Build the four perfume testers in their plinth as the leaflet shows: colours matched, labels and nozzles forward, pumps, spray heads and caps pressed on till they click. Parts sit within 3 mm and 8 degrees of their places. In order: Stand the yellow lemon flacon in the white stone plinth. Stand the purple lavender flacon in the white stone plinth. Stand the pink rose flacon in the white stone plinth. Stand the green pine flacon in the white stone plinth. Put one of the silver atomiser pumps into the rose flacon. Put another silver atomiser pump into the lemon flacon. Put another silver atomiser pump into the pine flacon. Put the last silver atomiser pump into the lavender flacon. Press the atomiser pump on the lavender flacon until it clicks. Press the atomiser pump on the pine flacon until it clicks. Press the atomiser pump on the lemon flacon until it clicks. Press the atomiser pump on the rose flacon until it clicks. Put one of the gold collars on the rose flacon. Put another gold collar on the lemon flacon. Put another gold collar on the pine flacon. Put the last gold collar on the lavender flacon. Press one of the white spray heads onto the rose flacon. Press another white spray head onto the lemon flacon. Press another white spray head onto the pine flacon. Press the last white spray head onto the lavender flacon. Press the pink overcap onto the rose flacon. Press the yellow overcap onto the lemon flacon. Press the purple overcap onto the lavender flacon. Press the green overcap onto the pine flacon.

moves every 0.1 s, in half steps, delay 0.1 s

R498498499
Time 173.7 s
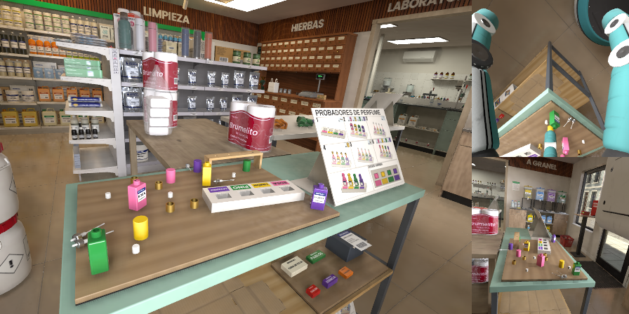C518 R435520264500600500462500592158t500410647i585472647m553573647r447573647l415472647e373377271

B500499501
B501496504
B503491509
B504486514
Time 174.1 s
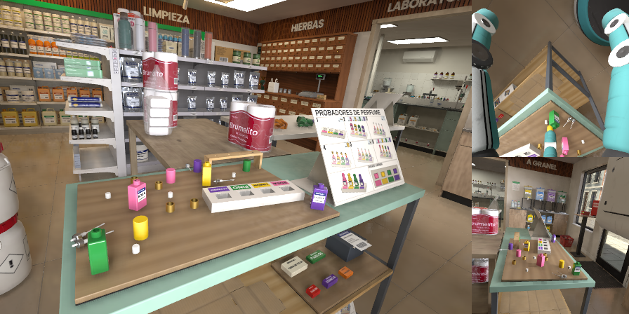C518 R436520265500600500461500592158t500410647i585472647m553573647r447573647l415472647e373377271

B505481518
B507477522
B508474526
B509470530
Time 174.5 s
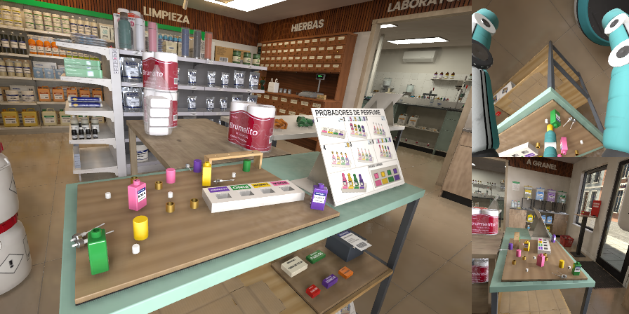C518 R442520265500600500456500590158t500410647i585472647m553573647r447573647l415472647e378377268

B510465534
B512461538
B514458542
B515455546
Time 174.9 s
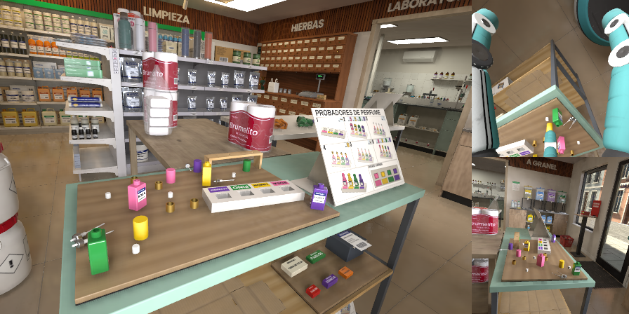C518 R452520267500600500446500584158t500410647i585472647m553573647r447573647l415472647e388377263

B515451549
B516448552
B518445554
B519442557
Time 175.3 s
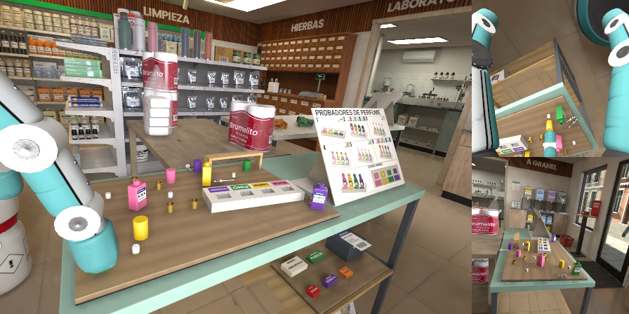C518 R466520272500600500434500575158t500410647i585472647m553573647r447573647l415472647e403377258

B520440560
B521438562
R500500500 B522436564
B522434566
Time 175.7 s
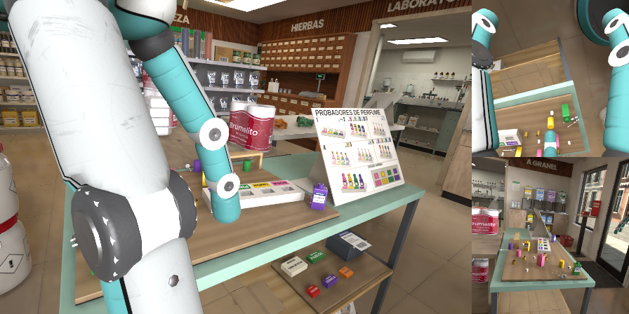C518 R483520280500600500421500561158t500410647i585472647m553573647r447573647l415472647e423377255

B523433567
B523432569
B524431570
B524430570
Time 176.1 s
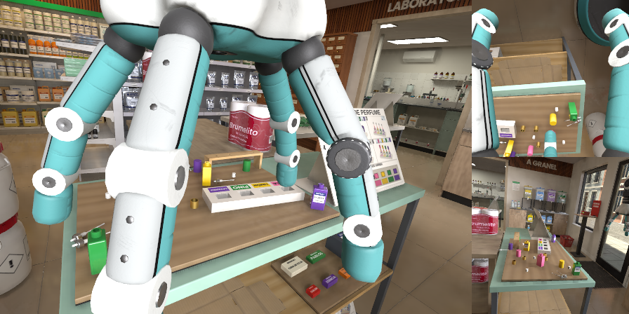C518 R499520293500600500410500543158t500410647i585472647m553573647r447573647l415472647e445377256

B524430570
B524430570
B524431570
B523431570
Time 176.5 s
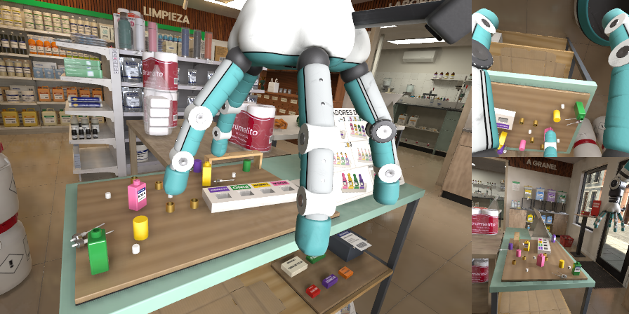C518 R512520310500600500403500523158t500410647i585472647m553573647r447573647l415472647e468377262

B523431569
B523432567
B523434566
B522436565
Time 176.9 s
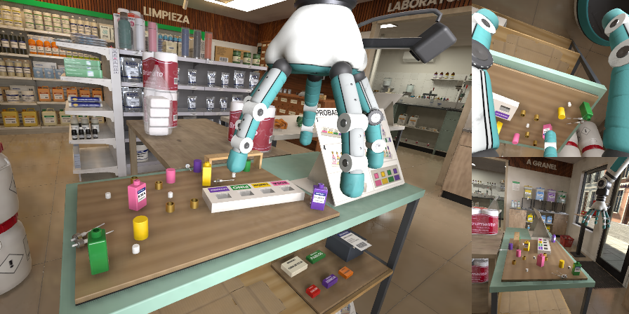C518 R522520328500600500400500502158t500410647i585472647m553573647r447573647l415472647e488377272

B521438563
B520440560
B519442558
B518444555
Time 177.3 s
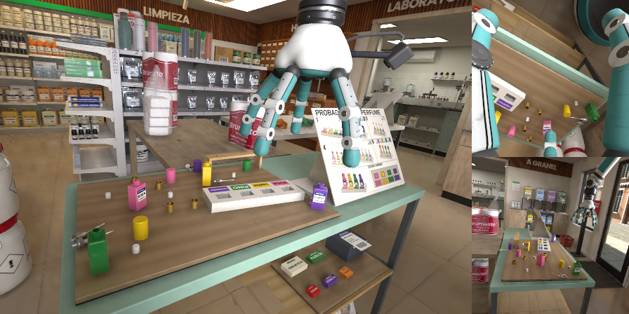C518 R526520347500600500401500483158t500410647i585472647m553573647r447573647l415472647e504377286

B517447553
B516450550
B515454546
B513457543
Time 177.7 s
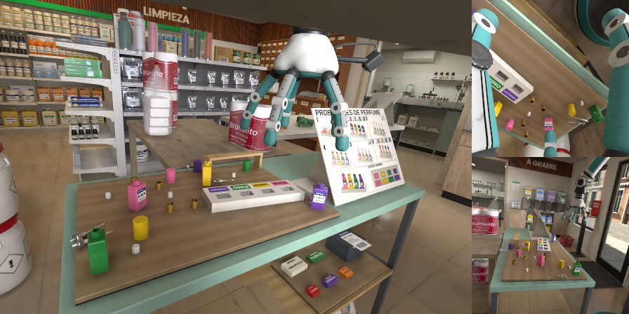C518 R528520362500600500405500467158t500410647i585472647m553573647r447573647l415472647e516377299

B512461539
B511464535
B510468531
B508472528
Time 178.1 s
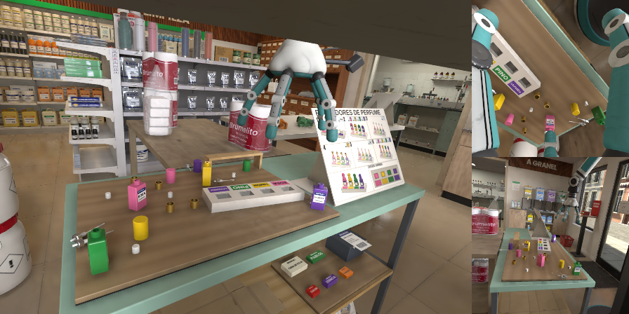C518 R527520374500600500410500457158t500410647i585472647m553573647r447573647l415472647e523377310

B507477524
B506481519
B504485514
B503490510
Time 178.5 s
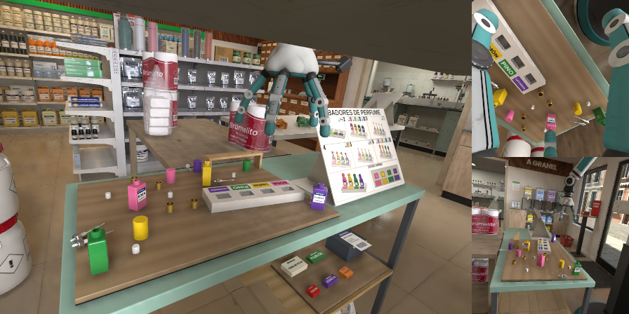C518 R526520381500600500413500451158t500410647i585472647m553573647r447573647l415472647e527377317

B502494506
hold
hold
hold
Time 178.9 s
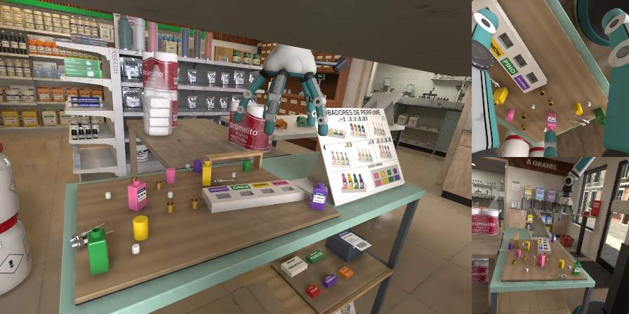C518 R526520382500600500414500449158t500410647i585472647m553573647r447573647l415472647e528377319

hold
hold
R498490501t500501500i499500500m499499500r501499500l501500500
R495478505t500504500i496501500m497496500r503496500l504501500
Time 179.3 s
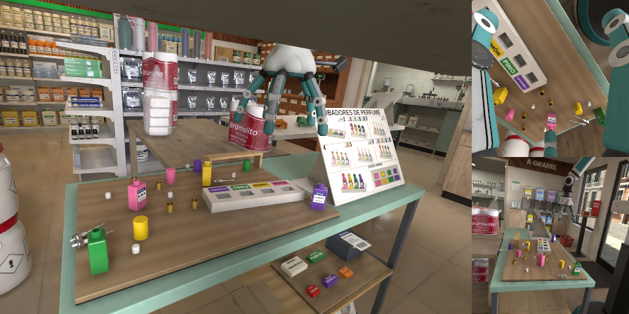C518 R525520382500600500414500449158t500410647i585472647m553573647r447573647l415472647e528377319

R486456516t500508500i493502500m496494500r504494500l507502500
R476442525t500510500i491503500m495493500r505493500l509503500
R464450536500498500500t500510500i490503500m494492500r506492500l510503500
R456468547t500507500i490503500m494492500r506492500l510503500
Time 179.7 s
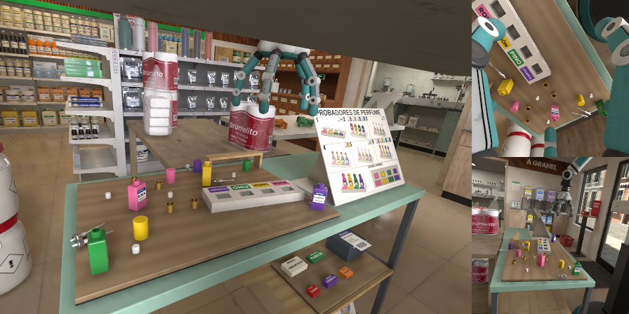C518 R522512386500600500414500449147t500419647i578474647m548566647r452566647l422474647e527375316

R455486549500498500500t500506500i490503500m494491500r506491500l510503500
R455496549t500505500i490504500m494491500r506491500l510504500
R455498549501498502500t500506500i490504500m494491500r506491500l510504500
R455498549501496502500t500507500i490504500m493491500r506491500l510504500
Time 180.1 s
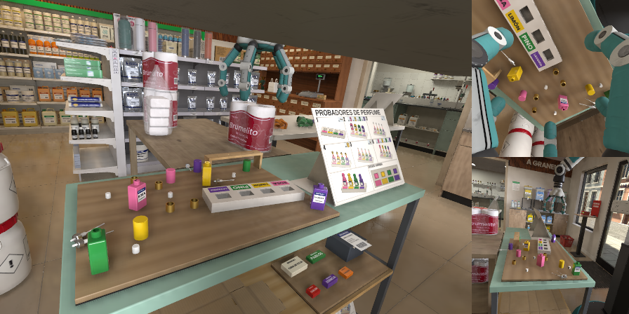C518 R511508398501600500415500448121t500429647i564479647m540554647r461554647l436479647e523378320

R455498549t500508500i490503500m493491500r507491500l510503500
R453498550t500508500i489503500m493491500r507491500l511503500
R453498550500498500500t500508500i489503500m493491500r507491500l511503500
R455500549t500508500i489504500m493491500r507491500l511504500
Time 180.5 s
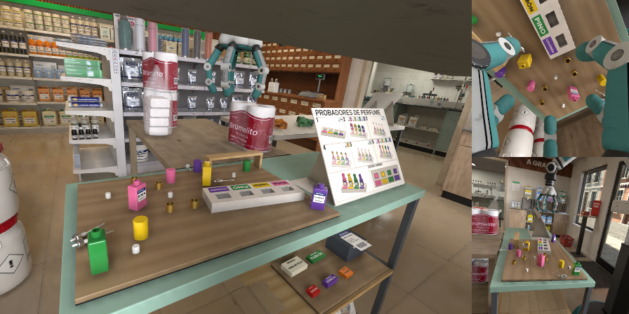C518 R502508408500600500415500447099t500437647i553483647m532544647r467545647l447483647e518385327

R455500549502498501500t500509500i489504500m493491500r507491500l511504500
R455498549502498501500t500510500i489504500m493491500r507491500l511504500
R455498549t500510500i489504500m493490500r507490500l511504500
R456498547500498500500t500510500i494502500m497495500r503495500l506502500
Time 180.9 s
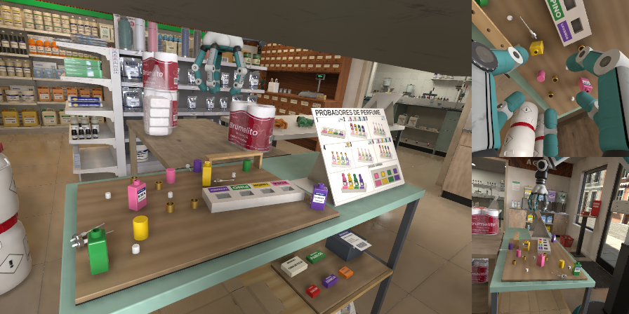C518 R490508421500600500416500445070t500450647i538488647m523532647r477532647l462488647e513393335

R463498541t500511499i494502499m497495499r503495499l506502499
R471498532t500511499r502497499
R482498519502498501500t500506500
R494498508t500505500
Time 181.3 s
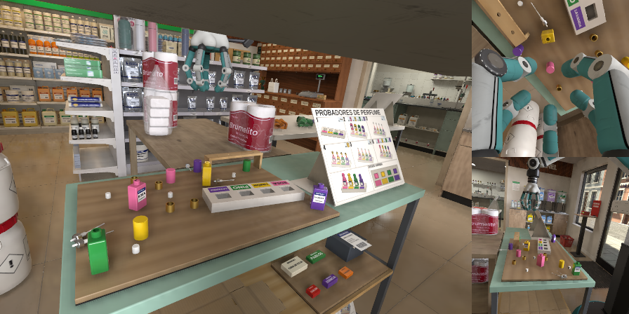C518 R482508430500600499417500444052t500464646i531490646m519527646r480527646l469490646e509402340

Rt500501500i499500500m499499500l501500500
Rt500504499i493502498m496494498r504494498l507502498
Rt500501500i499500500m500499500r501500500l501500500
Rt500502499i498501499m499498499r501498499l502501499
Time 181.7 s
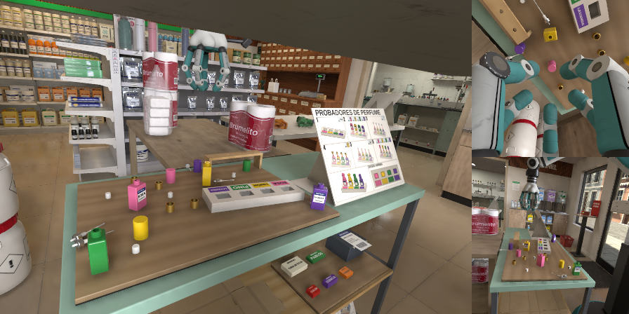C518 R482508430500600500417500444045t500467646i528491646m517523646r483524645l472491646e508402341

Rt500501500i503499501m501502501r499502501l497499501
Rm501502501
R501496498t500500501i502499501
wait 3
R501500498
R501508498e499514502
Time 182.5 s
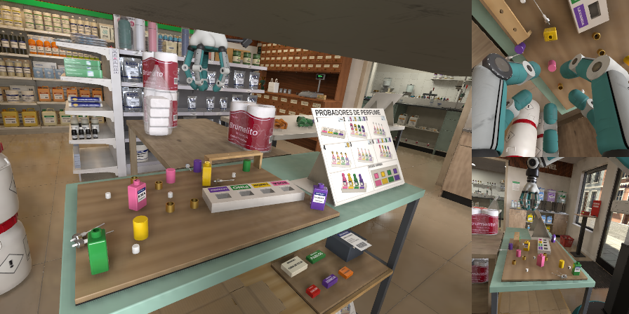C518 R482508430500600500417500444047t500468647i530490646m518525646r482525646l470490646e508402341

R501520498e499526502
R501530498e501536502
R501538498e499544502
R503548497e499550504
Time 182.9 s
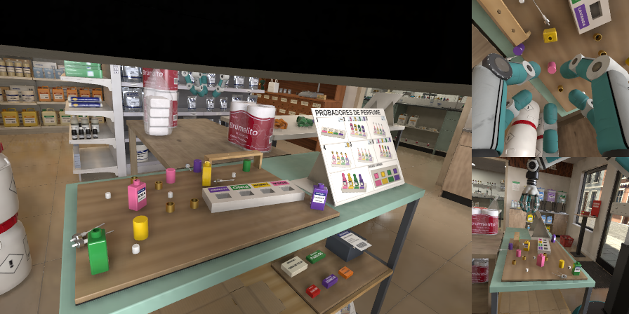C518 R481512430500600500417500444047t500468647i530490646m518525646r482525646l470490646e508407341

R503552497e499552504
R502548499e499550504
R502542499e499548504
R501540498e499546502
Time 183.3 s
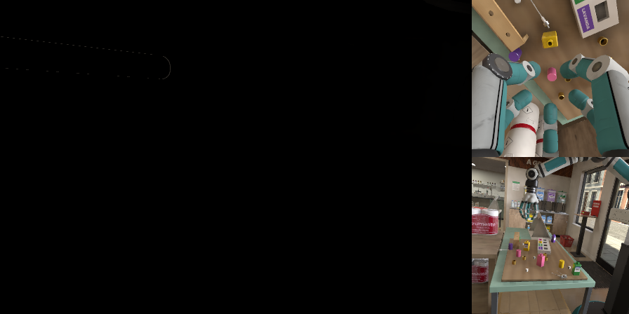C518 R482524430500600500417500444047t500468647i530490646m518525646r482525646l470490646e508417341

R501540498e499546502
R501540498e499546502
R501540498e499546502
R501538498e499546502
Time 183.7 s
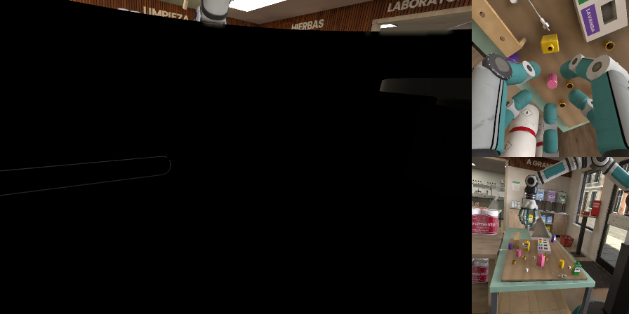C518 R482533430500600500417500444047t500468647i530490646m518525646r482525646l470490646e508427341

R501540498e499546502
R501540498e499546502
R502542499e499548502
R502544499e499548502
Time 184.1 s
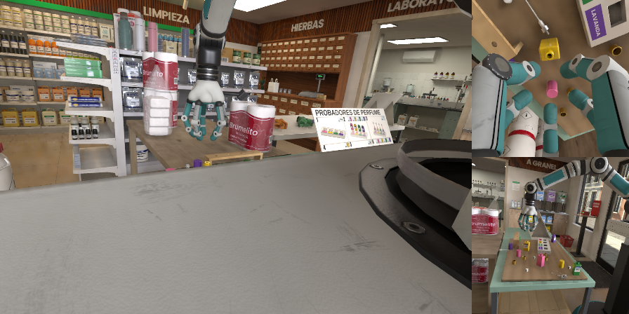C518 R482542430500600500417500444047t500468647i530490646m518525646r482525646l470490646e508436341

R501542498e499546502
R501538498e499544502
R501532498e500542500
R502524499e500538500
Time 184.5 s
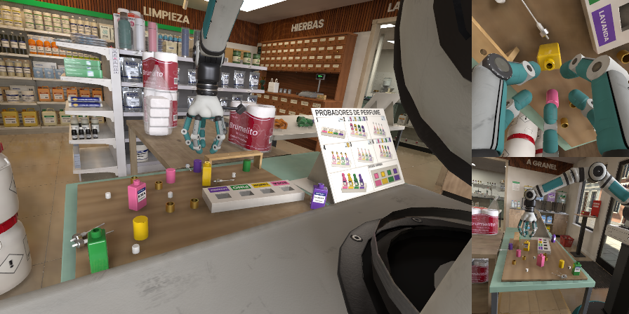C518 R482551430500600500417500444047t500468647i530490646m518525646r482525646l470490646e508446341

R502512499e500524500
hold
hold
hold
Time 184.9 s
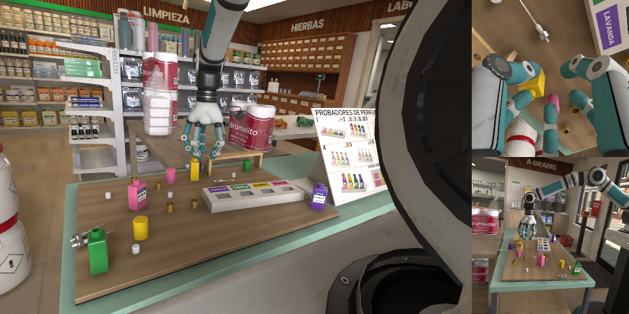C518 R482555430500600500417500444047t500468647i530490646m518525646r482525646l470490646e509450341

hold
R499500498
R499500498500502500500
R496500501500506500500
R488498509500512500500
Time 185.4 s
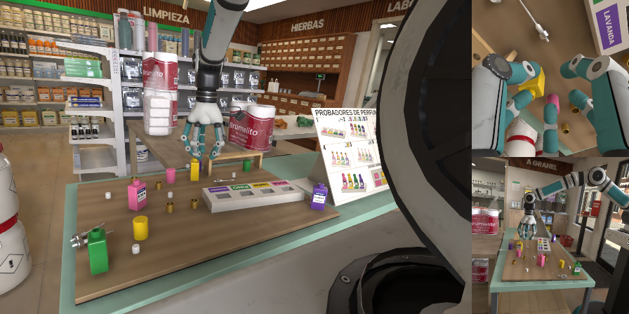C518 R482556430500600500417500444047t500468647i530490646m518525646r482525646l470490646e508450341

R475498521500526500500
R464500528500536500500
R461500531500540500500
R466500528500534500500
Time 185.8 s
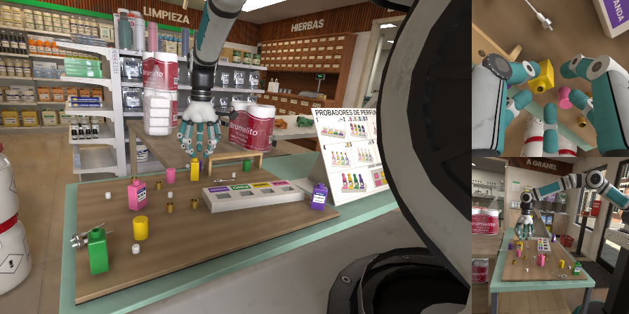C518 R476556434500600500408500460047t500468647i530490646m518525646r482525646l470490646e506456344

R480500518501522502500
R491500506501512502500
hold
R499498498
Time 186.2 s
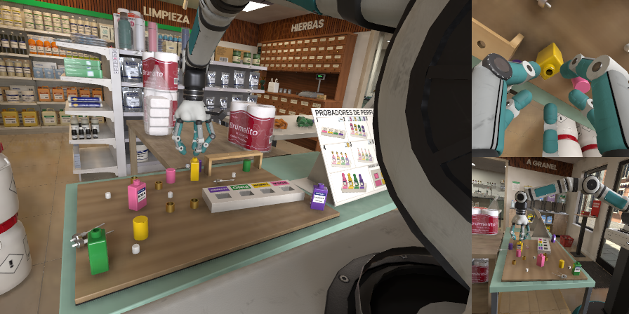C518 R471556439500600500402500478047t500468647i530490646m518525646r482525646l470490646e503463346

hold
hold
R505504497
R511512495
R515524494
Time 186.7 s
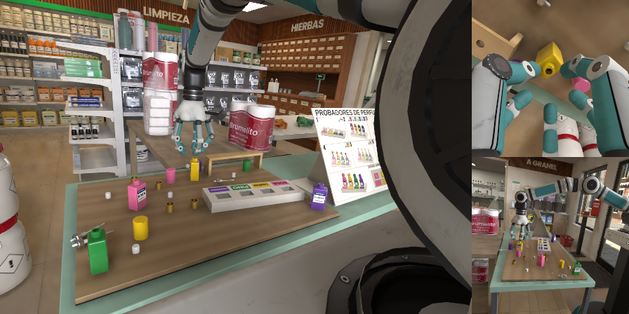C518 R471556439500600500402500478047t500468647i530490646m518525646r482525646l470490646e503463346

R515534494
R511538495
R505532497t500502500i499500500m499499500r501499500l501500500
R501522498t500505500i496501500m497496500r502496500l504501500
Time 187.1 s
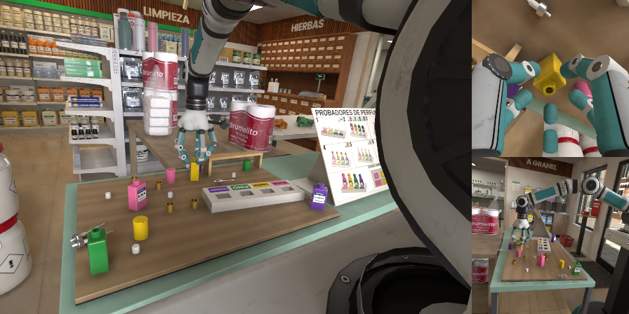C518 R473562438500600500402500478047t500468647i530490646m518525646r482525646l470490646e504465347

R502510499t500505500
R502502499t500505500i496502500m497496500r503496500l504501500
Rt500505500i495502500m497496500r503496500l504501500
Rt500505500m497496500l504501500
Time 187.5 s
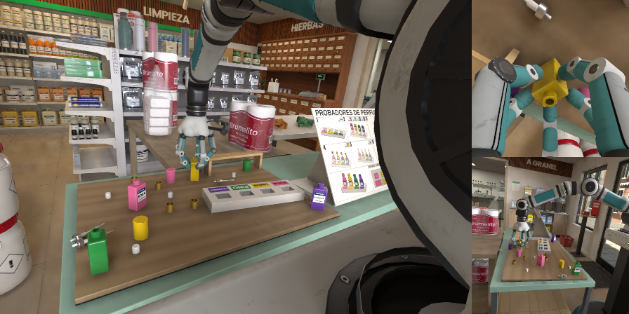C518 R474567438500600500402500478037t500474647i526491647m516522647r484521646l474491646e504466348

Rt500505500i495501500m497496500r503496500l500501500
Rt500505500i500500499m500499500r501500500l499500500
Rt500505500r500501500
Rt500503498i494502497m496495497r503495497l507502497
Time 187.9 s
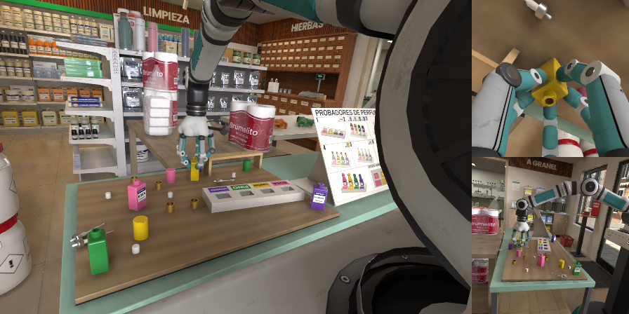C518 R473567438500600500402500478029t500479647i524492647m514519647r486519647l474492647e504466348

R501500498t500507496i487504495m492488494r508489494l513504495
Rt500508495i486505494m491487493r508487493l513504494
Ri487504495m493489494r507489495l512504495
Rr506490495
hold
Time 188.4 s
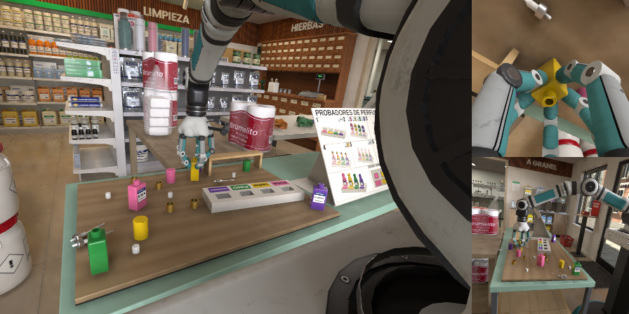C518 R473567438500600500402500478026t500481646i523493646m512518646r488518646l476492646e504466348

hold
R502488499
R501476498
R507452496500504500500
R516434492500510500500m495489495
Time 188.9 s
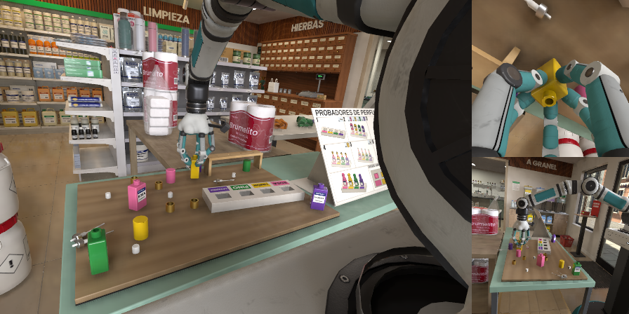C518 R474565438500600500402500478026t500481646i523493647m512518646r487518646l476492646e504465347

R541442481500528500500t500509495i486505493m494488493r507488493l514505493
R566460468500548500500t500510494i484505492m493486492r508487492l515505492
R592480457500566500500t500512494i483506491m492485491r508486492l517506492
R609492449500578500500
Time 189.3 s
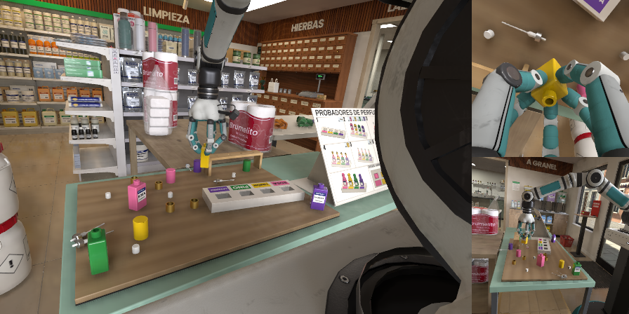C518 R484553433500600500400500506025t500481646i523493647m512517646r488518646l476492646e509453343

R616498445500582500500
R618498444500584500500
R616498445498584499500
R610498446498580499500
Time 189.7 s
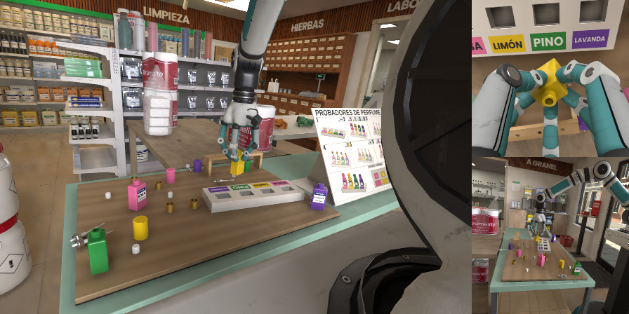C518 R510553421500600501423499564025t500481646i523493646m512517646r488518646l476493646e520439334

R590506458500566500500
R568514468500550500500
R540520479498530499500
R518520489499512498500m493485492
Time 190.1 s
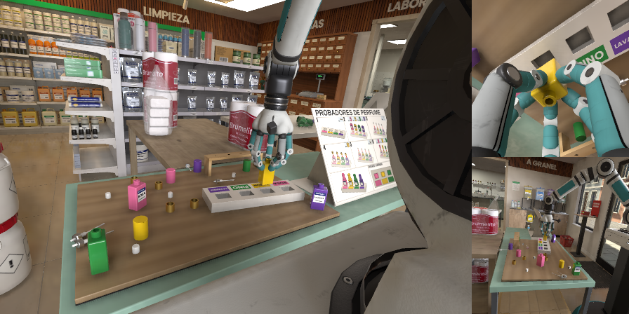C518 R528556412499600500460499592025t500481646i523493646m512517646r488518646l476493646e529433329

R505512497
R501502498
hold
hold
hold
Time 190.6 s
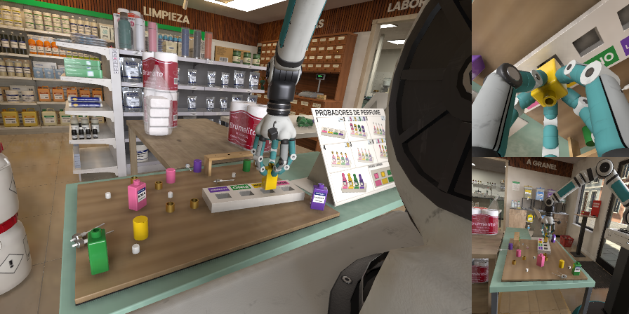C518 R529558412500600500462500593025t500481646i523493646m512517646r488518646l476492646e529434330

hold
Rm494485492r506486493l517505492
R499498498
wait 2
R500498500
R498500501500502500500
R498502501
R500506500
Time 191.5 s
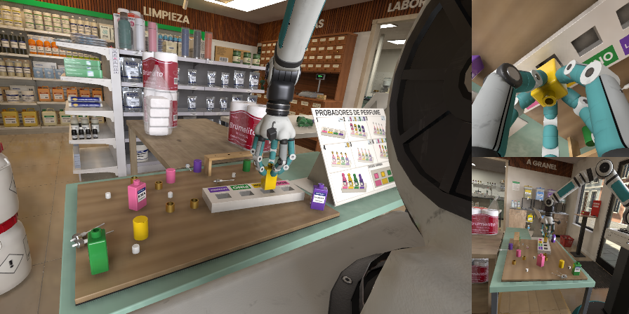C518 R529558412500600500463500593025t500481646i523493646m512517646r488517646l476492646e529434330

R500508500
R499510498
R501508498
R501508498t500512493m495484492
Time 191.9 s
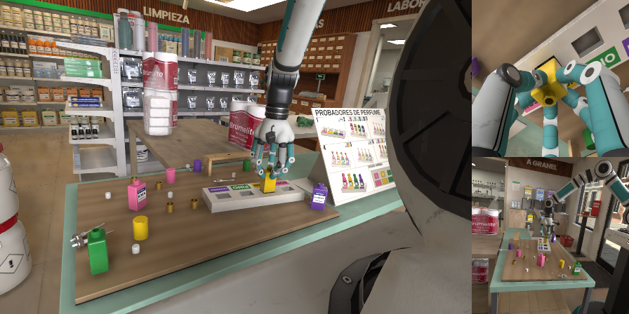C518 R529561412500600500463500593025t500481646i523493646m512517646r488517646l476492646e529435331

R501510498
R499510498
R499508498
R500508500
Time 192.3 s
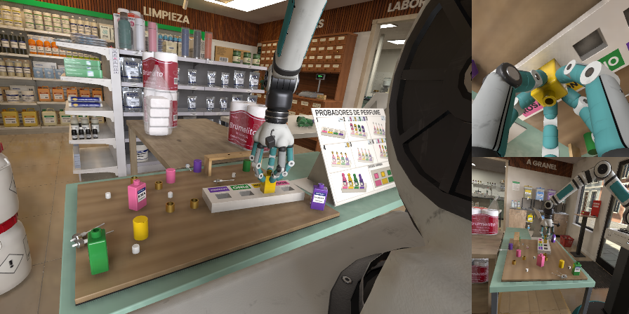C518 R529563412500600500463500593025t500481646i523492646m512517646r488517646l476492646e529437332

R502508499
R501504498
hold
R499502498
hold
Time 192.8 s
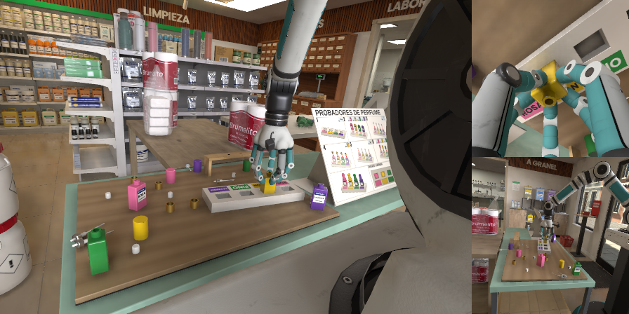C518 R529565412500600500463500593025t500480646i522493646m512517646r488517646l476492646e529437333

Rt500509495i487504494m496489494r504489495l513504494
R499500498t500503498i496501498m499496498r501496498l505502498
R501496498t500499500i501500500m501500500r500501500l499500500
Rm500501500
hold
R499492498m500500499r499500500
R499490498t500498500i502499500m502501500r498501500l498499500
R499492498t500492500i506498500m505505500r496505500l494498500
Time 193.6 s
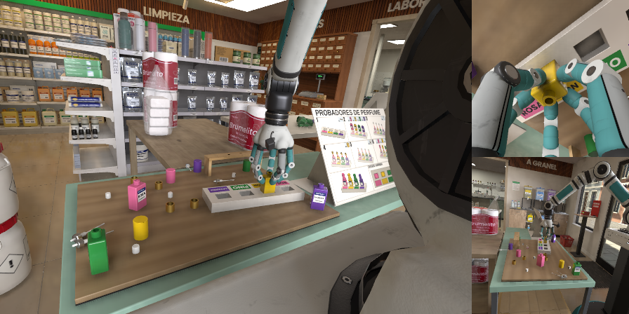C518 R529564412500600500463500593029t500478646i524492647m513519646r487519647l474492647e529437333

Rt500492500r496505500
Rt500495500i503499500r497503500l497499500
R501498498i499500500m501502500l501500500
hold
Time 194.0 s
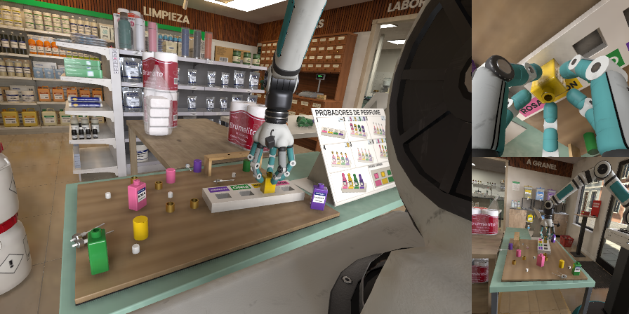C518 R529563412500600500463500593041t500471646i529490647m517523646r483523646l469490647e529437333

Rl502501500
R500492500t500498500i502500500m501502500r499502500l500500499
R500484500l499500500
R505468497l499500500
R511450495
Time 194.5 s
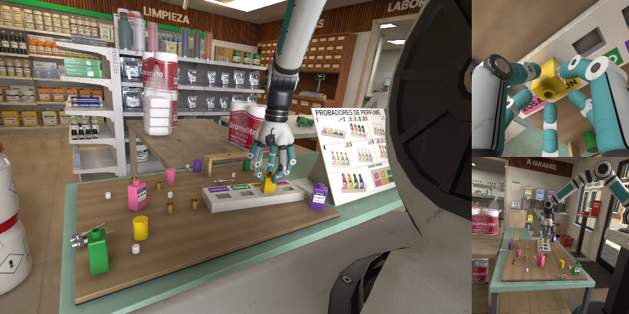C518 R529562412500600500463500593046t500469646i529490647m518525646r482525646l470490646e529436332

R531448494
R560466491
R587484485
R607494482
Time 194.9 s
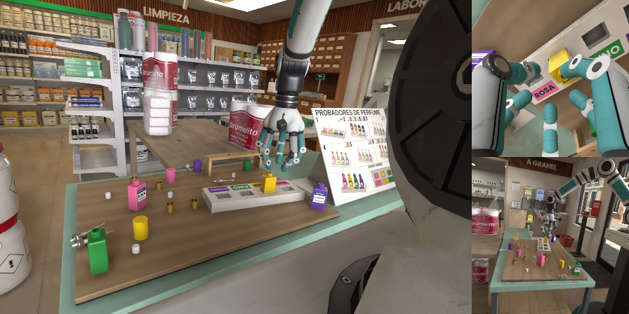C518 R536553411500600500463500593047t500469646i530490647m519526646r482525647l470491646e532432327

R609500484
R595506485
R567512489
R535516493
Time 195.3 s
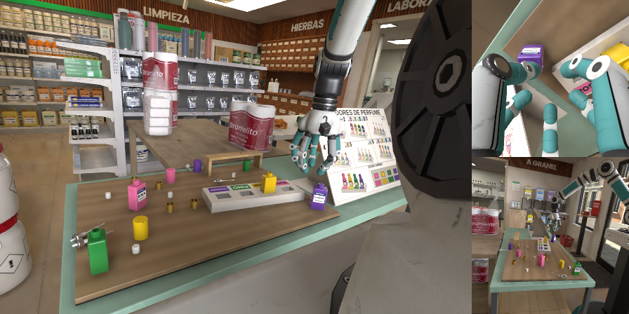C518 R558553408500600500463500593047t500469646i530490647m519526646r482525647l470491646e541432326

R515514496
hold
hold
R499498496
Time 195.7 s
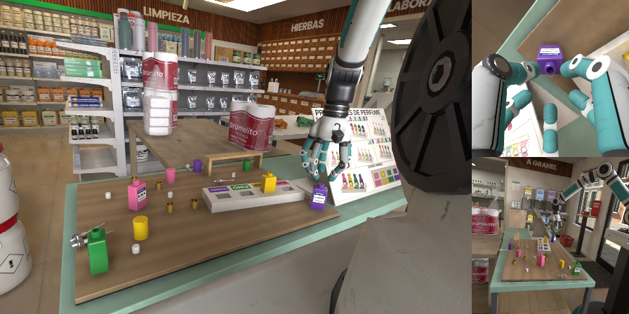C518 R564556407500600500463500593047t500469646i530490647m519526646r482525647l470491646e544433327

hold
hold
R498504494
R497512490
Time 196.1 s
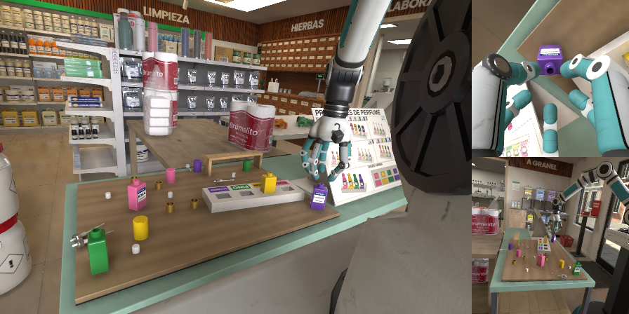C518 R563556407500600500463500593047t500469646i530490647m519526646r482525647l470491646e544433327

R496524486
R496534485500498500500
R496536486
R500532494t500502500i498500500m499499500r501499500l501500500
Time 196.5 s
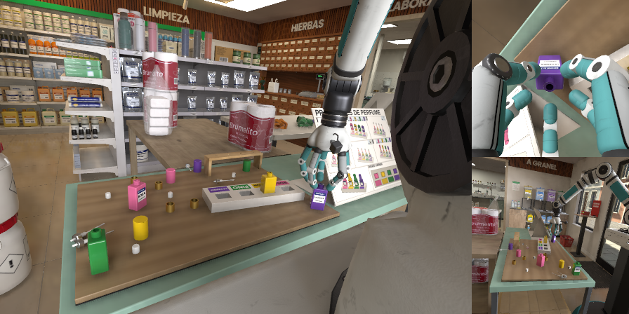C518 R563562405500600500462500593047t500469647i530490647m519526646r482525647l470491646e544434328

R501522498t500505500i495501500m497496500r503496500l504501500
R499512498
Rt500505500i495502500m497496500r503496500l505501500
Rt500505500i495502500m497496500r503496500l505501500
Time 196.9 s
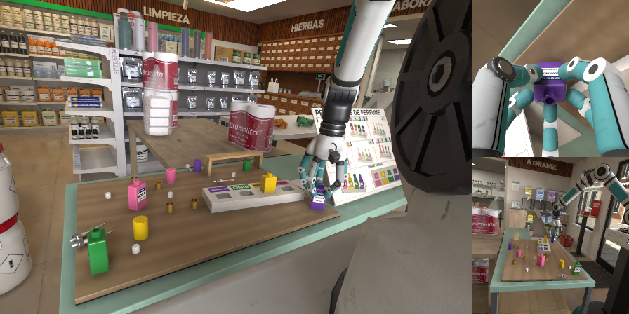C518 R563567404500600500462500592039t500473647i526491647m516523647r484522647l473491646e544436330

R501498498t500505500i495502500m497496500r503496500l505502500
Rt500500499i494502500m500499500r503496500l500500499
Rt500499500i499500500r503496500
Ri500500499r503496500l500499499
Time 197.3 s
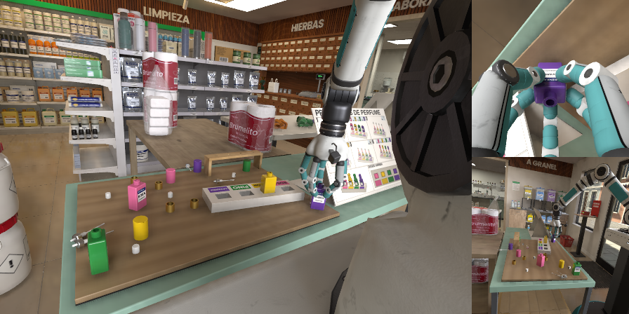C518 R563567404500600500462500592032t500476646i522493648m515521647r487518647l474492647e545436330

hold
Rt500505498i490504496m495494497r504495497l506502498
Rt500509496i484506493m491489494r507490493l512504495
R499498498
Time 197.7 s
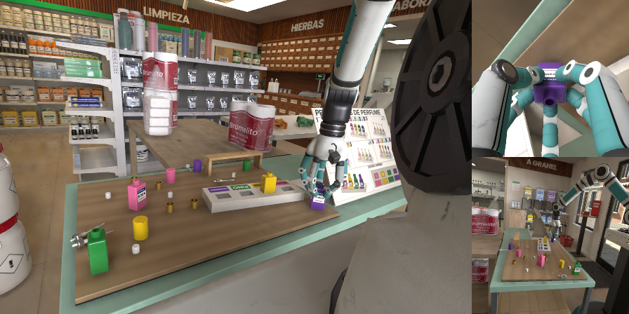C518 R563567404500600500462500592029t500476646i521492647m515520647r489516647l475492646e545436330

Ri488505494
Rm494490495l511504495
R499496498
R497490497500504500500
R491480498500510500500
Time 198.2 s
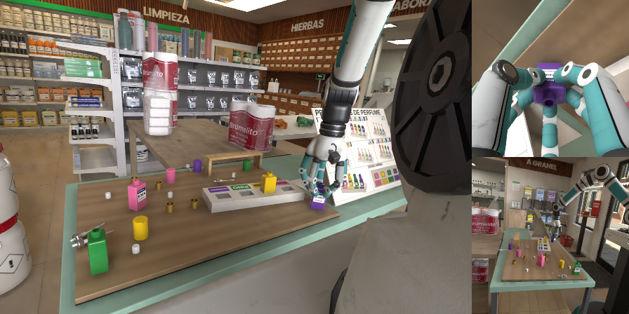C518 R563567404500600500462500592028t500477646i520492647m514519646r488515647l475492646e544436330

R479454497500522500500
R465430495500538500500
R450416492500554500500t500507497i487507494m492489494r509489493l513505494
R440418493500566500500t500509496i486507493m491488493r510488492l515506493
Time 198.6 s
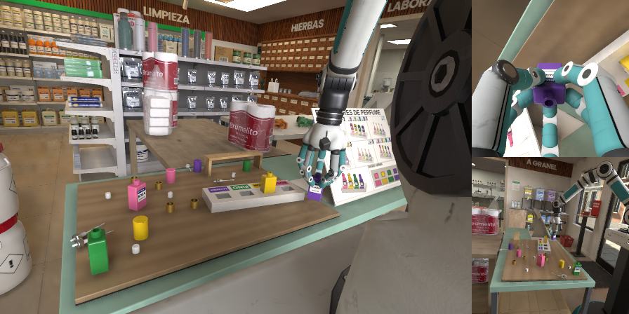C518 R558558404500600500479500598028t500477646i520492647m514519646r488515646l475492646e542432326

R436438494501570502500t500510495i484508491m490487492r511487490l516506492
R436464494501572502500
R438484493500572500500l516506492
R438494493500572500500
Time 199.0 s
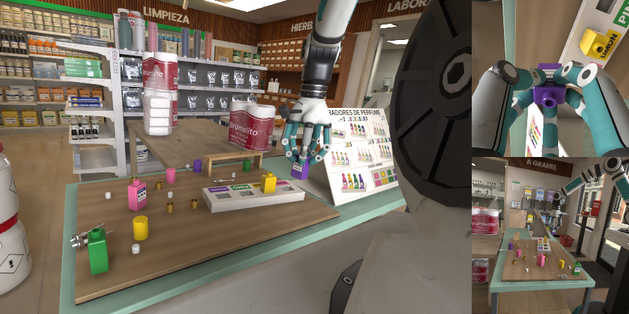C518 R545545403500600500531500595027t500478646i520493647m514519646r489515646l476492646e535425319

R438496493501572502500
R436498492501572502500
R436498492500572500500
R438498493500572500500
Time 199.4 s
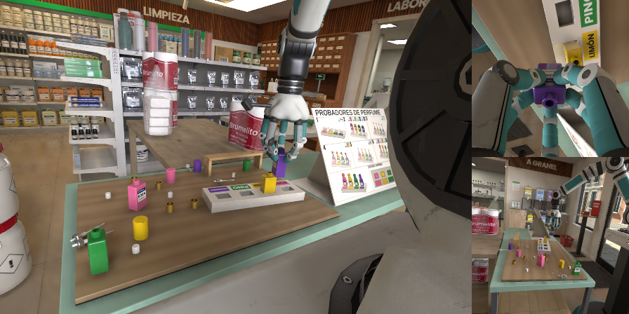C518 R530544402500600500576500565027t500478646i520493647m514519646r489515646l476492646e530424317

R438498493501572502500
R438498493501572502500
R438498493500572500500
R438500493500572500500
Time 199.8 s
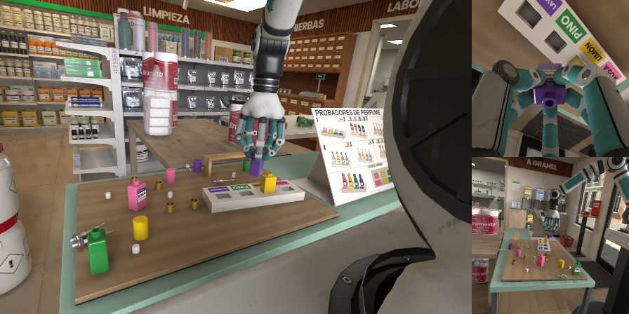C518 R516544401500600500599500516027t500478646i520493647m514519646r489515646l476492646e525424317

R438512493501570502500t499508496i485509492m489487492
R443528494501564502500
R455548495501552502500
R470558497500538500500
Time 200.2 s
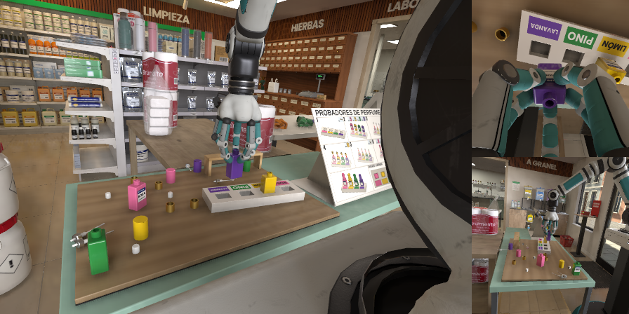C518 R503548400500600500593500464027t500478646i520493647m514519646r488515646l476492646e520426318

R484546496500520500500
R495524497501508502500t499508496i485509491l516507492
R501508498
hold
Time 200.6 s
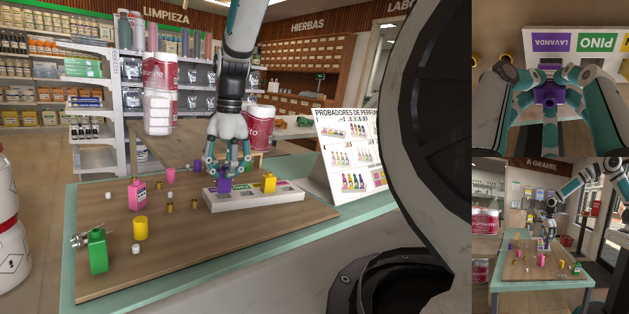C518 R498558399500600500585500447027t500478646i520493647m513520646r488516646l476492646e517430323

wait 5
R502498499
hold
Rt499508496m490486491l517508491
hold
hold
R504502499
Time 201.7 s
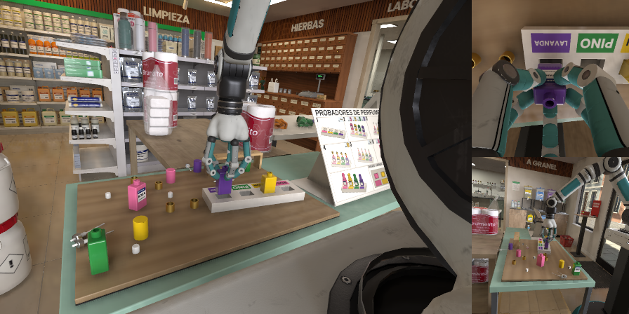C518 R498558400500600500585500447027t500478646i520493647m514519646r488516646l476492646e517430323

R504504499t499507496i486509491l516507491
R501506498
R501508498
R502508499
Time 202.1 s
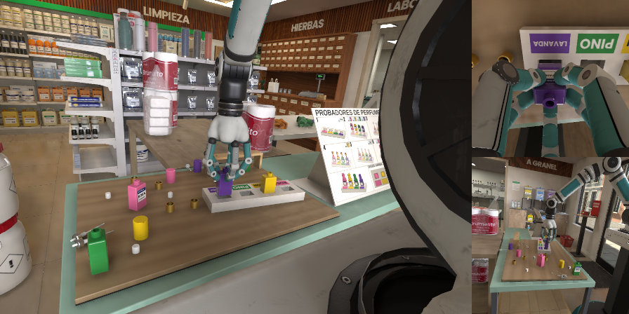C518 R499559399500600500585500447027t500478645i520493647m514519646r489516646l476492646e517430324

R502508499t499507497i486509492m489486491
R501508498
R501508498
R501508498
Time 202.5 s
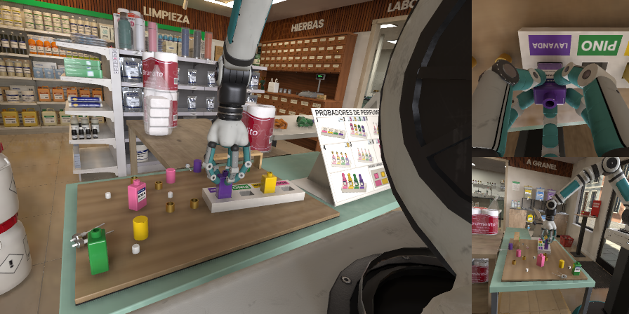C518 R499562400500600500585500447027t500478645i520493647m514519646r489516646l476492646e517431325

R501508498
R501508498
R502508499t499507497r511486490
R502508499t499507497
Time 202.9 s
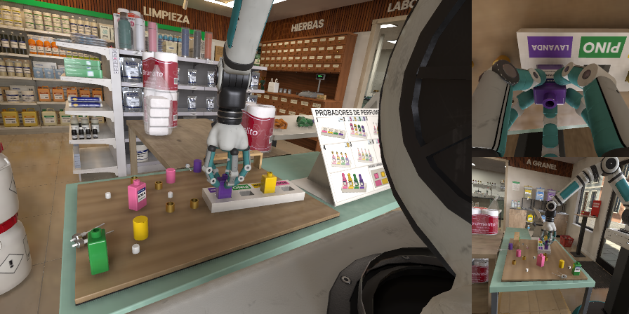C518 R499564399500600500585500447027t500478645i520493647m514519646r489516646l476492646e516432326

R501504498t499507497
R501502498t499507497r510487491
R501502498t499507497
Rt499507497i487510492
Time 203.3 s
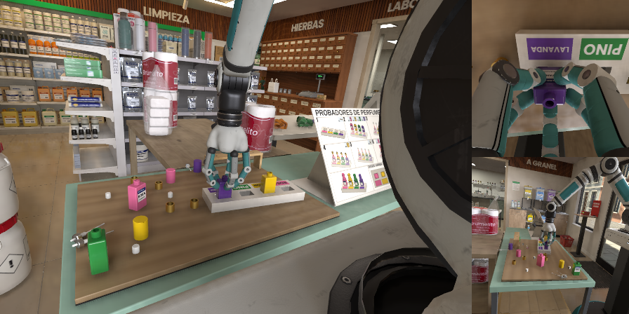C518 R499565400500600500585500447027t500478646i520493647m514519646r488516646l476492646e516433327

Rt499507497
R501500498t499503498i493505496m494493496r506493495l508504496
R501498498t500500499i499500500m500499500r500499500l501500500
R501496498t500499500i501500500m500501500r500501500l499500500
hold
R501494498r500500499
R501490498t500499500m500500499
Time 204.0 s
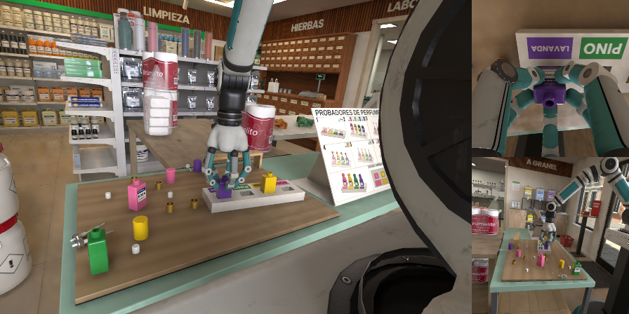C518 R499565400500600500585500447031t500476646i521492647m515521647r487517647l474492646e516433327

R502490499t500496500i504499500m502503500r498503500l497499500
Rt500495501i508498500m503504500r495507500l495498500
Rl495498500
Ri504499500m501501500r497504500l498499500
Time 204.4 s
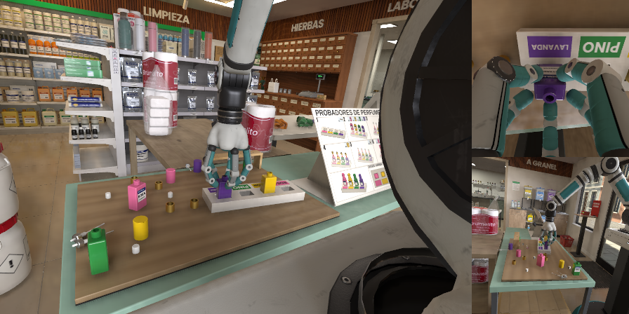C518 R499563400500600500585500447040t500472646i526491647m517524647r484521646l471491646e516432326

Rt500499500i501500500
R499492498t500497500i502500500m501501500r499502500l499500501
R501484498l500500501
R497468497502498499500l501500500
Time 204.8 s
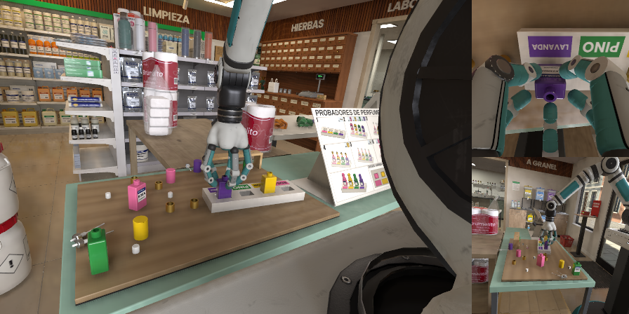C518 R498562400500600500585500447045t500470647i529491647m518525647r482525646l469490647e516432326

R491448496500494500500
R469448492500484500500
R440466485500468500500
R411484478499454498500
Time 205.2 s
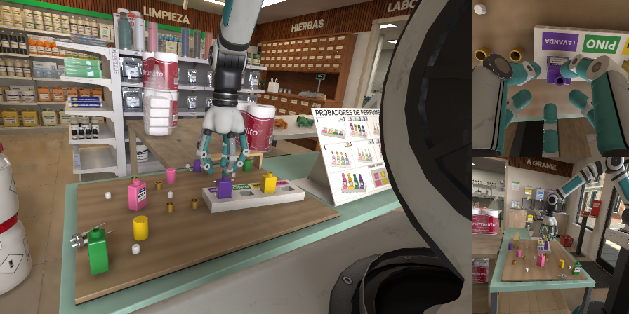C518 R493553398500600501590501455047t500469647i530490647m518526647r482525647l470490646e516428321

R391494473500446500500
R381498471500440500500
R381498471500438500500
R391500471499442502500
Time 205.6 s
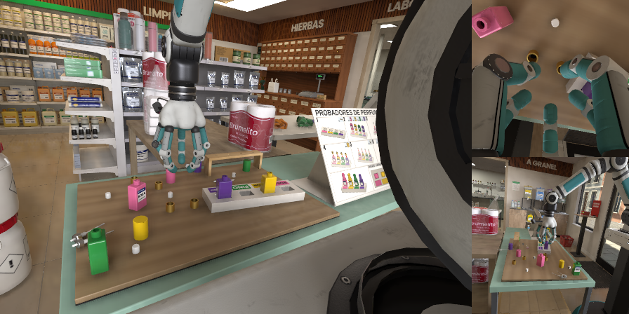C518 R469552393501600501600499497047t500469647i530490647m518526647r482526647l470490646e507429319

R407504475499452502500
R434510484501466502500
R464518491501480502500
R487516497501492502500
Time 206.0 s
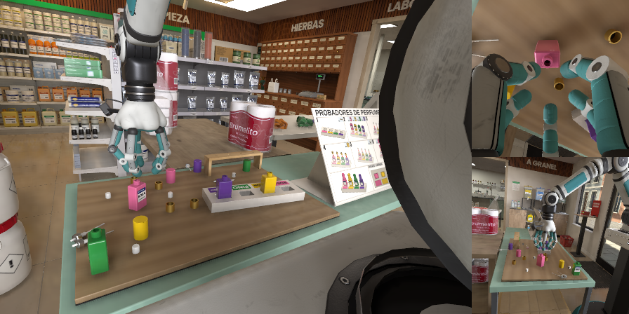C518 R451553388501600500596499527047t500469647i530490647m518526647r482526647l470490646e498432318

hold
hold
R504498499
hold
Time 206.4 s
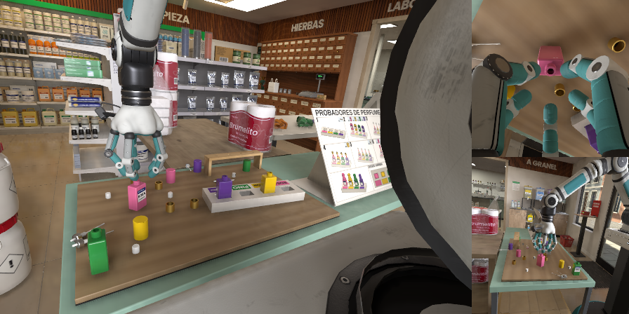C518 R449556388500600501595500531047t500469647i530490647m518526647r482526647l470490646e496434319

hold
R500504500
R494512502
R490524503
R491534504
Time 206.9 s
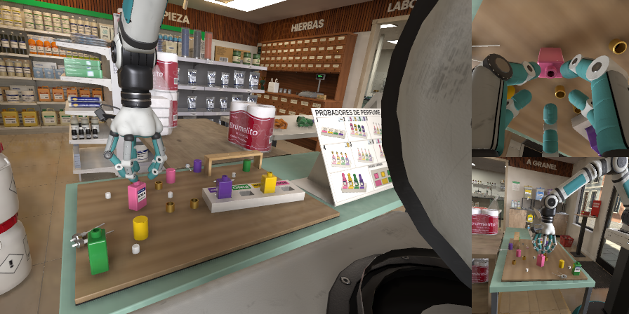C518 R449557388500600501595500531047t500469647i530490647m518526647r482526647l470490646e495434320

R495536503
R498532501t500502500i497501500m499498500r501499500l501501500
R502522499500500500500t500505500i494502500m497496500r503496500l504502500
R504512499t500505500m497496500
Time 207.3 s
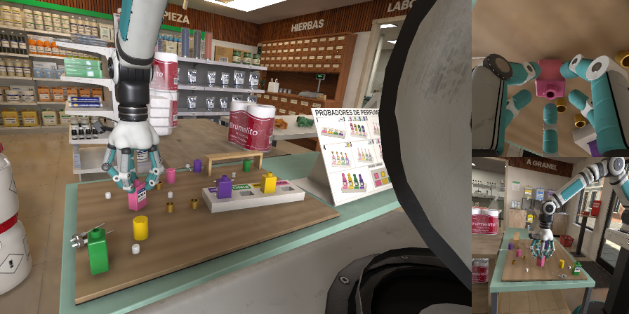C518 R447565389500600500595500531046t500469647i530491647m518525647r482525646l470490646e493439323

Rt500505500i494502500m497496500r503496500l505501500
Rt500505500i494502500m497495500r503496500l505501500
R502498499t500506500i494502500m497495500r503496500l505501500
Rt500501499i499500499m500499499r503496500l501500500
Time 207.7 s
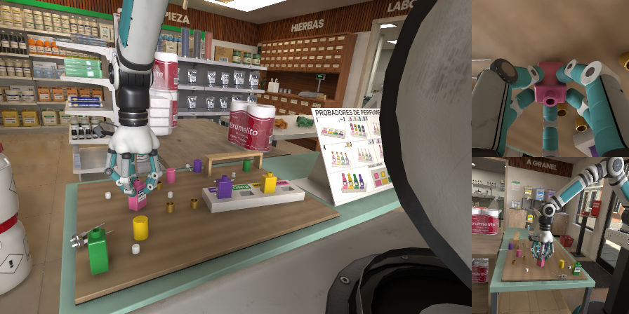C518 R447567389500600500595500531035t500475647i523493647m515521647r485521647l475492647e492440324

Rr503496500l500500499
Rt500499499r503496500
Rr502497500
Rt500505498i492503497m495494497r503495497l507502497
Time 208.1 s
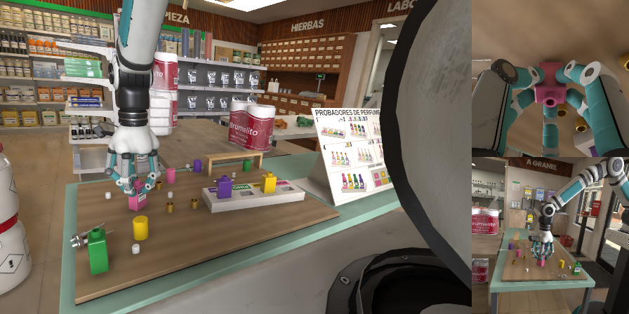C518 R447567389500600500595500531032t500475647i523492647m516521647r488517647l475492647e492440324

Rt500510496i486505494m492489495r506491494l513504495
Rm492490495r506491494
Ri489504495r507491494l512504495
Rt500507497i490505495
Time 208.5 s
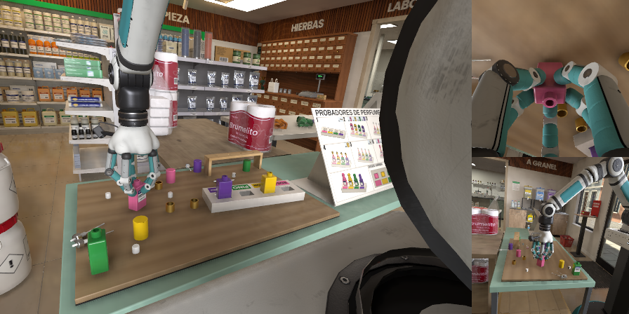C518 R447567389500600500595500531028t500478646i520493646m514520646r488516647l476492646e492440324

Ri489505494m493490494r508490493l513504494
R502490499m492490494
R502478499t500508496
R504450499m492490494r508489493l513505494
R506424500500498500500i488506494m492489494l514505494
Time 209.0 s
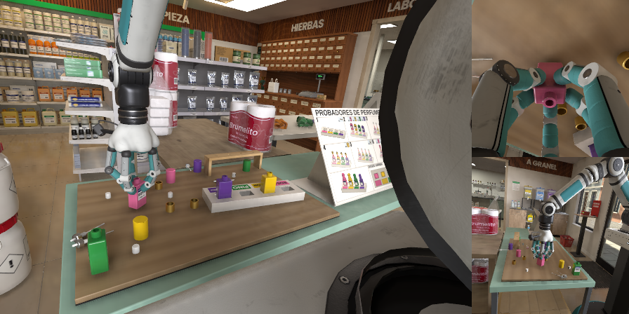C518 R447565389500600500595500531028t500478646i520493646m514519646r489516646l476492646e493439323

R520408505500488500500t500509496i487506493m491488493r509487492l515505493
R537404509498476501500t500510495i485507492m490487492r510486490l517506492
R562416517498460501500
R583438524500446500500i486507492
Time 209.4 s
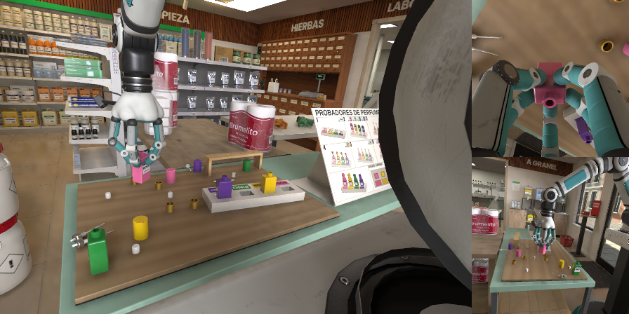C518 R451547390500600500592500539028t500478646i520493646m514519646r489516646l476492646e499431317

R596466527500438500500
R601486529499434498500
R601496529499434498500
R601498529500432500500
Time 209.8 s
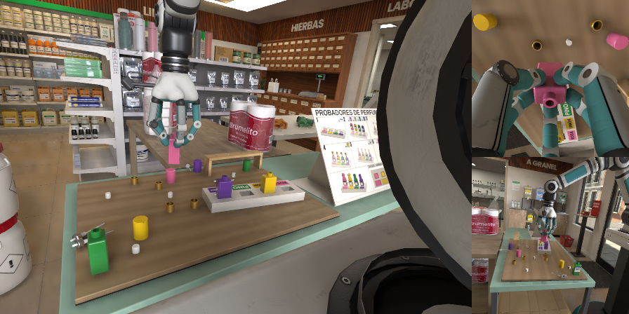C518 R470538396500600500565500576027t500478646i520493646m514519646r489516646l476492646e509426315

R603498529500432500500
R603498529499432498500
R603498529499432498500
R601498529500432500500
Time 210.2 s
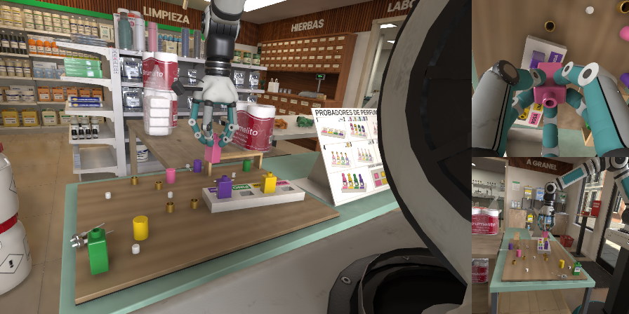C518 R493538403500600500519500598027t500478646i520493646m514519646r489516646l476492646e517425317

R600498527502432499500
R600498527502432499500
R601498529500432500500
R601498529499432498500
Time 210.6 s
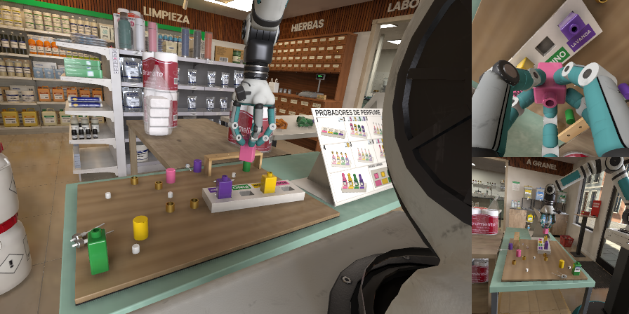C518 R515538409499600500468500595027t500478646i520493646m514519646r489516646l476492646e524426320

R598502528501434498500
R593510525502438499500
R575532519502450499500
R555556514499462498500i487508492m489488492
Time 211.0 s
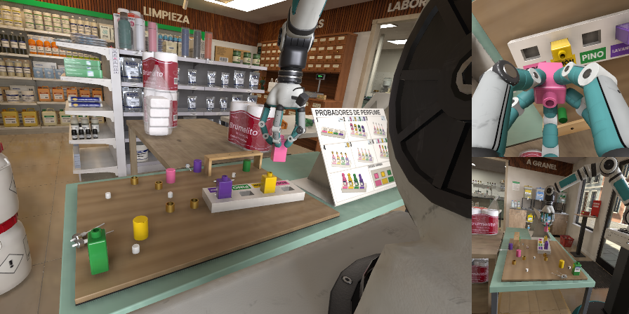C518 R534539415500600500430500572027t500478646i520493646m514519646r489516646l476492646e532430325

R529572507499478498500
R511574501502492499500
R501552498502498499500
R501526496
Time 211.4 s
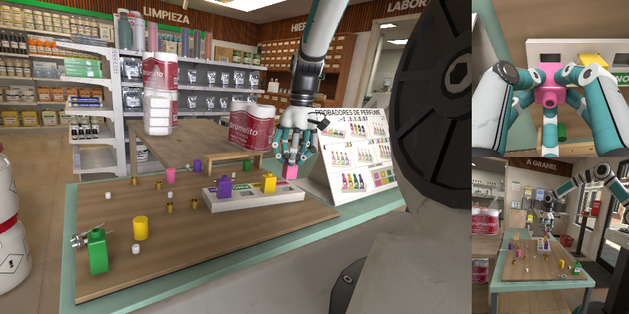C518 R544552418500600499415500553028t500478646i520493646m514520646r488516646l476492646e536437333

R499508498
hold
R499498498
hold
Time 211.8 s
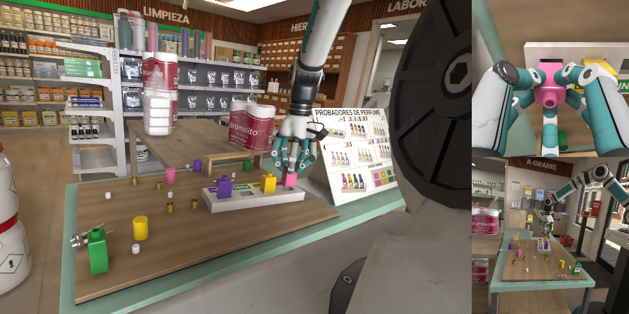C518 R545558418500600500415500553028t500478646i520493646m514520646r488516646l476492646e536439334

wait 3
R497498497
hold
R499496498
hold
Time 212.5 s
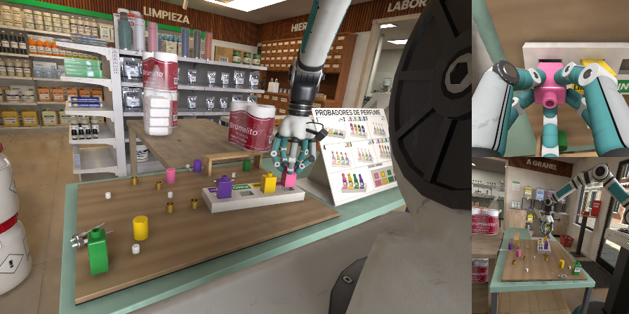C518 R544558418500600500415500553028t500478646i520493646m514520646r488516646l476492646e536438334

Rr511485489l516507491
R501500498502500501500
R501502496509498502500
R501502496508498500500
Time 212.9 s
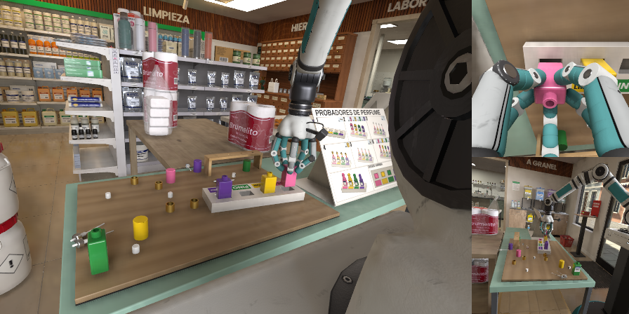C518 R544558418500600500415500553028t500478646i520493646m514520646r489516646l476492646e536438334

R501504496
R499508498
R499508498
R499506498
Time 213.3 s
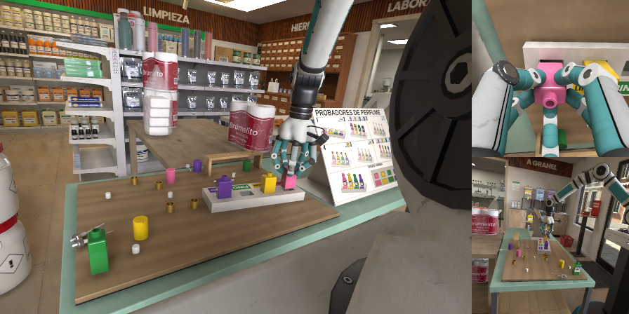C518 R544560418500600504415498552028t500479646i520493646m514520646r489516646l476492646e536438333

R501506498
R501508498
R499508498
R499508498
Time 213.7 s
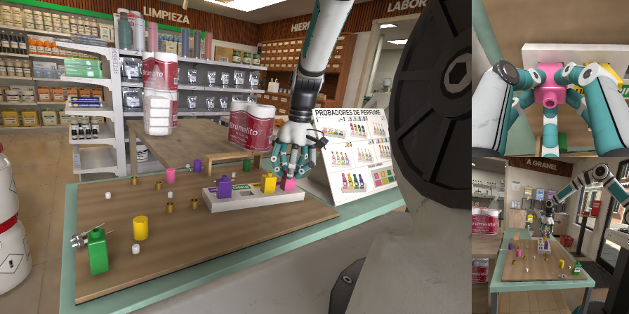C518 R544562418500600504415498552028t500479646i520493646m514520646r489516646l476492646e536438334

R499508498
R501508498t499509496i488508493m490487492
R501506498
R499504498
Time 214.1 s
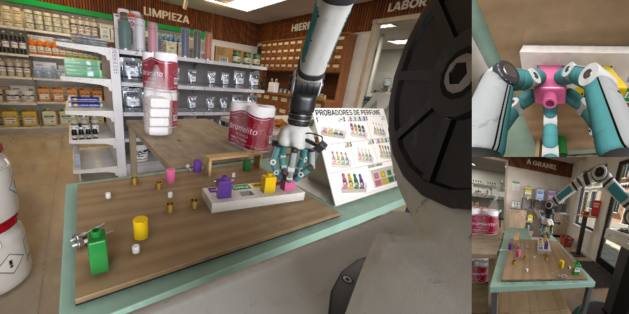C518 R544564418500600504415498552027t500479646i520493646m514520646r489516646l476492646e536439335

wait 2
R499498498t499506497i491506495m492490494r509489492l512505494
R499496498t500502499i497502498m497497498r503496497l504502498
Rt500499500i501500500m500501500r499500500l499500500
R501494498m500499500r500499500l501500500
R501492498m500499500r500499500l501500500
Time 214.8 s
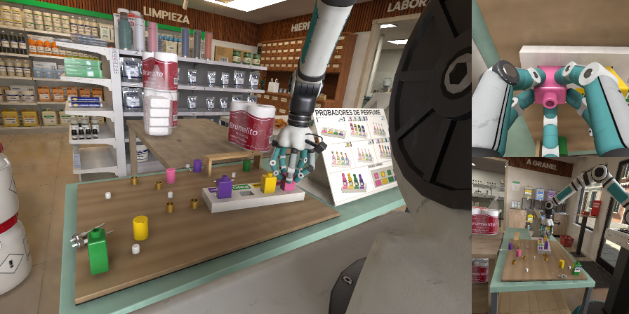C518 R544565418500600504415498552030t500478646i521493646m515521646r488517647l475492646e536440335

R499490498t500500499m500500499r500500499l500500499
R499492498t500498499i502500499m501502499r499502499l498499499
Rt500494500i507498500m503504499r496505499l495499499
Rt500494501i507498500m503504500r495507500l495499500
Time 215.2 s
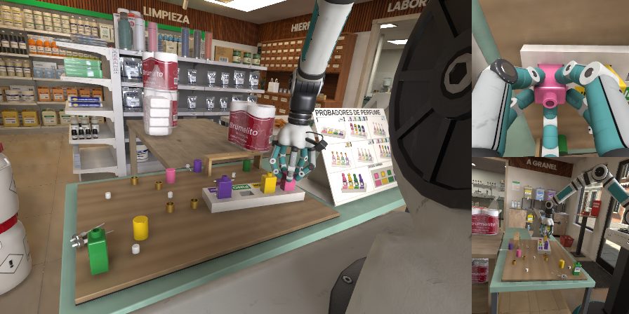C518 R544563418500600504415498552033t500476645i522493646m515522646r487518646l474492646e536439335

Rm502502501r497505501l498499501
R499496498t500497501i503499501m501502501r497504501l498499501
R499488498m501500500l500500501
R499476496i502500500
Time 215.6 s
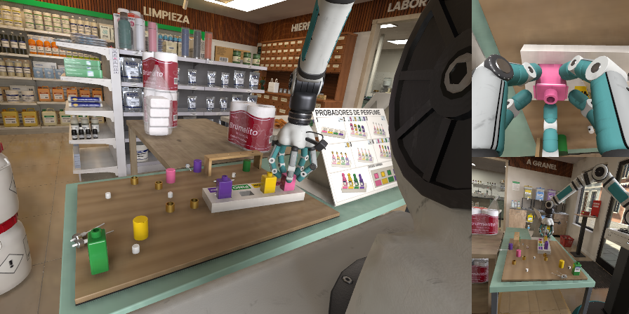C518 R544563418500600504415498552044t500471646i528491646m518525646r483524647l470490646e536439334

R494458493501502502500t500499500i501500500
R486444485501506502500
R465454468500514500500
R441476449500524500500
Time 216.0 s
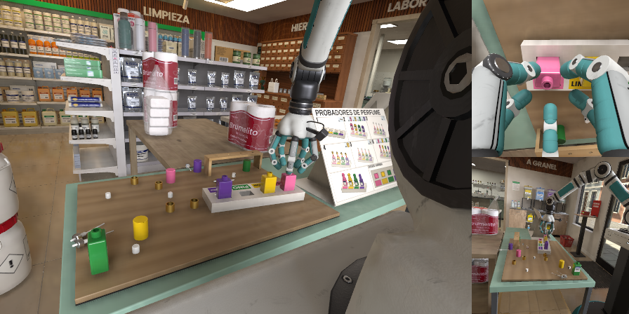C518 R543555417499600504416497554047t500469647i530491647m519525646r481526647l470490647e535434330

R421490434499532502500
R407496423497536503500
R404498418497538503500
R403498416497540503500
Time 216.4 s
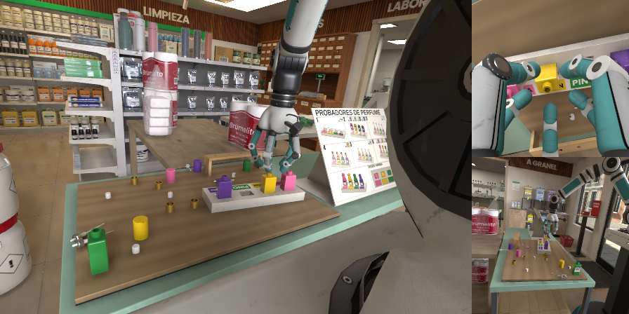C518 R529552405499600504428497569047t500469647i530491647m519525646r481526647l470490647e529426320

R404498418499540502500
R404498418498540501500
R402498418496540501500
R403498420497540503500
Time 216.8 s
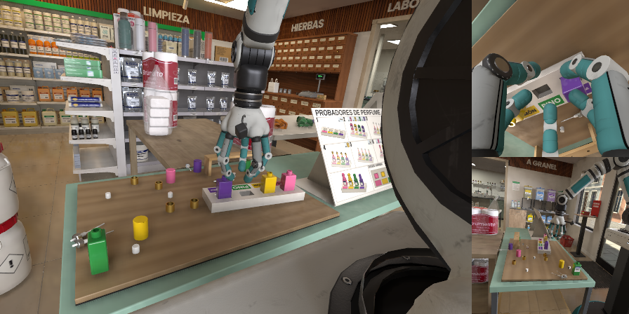C518 R505552385500600503455497589047t500469647i530491647m519525646r481526647l470490647e521420310

R404500420497540503500
R404500418497540503500
R402498418499540502500
R402498418498540501500
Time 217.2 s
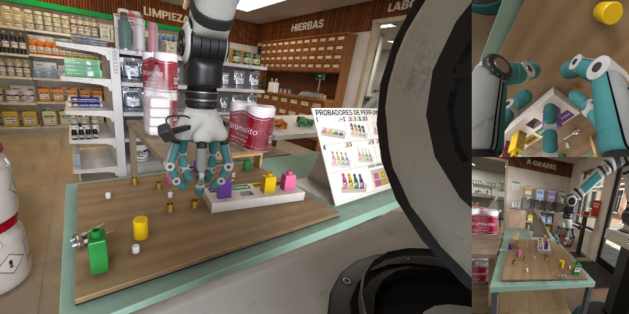C518 R483552367500600502484498599047t500469647i530491647m519525646r481526647l470490647e515418301

R404498420496540501500
R407498423497538503500
R420502432499534502500
R436508444498526501500
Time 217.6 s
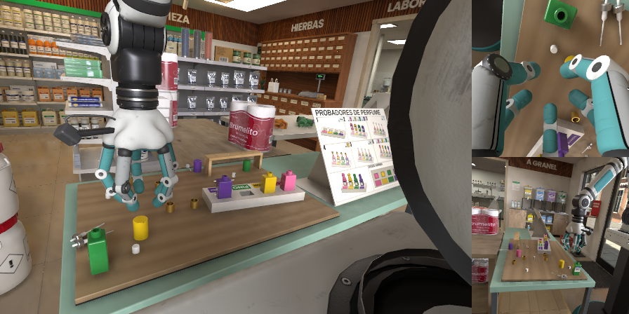C518 R461552349500600501514499599047t500469647i530491647m519525646r481526647l470490647e508417295

R458514466498516501500
R479518485499508502500
R495512495499504502500
hold
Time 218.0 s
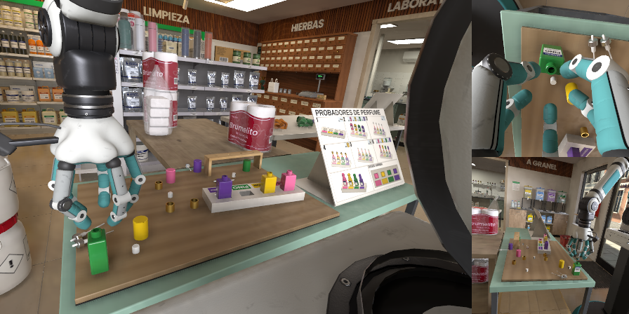C518 R451555341501600500528500596047t500469647i530491647m519525646r481526647l470490647e503418294

hold
hold
hold
R504498501
hold
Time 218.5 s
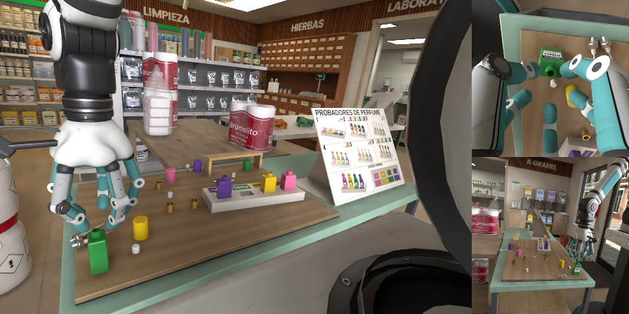C518 R451556341500600500529500596047t500469647i530491647m519525646r481526647l470490647e503418294

R504500501
hold
R504498499
hold
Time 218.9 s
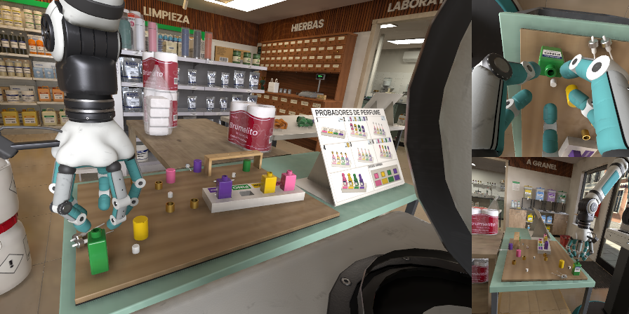C518 R451556341500600500529500596047t500469647i530491647m519525646r481526647l470490647e503418295

R501500498
R497508497
R494518493
R492530492
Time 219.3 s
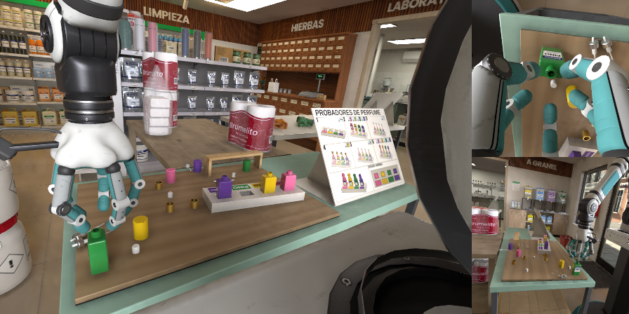C518 R451557341500600500529500596047t500469647i530491647m519525646r481526647l470490647e502419295

R492536492
R497536497
R502528499t500503500i497501500m498498500r503496499l505501499
R504516499t500505500i495501500m497497500r504495499l506502499
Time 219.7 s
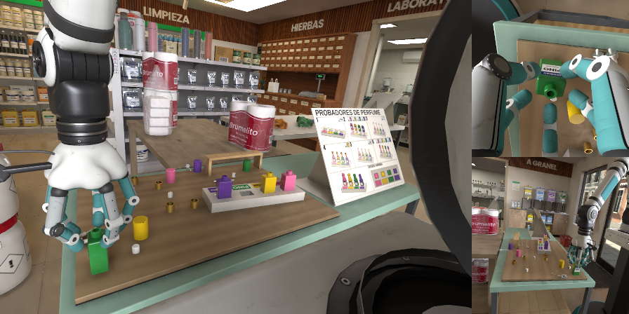C518 R449564340500600500529500596047t500469647i530491647m519525646r481526647l470490647e497422298

R504506499t500505500i495501500l506502500
Rt500505500i495501500m497497500r503496500l505501500
R502498499t500505500i495502500m498497500l499500500
Rt500500499i495502500m501500500r502497500
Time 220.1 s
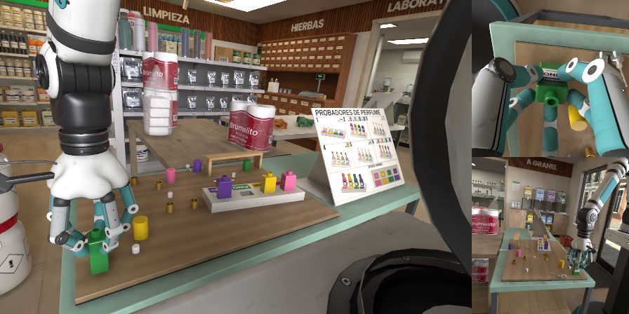C518 R449567340500600500529500596037t500474647i525492647m516522646r485521646l475492647e496423299

Rt500499500i495502500m501501500r503496500
Ri495502500
Ri495502500r500500501
Rt500503498i495502497m497496498r503496497l505501498
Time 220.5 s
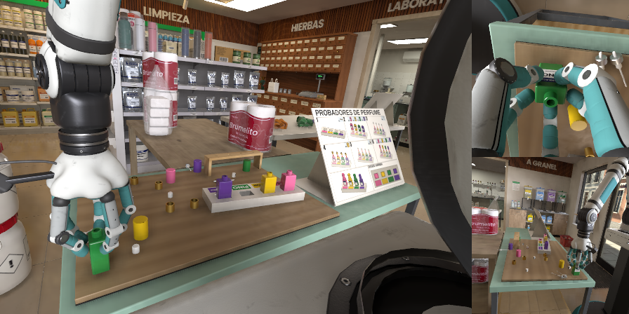C518 R449567340500600500529500596035t500474647i520494647m517523647r487518647l474492647e496423299

Rt500508496i489503493m493491495r507491494l511503495
Rt500512495i484505490m490486493r510486491l517505492
Rm491488493r510486491l516506492
Rt500506497i488506493m493491495r509488493l513505494
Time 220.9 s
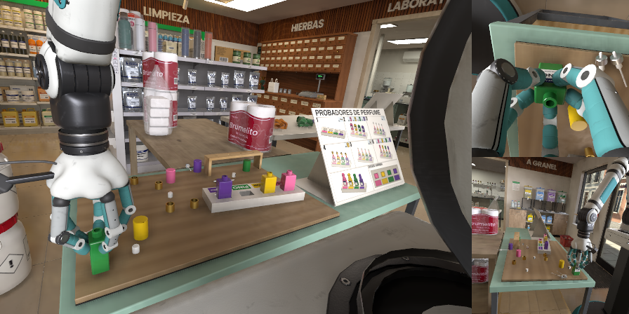C518 R449567340500600500529500596029t500478645i517493646m515519645r487517646l476492646e496423299

R502498499t500504498i491506494m494494496r507491494l511504495
R502494499
R502486499
R504466499r507490494
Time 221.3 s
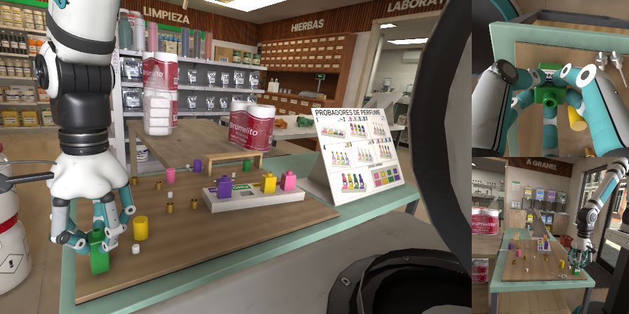C518 R449567340500600500529500596029t500478645i517493646m515519645r488517646l476492646e496423299

R504440499
R510416508500506500500
R522404521500516500500t500505497i489506494m492492495r508489493l513504494
R542410541500532500500t500506497i488507493m491491494r509487492l514505493
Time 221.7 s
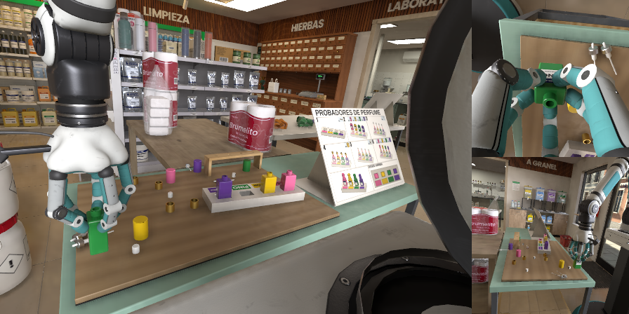C518 R450555340500600500530500595029t500478645i517493646m515519645r487517646l476492646e503418294

R561426560500550500500t500508497i486508492m490489494r510486491l516506492
R576450577500562500500
R584476585499568498500r511486491
R589492588499570498500t500507496i487508492
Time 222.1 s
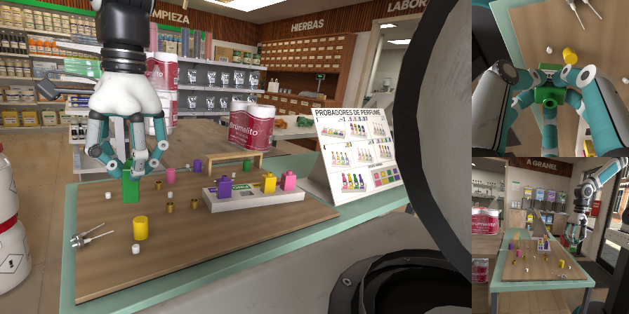C518 R462539353499600500561501579028t500479645i517494646m514519645r487517646l476492646e513414290

R590498590502572499500m490489493
R590498590502572499500
R590500590499572498500
R590500590499572498500
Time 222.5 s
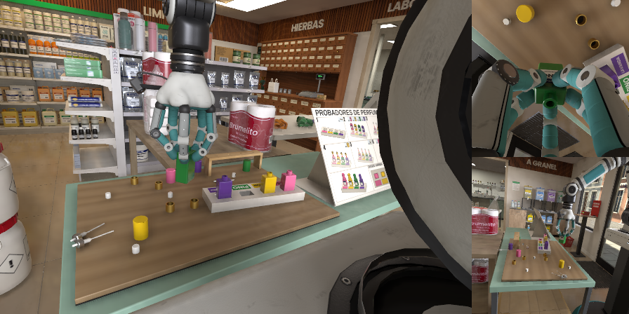C518 R481538372499600500593501536028t500479645i517494646m514519645r487517646l476492646e517416297

R589500588501572498500
R589502586501570498500
R586506585501568498500
R576524575502560499500
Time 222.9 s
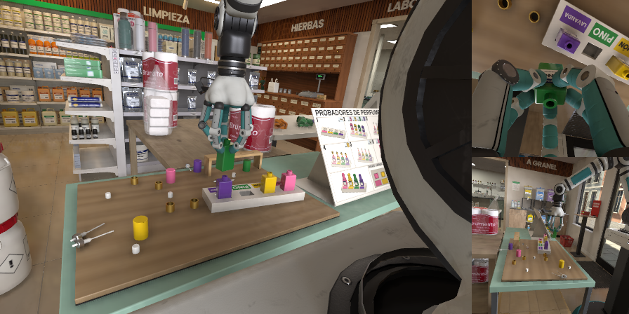C518 R500538392500600499598500482028t500479645i517494646m514519645r487517646l476492646e520420309

R556550558502546499500
R536570536501530498500
R517578516501514498500t500506497i488509492r511486490l516506492
R505564503
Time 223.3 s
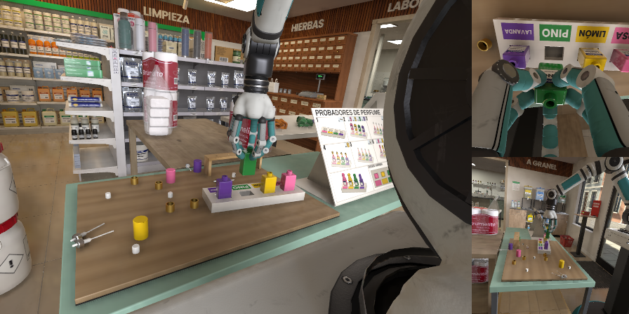C518 R513548405500600499586500449028t500479645i517494646m514519645r487517646l476492646e523428322

R501540498
R499516498
R499504498
hold
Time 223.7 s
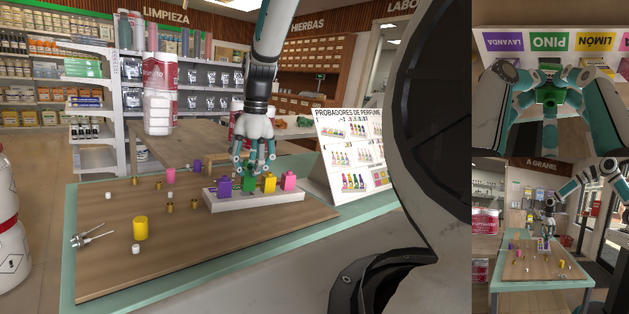C518 R514558406500600499585499447028t500479645i517494646m514519645r487517646l476492646e523431327

hold
Ri488509493m489489492
hold
R499498498
hold
R499498498
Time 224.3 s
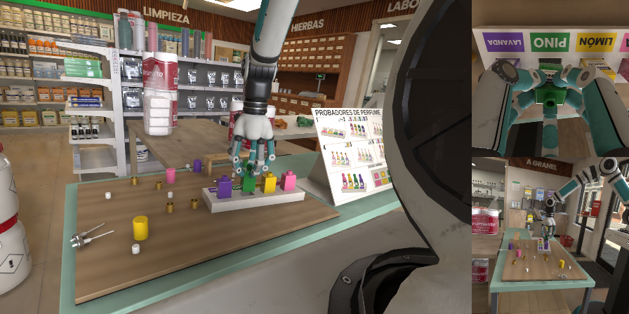C518 R514558406500600500585500447028t500479645i517494646m514520645r487517646l476492646e523431327

hold
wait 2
R499498498500494500500
R500500500500488500500
R500500500501486502500
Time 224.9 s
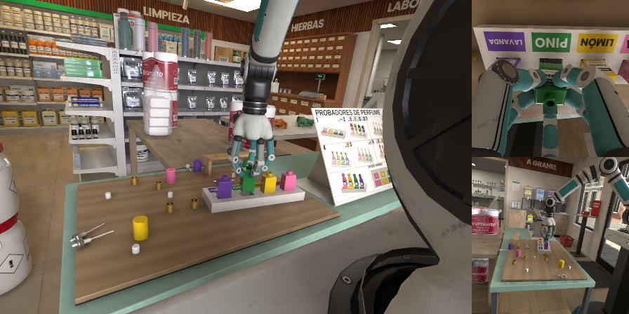C518 R513558406500600500587499450028t500479645i517494646m514520645r487517646l476492646e523432327

R500502500501486502500
R500504500
R502508499
R501508498
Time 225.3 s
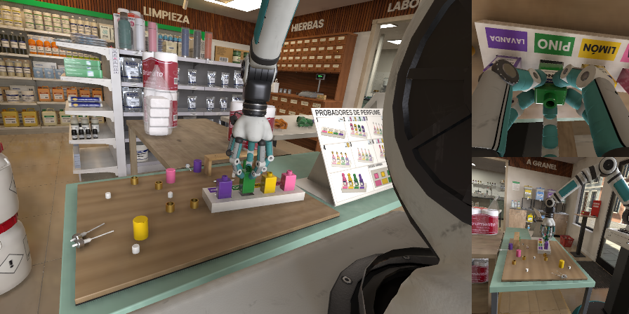C518 R513559406500600500590500457028t500479645i517494646m514520645r487517646l476492646e523432327

R501508498t500505498i489509493m489488492l516507492
R499510498
R501510498
R501508498
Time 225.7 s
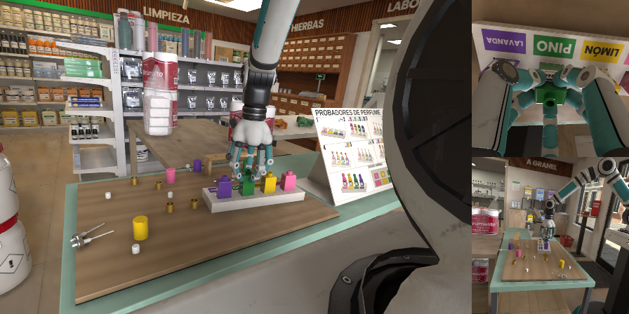C518 R513562406500600500590500457028t500478645i517494646m514519645r487517646l476492646e523433328

R501508498
R499510498
R499508498
R501504498i490509493
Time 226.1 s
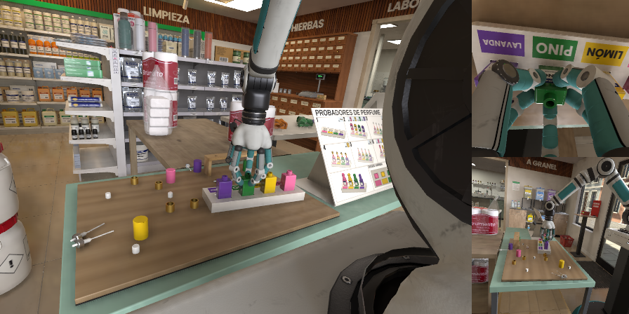C518 R513564406500600500590500457028t500478645i517494646m514519645r487517646l476492646e523434330

R501500498500498500500
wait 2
R501498498t500503499i495504497m494494496r506493496l508504496
R501496498t500501500i499500500m500499500r500499500l501500500
Rt500499500i501500500m500501500r500501500l499500500
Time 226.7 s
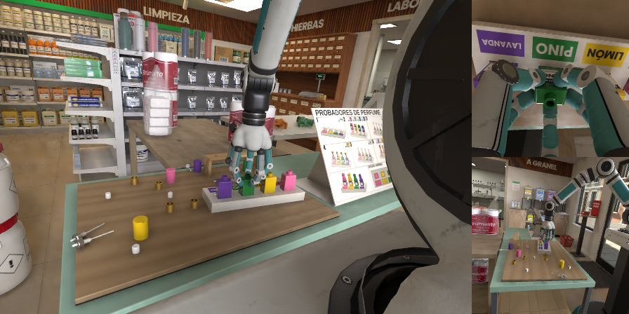C518 R513564406500600500590500457029t500478645i518494646m514520645r487517646l476492646e523434330

R499494498t500500499i500501500m500499500r500499500l501500500
R499492498i500501499m499500499r501499499l501500499
R502490499t500500499m500500499r500500499l500500499
R502492499t500496500i504499499m502503499r498503499l497499499
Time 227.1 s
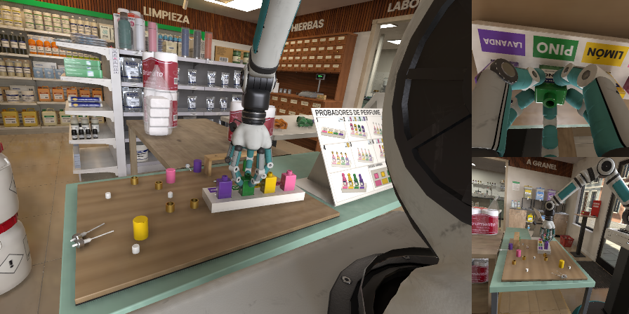C518 R513564406500600500590500457032t500477645i519494646m515521646r486518647l475491646e523434329

Rt500495501i505499500r498503499l496499500
Ri504499500m502502500
Rt500499500m500500501l499500500
R499496498i502499500r499502500l501501500
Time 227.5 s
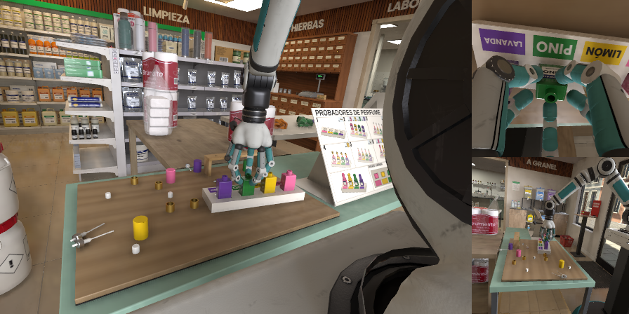C518 R513563406500600500590500457039t500473646i523493646m517524645r484521646l471490646e523434329

R499488498t500499501i505499501r499502501
R500478500i504499501m500500501r499502501
R499460502500502500500t500498501l500500501
R492446508500504500500t500501500i499500500r501499500
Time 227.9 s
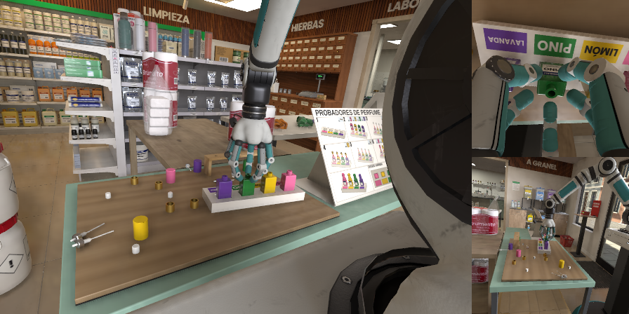C518 R513561406500600500590500457041t500472646i526492646m517523646r483523646l472491646e523433328

R476452525500508500500t500505500i495501500m498497500r503496500l503501500
R460472544500512500500m497496500l505502500
R444508564500518500500t500504500i496501500m497496500r503496500
R435538575500520500500m498497500r502498500l504501500
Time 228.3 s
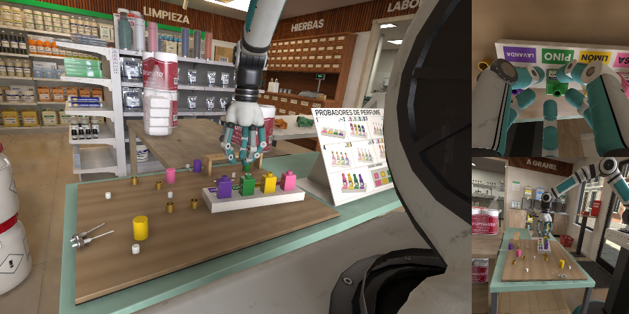C518 R506552414500600500587500450034t500476646i523492647m515521647r485520647l475492647e521433328

R439560568500518500500t500503499i495502498m497496498r503496498l504501498
R452564554502516499500t500501500i499500500m499499500r501500500l501500500
R471548532502512501500r500501500l501500500
R486526516r499501501l500500501
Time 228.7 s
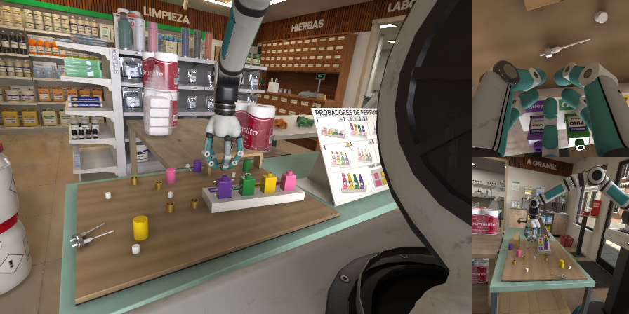C518 R494564428501600499579499439028t500478646i520493646m513518646r488517646l478493646e514449341

R495508505
hold
hold
hold
R501504504
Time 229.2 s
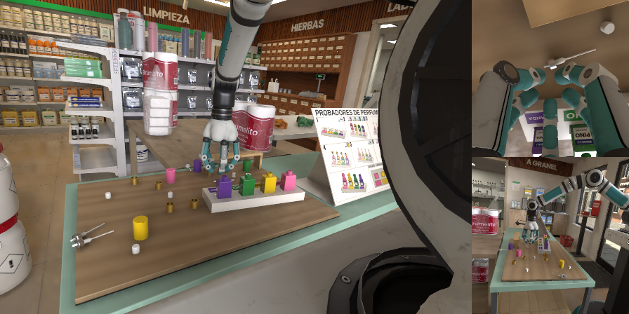C518 R493567429500600500579500438029t500478646i521493646m513518647r487518647l478493647e513452343

R500512508
R501526510
R499534513500502500500
R500536508
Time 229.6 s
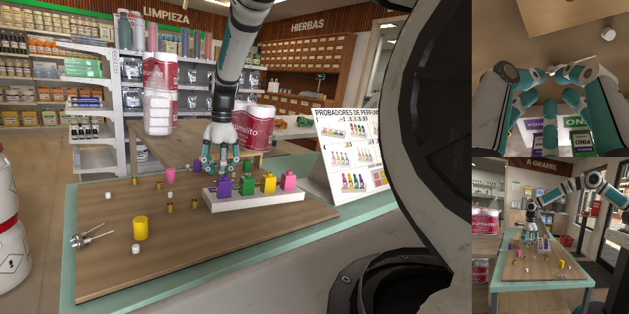C518 R493570431500600500579500438029t500478646i521493646m513518647r487518647l478493647e513455345

R501532502t500501500i499501500m499498500r501498500l502501500
R501522498t500505500i496502500m497496500r503496500l505502500
R501512498m497496500r503496500
Rt500505500i495501500m497495500r503496500l505502500
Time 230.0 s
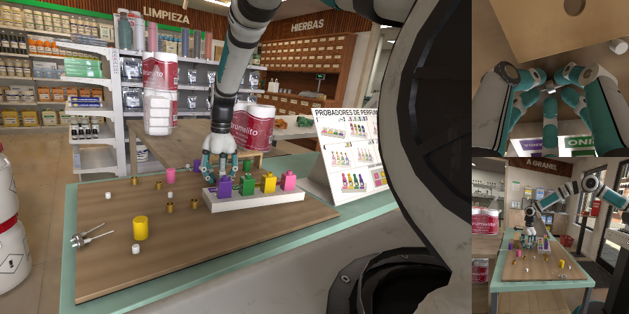C518 R493577432500600500578500438025t500479646i520494647m512517647r488517647l480494647e512460348

Rt500505500i495501500m497495500r503495500l505502500
Rt500505500i500500499m499499499r503495499l501500499
Rt500503500i501500499m500500499r504495499
Rt500502499i496502499m497496498r502498499l505501498
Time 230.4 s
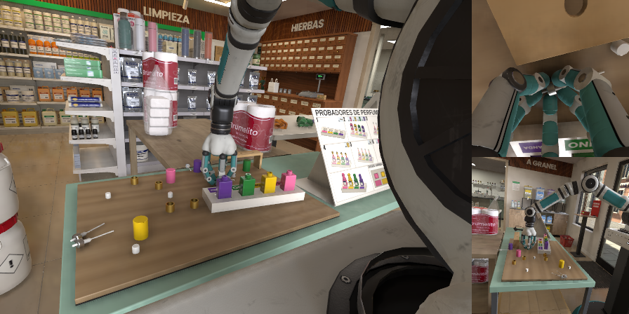C518 R493577432500600500578500438015t500485647i516494647m510514648r491512647l483495648e512461348

Rt500505497i491504497m495492496r504495496l510503496
Rt500508495i487505494m493488494r506491493l513504494
hold
Rt500505497i492503496m496492496r504494496l509503496
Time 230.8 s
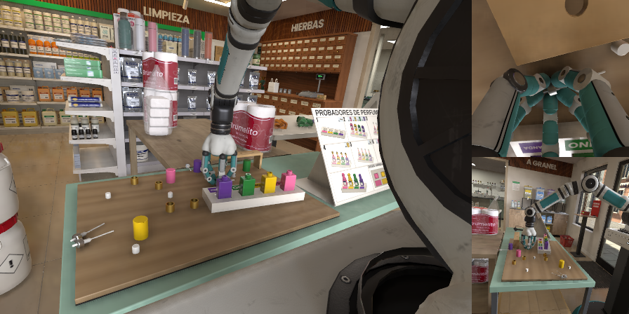C518 R493578432500600500578500438012t500486646i515494647m509512647r492511646l484495647e512461348

R504492499501502502500
R510480497500506506500
R525452493496514518500
R542428487495522528500
R558410483499534537500
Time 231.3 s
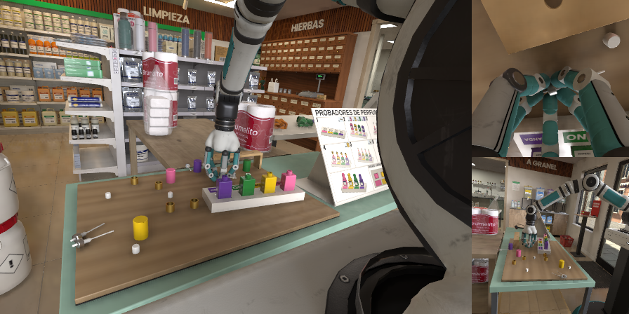C518 R495573431494600499575504434013t500486646i515494647m509512647r492511646l484495647e515457346

R567402478507542544500t500507496i490504494m495491495r505493495l510503494
R571400477513548542500t500508496i489505494r505492495l511504494
R571400477515550535500m494490494l512504494
R569402478513550534500t500505497i492504496m496492496r503494497l508502496
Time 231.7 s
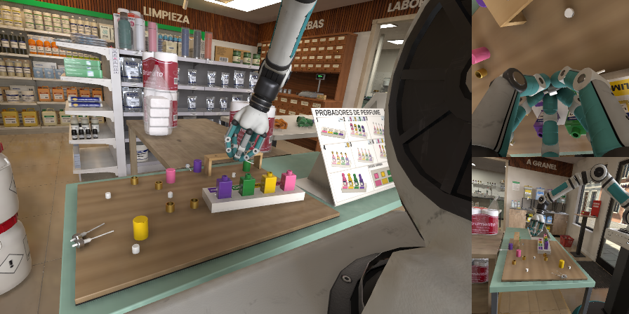C518 R508552428465593510547527416012t500486646i515494647m509512647r492511646l485495647e530439335

R569402478508548537500
R569404478502544547500t500506497i491504495r504493496l509502496
R569412478501540558500i490504494m495491495r505492495l510503495
R569442478504536569500t500507496i489504494m495490494l511504494
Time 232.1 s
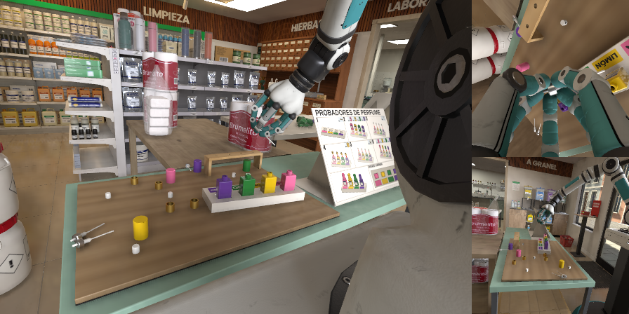C518 R522530424448579533503540408013t500486646i515494647m509513647r492511646l484495647e539426319

R567478478510534576500t500508496m495489494r506491495l512504494
R565528479517534574500
R561572480523538564500
R549588483520536544500r505492494
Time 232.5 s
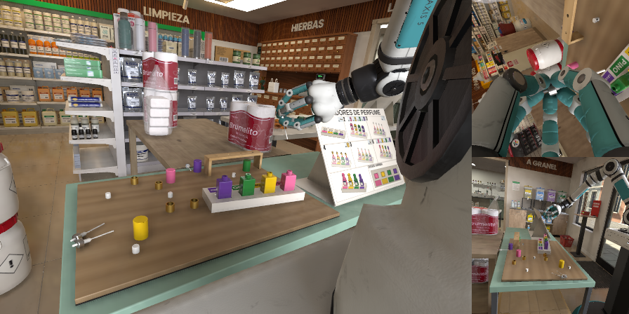C518 R536524420427541554458536417012t500486646i515494647m509512647r492510647l485495647e552428318

R533584485515528525500
R516560490507516513500
R505532495t500505497i492504496m496493496r503494497l508502496
R499510496500502500500i492504495
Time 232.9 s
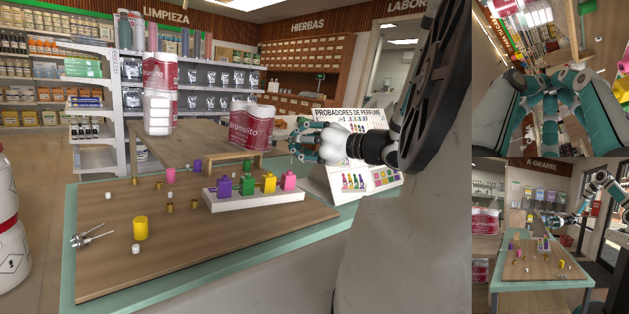C518 R545540418433517573434532432012t500486646i515494647m509512647r492510646l485495647e562441328

R497502497
hold
hold
hold
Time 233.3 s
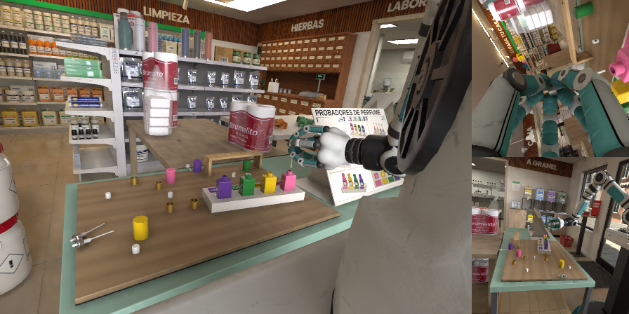C518 R545542418434517573433531433013t500486646i515494647m509513647r492510647l485495647e563442329

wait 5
R497500497498500501500
R497504497
R499508498498500501500
R499510498
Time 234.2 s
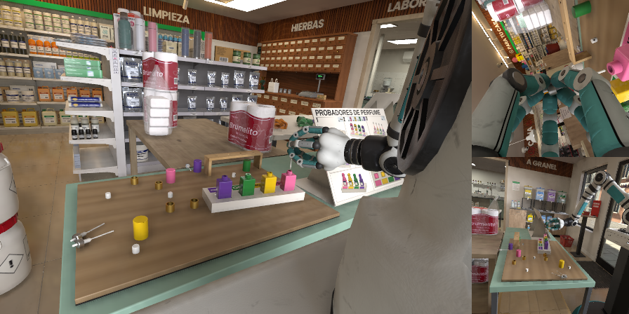C518 R545542418434518573433531432013t500486646i515494647m509513647r492510647l485495647e562442329

R499508498
R499508498
R501510496
R501510496
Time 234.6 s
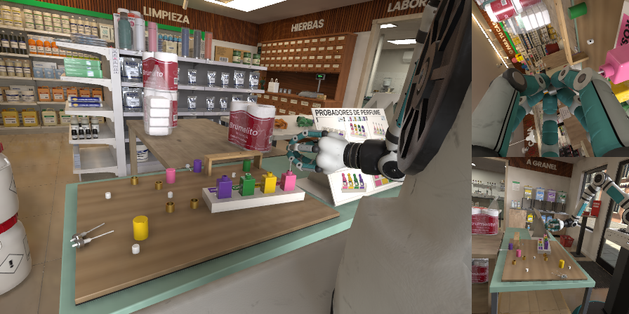C518 R545545418434518573433530432013t500486646i515494647m509513647r492510647l485495647e563444330

R499508498
R499508498
R499510498
R499510498
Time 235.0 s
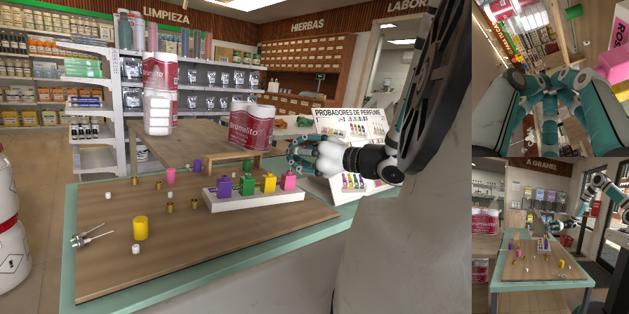C518 R545548417434518573433530432013t500486646i515494647m509513647r492510647l485495647e564445331

R499508498
R499508496
R499510496t500506497m497492496r504494496
R499510498
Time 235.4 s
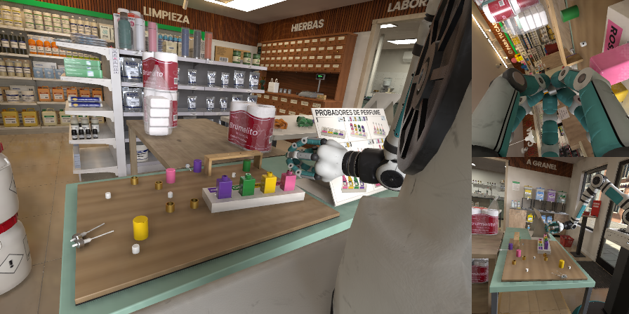C518 R545550417434518573433530432013t500486646i515494647m509513647r492510647l485495647e565447332

R501510498
R501508498
R499508498
R499508498
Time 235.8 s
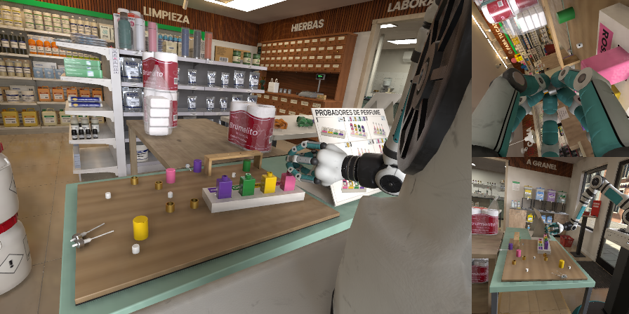C518 R545553417434518573433530432013t500486646i515494647m509512647r492510647l485495647e565449333

R499510498
R499508498
hold
R499498496
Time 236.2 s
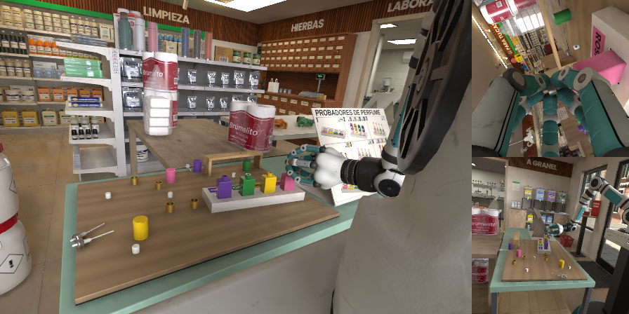C518 R545555417434518573433530432013t500486646i515494647m509512647r492510647l485495647e566451335

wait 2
R499498498t500503499i495502498m498495498r502497498l504501498
R499500498t500501500i499500500m500499500r500499500l501500500
Rt500499500i501500500m500501500r500501500l499500500
R499498498m500501500r500501500
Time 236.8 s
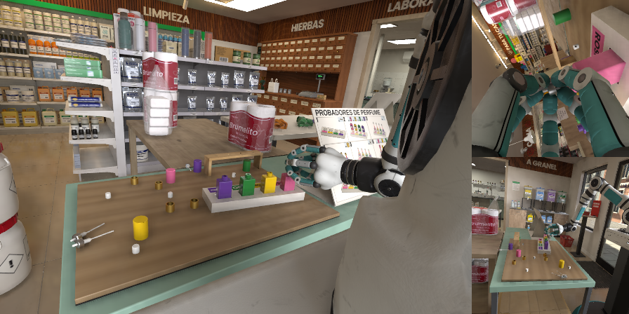C518 R545555417434518573433530432014t500485647i516494647m510513648r492511647l484495647e566451335

Rt500499499i501500499m501501499r499501499l499500499
hold
R501496496t500496500i504499500m503503500r497503500l496498500
R503494495i505499500m503504500l496499500
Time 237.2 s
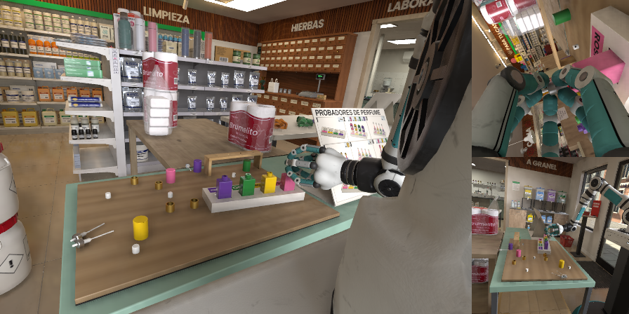C518 R545555417434518573433530432016t500484646i517493647m510514647r491512646l483495647e566451335

R504494493i503499500m502503500r498503500l497499500
R507492488i500501500m501501500r499502500l499500500
R510490485t500499500m500499500r499502500l501500500
R512490484
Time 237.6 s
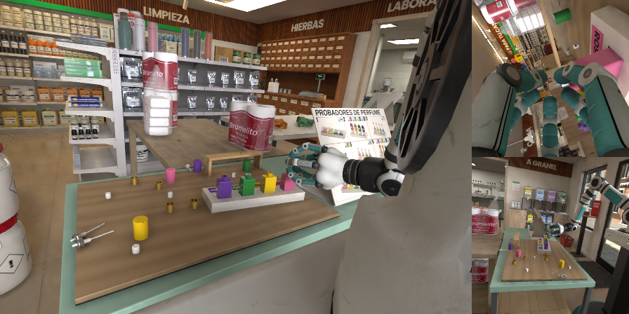C518 R546555416434518573433530432024t500480647i521492647m513517647r489515646l479494647e567450334

R512492484
R509494485
R506494490m499500500
hold
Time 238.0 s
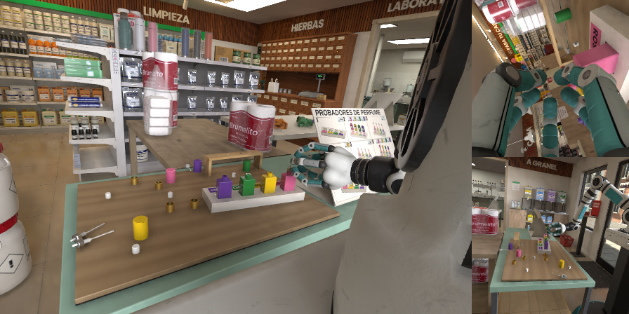C518 R549553413434518573433530432025t500480647i520494647m513517647r488516647l480494647e568449332

R501496496
hold
R499498498
hold
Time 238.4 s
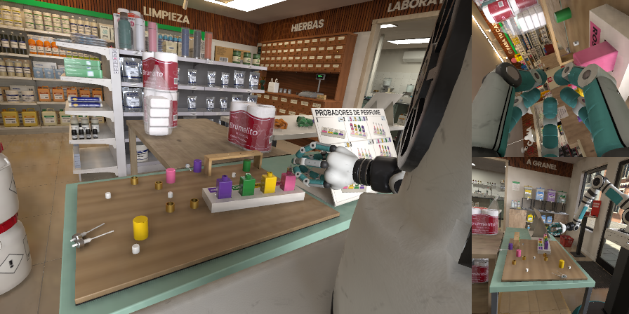C518 R549553412434518573433530432025t500480647i520494647m512517647r488517647l480494647e568448331

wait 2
R495488495499498498500
R484478494497494497500
R462478489492484492500
R437484481485474483500t500498500i501500500m501501500r499501500l498500500
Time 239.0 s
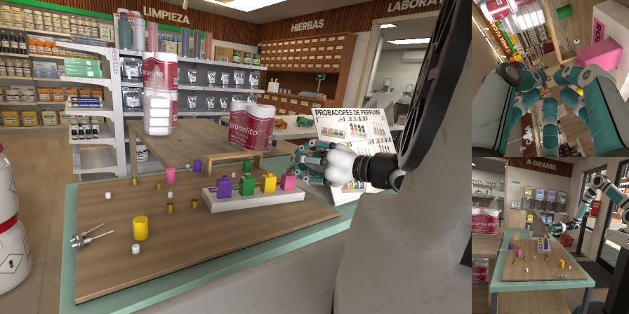C518 R548550412433520571435530430025t500480647i520494647m512517647r488517647l480494647e567446330

R413488475482466470500t500495500i505498500m503504500r497504500l495498500
R397492471481460458500t500492500i508497500m505507500r495507500l492497500
R389492469482458449500t500490500i510497500m506509500r494509500l490497500
R386494468487458443500t500489500i511497500m507509500r493509500l489497500
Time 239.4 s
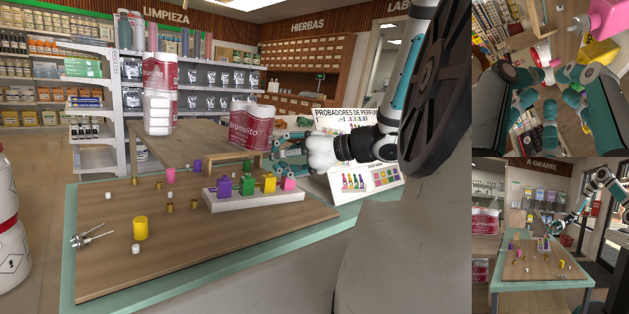C518 R530549407425543550461531414034t500475647i523492646m514520647r485520646l476492647e555436326

R388494467497456443500t500489500i511497500m507509500r493509500l489497500
R389494469502454446500t500489500i511496500m507509500r493510500l489496500
R388494467506454451500t500489500i511496500m507510500r493510500l489496500
R388494467509454456500t500489500i511496500m507510500r493510500l489496500
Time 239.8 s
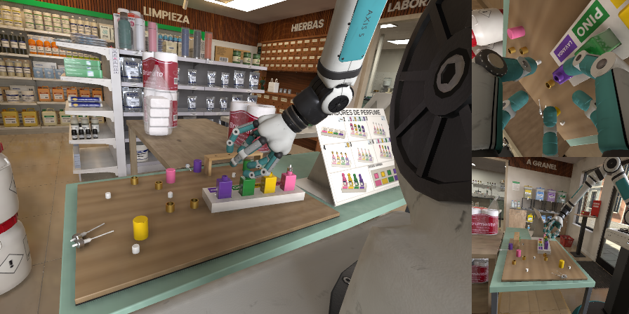C518 R505549399438575524506535407061t500461647i536488646m522531647r477531646l463488647e536425318

R388496467511454464500t500489500i511496500m507510500r493509500l489496500
R388496467511452470500t500489500i511496500m507509500r493509500l489496500
R390496467510450475500t500489500i511496500m507509500r493509500l489496500
R390496467509450479500t500489500i511497500m507509500r493510500l489497500
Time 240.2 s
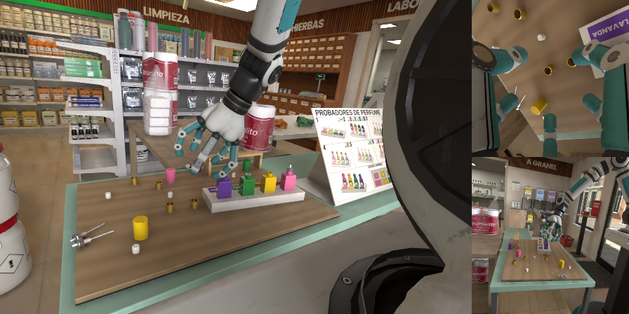C518 R480549392456589512548534419090t500446647i550484647m531542647r469542647l450484647e522422313

R390498467507452480500t500490500i511497500m507510500r494510500l489497500
R390498467507452480500t500490500i511497500m507510500r494509500l489497500
R390498467509452481500t500489500i511496500m507509500r494509500l489496500
R392500466514454482500t500489500i511496500m507509500r493509500l489496500
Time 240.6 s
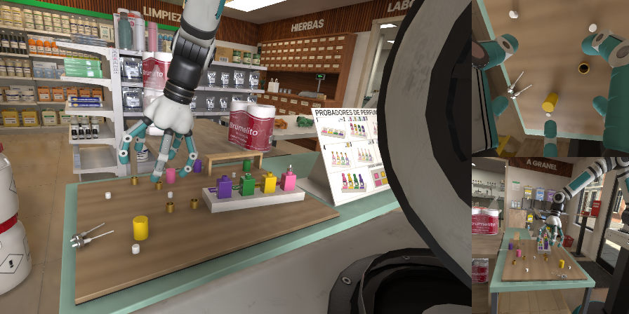C518 R456549385469595504579528446118t500433647i563480647m539554647r461554647l437480647e509424312

R392514466519456485500t500489500i511496500m506509500r493509500l489496500
R396530465522460488500t500490500i511497500m506509500r493509500l489497500
R409550470522466490500t500489499i511497499m506509499r493509499l489497499
R429560475519472495500t500492500i508497499m505507499r495507499l492498499
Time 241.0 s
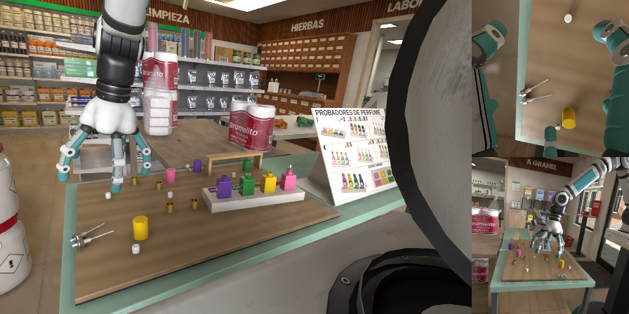C518 R432553378480598508596521479147t500418647i577475647m548566647r452566647l422475647e496428311

R457548485512482499500t500495500i505498500r497504500
R481528492506492500500
R497510497
hold
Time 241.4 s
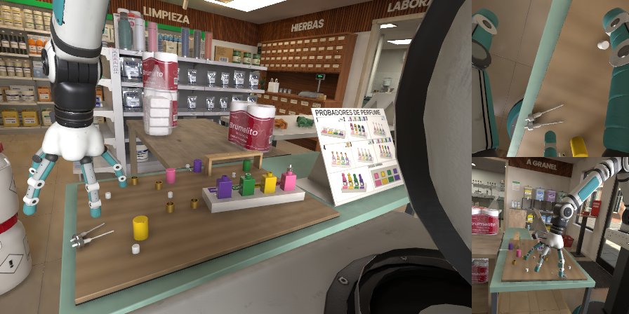C518 R420563375482597515598519495158t500410647i586472646m553573646r447573646l414473646e487434312

hold
hold
hold
R507498502
hold
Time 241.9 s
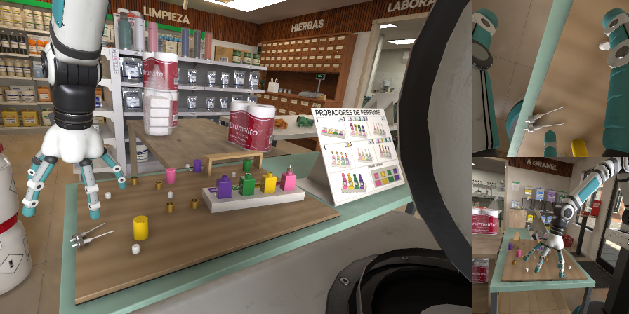C518 R420564375482597515598519495158t500410647i586472647m553573646r447573647l414473646e486434312

hold
hold
R502502499
R504506499
R504516499
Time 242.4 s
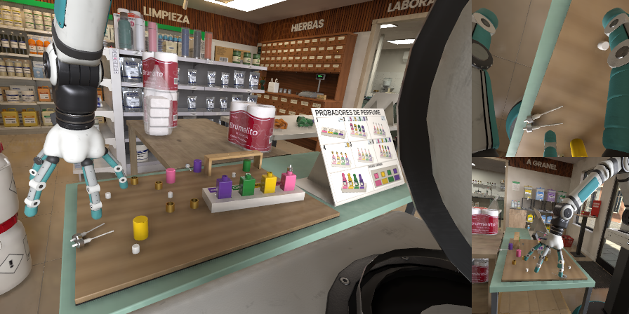C518 R421564375482597515598519495158t500410647i586472647m553573646r447573647l414473646e487434312

R504526499
R502530499
R502526499
R501518498
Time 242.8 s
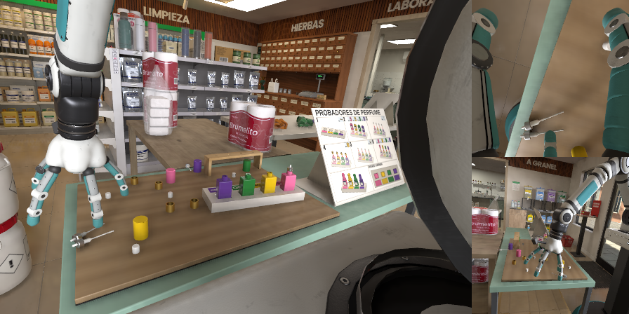C518 R421569375482597515598519495158t500410647i586472647m553573646r447573647l414473646e485437314

R501508498
R502502493
R503498489
R501496487
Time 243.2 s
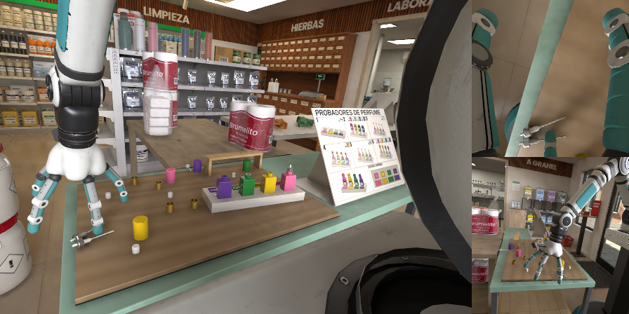C518 R421572374482597515598519495158t500410647i586472647m553573646r447573647l414473646e484438315

R501498487
R503498489
R503496489
R503496489
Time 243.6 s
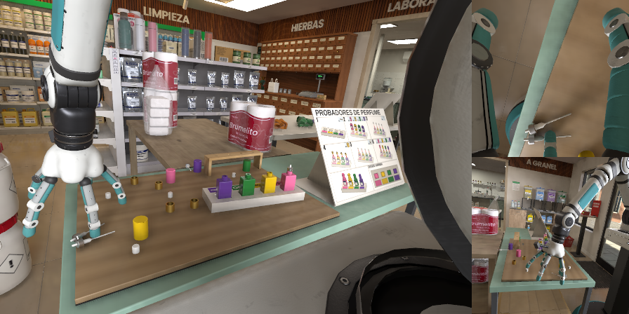C518 R421572372482597515598519495158t500410647i586472647m553573646r447573647l414473646e484437314

R503498489
hold
hold
hold
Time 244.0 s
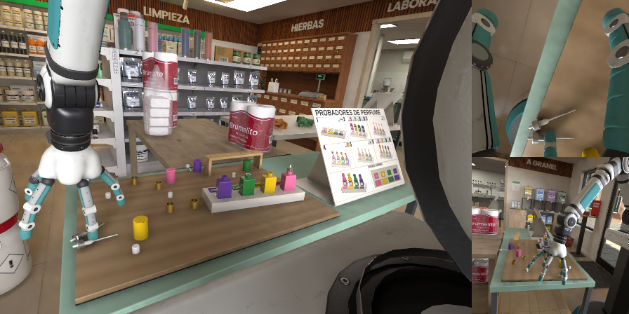C518 R421572370482597515598519495158t500410647i586472647m553573646r447573647l414473646e484436313

R501498496
R500498492
R501498489
R503498489
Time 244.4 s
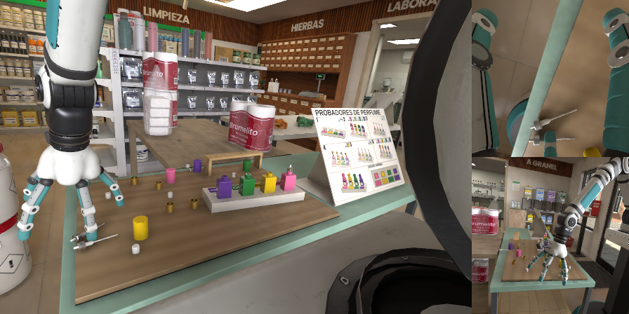C518 R421572369482597515598519495158t500410647i586472647m553573646r447573647l414473646e484436312

R505498488
R508498490
R510498491
R512498491
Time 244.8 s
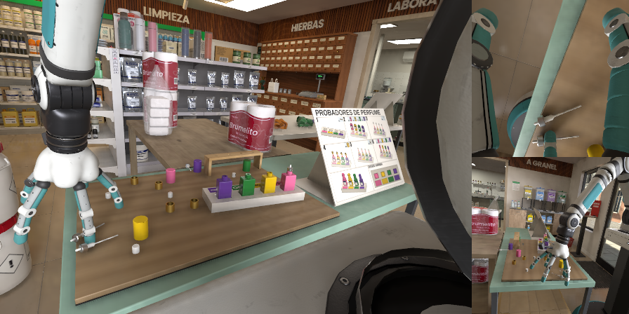C518 R421572367482597515598519495158t500410647i586472647m553573646r447573647l414473646e484435311

R513498493
R513498495
R511498495
R509498496
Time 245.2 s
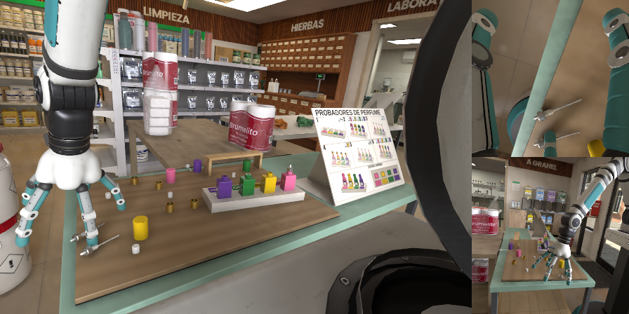C518 R424572365482597515598519495158t500410647i586472647m553573646r447573647l414473646e485434310

R506496500
R503492503
R500484506
R498476507
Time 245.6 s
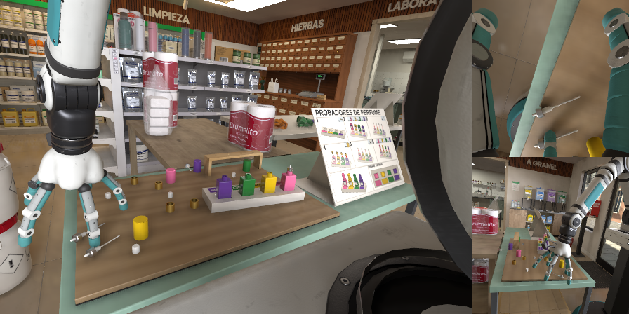C518 R424572365482597515598519495158t500410647i586472647m553573646r447573647l414473646e486434310

R500470506
R501470504
R501474502
R502482501
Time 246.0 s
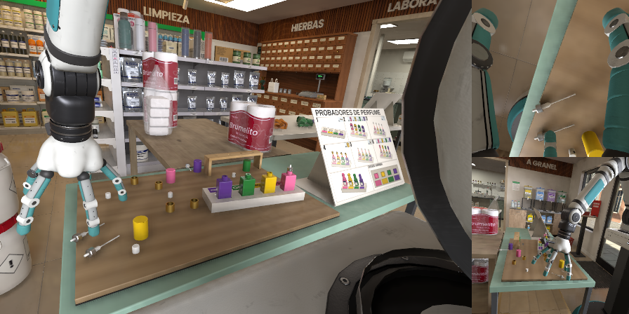C518 R424566366482597515598519495158t500410647i586472647m553573646r447573647l414473646e487432309

R502490499
hold
hold
hold
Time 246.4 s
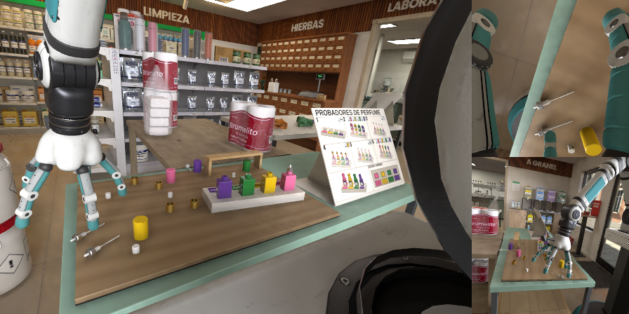C518 R424564367482597515598519495158t500410647i586472647m553573646r447573647l414473646e488431308

R504498499t500504500i496501500m498496500r502497500l504501500
Rt500507500i493503500m496494500r504494500l508502500
R505498497t500510500i491503500m494492500r506492500l510503500
R506498492498500499500t500510500i491503500m494492500r506492500l510503500
R510498489497498497500t500509500i490503500m494492500r506492500l510503500
R510498489497498495500t500506500i490503500m494492500r506492500l510503500
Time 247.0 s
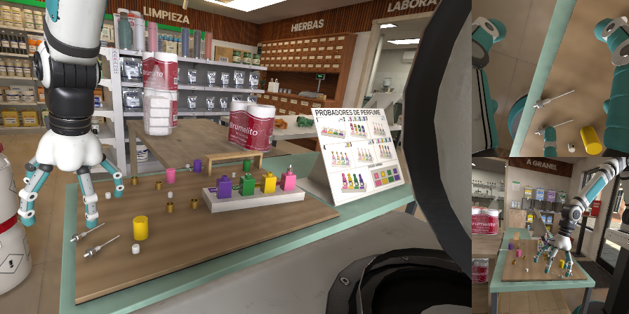C518 R424564366482597514598519495142t500421647i576475647m546564647r453564647l426476647e488430308

R511498487497498495500t500505500i490503500m493491500r506492500l510503500
R509498487497500495500t500506500i490503500m493491500r507491500l510503500
R510496489497500495500t500507500i490503500m493491500r507491500l511504500
R512496489495498497500t500508500i490503500m493491500r507491500l511504500
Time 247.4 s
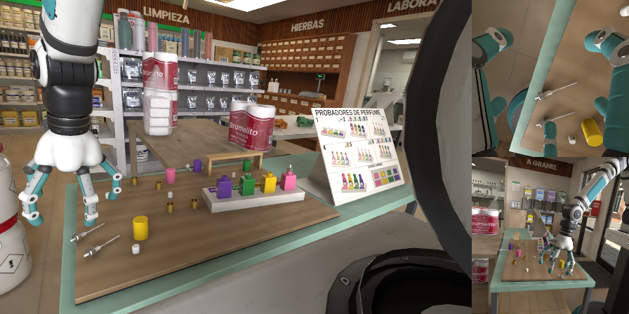C518 R426564363486598512599515496119t500429647i563479647m538553647r461554647l438480646e488430307

R511498487495498497500t500508500i490504500m493491500r506491500l511504500
R511498487497500495500t500508500i489504500m493491500r506491500l511503500
R509498487497500495500t500509500i489504500m494490500r506491500l511503500
R509498487497498495500t500508500i489503500m494490500r507491500l511503500
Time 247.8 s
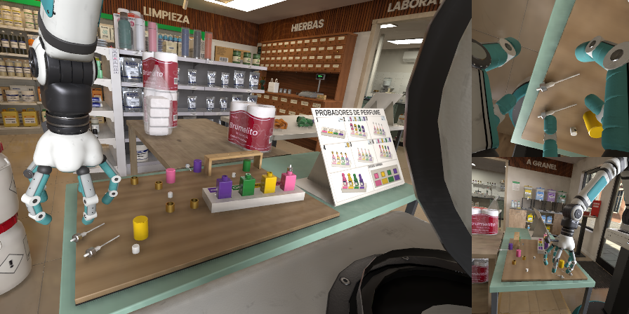C518 R428564361489599509599511496094t500439647i551484647m530542647r469543647l451484647e489430307

R511498487497498495500t500509500i489503500m493490500r507491500l511504500
R512498489497498495500t500510500i489504500m493491500r507491500l511504500
R512498489495498495500t500511500i489504500m493491500r507490500l511504500
R509498487495500497500t500511500i489504500m493491500r507490500l511504500
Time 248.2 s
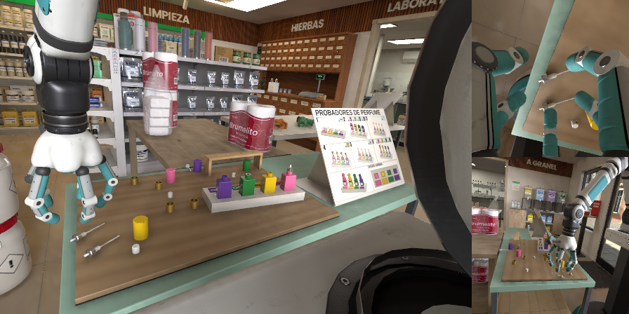C518 R430564358493600506600507497068t500451647i538488647m522530647r477532647l464488647e489429306

R509498487497500497500t500511500i489504500m493490500r507490500l511504500
R511498487497498495500t500511500i494502500m497495500r504495500l505502500
R512498489497498495500t500511499i493502499m497496499r504495499l505501499
R510498489497500495500t500511499
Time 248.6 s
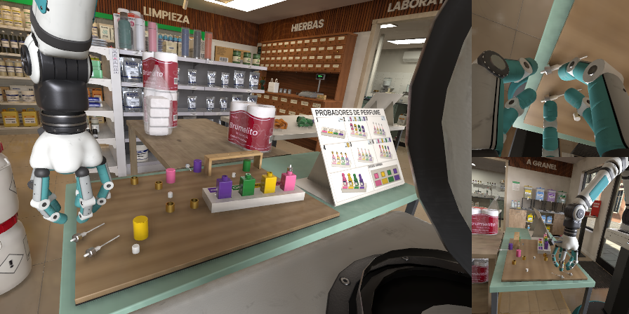C518 R432564355496600503600504498042t500465647i526492647m515520647r484521647l476493647e489429306

R508500490497500497500t500506500l502500500
R506504492497500497500t500504500m499499500
R507510494i496501499m498497499r502497499l503501499
R503514497t500505498i492502497m495493497r505493497l508503497
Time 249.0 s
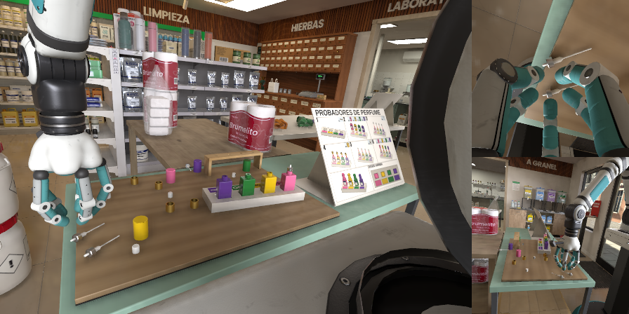C518 R433564353500600500600500498031t500475647i521493646m514519646r487519647l478493647e488429306

R504508499t500501500i499500500m500500501r500499500l501500500
Ri503499501r498502501l497499501
R502498499t500499501
hold
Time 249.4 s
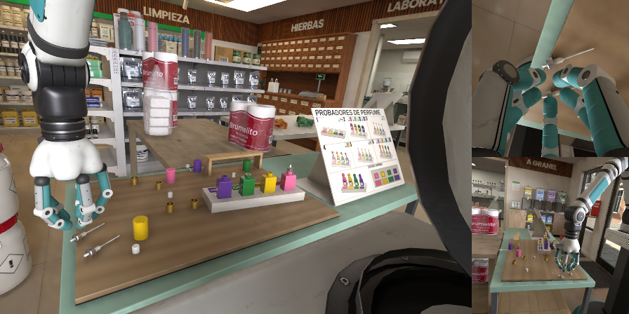C518 R433567353500600500600500498024t500478646i517494645m511516646r489515645l482494645e487430306

hold
hold
R501504502
R495512505
R491526506
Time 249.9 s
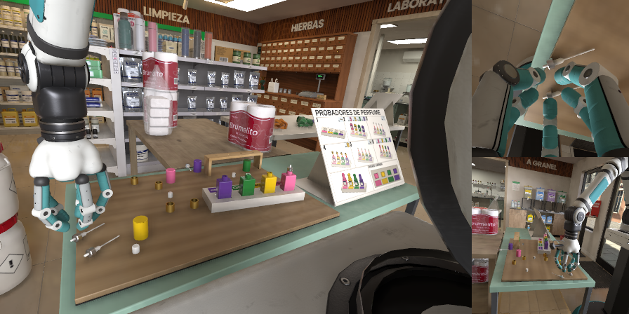C518 R433567353500600500600500498028t500477647i521493646m513518647r487518646l478493646e487431307

R489536507
R495536505
R501530502t500502500i499501500m498498499r501499500l501501500
R502520499t500505500i496502500m497495499r503496500l504502500
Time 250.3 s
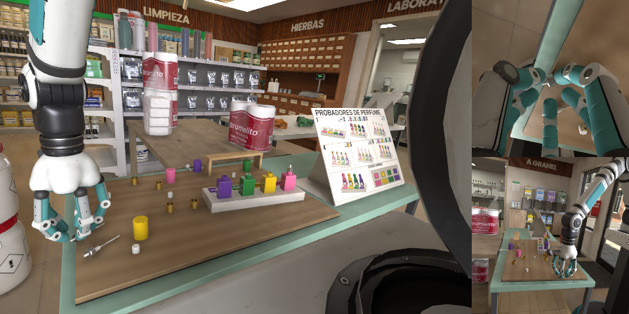C518 R431574354500600500600500498028t500477647i521493646m513518647r487518646l478493646e483436310

R502512499t500505500m497495500
R502504499t500505500i495501500m497496500r503496500l505501500
Rt500505500i499500500m500501500r503496500l505501500
Rt500505500i501500500m501501500r503496500l501500500
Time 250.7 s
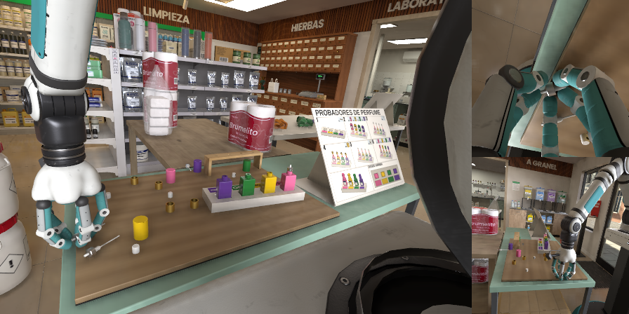C518 R431578355500600500600500498019t500483647i517494647m510514647r489514647l482494647e481437311

Rt500501500r503496500l500500499
Rt500501499i498501499m499498499r501498499l503501498
Rt500505497i493503497m496494497r504495496l508503497
Rt500509495i488504494m493490494r506491493l512504494
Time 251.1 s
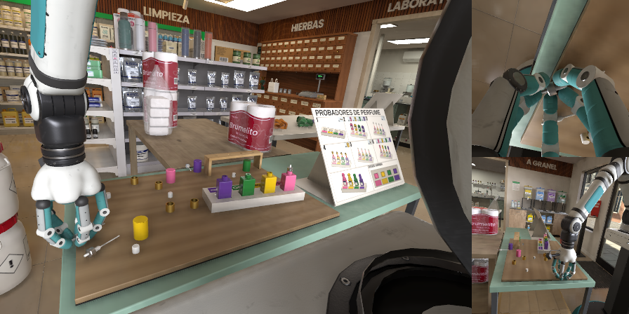C518 R431578354500600500600500498016t500485647i518494647m511515647r491512647l483494647e481437311

Rr506491494
Ri491503495
R502490499l510503495
R502480499
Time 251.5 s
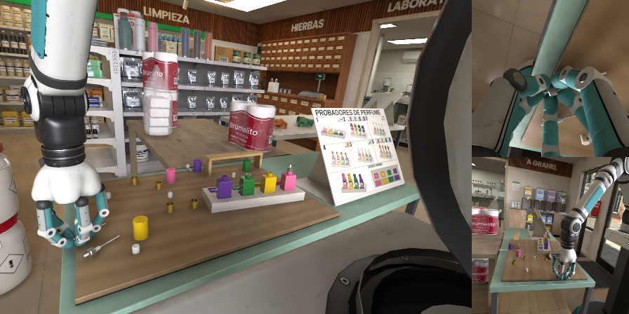C518 R431578354500600500600500498013t500487646i515495646m509513646r492511646l485495646e481437311

R504454499
R506430498
R512412505496504501500
R524406512491514504500
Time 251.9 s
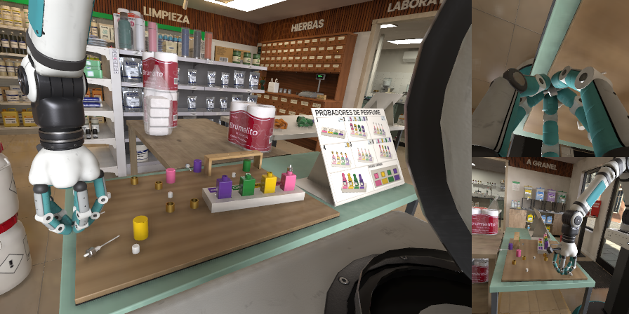C518 R431569355500600500600500498013t500487646i515495646m509513646r492511646l485495646e485432308

R549402529484530510500
R573404541479544516500
R594414552479558524500
R606430559483568529500
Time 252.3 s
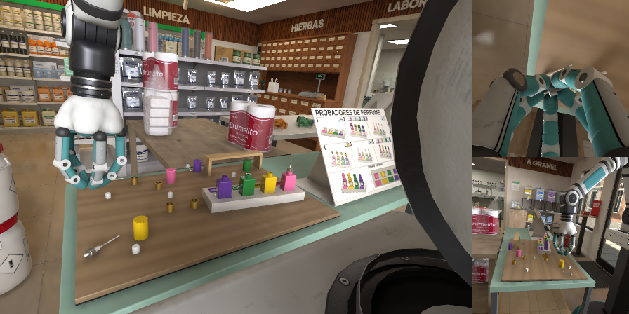C518 R440548360491599491597507477013t500487646i515495646m509513646r492511646l485495646e499423305

R611456560492572531500
R610482558498572532500
R610494556501570529500m495491495r504491495
R610498558503570528500
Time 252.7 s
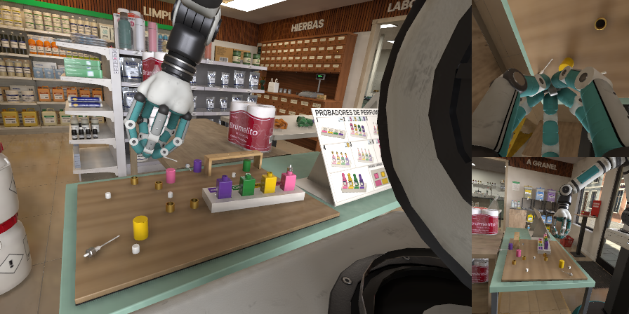C518 R463537373463593496567524430013t500487646i515495646m509513646r492511646l485495646e517417301

R610502556500568533500
R607502555498566538500
R603502554497560544500
R598502551499556552500
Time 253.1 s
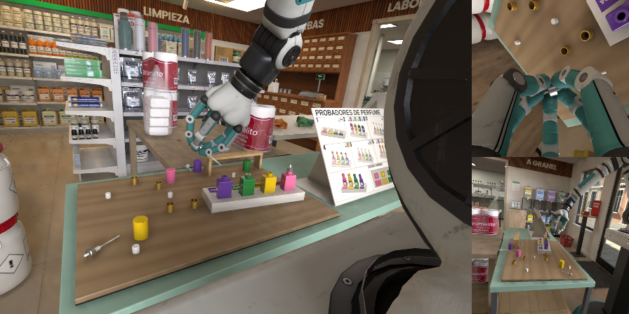C518 R487537387444581520516534407012t500487646i515495646m509513646r492510646l485495646e527416301

R593504548505554559500
R593504548514552560500
R594502550521552557500
R594502552528554551500
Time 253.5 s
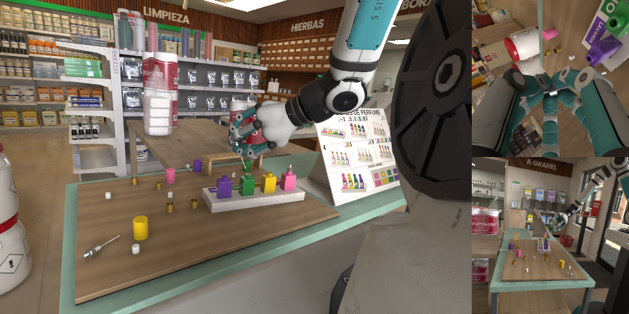C518 R507537398429551548463532413012t500487646i515495646m509513646r492510646l485495646e539421311

R587506547531550539500
R572516537528542521500
R545520523519530509500
R520522511509514504500
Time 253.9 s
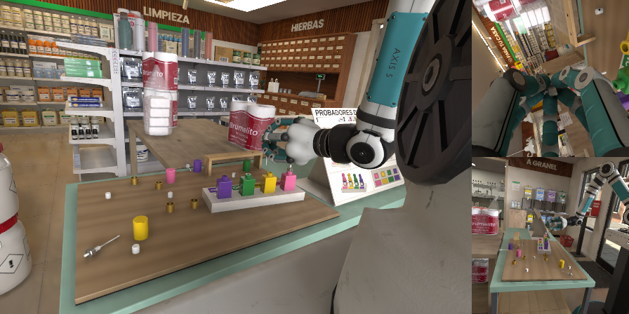C518 R527538410443519580427532440012t500487646i515495646m509513646r492510646l485495646e550432324

R503518503504506501500
hold
hold
hold
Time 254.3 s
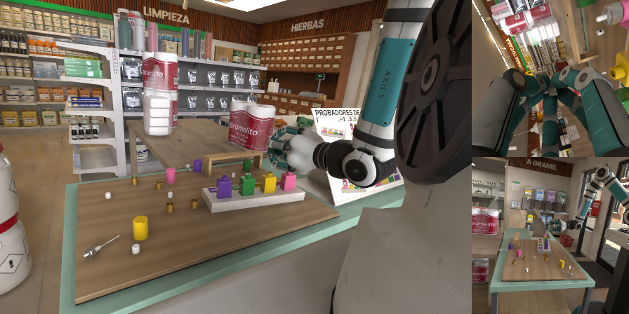C518 R530542412448515584422533447012t500487646i515495646m509513646r492510646l485495646e551436328

R499498498
hold
hold
R497498497
hold
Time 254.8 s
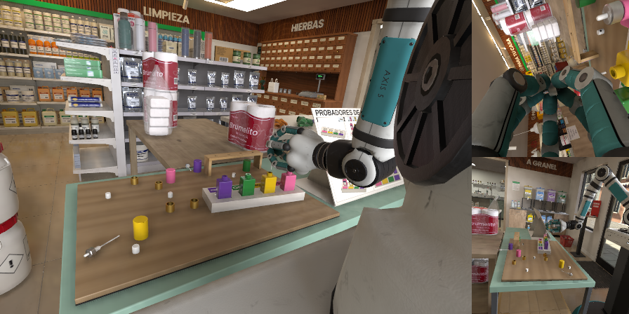C518 R530542412448515584422533447012t500487646i515495646m509513646r492510646l485495646e551436328

R498498499
hold
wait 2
R499500496
R498502494
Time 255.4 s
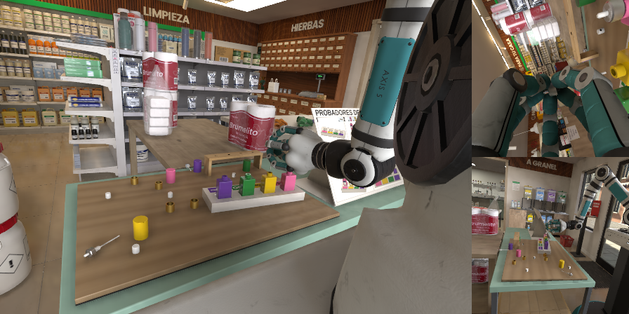C518 R530542412448515584422533447012t500487646i515495646m509513646r492510646l485495646e551436328

R499506496
R501508498t500507497i492504496m496490495l510504495
R501510498
R501510498
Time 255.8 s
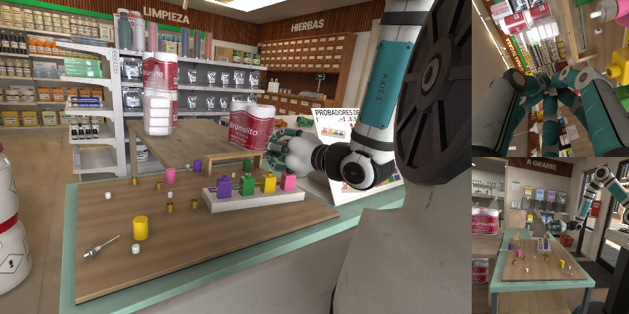C518 R529544411448515584422533447012t500487646i515495646m509513646r492510646l485495646e551437329

R501510498
R499510496498500501500
R499508496
R499508498
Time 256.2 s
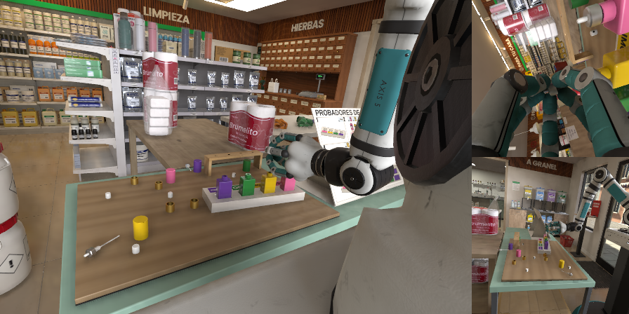C518 R530546411448515584422532446012t500487647i516495646m510513646r492510646l485496646e552439331

R501510498i491504495m494490494r505493496
R501510498
R501508498
R499508498
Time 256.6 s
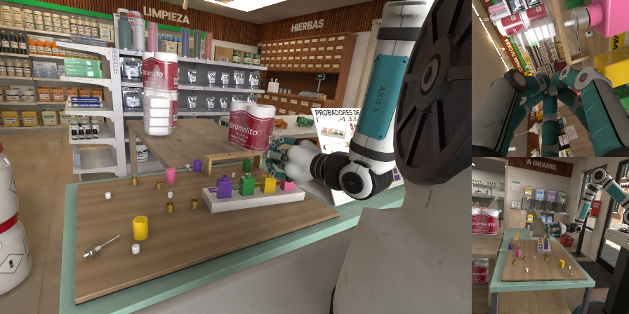C518 R530549411448515584422532446012t500487647i516495646m510513646r492510646l485496646e553441333

R499508498t500507496r505494495l510502494
R501510498
R501510498
R499510496
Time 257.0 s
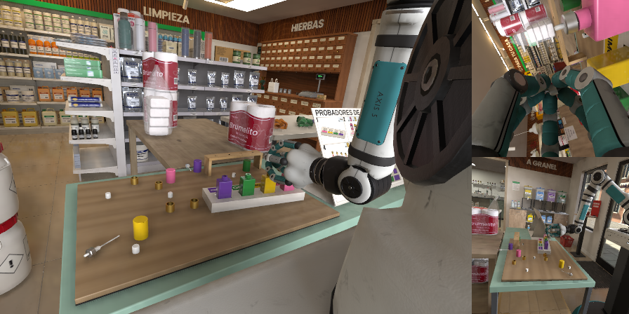C518 R530551411448515584422532446012t500487646i516495646m510513646r492510646l486495646e554443334

R499510496
R501510498
R501510498
R501508498
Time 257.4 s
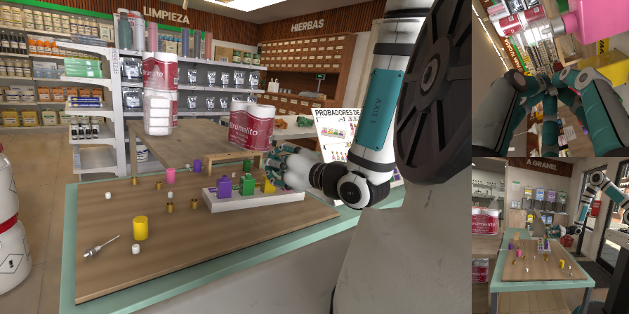C518 R530554411448515584422532446012t500487646i516495646m510513646r492510646l486495646e554445336

R499504498
hold
hold
Rt500505497i492504496m495492495r504496497l508502496
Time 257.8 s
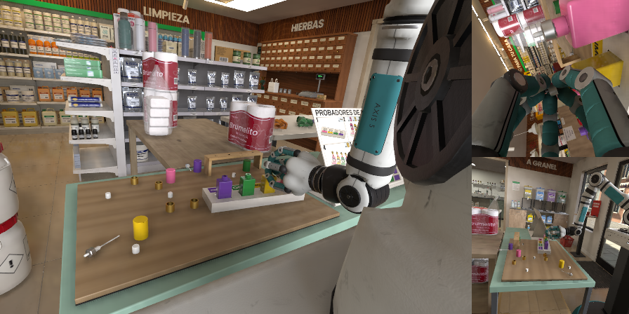C518 R530555411448515584422532446012t500487646i516495646m510513646r492510646l486495646e555446337

R501500498t500502499i497501499m498497499r502498499l503501499
Rt500499500i501500500m501500500r499500500l499500500
R499498498m501500500
Rm501500500r500501500
Rt500499500i501500500m501501500l499500500
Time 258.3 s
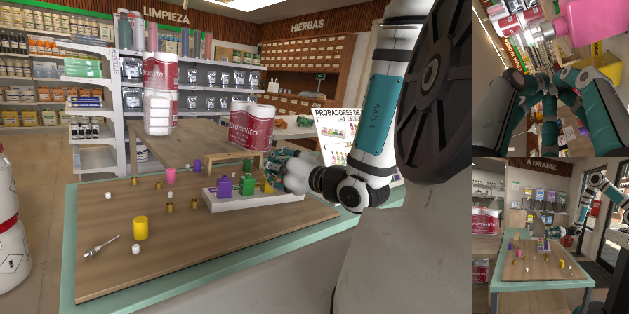C518 R530555410448515584422532446015t500485647i517494647m510514647r491511646l484495646e555447337

R501496498t500497500i503499500m502502500r499502500l498499500
R503496495t500496499i504499499m503503499r498503499l497499499
R506494490t500497500l498499500
R507492486t500499500i501500500l499500500
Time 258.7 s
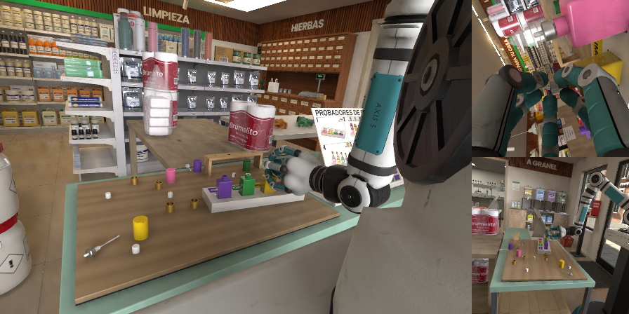C518 R530555410448515584422532446021t500482646i520493646m512516646r490513645l482494645e555446336

R508492483t500499501i499500501m500500501r499502501
R509492481t500499500
R510492483m499499500r499502501
R509492485t500499500l499499501
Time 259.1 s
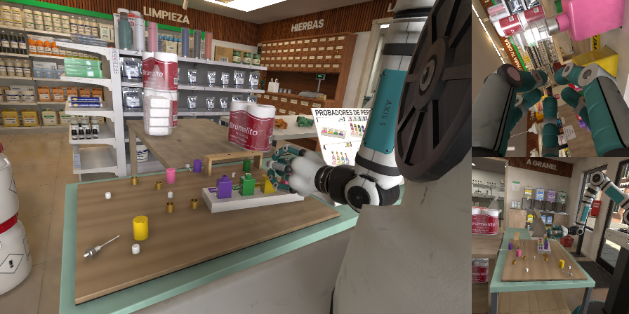C518 R532554407448515584422532446024t500481647i520493647m513517647r489515646l481494646e556445334

R506494490
R502496493
R501498496
hold
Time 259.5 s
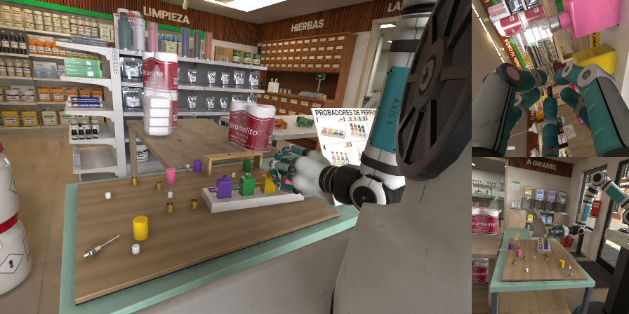C518 R533553405448515584422532446024t500480647i520493647m512516646r488516646l481493647e557444333

hold
R495498495500496500500t500498500i501500500m501501500r499502500l499500500
R487498491496492499500i502500500m501502500l498500500
R470496479489480497500t500498500r499502500
R450496466481468491500
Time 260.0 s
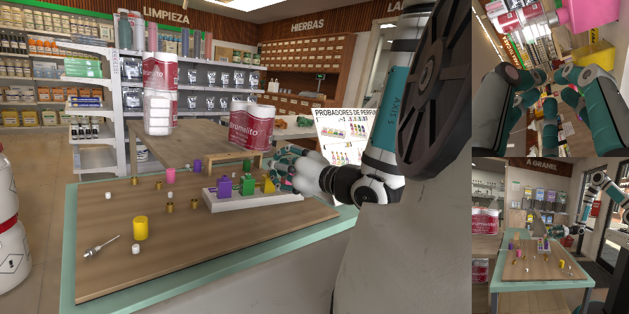C518 R532553404446517582424532444027t500479647i520493647m513517646r488517646l480493647e557443333

R429494450471456475500
R414494440466446457500
R407492436472440439500
R405492436479438429500
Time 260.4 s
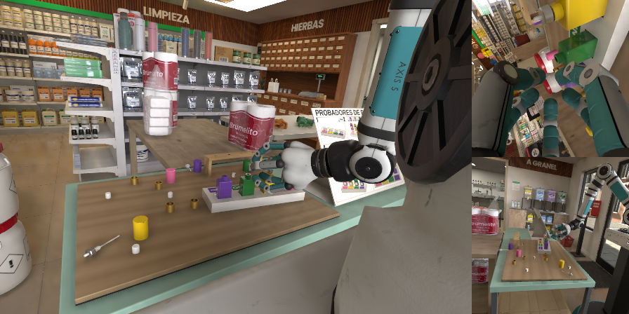C518 R517553394429542557451529418029t500477647i521493647m513518646r487518646l479493647e549432324

R403494437491438428500
R403494437499436434500
R403494437503434448500
R405494436502434460500
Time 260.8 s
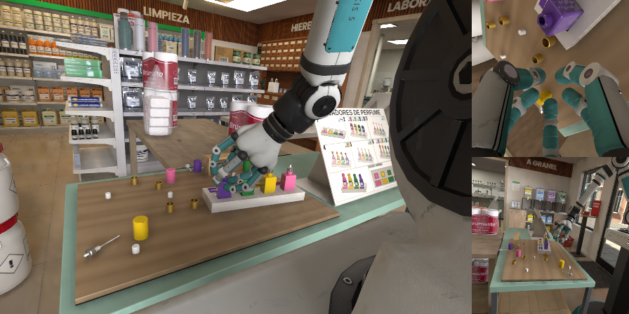C518 R496553379444580521511532406029t500477647i521493647m513518646r487518646l479493647e530419308

R404496434500432467500
R404498434497430472500
R404498434495430472500
R404500434498428469500
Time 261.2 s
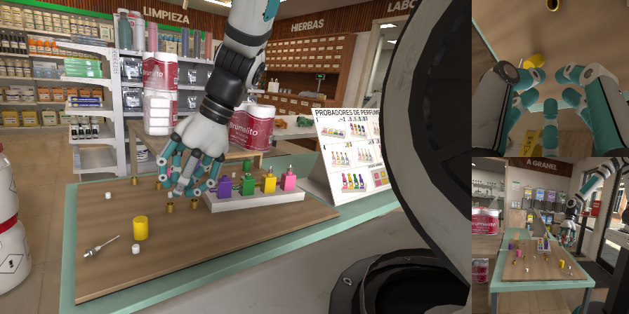C518 R477553366461592500558524422029t500477647i521493647m513518646r487518646l479493647e519418303

R406514434506428469500
R410528435515432471500
R423546444519442478500
R441556456519454487500
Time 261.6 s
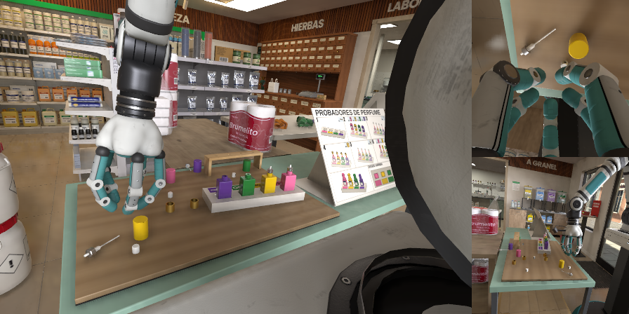C518 R454557350492599490595505470029t500477647i521493647m513518646r487518646l479493647e504421302

R466544472513472495500
R484524486508486500500
R497510495
hold
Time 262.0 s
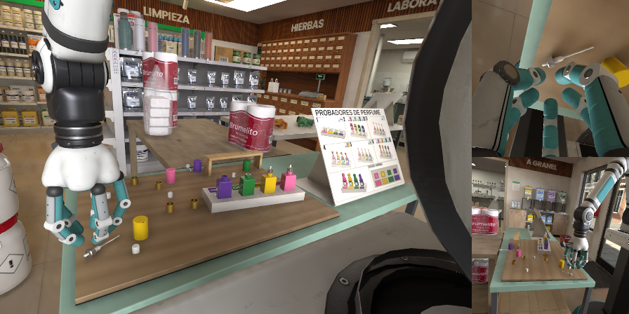C518 R445566343500600500600500495029t500477647i521493647m513518646r487518646l479493647e494424301

hold
R502498499500500500500
hold
hold
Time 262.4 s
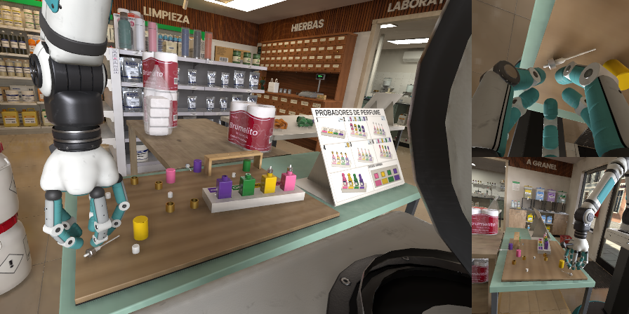C518 R445567343500600500600500495029t500477647i521493647m513518646r487518646l479493647e493425301

R501504504
R498512507
R492524508
R492534508
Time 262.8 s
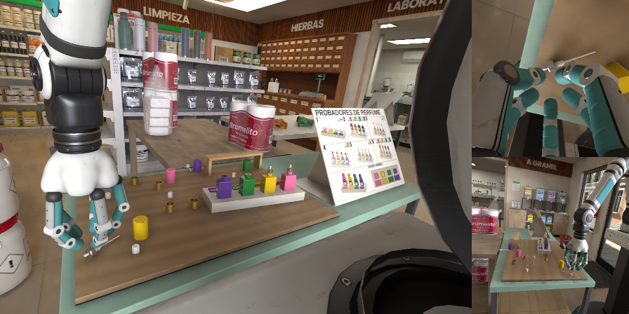C518 R444568344500600500600500495029t500477647i521493647m513518646r487518646l479493647e492426302

R495536505
R501532502t500502500i498500500m499499500r500499500l502500500
R502522499t500505500i495501500m497497500r502496500l505501500
R502510499t500505500m497496500
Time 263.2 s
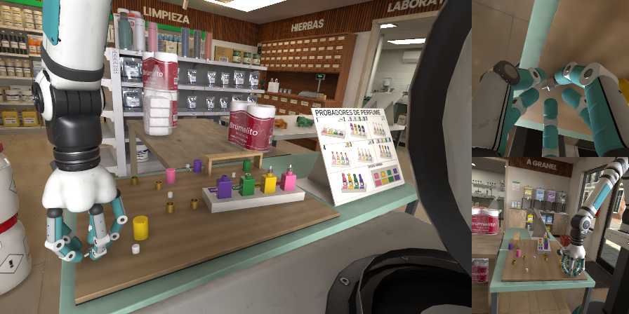C518 R442576345500600500600500495029t500478647i521493647m513518646r487518646l479493647e487430306

R504504499t500505500i495502500m497496500r503496500l505502500
Rt500505500i495502500m497496500r503496500l505502500
Rt500505500i494502500m497496500r503496500l501500500
Rt500505500i499501499m500500499r503496500
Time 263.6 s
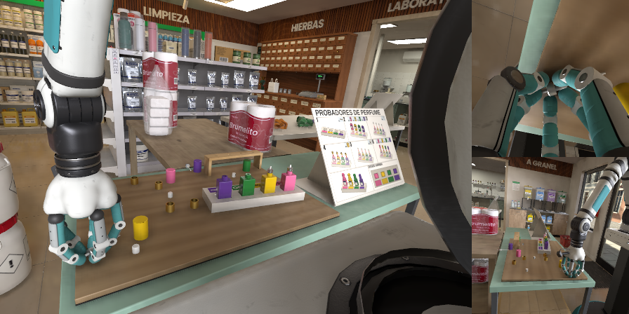C518 R442578345500600500600500495018t500484647i517494648m510515647r490514647l483494648e487431307

Rt500500499m501500499r503496500
Rt500504497i493503496m497494497r503496497l508503496
Rt500507496i488504494m494490495r505493494l512504494
Rt500509495i486505493m493489494r506491493l513504493
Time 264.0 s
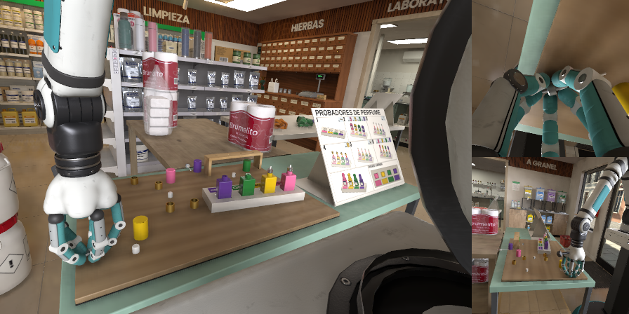C518 R442578345500600500600500495015t500486647i516495647m510514646r492511647l484494647e487431307

R502498499t500508496l512504494
R502492499m494490495
R502482499
R504458499
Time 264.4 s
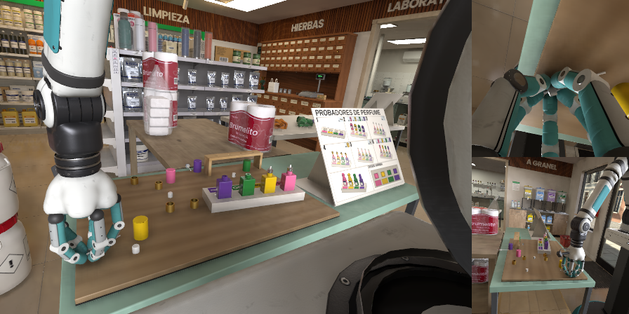C518 R442578345500600500600500495013t500487646i514495647m509513646r492511646l485495647e487431307

R504434499500502500500
R510416506496508501500
R518406514493516504500
R537402532487534512500
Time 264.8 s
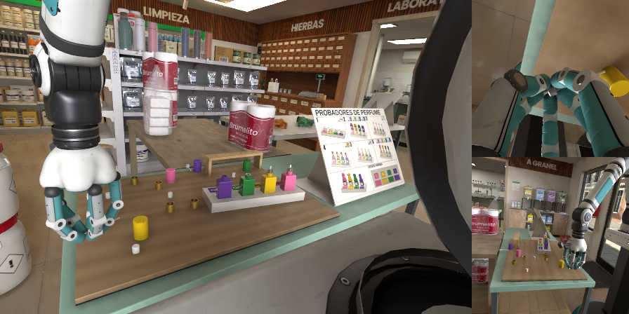C518 R443564346500600499600500492012t500487646i514495647m509513647r492511646l485495647e494425302

R558406549480552518500
R576416563479568528500
R587428570482578536500
R592452573491582537500
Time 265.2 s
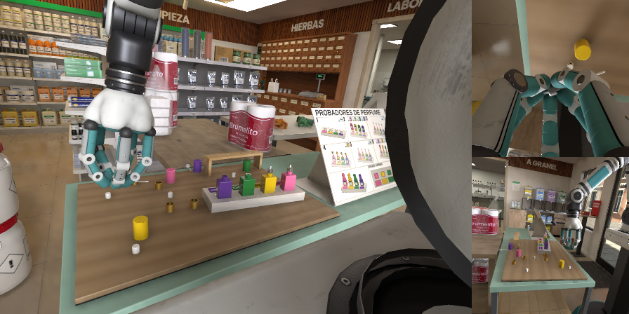C518 R454544355483598490589511456012t500487646i514495647m509513647r492511646l485495647e510417298

R592476573497582536500m494490494l512502494
R591494571499578535500
R591500569499576537500
R583502565499568542500
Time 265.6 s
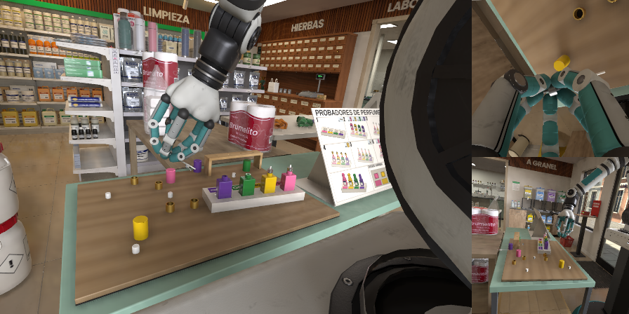C518 R471537370456590502548526416012t500487646i514495647m509513647r492511646l485495647e523415295

R577502558500562546500
R571502556503556545500
R565502551508552546500
R563502550510550547500
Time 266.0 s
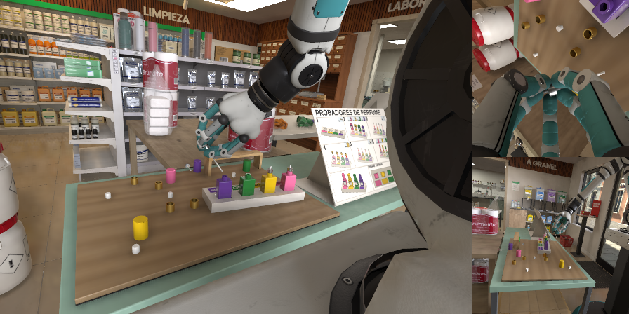C518 R490537386435569533486531406012t500487646i514495647m508513647r492511646l485494647e530416301

R566502553518550545500
R569502556527552540500m495489494r507492494l511504494
R566508553528550530500
R552516542523540517500
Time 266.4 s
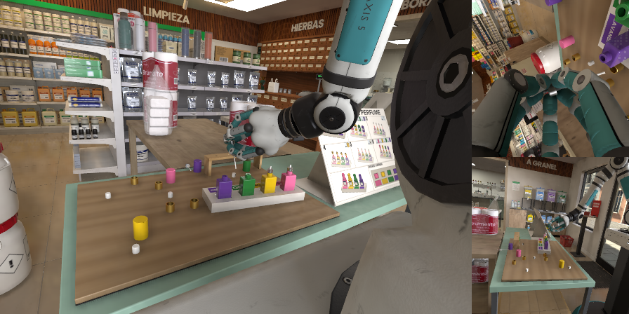C518 R504537399435540565442530424012t500487646i514495647m509513647r492511646l485494647e537422312

R534520526517528508500
R516522512509514504500
R503516503504506501500
R500506500
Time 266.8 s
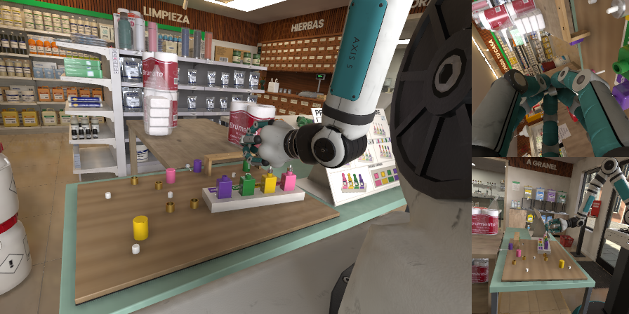C518 R513541407448526582425533442012t500487646i514495647m509513647r492511646l485495647e540429323

hold
hold
hold
R499500496495500503500
R499504496491502506500
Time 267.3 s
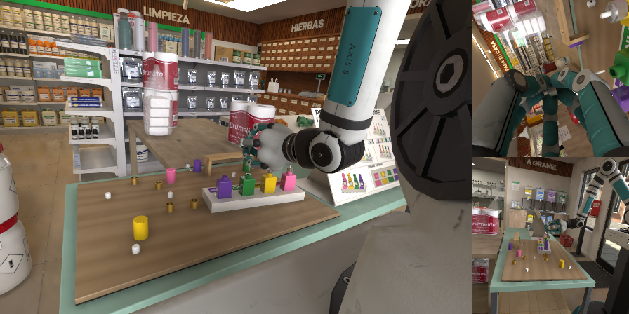C518 R513542407449525582425533443012t500487646i514495647m509513647r492511646l485495647e539430324

R501508496
R501510496
R501508498i488505494r505491494l511502495
R501508498
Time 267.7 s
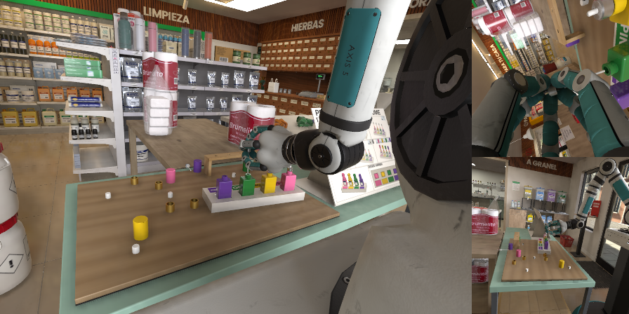C518 R513544406449527582423529443012t500487646i514495647m509513647r492511646l485495647e540430325

R501510498
R501510498
R503508495
R503508495
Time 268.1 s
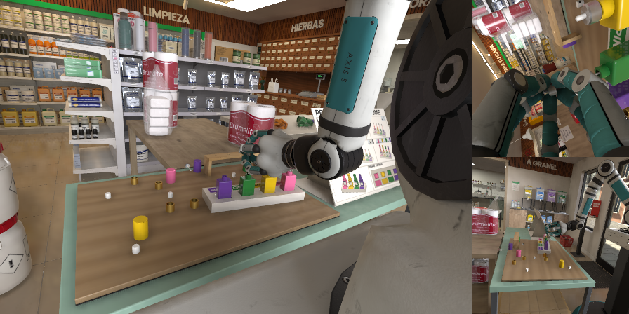C518 R513547406449527582423529443012t500487646i514495648m509513647r492511646l485494647e540432327

R501510498
R501510498
R501510498
R501508498
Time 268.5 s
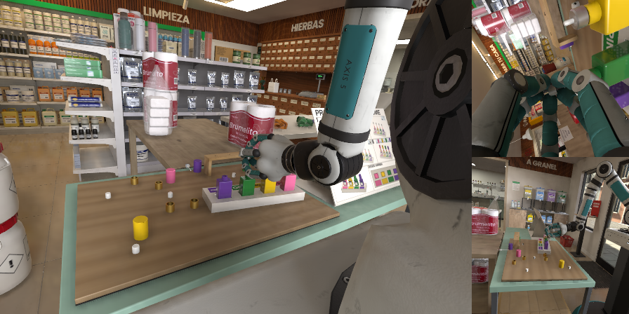C518 R514549406449527582423529443012t500487646i514495648m509513647r492511646l485494647e541434328

R501508496
R501510496
R501510498
R501508498
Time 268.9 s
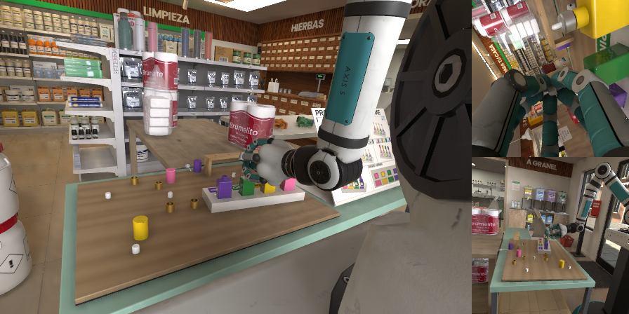C518 R514551405449527582423529443012t500487646i514495648m509513647r492511646l485494647e541436330

R503508495
R503510495
R501510496
R501508498
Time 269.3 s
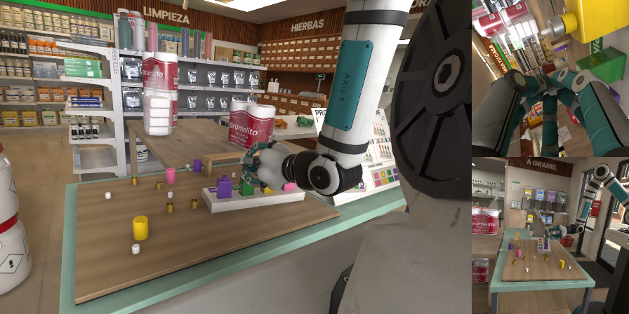C518 R514554405449527582423529443012t500487646i514495648m509513647r492511646l485494647e542437332

R501504498
hold
hold
R499500498t500506497i490504495m496492496r505494497l509503496
Rt500502499i497501499m499497499r502498499l503501499
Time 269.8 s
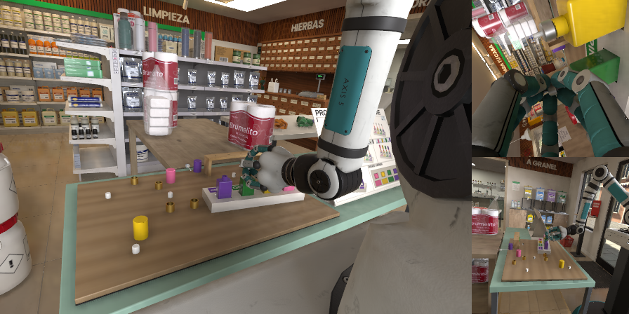C518 R514555405449527582423529443012t500487646i514495648m509513647r492511646l485494647e542439333

Rt500499500i501500500m500501500r500500499l499500500
Rr499500500
Rm500500499r499500499
Rt500499500i501500500m501500500r499501500l499499500
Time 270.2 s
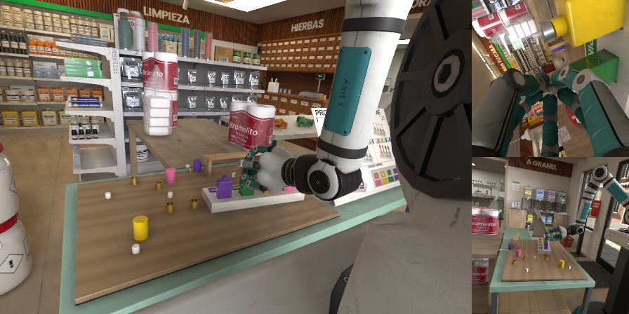C518 R514555405449527582423529443015t500485647i516494648m509514647r491512646l483494648e542439333

R501496496t500497500i503499500m502502500r498502500l497499500
R503494495t500495499i506499499m504504499r497504500l496498499
R506494490r498503500l498499499
R507492486t500497500i502500499m501501500l499500499
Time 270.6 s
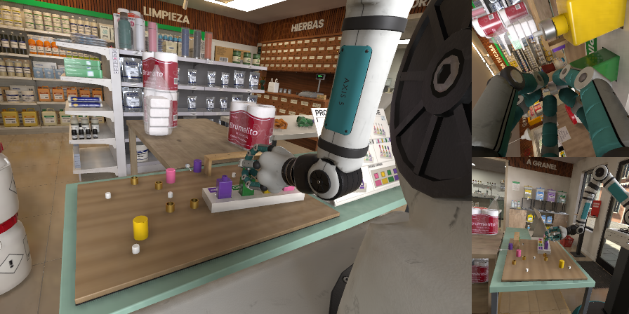C518 R514555405449527582423529443021t500482647i518493648m511516647r489514646l481493647e542438333

R508490483l500501500
R510488485i499500499r500501500
R510490485i499500500
R509492485m500499500
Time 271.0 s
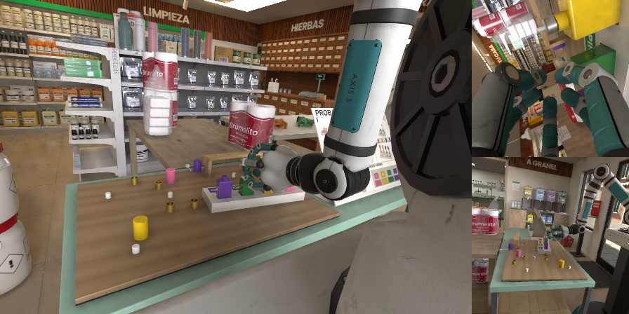C518 R516553402449527582423529443025t500479646i520493647m512517647r488516646l480494647e544437331

R506494490
R504496493
hold
hold
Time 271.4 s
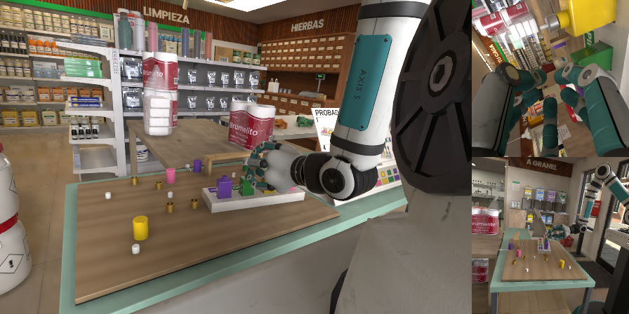C518 R517552400449527582423529443025t500479647i520493647m512517647r488516646l480494647e545435330

hold
R498488501502498499500t500499500i501500500m500501500r499501500l499500500
R493478504503492497500
R480466509506480492500
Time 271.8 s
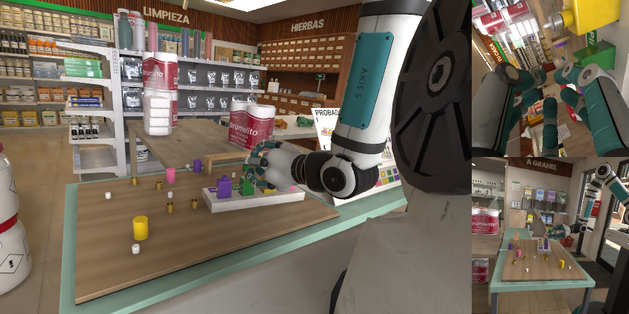C518 R517551400448527581424530442026t500479647i520493647m512517647r488517646l480494647e545435329

R467462515508468483500
R454472522511456470500
R443486527514446459500
R438494531517440446500
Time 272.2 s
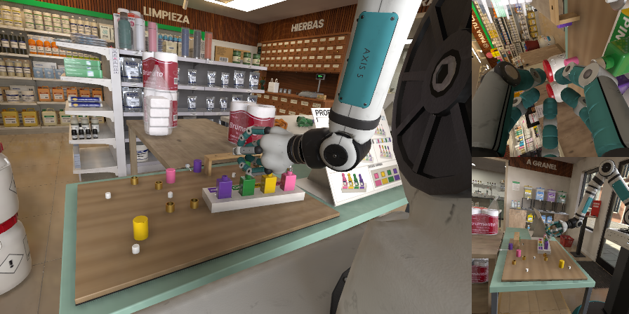C518 R510545403435530570443542429027t500478647i521493647m512517647r487517646l479494647e542431325

R438494531521440437500
R436492531525440429500
R435494529529440428500
R435494529532440432500
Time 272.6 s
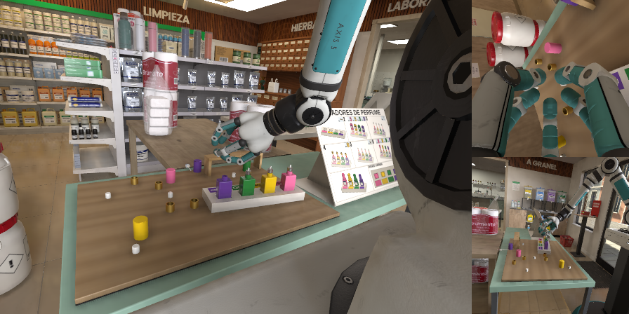C518 R494545411430558542513568428027t500478647i521493647m512517647r487517646l479494647e535428323

R435494527533442438500
R435494527535440445500
R435496527533436454500
R435498529528434466500
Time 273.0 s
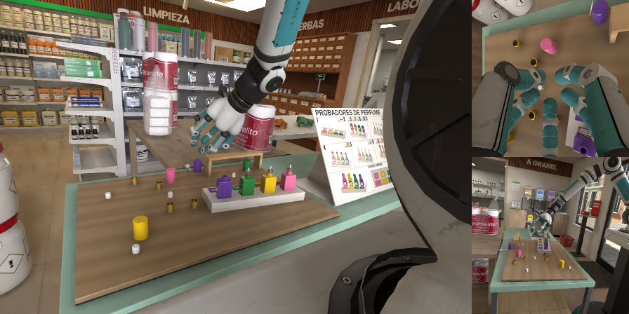C518 R479545417445578530570563466027t500478647i521493647m512517647r487517646l479494647e524428322

R437498529524432473500
R437498529519428476500
R435496529515426479500
R435498529511424479500
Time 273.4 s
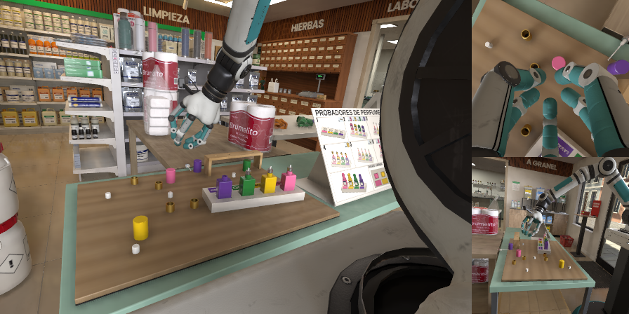C518 R465545424450585515586547520027t500478647i521493647m512517647r487517646l479494647e517435329

R435498529508422477500
R437504529509428473500
R439510528511432470500
R437530527516436467500
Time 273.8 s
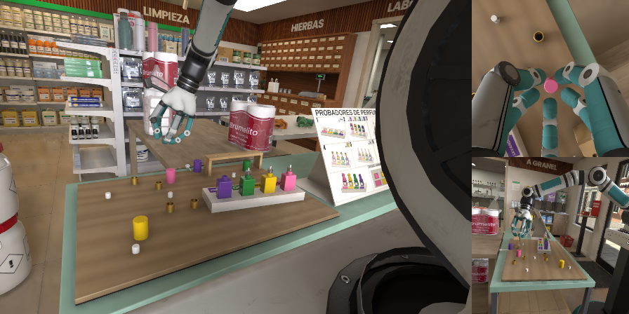C518 R451546430465593496568529568027t500478647i521493647m512517647r487517646l479494647e507450340

R436556525522442465500
R442570522525452469500
R453572519524462473500
R472552511518476483500
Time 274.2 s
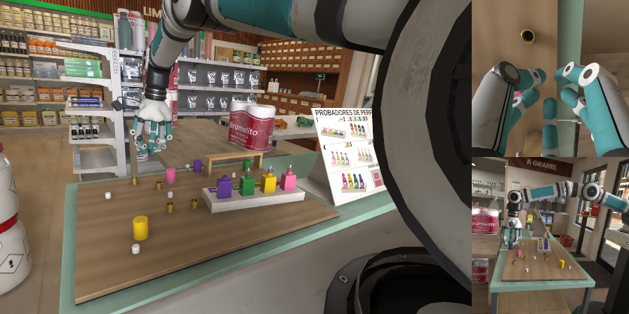C518 R439559435491600501537503593027t500478647i521493647m512517647r487517646l479494647e492473346

R487528505511490493500
R496508501506496498500
hold
hold
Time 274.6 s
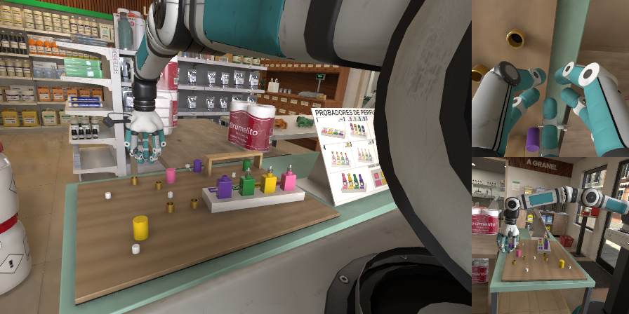C518 R436565437497600507529494596027t500478647i521493647m512517647r487517646l479494647e487481345

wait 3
R504498499
R506498498
hold
hold
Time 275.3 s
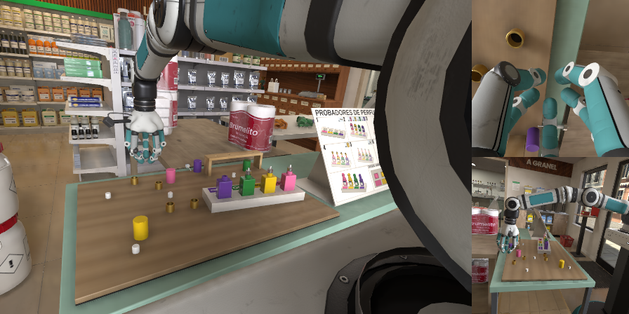C518 R436565437496600507529494595027t500478647i521493647m512517647r487517646l479494647e487480345

hold
B501498500
B503489500
B507475500
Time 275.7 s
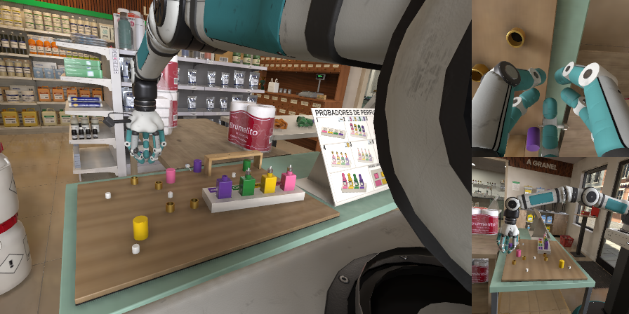C518 R436565437496600507529494595027t500478647i521493647m512517647r487517646l479494647e487480346

B512462500
B515452500
B516446500
B517445500
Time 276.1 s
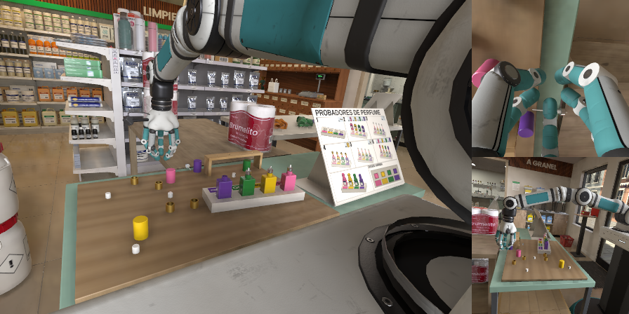C518 R447565449496600507529494595027t500478647i521493647m512517647r487517646l479494647e498481358

B516449500
B514456500
B510466499
B506479499
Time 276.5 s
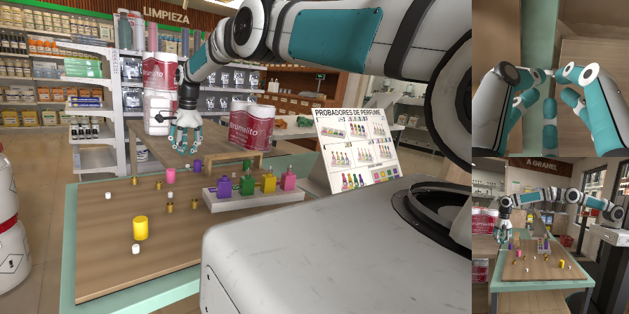C518 R463565466496600507529495595027t500478647i521493647m512517647r487517646l479494647e514480375

hold
hold
hold
hold
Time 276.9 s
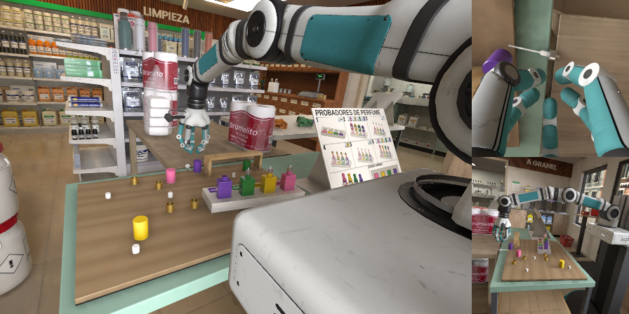C518 R467565470496600507529494595027t500478647i521493647m512517647r487517646l479494647e518480379

hold
hold
hold
hold
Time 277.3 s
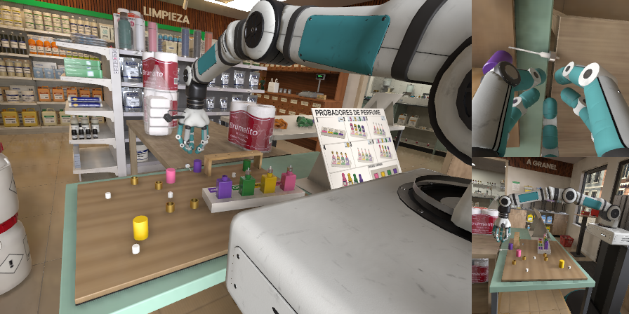C518 R467565470496600507529494595027t500478647i521493647m512517647r487517646l479494647e518480379

R497506497t500499500i501500500m501501500r499501500l499499500
R490518494500498500500
R484536494t500499500
R482548494498498501500r500501500
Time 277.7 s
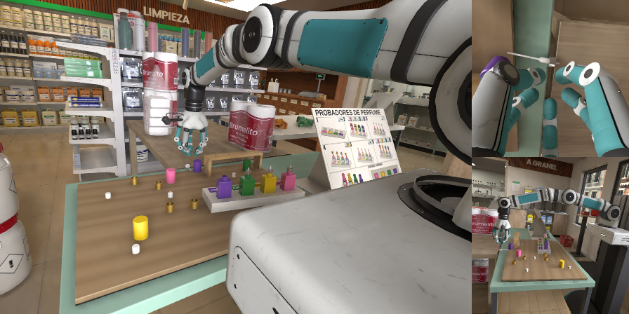C518 R465568470496600507529494596029t500478647i521493647m513518647r486518646l479493647e517482379

R487552497
R494548500
R500530500
R504512499
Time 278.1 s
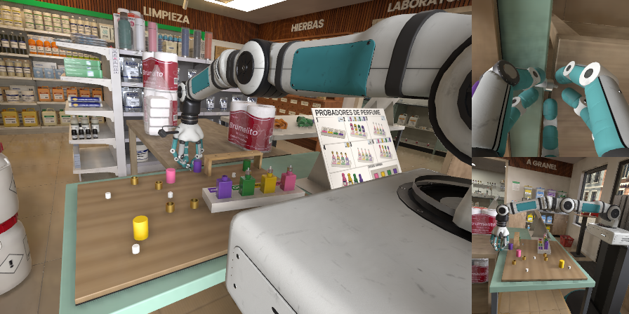C518 R462580470497600506528496596030t500477647i522493647m513518647r487519646l478493647e515496380

hold
R503498497
Rt500502500i498500500m499498500r501499500l502501500
Rt500505500i495501500m497496500r503496500l505502500
R503500497t500505500m497496500
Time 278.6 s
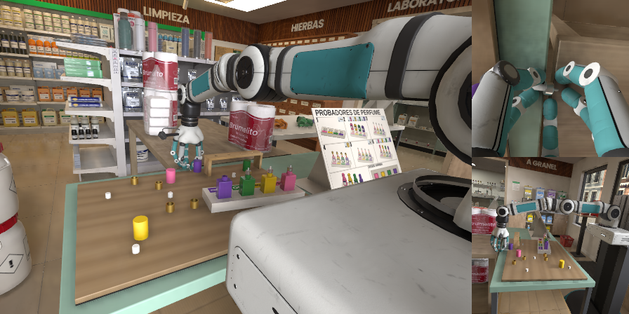C518 R462580470496600506528495596028t500478647i521493647m513518647r487518646l479493647e515498380

Rt500505500i494502500m497495500r503496500l505502500
Rt500501500i494502500m497495500r503496500l501500500
Rt500499500i494502500m498497500r503496500
Ri494502499m500500499r503496500
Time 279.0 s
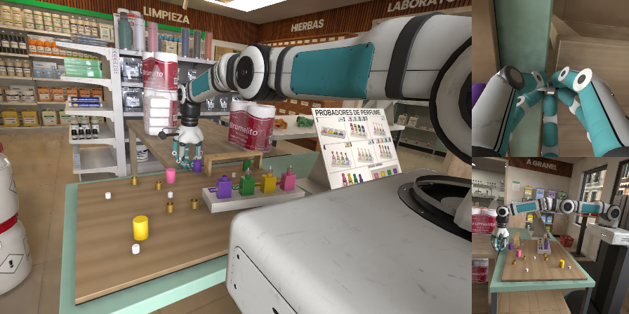C518 R462580470496600506528495596018t500482647i514495647m510513648r490513647l483495647e515498380

Ri499501499r503496500
Rt500503498i495502497m497495497r502498498l504501498
Rt500506497i491503495m494491496r504494495l508502496
Rt500508496i487504493m492489494r506491493l512503494
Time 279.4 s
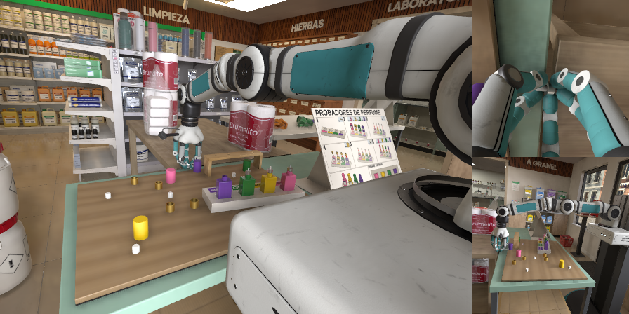C518 R462581470496600506528495596015t500482646i513496647m509512646r492512647l483495646e515498380

Rt500505499i490503495m496495498r504494496l507501497
Rt500504498i490504494m496495497r505494496l507500497
Rt500505498i489505493m495494496r506493495l508500496
Rt500506497i488505492m495493495r507492494l510500495
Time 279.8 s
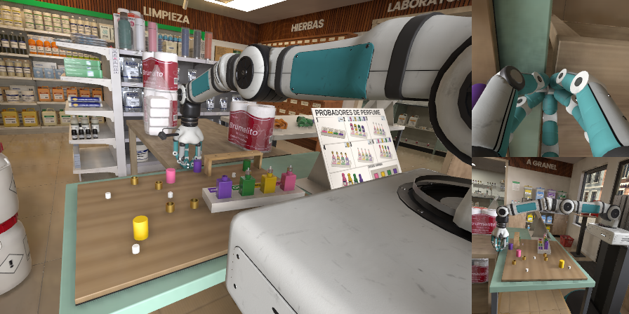C518 R462581470496600506528495596011t500484646i512495647m507510646r492511646l485497646e515498380

Ri488505493
Rt500505497l510499495
hold
hold
R503496497
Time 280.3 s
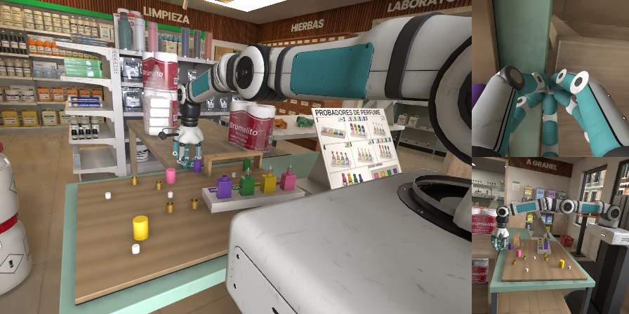C518 R462581470496600506528495596011t500485645i512495647m507510646r492510646l485497645e515498380

R503492497
R503488497t500504498i490505494m496494496r506493495l508498497
R503482495t500503499i491504495m497496497r505495496l506497498
R503480495
R503480497l507498497
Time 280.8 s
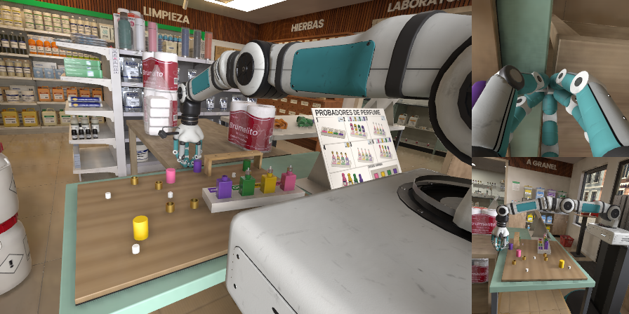C518 R462579470496600506528495596011t500484646i512495647m507509646r492510646l484496646e515496380

R503482497m497496498l507498497
R505486497
hold
hold
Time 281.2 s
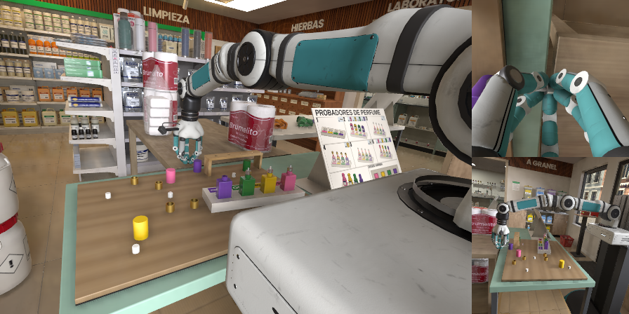C518 R463576469496600506528495596011t500483646i512495647m507509646r492510646l484495646e516492379

R501496498
hold
R503496497
R503488497
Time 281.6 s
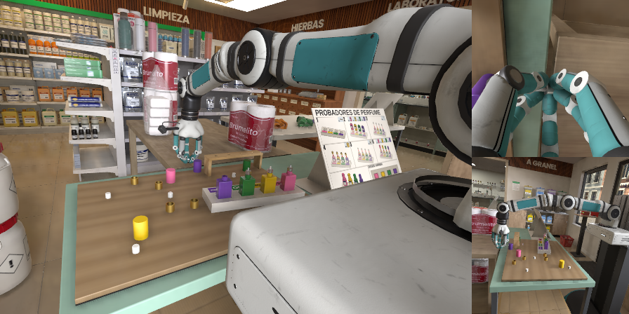C518 R462575469496600506528495596011t500483646i512495647m507509646r492510646l484495646e516492379

R504476499
R503456497500498500500
R504440493500494500500
R508448477499480498500
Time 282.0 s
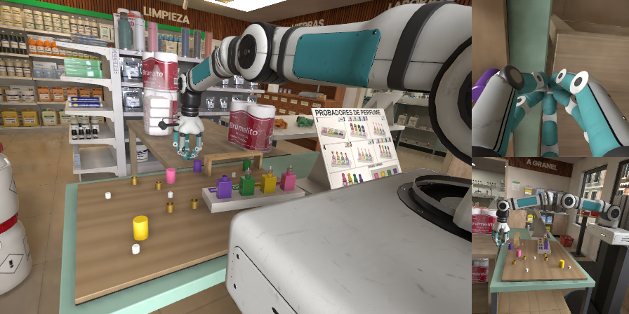C518 R463570469496600506527495596011t500483646i512495647m507509646r492510646l484495646e516488379

R514468459499462496500
R518484444501444496500
R522494432501430496500t499505497i490505494m497494496r506495496l509497496
R525498423498420494500t499506497i489505493m497493496r506494496l510498496
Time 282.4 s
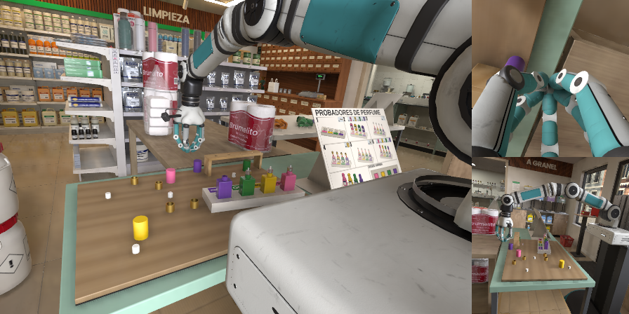C518 R465563462497600506500494600011t500483646i512495647m507509646r492510646l484495646e517469375

R527498414497412495500i488505493r507493495l511498495
R528498410497408495500t499506497
R528498410497406495500t499506497
R527504414497410495500t499506497
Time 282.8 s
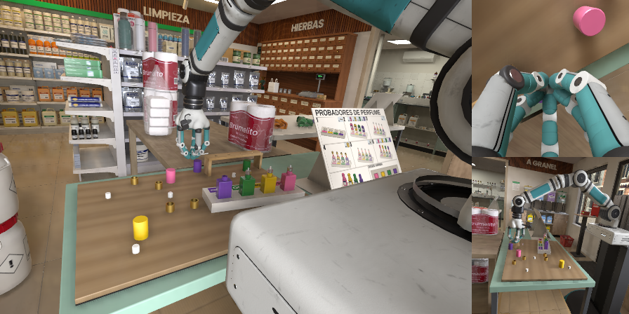C518 R470563443498600503439496579011t500484646i512495647m507509646r492510646l485495646e520451366

R527514421497418497500
R521534437497434497500
R514554457498456499500
R508554477498478499500
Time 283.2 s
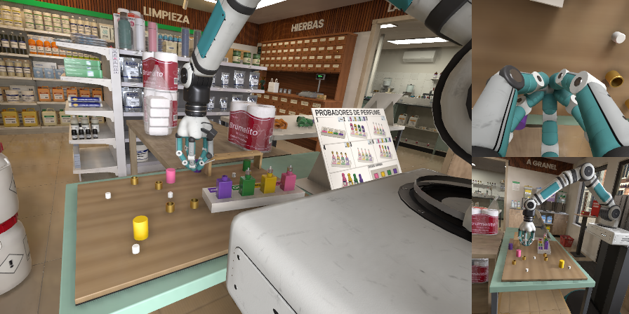C518 R475567426500600501404500529011t500484646i512495647m507509646r492510646l485495646e522442359

R506534492498492501500t499504498i491505494m498495497r505496497l508497496
R504518499i491505495m498496498r504497498l507497497
R502510499500500500500t499504498r504497497
R502506499t499504498
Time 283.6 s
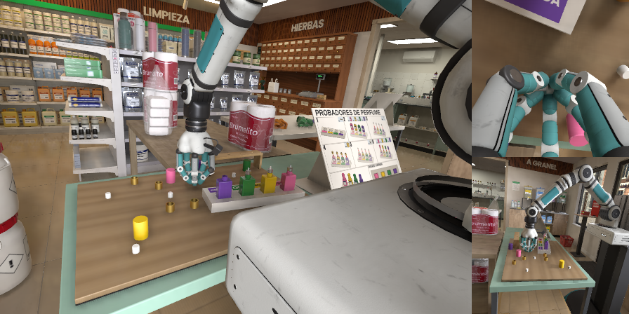C518 R476576423500600500402500519011t500484646i512495647m507509646r492510646l484495646e520445361

Rt499504498i492504495l507498497
R502500499t500502499i496502498m499498499r502498499l503499499
Rt500499500i501500500m501500500r500500501l500499500
Rm501501500
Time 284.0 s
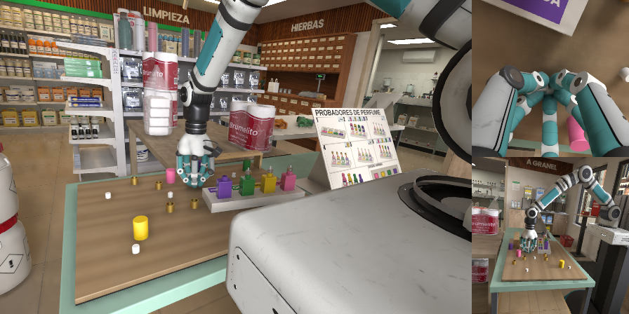C518 R476577423500600500402500519011t500484646i512495647m507509646r492510646l484495646e520446361

Rt500499500i501500500r500501500l499499500
Rt500499500m501501500
Rt500498499i502499499m501502500r499502499l498499499
Rt500496499i503499499m502503500r498503499l497498499
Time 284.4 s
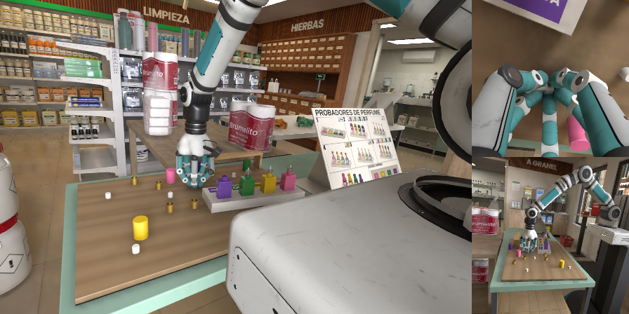C518 R476577423500600500402500519014t500481646i513495648m508510646r491511647l482495647e520446361

Rt500497500i503499500r498503500l497498500
Ri503499500m502503500r498503500
Rt500500501i504499501m503504501r498503501l500500501
Rt500501501i504500500
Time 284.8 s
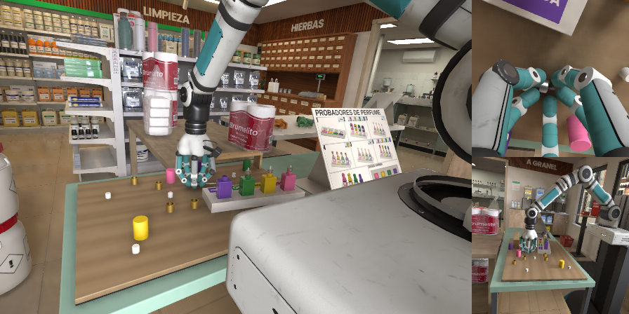C518 R476577423500600500402500519021t500478646i516494647m509513646r489514646l480493646e520446361

R504500499m502503501r499502501
Rt500501500
R502500499r500501500
R502500499
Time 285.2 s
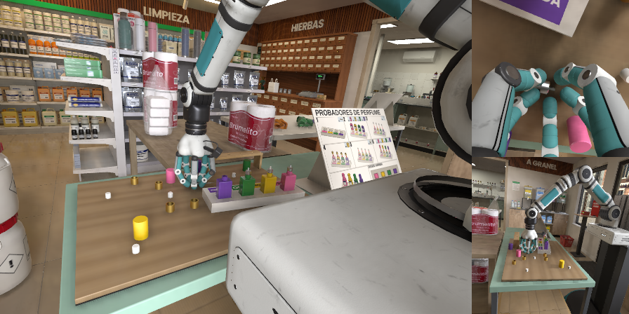C518 R476577423500600500402500519025t500479647i520494647m512516647r487516647l480493647e520446361

hold
hold
R504498501500494500500
R506500500500490500500
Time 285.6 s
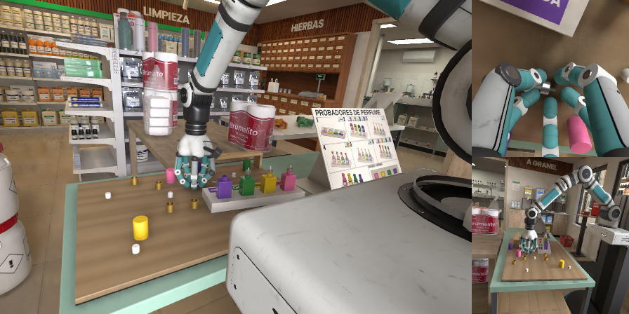C518 R476577423500600500402500519026t500479647i520494647m512517647r488517647l480493647e519446361

R508500500500488500500
R508500500500490500500
R504498501501494502500
hold
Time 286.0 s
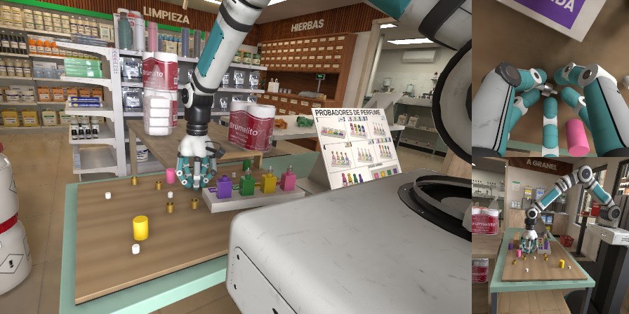C518 R477578424500600500401501511026t500479647i520494647m512517647r488517647l480493647e520446362

hold
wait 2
Rt500504500i496501500m498497500r502497500l503501500
Rt500505500i495502500m497495500r503496500l505502500
Rt500505500i495502500m497495500r503496500l505502500
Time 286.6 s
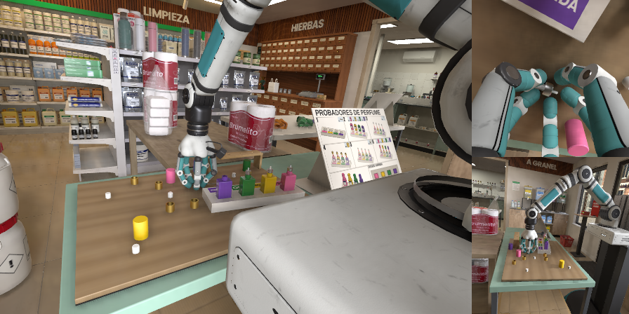C518 R477578424500600500401500510025t500480647i519494647m512517647r488516647l481494647e520446362

Rt500501500i494502500m496495500r503496500l501500500
Rt500499500i494502500m499499499r503496500
R504500499i494502499r501499499
Rt500502499i497501499m498497498r501499499l503501499
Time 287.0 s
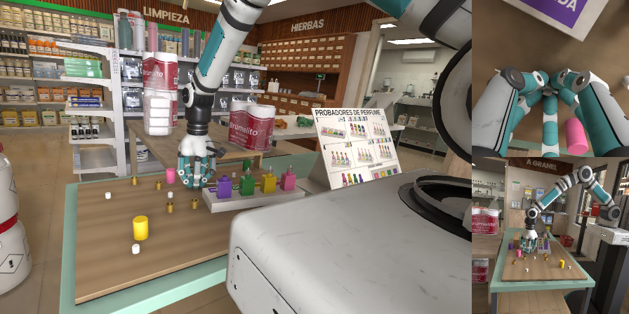C518 R477577424500600500401500510017t500482647i513496647m510513648r491512647l482494648e520446362

Rt500505498i494502497m495493497r504495497l507502497
Rt500508496i490503493m492489494r507491494l512503494
Rt500508496i488503492m491489493r508490493l513504493
Ri489503493
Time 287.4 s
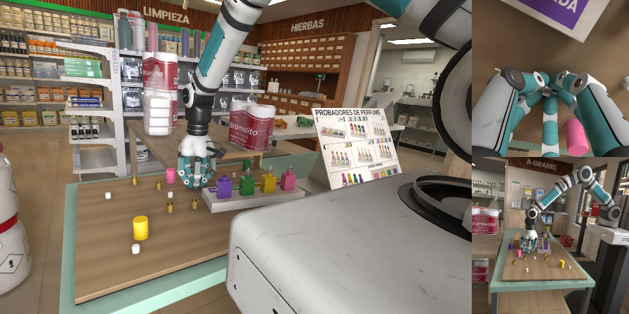C518 R477578424500600500401500510014t500484646i511497647m509512647r491512647l483495647e520446362

Ri490503494
hold
Rr507490494
hold
hold
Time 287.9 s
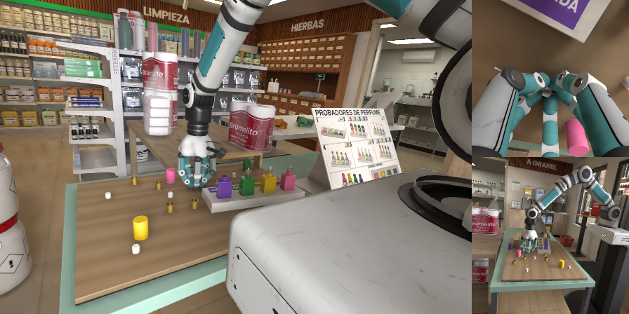C518 R477578424500600500401500510013t500485646i511497646m509511647r491511646l483495647e520446362

R504492499499496498500t500505498i492503496m492493495r506492495l511503495
R503480497501490496500t500504498i494502496m493495495r506493495l509503495
R507456494502474493500i494502497m493495496l510504495
R510432489505458488500
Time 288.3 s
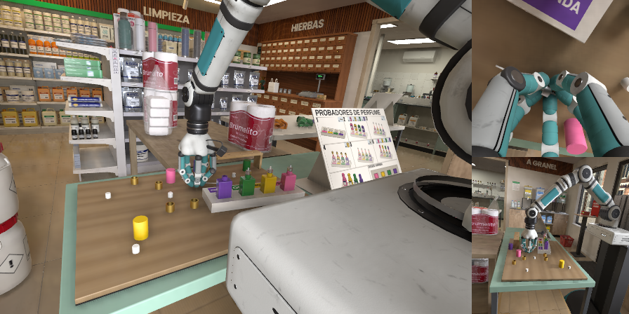C518 R477576424501600500400501507013t500484646i511497646m509511647r491511647l483494647e520445361

R512414484506442482500r505493496
R514406482507430478500t500505497i493502496m493493495
R516404481507424478500t500506497i492502495m492492494r506492495l511504494
R517406479507420478500t500507497i491503495m491491494r507491494l512505493
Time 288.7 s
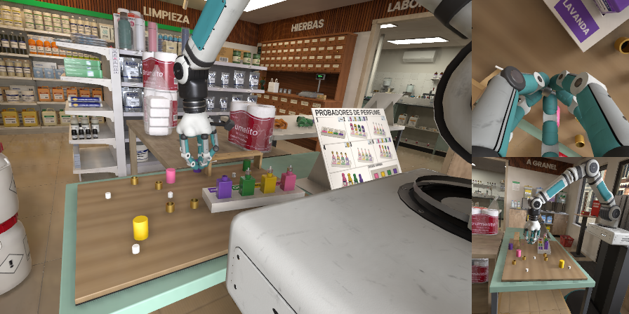C518 R480559421512599508407514466014t500484646i511497647m509512647r491511647l483494647e523435352

R518414481506420476500m491491493r508490493l513505493
R518426481506422476500
R518452481504422476500i491502495
R518476481504424474500
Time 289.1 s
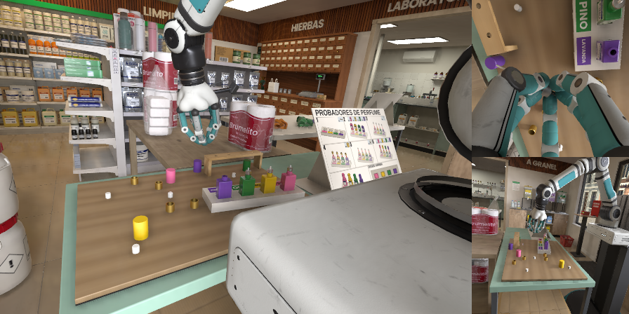C518 R483540417520595523447530421013t500485646i511497646m508511647r491511647l483494647e528425339

R518492481503424470500
R517498479502424467500
R517500479500426461500
R518498481499428457500
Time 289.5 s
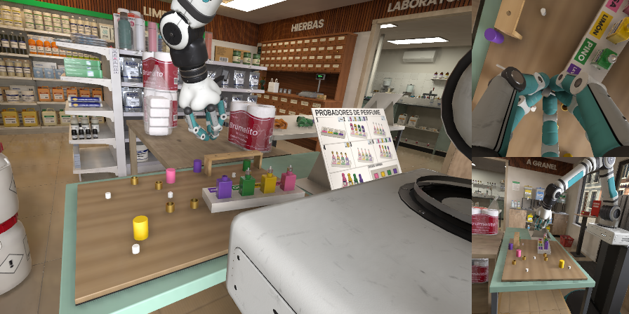C518 R487537413523590537508537407013t500485646i511497646m508511647r491511647l483494647e531421332

R516500481499430451500
R517500479500432444500
R517500479502434437500i492502496l513506493
R518500481503438431500
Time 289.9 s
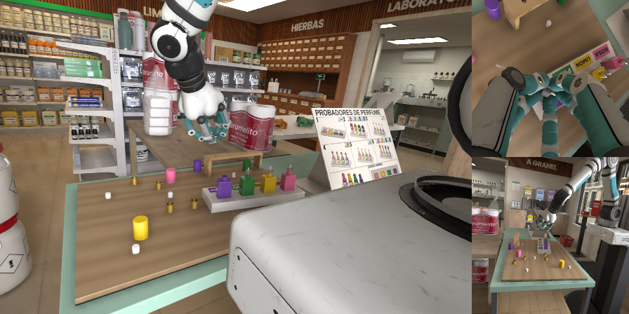C518 R490537409531580552566521428013t500485646i511497646m508511647r491511647l483494647e530420328

R517502479503440427500
R517504479502442423500
R517502479504444422500
R518502481506446422500
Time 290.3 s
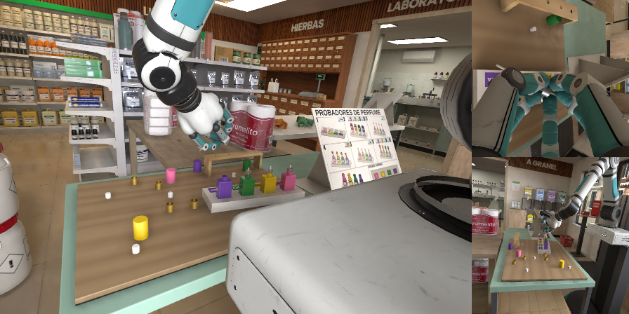C518 R494537406541558570591475467013t500485646i511497646m509511647r491511647l483494647e523422327

R518502481505450424500
R518502483503456431500
R517510485502466446500
R513518488501474463500
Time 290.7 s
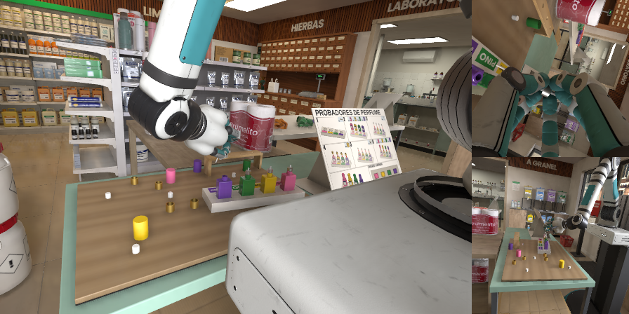C518 R497537402536533587569428498013t500485646i511497646m509511647r491511647l483494647e516426326

R509522494501486479500
R505520497500494492500i493501496l513506492
R504512499
hold
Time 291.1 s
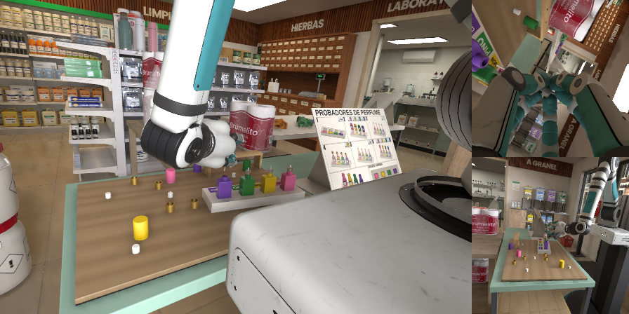C518 R498541401530526592554416506013t500485646i511497646m509511647r491511647l483494647e511429327

Rt500505497i495501497m492493495r507491494l511505494
Rt500504498i496501498m493495496r506492495l510505495
R502498499500500500500
R502502501497500497500l510505494
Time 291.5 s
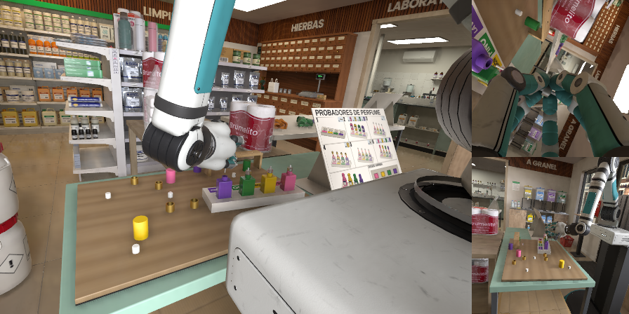C518 R498542401530526592554416506013t500484646i511496646m509511647r491511647l483494647e511430328

R502504501495498495500l511505494
R502506501
R504508499
R501510498
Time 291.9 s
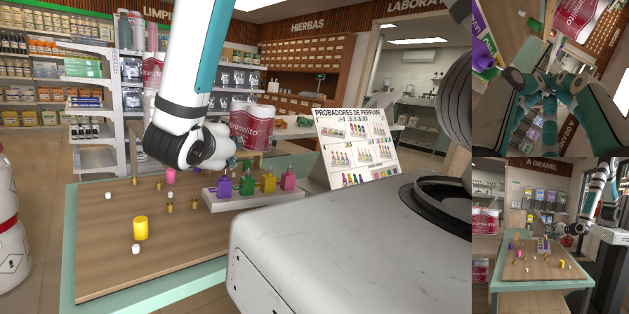C518 R498543401530527591552415509014t500484647i511496647m509511647r491511647l483494647e511430328

R501510498
R501510498
R501510498
R501510498
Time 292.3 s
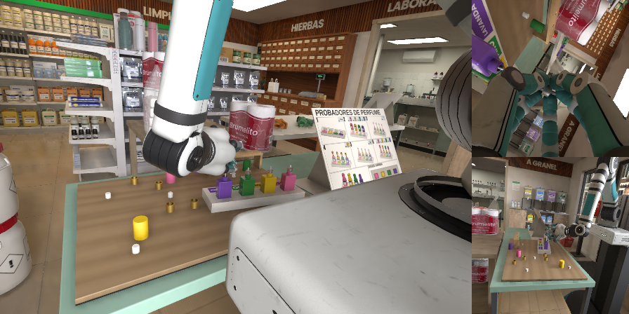C518 R498545401530527591552415509014t500484647i511496647m509511647r491511647l483494647e509432329

R501510498
R503510497
R503508497
R501508498
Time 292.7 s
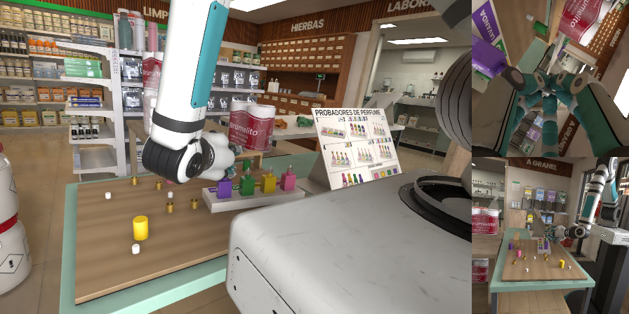C518 R498548400530527591552415509014t500484647i511496647m509511647r491511647l483494647e507434329

R501510498
R501510498
R501510498
R503510497
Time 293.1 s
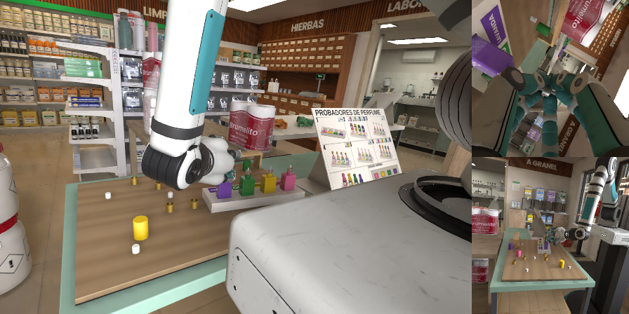C518 R498550400530527591552415509014t500484647i511496647m509511647r491511647l483494647e505435330

R503508497
R502508499
R502510499
R501510498
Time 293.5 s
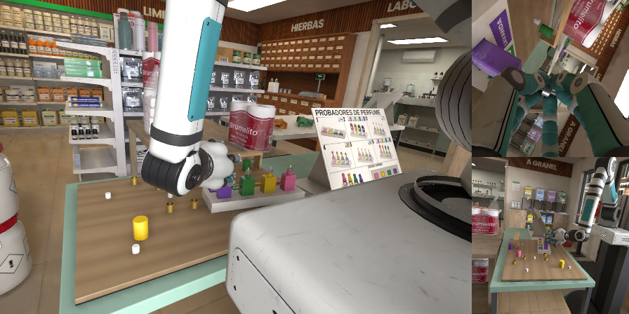C518 R498553400530527591552415509014t500484647i511496647m509511647r491511647l483494647e503437331

R501508498
hold
R504500499
hold
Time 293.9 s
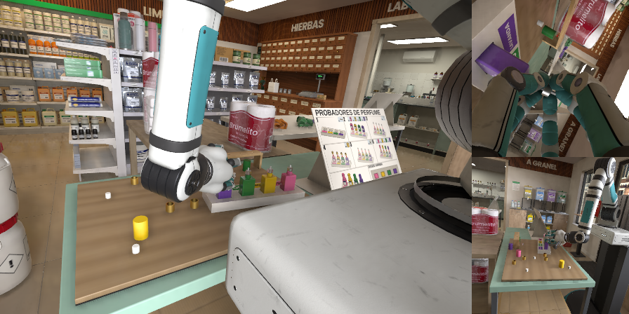C518 R497555399530527591552415509014t500484647i511496647m509511647r491511647l483494647e502439331

hold
R502500499t500503498i497501498m494495496r504494496l508504495
Rt500501500i499500500m498498499r501498499l503501499
R502500499t500499500i501500500m500501500r500501500l499500500
Rm500501500r500501500
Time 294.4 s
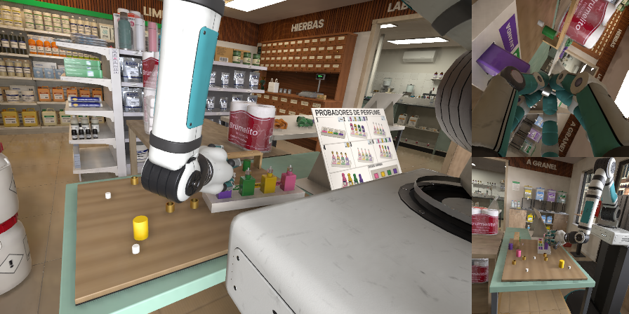C518 R498555399530527591552415509014t500484647i512496647m509511647r491511647l483494647e501439331

Rm500501500r500501500
Rt500499500i501499500m501501500r499501500l499500500
R501496498t500496500i503499500m502502500r498502500l497499500
R501494496t500495500i504499500m502503500r498503500l496498500
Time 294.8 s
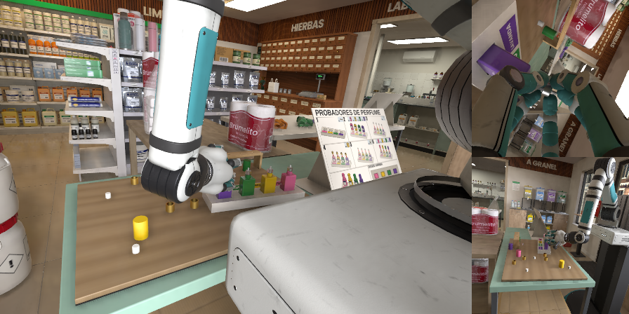C518 R498555399530527591552415509017t500483647i513496647m510513648r490513647l481494648e501439331

R500492492i504499500r498503500l498499500
R498492486t500500499i505498500m501503500l500500499
R498490484t500501500m501502499l502501499
R497490482m500501499
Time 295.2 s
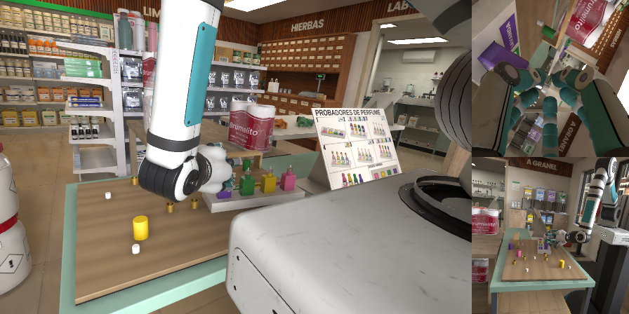C518 R497554397530527591552415509025t500478646i517495647m512516647r488516647l478493647e502438330

R497490482
R498490486
R500494492
R500496494
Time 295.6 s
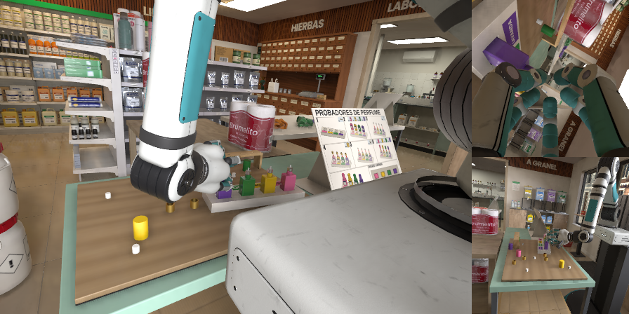C518 R496552394530527592552415509025t500479647i519493647m512516646r488516647l480494647e502437327

hold
hold
hold
hold
R504490501499504502500
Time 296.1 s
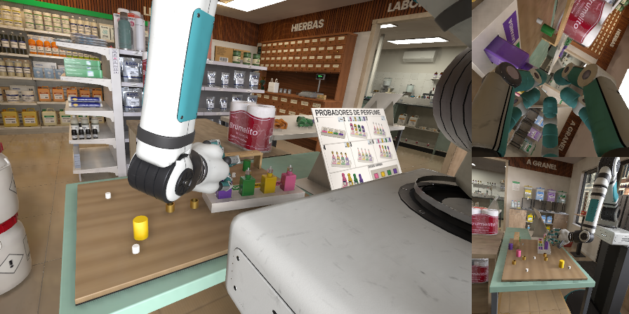C518 R495552393530527591552415509025t500479647i519493647m512516646r488516647l480494647e502436326

R504482501498508507500
R502482501496516518500
R501488504494528531500
R502492506488540549500
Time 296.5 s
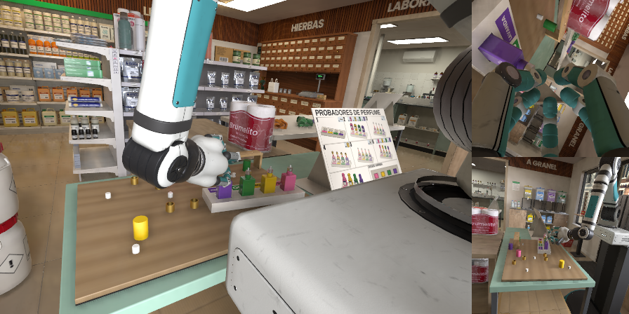C518 R496549394535533588560420505025t500479647i520493647m512516646r488516647l480494647e505433326

R504494507483548562500
R506494509481554571500
R507494511480556573500
R504494509482556573500
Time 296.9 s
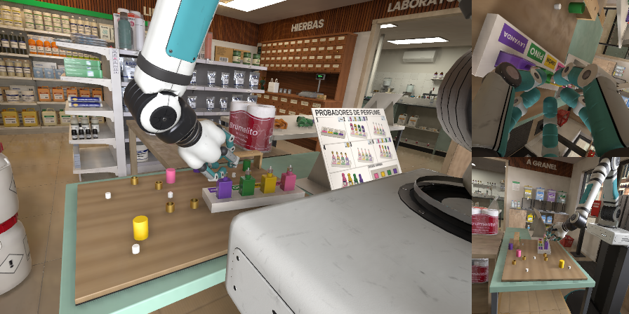C518 R497549395542562566589457484025t500479647i520493647m512517646r488516647l480494647e516426326

R506494509485558570500
R506494509489560561500
R506496509491560552500
R506498509493562543500
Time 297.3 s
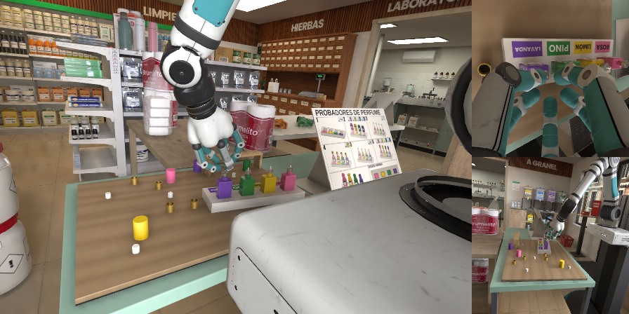C518 R497549396529585543584499446025t500479647i520493647m512517646r488516647l480494647e530419327

R506498509493564537500
R506496507492564531500
R506496507488566526500
R506498509485566522500
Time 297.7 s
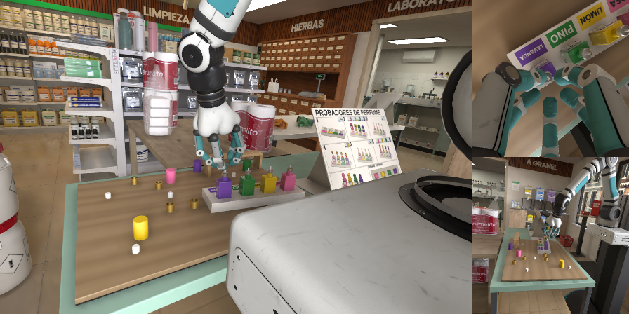C518 R497549397522594528552513415025t500479647i520493647m512517646r488516647l480494647e534418329

R506498509485566522500t500502500i498501500m499499500r502498500l502500500
R508498508488566524500t500505500i495502500m497496500r504495500l505501500
R508498508488562524500t500505500
R508498506490552523500t500505500i495502500m497496500r504495499l505502500
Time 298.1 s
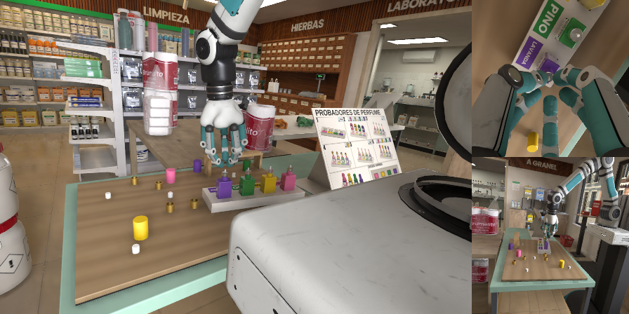C518 R498549399512599506495507400019t500482647i517494647m510515647r490514647l483494647e536419334

R507498502493542520500t500505500i495502500m497496500r503496499l505502500
R504498501497526513500t500501499i498500499m499499499r501498499l501501499
R504498501500512506500t500504498i494502497m496495497r504494497l506502497
Rt500502500i498501500m499499500r501499500l502501500
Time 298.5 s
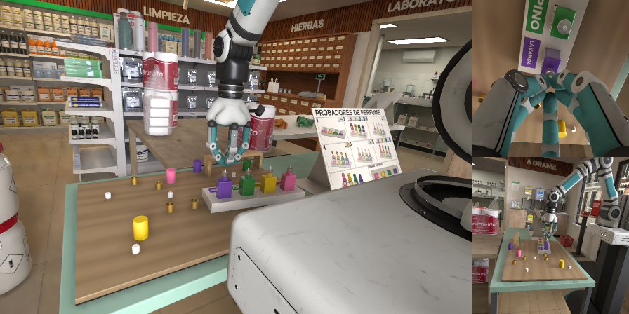C518 R498549400500600500468500405010t500487646i512496646m508511646r493509646l487496646e540419335

Rt500501500i498501499m499499499r501499499l502501499
R501500498500500500500t500502499i496501498m498497498r502497498l504502498
Rt500501500i499500500m500499500r500500501l501501500
Rt500501499i498500499m499499499r501499499l502501499
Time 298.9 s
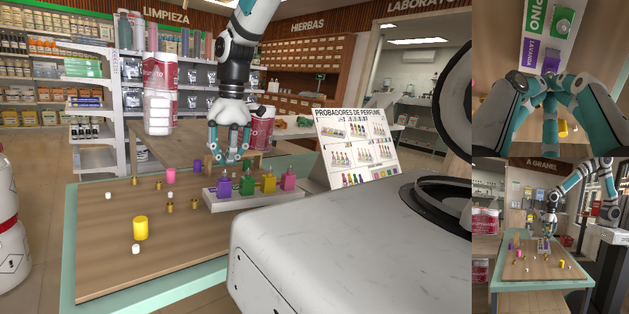C518 R498549400499600500467500406007t500488646i511497646m507510646r494508646l488496646e540419335

R502502499t500503499i496501498m498497498r502497498l504501498
R502508499i495501497r503496497
R502512501t500503499
R502512501i496501498
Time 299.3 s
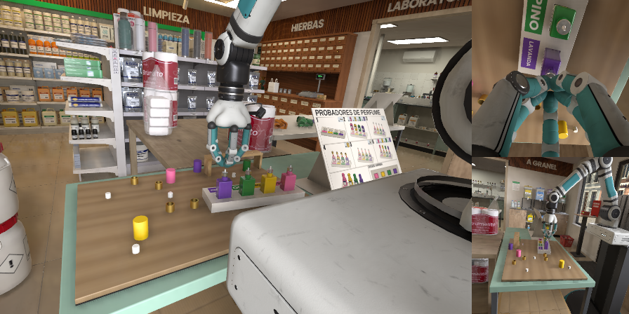C518 R498551400500600500467500406006t500489646i510497646m507510646r494508646l489496646e539419336

R502516499
R501522498
R502522499
R502518499
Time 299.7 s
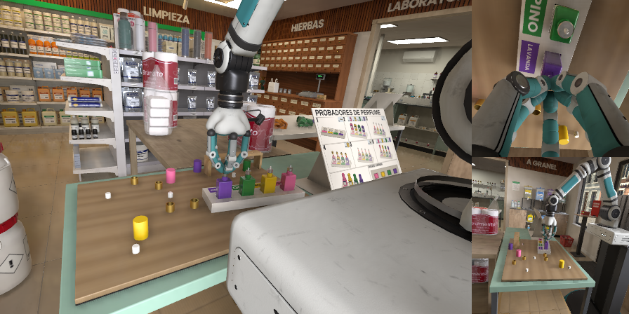C518 R498555400500600500467500406006t500489646i510497646m507510646r494508646l489496646e538421338

R504516499t500503498i494501497m497495497r503495497l506502497
R504520499t500504498i493502497m496494497r504494497l507502496
R502518499t500504498
hold
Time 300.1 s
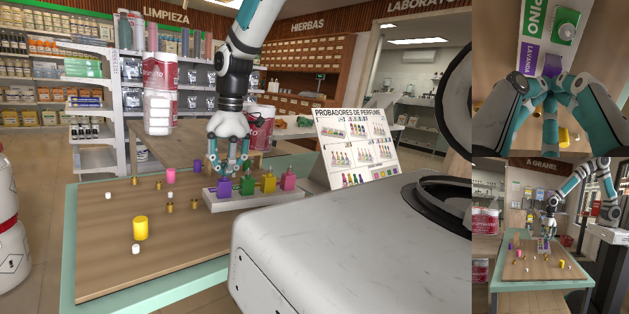C518 R498556400499600500467500406005t500490646i510497645m507509645r494508646l489496646e537421339

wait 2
R502510499
R502500499
R502494499
R504488499i492502496m496494496r504494496l507502496
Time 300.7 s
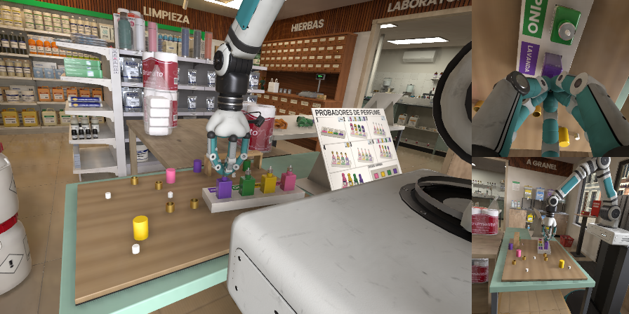C518 R498556400500600500467500406005t500490646i510497646m507509646r495508646l489496646e537421339

R503488497i493502496
Rt500499501i501499501m500500501r499502501l500500501
Rr499502501
hold
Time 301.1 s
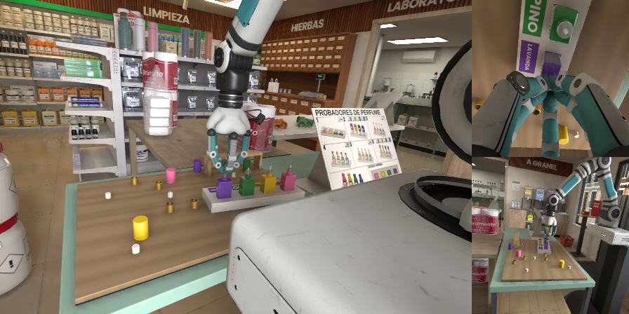C518 R498554400500600500467500406007t500488647i511497647m508510647r494509647l488496647e538421338

R502496501
R502488501
R506478500500502500500
R522476507500510500500
R541480514500518500500
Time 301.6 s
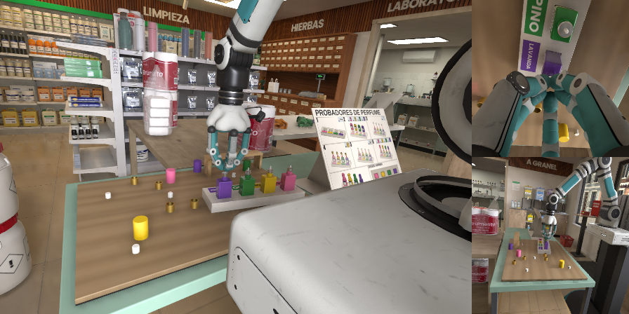C518 R499552400500600500467500406009t500488647i511496647m508510647r493509647l488496647e539420337

R558490522500528500500
R567504526500532500500
R553516519500524500500
R532522510500514500500
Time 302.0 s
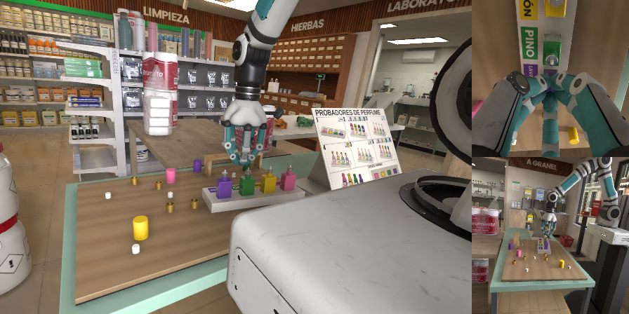C518 R510550404499600500449500414009t500488647i511496647m508510647r493509647l488496647e544419337

R515522502499506498500
R506520498
R502518499
R502516499
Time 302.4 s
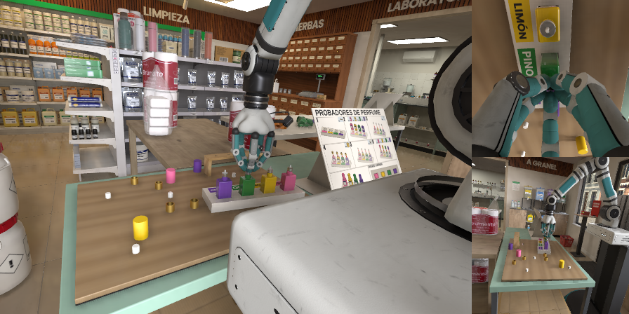C518 R514555406500600500444500417009t500488647i511496647m508510647r493509647l488496647e544420340

R501514498
R501518498t500501499m498498499l502501499
Rt500502499i498501499
R504516499
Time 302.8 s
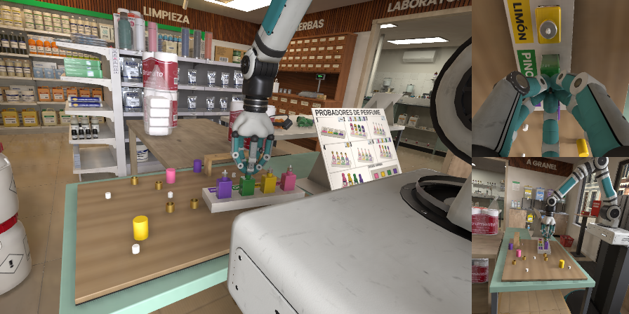C518 R514557406500600500444500417008t500488647i512496647m508510647r494509646l488496647e543421341

Rm497498499
Rt500502499l502502499
R501508498m497497499l503502499
R501498498i497501499m497497498r499499501
R502492499t500503499
R502486499t500502499i497501498r500499500
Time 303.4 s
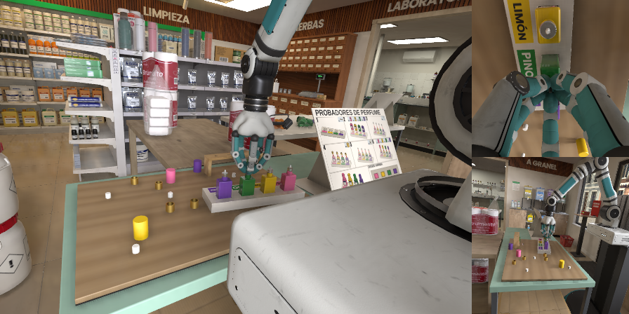C518 R514556406500600500444500417008t500488647i512496647m508510648r493510647l488496647e543421341

R501488498t500501500i499500499m498498499l502501499
Rm500499500l501500499
hold
Rr501499499
R504496499
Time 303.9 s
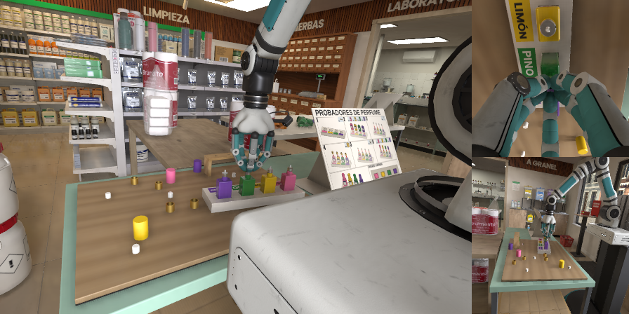C518 R514554406500600500444500417008t500488647i512496647m507510647r493510647l488496647e544420340

R504486499
R506478500500502500500
R520476507500510500500
R539480515500518500500
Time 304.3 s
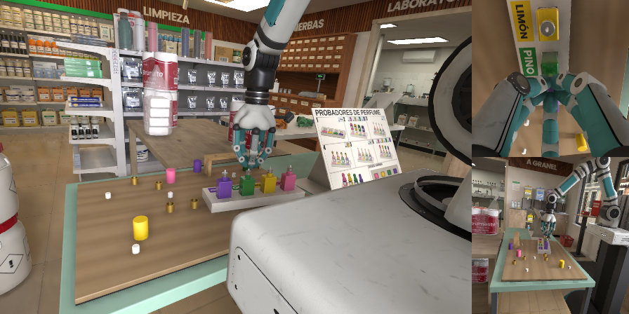C518 R515551406500600500443500418008t500488647i512496647m507510647r493510647l488496647e545419338

R558492522501528502500
R567504526500532500500
R555514519500524500500
R532520510500514500500
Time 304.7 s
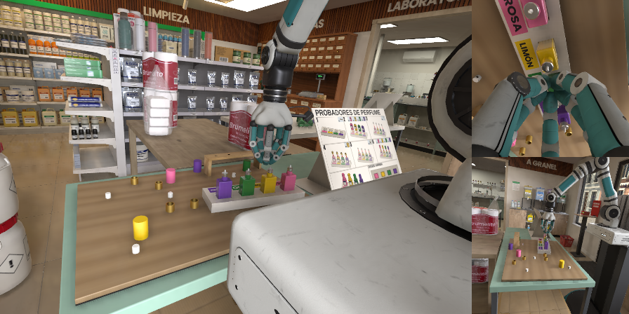C518 R527551411500600500427500431008t500488647i512496647m507510647r493510647l488496647e549419339

R513522503
R504520499
R501518498
R502516499
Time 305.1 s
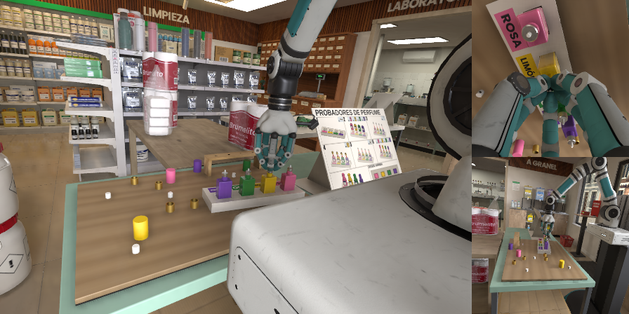C518 R529555412500600500425499434008t500488647i512496647m507510647r493510647l488496647e549421343

R501516498m499499499
R501518498i499500500
hold
R501516498i498500500m499498499l502500500
Rm498498499
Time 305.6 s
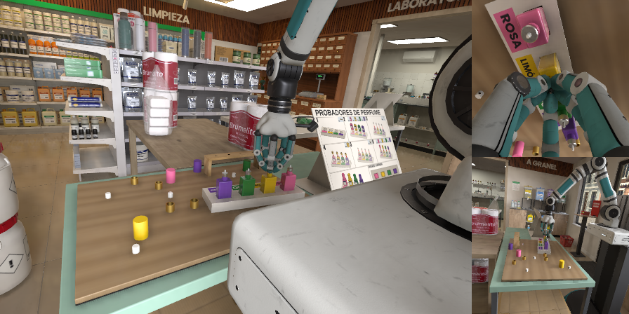C518 R529556412499600500425500434008t500489647i511497647m507510647r493510647l489496647e549421344

Rt500501499r501498500
R501508498i498500499
R501498498m498497499
R502492499500502500500l503501499
R504486499r501498499
R503488497t500501500m499499499l502501499
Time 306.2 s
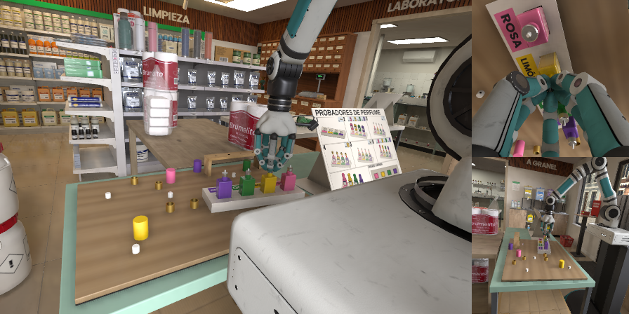C518 R529555412500600500424500435008t500488647i511496647m507509647r493509647l489496648e549421343

R501494498i499500499r500499499l501500499
hold
hold
R502488499
R506476500
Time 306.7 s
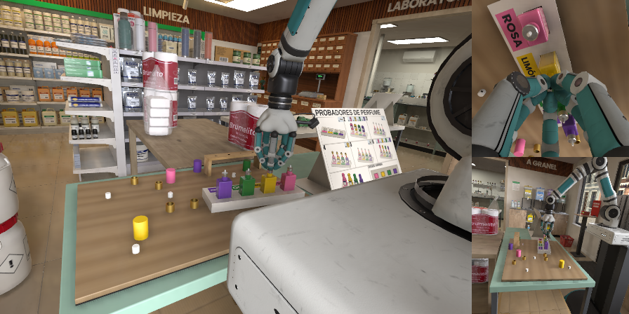C518 R529554412500600500424500435008t500488647i512496647m507510647r493509647l488496647e549420342

R520474507500508500500
R538480513500518500500
R558492522500528500500
R565504526500532500500
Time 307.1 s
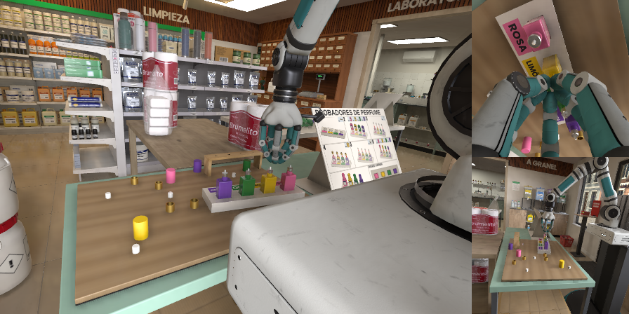C518 R533550414500600500420500440008t500488647i512496647m507510647r493509647l488496647e551419340

R551514520500526500500
R530520511500514500500
R513522503499506498500
R504520501
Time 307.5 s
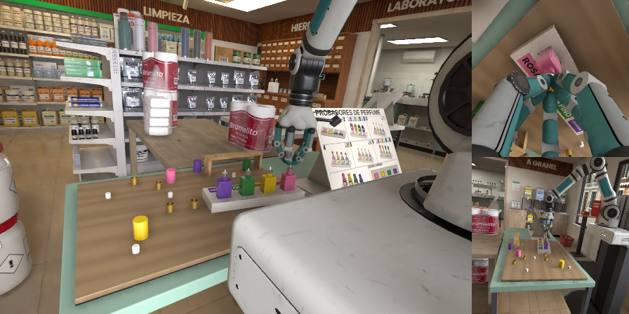C518 R544553418499600500410499456008t500488647i512496647m507510647r493509647l488496647e555421344

R502518499502500499500
R501516498
R501514498
R501518498i499501500r501500500
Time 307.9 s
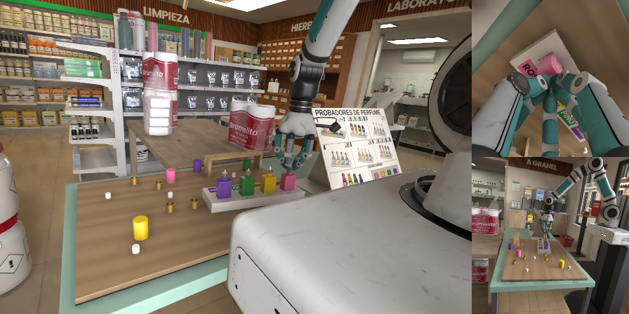C518 R544556419500600500410500457008t500488647i511496647m507509647r493509647l488496647e554422346

R501518498t500501499
Rl502501499
Rt500502499i498501500
R501514498
R501506498m499499501r502499500
R501498498l502502499
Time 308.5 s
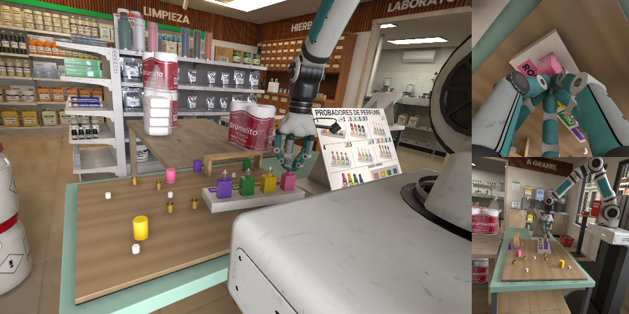C518 R544556418500600501410500457008t500488647i511496647m507509646r493509647l488496647e554422347

R501492498i498502499l502501499
R502486499t500501500
Ri499501499r501499499l501500500
R501494498i499500499
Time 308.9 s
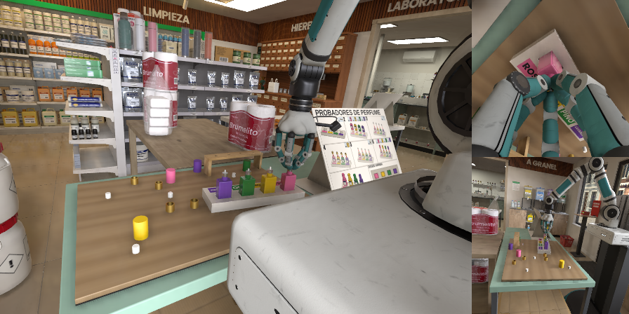C518 R544555418500600500410500457008t500488647i511497647m507510648r493510648l488496647e554422345

Rl501500499
Rt500501499m499499499
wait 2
R497490497t500498500i502499500m501502499r499502500l498500500
R486478493500502500500t500494500i505498500m503504499r497505500l495498500
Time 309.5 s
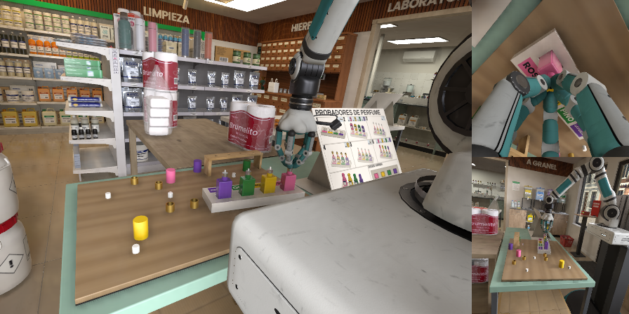C518 R544554418500600500410500456008t500488647i512496647m507510648r493510647l488496647e555421345

R463466485500504500500t500491499i508497499m505507499r495507499l492497499
R440462476500506500500t500491500i509497500m506508500r494508500l491497500
R417474466500510500500t500494500
R399490460500512500500
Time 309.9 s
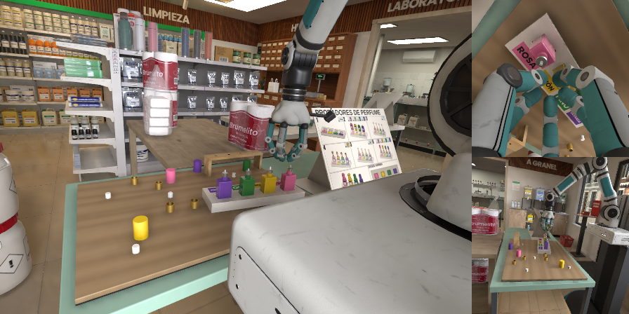C518 R536548416500600500409500459024t500479646i518494646m511516646r489516646l481494646e552419340

R390498459499512502500r499501500
R388498459499512502500
R388498459501512502500
R387500457501514502500
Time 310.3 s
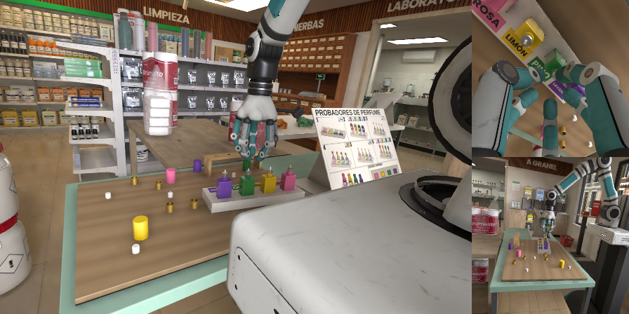C518 R513547407500600500405500468031t500477647i522493647m514519647r486519647l478493647e545418336

R389504457499514502500
R390514459499512502500
R390538459500512500500
R394560460500512500500
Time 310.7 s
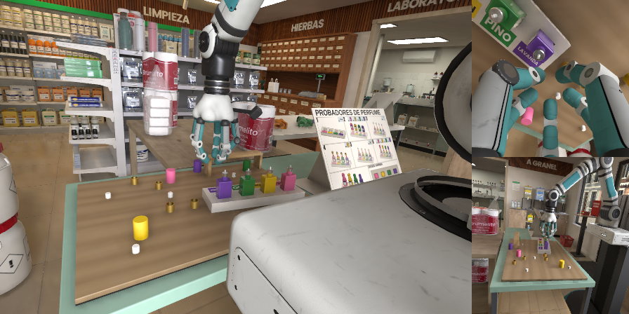C518 R487548398500600500403500477031t500477647i522493647m514519647r486519647l478493647e535421335

R410570466499510502500
R431570473499508504500
R459550484
R481526492501502502500
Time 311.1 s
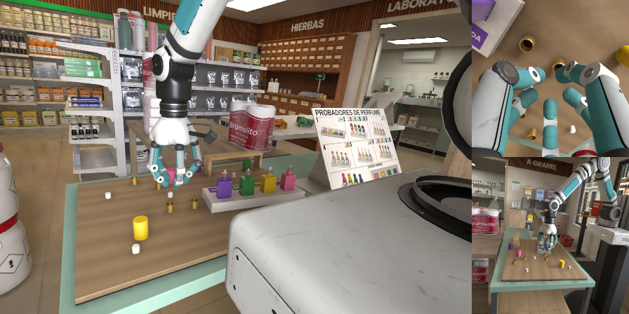C518 R469561391501600500401501485031t500477647i522493647m514519647r486519647l478493647e521429340

hold
R502502499
hold
hold
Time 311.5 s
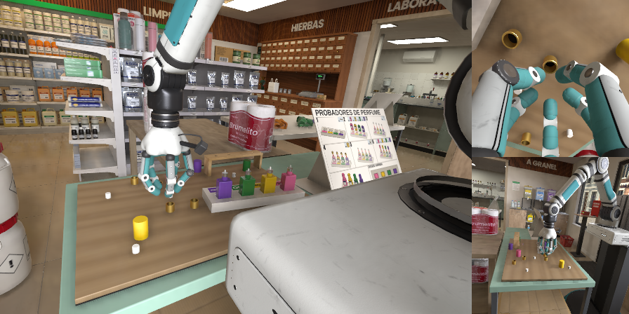C518 R464566389500600500401500486031t500477647i522493647m514519647r486519647l478493647e518431341

hold
hold
R505504497
R511512495
R515524494
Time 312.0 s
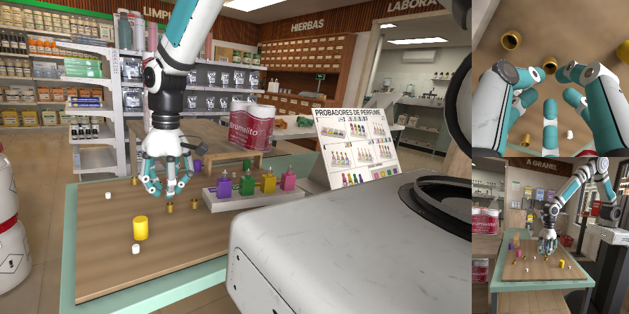C518 R465567389500600500401500486031t500477647i522493647m514519647r486519647l478493647e518431341

R515534494
R511536493
R505532497t500502500i498501500m499498500r501498500l502501500
R502522499t500505500i495502500m497496500r503496500l505502500
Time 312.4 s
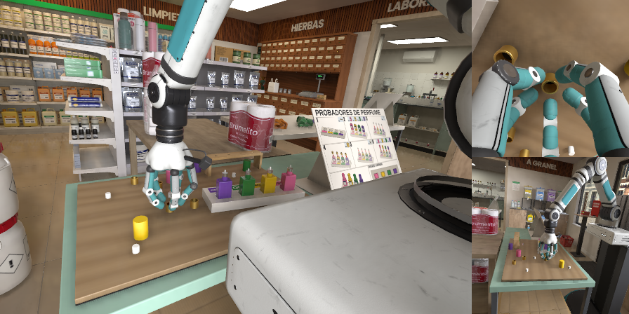C518 R467575388500600500401500486031t500477647i522493647m514519647r486519647l478493647e516434343

R502512499t500505500i494502500m497496500r503496500l505502500
Rt500505500i494502500m497495500r503495500l506502500
Rt500505500i494502500m497495500r504495500l506502500
R502498499t500505500i494502500m496495500r504495500l506502500
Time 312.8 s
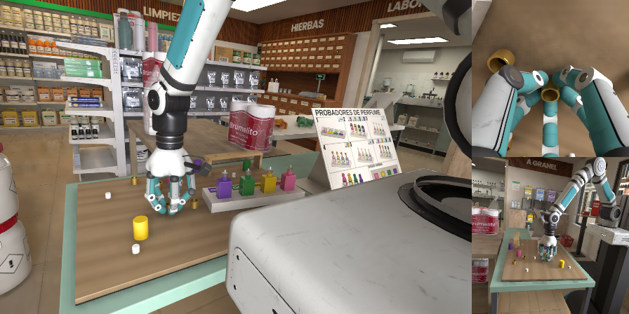C518 R467578388500600500401500486020t500483647i516495647m511514647r489514647l483495647e515436344

Rt500502499i496501498m498498498r502497498l504501498
Rt500505497i492503495m495494495r505493495l508502495
Rt500508495i488504492m493490492r508490492l512504492
Rt500509495i486504492m492489493r508489492l513504492
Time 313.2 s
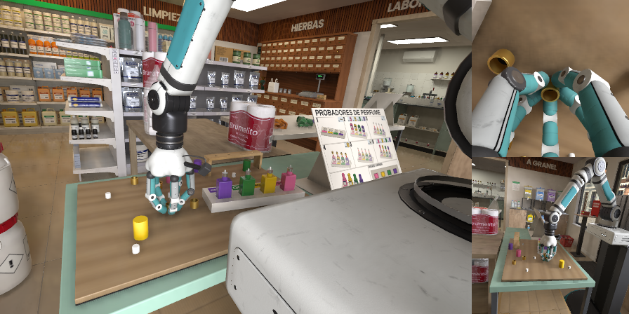C518 R467578388500600500401500486017t500484647i515495647m510513647r490513647l484495647e515436344

Ri487504492m492490493
hold
R502490499m492491494
R502476499
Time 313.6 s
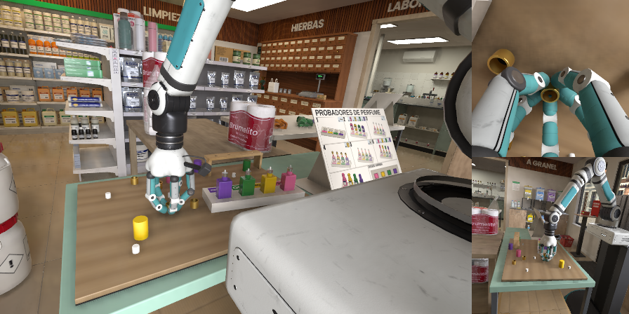C518 R467578388500600500401500486016t500484647i514495647m510513646r490513647l485495647e514436344

R504450499
R509424502500502500500
R523406508500506500500
R543402515500510500500
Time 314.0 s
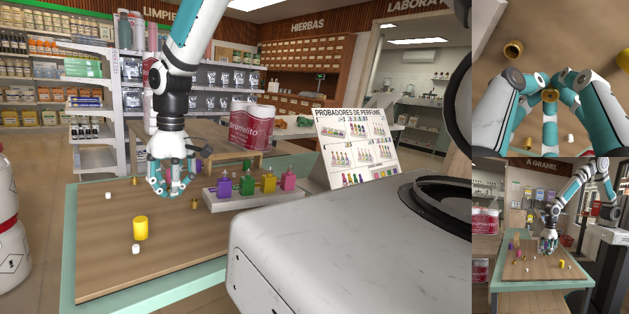C518 R468565388500600500401500487016t500484646i514495647m510513646r490513647l485495647e519430341

R571412527500518500500
R596430537500524500500
R613458545498528499500
R620482547498530499500
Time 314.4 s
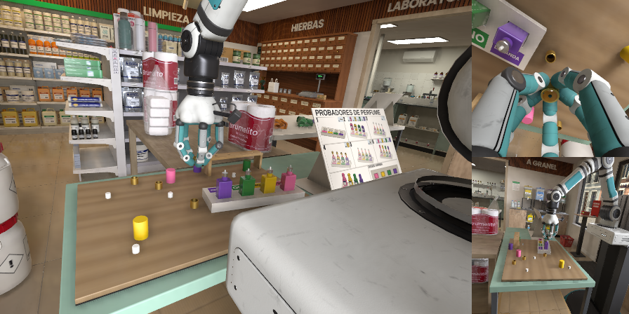C518 R485548395499600501400499502016t500484646i514495647m510513646r490513647l485495647e533421334

R622496547499532498500
R624500546501532498500
R624500546501530498500
R622498547500530500500
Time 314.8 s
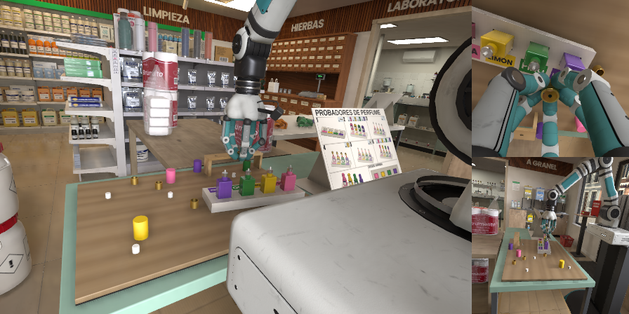C518 R508547404500600500403500523016t500484646i514495647m510513646r490513647l485495647e544418335

R620500547500530500500
R615502544501530498500
R596508537501524498500
R574516528501518498500
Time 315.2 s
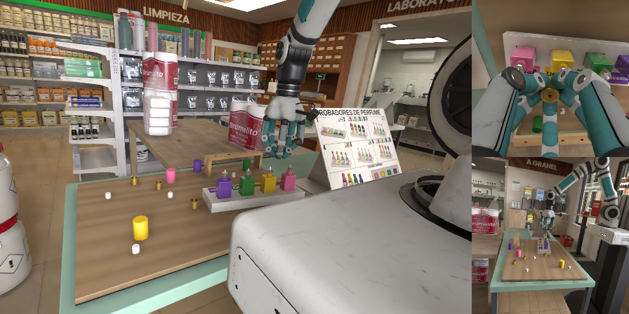C518 R536547415499600500412499547016t500484646i514495647m510513646r490513647l485495647e552418338

R543522515499512498500
R520522505i488504494m492491494r509490493l513503493
R507514502
R502504499502500499500
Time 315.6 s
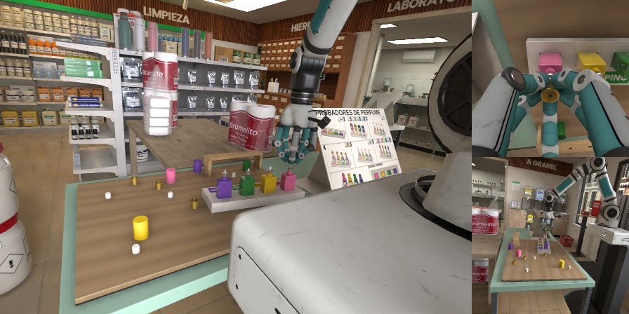C518 R544551418500600499415500553016t500484646i515495647m510513646r490513647l485495647e555420343

hold
hold
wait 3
R500500500
hold
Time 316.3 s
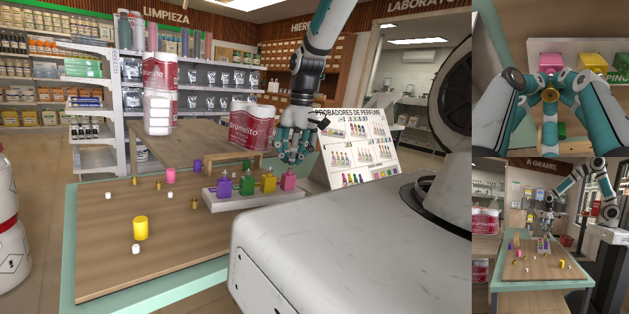C518 R544552418500600500415500553016t500484646i515495647m510513646r490513647l485495647e555420343

hold
hold
R501498498
R501500496
R501502496
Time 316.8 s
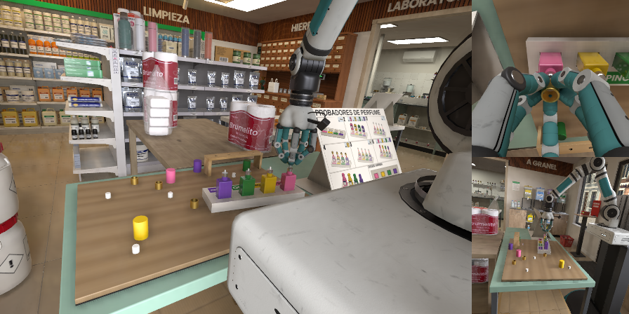C518 R544552418500600500415500553016t500484646i515495647m510513646r490513647l485495647e555421344

R501506498
R501510498
R501510498
R501508498
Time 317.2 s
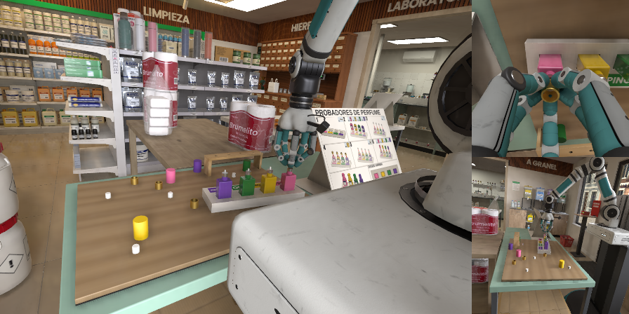C518 R544554418500600500415500553016t500484646i515495647m510513646r490513647l485495647e555421344

R501508498
R501508498
R501508498
R502510499
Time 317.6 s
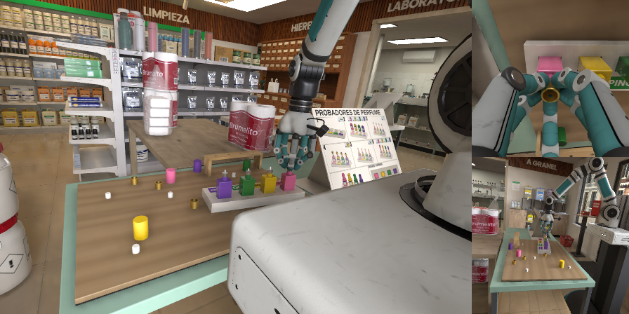C518 R544556418500600500415500553016t500484646i515495647m510513646r490513647l485495647e554422346

R502510499
R501508498
R501508498
R501508498t500509495i488505492m492492494r508489493l514502492
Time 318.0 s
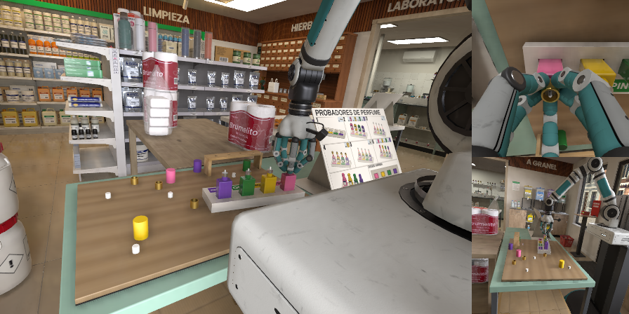C518 R544558418500600500415500553016t500484646i515495647m510513646r490513647l485495647e554423347

R500508500
R500508500
R501506498
Ri487503493l513503493
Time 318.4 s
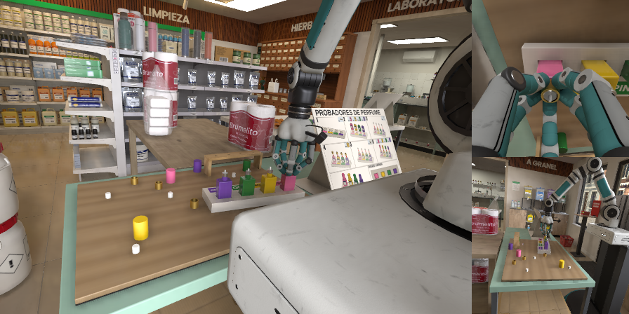C518 R544560418500600500415500553016t500485646i515496646m509513646r490513647l485495646e554423348

R501502498
R501498498
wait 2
Ri488502493m493491494r509490492l512504493
hold
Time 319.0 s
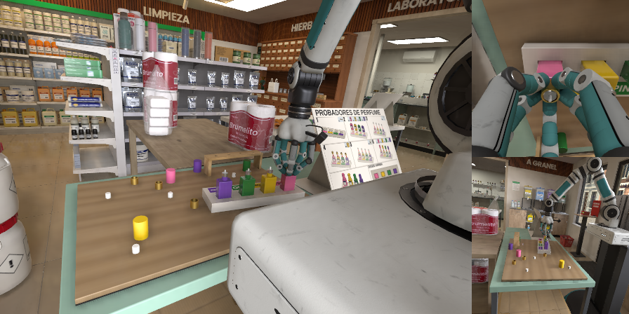C518 R544560418500600500415500553016t500485646i515496646m509513646r490513647l485495647e554423348

hold
Rt500505497i493502496m496495497r506494496l508502496
Rt500501500i499501500m499499500r501499500l502500500
Rt500499500i501500500m500501500r499500500l500499500
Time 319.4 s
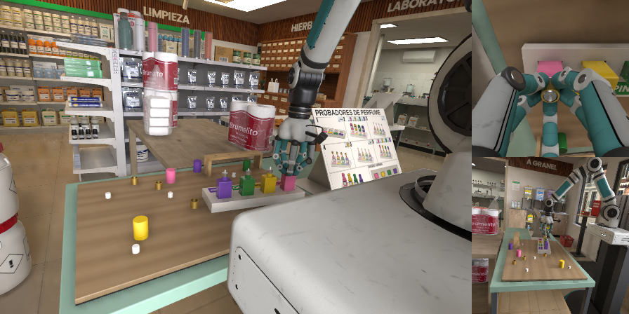C518 R544560418500600500415500553017t500484646i515495646m510513647r490513647l485495647e554423348

R502498499r499500500l499499500
Rt500499499i500500499m500501499r499500499
Ri501500499r500501499l499500499
R501498498t500496500i504499500m502503500r498503500l496499500
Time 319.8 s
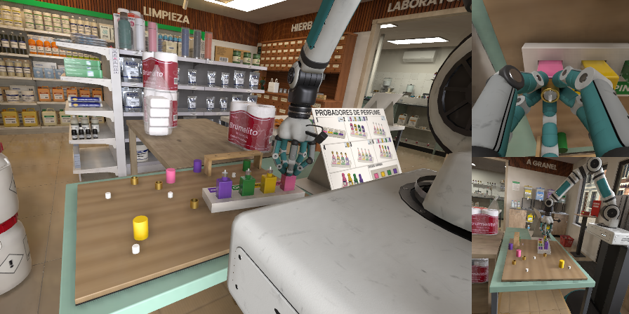C518 R544560418500600500415500553020t500482646i516495647m510515647r489514647l483494647e554423348

Rr498503500l496499499
Ri503499500l497499500
Rr500501500
R500494500t500498500i503499500m502502500r499502500l498499500
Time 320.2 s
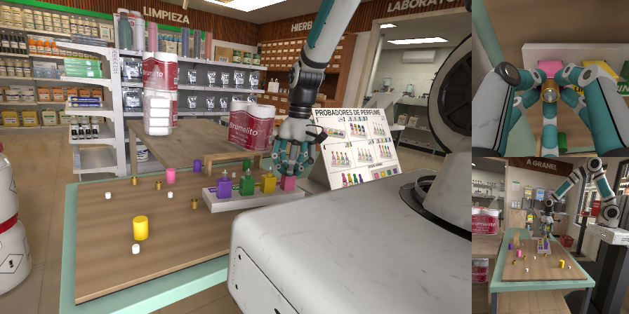C518 R544560418500600500415500553027t500479646i520494646m512517647r487517647l480493646e554423348

R500486500
R499470498500502500500
R495450497500504500500t500499500
R479444499500510500500
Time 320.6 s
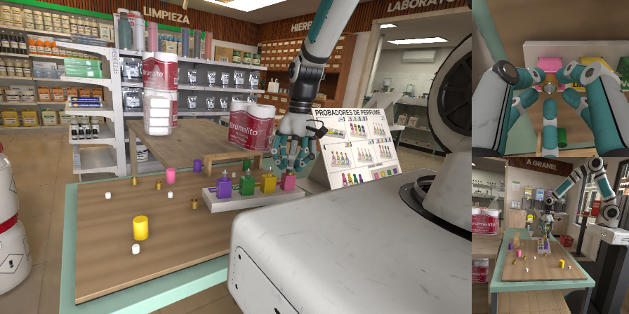C518 R544555418500600500416500554030t500477646i522493646m514519647r486518647l478493646e554422346

R454456500500522500500
R426474503500536500500
R402490503500548500500
R389498502498556501500
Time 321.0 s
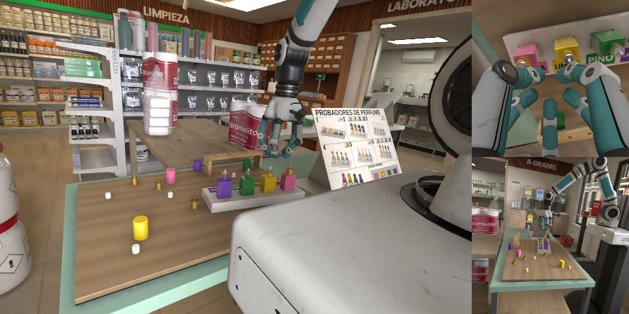C518 R531547419500600500429500570031t500477646i523493646m514519647r486519647l478493646e551420341

R385500503501558502500
R383498504501558502500
R383498502501560502500
R383498504501560502500
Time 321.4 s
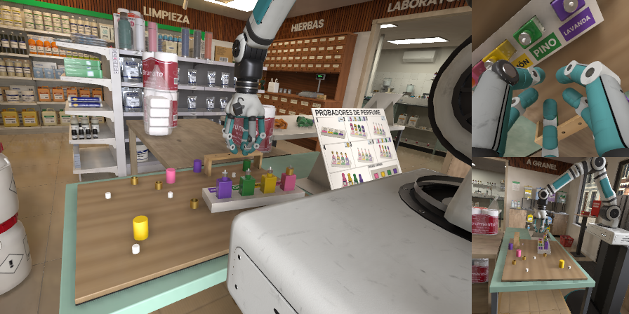C518 R505547420501600500466500594031t500477646i523493647m514519647r486519647l478493646e542423345

R385498503501560502500
R385500503501560502500
R383500504501560502500
R383502504501558502500
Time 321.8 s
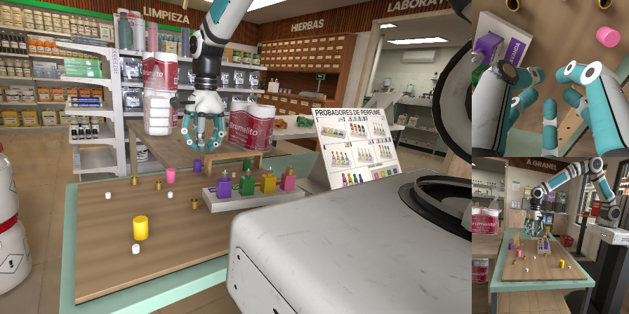C518 R479547420501600500511500599031t500477646i523493647m514519647r486519647l478493646e530430349

R385506503501558502500
R387524503501560502500
R387548503501558502500
R397566502501552502500
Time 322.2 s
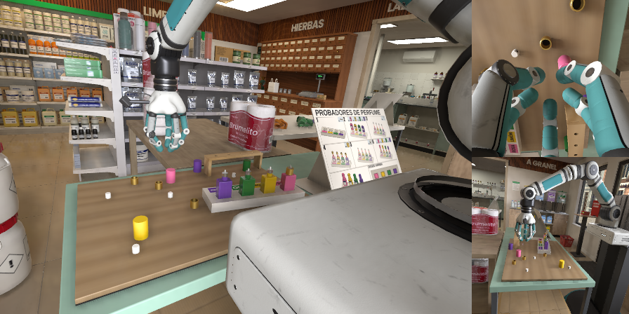C518 R453551421501600500554500584031t500477646i523493647m514519647r486519647l478493646e516441353

R416572501501544502500
R443558503501530502500
R471534501501516502500
R492514500501508504500
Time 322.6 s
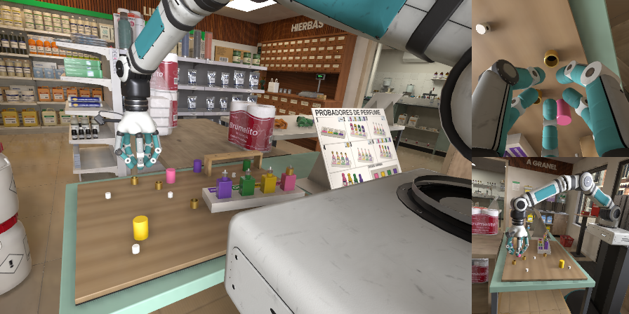C518 R436565422501600499575500566031t500477646i523493647m514519647r486519647l478493646e503459358

hold
hold
hold
hold
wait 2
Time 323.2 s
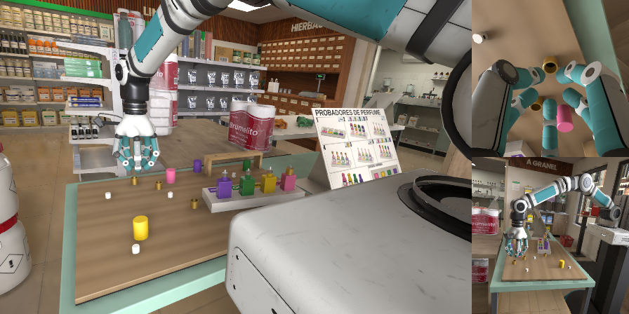C518 R435567422500600499577500564031t500477646i523493647m514519647r486519647l478493646e502461358

R502496501
hold
R504498499
hold
R502498499
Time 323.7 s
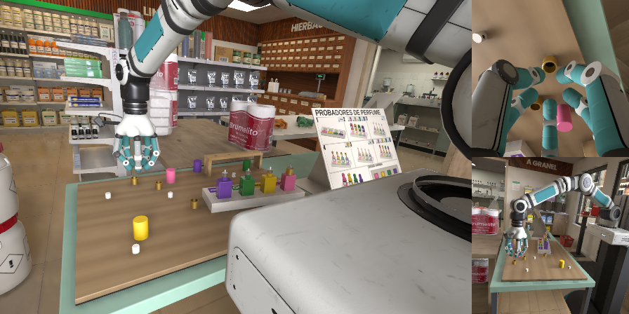C518 R435566422500600499577500564031t500477646i523493647m514519647r486519647l478493646e503461358

R498502499
R495512497
R491526496
R489536497
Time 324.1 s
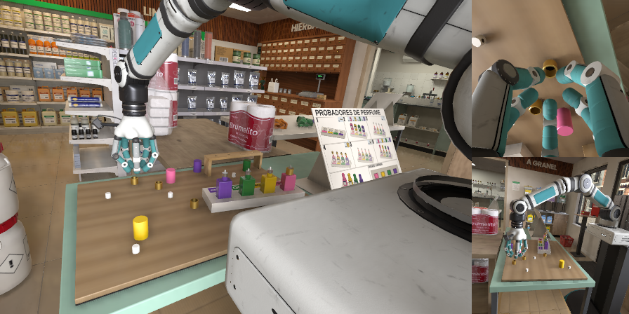C518 R434569422500600499577500564031t500477646i523493647m514519647r486519647l478493646e502462358

R493536498502500499500
R499532498t500501500i498500500m499499500r501499500l501500500
R504520499t500505500i495501500m497496500r503496500l504501500
R504510501
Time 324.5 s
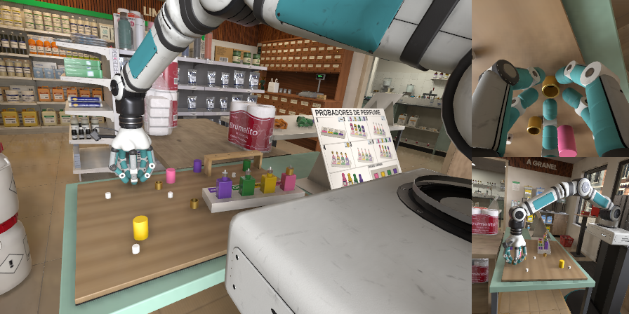C518 R432577422501600500577500564030t500477646i522493647m514519647r486518647l478493646e499468359

Rt500505500i495501500m497496500r503496500l504502500
Rt500505500i495502500m497496500r504496500l504502500
R501498498t500505500i495502500m497496500r504496500l504502500
Rt500501500i497501500m496495500r501499500l504501500
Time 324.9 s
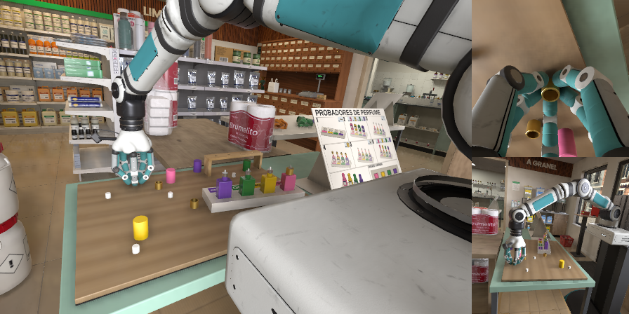C518 R432577422500600500577500564018t500483647i516495647m510514647r490514647l483495647e499468360

Rt500501499m498497498r502497498l501500499
Rt500505497i493502496m496493495r505493495l505501497
Rt500509496i489504493m493490493r508490493l510503494
Rt500510495i487505492m492489493r509489493l512504494
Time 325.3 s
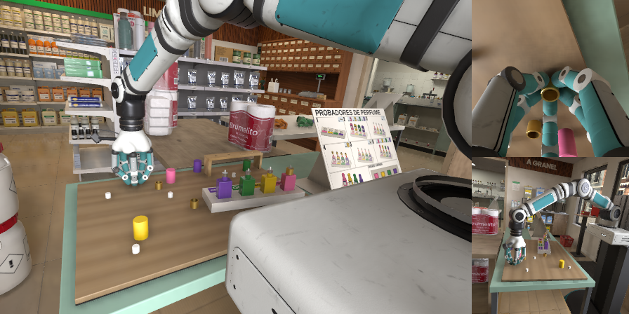C518 R432578422500600500577500564016t500484647i515495647m509513647r490513647l484494646e499468360

R502496499
R504488499m493489493
R504476499
R504450501r508488492
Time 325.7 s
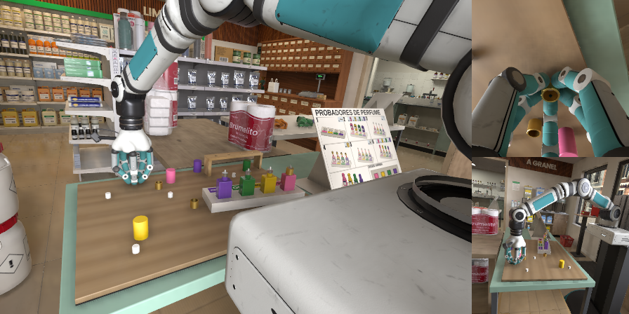C518 R432576421500600500577500564016t500485647i515495647m509513647r491513647l485495646e499468359

R506424500500502500500
R524406498500508500500
R546400494498516501500l511505493
R577410492498528501500
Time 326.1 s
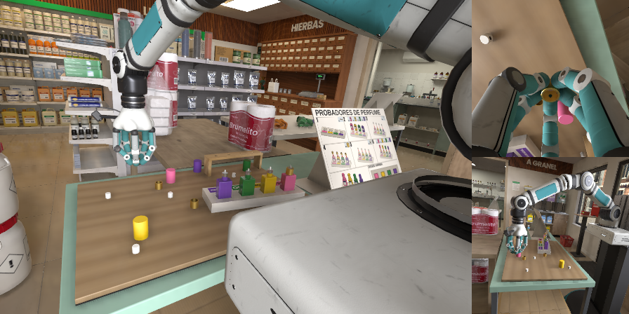C518 R434562422500600501578500562016t500485647i515495647m509513647r491513647l485495646e503458357

R603428490500538500500
R621456487499544498500
R629480487499546498500
R629496489498548499500
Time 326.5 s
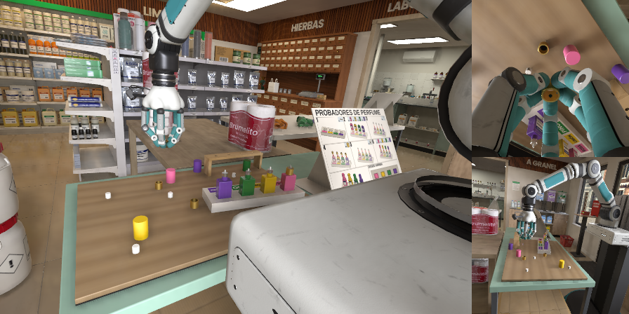C518 R458547419500600500594500535016t500485647i515495647m509513647r491513647l485495646e517439351

R629498487498548501500
R629498487500548500500
R631498486499546498500
R631498486499546498500
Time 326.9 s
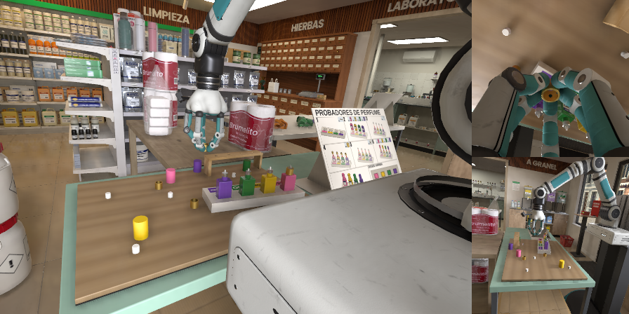C518 R487546416499600500600501499016t500485647i515495647m509513647r491513647l485495646e531427346

R629498487499548498500
R627498487499548498500
R621500489499544498500
R603508490499536498500
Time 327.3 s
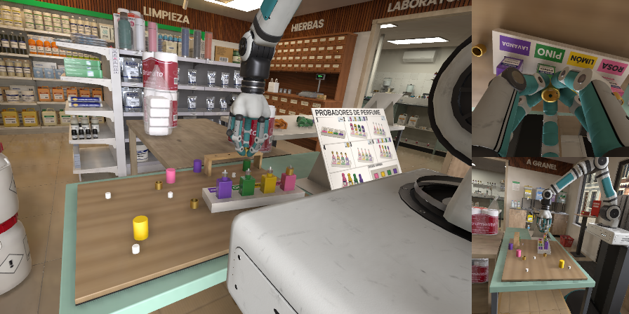C518 R515546413499600500593501463016t500485647i515495647m509513647r491513647l485495646e544421341

R577514492499528498500
R544520495499516498500
R520522497499506498500
R508514498
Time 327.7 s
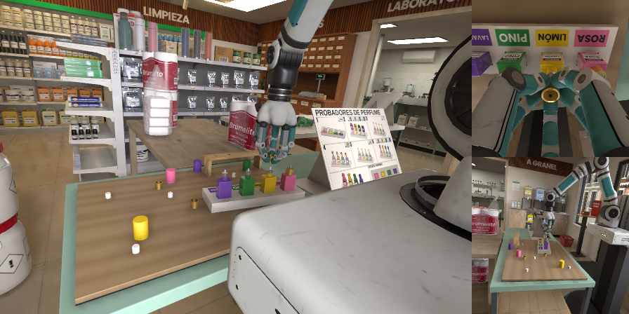C518 R529550412500600499585500447016t500485647i515495647m509513647r491513647l485495646e550419339

R502502499502500499500i488505493m493488493r507488493l510505494
hold
hold
hold
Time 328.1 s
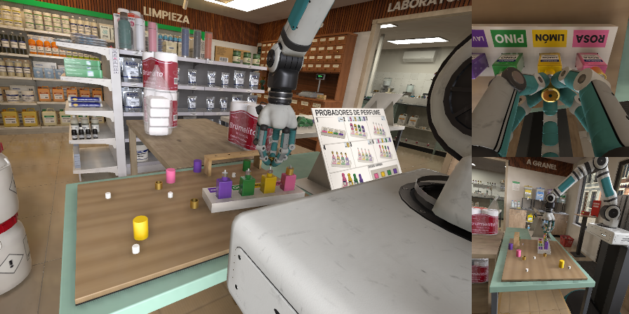C518 R529551412500600500585500447016t500485647i515495647m509513647r491513647l485495646e550419340

hold
R501500498
R501500498
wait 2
R500500500
R499502498
R501504498
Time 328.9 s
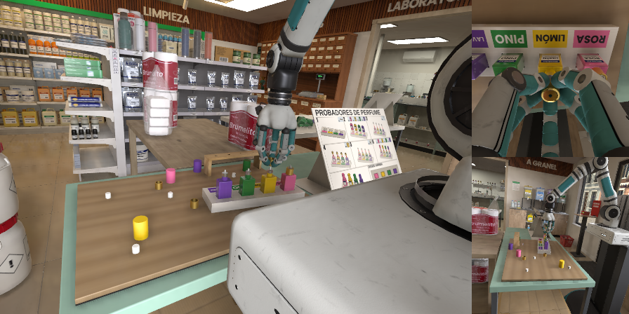C518 R529552412500600500585500447016t500485647i515495647m509513647r491513647l485495646e550420340

R501508498
R502510499
R502510499
R502508499
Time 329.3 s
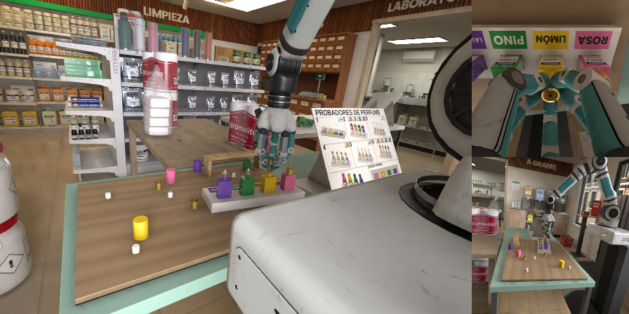C518 R529554412500600500585500447016t500485647i515495647m509513647r491513647l485495646e549420342

R501508498
R501508498
R502508499i489506493l510504494
R502508499
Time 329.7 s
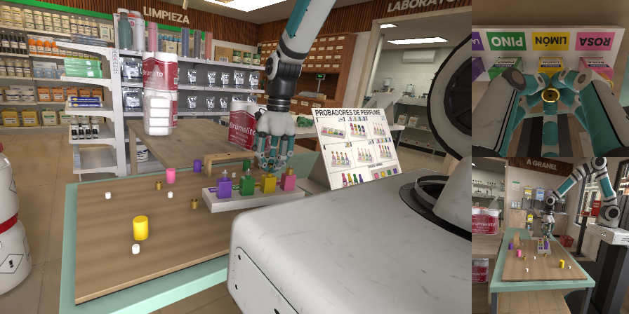C518 R529556412500600500585500447016t500485647i515495647m509513647r491513647l485495646e549421343

R502510499
R501510498
R501508498
R502508499
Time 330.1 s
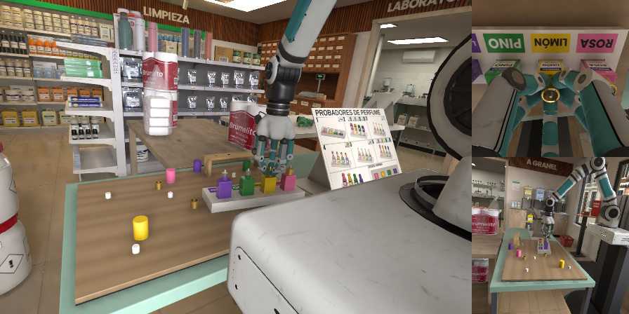C518 R529558412500600500585500447016t500485646i515495647m509513647r490513647l485495646e548422344

R502510499
R502506499
R502498499
hold
R501500498
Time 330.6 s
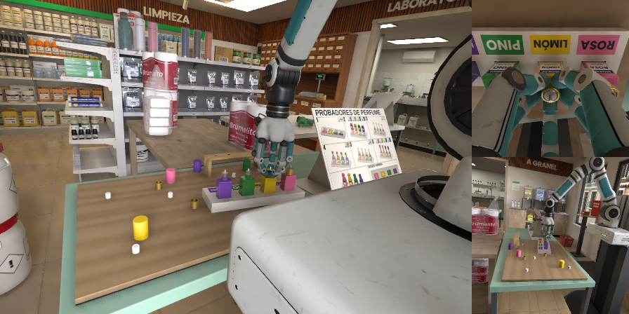C518 R529560412500600500585500447016t500485646i515495646m509513647r490513647l485495646e548422346

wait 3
R501498498i490505495m494489494r508490494l509504495
Rt500504498i495502498m497495497r503495497l504502498
Rt500499500i500500499m500500499r500499500l499500500
R502498499i500500499m500501500r499500500
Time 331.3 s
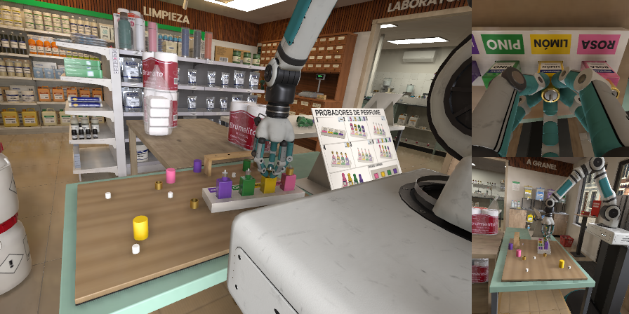C518 R529560412500600500585500447016t500485647i515495647m509513647r491513647l485495646e548422345

Rt500499500i501500500r499500500
Ri501500500m501500500r499501500l499500500
Rt500498500i502500500m501501500r499501500l498499500
Rt500496499i504499499m503503499r497504499l496499499
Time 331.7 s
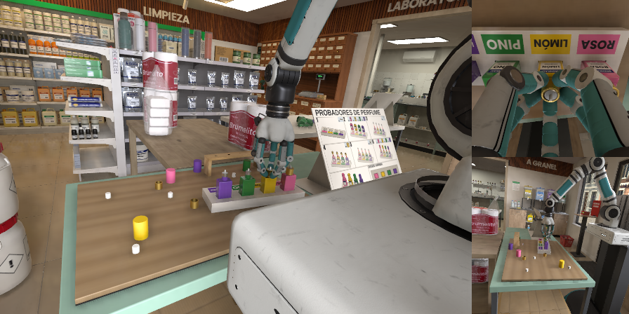C518 R529560412500600500585500447020t500483647i517494647m510515647r489514648l483495646e548422345

Ri503499500r498503500l497499500
Rt500499500i501500500m501501500r500501499l500500501
R502490499t500497501i502499501m502502501r499502500l497499501
R501480498i503499500m501502500l498499500
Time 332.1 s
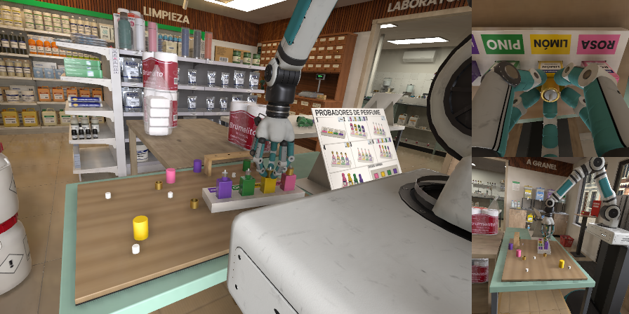C518 R529560412500600500585500447026t500479646i520494646m512517646r487517647l480494646e548422345

R498462499
R489444499500498500500t500499500
R465446501500492500500
R438464502498484501500
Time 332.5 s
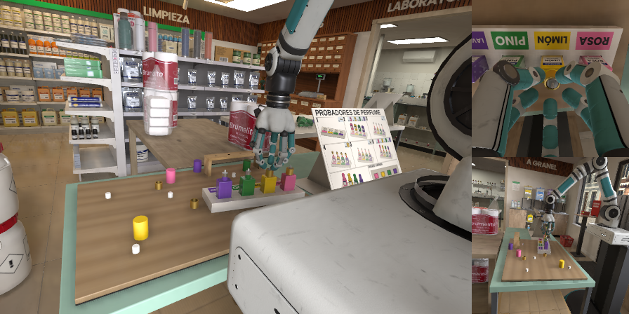C518 R528552412500600500585500448030t500477647i522493646m513519646r486519647l478493646e549420340

R410484503498478501500
R391494504500474500500
R381498504500470500500
R379498503501470502500
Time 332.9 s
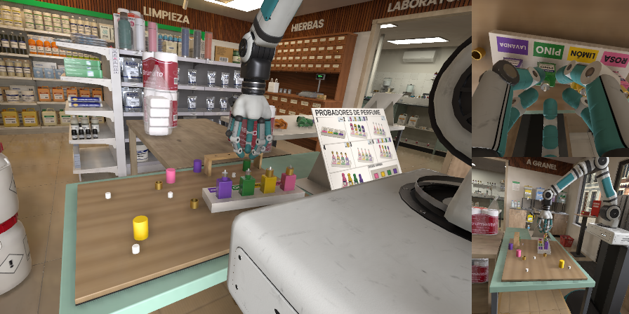C518 R509547413501600500592499462031t500476647i523493647m513519646r486519647l478493646e543421341

R379502503501470502500
R379508503501470502500
R379528503501470502500
R383552504501470502500
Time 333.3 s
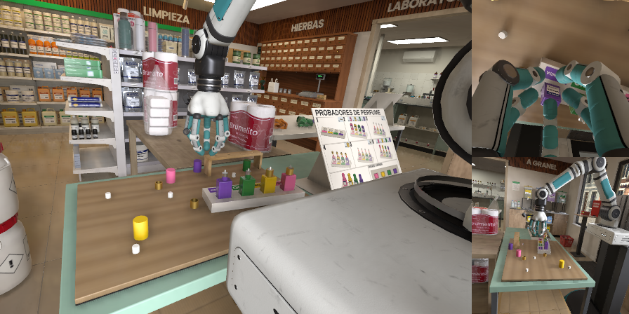C518 R481548414501600500599499484031t500476647i523493647m513519646r486519647l478493646e530428345

R396570505501474502500
R416574503501480502500
R447556502501486502500
R475530500
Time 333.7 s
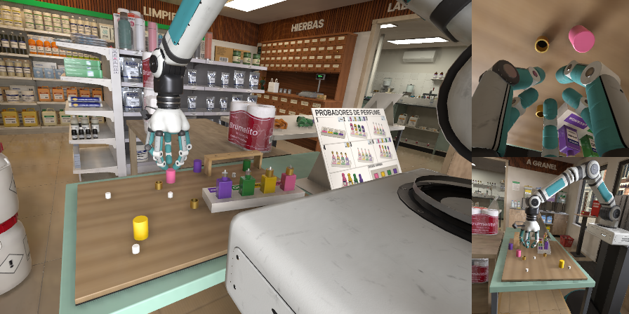C518 R458562415501600500600499504031t500476647i523493647m513519646r486519647l478493646e515442353

R494510500501498504500
hold
R504500501
hold
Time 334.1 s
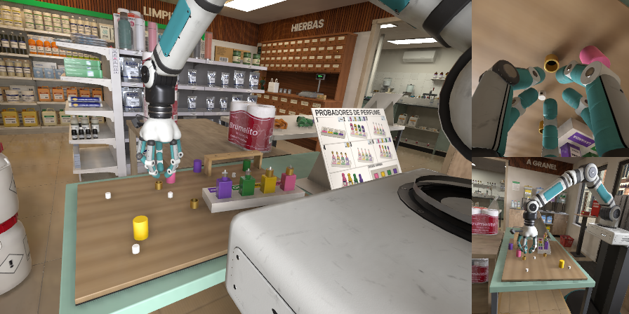C518 R454566415500600500600500507031t500476647i523493647m513519646r486519647l478493646e512445354

hold
R502498499
R500500500
R499506502
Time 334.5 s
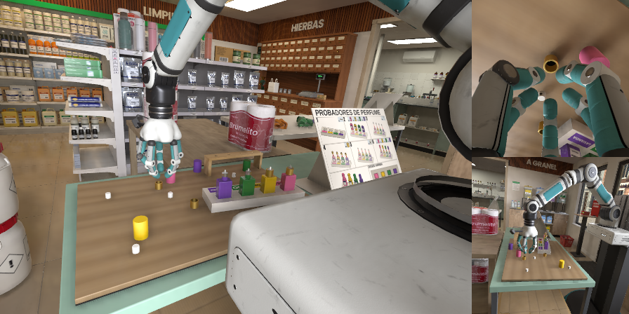C518 R454567415500600500600500507031t500476647i523493647m513519646r486519647l478493646e512445354

R495514505
R490526509
R491536506
R497536503
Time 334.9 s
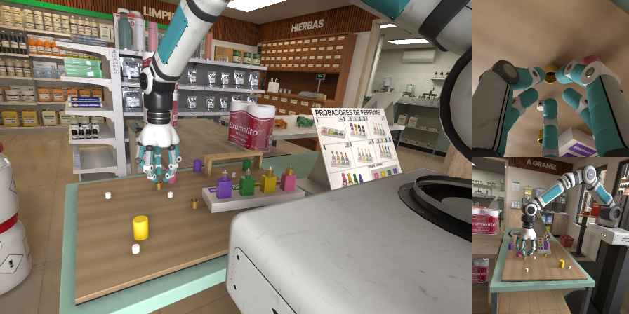C518 R452571416500600500600500507031t500476647i523493647m513519646r486519647l478493646e510449356

R501530502t500504500i497501500m499498500r502497500l502501500
R502518499t500506500i495501500m497496500r504495500l504502500
R504508499
R502500499t500506499i495502500m497496500r504495499l505501500
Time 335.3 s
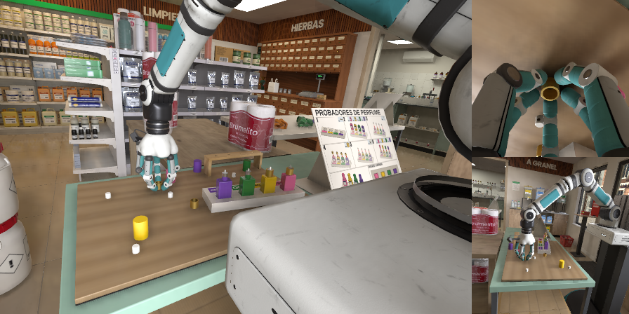C518 R452577417500600500600500507023t500481647i520494647m512517647r489516647l480494647e508453358

Rt500506500i495502500m497496500r504495499l505501500
R502498499t500501500i495502500m497496500r502497500l505501500
Ri499500499m500500499r500499499l505502500
Rt500504498i496501498m498496498r503496498l503501499
Rt500508496i492503495m495493495r506492495l506502495
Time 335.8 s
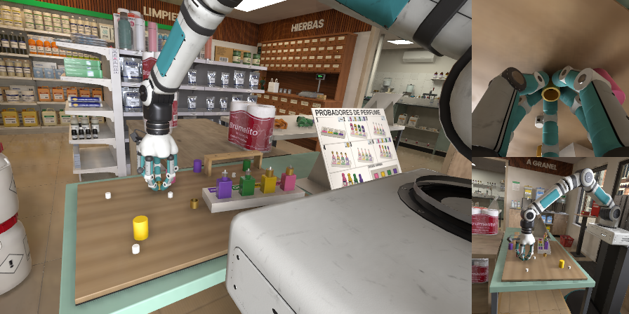C518 R452577417500600500600500507018t500483648i517495648m510515648r490513648l485495648e508453358

Rt500511495i487504493m492489493r508488493l511503493
Rt500511495i486505493m492488493r509488492l512504493
R502496499
R502488499
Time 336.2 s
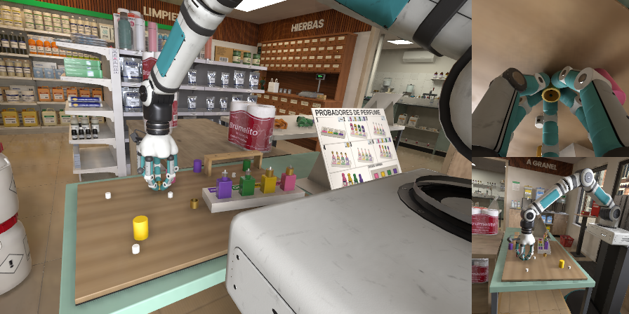C518 R452578417500600500600500507016t500485647i515495647m509514647r491513647l486495646e508453358

R502472499
R504446499
R510424497500502500500
R524408496500506500500
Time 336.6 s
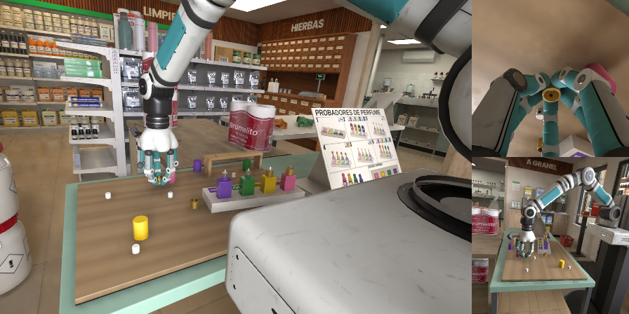C518 R452572417500600500600500507016t500485647i515495647m510514647r491513647l486495646e510450356

R546406492499512498500
R573414487498520501500
R597432483498528501500
R615458480499532498500
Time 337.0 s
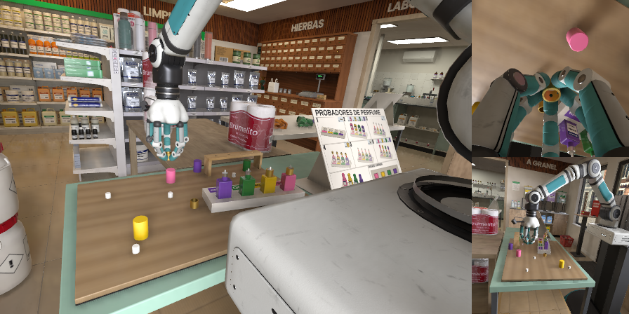C518 R461552415500600500600500498016t500485647i515495647m510514647r491513647l486495646e519436350

R621480479499534498500
R623494480500536500500
R623498480499536498500
R619498479498534499500i488506493r508487492l511503494
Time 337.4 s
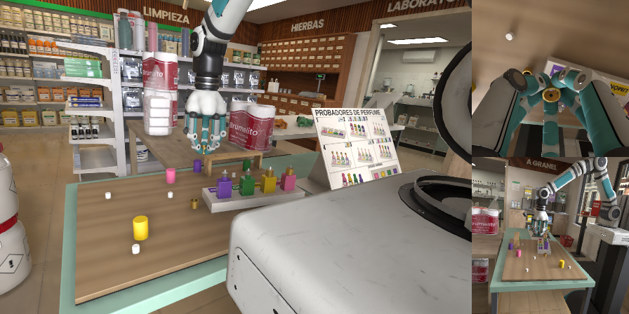C518 R487547411499600500596501472016t500485647i515495647m510514647r491513647l486495646e534424342

R606502480499530498500
R587512483499524498500
R561518488499518498500
R532522496
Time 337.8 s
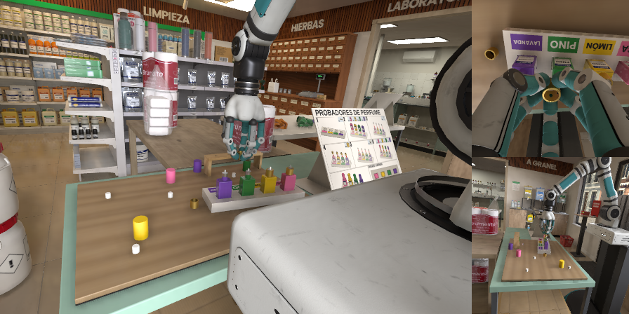C518 R507547407500600500588500453016t500485647i515495647m509514647r491513647l486495646e544419337

R514518496500502500500
hold
R502500499
hold
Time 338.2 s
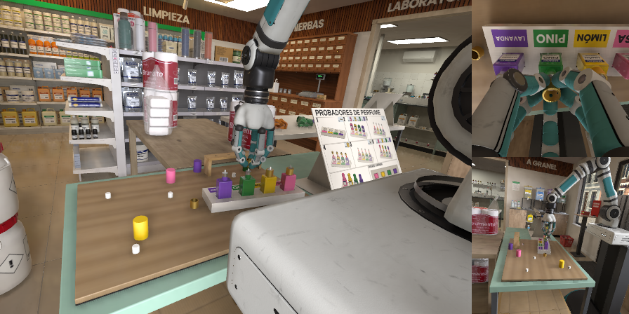C518 R514552406500600500585500447016t500485647i515495647m509514647r491513647l486495646e545419338

hold
R501500498
R501502498
R501504498
R502506499
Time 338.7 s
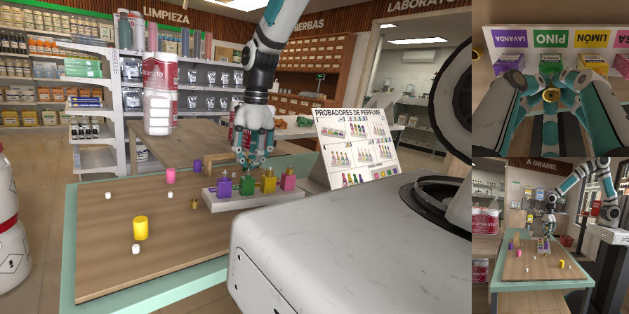C518 R514552406500600500585500447016t500485647i515495647m509514647r491513647l486495646e544419338

R502508499
R502508499
R502508499
R502508499
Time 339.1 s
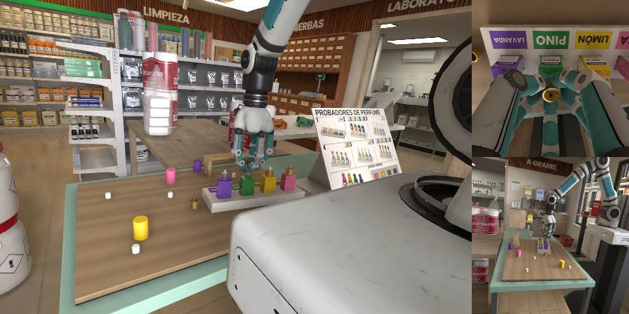C518 R513554406500600500585500447016t500485647i515495647m509514647r491513647l486495646e544420339

R502510499
R501510498
R501508498
R502508499
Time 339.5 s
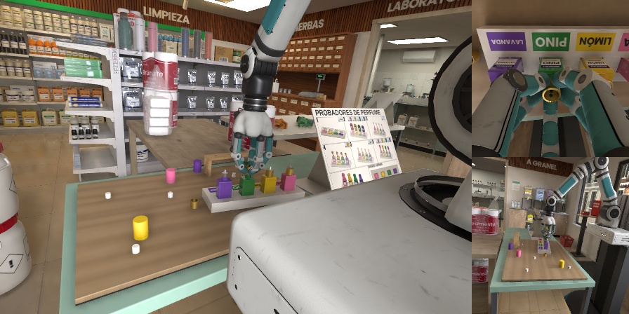C518 R513556406500600500585500447016t500485647i515495647m509514647r491513647l486495646e543421341

R502508499i487505492m493487493r509488492l510504494
R502508499
R502508499
R502508499
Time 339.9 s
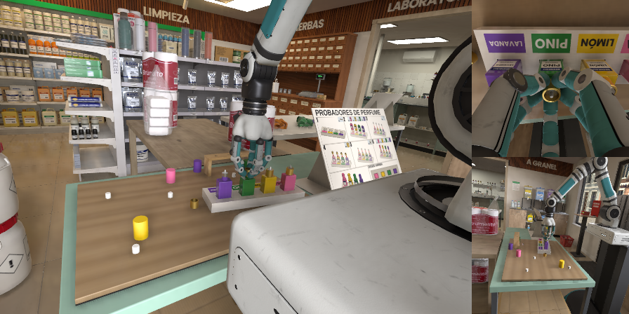C518 R513558406500600500585500447016t500485647i515495647m510514647r491513647l485496646e543422342

R502506499
hold
R503502497
hold
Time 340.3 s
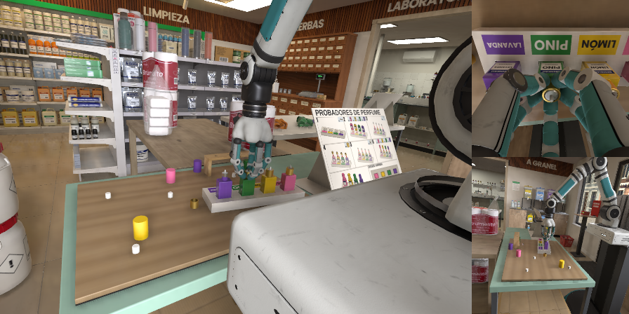C518 R513560406500600500585500447016t500485647i515495647m509514647r491513647l485496646e542422343

R502498499
hold
hold
hold
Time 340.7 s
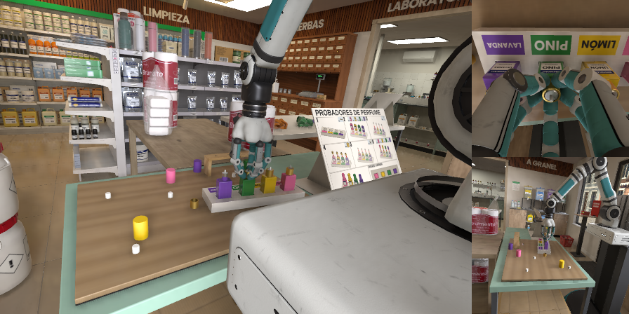C518 R513560406500600500585500447016t500485647i515495647m510514647r491513647l485496646e542422343

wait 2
Rt500509495i488506493m493488493l510502495
R501498498t500504498i494503497m497494497r504494497l505501498
Rt500499500i499500500m500500501r500500501l500501500
Ri501500500m500501500r500501500l499500500
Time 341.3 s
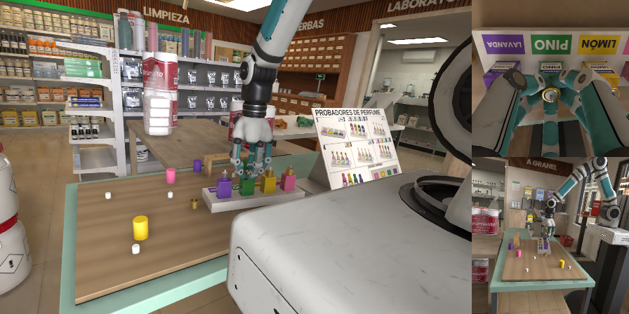C518 R513560406500600500585500447017t500485647i516495647m510514647r491513648l485495647e542422343

R502498499m500501499r500501499
Rt500500499i501500499m501501499r500501499l499500499
Rt500499499i501500499r499501499l499500499
Rt500494500i505498500m503504500r497504500l495498500
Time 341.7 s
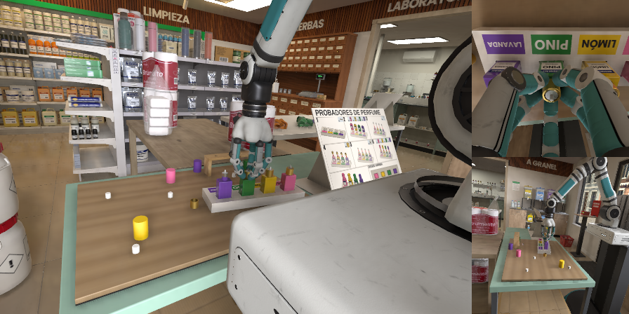C518 R513559406500600500585500447020t500483647i517494647m511516647r490515647l483495646e542422343

Rt500494500m503503500r497503500
Rt500497500i503499500m502501500r498502500
R504496499i500500499l499500501
R504490499
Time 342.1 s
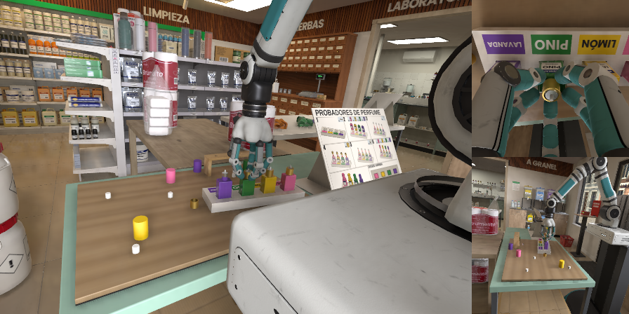C518 R513559406500600500585500447028t500478647i521493647m513518647r487518647l479493647e542422343

R501480498l501500500
R499456498i500500501m499500500
R495434497500496500500m499499500r500499500
R479428491499482498500
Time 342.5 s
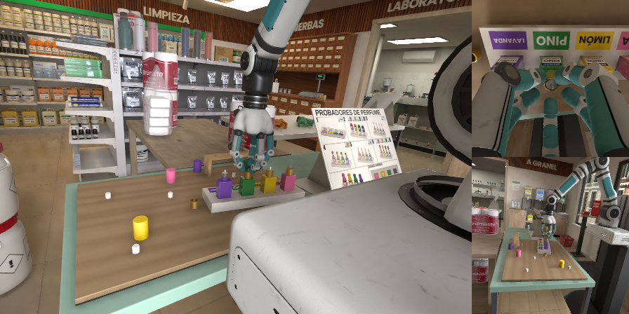C518 R513552406500600500585500448028t500478647i521493647m513518647r487518647l480493647e544420340

R461438483499468498500
R438474477501450496500
R418512472501434496500
R409552468498426494500
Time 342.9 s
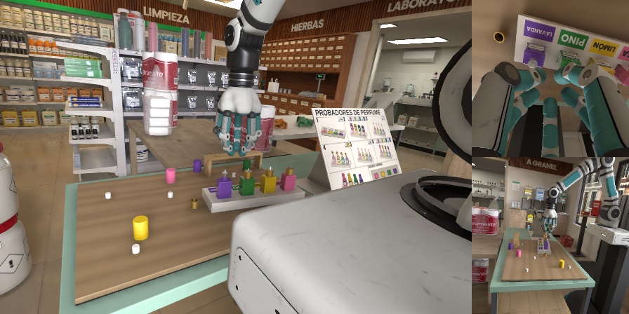C518 R502543402503600501597498476027t500478647i521493647m512517647r487517647l480493647e543417333

R411578468498426494500
R422584471499436496500
R438574477499450498500
R465550484500468500500
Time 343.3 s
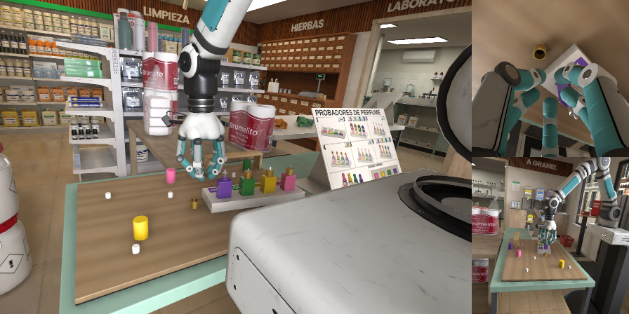C518 R483560395507600502596493527027t500478647i521493647m512517647r487517647l480493647e529424339

R485526491501484502500
R497508497
hold
hold
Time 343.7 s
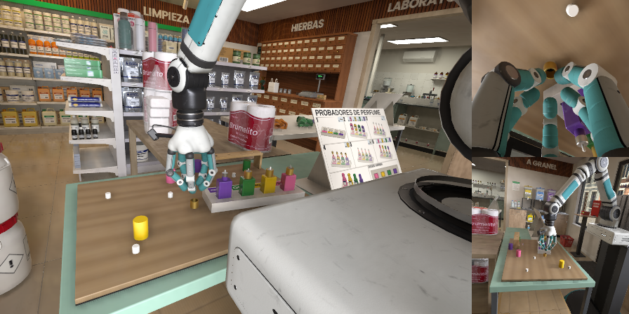C518 R479565394506600503592493538027t500478647i521493647m512517647r487517647l480493647e524428341

hold
hold
R504498499
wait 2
R504504501
R504512501
R504524501
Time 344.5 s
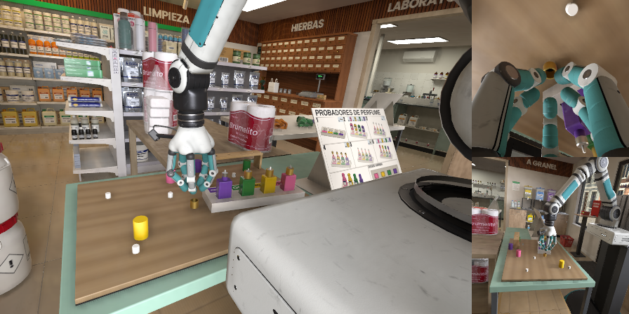C518 R480566394506600503593493537027t500478647i521493647m512517647r487517647l480493647e524428342

R504534501
R506538500
R504534501
R504522499
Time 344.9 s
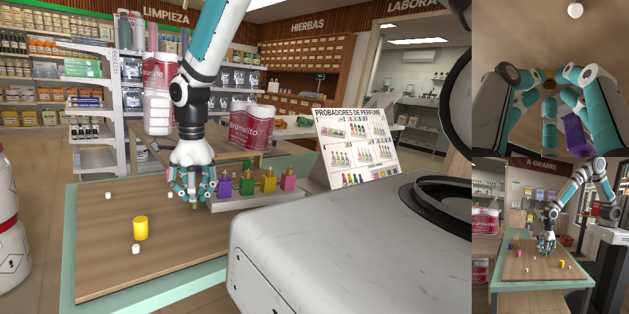C518 R480574394506600503593493537027t500478647i521493647m512517647r487517647l480493647e521432345

R502510499
hold
hold
hold
Rt500504500i496502500m497497500r503497500l504501500
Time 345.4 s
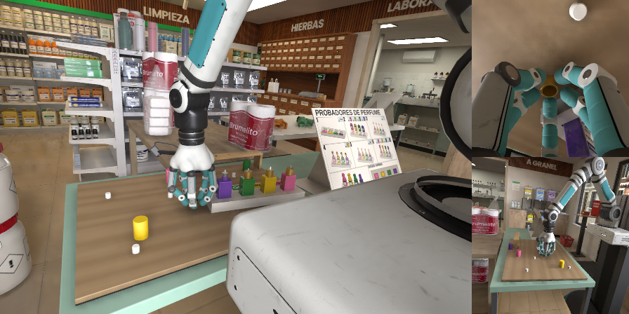C518 R480576394507600503592493537026t500478647i521493647m512517647r487517647l480493647e520433346

Rt500506500i494502500m497495500r504495500l505502500
Rt500506500i494502500m496495500l505502500
R504500499t500506499i494502499m496495499r504495499l506502499
Rt500502498i496501498m498497498r503497498l503501498
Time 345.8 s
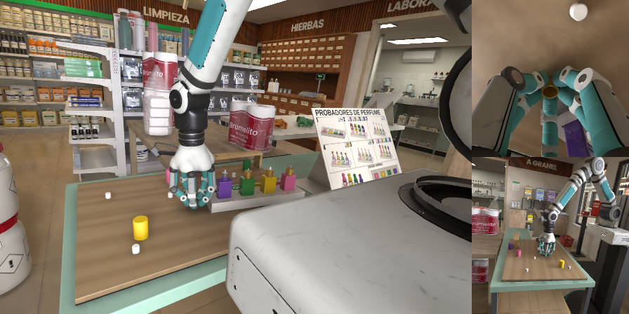C518 R480576394506600503592493537018t500483648i516495648m510513648r490514648l483495647e520433347

Rt500505496i492502495m495493495r505493495l507502495
Rt500509495i488504493m493490493r507489493l511504493
Rt500510495i487504492m492489492r508488492l513504493
Rt500507497i491503495m495493495r505492495l508503496
hold
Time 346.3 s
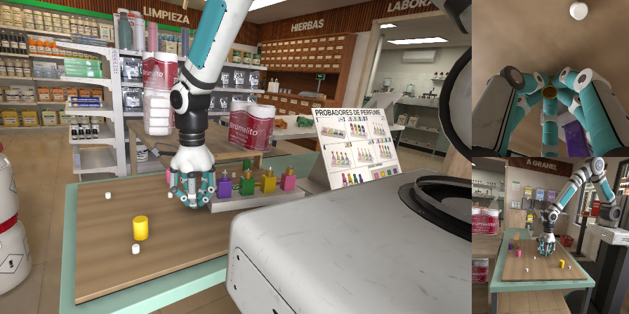C518 R481576394506600503593493537015t500484646i515495647m509512647r491513647l485495646e520433347

Rm495493496
hold
hold
hold
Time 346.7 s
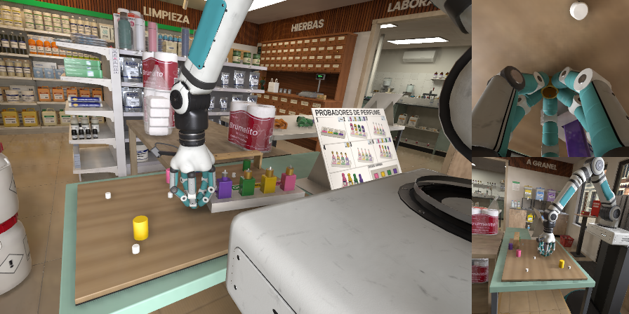C518 R481576394506600503592493537016t500483647i515495647m509512647r491513647l484494646e520433347

R502490499
R502478499
R502454499i491501496l508504496
R506430498498504501500
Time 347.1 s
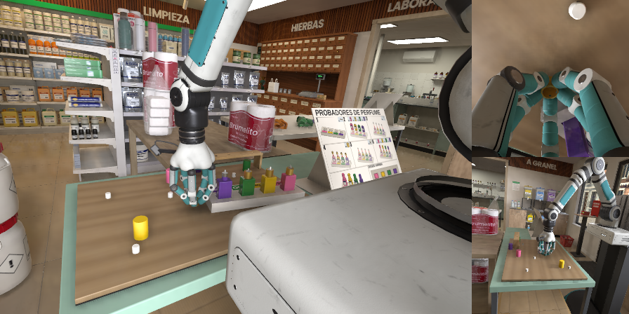C518 R481574394506600503593493537016t500483647i515496647m509512647r491513647l484494646e521432346

R518412504498516501500
R531406508500532500500i490502495m495492495r505491495l509504495
R550412516500552500500t500508496i489503494m494491494r506490494l510504494
R565426520499568498500t500509495i488503493m493490493r507489493l512505493
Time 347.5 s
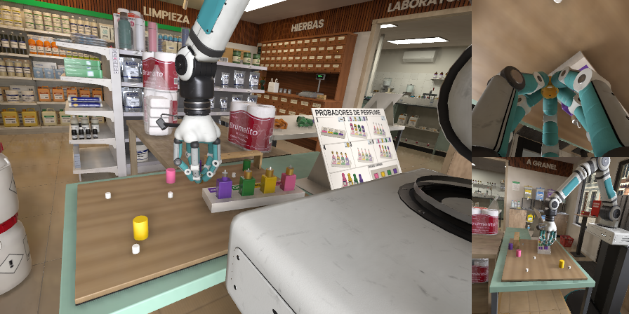C518 R484557395506600502597494525016t500483647i515495647m509512647r491513647l484495647e529424338

R565462520499568498500t500510495i487503493
R554494517500556500500
R534514510500534500500
R518518504499516498500r507488493
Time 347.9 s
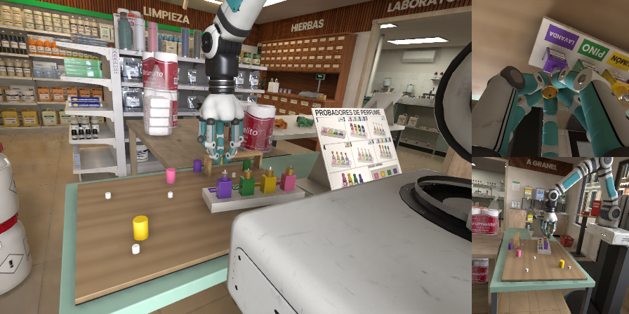C518 R497548399506600499597494478015t500484647i515495647m509512646r491513647l484495646e538420336

R508514498
hold
hold
hold
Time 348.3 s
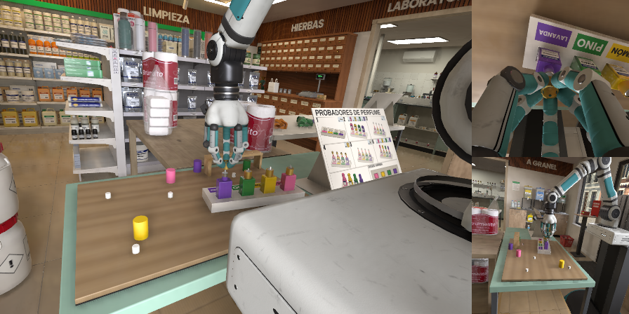C518 R499551400507600498595493471015t500484647i515495647m509512646r491513647l484495646e537421337

hold
R501502502499500498500
R501504502
R502506499
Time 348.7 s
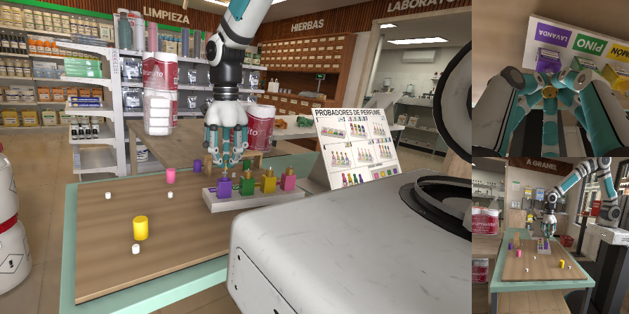C518 R498551400508600497595492471015t500484647i515495647m509512646r491513647l484495646e537421338

R502508499
R502510499
R502508499
R504508499
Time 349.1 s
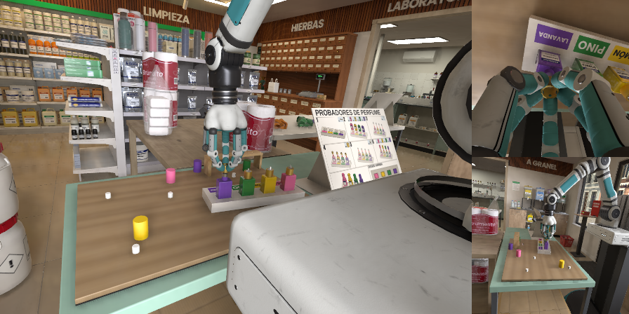C518 R498553400508600497595492471015t500484647i515495647m509512646r491513647l484495646e536422339

R504508499
R502508499
R502508499m493491494r506488493l512504494
R502508499
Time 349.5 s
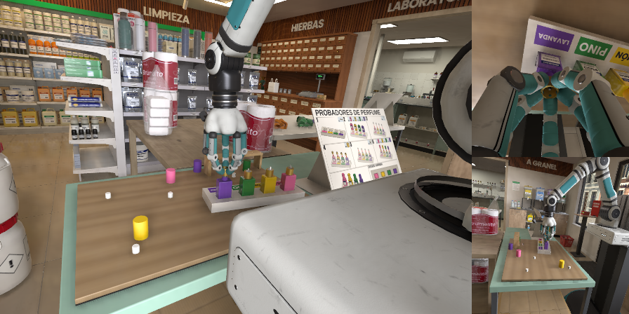C518 R498555400508600498595492471015t500484647i515495647m509512646r491512647l484495646e535423340

R504510499
R504510499
R502508499
R502508499
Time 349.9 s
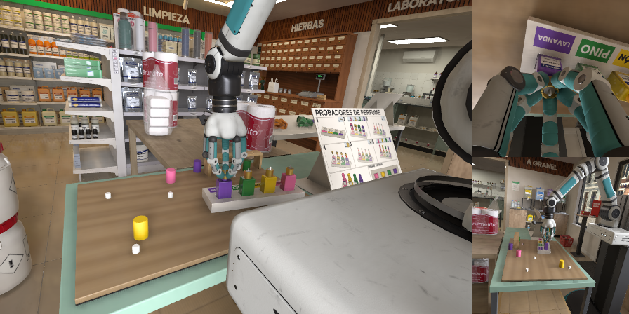C518 R499558400508600497595492471015t500484647i515495647m509512646r490512647l484494647e534423341

R502506499
hold
hold
R502498499t500505498i494501497m497495498r503494497l506503497
R502496499t500499500i499500500m500499500r500499500l501500500
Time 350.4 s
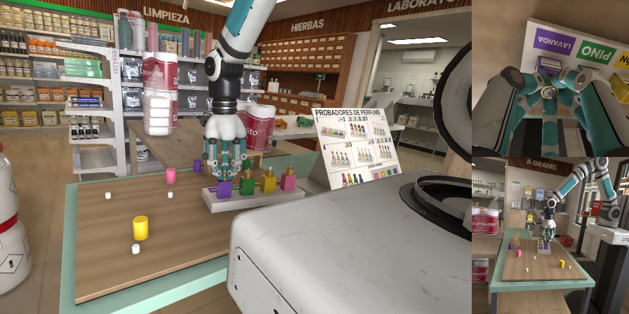C518 R498558400508600498595492471015t500484647i515495647m509512646r490512647l485494647e534424342

Ri501500500m500500499r500501500l499500500
Rm500500499
Rt500500499i501500499m500501499r500500499l499500499
Rt500499500m501501500r499501500
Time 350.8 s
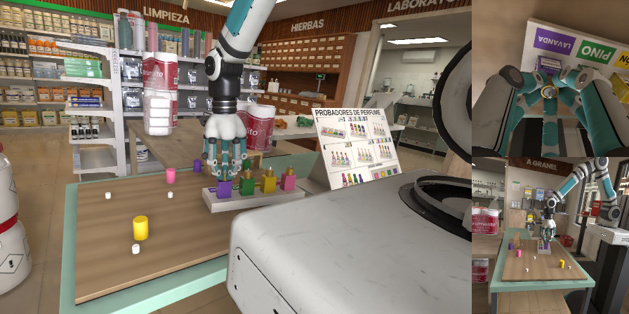C518 R498558400508600498595492471019t500482647i517495647m510513647r490514647l483494647e534424342

Rt500496500i504498500m502503500r497503500l496498500
Rt500496500r497503499l497499500
Rt500498500i503499500m502503500
R504492499
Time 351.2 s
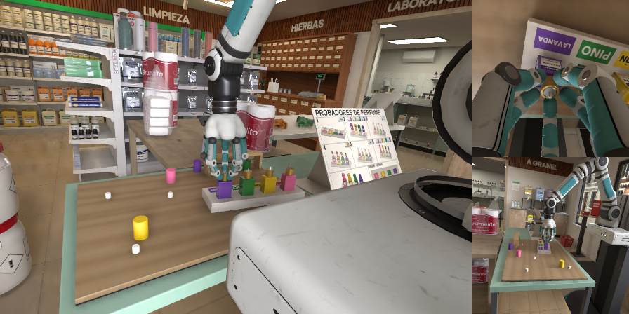C518 R498558400508600498595492471025t500478647i520493647m511516647r487516647l480493647e534424342

R504484499r500501500
R498472499501498502500
R490462501501494502500
R470468504499484502500t500502500i498501500m499498500r502498500l502501500
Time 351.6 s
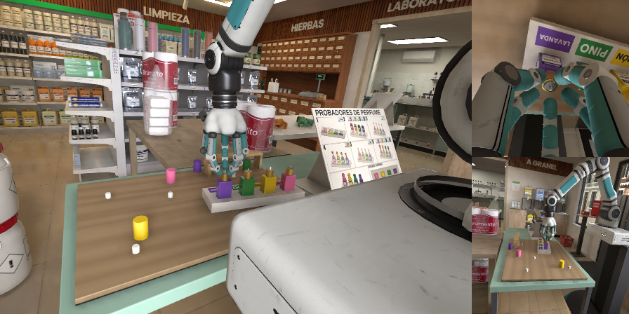C518 R498554400507600498596493472027t500478647i521493647m512517647r487517646l480493647e535422340

R442484507499472504500t500504498i495501498m497496498r503497498l504502498
R418508509500460506500t500502500i499500500m499499500r501500500l501501500
R402532511500452506500i500500501r500500501
R402552511500454508500t500499501i501500501
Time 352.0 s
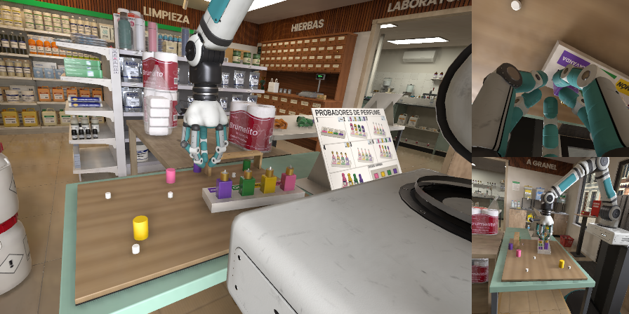C518 R483553402504600499600496497022t500481646i518494646m511515646r489516646l482494646e531424340

R416562510500460508500
R444554506502470506500
R472536503501484504500
R490516501501494504500
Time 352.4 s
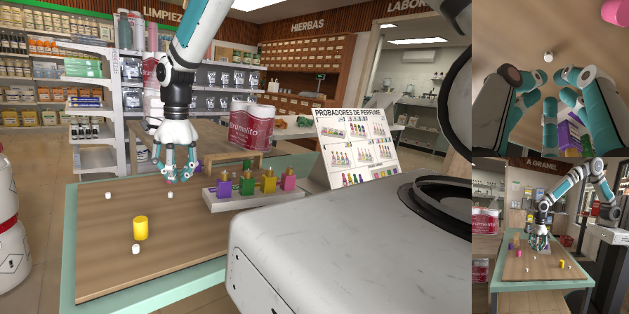C518 R466565404501600499597499523023t500480647i519494647m511516646r489516647l481494647e519435348

hold
hold
hold
R502498499500496500500
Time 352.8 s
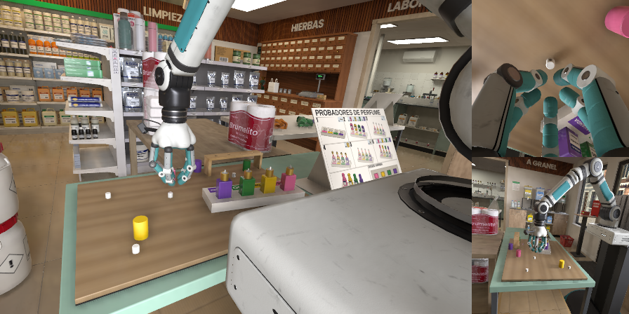C518 R465566404500600500597500524023t500480647i519494647m511516646r489516647l481494647e518436348

R502498501500490500500
R502498501500478500500
R503498503500464500500
R503498503500452500500
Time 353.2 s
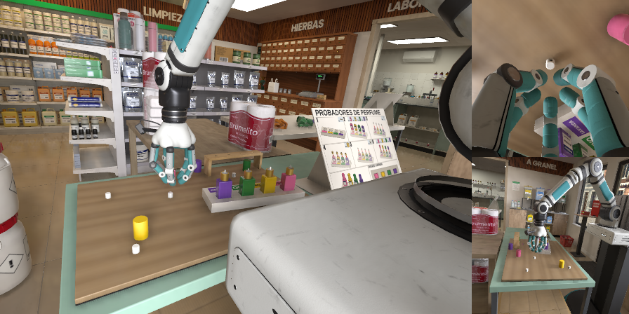C518 R465566404500600500593500537023t500480647i519494647m511516646r489516647l481494647e518436349

R503498505500444500500
R503498505501448502500
R503498503501458502500
R502498501500472500500
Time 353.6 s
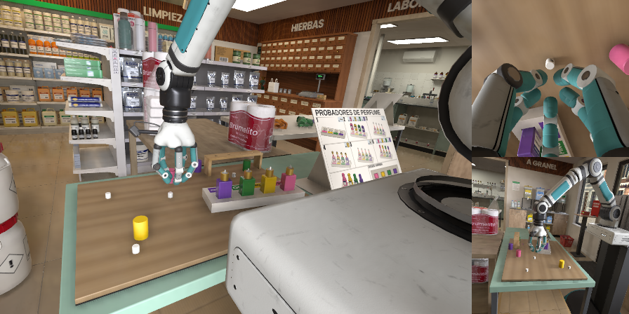C518 R466567406500600500572500569023t500480647i519494647m511516646r488516647l481494647e518436349

R502498501500486500500
hold
hold
hold
R502498499500496500500
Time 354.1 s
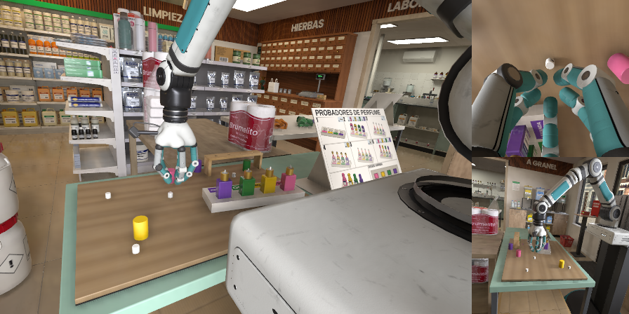C518 R466567406500600500565500576023t500480647i519494647m511516646r488516647l481494647e518437349

R502498499500488500500
R500498500500470500500
R498498501500450500500
R497498503500430500500
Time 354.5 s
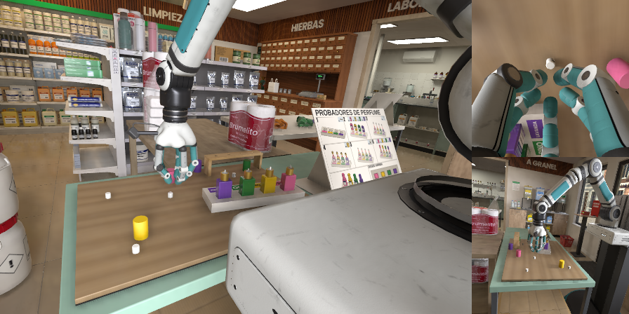C518 R465566406500600500556500583023t500480647i519494647m511516646r488516647l481494647e518437349

R495498503500418500500
R495498503500414500500
R495498505500412500500
R495498505500410500500
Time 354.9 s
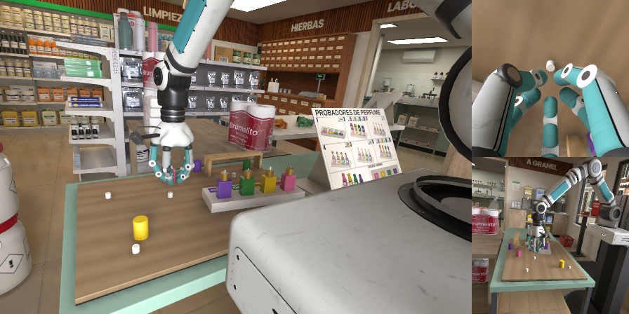C518 R464567407500600500500500600023t500480647i519494647m511516646r488516647l481494647e517438350

R497498503500414500500
R497498503500426500500
R499498502500440500500
R500498500500462500500
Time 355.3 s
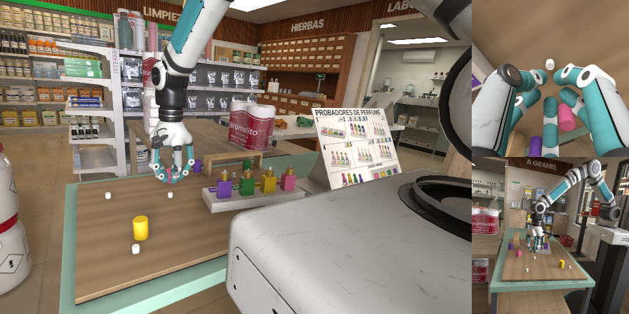C518 R462567408501600500441500581023t500480647i519494647m511516646r488516647l481494647e516439350

R502498499501482502500
R502498499501492502500
hold
hold
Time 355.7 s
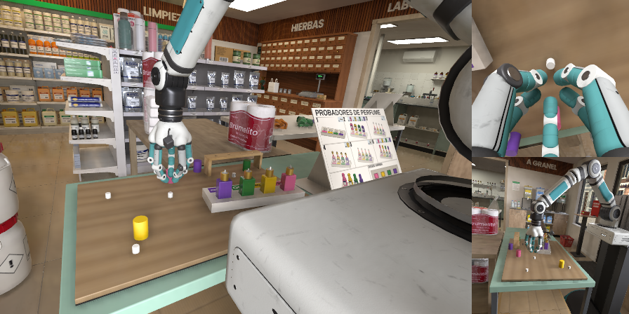C518 R462567408500600500426500567023t500480647i519494647m511516646r488516647l481494647e516439350

R502498499500506500500
R504498499500514500500
R505498497500532500500
R505496497500550500500
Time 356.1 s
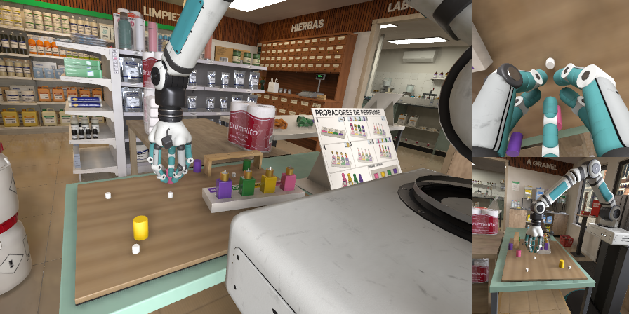C518 R462567408500600500430500571023t500480647i519494647m511516646r488516647l481494647e516439350

R507496496500568500500
R509498494500582500500
R509498494500588500500
R507498494501588502500
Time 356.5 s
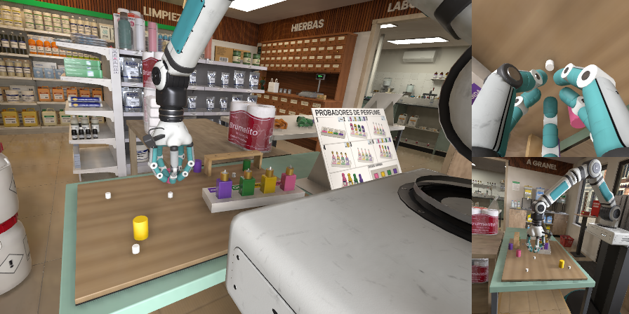C518 R463567407500600500472500596023t500480647i519494647m511516646r488516647l481494647e516438350

R509498494501590502500
R509498494500590500500
R507498496500588500500
R507498494500586500500
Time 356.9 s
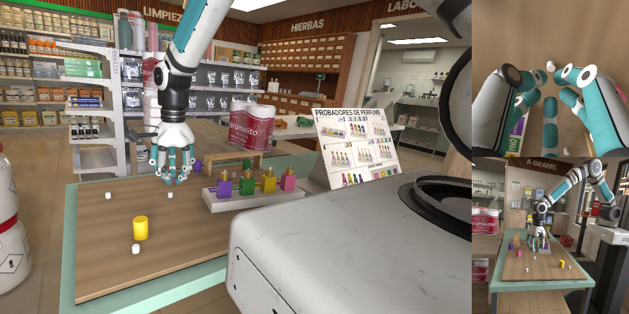C518 R464567406500600500531500595023t500480647i519494647m511516646r488516647l481494647e517437349

R509498494500576500500
R507498496501560502500
R506498498501538502500
R504498499500518500500
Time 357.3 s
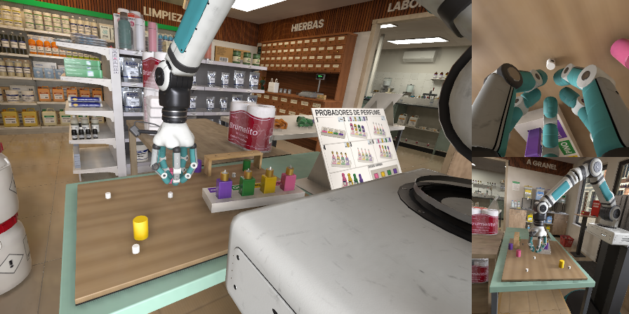C518 R465567405500600500583500556023t500480647i519494647m511516646r488516647l481494647e518436349

R501498498500506500500
R501498498500502500500
hold
hold
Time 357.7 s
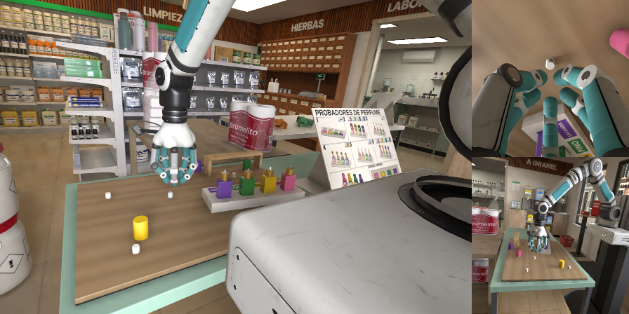C518 R466567405500600500587500549023t500480647i519494647m511516646r488516647l481494647e518436349

R498504501
R494512502500502500500
R490524501500504500500
R488534501500504500500
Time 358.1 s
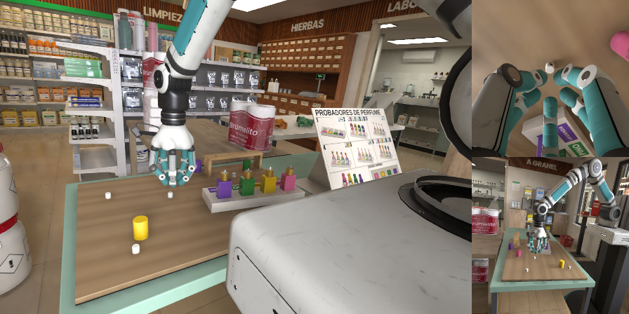C518 R464569405500600500588500548023t500480647i519494647m511516646r488516647l481494647e517437349

R492538500
R498532501t500502500i498501500m499499500r501498500l502500500
R504520499t500505500i495502500m497496500r503495500l505501500
R504510499t500505500
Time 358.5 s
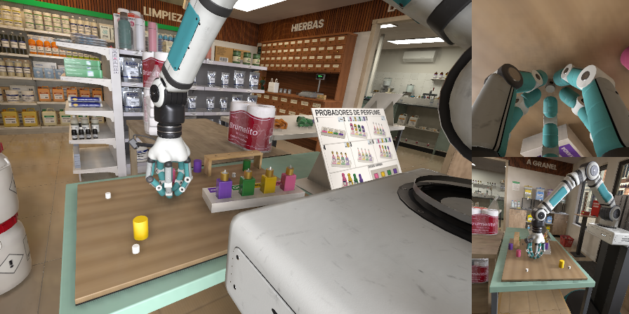C518 R462577405501600500588499547022t500482647i518494647m511515647r489515647l482494647e513442352

Rt500506500i494502500m497496500r504495500l505502500
R502500499t500506500i494502500m497496500r504495500l505502500
Rt500506500i494502500m497496500r504495500l505502500
Rt500500499i498500499m500499500r501499499l506502500
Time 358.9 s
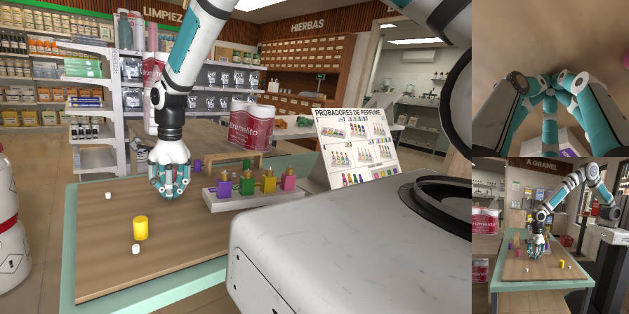C518 R463577405500600500588500547010t500488648i513496648m508511647r492511648l487496647e513443353

Rt500504498i495501497m498496498r504495497l504501498
Rt500508496i490503494m495492495r506491494l508502495
Rt500511495i486505492m492489493r509488492l512504492
Rt500511494i485505491m491488492r509487491l513504492
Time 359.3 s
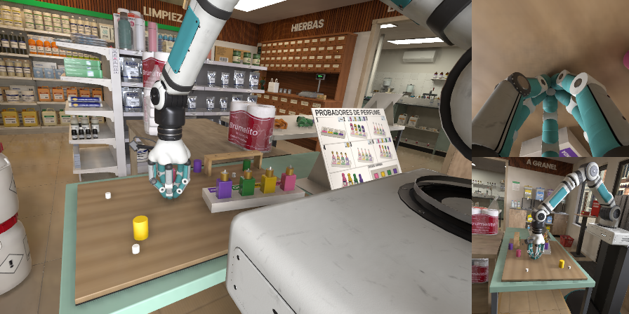C518 R463577405500600500588500547009t500489648i512496648m508511647r493510648l489496647e513443353

hold
R502492499m492488492
R502478499
R504450499
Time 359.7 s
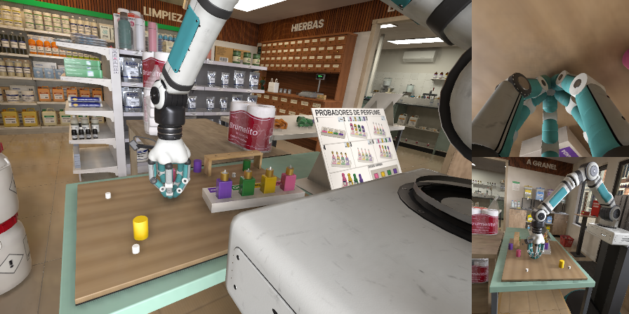C518 R463577405501600500588500547008t500489647i511497647m507511647r492510648l489497647e513443353

R508424500500502500500
R523406502500506500500
R543400507500510500500
R575410511498518501500
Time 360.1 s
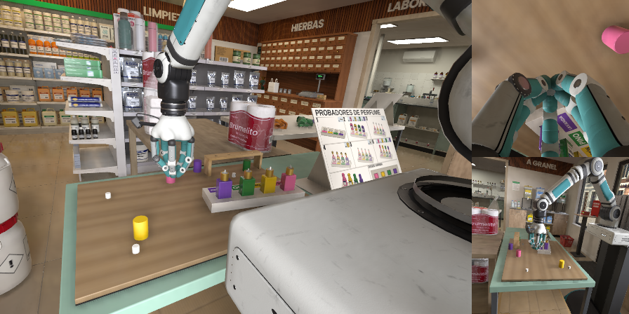C518 R466560406500600500590500544008t500489647i511497647m507511647r492510648l489497647e519435348

R604428516498526501500
R619456518500530500500
R625480519499532498500
R629494520499534498500
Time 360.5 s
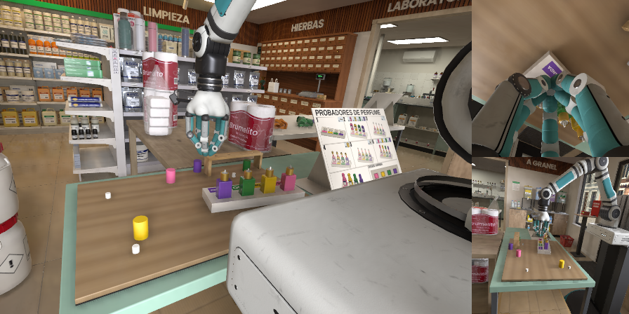C518 R488547409499600500597501525008t500489647i511497647m507511647r492510648l489497647e533424341

R629498520500534500500
R629498520500532500500i487505492r510488491l513503492
R629498520499532498500
R625500521499532498500
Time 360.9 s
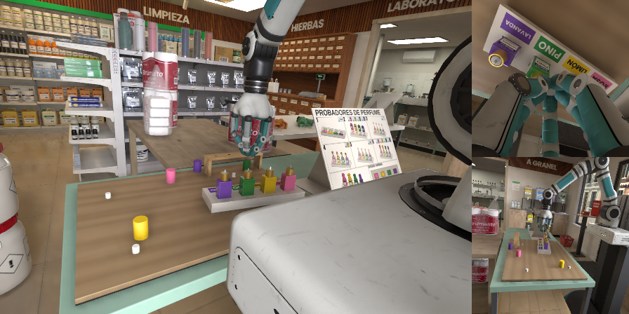C518 R517546414499600500600501500008t500489647i511497647m507511647r493510648l489497647e545420340

R621500518501530498500
R601508515501524498500
R575516511499518498500
R545522507499512498500
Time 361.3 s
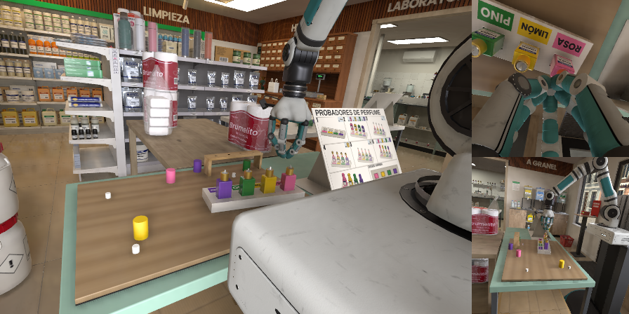C518 R540548417499600500598501479008t500489647i511497647m507511647r493510648l489497647e553419340

R519522503
R506512500
hold
R501498498
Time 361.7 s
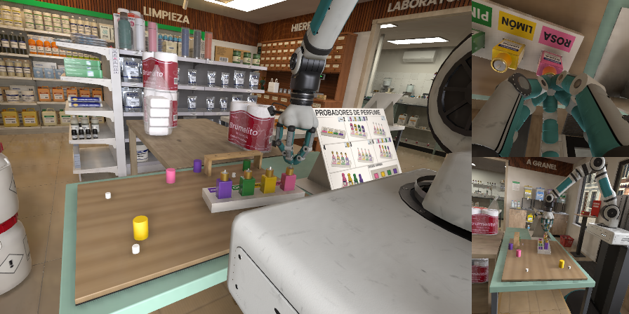C518 R545551418500600500597500476008t500489647i511497647m507511647r493510648l489497647e555420343

hold
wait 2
R499500498
hold
hold
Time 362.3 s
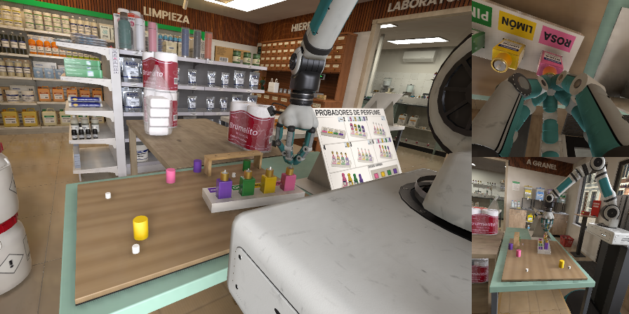C518 R544551418500600500597500476008t500489647i511497647m507511647r493510648l489497647e555420343

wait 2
R499502498
R499504498
R500506500i487504493m493487491r510489491l513502492
R502508499
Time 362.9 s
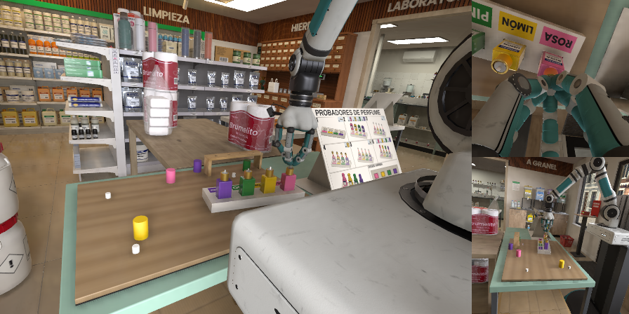C518 R544552418500600500597500476008t500489647i511497647m507511647r493510648l489497647e555421344

R501508498
R501508498
R501508498
R501510498
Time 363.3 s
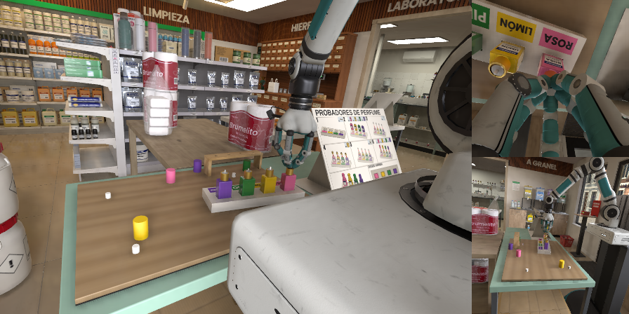C518 R544554418500600500597500476008t500489647i511496648m507510647r493510647l489496647e554421345

R501512498
R501512498
R501512498
R502500499500500500500
hold
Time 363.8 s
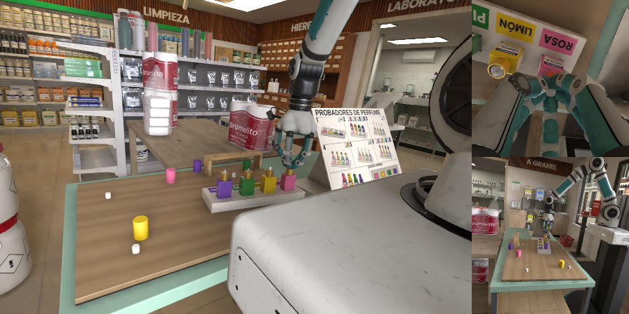C518 R544555418500600500597500476007t500489647i511496648m507510647r493510647l489496646e554422345

Ri487506492m491488492r509489493l512503493
R501500498
hold
hold
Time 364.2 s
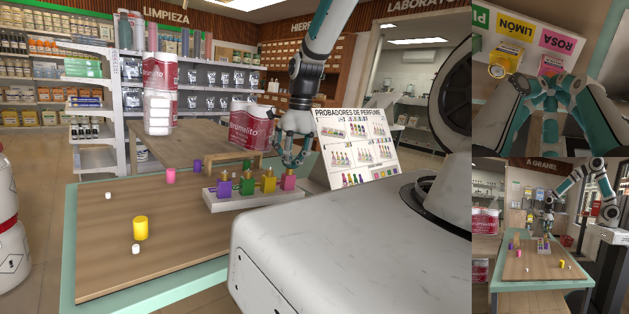C518 R544554418500600500597500476008t500489647i511497648m507510647r493510648l489497646e554421345

R501500498t500508496i490504494m494491494r507491494l509502495
R501498498t500503498i496501498m498497498r502497498l503501498
Rt500499500i501500500m500501500r500501500l499500500
hold
Rt500499500i501500500m501500500r500501500
Rm501500500l500500499
Rt500497499i503499499m502502499r498502499l497499499
Rt500494499i506498499m504505499r496505499l494498499
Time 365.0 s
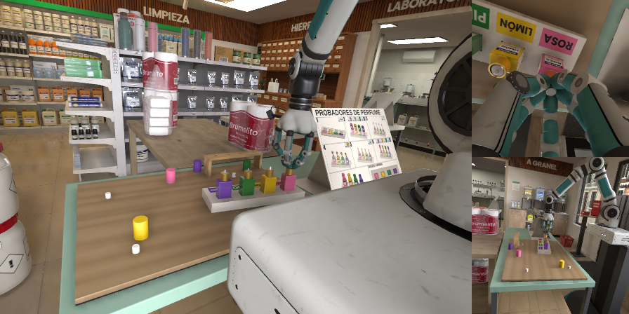C518 R544554418500600500597500476012t500487648i513496648m508512647r492512648l487496647e554421345

Ri505498499m503504499r497504499l495498500
R502492499t500499500i501499500m501501500r499501500l498499501
R501484498t500498500i502499500m501502500r499501500l498499501
R497474497t500499500i501499500m500501500
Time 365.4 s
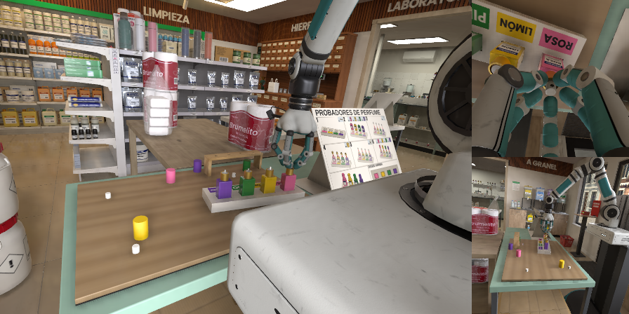C518 R544554418500600500597500476022t500482647i518495647m511516646r489515647l482495646e554421345

R486462495
R465464493m500500501
R437480488500498500500
R411494482498496501500m500499500
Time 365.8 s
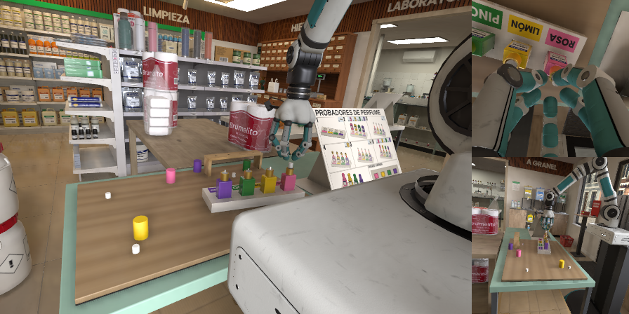C518 R540547417500600500597500476023t500481647i519494647m511516646r489516647l481494647e554419340

R391500477498496501500
R382500475500496500500
R380498476501496502500
R380498476501496502500
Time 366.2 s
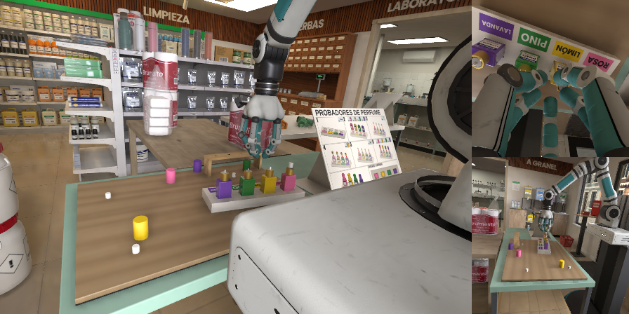C518 R517547413501600500598499479023t500481647i519494647m511516647r489516647l481494647e546420340

R380500476501496502500
R380498476501496502500
R380498476499494502500
R380498478
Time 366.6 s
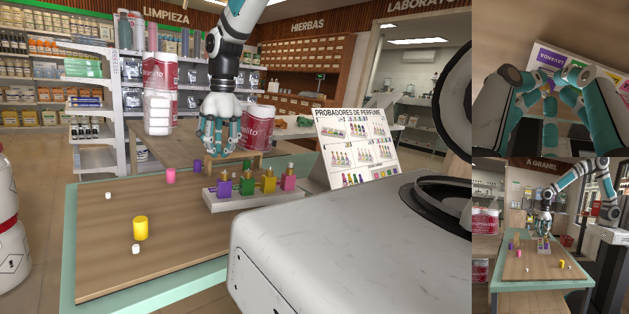C518 R490547408501600500598499482023t500481647i519494647m511516647r489516647l481494647e535423340

R382498477501496502500
R382500475501496502500
R380506476501496502500
R380522478501494502500
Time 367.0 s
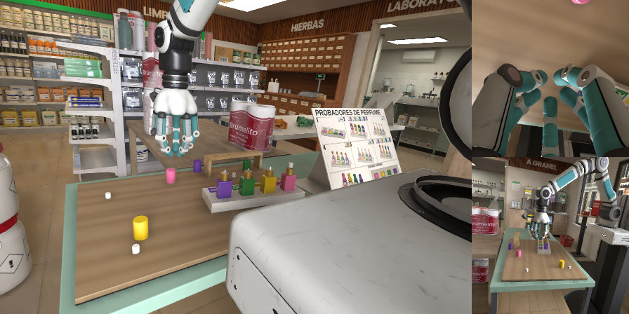C518 R463547403501600500599499485023t500481647i519494647m511516647r489516647l481494647e523429342

R382546477
R393566478499496502500
R411576482499496502500
R434566486501498502500
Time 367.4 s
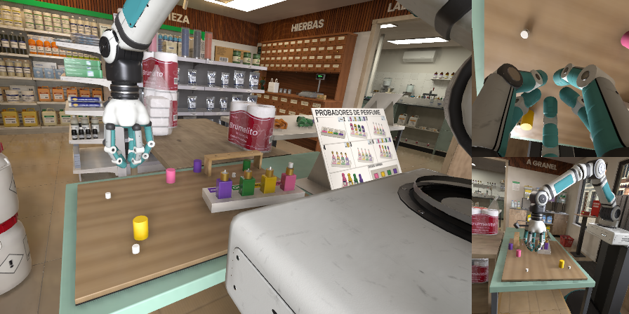C518 R436556398501600500599499489023t500481647i519494647m511516647r489516647l481494647e506442344

R465540493
R487518497
hold
hold
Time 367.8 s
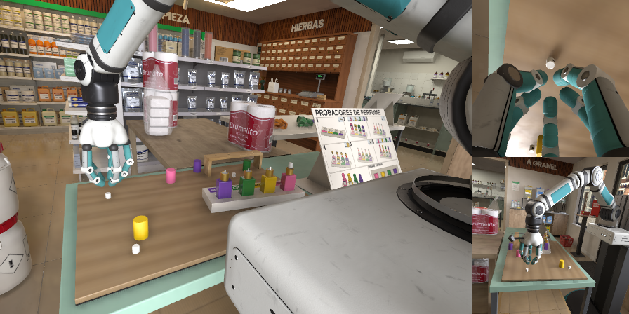C518 R426567396501600500599499490023t500481647i519494647m511516647r489516647l481494647e499452346

hold
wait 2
R504496501
hold
hold
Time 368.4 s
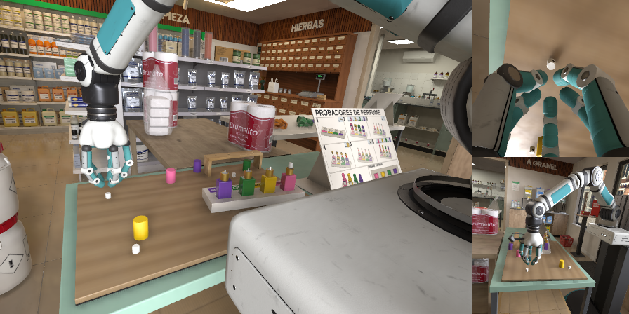C518 R426567396500600500599500490023t500481647i519494647m511516647r489516647l481494647e499452346

hold
R501504502
R497512505
R494526508
R492534508500502500500
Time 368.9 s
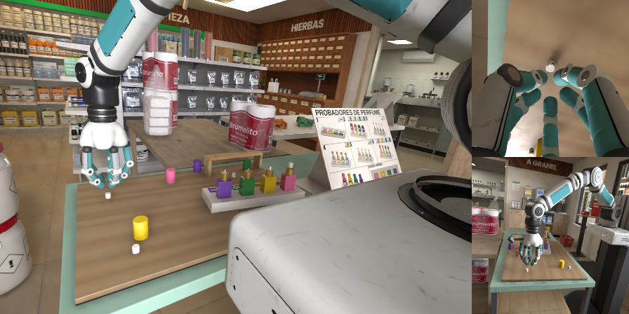C518 R426568397500600500599500490023t500481647i519494647m511516647r489516647l481494647e498453347

R495536505
R501530502t500502500i498501500m499499500r501498500l502501500
R502520501t500505500i495502500m497496500r503495500l505502500
R502512499t500505500i495502500l505502500
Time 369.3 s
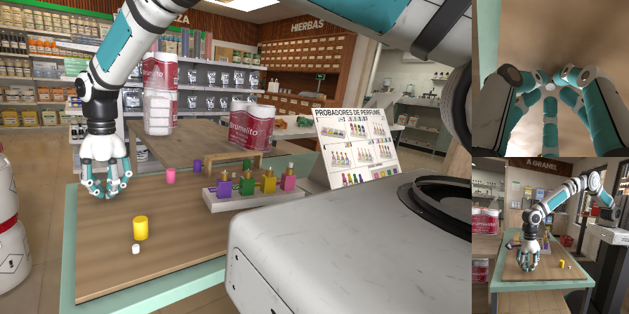C518 R424576398501600500599499489022t500481647i518494647m511515647r489516647l481494647e495459349

R502504499t500505500i495502500m497496500r504495500l506502500
Rt500505500i494502500m497496500r504495500l506501500
Rt500505500i494502500m497496500r504495500l506502500
Rt500501499i497501499m499499499r502498498l503501499
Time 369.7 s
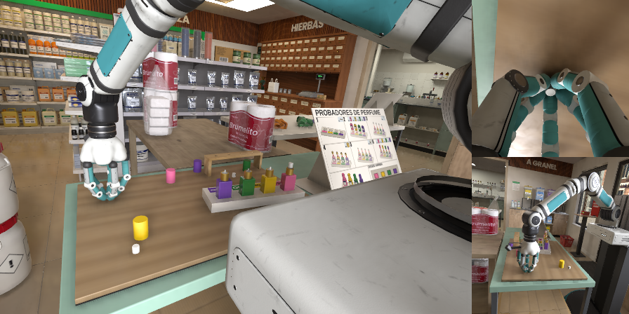C518 R425578398500600500599500489011t500487647i513496647m508511647r492511648l487496648e495460349

Rt500504497i494502495m496495496r505494495l507502495
Rt500507495i489503492m494491493r508489492l511503492
Rt500509495i486504492m492489492r509488492l514504492
Ri487504492l512504492
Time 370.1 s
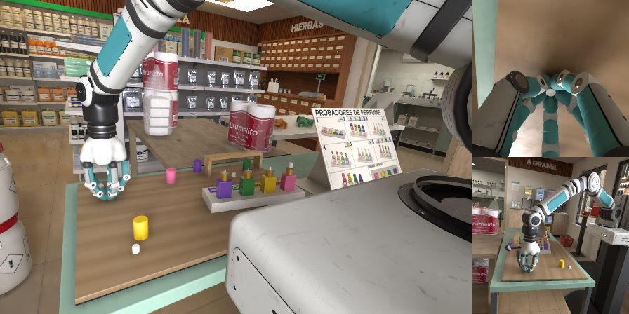C518 R424578398500600500599499489009t500488646i512496647m508510647r493510647l489496647e495460349

Rl512504493
R502492499
R502482499
R504454499
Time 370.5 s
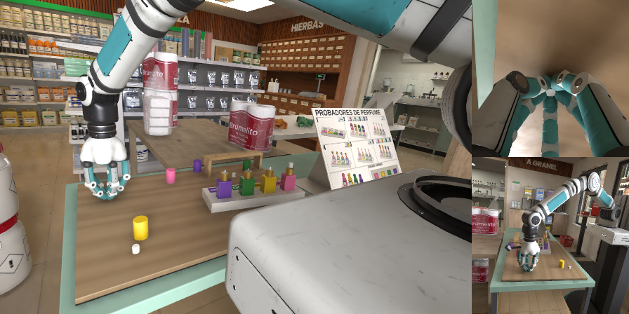C518 R424577398500600500599499489008t500489646i511497647m507510646r493510647l489496647e495460349

R508426498
R521408501
R538404504500498500500
R569410509500496500500
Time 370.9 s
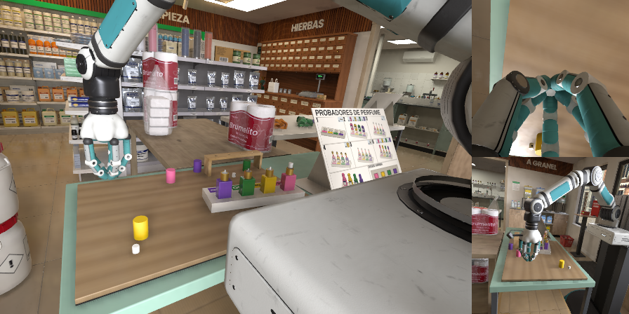C518 R427561398500600500599500489008t500489646i511497647m507510646r493510647l489496647e499451346

R594424512500496500500
R613450514500496500500
R622476516499494498500
R624492517498494499500
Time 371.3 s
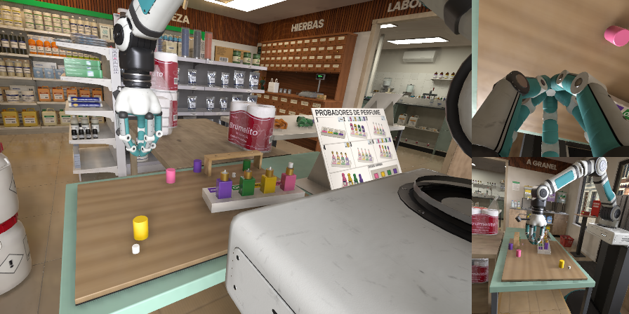C518 R445548401499600501600501492008t500489646i511497647m507510646r493510647l489496647e514435343

R624496517498494499500
R626498515500494500500
R626498515502494499500
R626498515499494498500
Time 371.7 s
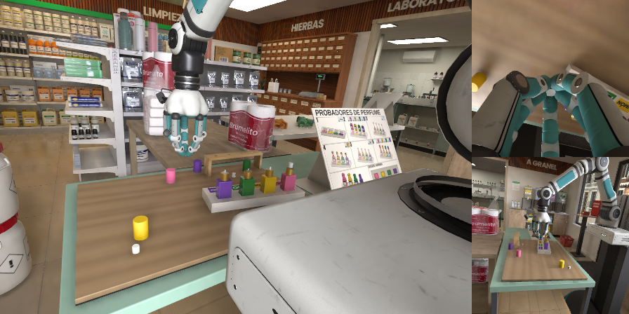C518 R476547405499600500600501497008t500489646i511497647m507510646r493510647l489496647e528426341

R624498515499494498500
R624498517499494498500
R624498515499492498500
R622498516i487503493m493489493l511505493
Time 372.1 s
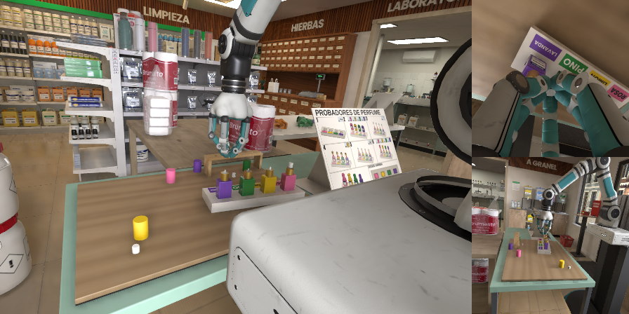C518 R503547408499600499600501502008t500489646i511497647m507510646r493510647l489496647e540421339

R616500515502494499500
R596508512
R570516508499496498500
R541520506
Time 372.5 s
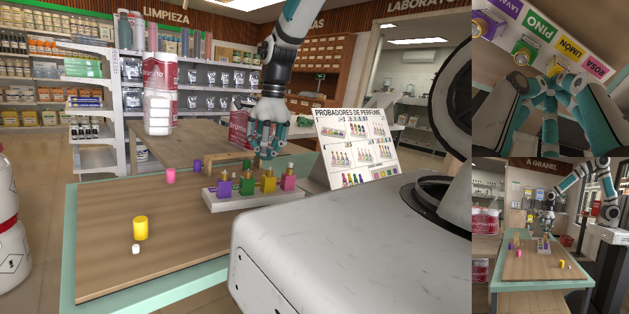C518 R526548411499600500600501506008t500489646i511496647m508510646r493510647l489497647e549418338

R519520501
R506514498
hold
hold
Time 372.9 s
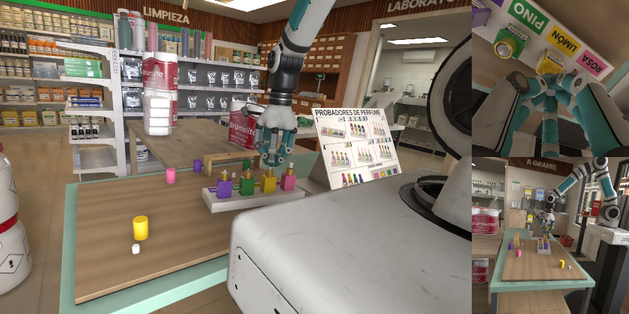C518 R529552412500600499600500507008t500489646i511496647m508510646r493510647l489497647e550420341

hold
hold
hold
R499498498
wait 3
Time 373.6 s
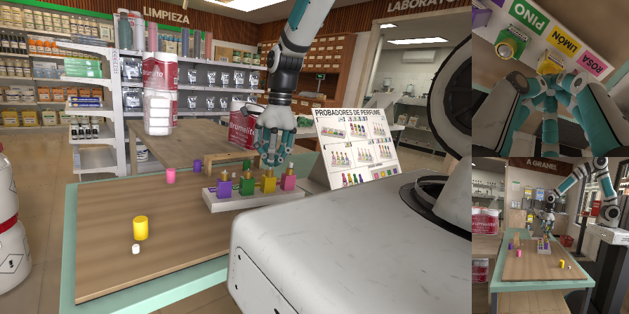C518 R529552412500600500600500507008t500489646i511496647m508510646r493510647l489497647e550420340

R502500499
R502502499
R500506500
R500508500
R501508498
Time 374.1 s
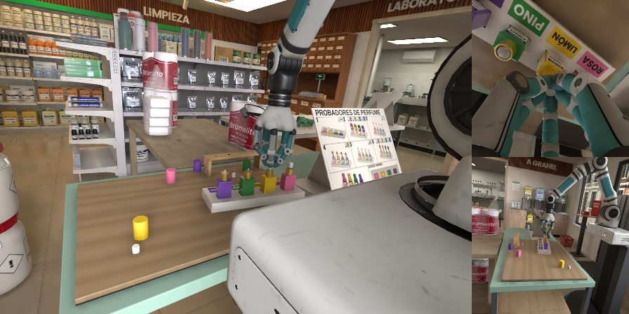C518 R529553412500600500600500507008t500489646i511496647m508510646r493510647l489497647e549420341

R503508497
R502508499i487504492m492490493l511504494
R502508499
R501512498
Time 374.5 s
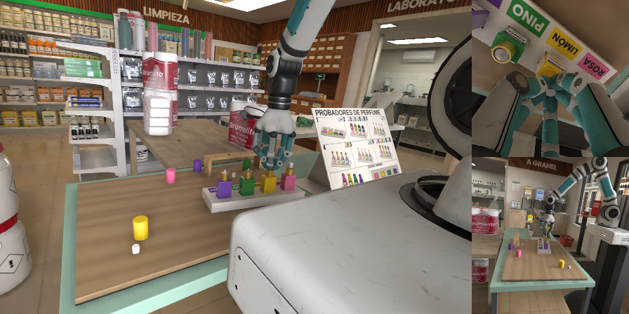C518 R529554412500600500600500507008t500489646i511496647m507510646r493510647l489497647e549420342

R501514498
R502514499
R502498499
Rr508489492l513504492
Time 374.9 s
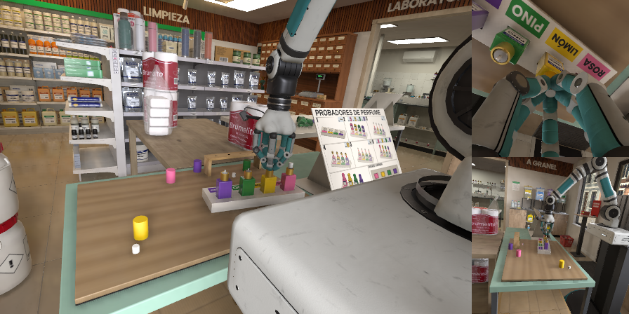C518 R529555412500600500600500507008t500489646i511496646m507510646r493509647l489496647e549421343

hold
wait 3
Rt500504498i493502497m496495497r504495497l506502497
R501498498t500501500i499500500m500499500r500499500l501500500
Rt500499500i501500500m500501500r500501500l499500500
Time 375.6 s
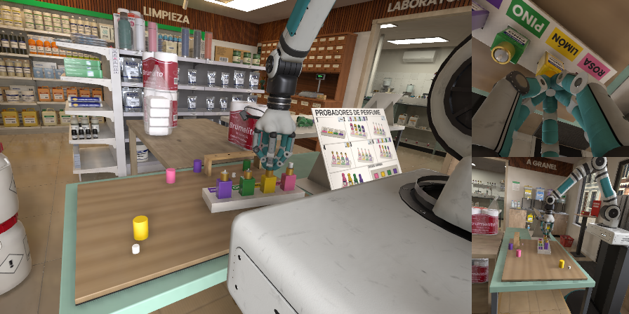C518 R529555412500600500600500507009t500488647i512496647m507510647r493510647l489496647e549421342

Rm500501499r500500499
R502498499t500499499i501500499m500501499r500500499l499500499
Rr499501499
Rt500495500i504499500m503504500r497504500l495498500
Ri504499500m503503500r497504500
Rt500497500i503499500m502502500r498503500
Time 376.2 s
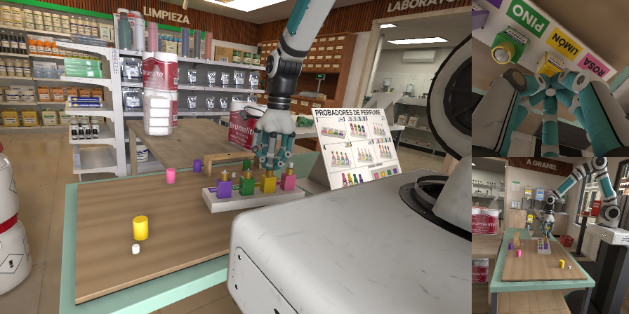C518 R529554412500600500600500507014t500485646i514495647m509512646r491512646l486495647e549420342

R501494498l499500500
R501484498
R498474494
R491464488500498500500
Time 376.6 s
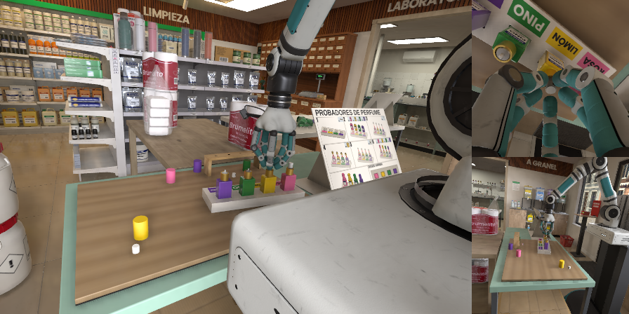C518 R529553412500600500600500507020t500482646i517495647m511514646r489515647l483494647e549420341

R475466476500496500500r501499500
R453480454500494500500
R432494437500490500500
R418498424500488500500
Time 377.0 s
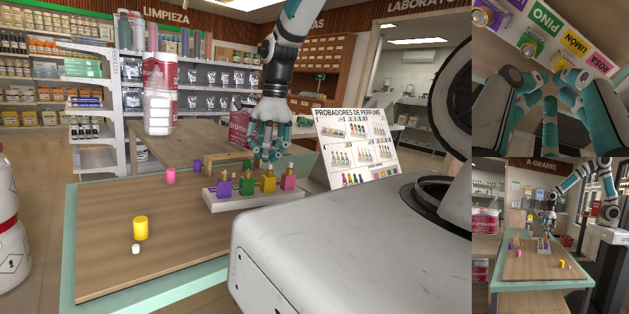C518 R525547408500600500600500509020t500482646i517495647m511514646r489514647l483494647e549417334

R412498418500488500500
R409498414501488502500
R409500414499488502500
R410498416498488501500
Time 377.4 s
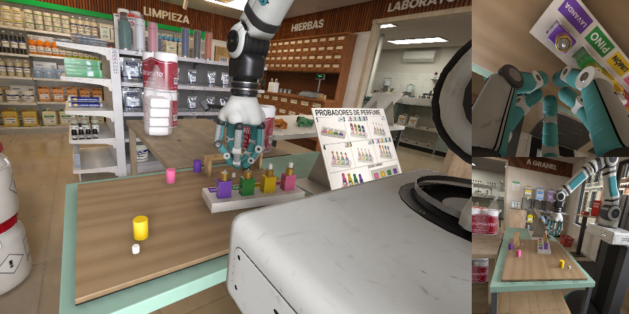C518 R503547389501600501598499519019t500482646i517495647m511514646r490514646l483494647e545415326

R410500416498488501500
R410506416499488502500
R410520416499486502500
R410546416499486502500
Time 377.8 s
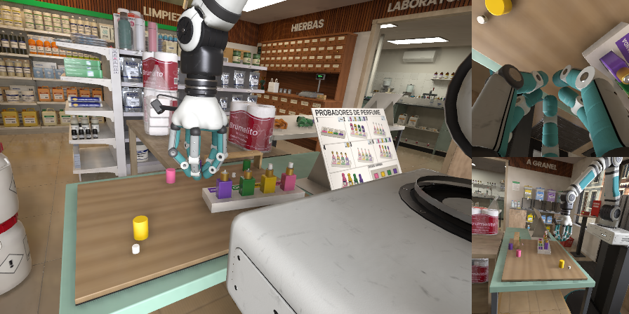C518 R483548370501600501596499528019t500482646i517495647m511514646r490514646l483494647e539415322

R418566422499488502500
R429576436499492502500
R449566454499494502500
R473542474499496502500
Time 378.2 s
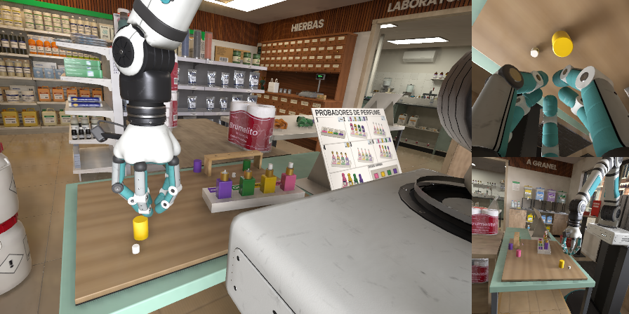C518 R464561354501600500593499536019t500482646i517495647m511514646r490514646l483494647e523421322

R491520488
R499506496
hold
hold
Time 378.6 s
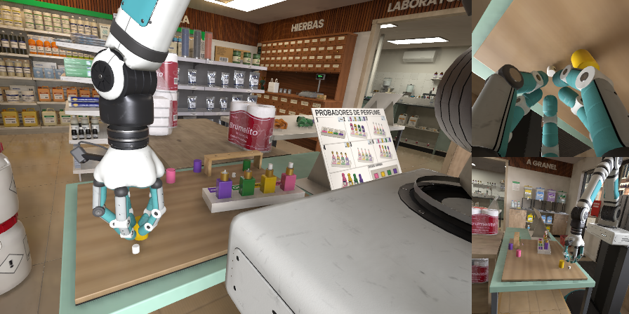C518 R460567350500600500593500538019t500482646i517495647m511514646r490514646l483494647e518424323

hold
R502504499
R502512499500498500500
R504524501
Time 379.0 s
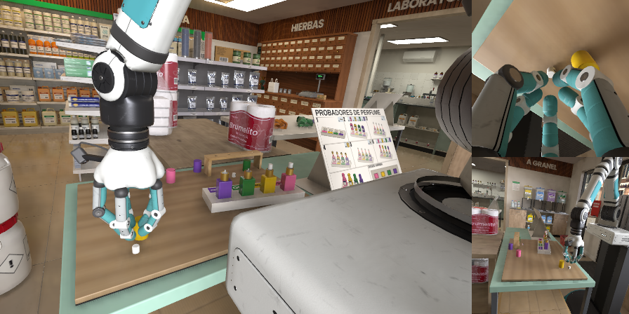C518 R460568350500600500593500538019t500482646i517495647m511514646r490514646l483494647e517424323

R504534501
R502538501
R502534499
R504522499
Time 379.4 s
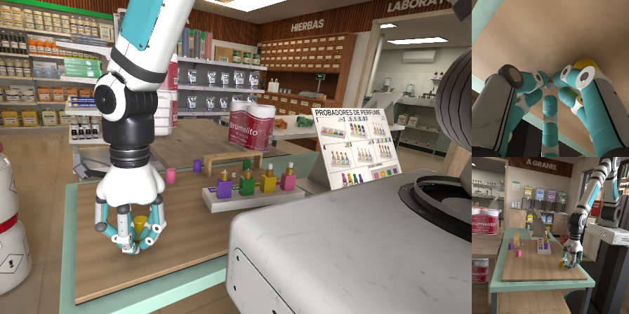C518 R460576350500600500592500539019t500482646i517495647m511514646r490514646l483494647e513428326

R504508499
hold
R502500499
Rt500503500i497501500m498498500r502497500l504501500
Rt500504500i495501500m497497500r503496500l505502500
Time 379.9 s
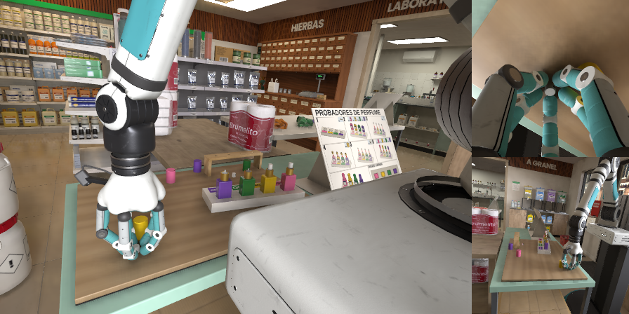C518 R460578350500600500592500539019t500482646i517495647m511514646r490514646l483494647e511430327

Rt500505500i495501500r503496500l505502500
R502502499t500505500i495502500m497496500r503496500l506502499
Rt500505500i495502500m498496500l507502499
Rt500499500i499500499m500499500r500500499l507502499
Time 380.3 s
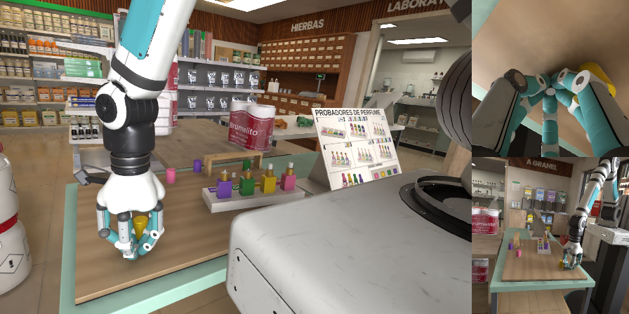C518 R460578350500600499592500539011t500487647i513496647m508512647r492511647l485496648e511429327

Rt500502499i497501498m499498499r503497498l503501498
Rt500506497i493503496m496495497r506493496l507502496
Rt500509495i488504493m493491494r508489493l510504493
Rt500510495i485505492m492489493r509488492l513504492
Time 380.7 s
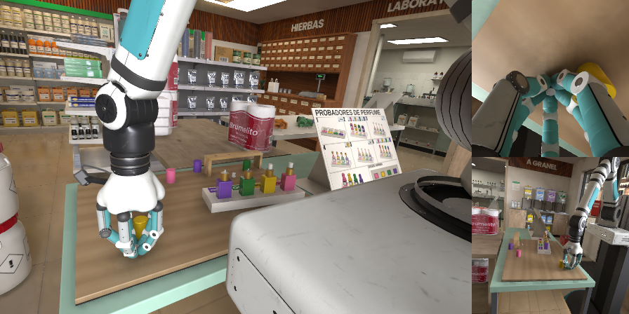C518 R460578350500600500592500539009t500488647i512496647m508511647r493510647l488496647e511429327

Rm493489493
hold
Ri487504492
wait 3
R502494499
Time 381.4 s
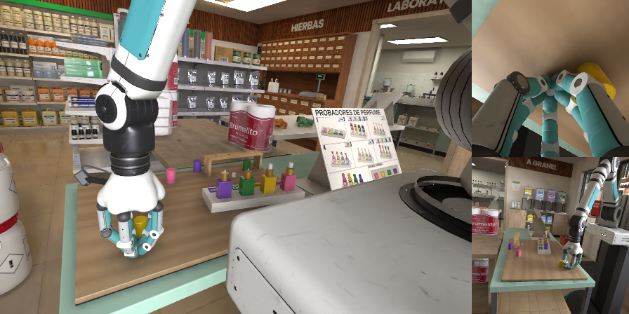C518 R460578350500600500592500539008t500488647i511496647m507510646r493509647l489497647e511430327

R502482501
R502456501
R504430501
R515410510
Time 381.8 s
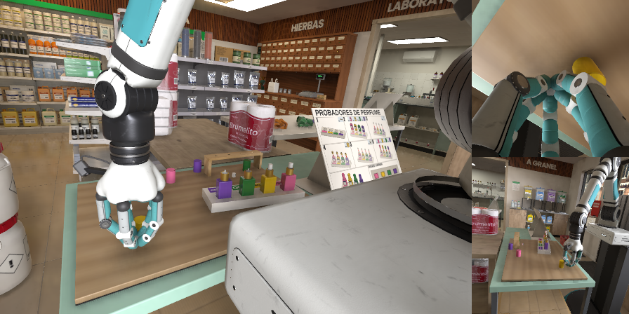C518 R460571350500600500592500539008t500488647i511496647m507510647r493509647l489497647e514427325

R527404524
R545412546500500500500
R565426566
R579450579
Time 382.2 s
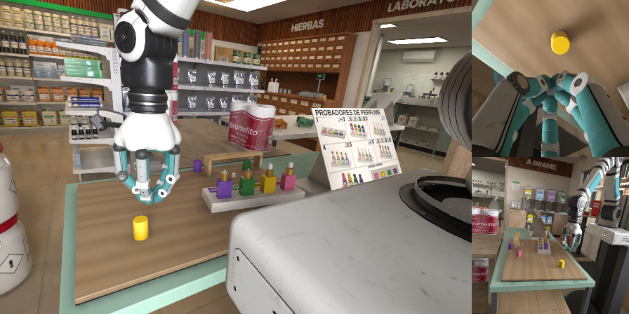C518 R468552358499600500592501539008t500488647i511496647m507510647r493509647l489497647e529418321

R585474587
R585492589501502498500
R585498589
R587500589
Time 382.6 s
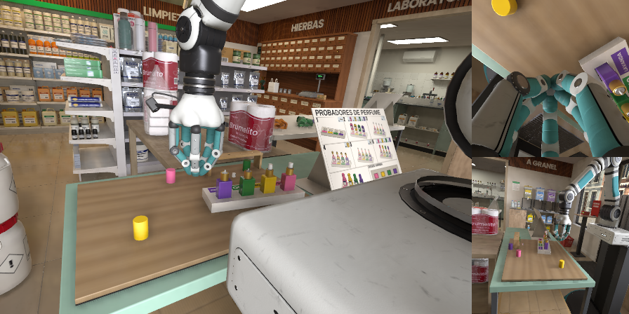C518 R486547377500600500593500538008t500488647i511496647m507510647r493509647l489497647e539415323

R590500590500502500500
R587500589
R582502582
R567510567
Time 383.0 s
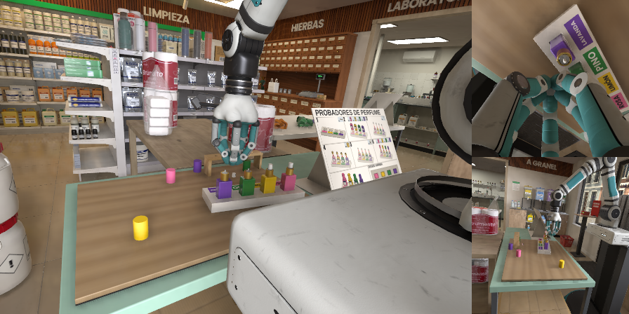C518 R504547396499600499593501537008t500488647i511496647m507510647r493509647l489497647e543416330

R551518551
R530522529
R513522511
R504512501
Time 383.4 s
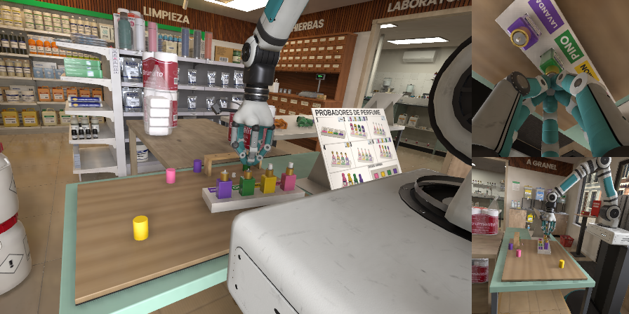C518 R513551406499600499593501537008t500488647i511496647m507510647r493509647l489497647e545419337

R502504499
R502500499502500499500
hold
hold
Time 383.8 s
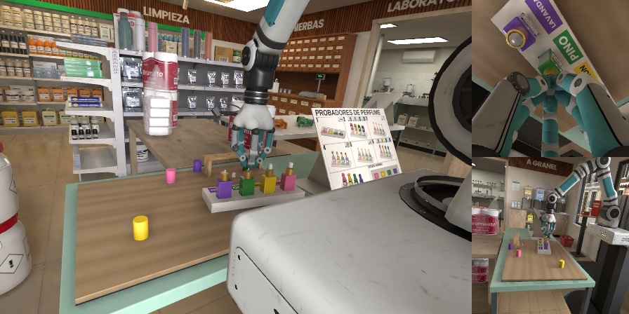C518 R514552406500600500593500537008t500488647i511496647m507510647r493509647l489497647e544419338

R502500499
R504502499t500510494l511504493
R504506499
R502508499
R502508499
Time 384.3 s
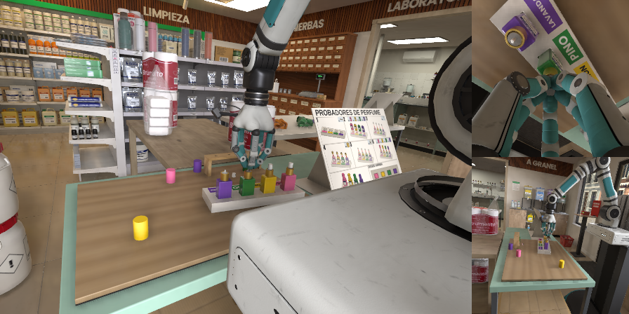C518 R514552406500600500593500537008t500489647i511496647m507510647r493510647l489497647e544420339

R502508499
R502508499
R502510499
R502514499
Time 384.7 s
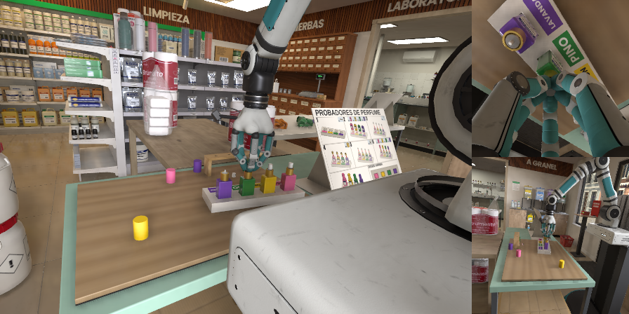C518 R514554406500600500593500537008t500489647i511496647m507510647r493510647l489497647e544420340

R504516499i487504493l511502494
R502500499
Rt500509495i487504492m493490493l513504493
R502502499
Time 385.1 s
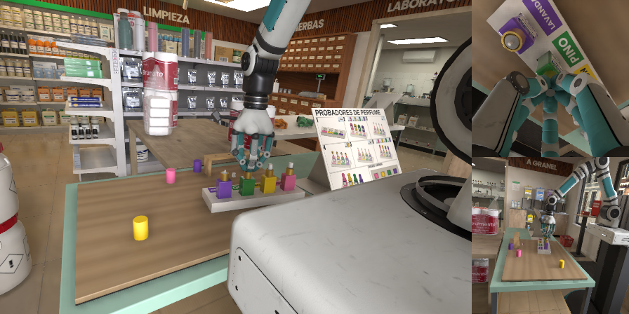C518 R514554406500600500593500537008t500488647i511496647m507510646r493510647l489496647e544420340

hold
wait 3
R504500499t500504498i494502497m497495497r504494497l506502497
R504498499t500499500i500500501m500500501r500500501l500500501
Ri501500500m500501500r500501500l499500500
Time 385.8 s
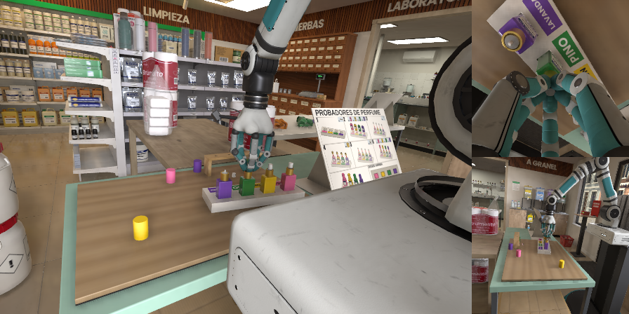C518 R514554406500600500593500537009t500488647i512496647m507510647r492510648l488497647e544420340

Rm500500499r500501499
Rt500500499i500500499m500501499r500501499l499500499
Rt500499499i501500499m501501499r499501499l499500499
R501498498t500495499i505498499m503504499r497505499l495498499
Rt500495500i506498499m503504500
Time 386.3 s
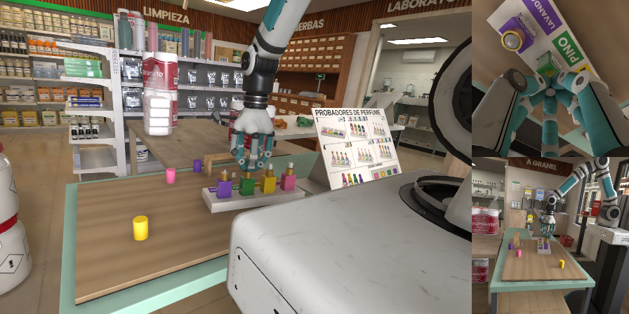C518 R514554406500600500593500537013t500486646i513496647m508512646r491512647l486496647e544420340

Rt500497501i504499500m502502501r498503500l497499500
Ri501500501
R502494501
R502486501499494498500r500499500
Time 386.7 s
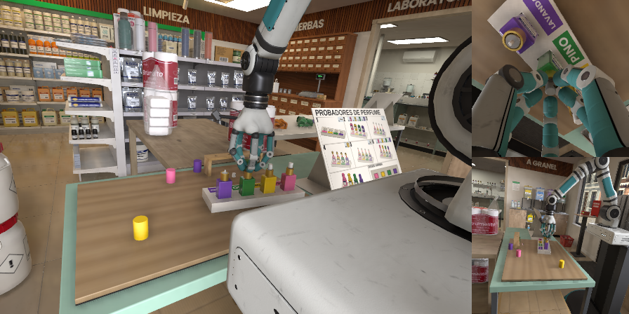C518 R514554406500600500593500537021t500482647i518494647m511515647r489515646l483495646e544420340

R502470506501480496500
R499448513502460491500
R497438521503440487500t500497500i503499500m502503500r499502500l497499500
R497448528502424483500t500494500i506498500m504505500r496505500l494498500
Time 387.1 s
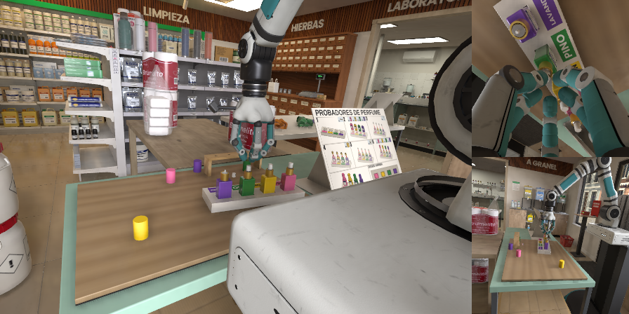C518 R514546408505600502582495557020t500482647i517495647m510515647r489514646l483495646e544419337

R496466532501414479500t500491500i509497500m506508500r494508500l491497500
R497486534500410477500t500489500i511496500m507509500r493509500l490496500
R497496534500410477500t500489500i511496500m507509500r493510500l489496500
R498500532500410475500t500489499i511496500m507509500r493510500l489496500
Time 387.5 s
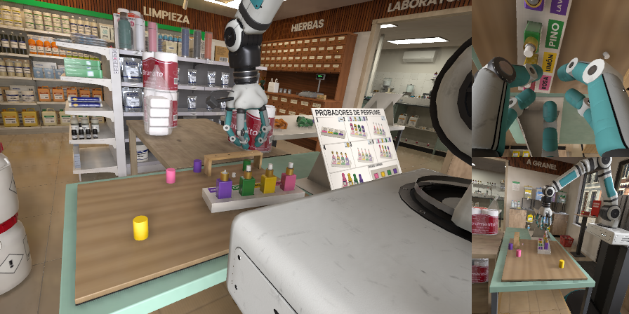C518 R513540416517598509529486595042t500470647i527491647m517523647r483523646l473491646e542419337

R497498530499410473500t500489499i511496500m507510500r493510500l488496500
R498498532496412470500t500489500i511497500m507510500r493510500l489496500
R496500532493414467500t500489500i511497500m507510500r493509500l489497500
R496500532491416465500t500489500i511497500m507509500r494509500l489497500
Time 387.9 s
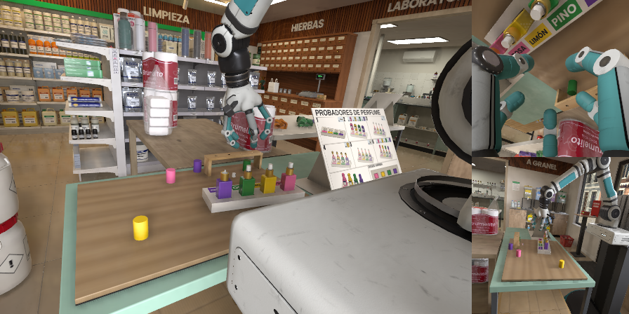C518 R512540423527594522459490591071t500456647i540487647m525535647r474535646l459486646e539421339

R496500532489420459500t500489500i511496500m507509500r494509500l489497500
R498500532486422454500t500489500i511496500m507509500r493510500l489496500
R498500532482424449500t500489500i512496500m507510500r493510500l489496500
R496500532481428445500t500489500i511496500m507510500r493510500l489496500
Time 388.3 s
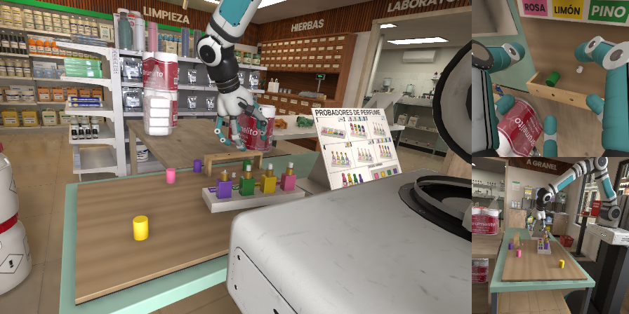C518 R511540430538587532419514556095t500444647i552483647m533544647r468544646l448483646e534424342

R496500532478432440500t500490500i511496500m507510500r493509500l489496500
R496500532476436434500t500490500i511497500m506509500r493509500l489497500
R496502532475442430500t500489500i511497500m506509500r493509500l489497500
R496502532473446429500t500489500i511497499m506509500r494509500l489497500
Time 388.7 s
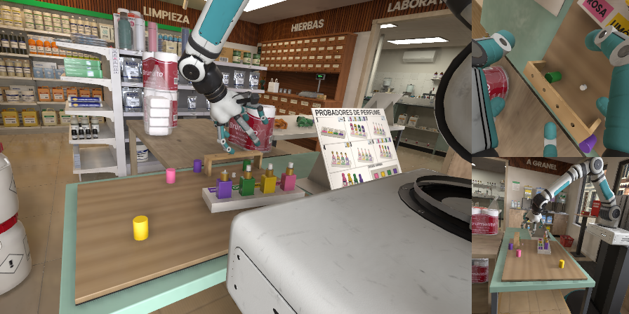C518 R510540439557569544423564498127t500429647i568478647m542558647r458557647l433478647e525431348

R498502532473450429500t500490500i511496499m507509500r494509500l489496500
R498502532473454430500t500489500i511496500m507509500r494509500l489496500
R499514527475462436500t500493501i509497500m506508500r494508500l491497500
R500530523478470448500
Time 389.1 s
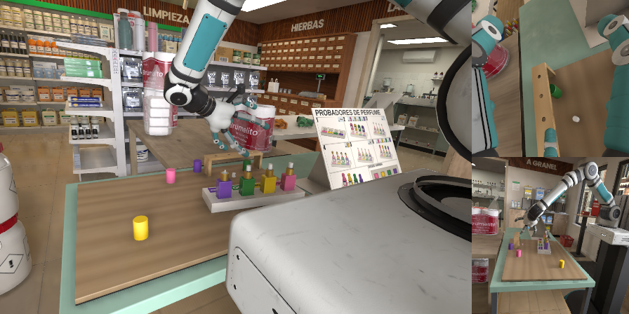C518 R509540446570545555474588461156t500414647i582473647m551570647r450570647l418473647e516442354

R500536516485480465500t500497500
R502530508493488481500t500498499
R502518501498494492500
hold
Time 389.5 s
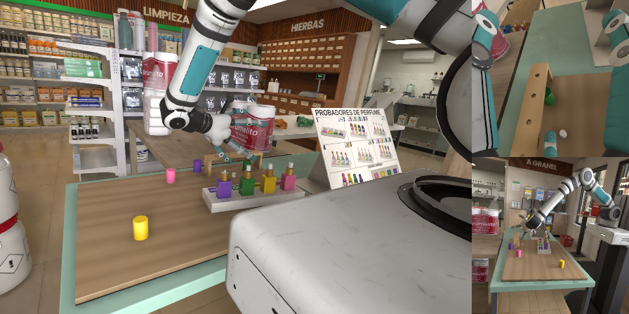C518 R509547450572534561501587450158t500410647i585472647m553573647r447573647l415472647e511451359

hold
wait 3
R504498501
hold
hold
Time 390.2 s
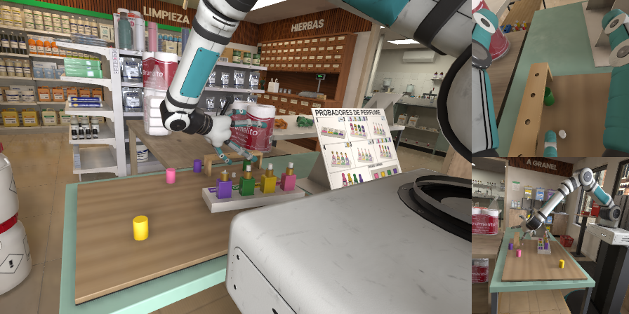C518 R509547450572534561501587450158t500410646i585472647m553573647r447573647l415472647e511452359

hold
R502500499
R502506499
R504514499
R504522499
R502528499
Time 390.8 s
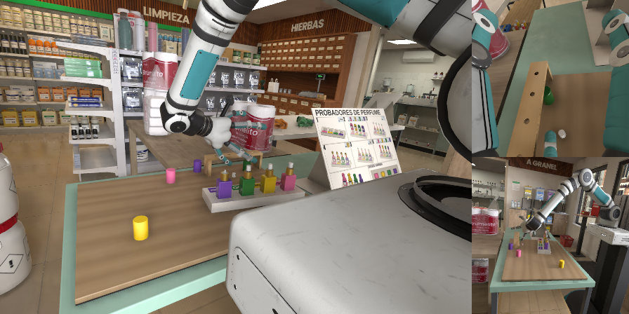C518 R509549450572534561501587450158t500410646i585472647m553573647r447573647l415472647e510453360

R502530499
R502530499
R502526499
R502518499
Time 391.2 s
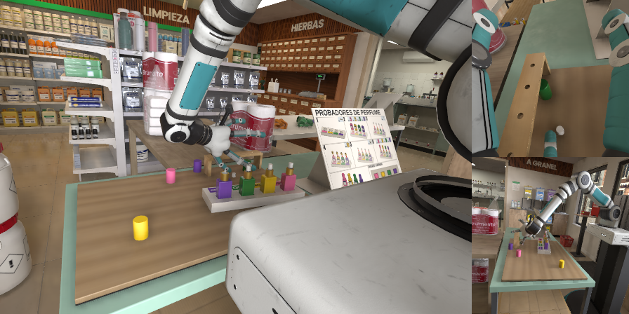C518 R509556450572534561501587450158t500410646i585472647m553573647r447573647l415472647e509457362

R504506499
R512502497
R521502494
R525502493
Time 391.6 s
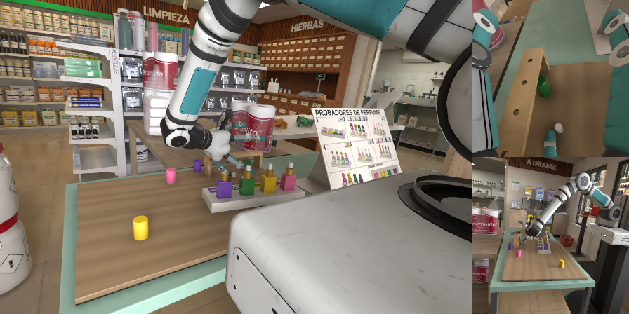C518 R510558450571534561501587450158t500410646i585472647m553573647r447571647l415472647e508458362

R525500493r501504499
R521500494r501505498
R515500496r501505498
R510500497r500506498
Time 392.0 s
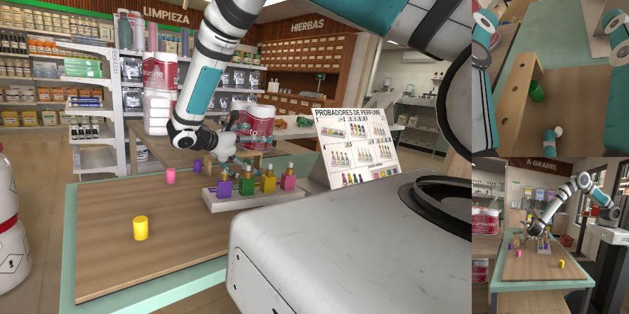C518 R514559449571534561501587450158t500410646i585472647m553573647r447570648l415472647e510457362

Rr500506498
R506500498r500506498
Rr500507498
Rr501507498
R500500494r501507498
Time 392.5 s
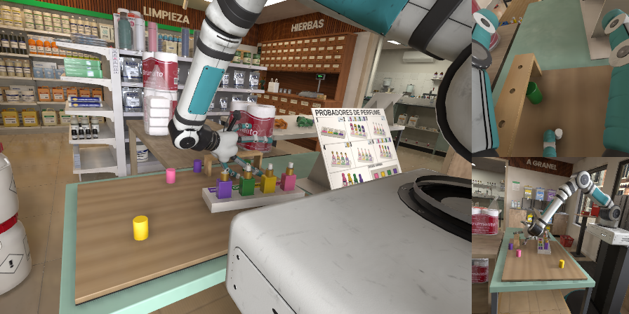C518 R515559448571534561501587450158t500410646i585472647m553573647r447571647l415472647e510456362

R497500490r501508498
R497500490
Rr499508497
R509500496
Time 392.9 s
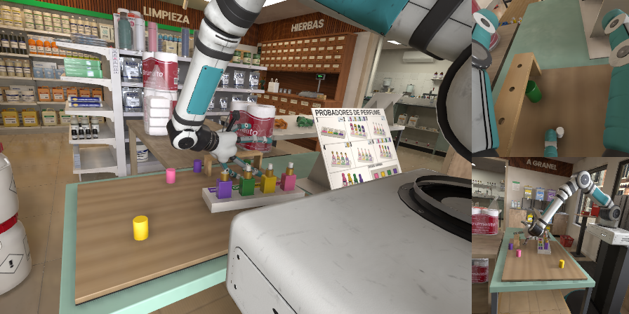C518 R514559447572534561501587451158t500410646i585472647m553573647r449571648l415472647e510456362

R517500493r498508496
R523502492r498508496
R525502493
R523502494r499508497
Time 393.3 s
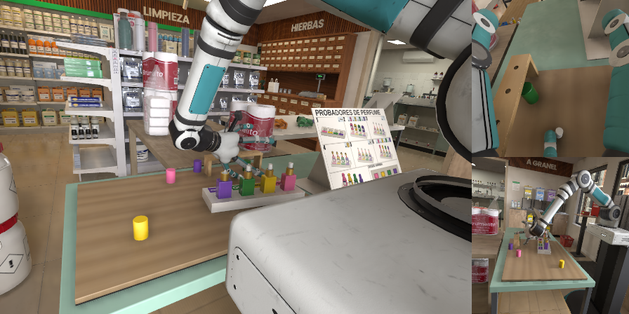C518 R516558446571534561501587451158t500410646i585472647m553573647r447572646l415472647e511455362

R519504495
R515504496r501509498
hold
R502500501
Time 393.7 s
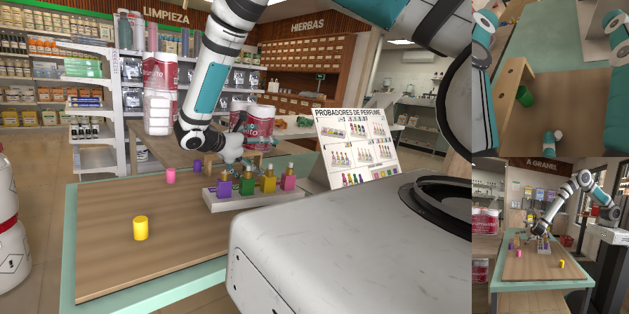C518 R519558445571535561500587451158t500410646i585472647m553573647r445571646l415472647e512453362

R497498503r503510497
R496498501
hold
R501500498
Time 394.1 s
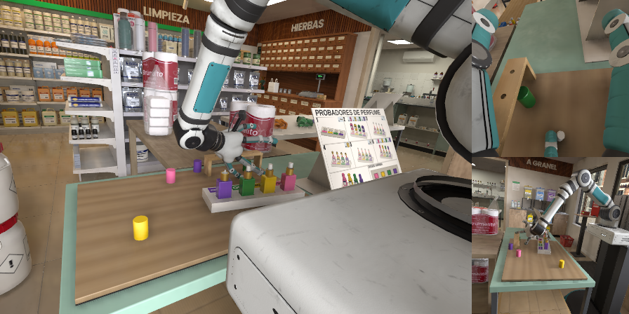C518 R518558446571535561500587450158t500410646i585472647m553573647r448574647l415472647e512454362

Rr499507497
Rt500502500i498501500m499498500r500501499l501501500
R501490498499502502500t500506500i495502500m497495500r502495500l505502500
R502478499500504506500t500509500i492502500m495493499r504492500l508502500
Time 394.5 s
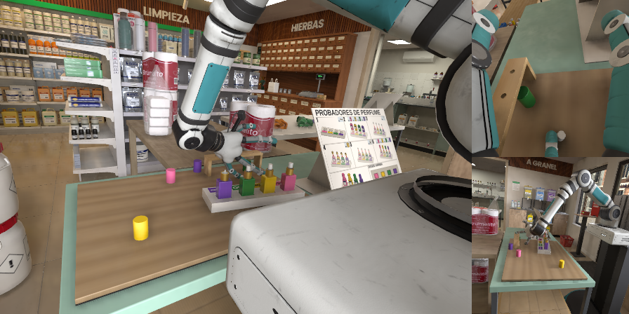C518 R518558446572534561500587450158t500412647i584473647m552572647r449574646l416473647e512454362

R502464501505512517500t500510500i491503500m494493499r505490500l509503500
R502460499508520529500t500509500i491503500m494492500r505491500l509503500
R498470501509528543500t500507500i491503500m494492500r506491500l510503500
R498486501510532553500t500505500i490503500m494492500r506491500l510503500
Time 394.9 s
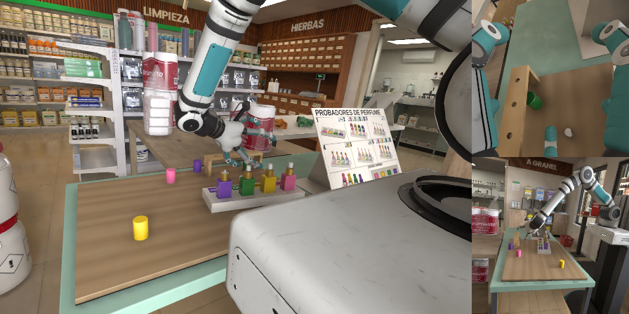C518 R518551446571544554480587455136t500424647i572477647m545562647r455562647l427477647e515448359

R501494502511536557500t500505500i490503500m494491500r506491500l510503500
R502494501509538560500t500506500i490503500m494491500r506491500l510503500
R502494501511538559500t500507500i490504500m493491500r506491500l510503500
R500494500511540557500t500508500i489504500m493491500r507491500l510503500
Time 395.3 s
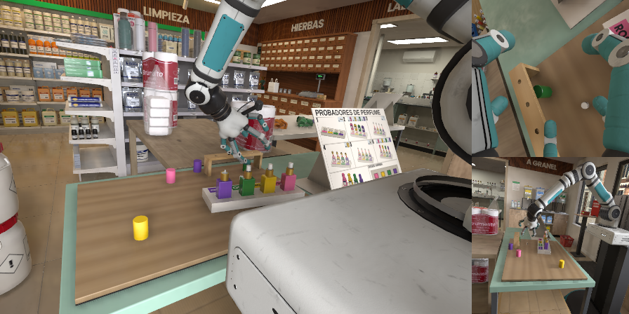C518 R517551446559570541435571474114t500432647i560480647m537551647r463551647l440480647e522441357

R500496500509542551500t500508500i489504500m493491500r507491500l510504500
R502496501510546547500t500509500i489503500m493491500r507491500l511504500
R502498499509548543500t500508500i489503500m493491500r507490500l511504500
R500496500506550540500t500509500i489503500m493490500r507490500l511503500
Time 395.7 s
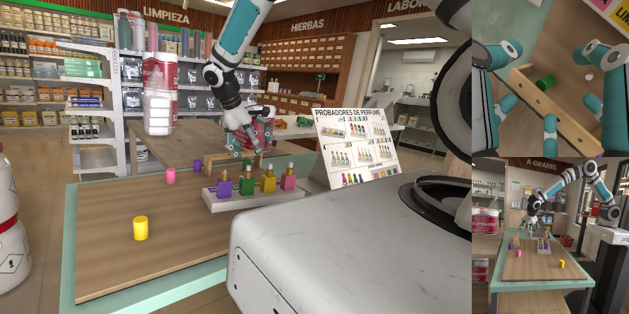C518 R516551446541586530409541507088t500442647i547485647m529540647r471540647l452485647e529435356

R500498500503552534500t500509500i489504500m493490500r507490500l511503500
R500498500501554529500t500510500i489504500m493490500r507491500l511504500
R500498500499554527500t500511500i489504500m493491500r507491500l511504500
R500498500496556526500t500511500i489504500m493491500r507491500l511504500
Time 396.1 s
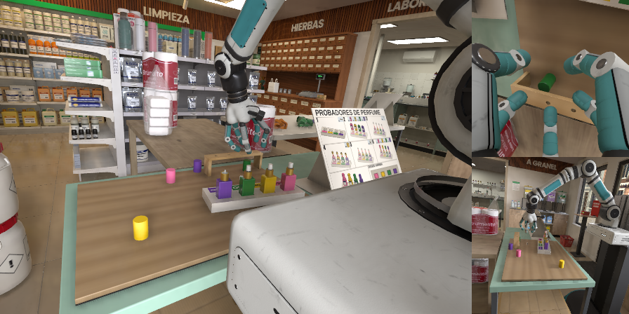C518 R515551446529594519412518545061t500454647i534489647m520528647r479529647l465489647e534434357

R502498499496556524500t500511499i489503499m493491499r507490499l511504499
R500502500494556524500t500511499i494502499m497495499r503495499l509503499
R500518500494556526500t500511500i494502500m497495500r503495500
R500538500494554524500t500511500i495502500m497496500r503496500l505501500
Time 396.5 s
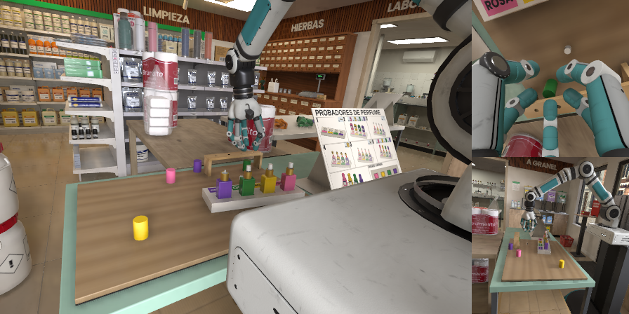C518 R514552445516599506437506578037t500469646i523493647m514520646r486519646l477493647e537436361

R502558499495546522500t500510500
R502566499499538519500t500502499i494502498m496495498r504495498l507502498
R502550499499524513500t500500501i499500500m500499500r500499500l501500500
R501528498500512506500t500502500
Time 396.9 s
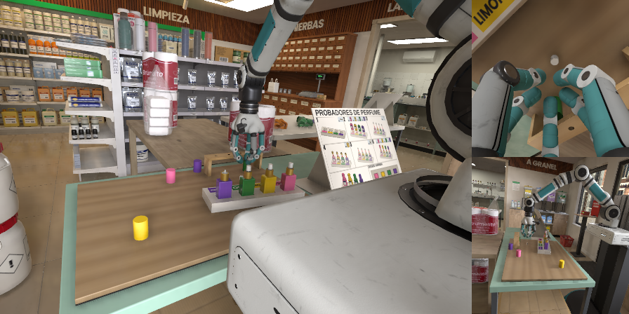C518 R514565445502600500466501594023t500478646i517495646m510515646r489515646l483494646e539441366

R501510498t500503499i497501499m499498499r501498499l502501499
Rt500501500i501500500m500501500r500501500l499500500
Rt500501500
Rt500501501
hold
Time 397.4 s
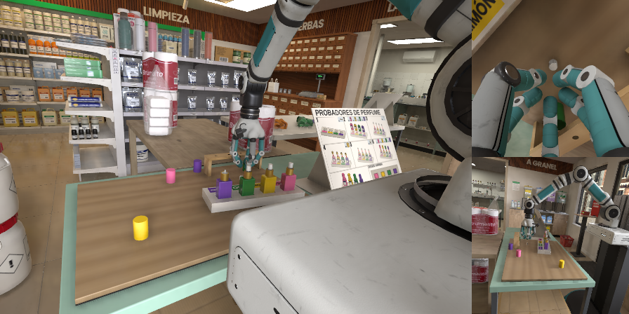C518 R514567445500600500469500595023t500480646i518494646m511515646r489515646l482494646e539443368

hold
hold
R499498498
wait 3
R502498499500496500500
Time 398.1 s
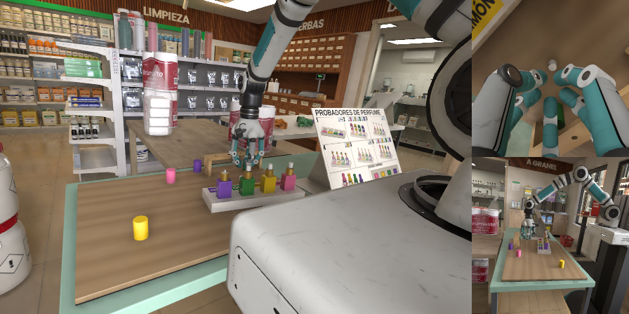C518 R513567445500600500469500595023t500481647i519494646m511516646r489516646l482494646e539443368

R502498499500490500500
R499498498500474500500
R497498497500454500500
R495498497500436500500
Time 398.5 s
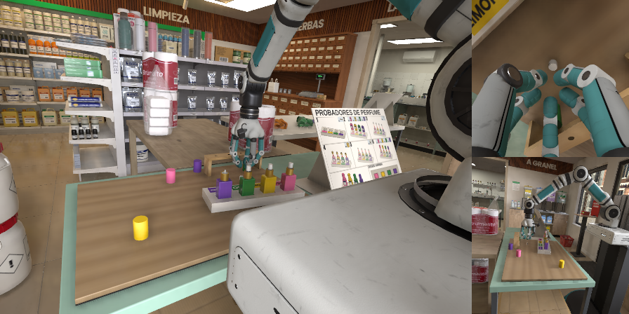C518 R513567445500600500459500591023t500481647i519494646m511516646r489516646l482494646e539443368

R493498498500424500500
R493498496501418502500
R493498496501416502500
R493498496500416500500
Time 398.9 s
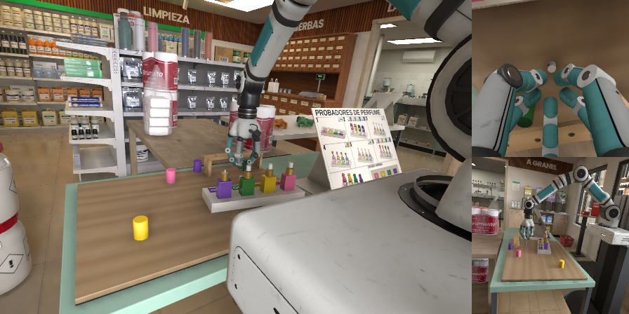C518 R512567445500600500422500563023t500481647i519494646m511516646r489516646l481494646e538443368

R493498498500420500500
R493498498500432500500
R495498497502446499500
R498498499502466499500
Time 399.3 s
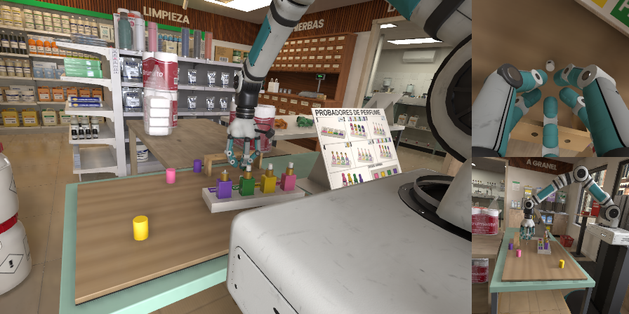C518 R510567444500600499400500501023t500481647i519494646m511516646r489516646l481494646e537443368

R499498498500484500500
hold
hold
hold
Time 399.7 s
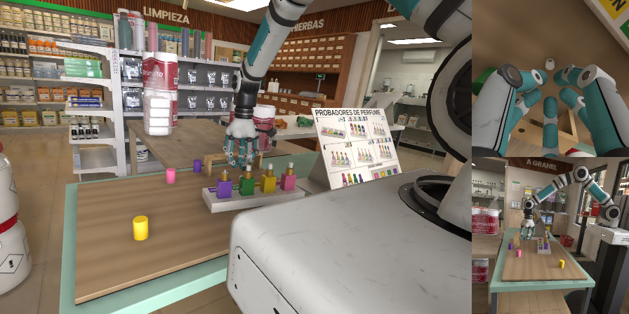C518 R509567444500600500401500484023t500481647i519494646m511516646r489516646l481494646e537443367

R506504498
R509512496500502500500
R513526493500504500500
R514536492
R511538495501502502500
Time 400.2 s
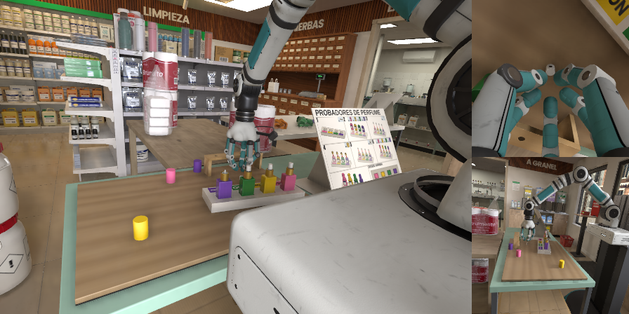C518 R511570444500600500401500485023t500481647i519494646m511516646r489516646l481494646e537444368

R506532498t500502500i499500500m500499500r500499500l501500500
R502522499t500506500i495501500m498496500r502497500l504501500
R500510500
R501504498t500506500i495501500m497496500r503497500l504502500
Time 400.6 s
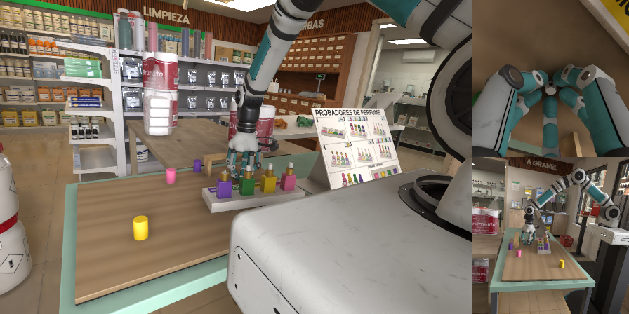C518 R512578443500600500401500486020t500483647i517494647m511515646r489515646l482494646e537447371

Rt500506499i495502500m497496500r503496500l505502500
Rt500506499i495502500m497496500
Rt500507499i495502500m497496500r503496500l505501500
Rt500503498i497501498m498498498r501498498l502500498
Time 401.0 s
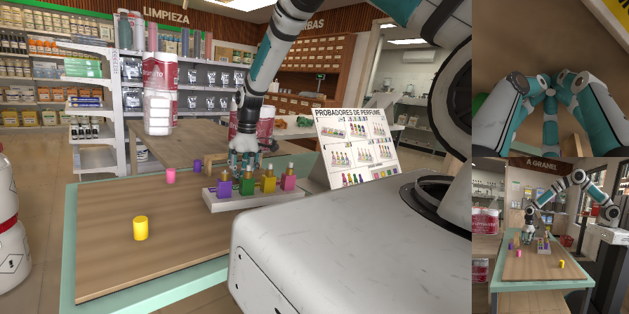C518 R512578443500600500401500486011t500488648i512496647m508511647r492511647l487496647e537447371

Rt500506496i492503495m496494495r504494496l507502496
Rt500509494i488504492m493490492r507491493l511504493
Rt500510494i487504492m493489493r507490493l512504493
R499502496i488504493m493490493r507490493
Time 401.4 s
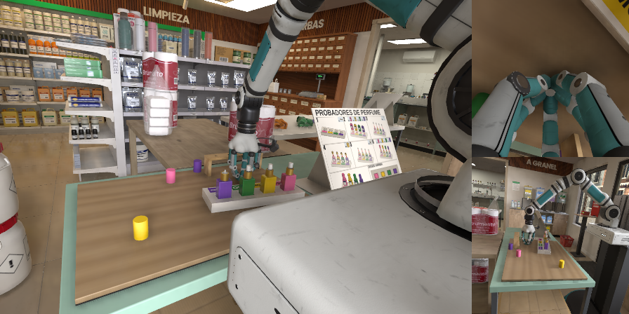C518 R512578443500600500401500486009t500489647i511496647m507510646r492511646l488496646e537447371

R498494494500504500500
R498482492500512500500
R497454488500528500500
R497428480500544500500
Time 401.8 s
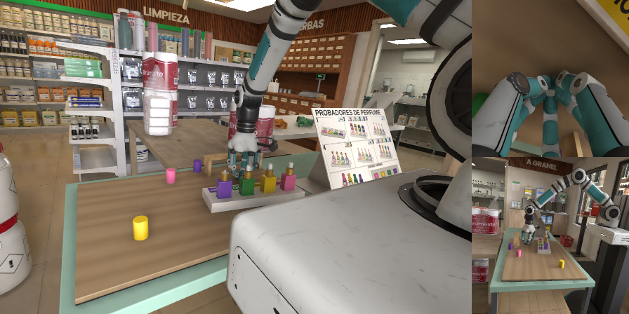C518 R512576443500600500400500490008t500489647i511497646m507510646r493511646l488496646e537446370

R495410472500562500500
R492404469498574501500
R490410470498580501500
R492424469500582500500
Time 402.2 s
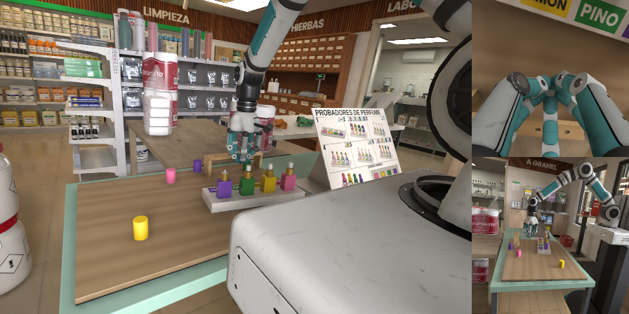C518 R510558437500600500406500534008t500489647i511497646m507510646r493510646l488496646e539435360

R491448467500582500500
R491474467498582501500
R491492467498582501500
R492496469500582500500
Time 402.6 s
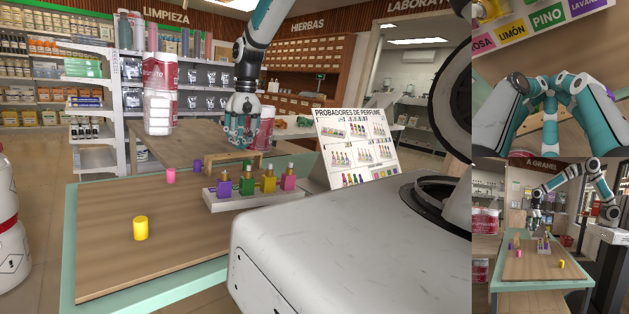C518 R508547430500600500444500583008t500489647i511497646m507510646r493510646l488496646e540428352

R493498467500580500500
R493498467500580500500
R491498467500582500500
R491498467501582502500
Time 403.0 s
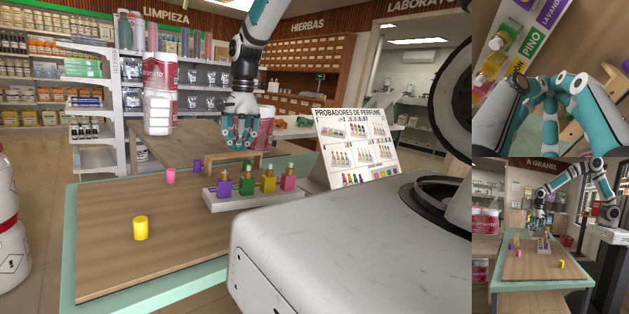C518 R506547424500600500495500600008t500489647i511497646m507510646r493510646l488496646e540425347

R491498467501582502500
R493498467498582501500
R493498467498582501500
R491500467500582500500
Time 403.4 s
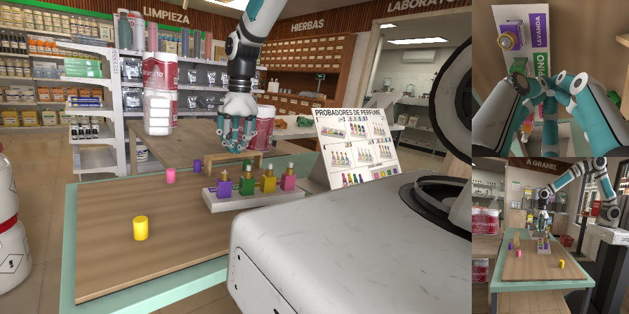C518 R503546416500600500561500579008t500489647i511497646m507510646r493510646l488496646e540423343

R492498469500582500500
R494498469500582500500l512505493
R491498467500582500500
R491498467500582500500
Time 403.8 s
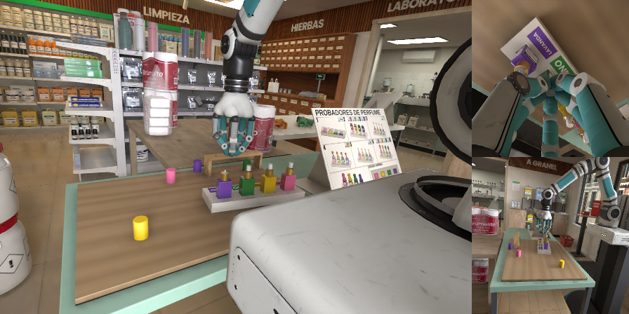C518 R501547409500600500596500528008t500489647i511497646m507510646r493511646l488497646e540421339

R494498469500580500500
R494500469500576500500
R493508475500562500500
R497516480500546500500
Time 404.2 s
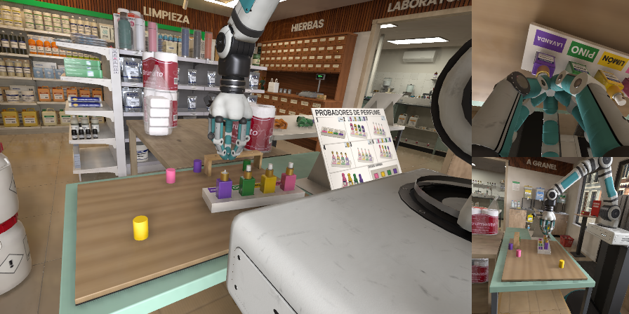C518 R499547403500600500597500475008t500489646i511497646m507510646r493511646l489497646e540419335

R499520490500528500500
R501520496501512502500
R503512497
hold
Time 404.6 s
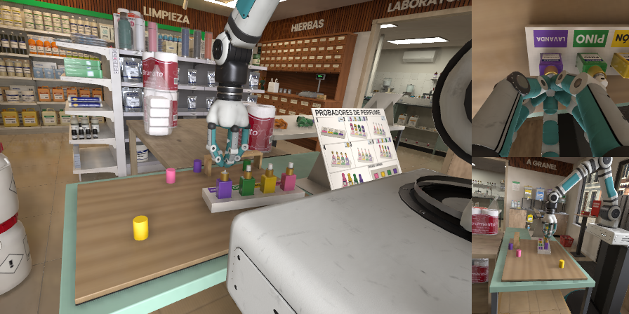C518 R498551400500600500585500447008t500489646i511497646m507510646r493511646l489497646e539420336

hold
hold
hold
R502502501
R503504503
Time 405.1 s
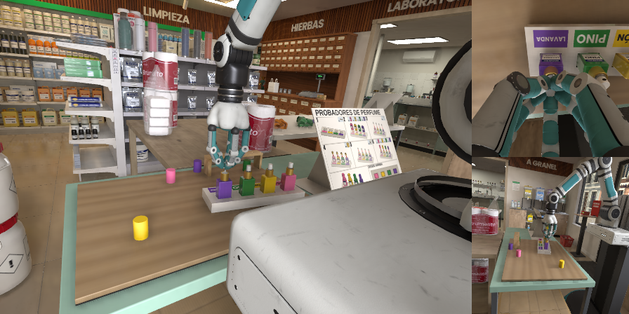C518 R498551400500600500585500447008t500489646i511497646m507510646r493511646l489497646e539420336

R503506503
R504508501
R504508499
R501508498
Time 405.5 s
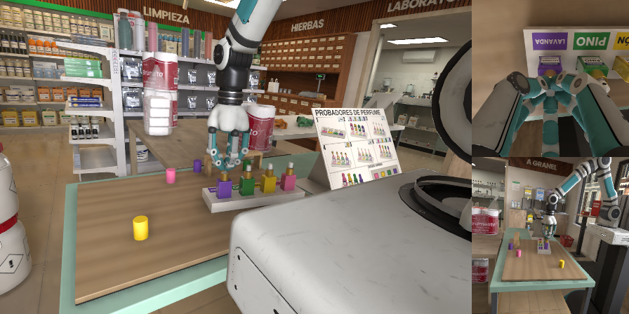C518 R498553400500600500585500447008t500489646i511497646m507510646r493511646l489497646e538421338

R502510499t500508496m492491494
R502510499
R504512499
R504514499
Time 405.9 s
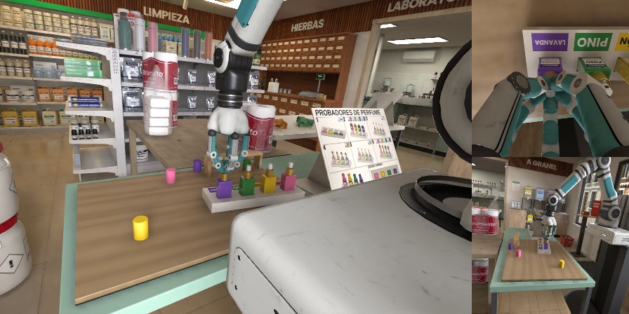C518 R498555400500600500585500447008t500489647i510497646m507510646r493511646l489497646e538421338

R502498499
hold
hold
hold
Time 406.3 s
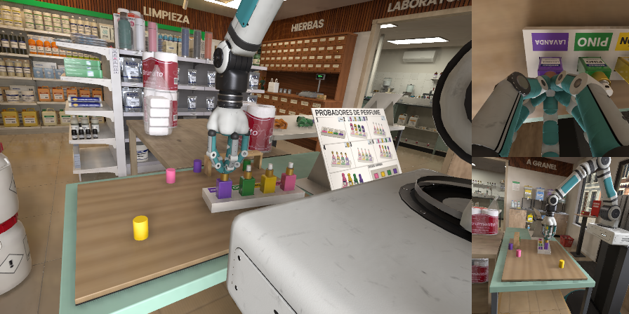C518 R498555400500600500585500447008t500489647i510497646m507510647r493511646l488497646e538421338

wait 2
Rt500507496i490504494m493491494l511504493
R504498499t500503498i495502497m497496497r503496497l505502497
Rt500499500i500499500m500501500r500501500l499500500
hold
R502498499i501500500m500501500r500501500
Rt500499500m501501500l499500500
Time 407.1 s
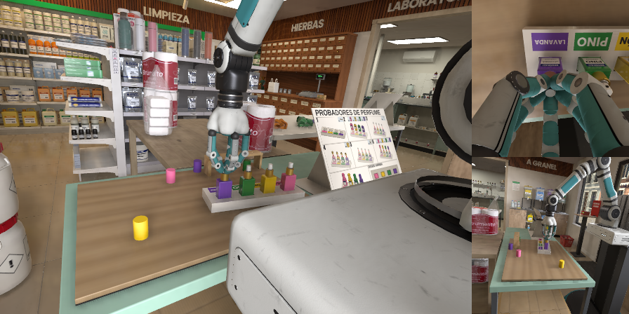C518 R498554400500600500585500447012t500487647i512496647m508512647r492512647l487496647e538421338

Rt500498500i502499500m501501500r499501500l498499500
Rt500494499i505498499m503504499r497504499l495498499
Rm502503500r497504500l496498500
Rt500497500m502502500l498499500
Rr499500501
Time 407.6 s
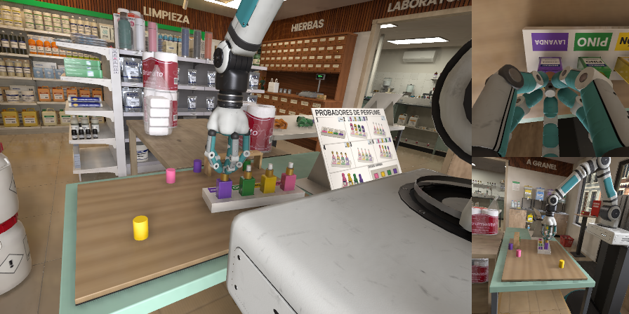C518 R498554400500600500585500447021t500482646i516495646m510515646r489516646l483495646e538421338

R502492499r500499500
R504484499i500500501
R504466501r501499500
R506450500498500499500
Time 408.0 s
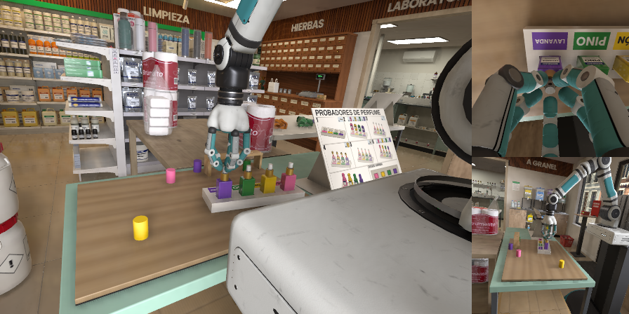C518 R498552400500600500585500447021t500482647i517494647m511515646r489515646l483495646e538420337

R520450507493500496500
R537462515485500491500
R558478524478500487500
R576494530470500487500
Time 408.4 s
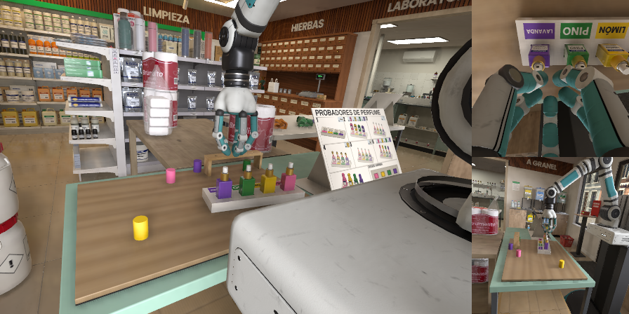C518 R504543402504600492585492447020t500482647i517494647m511515646r489515647l483495646e541419335

R577500532468500488500
R567500528473500491500
R548498516482500494500
R527498507489500497500
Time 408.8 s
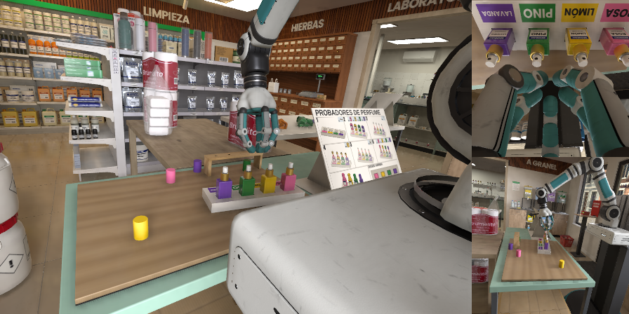C518 R518543408511596473583476450020t500482647i517494647m511515646r489515647l483495646e542424347

R511498501
hold
hold
R509500502
R519500508
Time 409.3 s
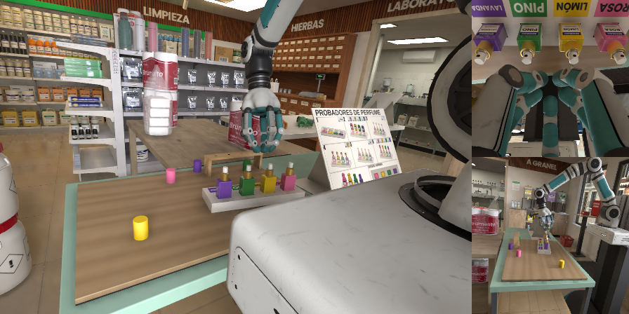C518 R521542409513594468583472452020t500482647i517494647m511515646r489515647l483495646e543426350

R541498516
R564498524
R576498528
R571498525
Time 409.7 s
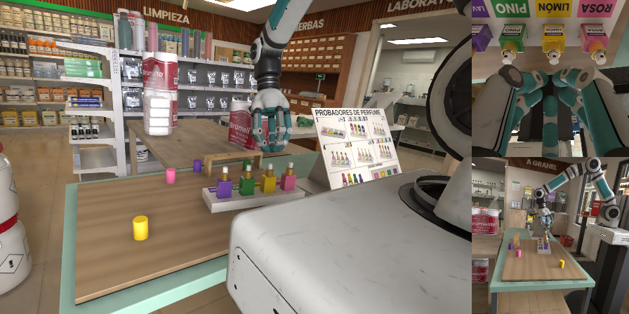C518 R530542412513594468583472452020t500482647i517494647m511515646r489515647l483495646e546426351

R548498516
R525500510
R509500504
R504498499
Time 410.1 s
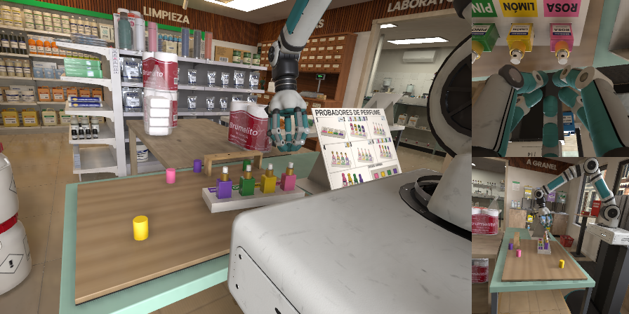C518 R541543417513594468583472451020t500482647i517494647m511515646r489515647l483495646e550427353

hold
hold
R496498499t500498500i502499500m501501500r499501500l498499500
R486498502502496501500t500495500i505498500m503504500r497504500l495498500
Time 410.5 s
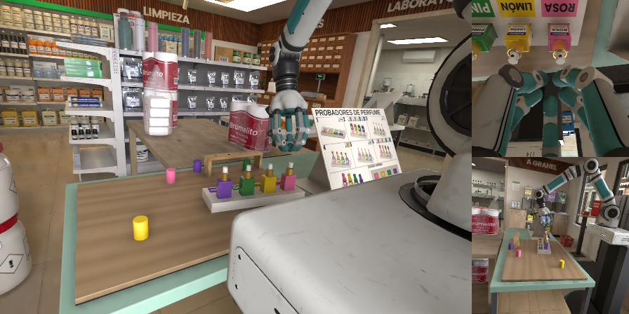C518 R541543417513594468583472452020t500482647i517494647m511515646r489515647l483495646e550427353

R464498503505490503500t500492500i508497500m505507500r495507500l492497500
R439498506507486504500t500493500i507498500m505506500l493498500
R413498508508482506500r497504500
R395500511510478508500
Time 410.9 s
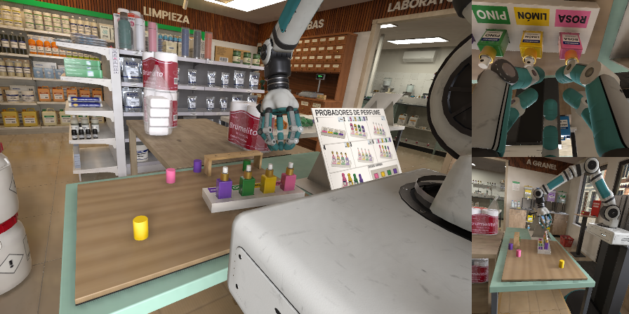C518 R533542418513595472586475456034t500474647i524492647m515520646r486520646l476492646e547427353

R388500513513476509500r499501500
R388498513513474509500
R388496513511474510500
R386500513511474510500
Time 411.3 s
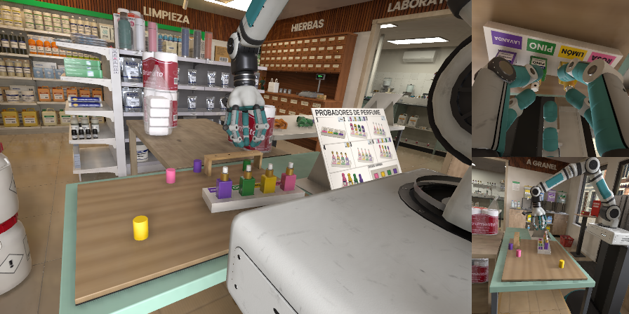C518 R509543421512598482594483471039t500473647i526492647m516522646r484522647l474492646e538429352

R386506513511476512500
R388516513511476512500
R390538514511474512500
R394560513509476512500
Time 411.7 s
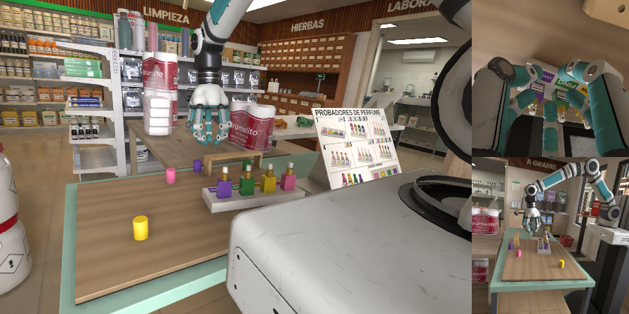C518 R483544425508599492599492489039t500473647i526492647m516522646r484522647l474492646e527434354

R410572511509480510500
R432568510508484508500
R460546504506490507500
R482522503
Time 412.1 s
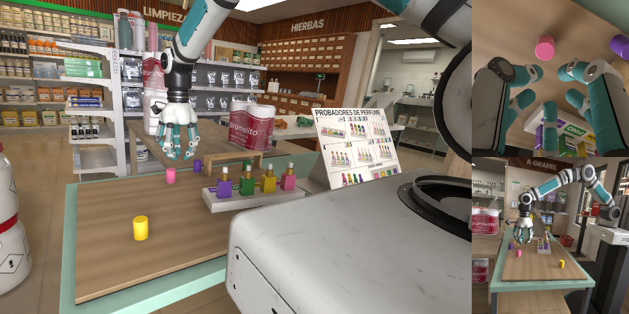C518 R462559428502600499600498505039t500473647i526492647m516522646r484522647l474492646e516446358

R496508501501498504500
hold
hold
hold
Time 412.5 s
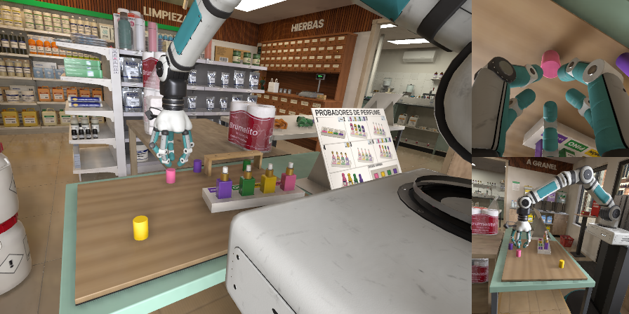C518 R459562428500600500600500507039t500473647i526492647m516522646r484522647l474492646e515448359

hold
hold
R506498498
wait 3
R499506502
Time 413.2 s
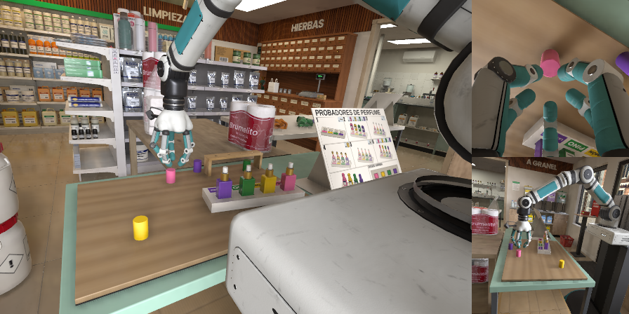C518 R459562428500600500600500507039t500473647i526492647m516522646r484522647l474492646e515448359

R495516505
R491532506
R489544507500500500500
R493548504
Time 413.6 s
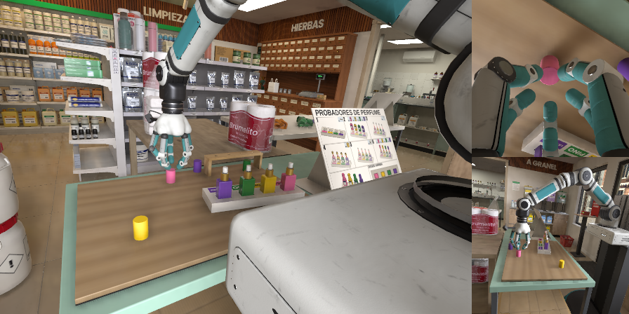C518 R458566429500600500600500507039t500473647i526492647m516522646r484522647l474492646e513451361

R498542501t500502500i498501500m499499500r501499500l501500500
R502528499t500505500i495502500m497496500r503496500l504501500
R502514499t500505500i495502500
Rt500505500i494502500m497496500r503496500l504501500
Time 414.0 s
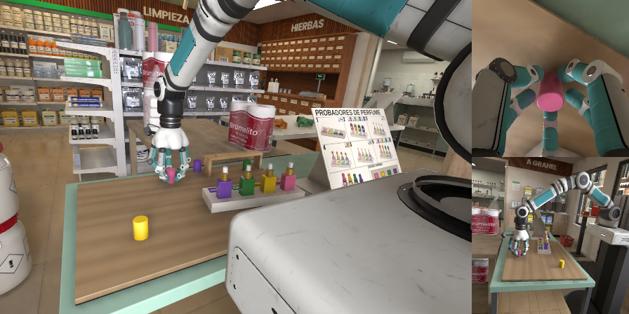C518 R457576430500600500600500507035t500475647i524492647m515521647r485521647l475492646e511457363

Rt500505500i494502500m497496500r503496500l504501500
Rt500505500i494502499m497496500r503496500l504501500
R504498499i498500499m497496500r500499500l504501500
Rt500503498i495501497m498497498r503496497l503501498
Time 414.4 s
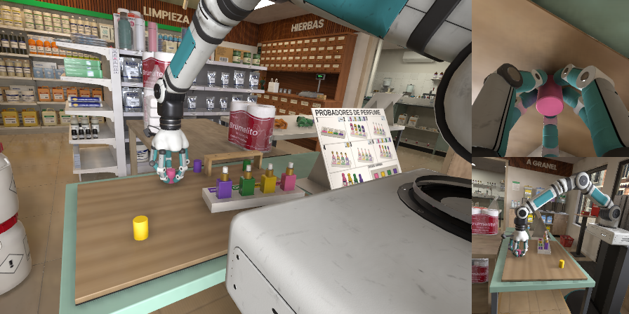C518 R457577430500600500600500507025t500480647i519494648m512517647r487517647l479493647e511457364

Rt500508496i488504494m494491494r507490494l509503495
Rt500513493i482506490m490486490r511485490l515505491
R502498499t500514492i481507489m489485489r512484489l517506490
Rm490485490
R502490499t500512493l516506491
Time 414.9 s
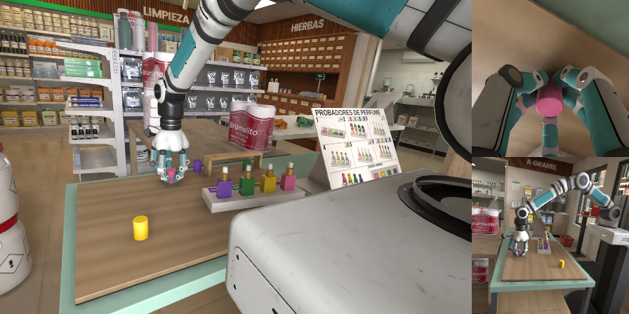C518 R457577430500600500600500507022t500482646i517494646m511516646r488516646l481493646e511457364

R502480499
R502454499
R506430498
R518412497500504500500
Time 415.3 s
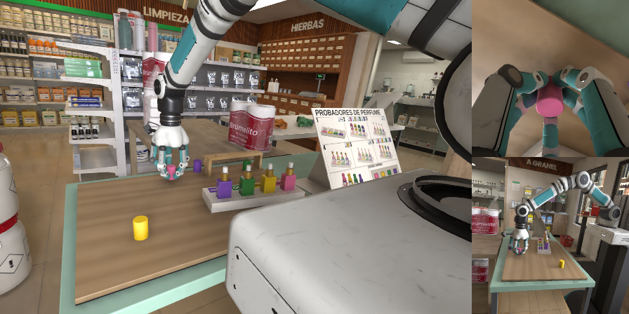C518 R457572430500600500600500507022t500482646i517495646m511516646r488516646l481494646e512455363

R534406495500508500500
R562408492500512500500
R590418487498518499500
R610442486498522499500
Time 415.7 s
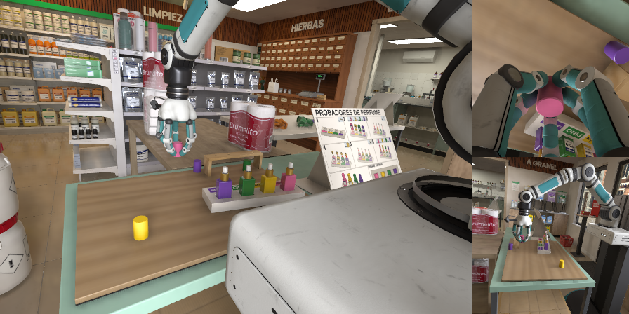C518 R464553429500600501600500502022t500482646i517495646m511516646r488516646l481494646e519442357

R618468485500524500500
R622486484500524500500
R622494484499524498500
R622498484499524498500
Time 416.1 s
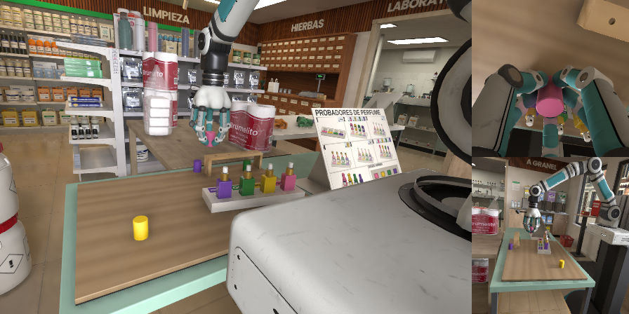C518 R489544425499600501599501484022t500482646i517495646m511516646r488516646l481494646e533429350

R624498484499524498500
R623498482500526500500
R622498483500526500500
R618498484499524498500
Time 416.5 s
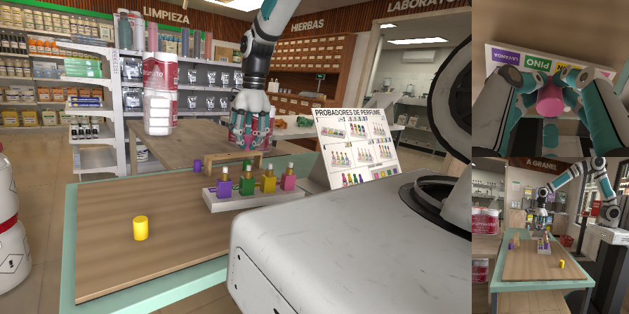C518 R516544422499600501594501465022t500482646i517495646m511516646r488516646l481494646e545422344

R612500485499522498500
R592510488499518498500i483507490r510483489l515507491
R568516490499514498500
R538522494
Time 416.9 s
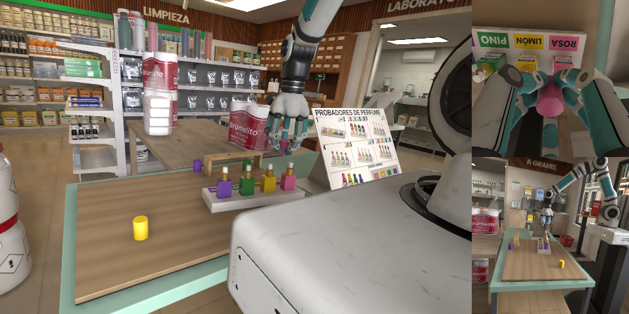C518 R540545419500600500587501450022t500482646i517495646m511516646r488516646l481494646e554419340

R515520496499502498500
R506512498
R502502499
hold
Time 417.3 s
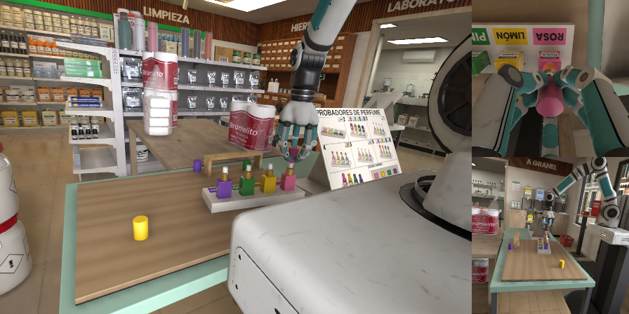C518 R545549418500600500585500447022t500482646i517495646m511516646r488516646l481494646e555420342

hold
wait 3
R499498498
hold
Ri483508490m491484490r511484490
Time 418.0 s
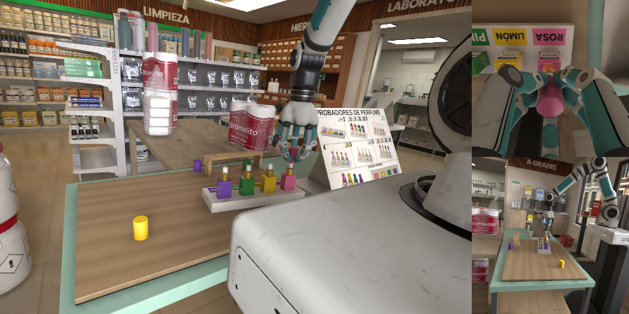C518 R544549418501600500585499447022t500482646i517495646m511516646r488516646l481494646e555420342

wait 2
R502500499
R500502500
R499506498502500501500
R501508496509500504500
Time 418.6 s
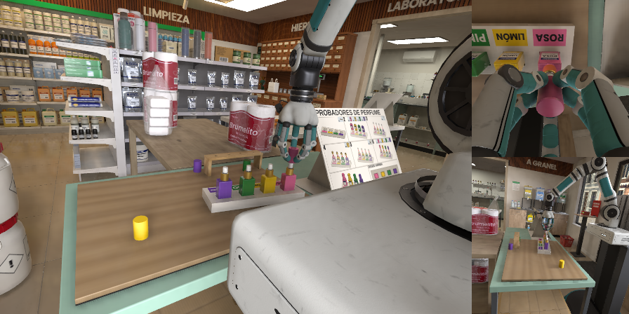C518 R544550418501600500585499447022t500482646i517495647m511515646r488516646l481494646e555420342

R504508493516500504500
R504506491519500503500
R502508491521500503500
R502508491519500503500
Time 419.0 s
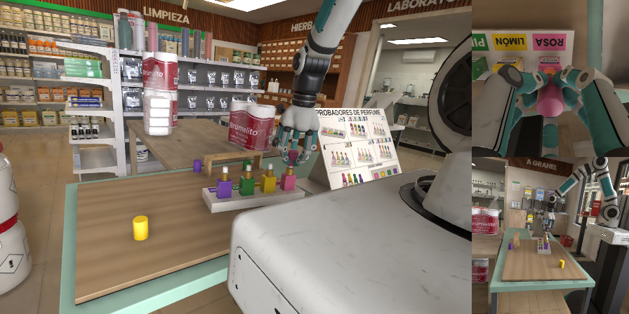C518 R544552418498599510585507448022t500482646i517495647m511515646r488516646l481494646e555418339

R502508493516500504500
R503508495
R501506498504500501500
R501504502
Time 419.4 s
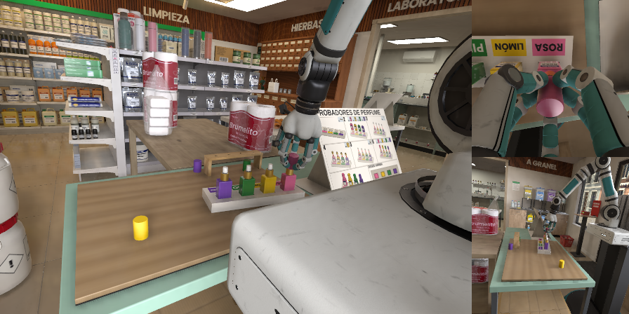C518 R544554417496598521585515449022t500482646i517495647m511515646r488516646l481494646e556417336

R501504504
R501502504496500499500
R501500504491500498500
R500500506482500496500
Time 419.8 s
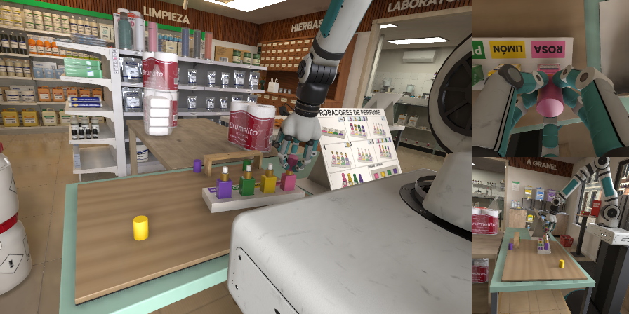C518 R544555418496598521585514449022t500482646i517495647m511515646r488516646l481494646e556418337

R499502504476500496500
R501504504476500496500
R501508502479500497500
R502510499487500497500r511483489
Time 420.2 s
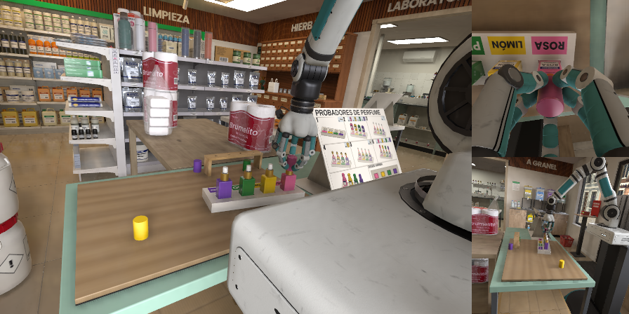C518 R544555419499600508585505447022t500482646i517495647m511515646r488516646l481494646e555421344

R501510498
R501508498
R501510498
R501510498
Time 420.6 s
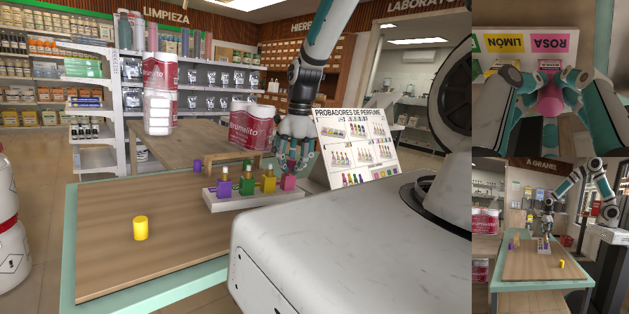C518 R544558418500600500585499447022t500482646i517495647m511515646r488516646l481494646e554423348

R501510498
R501514498
R501518498
R502498499
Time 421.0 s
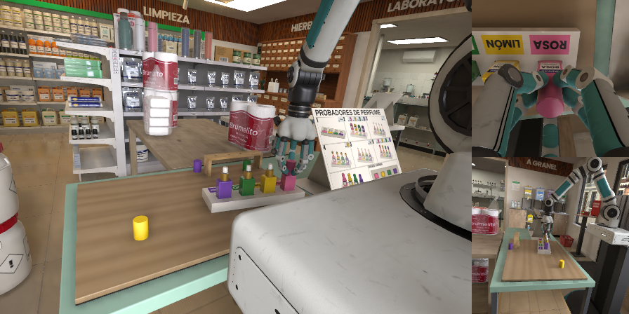C518 R544559419500600500585500447022t500482646i517495646m511515646r488516646l481494645e554423349

R501498498i482506489m490486490r511485490l516505491
hold
hold
hold
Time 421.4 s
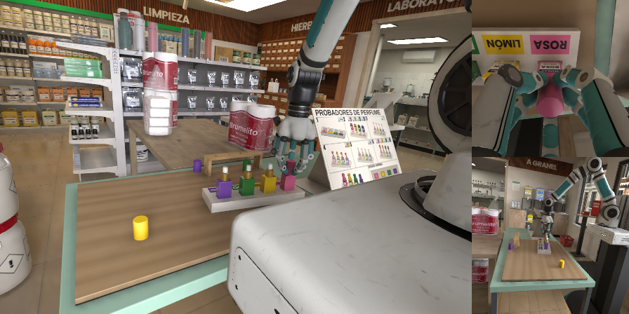C518 R544559419500600500585499447022t500482646i517495646m511516646r488516646l481494645e554423348

hold
R501498498t500510495i485505492m492488493r509487492l513505493
R501496498t500504498i494502497m497495497r504495497l505502497
Rt500499500i501500500m500501500r500501500l499500500
hold
Rm500500499r500500499
Rt500499499i500500499m500500499r500500499l500500499
Rt500498500i502499500m501502500r499502500l498499500
Rt500494500i506498500m503504500r497504500l495498500
Ri506498500r497503500l495498500
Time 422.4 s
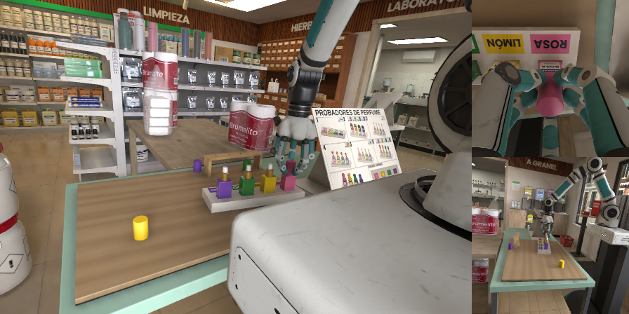C518 R544559418500600500585500447027t500479646i519494647m512518646r487519646l479493646e554423348

Rr499501500l497499501
R501496498t500498500i503499500r499501500l498500501
R501490498t500498500m501501500
R501478498
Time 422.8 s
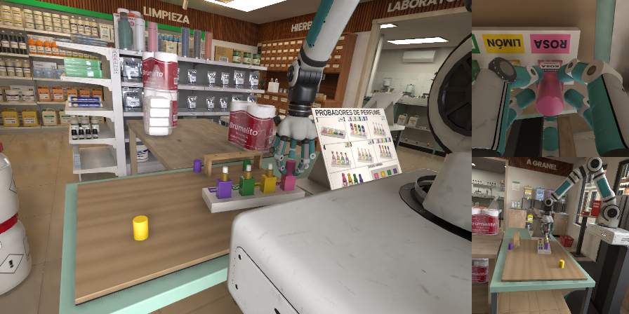C518 R544559418500600500585500447036t500474646i524492647m515521646r485521646l474491646e554423348

R497458497
R489442490500496500500
R469450475500490500500
R446468460500482500500
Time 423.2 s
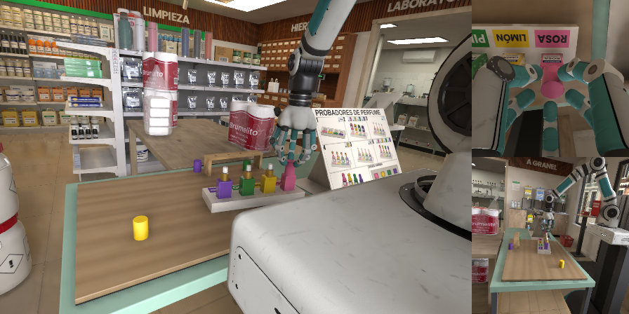C518 R543550418500600500586500448038t500472646i526491647m515522646r484522646l474491647e554420342

R424486446500474500500
R409494437500470500500
R403498430501468502500
R403500428499468502500
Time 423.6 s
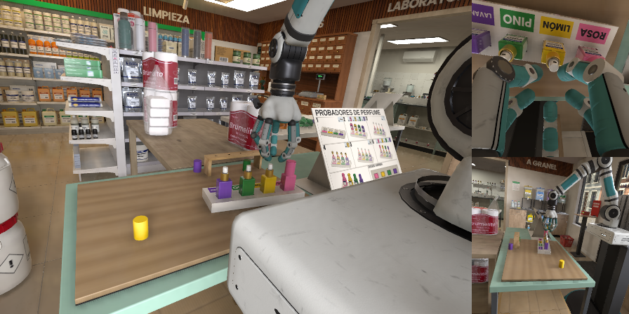C518 R527546407501600501594499465038t500472646i526491647m516522646r484522646l474491647e550416333

R403500428498468501500
R401498429498466501500
R401498429499466502500
R401498429499468502500
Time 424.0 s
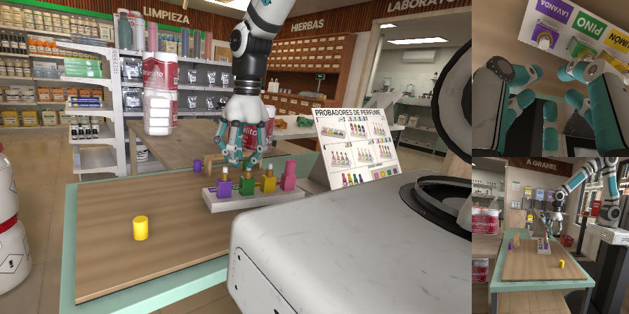C518 R505546391501600500599499489038t500472646i526491647m516522646r484522646l474491647e545415327

R401500429499468502500
R401504429499466502500
R401522431499466502500
R406542432499468502500
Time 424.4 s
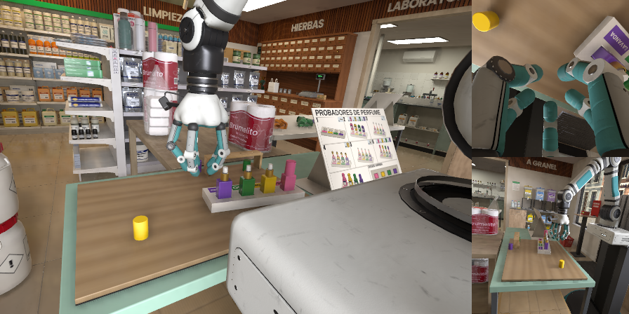C518 R482547375501600501599499515038t500472646i526491647m516522646r484522646l474491647e538416324

R418558441499474502500
R436564455499480502500
R462550473499486502500
R482528486
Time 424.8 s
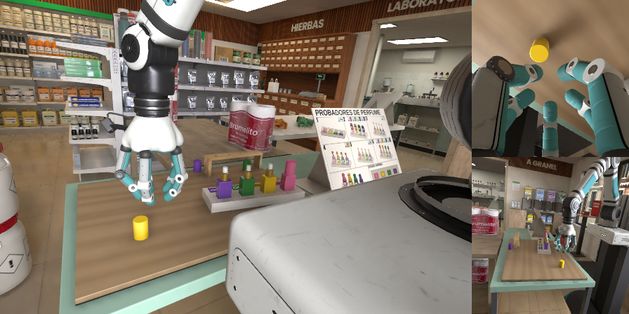C518 R464558363501600500594499534038t500472646i526491647m516522646r484522646l474492647e524422326

R495510495501498502500
hold
R502498499
hold
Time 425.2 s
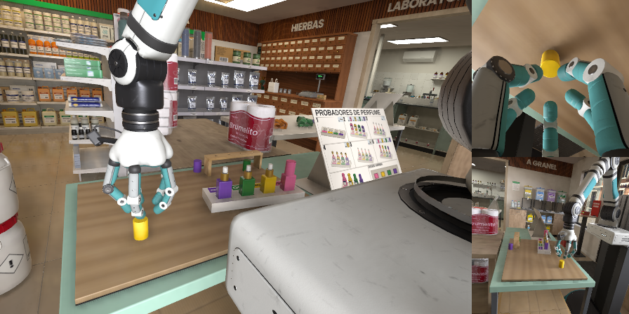C518 R461562361500600500593500537038t500472646i526491647m516522646r484522646l474492647e520424326

R502500499
R498506501
R494516502
R492532502
R490546503
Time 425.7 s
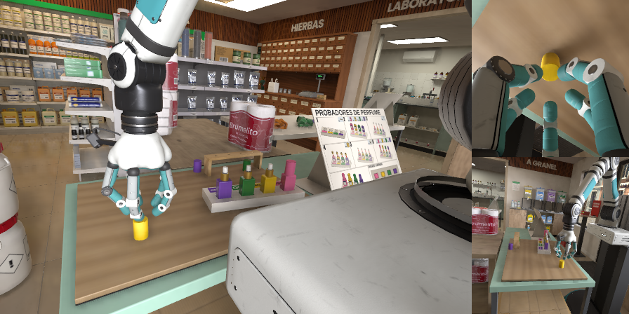C518 R460564361500600500593500537038t500472646i526491647m516522646r484522646l474492647e519425327

R494548502
R500542500t500501500i498501500r501499500l501500500
R502528499t500504500i495502500m498497500r502496500l505501500
R502514499
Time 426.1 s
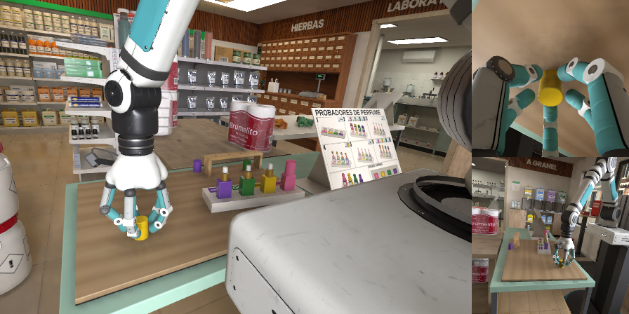C518 R459573362500600500593500537038t500472646i526491647m516522646r484522646l474491647e512430331

R502506499t500504500i495502500r503496500l505502500
R504500499t500504500i495502500m498497500r503496500l505502500
Rt500504500i495502500m498497500r503496500l505502500
Rt500504501i494502500m498497501r503496500l505502500
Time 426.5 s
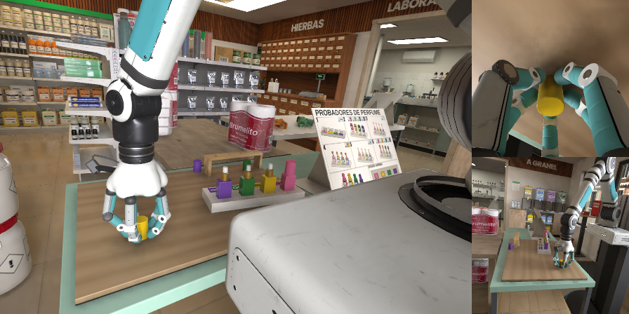C518 R459577362500600500593500537029t500478646i520494647m513519646r487517647l480493647e511431332

Rt500504500i499500499m498497500r500500499l500500499
Rt500502499i495501497m499498499r503496498l505502498
Rt500506496i487504493m495492495r507490494l512504494
Rt500511494i481506490m491487491r511485490l519506490
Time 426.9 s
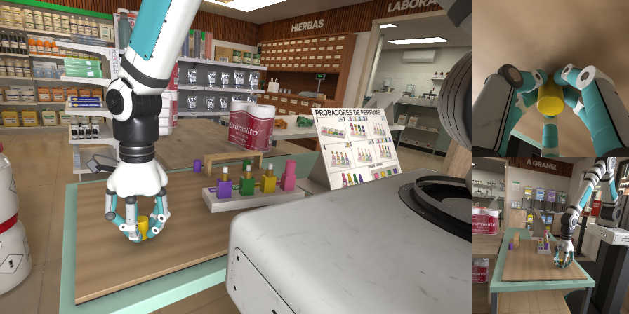C518 R459577362500600500593500537025t500480647i519494647m512517647r488517647l480494647e511431332

Rt500512493i480507488m489486490r512484489l520506488
R502492499
R502480499m490486491
R502456499i481506489l519505489
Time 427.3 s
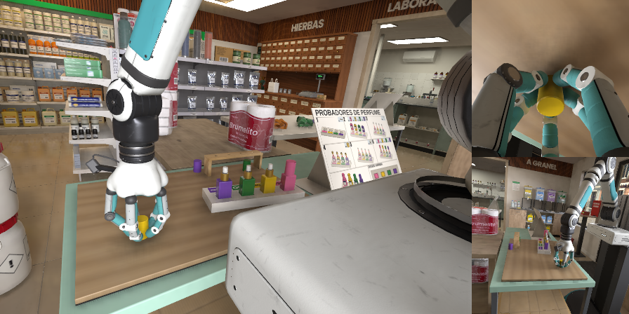C518 R459576362500600500593500537022t500482646i518495647m511516646r489515646l482495647e511431331

R504432501
R514414507500506500500
R527408518500512500500
R548410533500522500500
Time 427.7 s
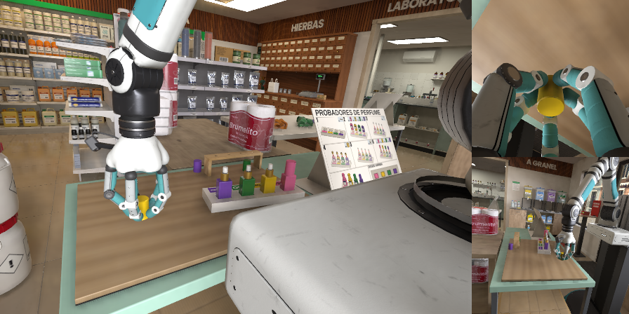C518 R460563362500600500593500536022t500482646i518494647m511516646r489515646l482495647e519424327

R568418548499534498500
R584440561499542498500
R594466568500546500500
R599484569500548500500
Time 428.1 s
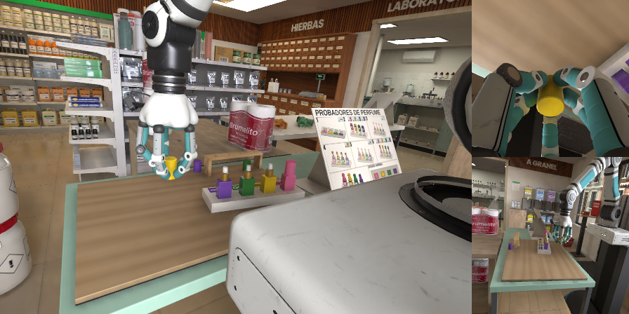C518 R473546372500600500599500513022t500482646i518494647m511516646r489515646l482495647e534417324

R601496569499548498500
R599500571499548498500
R599500571501548498500
R601500571501548498500
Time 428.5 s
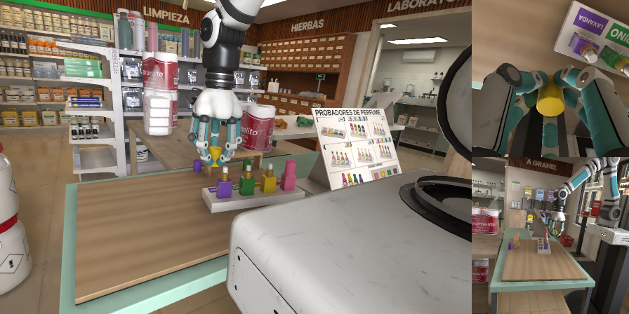C518 R495544388499600499597500476022t500482646i518494647m511516646r489515646l482495647e543416326

R601500569502548499500
R596500568502546499500
R591502565501544498500
R576510552499536498500
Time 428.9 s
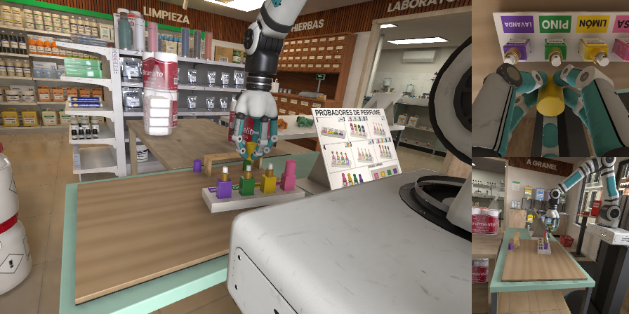C518 R516544403499600500582501443022t500482646i518494647m511516646r489515646l482495647e548416331

R556518539499526498500i481507489l519504489
R531522523501514498500
R513520509502506499500
R504512501
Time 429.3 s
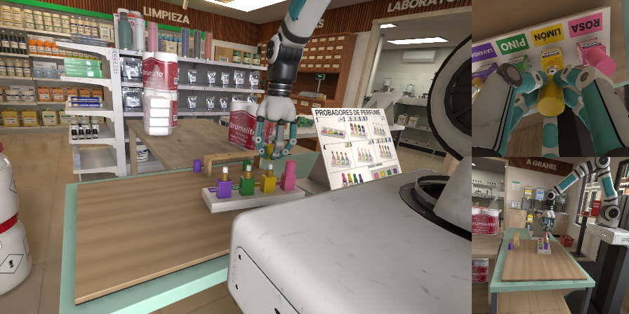C518 R528547412500600499569499428022t500482646i518495647m511516646r489515646l482494647e550418338

hold
hold
hold
R501500498
R501502498
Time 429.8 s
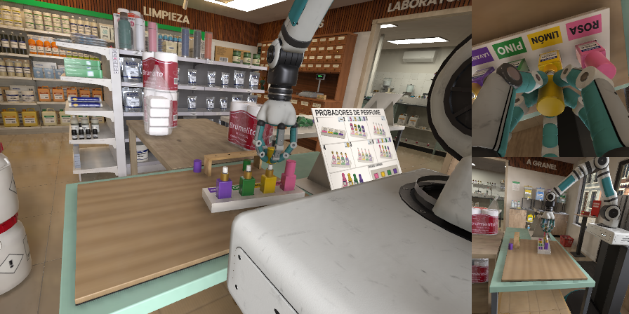C518 R529549412500600500568500427022t500482646i518495647m511516646r488515646l482494647e550419339

R501506498504500501500
R503508495509500502500
R502508493513500503500
R502508493518500506500
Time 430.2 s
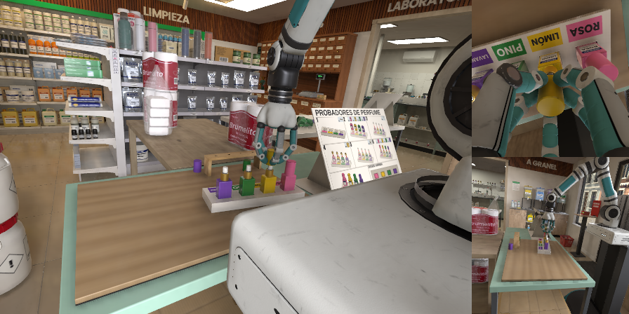C518 R529551412499600503568502427022t500482646i518495647m511516646r488515646l482494647e550419338

R504508493520500507500
R504508493519500508500
R503508495516500506500
R503508497511500503500
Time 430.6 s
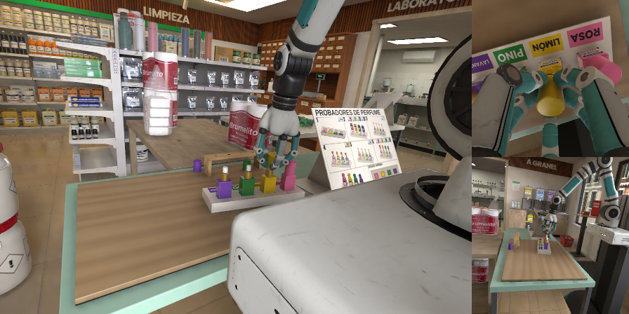C518 R529552411496599515568514428022t500482646i518495647m511516646r488515646l482494647e551417334

R501506498
R502504499
R501504502
R499502504498500499500
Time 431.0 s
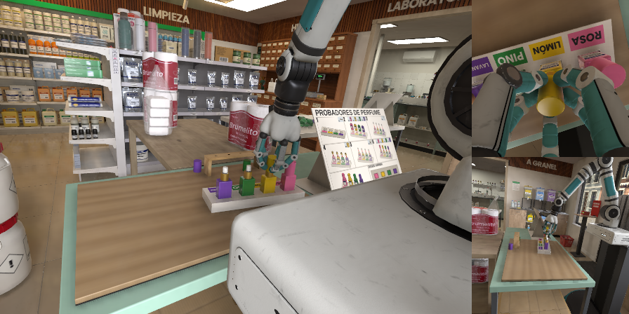C518 R529554411493597521568520429022t500482646i518495647m511516646r488515646l482494647e552416333

R499500504493500498500
R502500506484500496500
R502500506478500493500
R499504504476500494500
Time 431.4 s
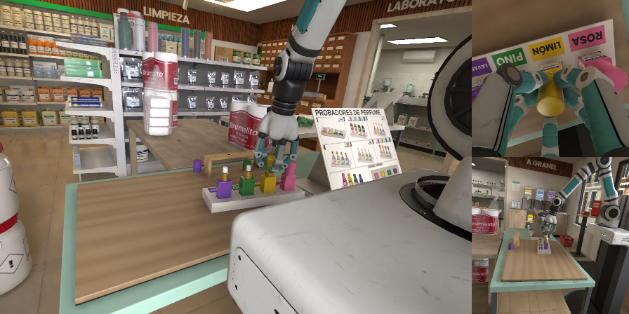C518 R529555412495599515568514428022t500482646i518495647m511516646r488515646l482494647e551418337

R499508502478500493500
R502510499486500495500
R503510497
R503508495
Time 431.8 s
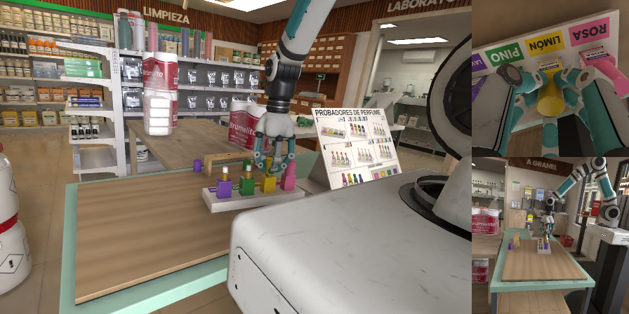C518 R529557412500600500568500427022t500482646i518495647m511516646r488515646l482494647e548421344

R501510498
R500510500
R502510499
R501514498
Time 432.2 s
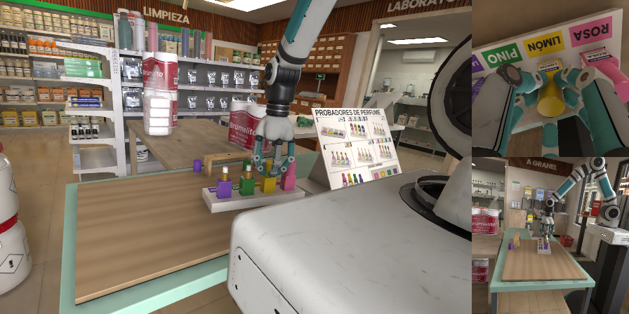C518 R529559412500600500568500427022t500482646i518495647m511516646r488515646l482494647e548422345

R501518498
R502498499
Ri480506489l519506489
hold
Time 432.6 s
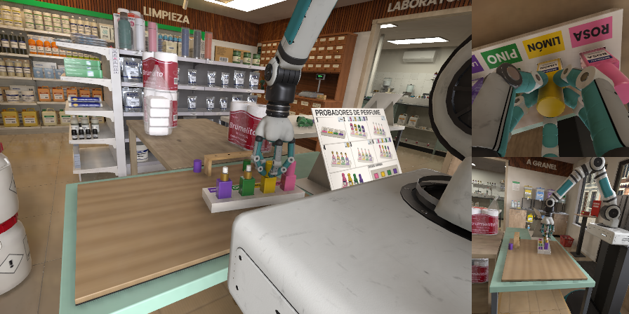C518 R529559412500600500568500427022t500482646i518495647m511516646r489515646l482494646e548422345

R501500498
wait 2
R501498498t500508496i485505492m493489494r509488493l514504493
Rt500503499i495502498m497496498r503496498l505501498
R501498498t500499500i501500500m500501500r500500499l500500499
Rr500500499l500500499
R501498498m500500499r500500499l500500499
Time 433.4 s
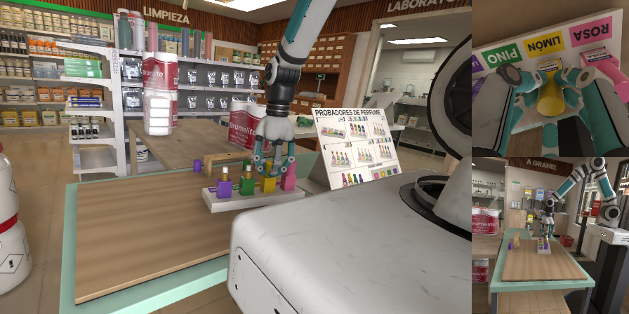C518 R529559412500600500568500427025t500480646i519494647m512517646r488516647l481494647e548422345

Rt500499500i500500499m500500499r500501500l499500500
Rt500497500i502499500m502502500r498502500l498499500
Rt500495500i504498500m503504500r497503500l496499500
Rt500497500i504499500m502503500r498503500l497499500
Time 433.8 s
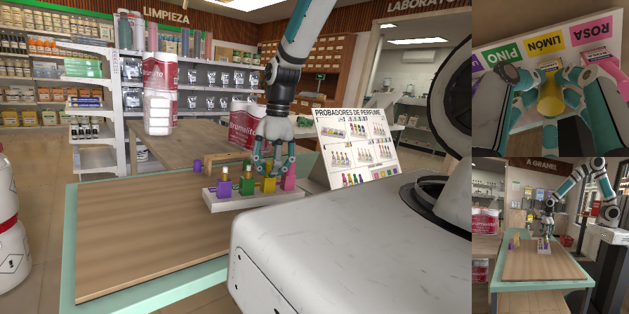C518 R529559412500600500568500427029t500478646i521493647m513519646r486518646l479493647e548422345

R502498499t500499500m501501500l497499500
R502496499i503499500
R502490499t500499500i502499500m500500501
R500482500
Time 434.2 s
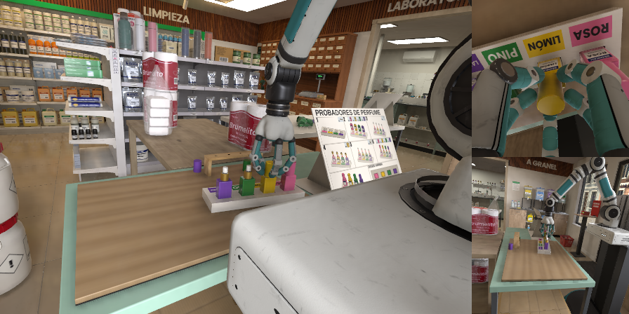C518 R529558412500600500568500427034t500476646i524492647m515521646r485520646l476492647e548422345

R498462501r500501500
R493446504500498500500i499500500r501500500l501500500
R478448518498492499500t500503499i494502498m497496498r503496498l505501498
R457464532497486497500t500500501i499500500m500499500r500499500l501500500
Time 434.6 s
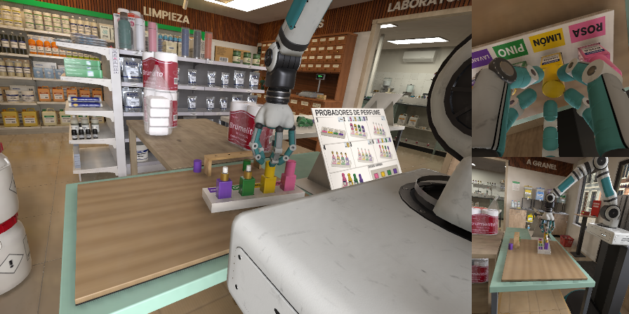C518 R527550413500600500569500428035t500475646i525492647m515521647r485521646l476492647e549420340

R434482548497478495500t500500501
R421494560494474493500
R412498567494472491500i501500500
R408500568494472491500
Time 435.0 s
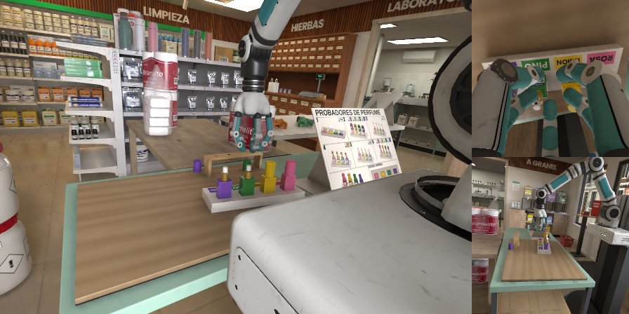C518 R512546425505600496580493441033t500475647i524492647m514520647r485519646l477493646e543425347

R408500566496472493500
R410504565496474493500
R413516562496476493500
R419534561498478492500
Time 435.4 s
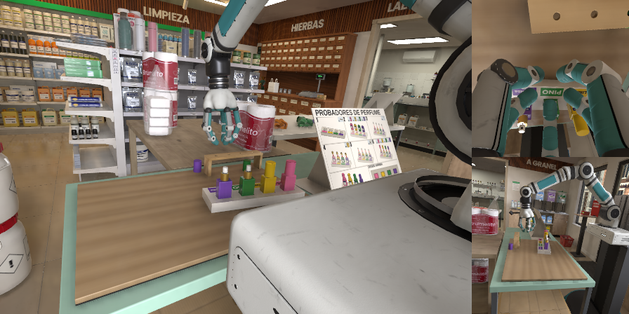C518 R492547439513599494590485459033t500475647i524492647m514520647r485520646l477492646e529439361

R431548553498480492500
R443558542498484494500
R464546528499490498500
R483526513502494499500
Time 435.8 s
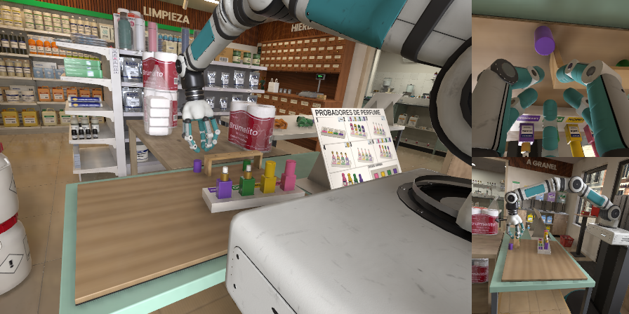C518 R477559450520598493594479472033t500475647i524492647m515520647r485520646l477492646e517463372

R495508505
hold
hold
hold
R504498499
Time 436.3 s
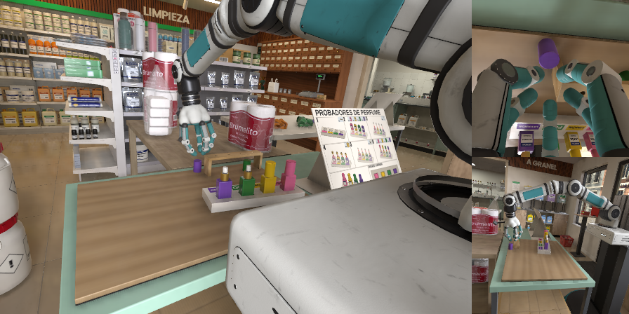C518 R475561451520598494594479474033t500475647i524492647m515520647r485520646l477492646e515468373

hold
R500504506
R497514511
R495530514
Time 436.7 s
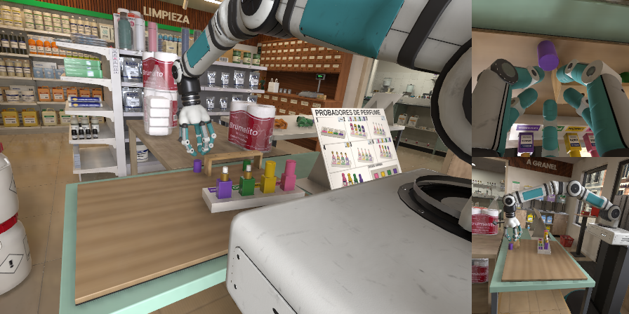C518 R475562452520598495594479474033t500475647i524492647m515520647r485520646l477492646e515469373

R496540516
R496558509
R498580501
R501568498m505498502
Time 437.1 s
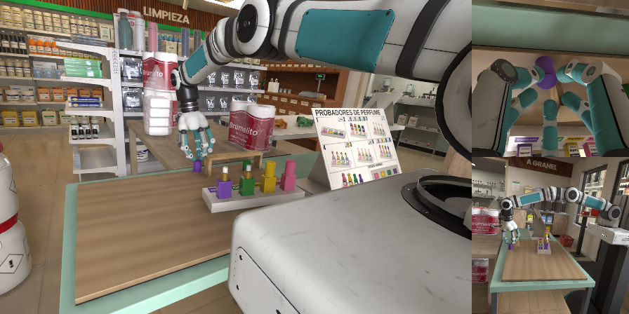C518 R474571455521598494594478474033t500475647i524492647m513521646r485520646l477492646e514479376

R502514499
R503496497m500499500
Rm499500500
hold
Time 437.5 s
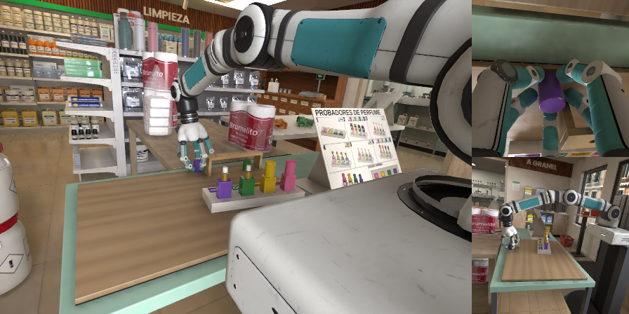C518 R473576455520598495594479474034t500475647i524492647m515520647r485520646l477492646e513483377

Rt500502500i499500500m499499500r501500500l501500500
Rt500505500i496501500m497496500r503497500l504501500
R503500497t500505500i495501500m497496500
Rt500506500i495502500m497495500r503496500l505502500
Rt500501500i495502500m498497500r503496500l505502500
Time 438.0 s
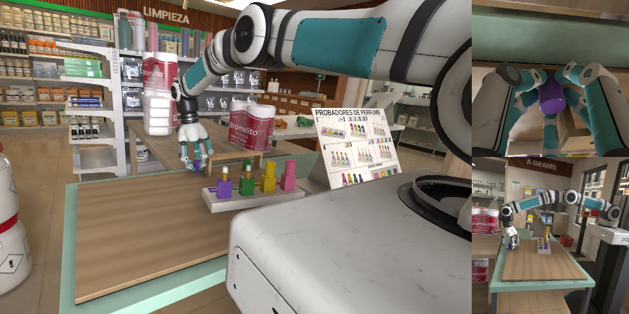C518 R474576455520598495594479474026t500479647i520493647m513517647r488518647l480493647e513483377

Ri495502500m499499499r499500500l500500499
Rt500506497i494502497m495493496r503495497l506502497
R502500499t500512494i488504492m491488492r508489493l513504493
Rt500515492i483506488m488483488r512484489l519506489
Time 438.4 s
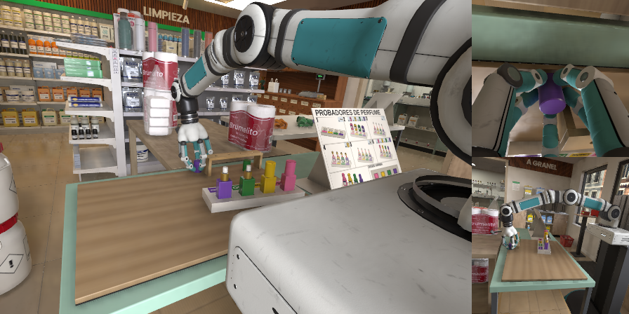C518 R474576455520598495594479474024t500481647i518494647m512517647r488517647l480494647e513483377

Ri483505490
Rt500513493i484505491m489484490
R504498499
hold
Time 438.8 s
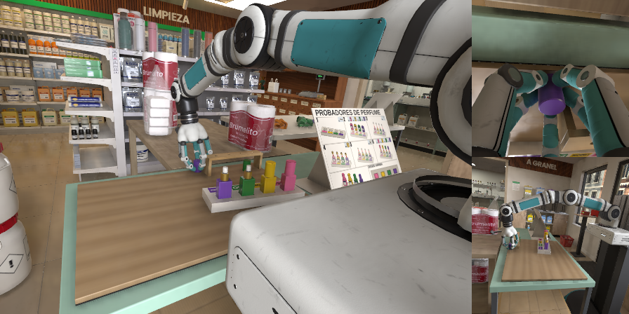C518 R473576455520598494594479474022t500482646i517494646m511516646r489516646l481494646e513483377

hold
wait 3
R506498498
hold
hold
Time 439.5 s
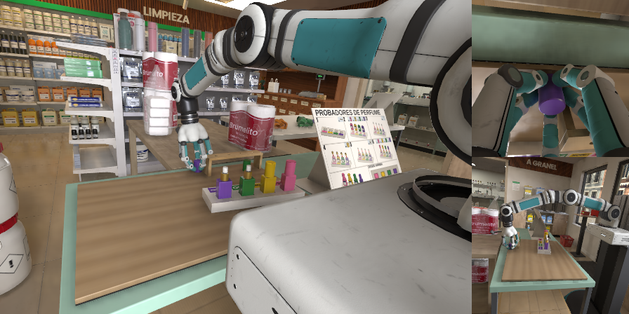C518 R474576455520598495594479474022t500481646i517494646m511516647r489516646l481494646e513483377

hold
R501490498
R501480498
R501456498
R503432497
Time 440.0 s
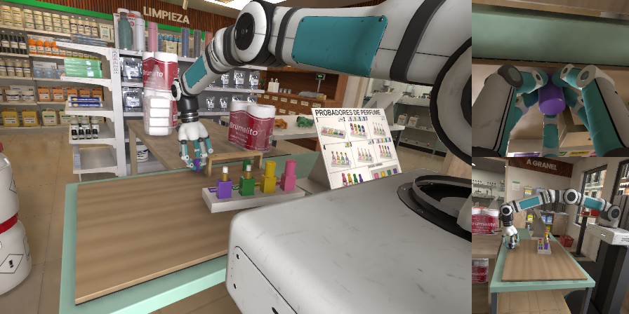C518 R474574455520598495594479474022t500481646i517494646m511516647r489516646l481494646e514481376

R509412487500502500500
R516406473498504501500i485507491r510484490l518506490
R525412452500506500500
R533424436500510500500
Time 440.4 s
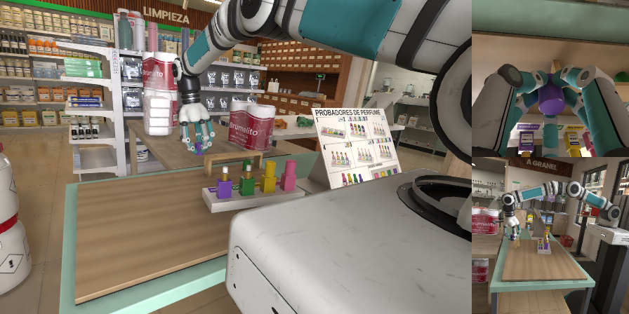C518 R475557452520598494594479473022t500481646i517494646m511516647r489516646l481494646e516468373

R539442419500512500500
R544462408498514501500
R548478399498516501500
R549490394498516501500
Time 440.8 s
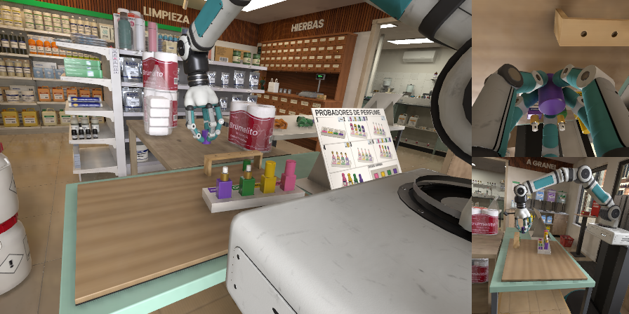C518 R483545435519598493591480465022t500481646i517494646m511516647r488516646l481494646e523443361

R551496394499516498500
R551498396499516498500
R545504405498514499500
R536512426498512501500
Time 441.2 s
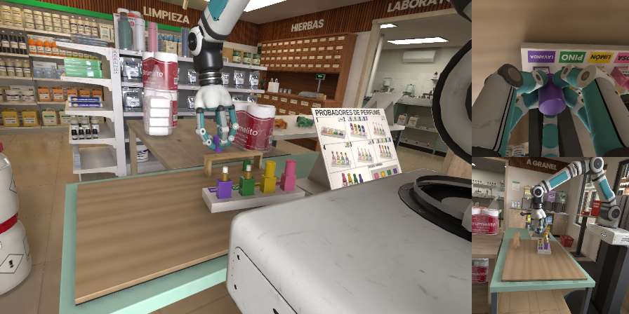C518 R493544412518598491586480454022t500481646i517494646m511516647r488516646l481494646e531427346

R525518452498508501500
R512522476
R506518490499502498500
hold
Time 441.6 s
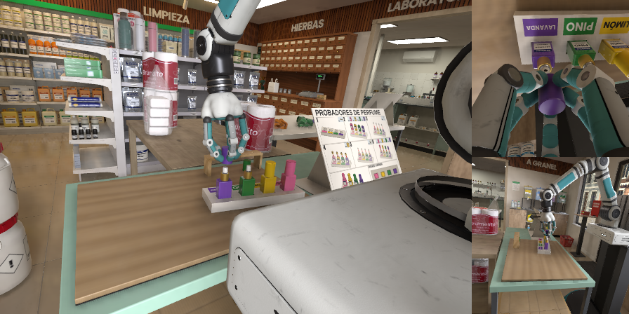C518 R499547400517598489583480449022t500481646i517494646m511516647r488516646l481494646e534424341

hold
hold
Ri484506491m490484490
R500500500499500502500
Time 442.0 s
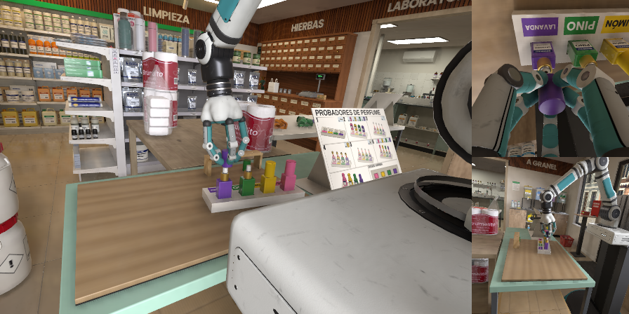C518 R499549400518598489583479448022t500481646i517494646m511516647r488516646l481494646e533424341

R499502502
R501504502501500502500
R503508497508500506500
R504508493513500509500
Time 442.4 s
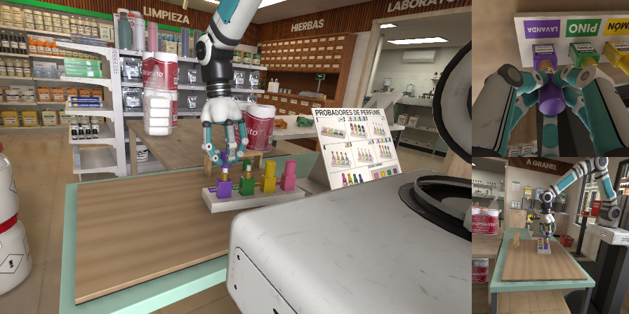C518 R498549400517598489583480448022t500481646i517494646m511516647r489516646l482494646e533424342

R506506492518500512500
R507506494518500512500
R507506494515500510500
R505508497513500509500
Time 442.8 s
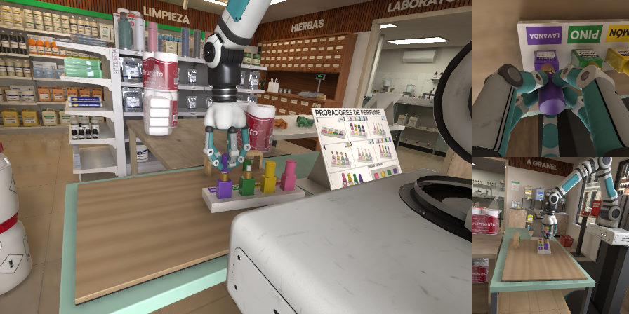C518 R499552399509600502584494446022t500481646i517494646m511516647r489516646l482494646e537421337

R503508497508500506500
R502506499
R501504502502500499500
R501502504500500500500
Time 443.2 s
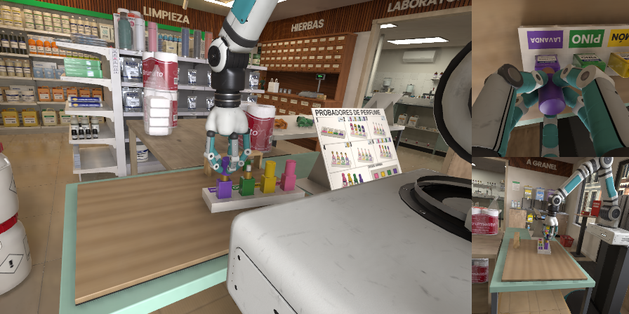C518 R499554399505600507584499446022t500481646i517494646m511516647r489516646l482494646e538420335

R499500504495500497500
R499500504490500494500
R499502504485500490500
R499502504480500487500
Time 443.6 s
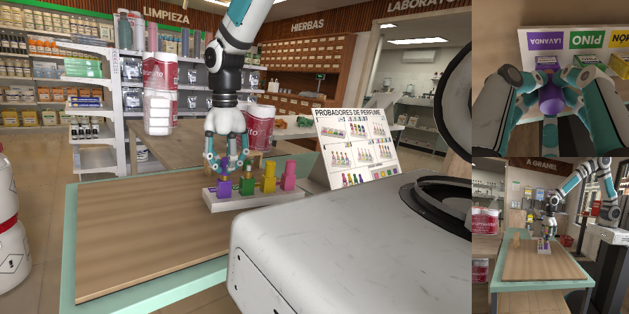C518 R498554400509600502584494446022t500481646i518494646m511516647r489516646l482494646e536421338

R499506502478500487500
R501508502483500490500
R504510499
R505510497
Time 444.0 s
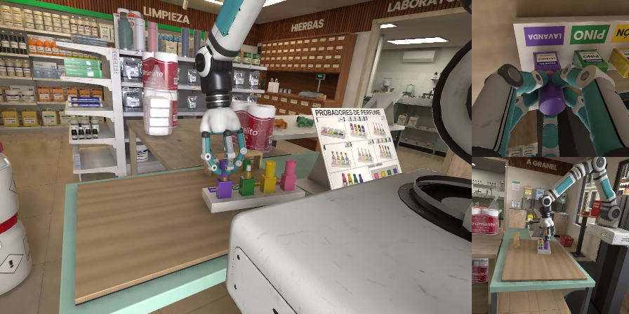C518 R498556400517598488583479448022t500481646i518494646m511516647r489516646l482494646e531427345

R504510499
R502510499
R502510499
R502510499
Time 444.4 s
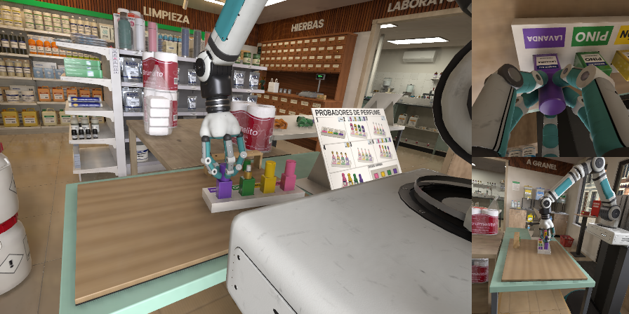C518 R498558400517598488583479448022t500482646i517494646m511516647r489516646l482494646e530428346

R504514499
R504516499
R502498499i484505490m489484489r511485490
hold
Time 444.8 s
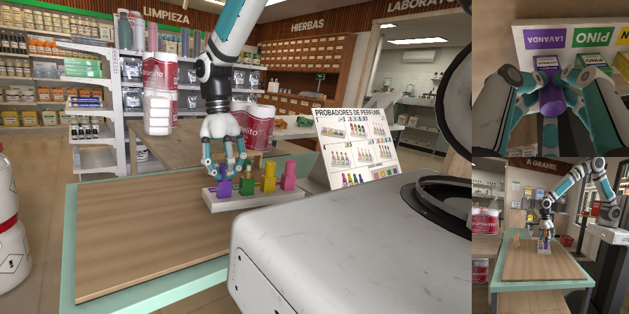C518 R498558400517598488583479448022t500482646i517495646m511516647r489516646l482495646e530428347

hold
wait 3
R504498499t500509495i488504493m492488493r507489493l513504493
Rt500503498i496501498m498496498r502497498l504501498
R504498499t500499500i501500500m500501500r500501500l499500500
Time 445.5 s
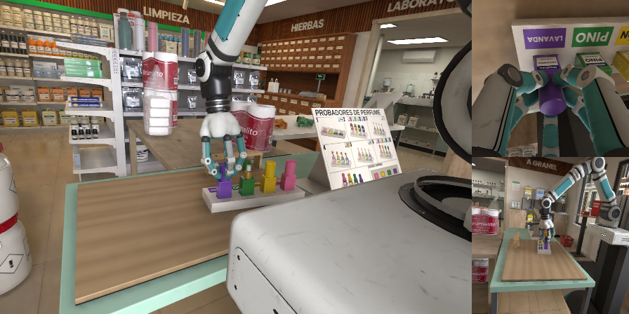C518 R498558400517598488583479448023t500481646i518494646m511516647r489516646l481494646e530428346

hold
Rm500501500r500501500
R502498499t500499500i501500500l499500500
Rt500497500i503499500m502502500r498502500l497499500
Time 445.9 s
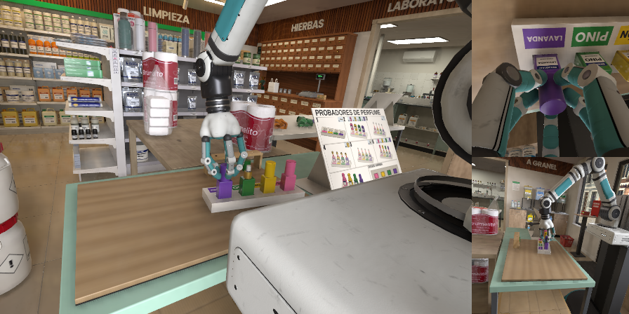C518 R498558400517598488583479448027t500480646i519494646m512518647r488518647l480494647e530428346

Rt500494500i505498500m503504499r497504500l495498500
Rm503503499r497503500
Rl498499500
R504496499r499500500
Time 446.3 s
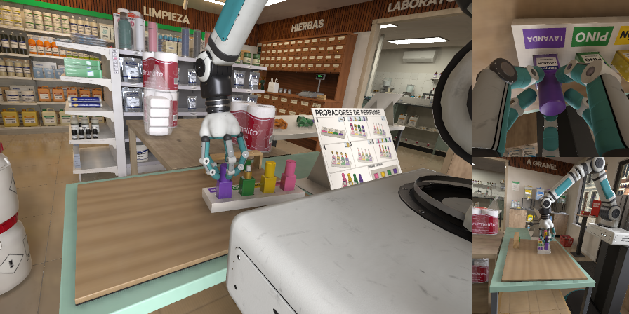C518 R498558400517598488583479448036t500474647i524492646m515521646r485522647l475492647e530428346

R504490499r500499500
R502480499
R502456499
R502432501499494498500t500498500i503500500m501501500r499502500l498499500
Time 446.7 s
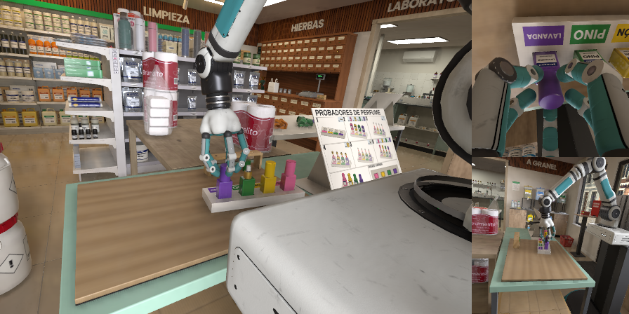C518 R498555400517598488583479448037t500474647i524492646m515521646r485521647l475492647e531427345

R506422507501478496500t500495500i506498500m503504500r497505500l495498500
R507426513502462493500t500492500i509497500m505507500r495507500l492497500
R509450520505438488500t500490500i510497500m506509500r494509500l490497500
R511476528506418484500t500489500i511497500m507509500r493509500l489497500
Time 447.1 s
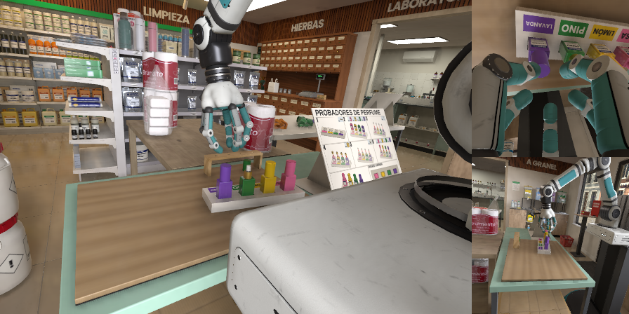C518 R499539403523597494592477467049t500467647i531490646m519526646r481526647l469490647e535422338

R513492532505408480500t500489500i511497500m507509500r493509500l489496500
R515496533505406478500t500489500i511496500m507509500r493509500l489496500
R515498533502406477500t500489500i511496500m507510500r493509500l489496500
R517498533500406477500t500489500i511496500m507510500r493510500l489497500
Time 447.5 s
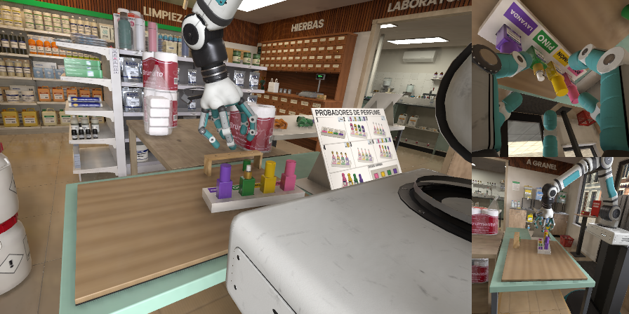C518 R502538410533593515590464524073t500455647i542486646m526536646r474536647l458486647e534421335

R517500533498406476500t500489500i511496500m507510500r493510500l489497500
R517500533497408474500t500489500i511496500m507509500r493510500l489496500
R515498535497410472500t500489500i511497500m507509500r493509500l489496500
R517498535496412468500t500489500i511497500m507509500r493509500l489496500
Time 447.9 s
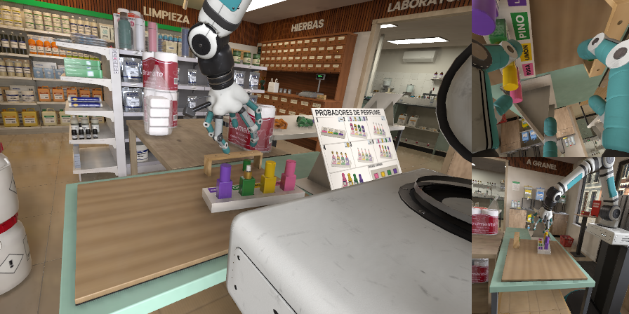C518 R505538419530587539536451579106t500439647i557481647m536549646r464549647l443481647e536419333

R517500535497416464500t500489500i511497500m507509500r493509500l489497500
R517500535496418460500t500489500i511496500m507509500r494509500l489497500
R517498533495420456500t500488500i511496500m506509500r494509500l489497500
R517498533496420452500t500491500i511496500m506509500r494509500l489496500
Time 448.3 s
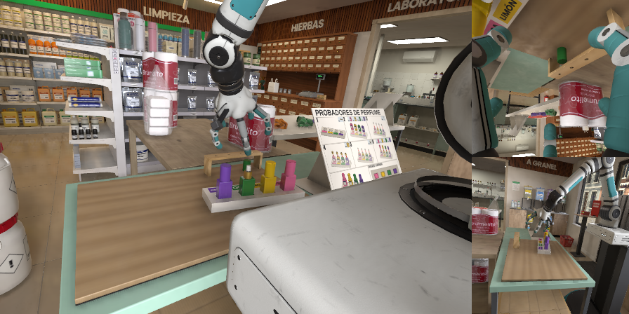C518 R508538426525582552475453585130t500426647i569478647m543559647r457559647l431478647e538419333

R515500535496424447500t500491500i510497500m506509500r493509500l489496500
R515500535497426443500t500492500i509497500m506508500r494508500l491497500
R515500535500428438500
R517498535501430434500t500497500r499502500
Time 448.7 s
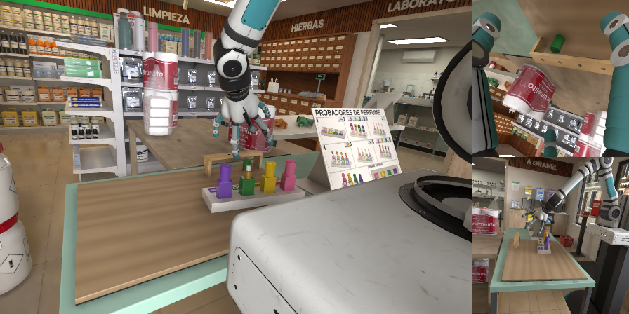C518 R511538436521573565413484547158t500412647i585472647m552572647r448572647l415472647e538419335

R517498535503434431500
R515500533504436429500
R515500533506438428500
R517500535507442426500
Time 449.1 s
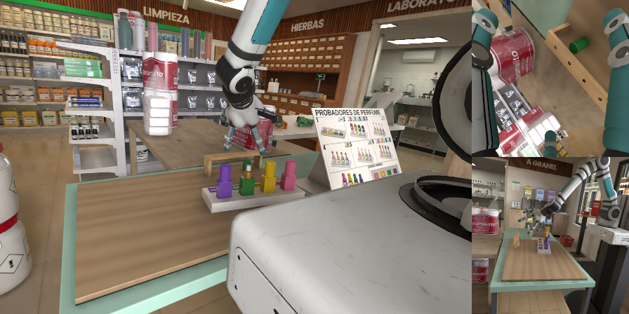C518 R514538444521560577406535498158t500410647i586472647m553573647r447573647l415472647e537422339

R517498535507444426500
R515500535508446428500
R517500535508448430500
R517502535509450431500
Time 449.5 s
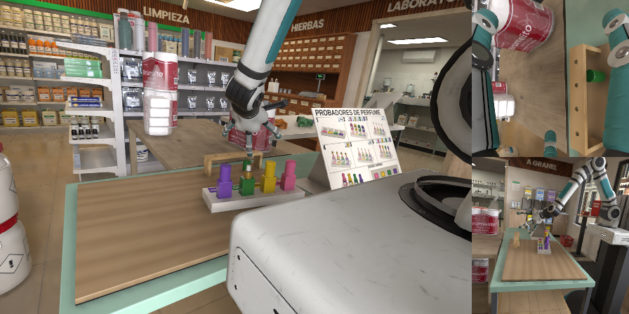C518 R517537452515545588448579468158t500410647i586472647m553573647r447573647l415472647e536425345

R517504535508454436500
R514510531507458440500
R513530526506466453500
R511554518504474468500
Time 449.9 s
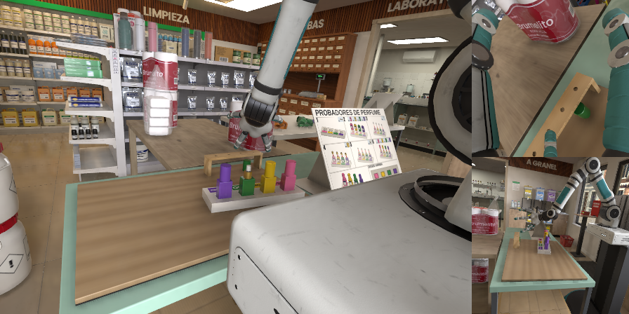C518 R519539459505537593498593463158t500410647i586472647m553573647r447573647l415472647e538429352

R506570509502486483500
R503568503502496493500
R502548499
R501526498
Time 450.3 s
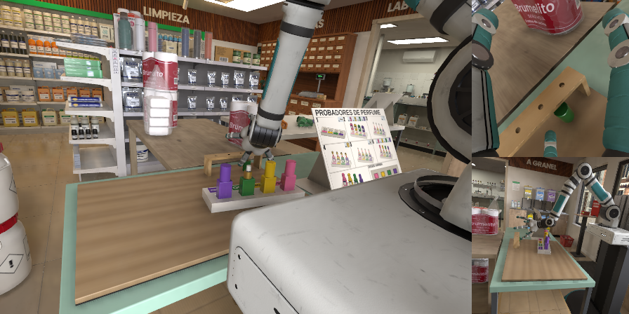C518 R520554462500534594518592466158t500410647i586472647m553573647r447573647l415472647e537438363

hold
hold
R502498499
hold
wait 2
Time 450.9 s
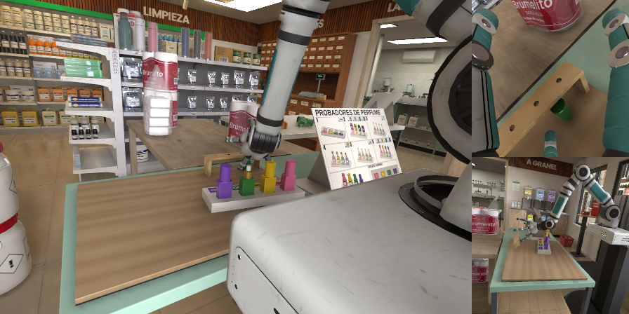C518 R520556462500534594517593466158t500410647i586472647m553573647r447573647l415472647e536441365

R502498501
R503500505
R502504516
R502506524500498500500
R502508531
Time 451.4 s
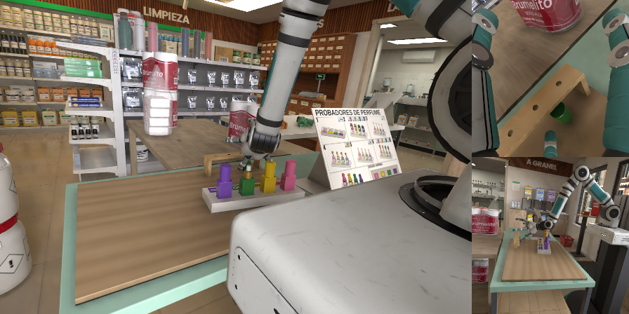C518 R521557465500534594518593466158t500410647i586472647m553573647r447573647l415472647e536442366

R504510532
R505508534
R503506528
R501502518
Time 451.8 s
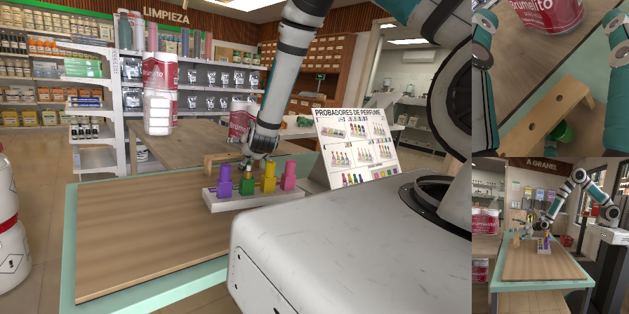C518 R521559472499534594518593466158t500410647i586472647m553573647r447573647l415472647e537446370

R502500508
R505500503
R510500499500502500500r500500499
R514500496500514500500r500501499
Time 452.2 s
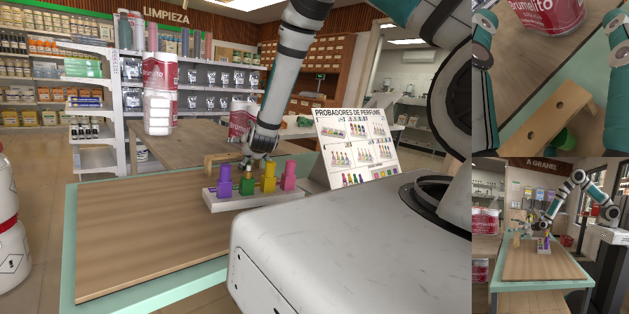C518 R522560474499534594518592466158t500410647i586472647m553573647r447572647l415472647e537447371

R517498493500526500500
R516498492502532499500
R518498489502532499500
R518498489500532500500
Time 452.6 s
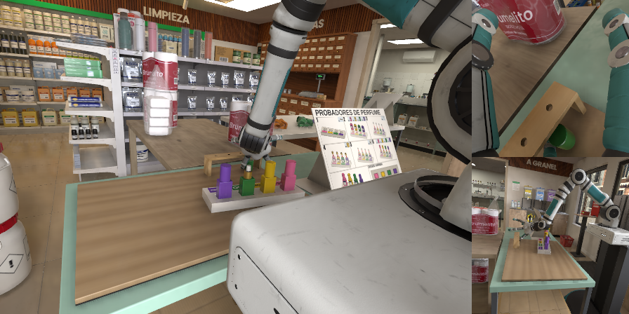C518 R525560473517534593511593464158t500410647i586472647m553573647r446572646l415472647e534448371

R518500489500534500500r501501500
R519500485499532498500
R522500482499530498500
R524500481500520500500
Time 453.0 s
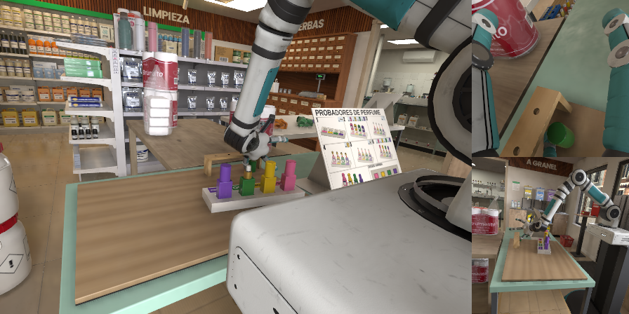C518 R530560470538534586502593462158t500410647i586472647m553573647r446571647l415472647e529450370

R521500486r501502500
R518500489
R514500492r501503500
Rr501504499
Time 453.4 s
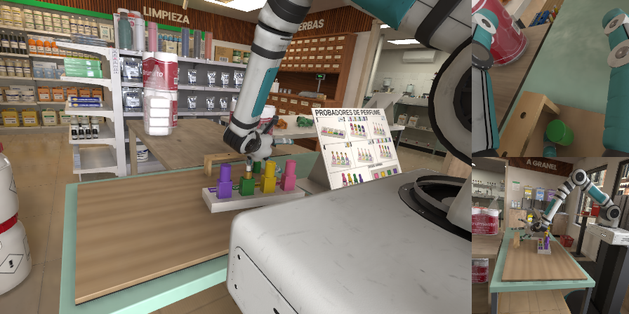C518 R533560467543534583499593462158t500410647i586472647m553573647r447571647l415472647e528450369

hold
Rr502505499
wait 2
R502500499r502506498
R501498502
R501498502r502506498
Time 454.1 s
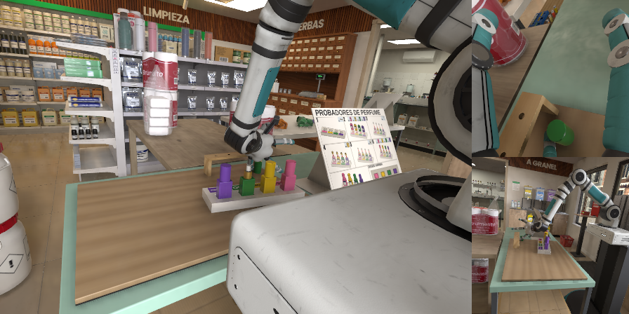C518 R534560467543534583499593463158t500410647i586472647m553573647r447571647l415472647e529450369

R502498499r501506498
R507498494
R514500490
R520500489r500505498
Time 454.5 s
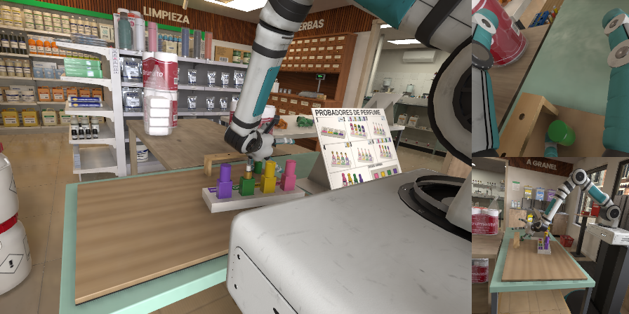C518 R535560466543534583499593463158t500410647i586472647m553573647r448573647l415472647e529449369

R522500488
R522502488
R522502488
R518500489
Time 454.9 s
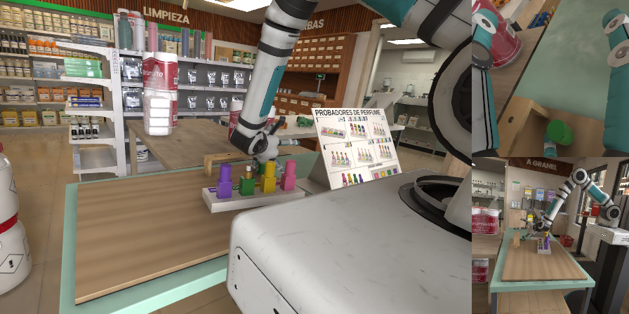C518 R539560464543534583499593463158t500410647i586472647m553573647r447572646l415472647e531448369

R514500492
R513502493
R513502493
R511502493
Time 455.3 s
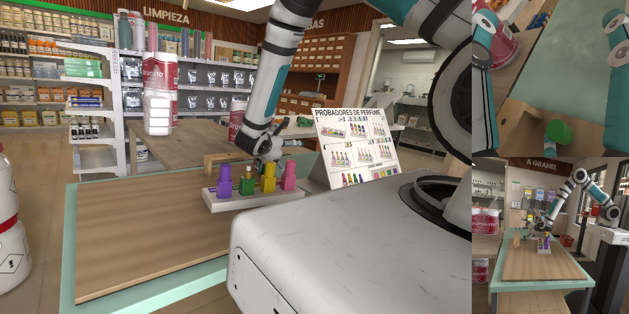C518 R541560462543534583499593463158t500410647i586472647m553573647r446572646l415472647e532447369

Rr502506499
R499498502
R493496506
R493496504
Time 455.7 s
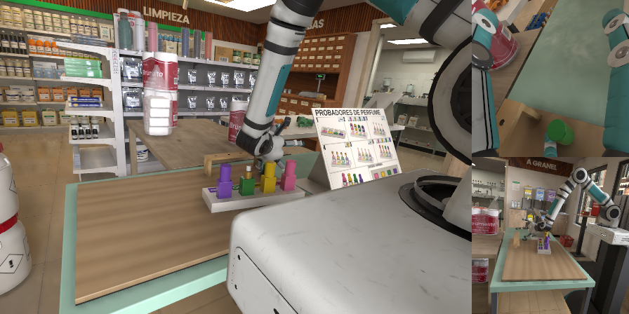C518 R541560462543534583499593463158t500410647i586472647m553573647r448574647l415472647e532447369

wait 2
Rr497504498
Rt500502500i498501500m499499500r498500499l501500500
R500492500501502502500t500505500i495502500m497496500r500495500l505501500
R500480500502506508500t500508500i492503500m495493500r502492500l508502500
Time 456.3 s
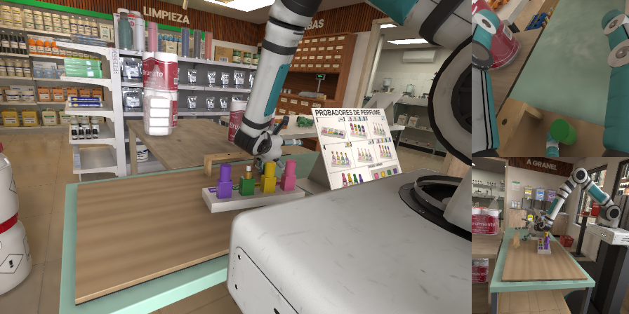C518 R541559463544534583499593462158t500411647i584473647m552572647r450574647l416473647e532447369

R500456500505516519500t500510500i491503500m494492500r505490500l509503500
R499440498508528531500t500509499i491503499m494492499r505491499l509503499
R498448499510538547500t500507499i491503499m494492499r506491499l509503499
R498464499510546561500t500506500i490503500m494492500r506492500l509503500
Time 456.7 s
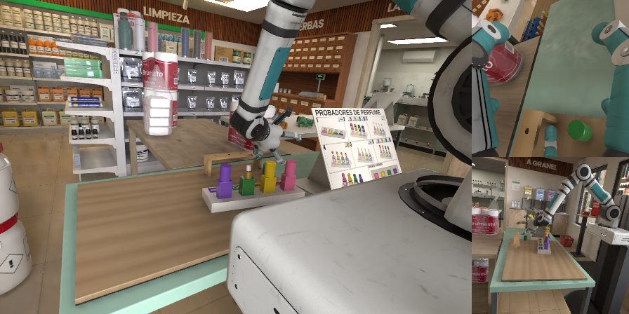C518 R540550463549539578477592468136t500424647i572477647m545561647r455562647l428476647e533441364

R498480499509550572500t500506500i490503500m494492500r506492500l509503500
R499490498510554578500t500507500i489503500m494491500r506491500l510504500
R499494498511556580500t500507500i489503500m493491500r506491500l510504500
R499494498510556578500t500508500i489504500m493491500r507491500l510504500
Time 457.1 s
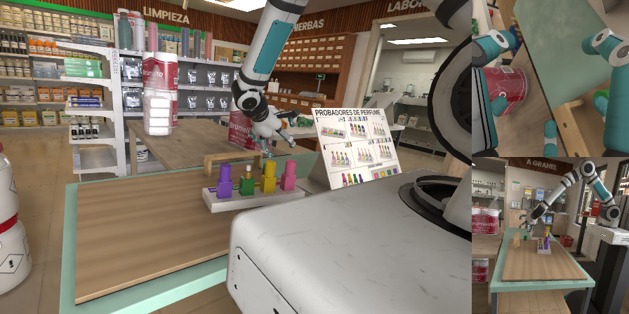C518 R540547462549562562424564496114t500432646i560480647m537551646r463551646l439480647e536435359

R499496498511560574500t500508500i489504500m493491500r507491500l511503500
R501496498512562569500t500508500i489504500m493491500r507490500l511503500
R499496498512566561500t500508500i489503500m493490500r507490500l511503500
R499496496510570553500t500509500i489503500m493490500r507490500l511504500
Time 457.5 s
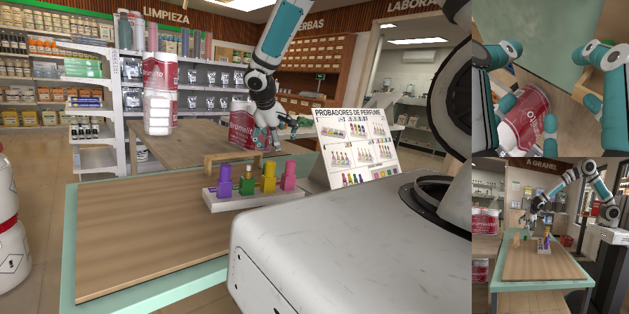C518 R539547461535580549410514541089t500442647i546485647m529540647r471540647l452484647e541431357

R499498496508574546500t500510500i489504500m493490500r507491500l511504500
R499500496504578538500t500510500i489504500m493491500r507491500l511504500
R498500499499580535500t500511500i489504500m493491500r507491500l511504500
R498498499497580534500t500511500i493502500m496494500r506491500l511503500
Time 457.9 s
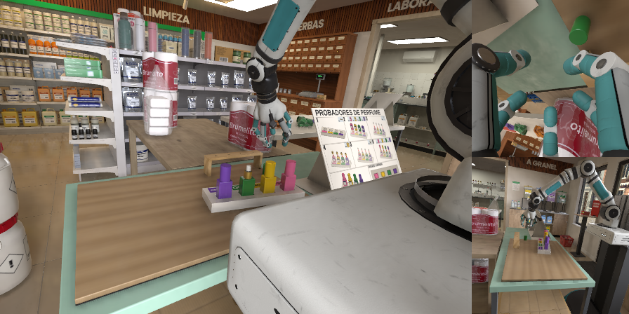C518 R538547461531589534448486584062t500454647i533489647m520529647r479529647l465489647e543432359

R499498498494582533500t500511500i495502500m497495500r503495500l506502500
R501502498490582534500t500511500i496501500m498496500r502497500l505501500
R501518498489580536500t500508500i499500500m499499500l502501499
R501536498491578536500t500503498i493502497m496494497r504494497l507502497
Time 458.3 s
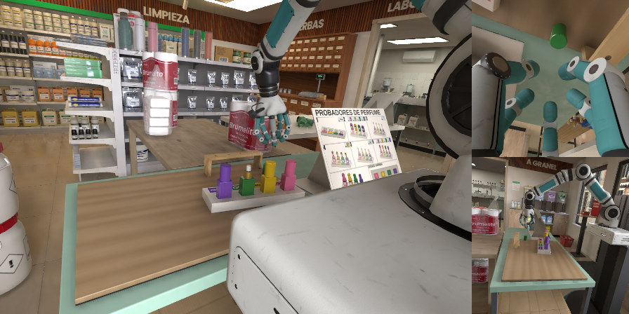C518 R537548460524596514504484599044t500467647i527491647m517523647r484523647l473491647e544438365

R501554498492566531500t500501500i499501500m499499500r501499500l501500500
R501560498494550526500t500501500l499500500
R502546499498530517500t500505499i495502498m497496498r503496498l505502498
R501524498500514508500t500510496i487504494m492489494r508489494l513504494
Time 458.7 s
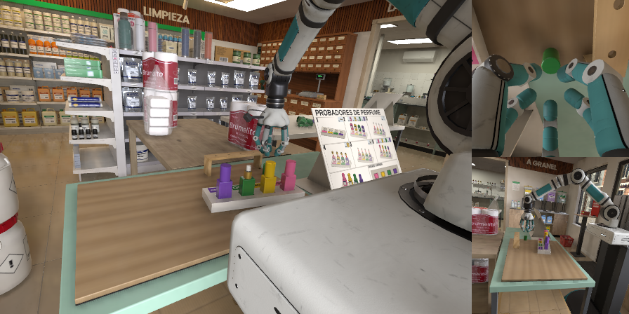C518 R536560459503600500556498583037t500471646i525492647m515521646r485520646l476492646e549445372

R501508498499506504500t500501501i501499501m501502501r499502501l498499501
hold
Ri508497503m505507503
hold
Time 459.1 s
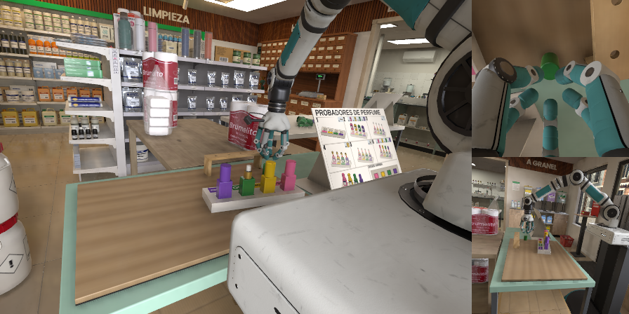C518 R536562459500600500560501580034t500474646i523492646m514520646r486520646l477492646e550446373

Rr499501500
hold
R499498498
R499498496
hold
R499498498
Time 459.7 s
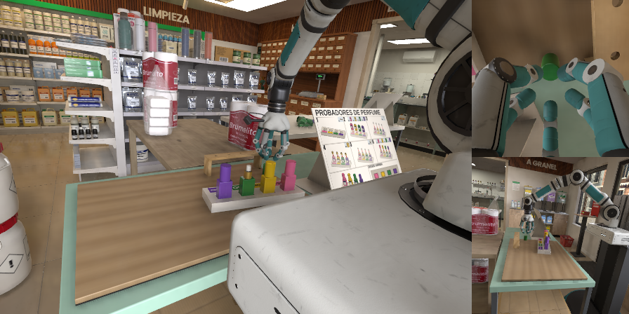C518 R536562459500600500560500580037t500473647i525492646m516522646r485521647l475492647e550446373

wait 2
R499506498502500501500
R497514497504500501500
R497526495505500503500
R495538495505500503500
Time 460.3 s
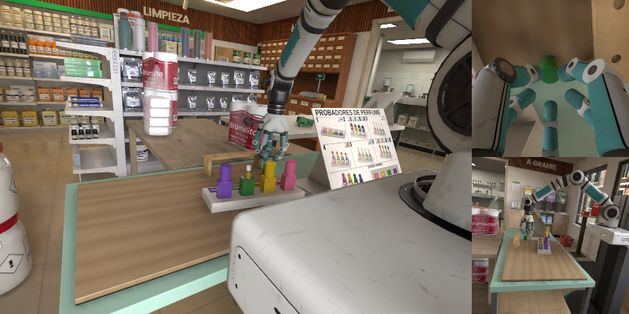C518 R536564459499600501560500580037t500473647i525492646m516522646r485521647l475492647e549446373

R497542497
R499536498502500501500t500502500i499501500m499499500r501499500l501501500
R500524500t500506500i496502500m497496500r503496500l505502500
R502512499
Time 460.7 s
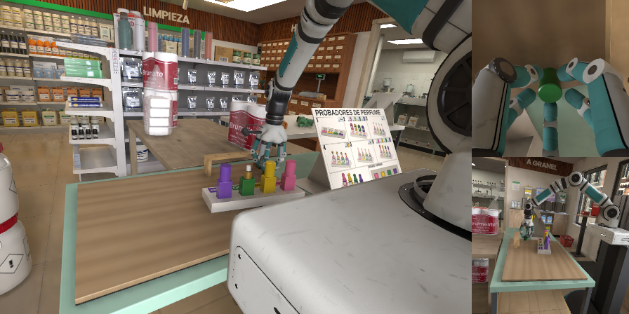C518 R535573459498600503560499580037t500474647i525492646m515522646r485521647l475492647e549449375

R500504500t500506500i495501500m497496500r503496500l505501500
Rt500506500i495501500m497496500r503496500l505501500
Rt500501500i495501500m497496500r503496500l505501500
R501498498i495502500m500499500r500500499l500500499
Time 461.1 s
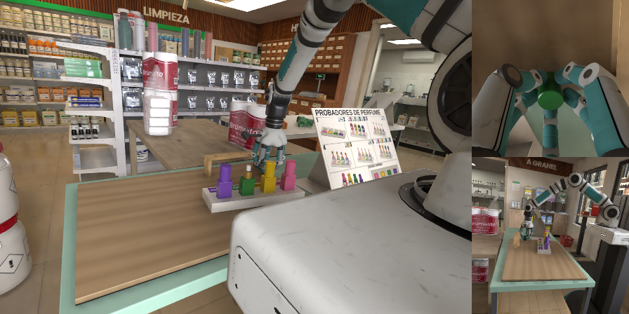C518 R535575459498600504560498580026t500480647i520493647m512517647r488517647l480494647e549450376

Rt500504498i498501499m498498498r502497498l503501498
Rt500509496i492503495m494492495r506491495l510503495
Rt500512494i487504492m491488492r509487492l515505492
Rt500511495l515504493
Rm492489493
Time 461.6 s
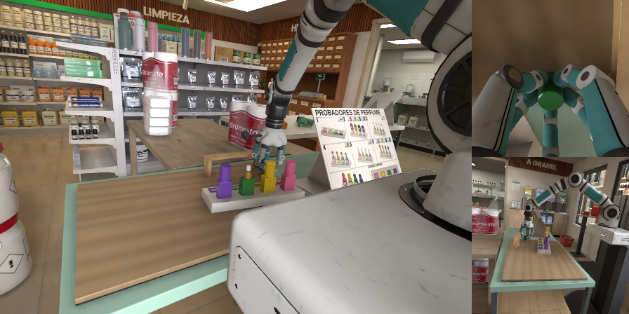C518 R535575459498600504560498580023t500482647i517494646m512516646r488517647l481494647e549450376

R499492498i489504494
R499480498
R502458499
R501436498
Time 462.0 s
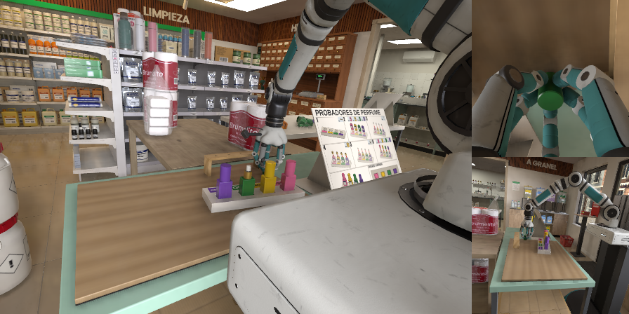C518 R535573459498600504560498580023t500482647i517494646m512516646r488516647l481494647e549449375

R496418486500506500500
R491410473500512500500
R481408451498524499500
R472416427498538499500t500512494i487504493m490489493r510486492l516504492
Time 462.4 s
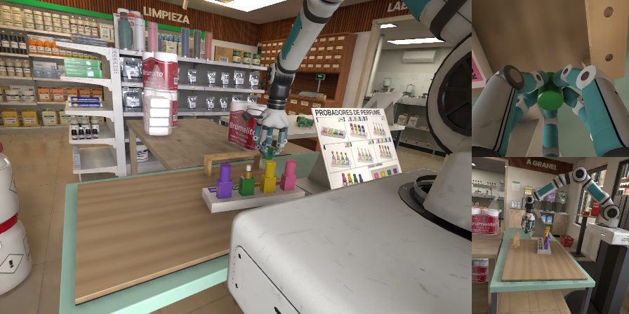C518 R534556456498600504563498577023t500482647i517494646m512516646r488516647l481494647e549440368

R463438406498548501500t500511494i488503493r509487492l515504492
R460462395498554501500t500512494i486504492m489488492r511486491l517504491
R457482391498556501500t500514493i484505491m488486491r512484490l519505490
R456494389500558500500m488486490r512483489l520505489
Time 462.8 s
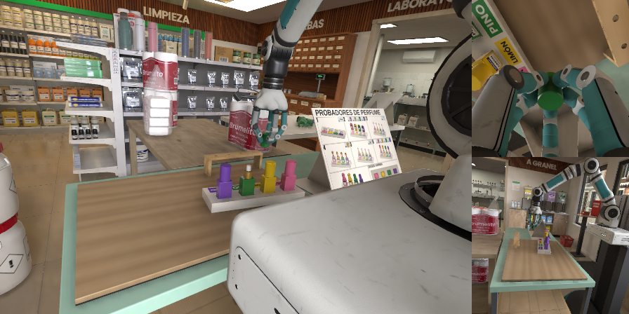C518 R526543437499600504586498551023t500482647i517494646m511516646r488516647l481494647e548426351

R459498393500556500500
R463500400498552501500
R471508421498542501500
R479518443500530500500
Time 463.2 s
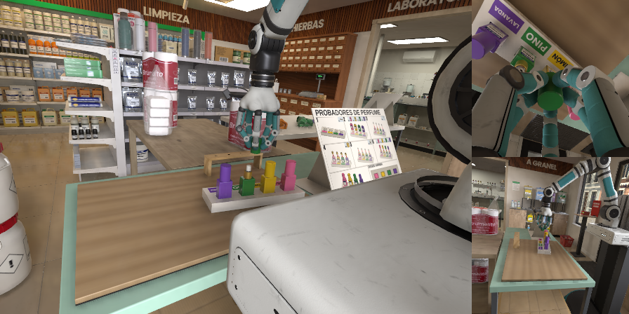C518 R517542414501600504599498512022t500482647i517495646m511516646r488516647l482494647e547418336

R489522468500516500500
R496518486501506502500t500510495i489503495m491491494r509488493l514503493
R501510496499502502500
R502502499i489503494l514504492
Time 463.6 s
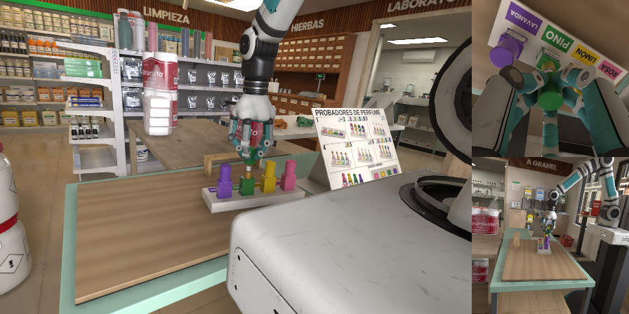C518 R513547406502600505600498497022t500482647i517495646m511516646r488516647l481494647e546417333

Rr510488492
hold
hold
hold
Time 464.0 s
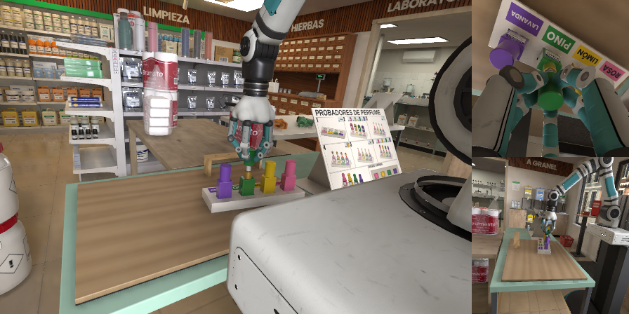C518 R513547406501600504600499497023t500482647i517495646m511516647r488517647l481495647e546417334

R504498501
hold
hold
R502500499
hold
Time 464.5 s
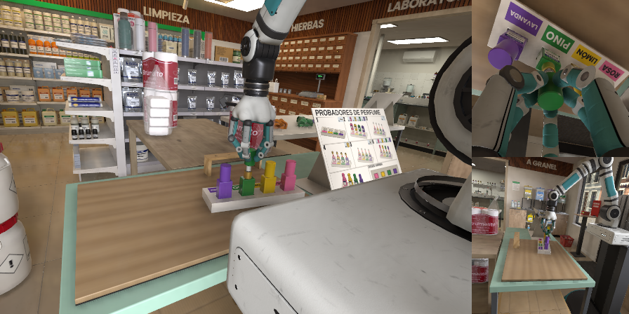C518 R514547406501600504600499497023t500482647i517495646m511516647r488517647l481495647e546417334

hold
R502498499498500501500
R500500500494500502500
R500506500497500505500
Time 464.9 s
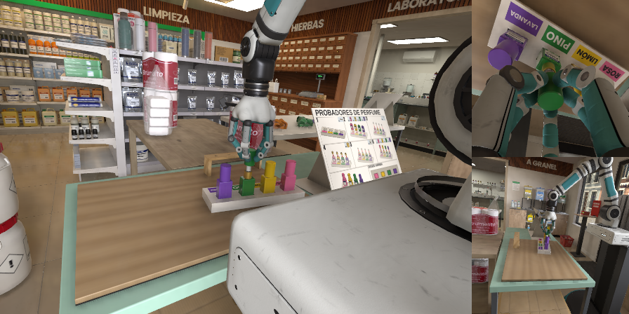C518 R514547406501600503600499497023t500482647i517495646m511516647r488517647l481495647e546418334

R503508495506500507500
R506508492514500507500
R506506490519500509500
R506506492519500509500
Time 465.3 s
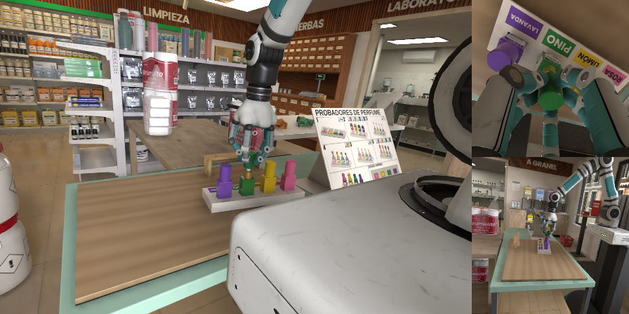C518 R514549406496600509600504497023t500482647i517495646m511516647r488517647l481495647e546417334

R506508492517500508500
R505508495512500507500
R503508497507500504500
R502506499
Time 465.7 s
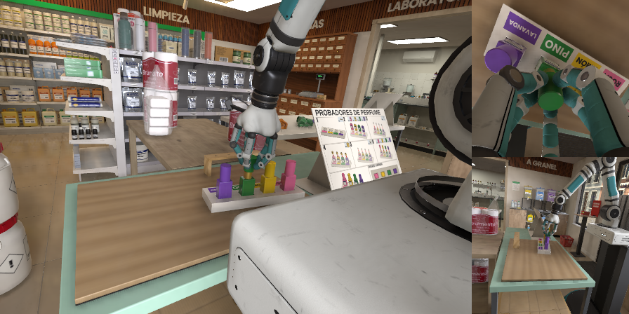C518 R514551405491598519599510498023t500482647i517495646m511516647r488517647l481495647e548415329

R500504500
R501502502
R499500504496500499500
R500500506490500494500
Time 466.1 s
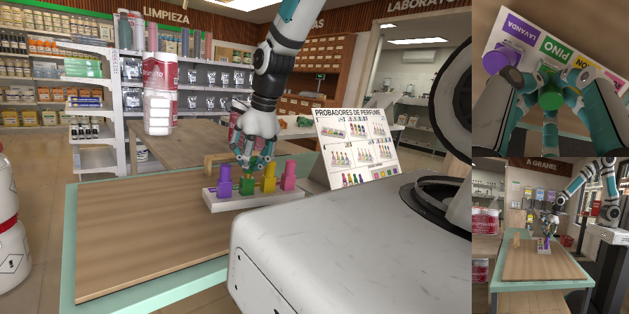C518 R514552405491598520599510498023t500482647i517495646m511516647r488517647l481495647e548416330

R498502509483500492500
R498504507479500491500
R499506504477500490500
R501508502481500491500t499510495m490491493r510487491l515503492
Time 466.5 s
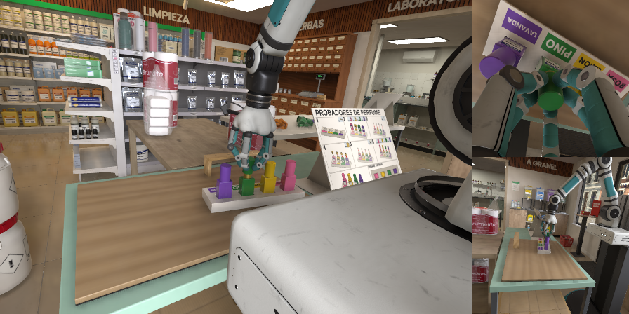C518 R513553406497600506600503497023t500482647i517495646m511516647r488517647l481495647e545418336

R502508499
R503508497
R503510497
R502510499
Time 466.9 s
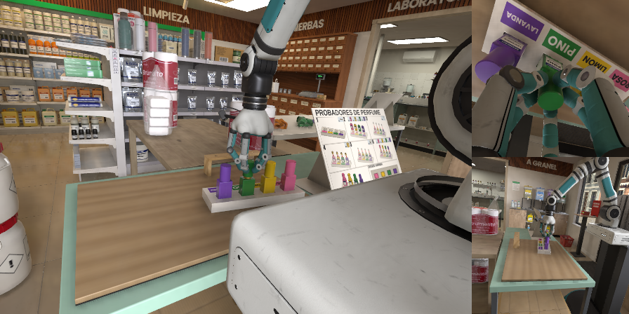C518 R513555406500600500600500497023t500482647i517494646m511516646r488516647l481494647e543421340

R502510499
R502510499t499510495l516504492
R502514499t499512494i487503493m489489492r512486490l517504490
R502516499t499513493i486504492m488487491r513484489l519505489
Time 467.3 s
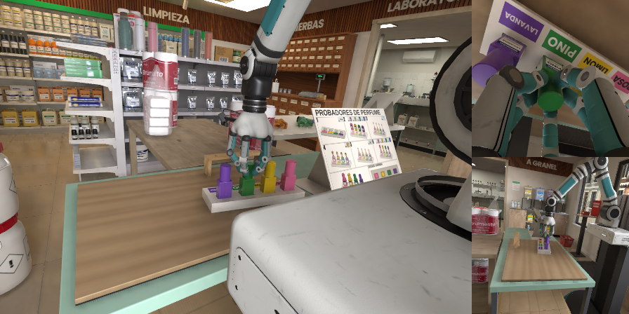C518 R513557406500600500600500497022t500482647i517495646m511516646r488516647l481494647e543421342

R502500499t499514493i485504492m487487491l520505489
Rt500514492i484505490m489484490r512484489l519506489
hold
R502500499
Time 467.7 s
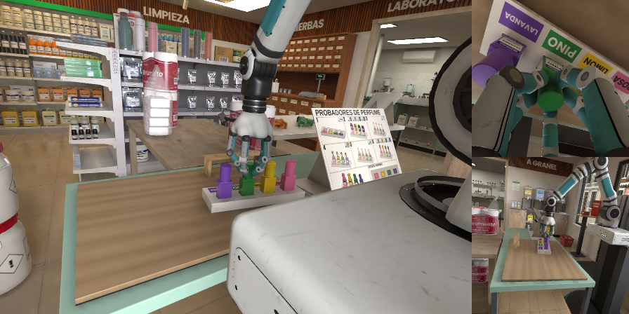C518 R513557406500600500600500497022t500482647i517495646m511516646r488516647l481495647e543421341

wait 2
Rt500513493i485505491m489486490r512484490l518505490
R502498499t500507497i492502496m495493496r506492496l509502496
Rt500499500i499500500m500499500r500499500l501500500
R502498499i501500500m500501500r500501500l499500500
hold
Rt500500499i501500499m500500499r500500499l500500499
Rt500499499m501501499r499501499l499500499
Rt500494500i505498500m503504500r497504500l496498500
Rt500494500m504505500r497504500l495498500
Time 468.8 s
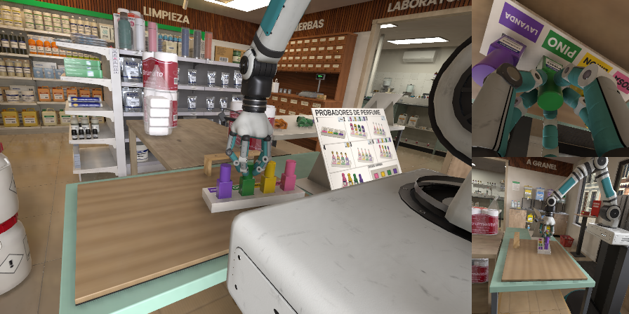C518 R513557407500600500600500497027t500480647i519494646m512518646r487518647l479494647e543421341

Rt500496500m502503501r499502500l497498500
Rt500499500m500500501l500499500
R501496498m499499500r501499500l501500500
R501490498t500501500
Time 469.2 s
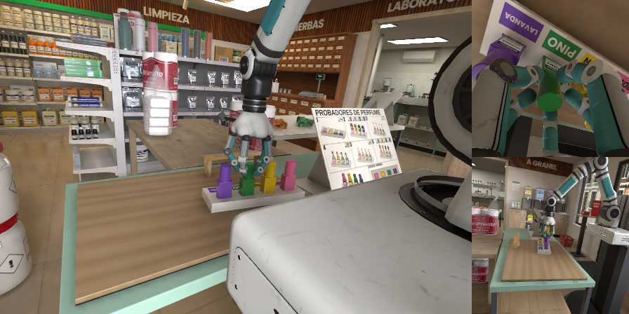C518 R513557406500600500600500497036t500474647i523492646m515521647r485521647l475492647e543421341

R502480499
R504454499i500500501
R503428497
R509412485
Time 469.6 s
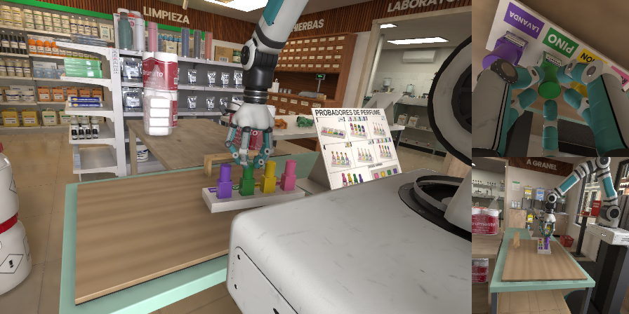C518 R513549406500600500600500497034t500475647i524492647m514520646r485520647l476492647e544419338

R517406471
R534414448
R546430430
R547458426
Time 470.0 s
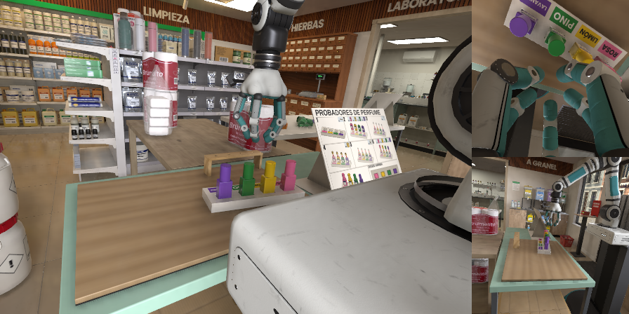C518 R518530398500600501600500497034t500475647i524492647m514520646r485520647l476492647e552413322

R542482431
R529496453
R515498478
R506500492
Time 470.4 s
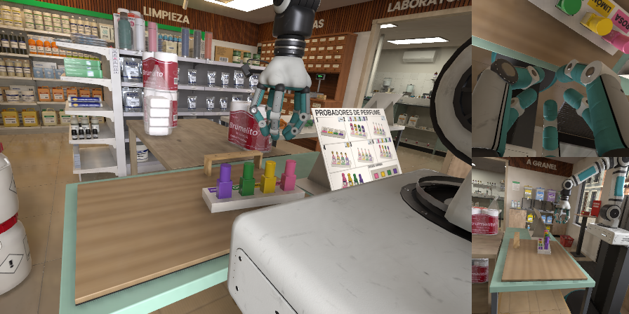C518 R526526385500600501600500497034t500475647i524492647m514520646r485520647l476492647e559411305

hold
hold
hold
hold
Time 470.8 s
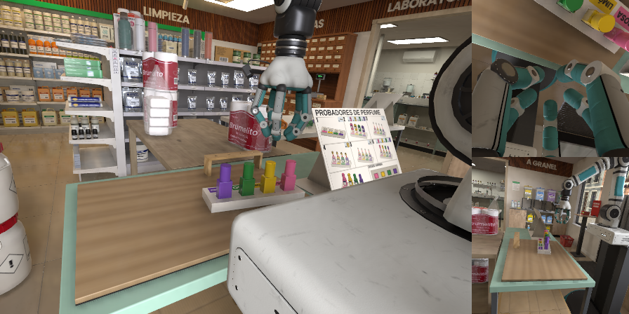C518 R526527385500600500600500497034t500475647i524492647m514520646r485520647l476492647e560411305

hold
hold
hold
hold
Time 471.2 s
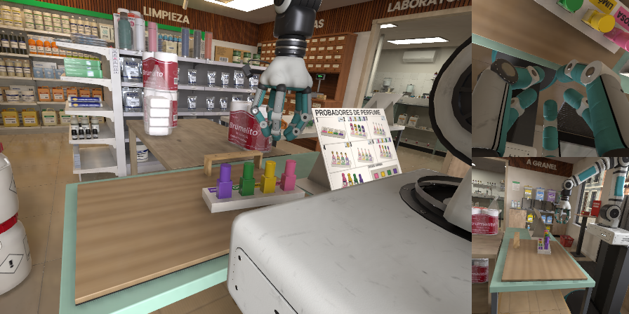C518 R526527385500600500600500497034t500475647i524492647m514520646r485520647l476492647e560411305

done
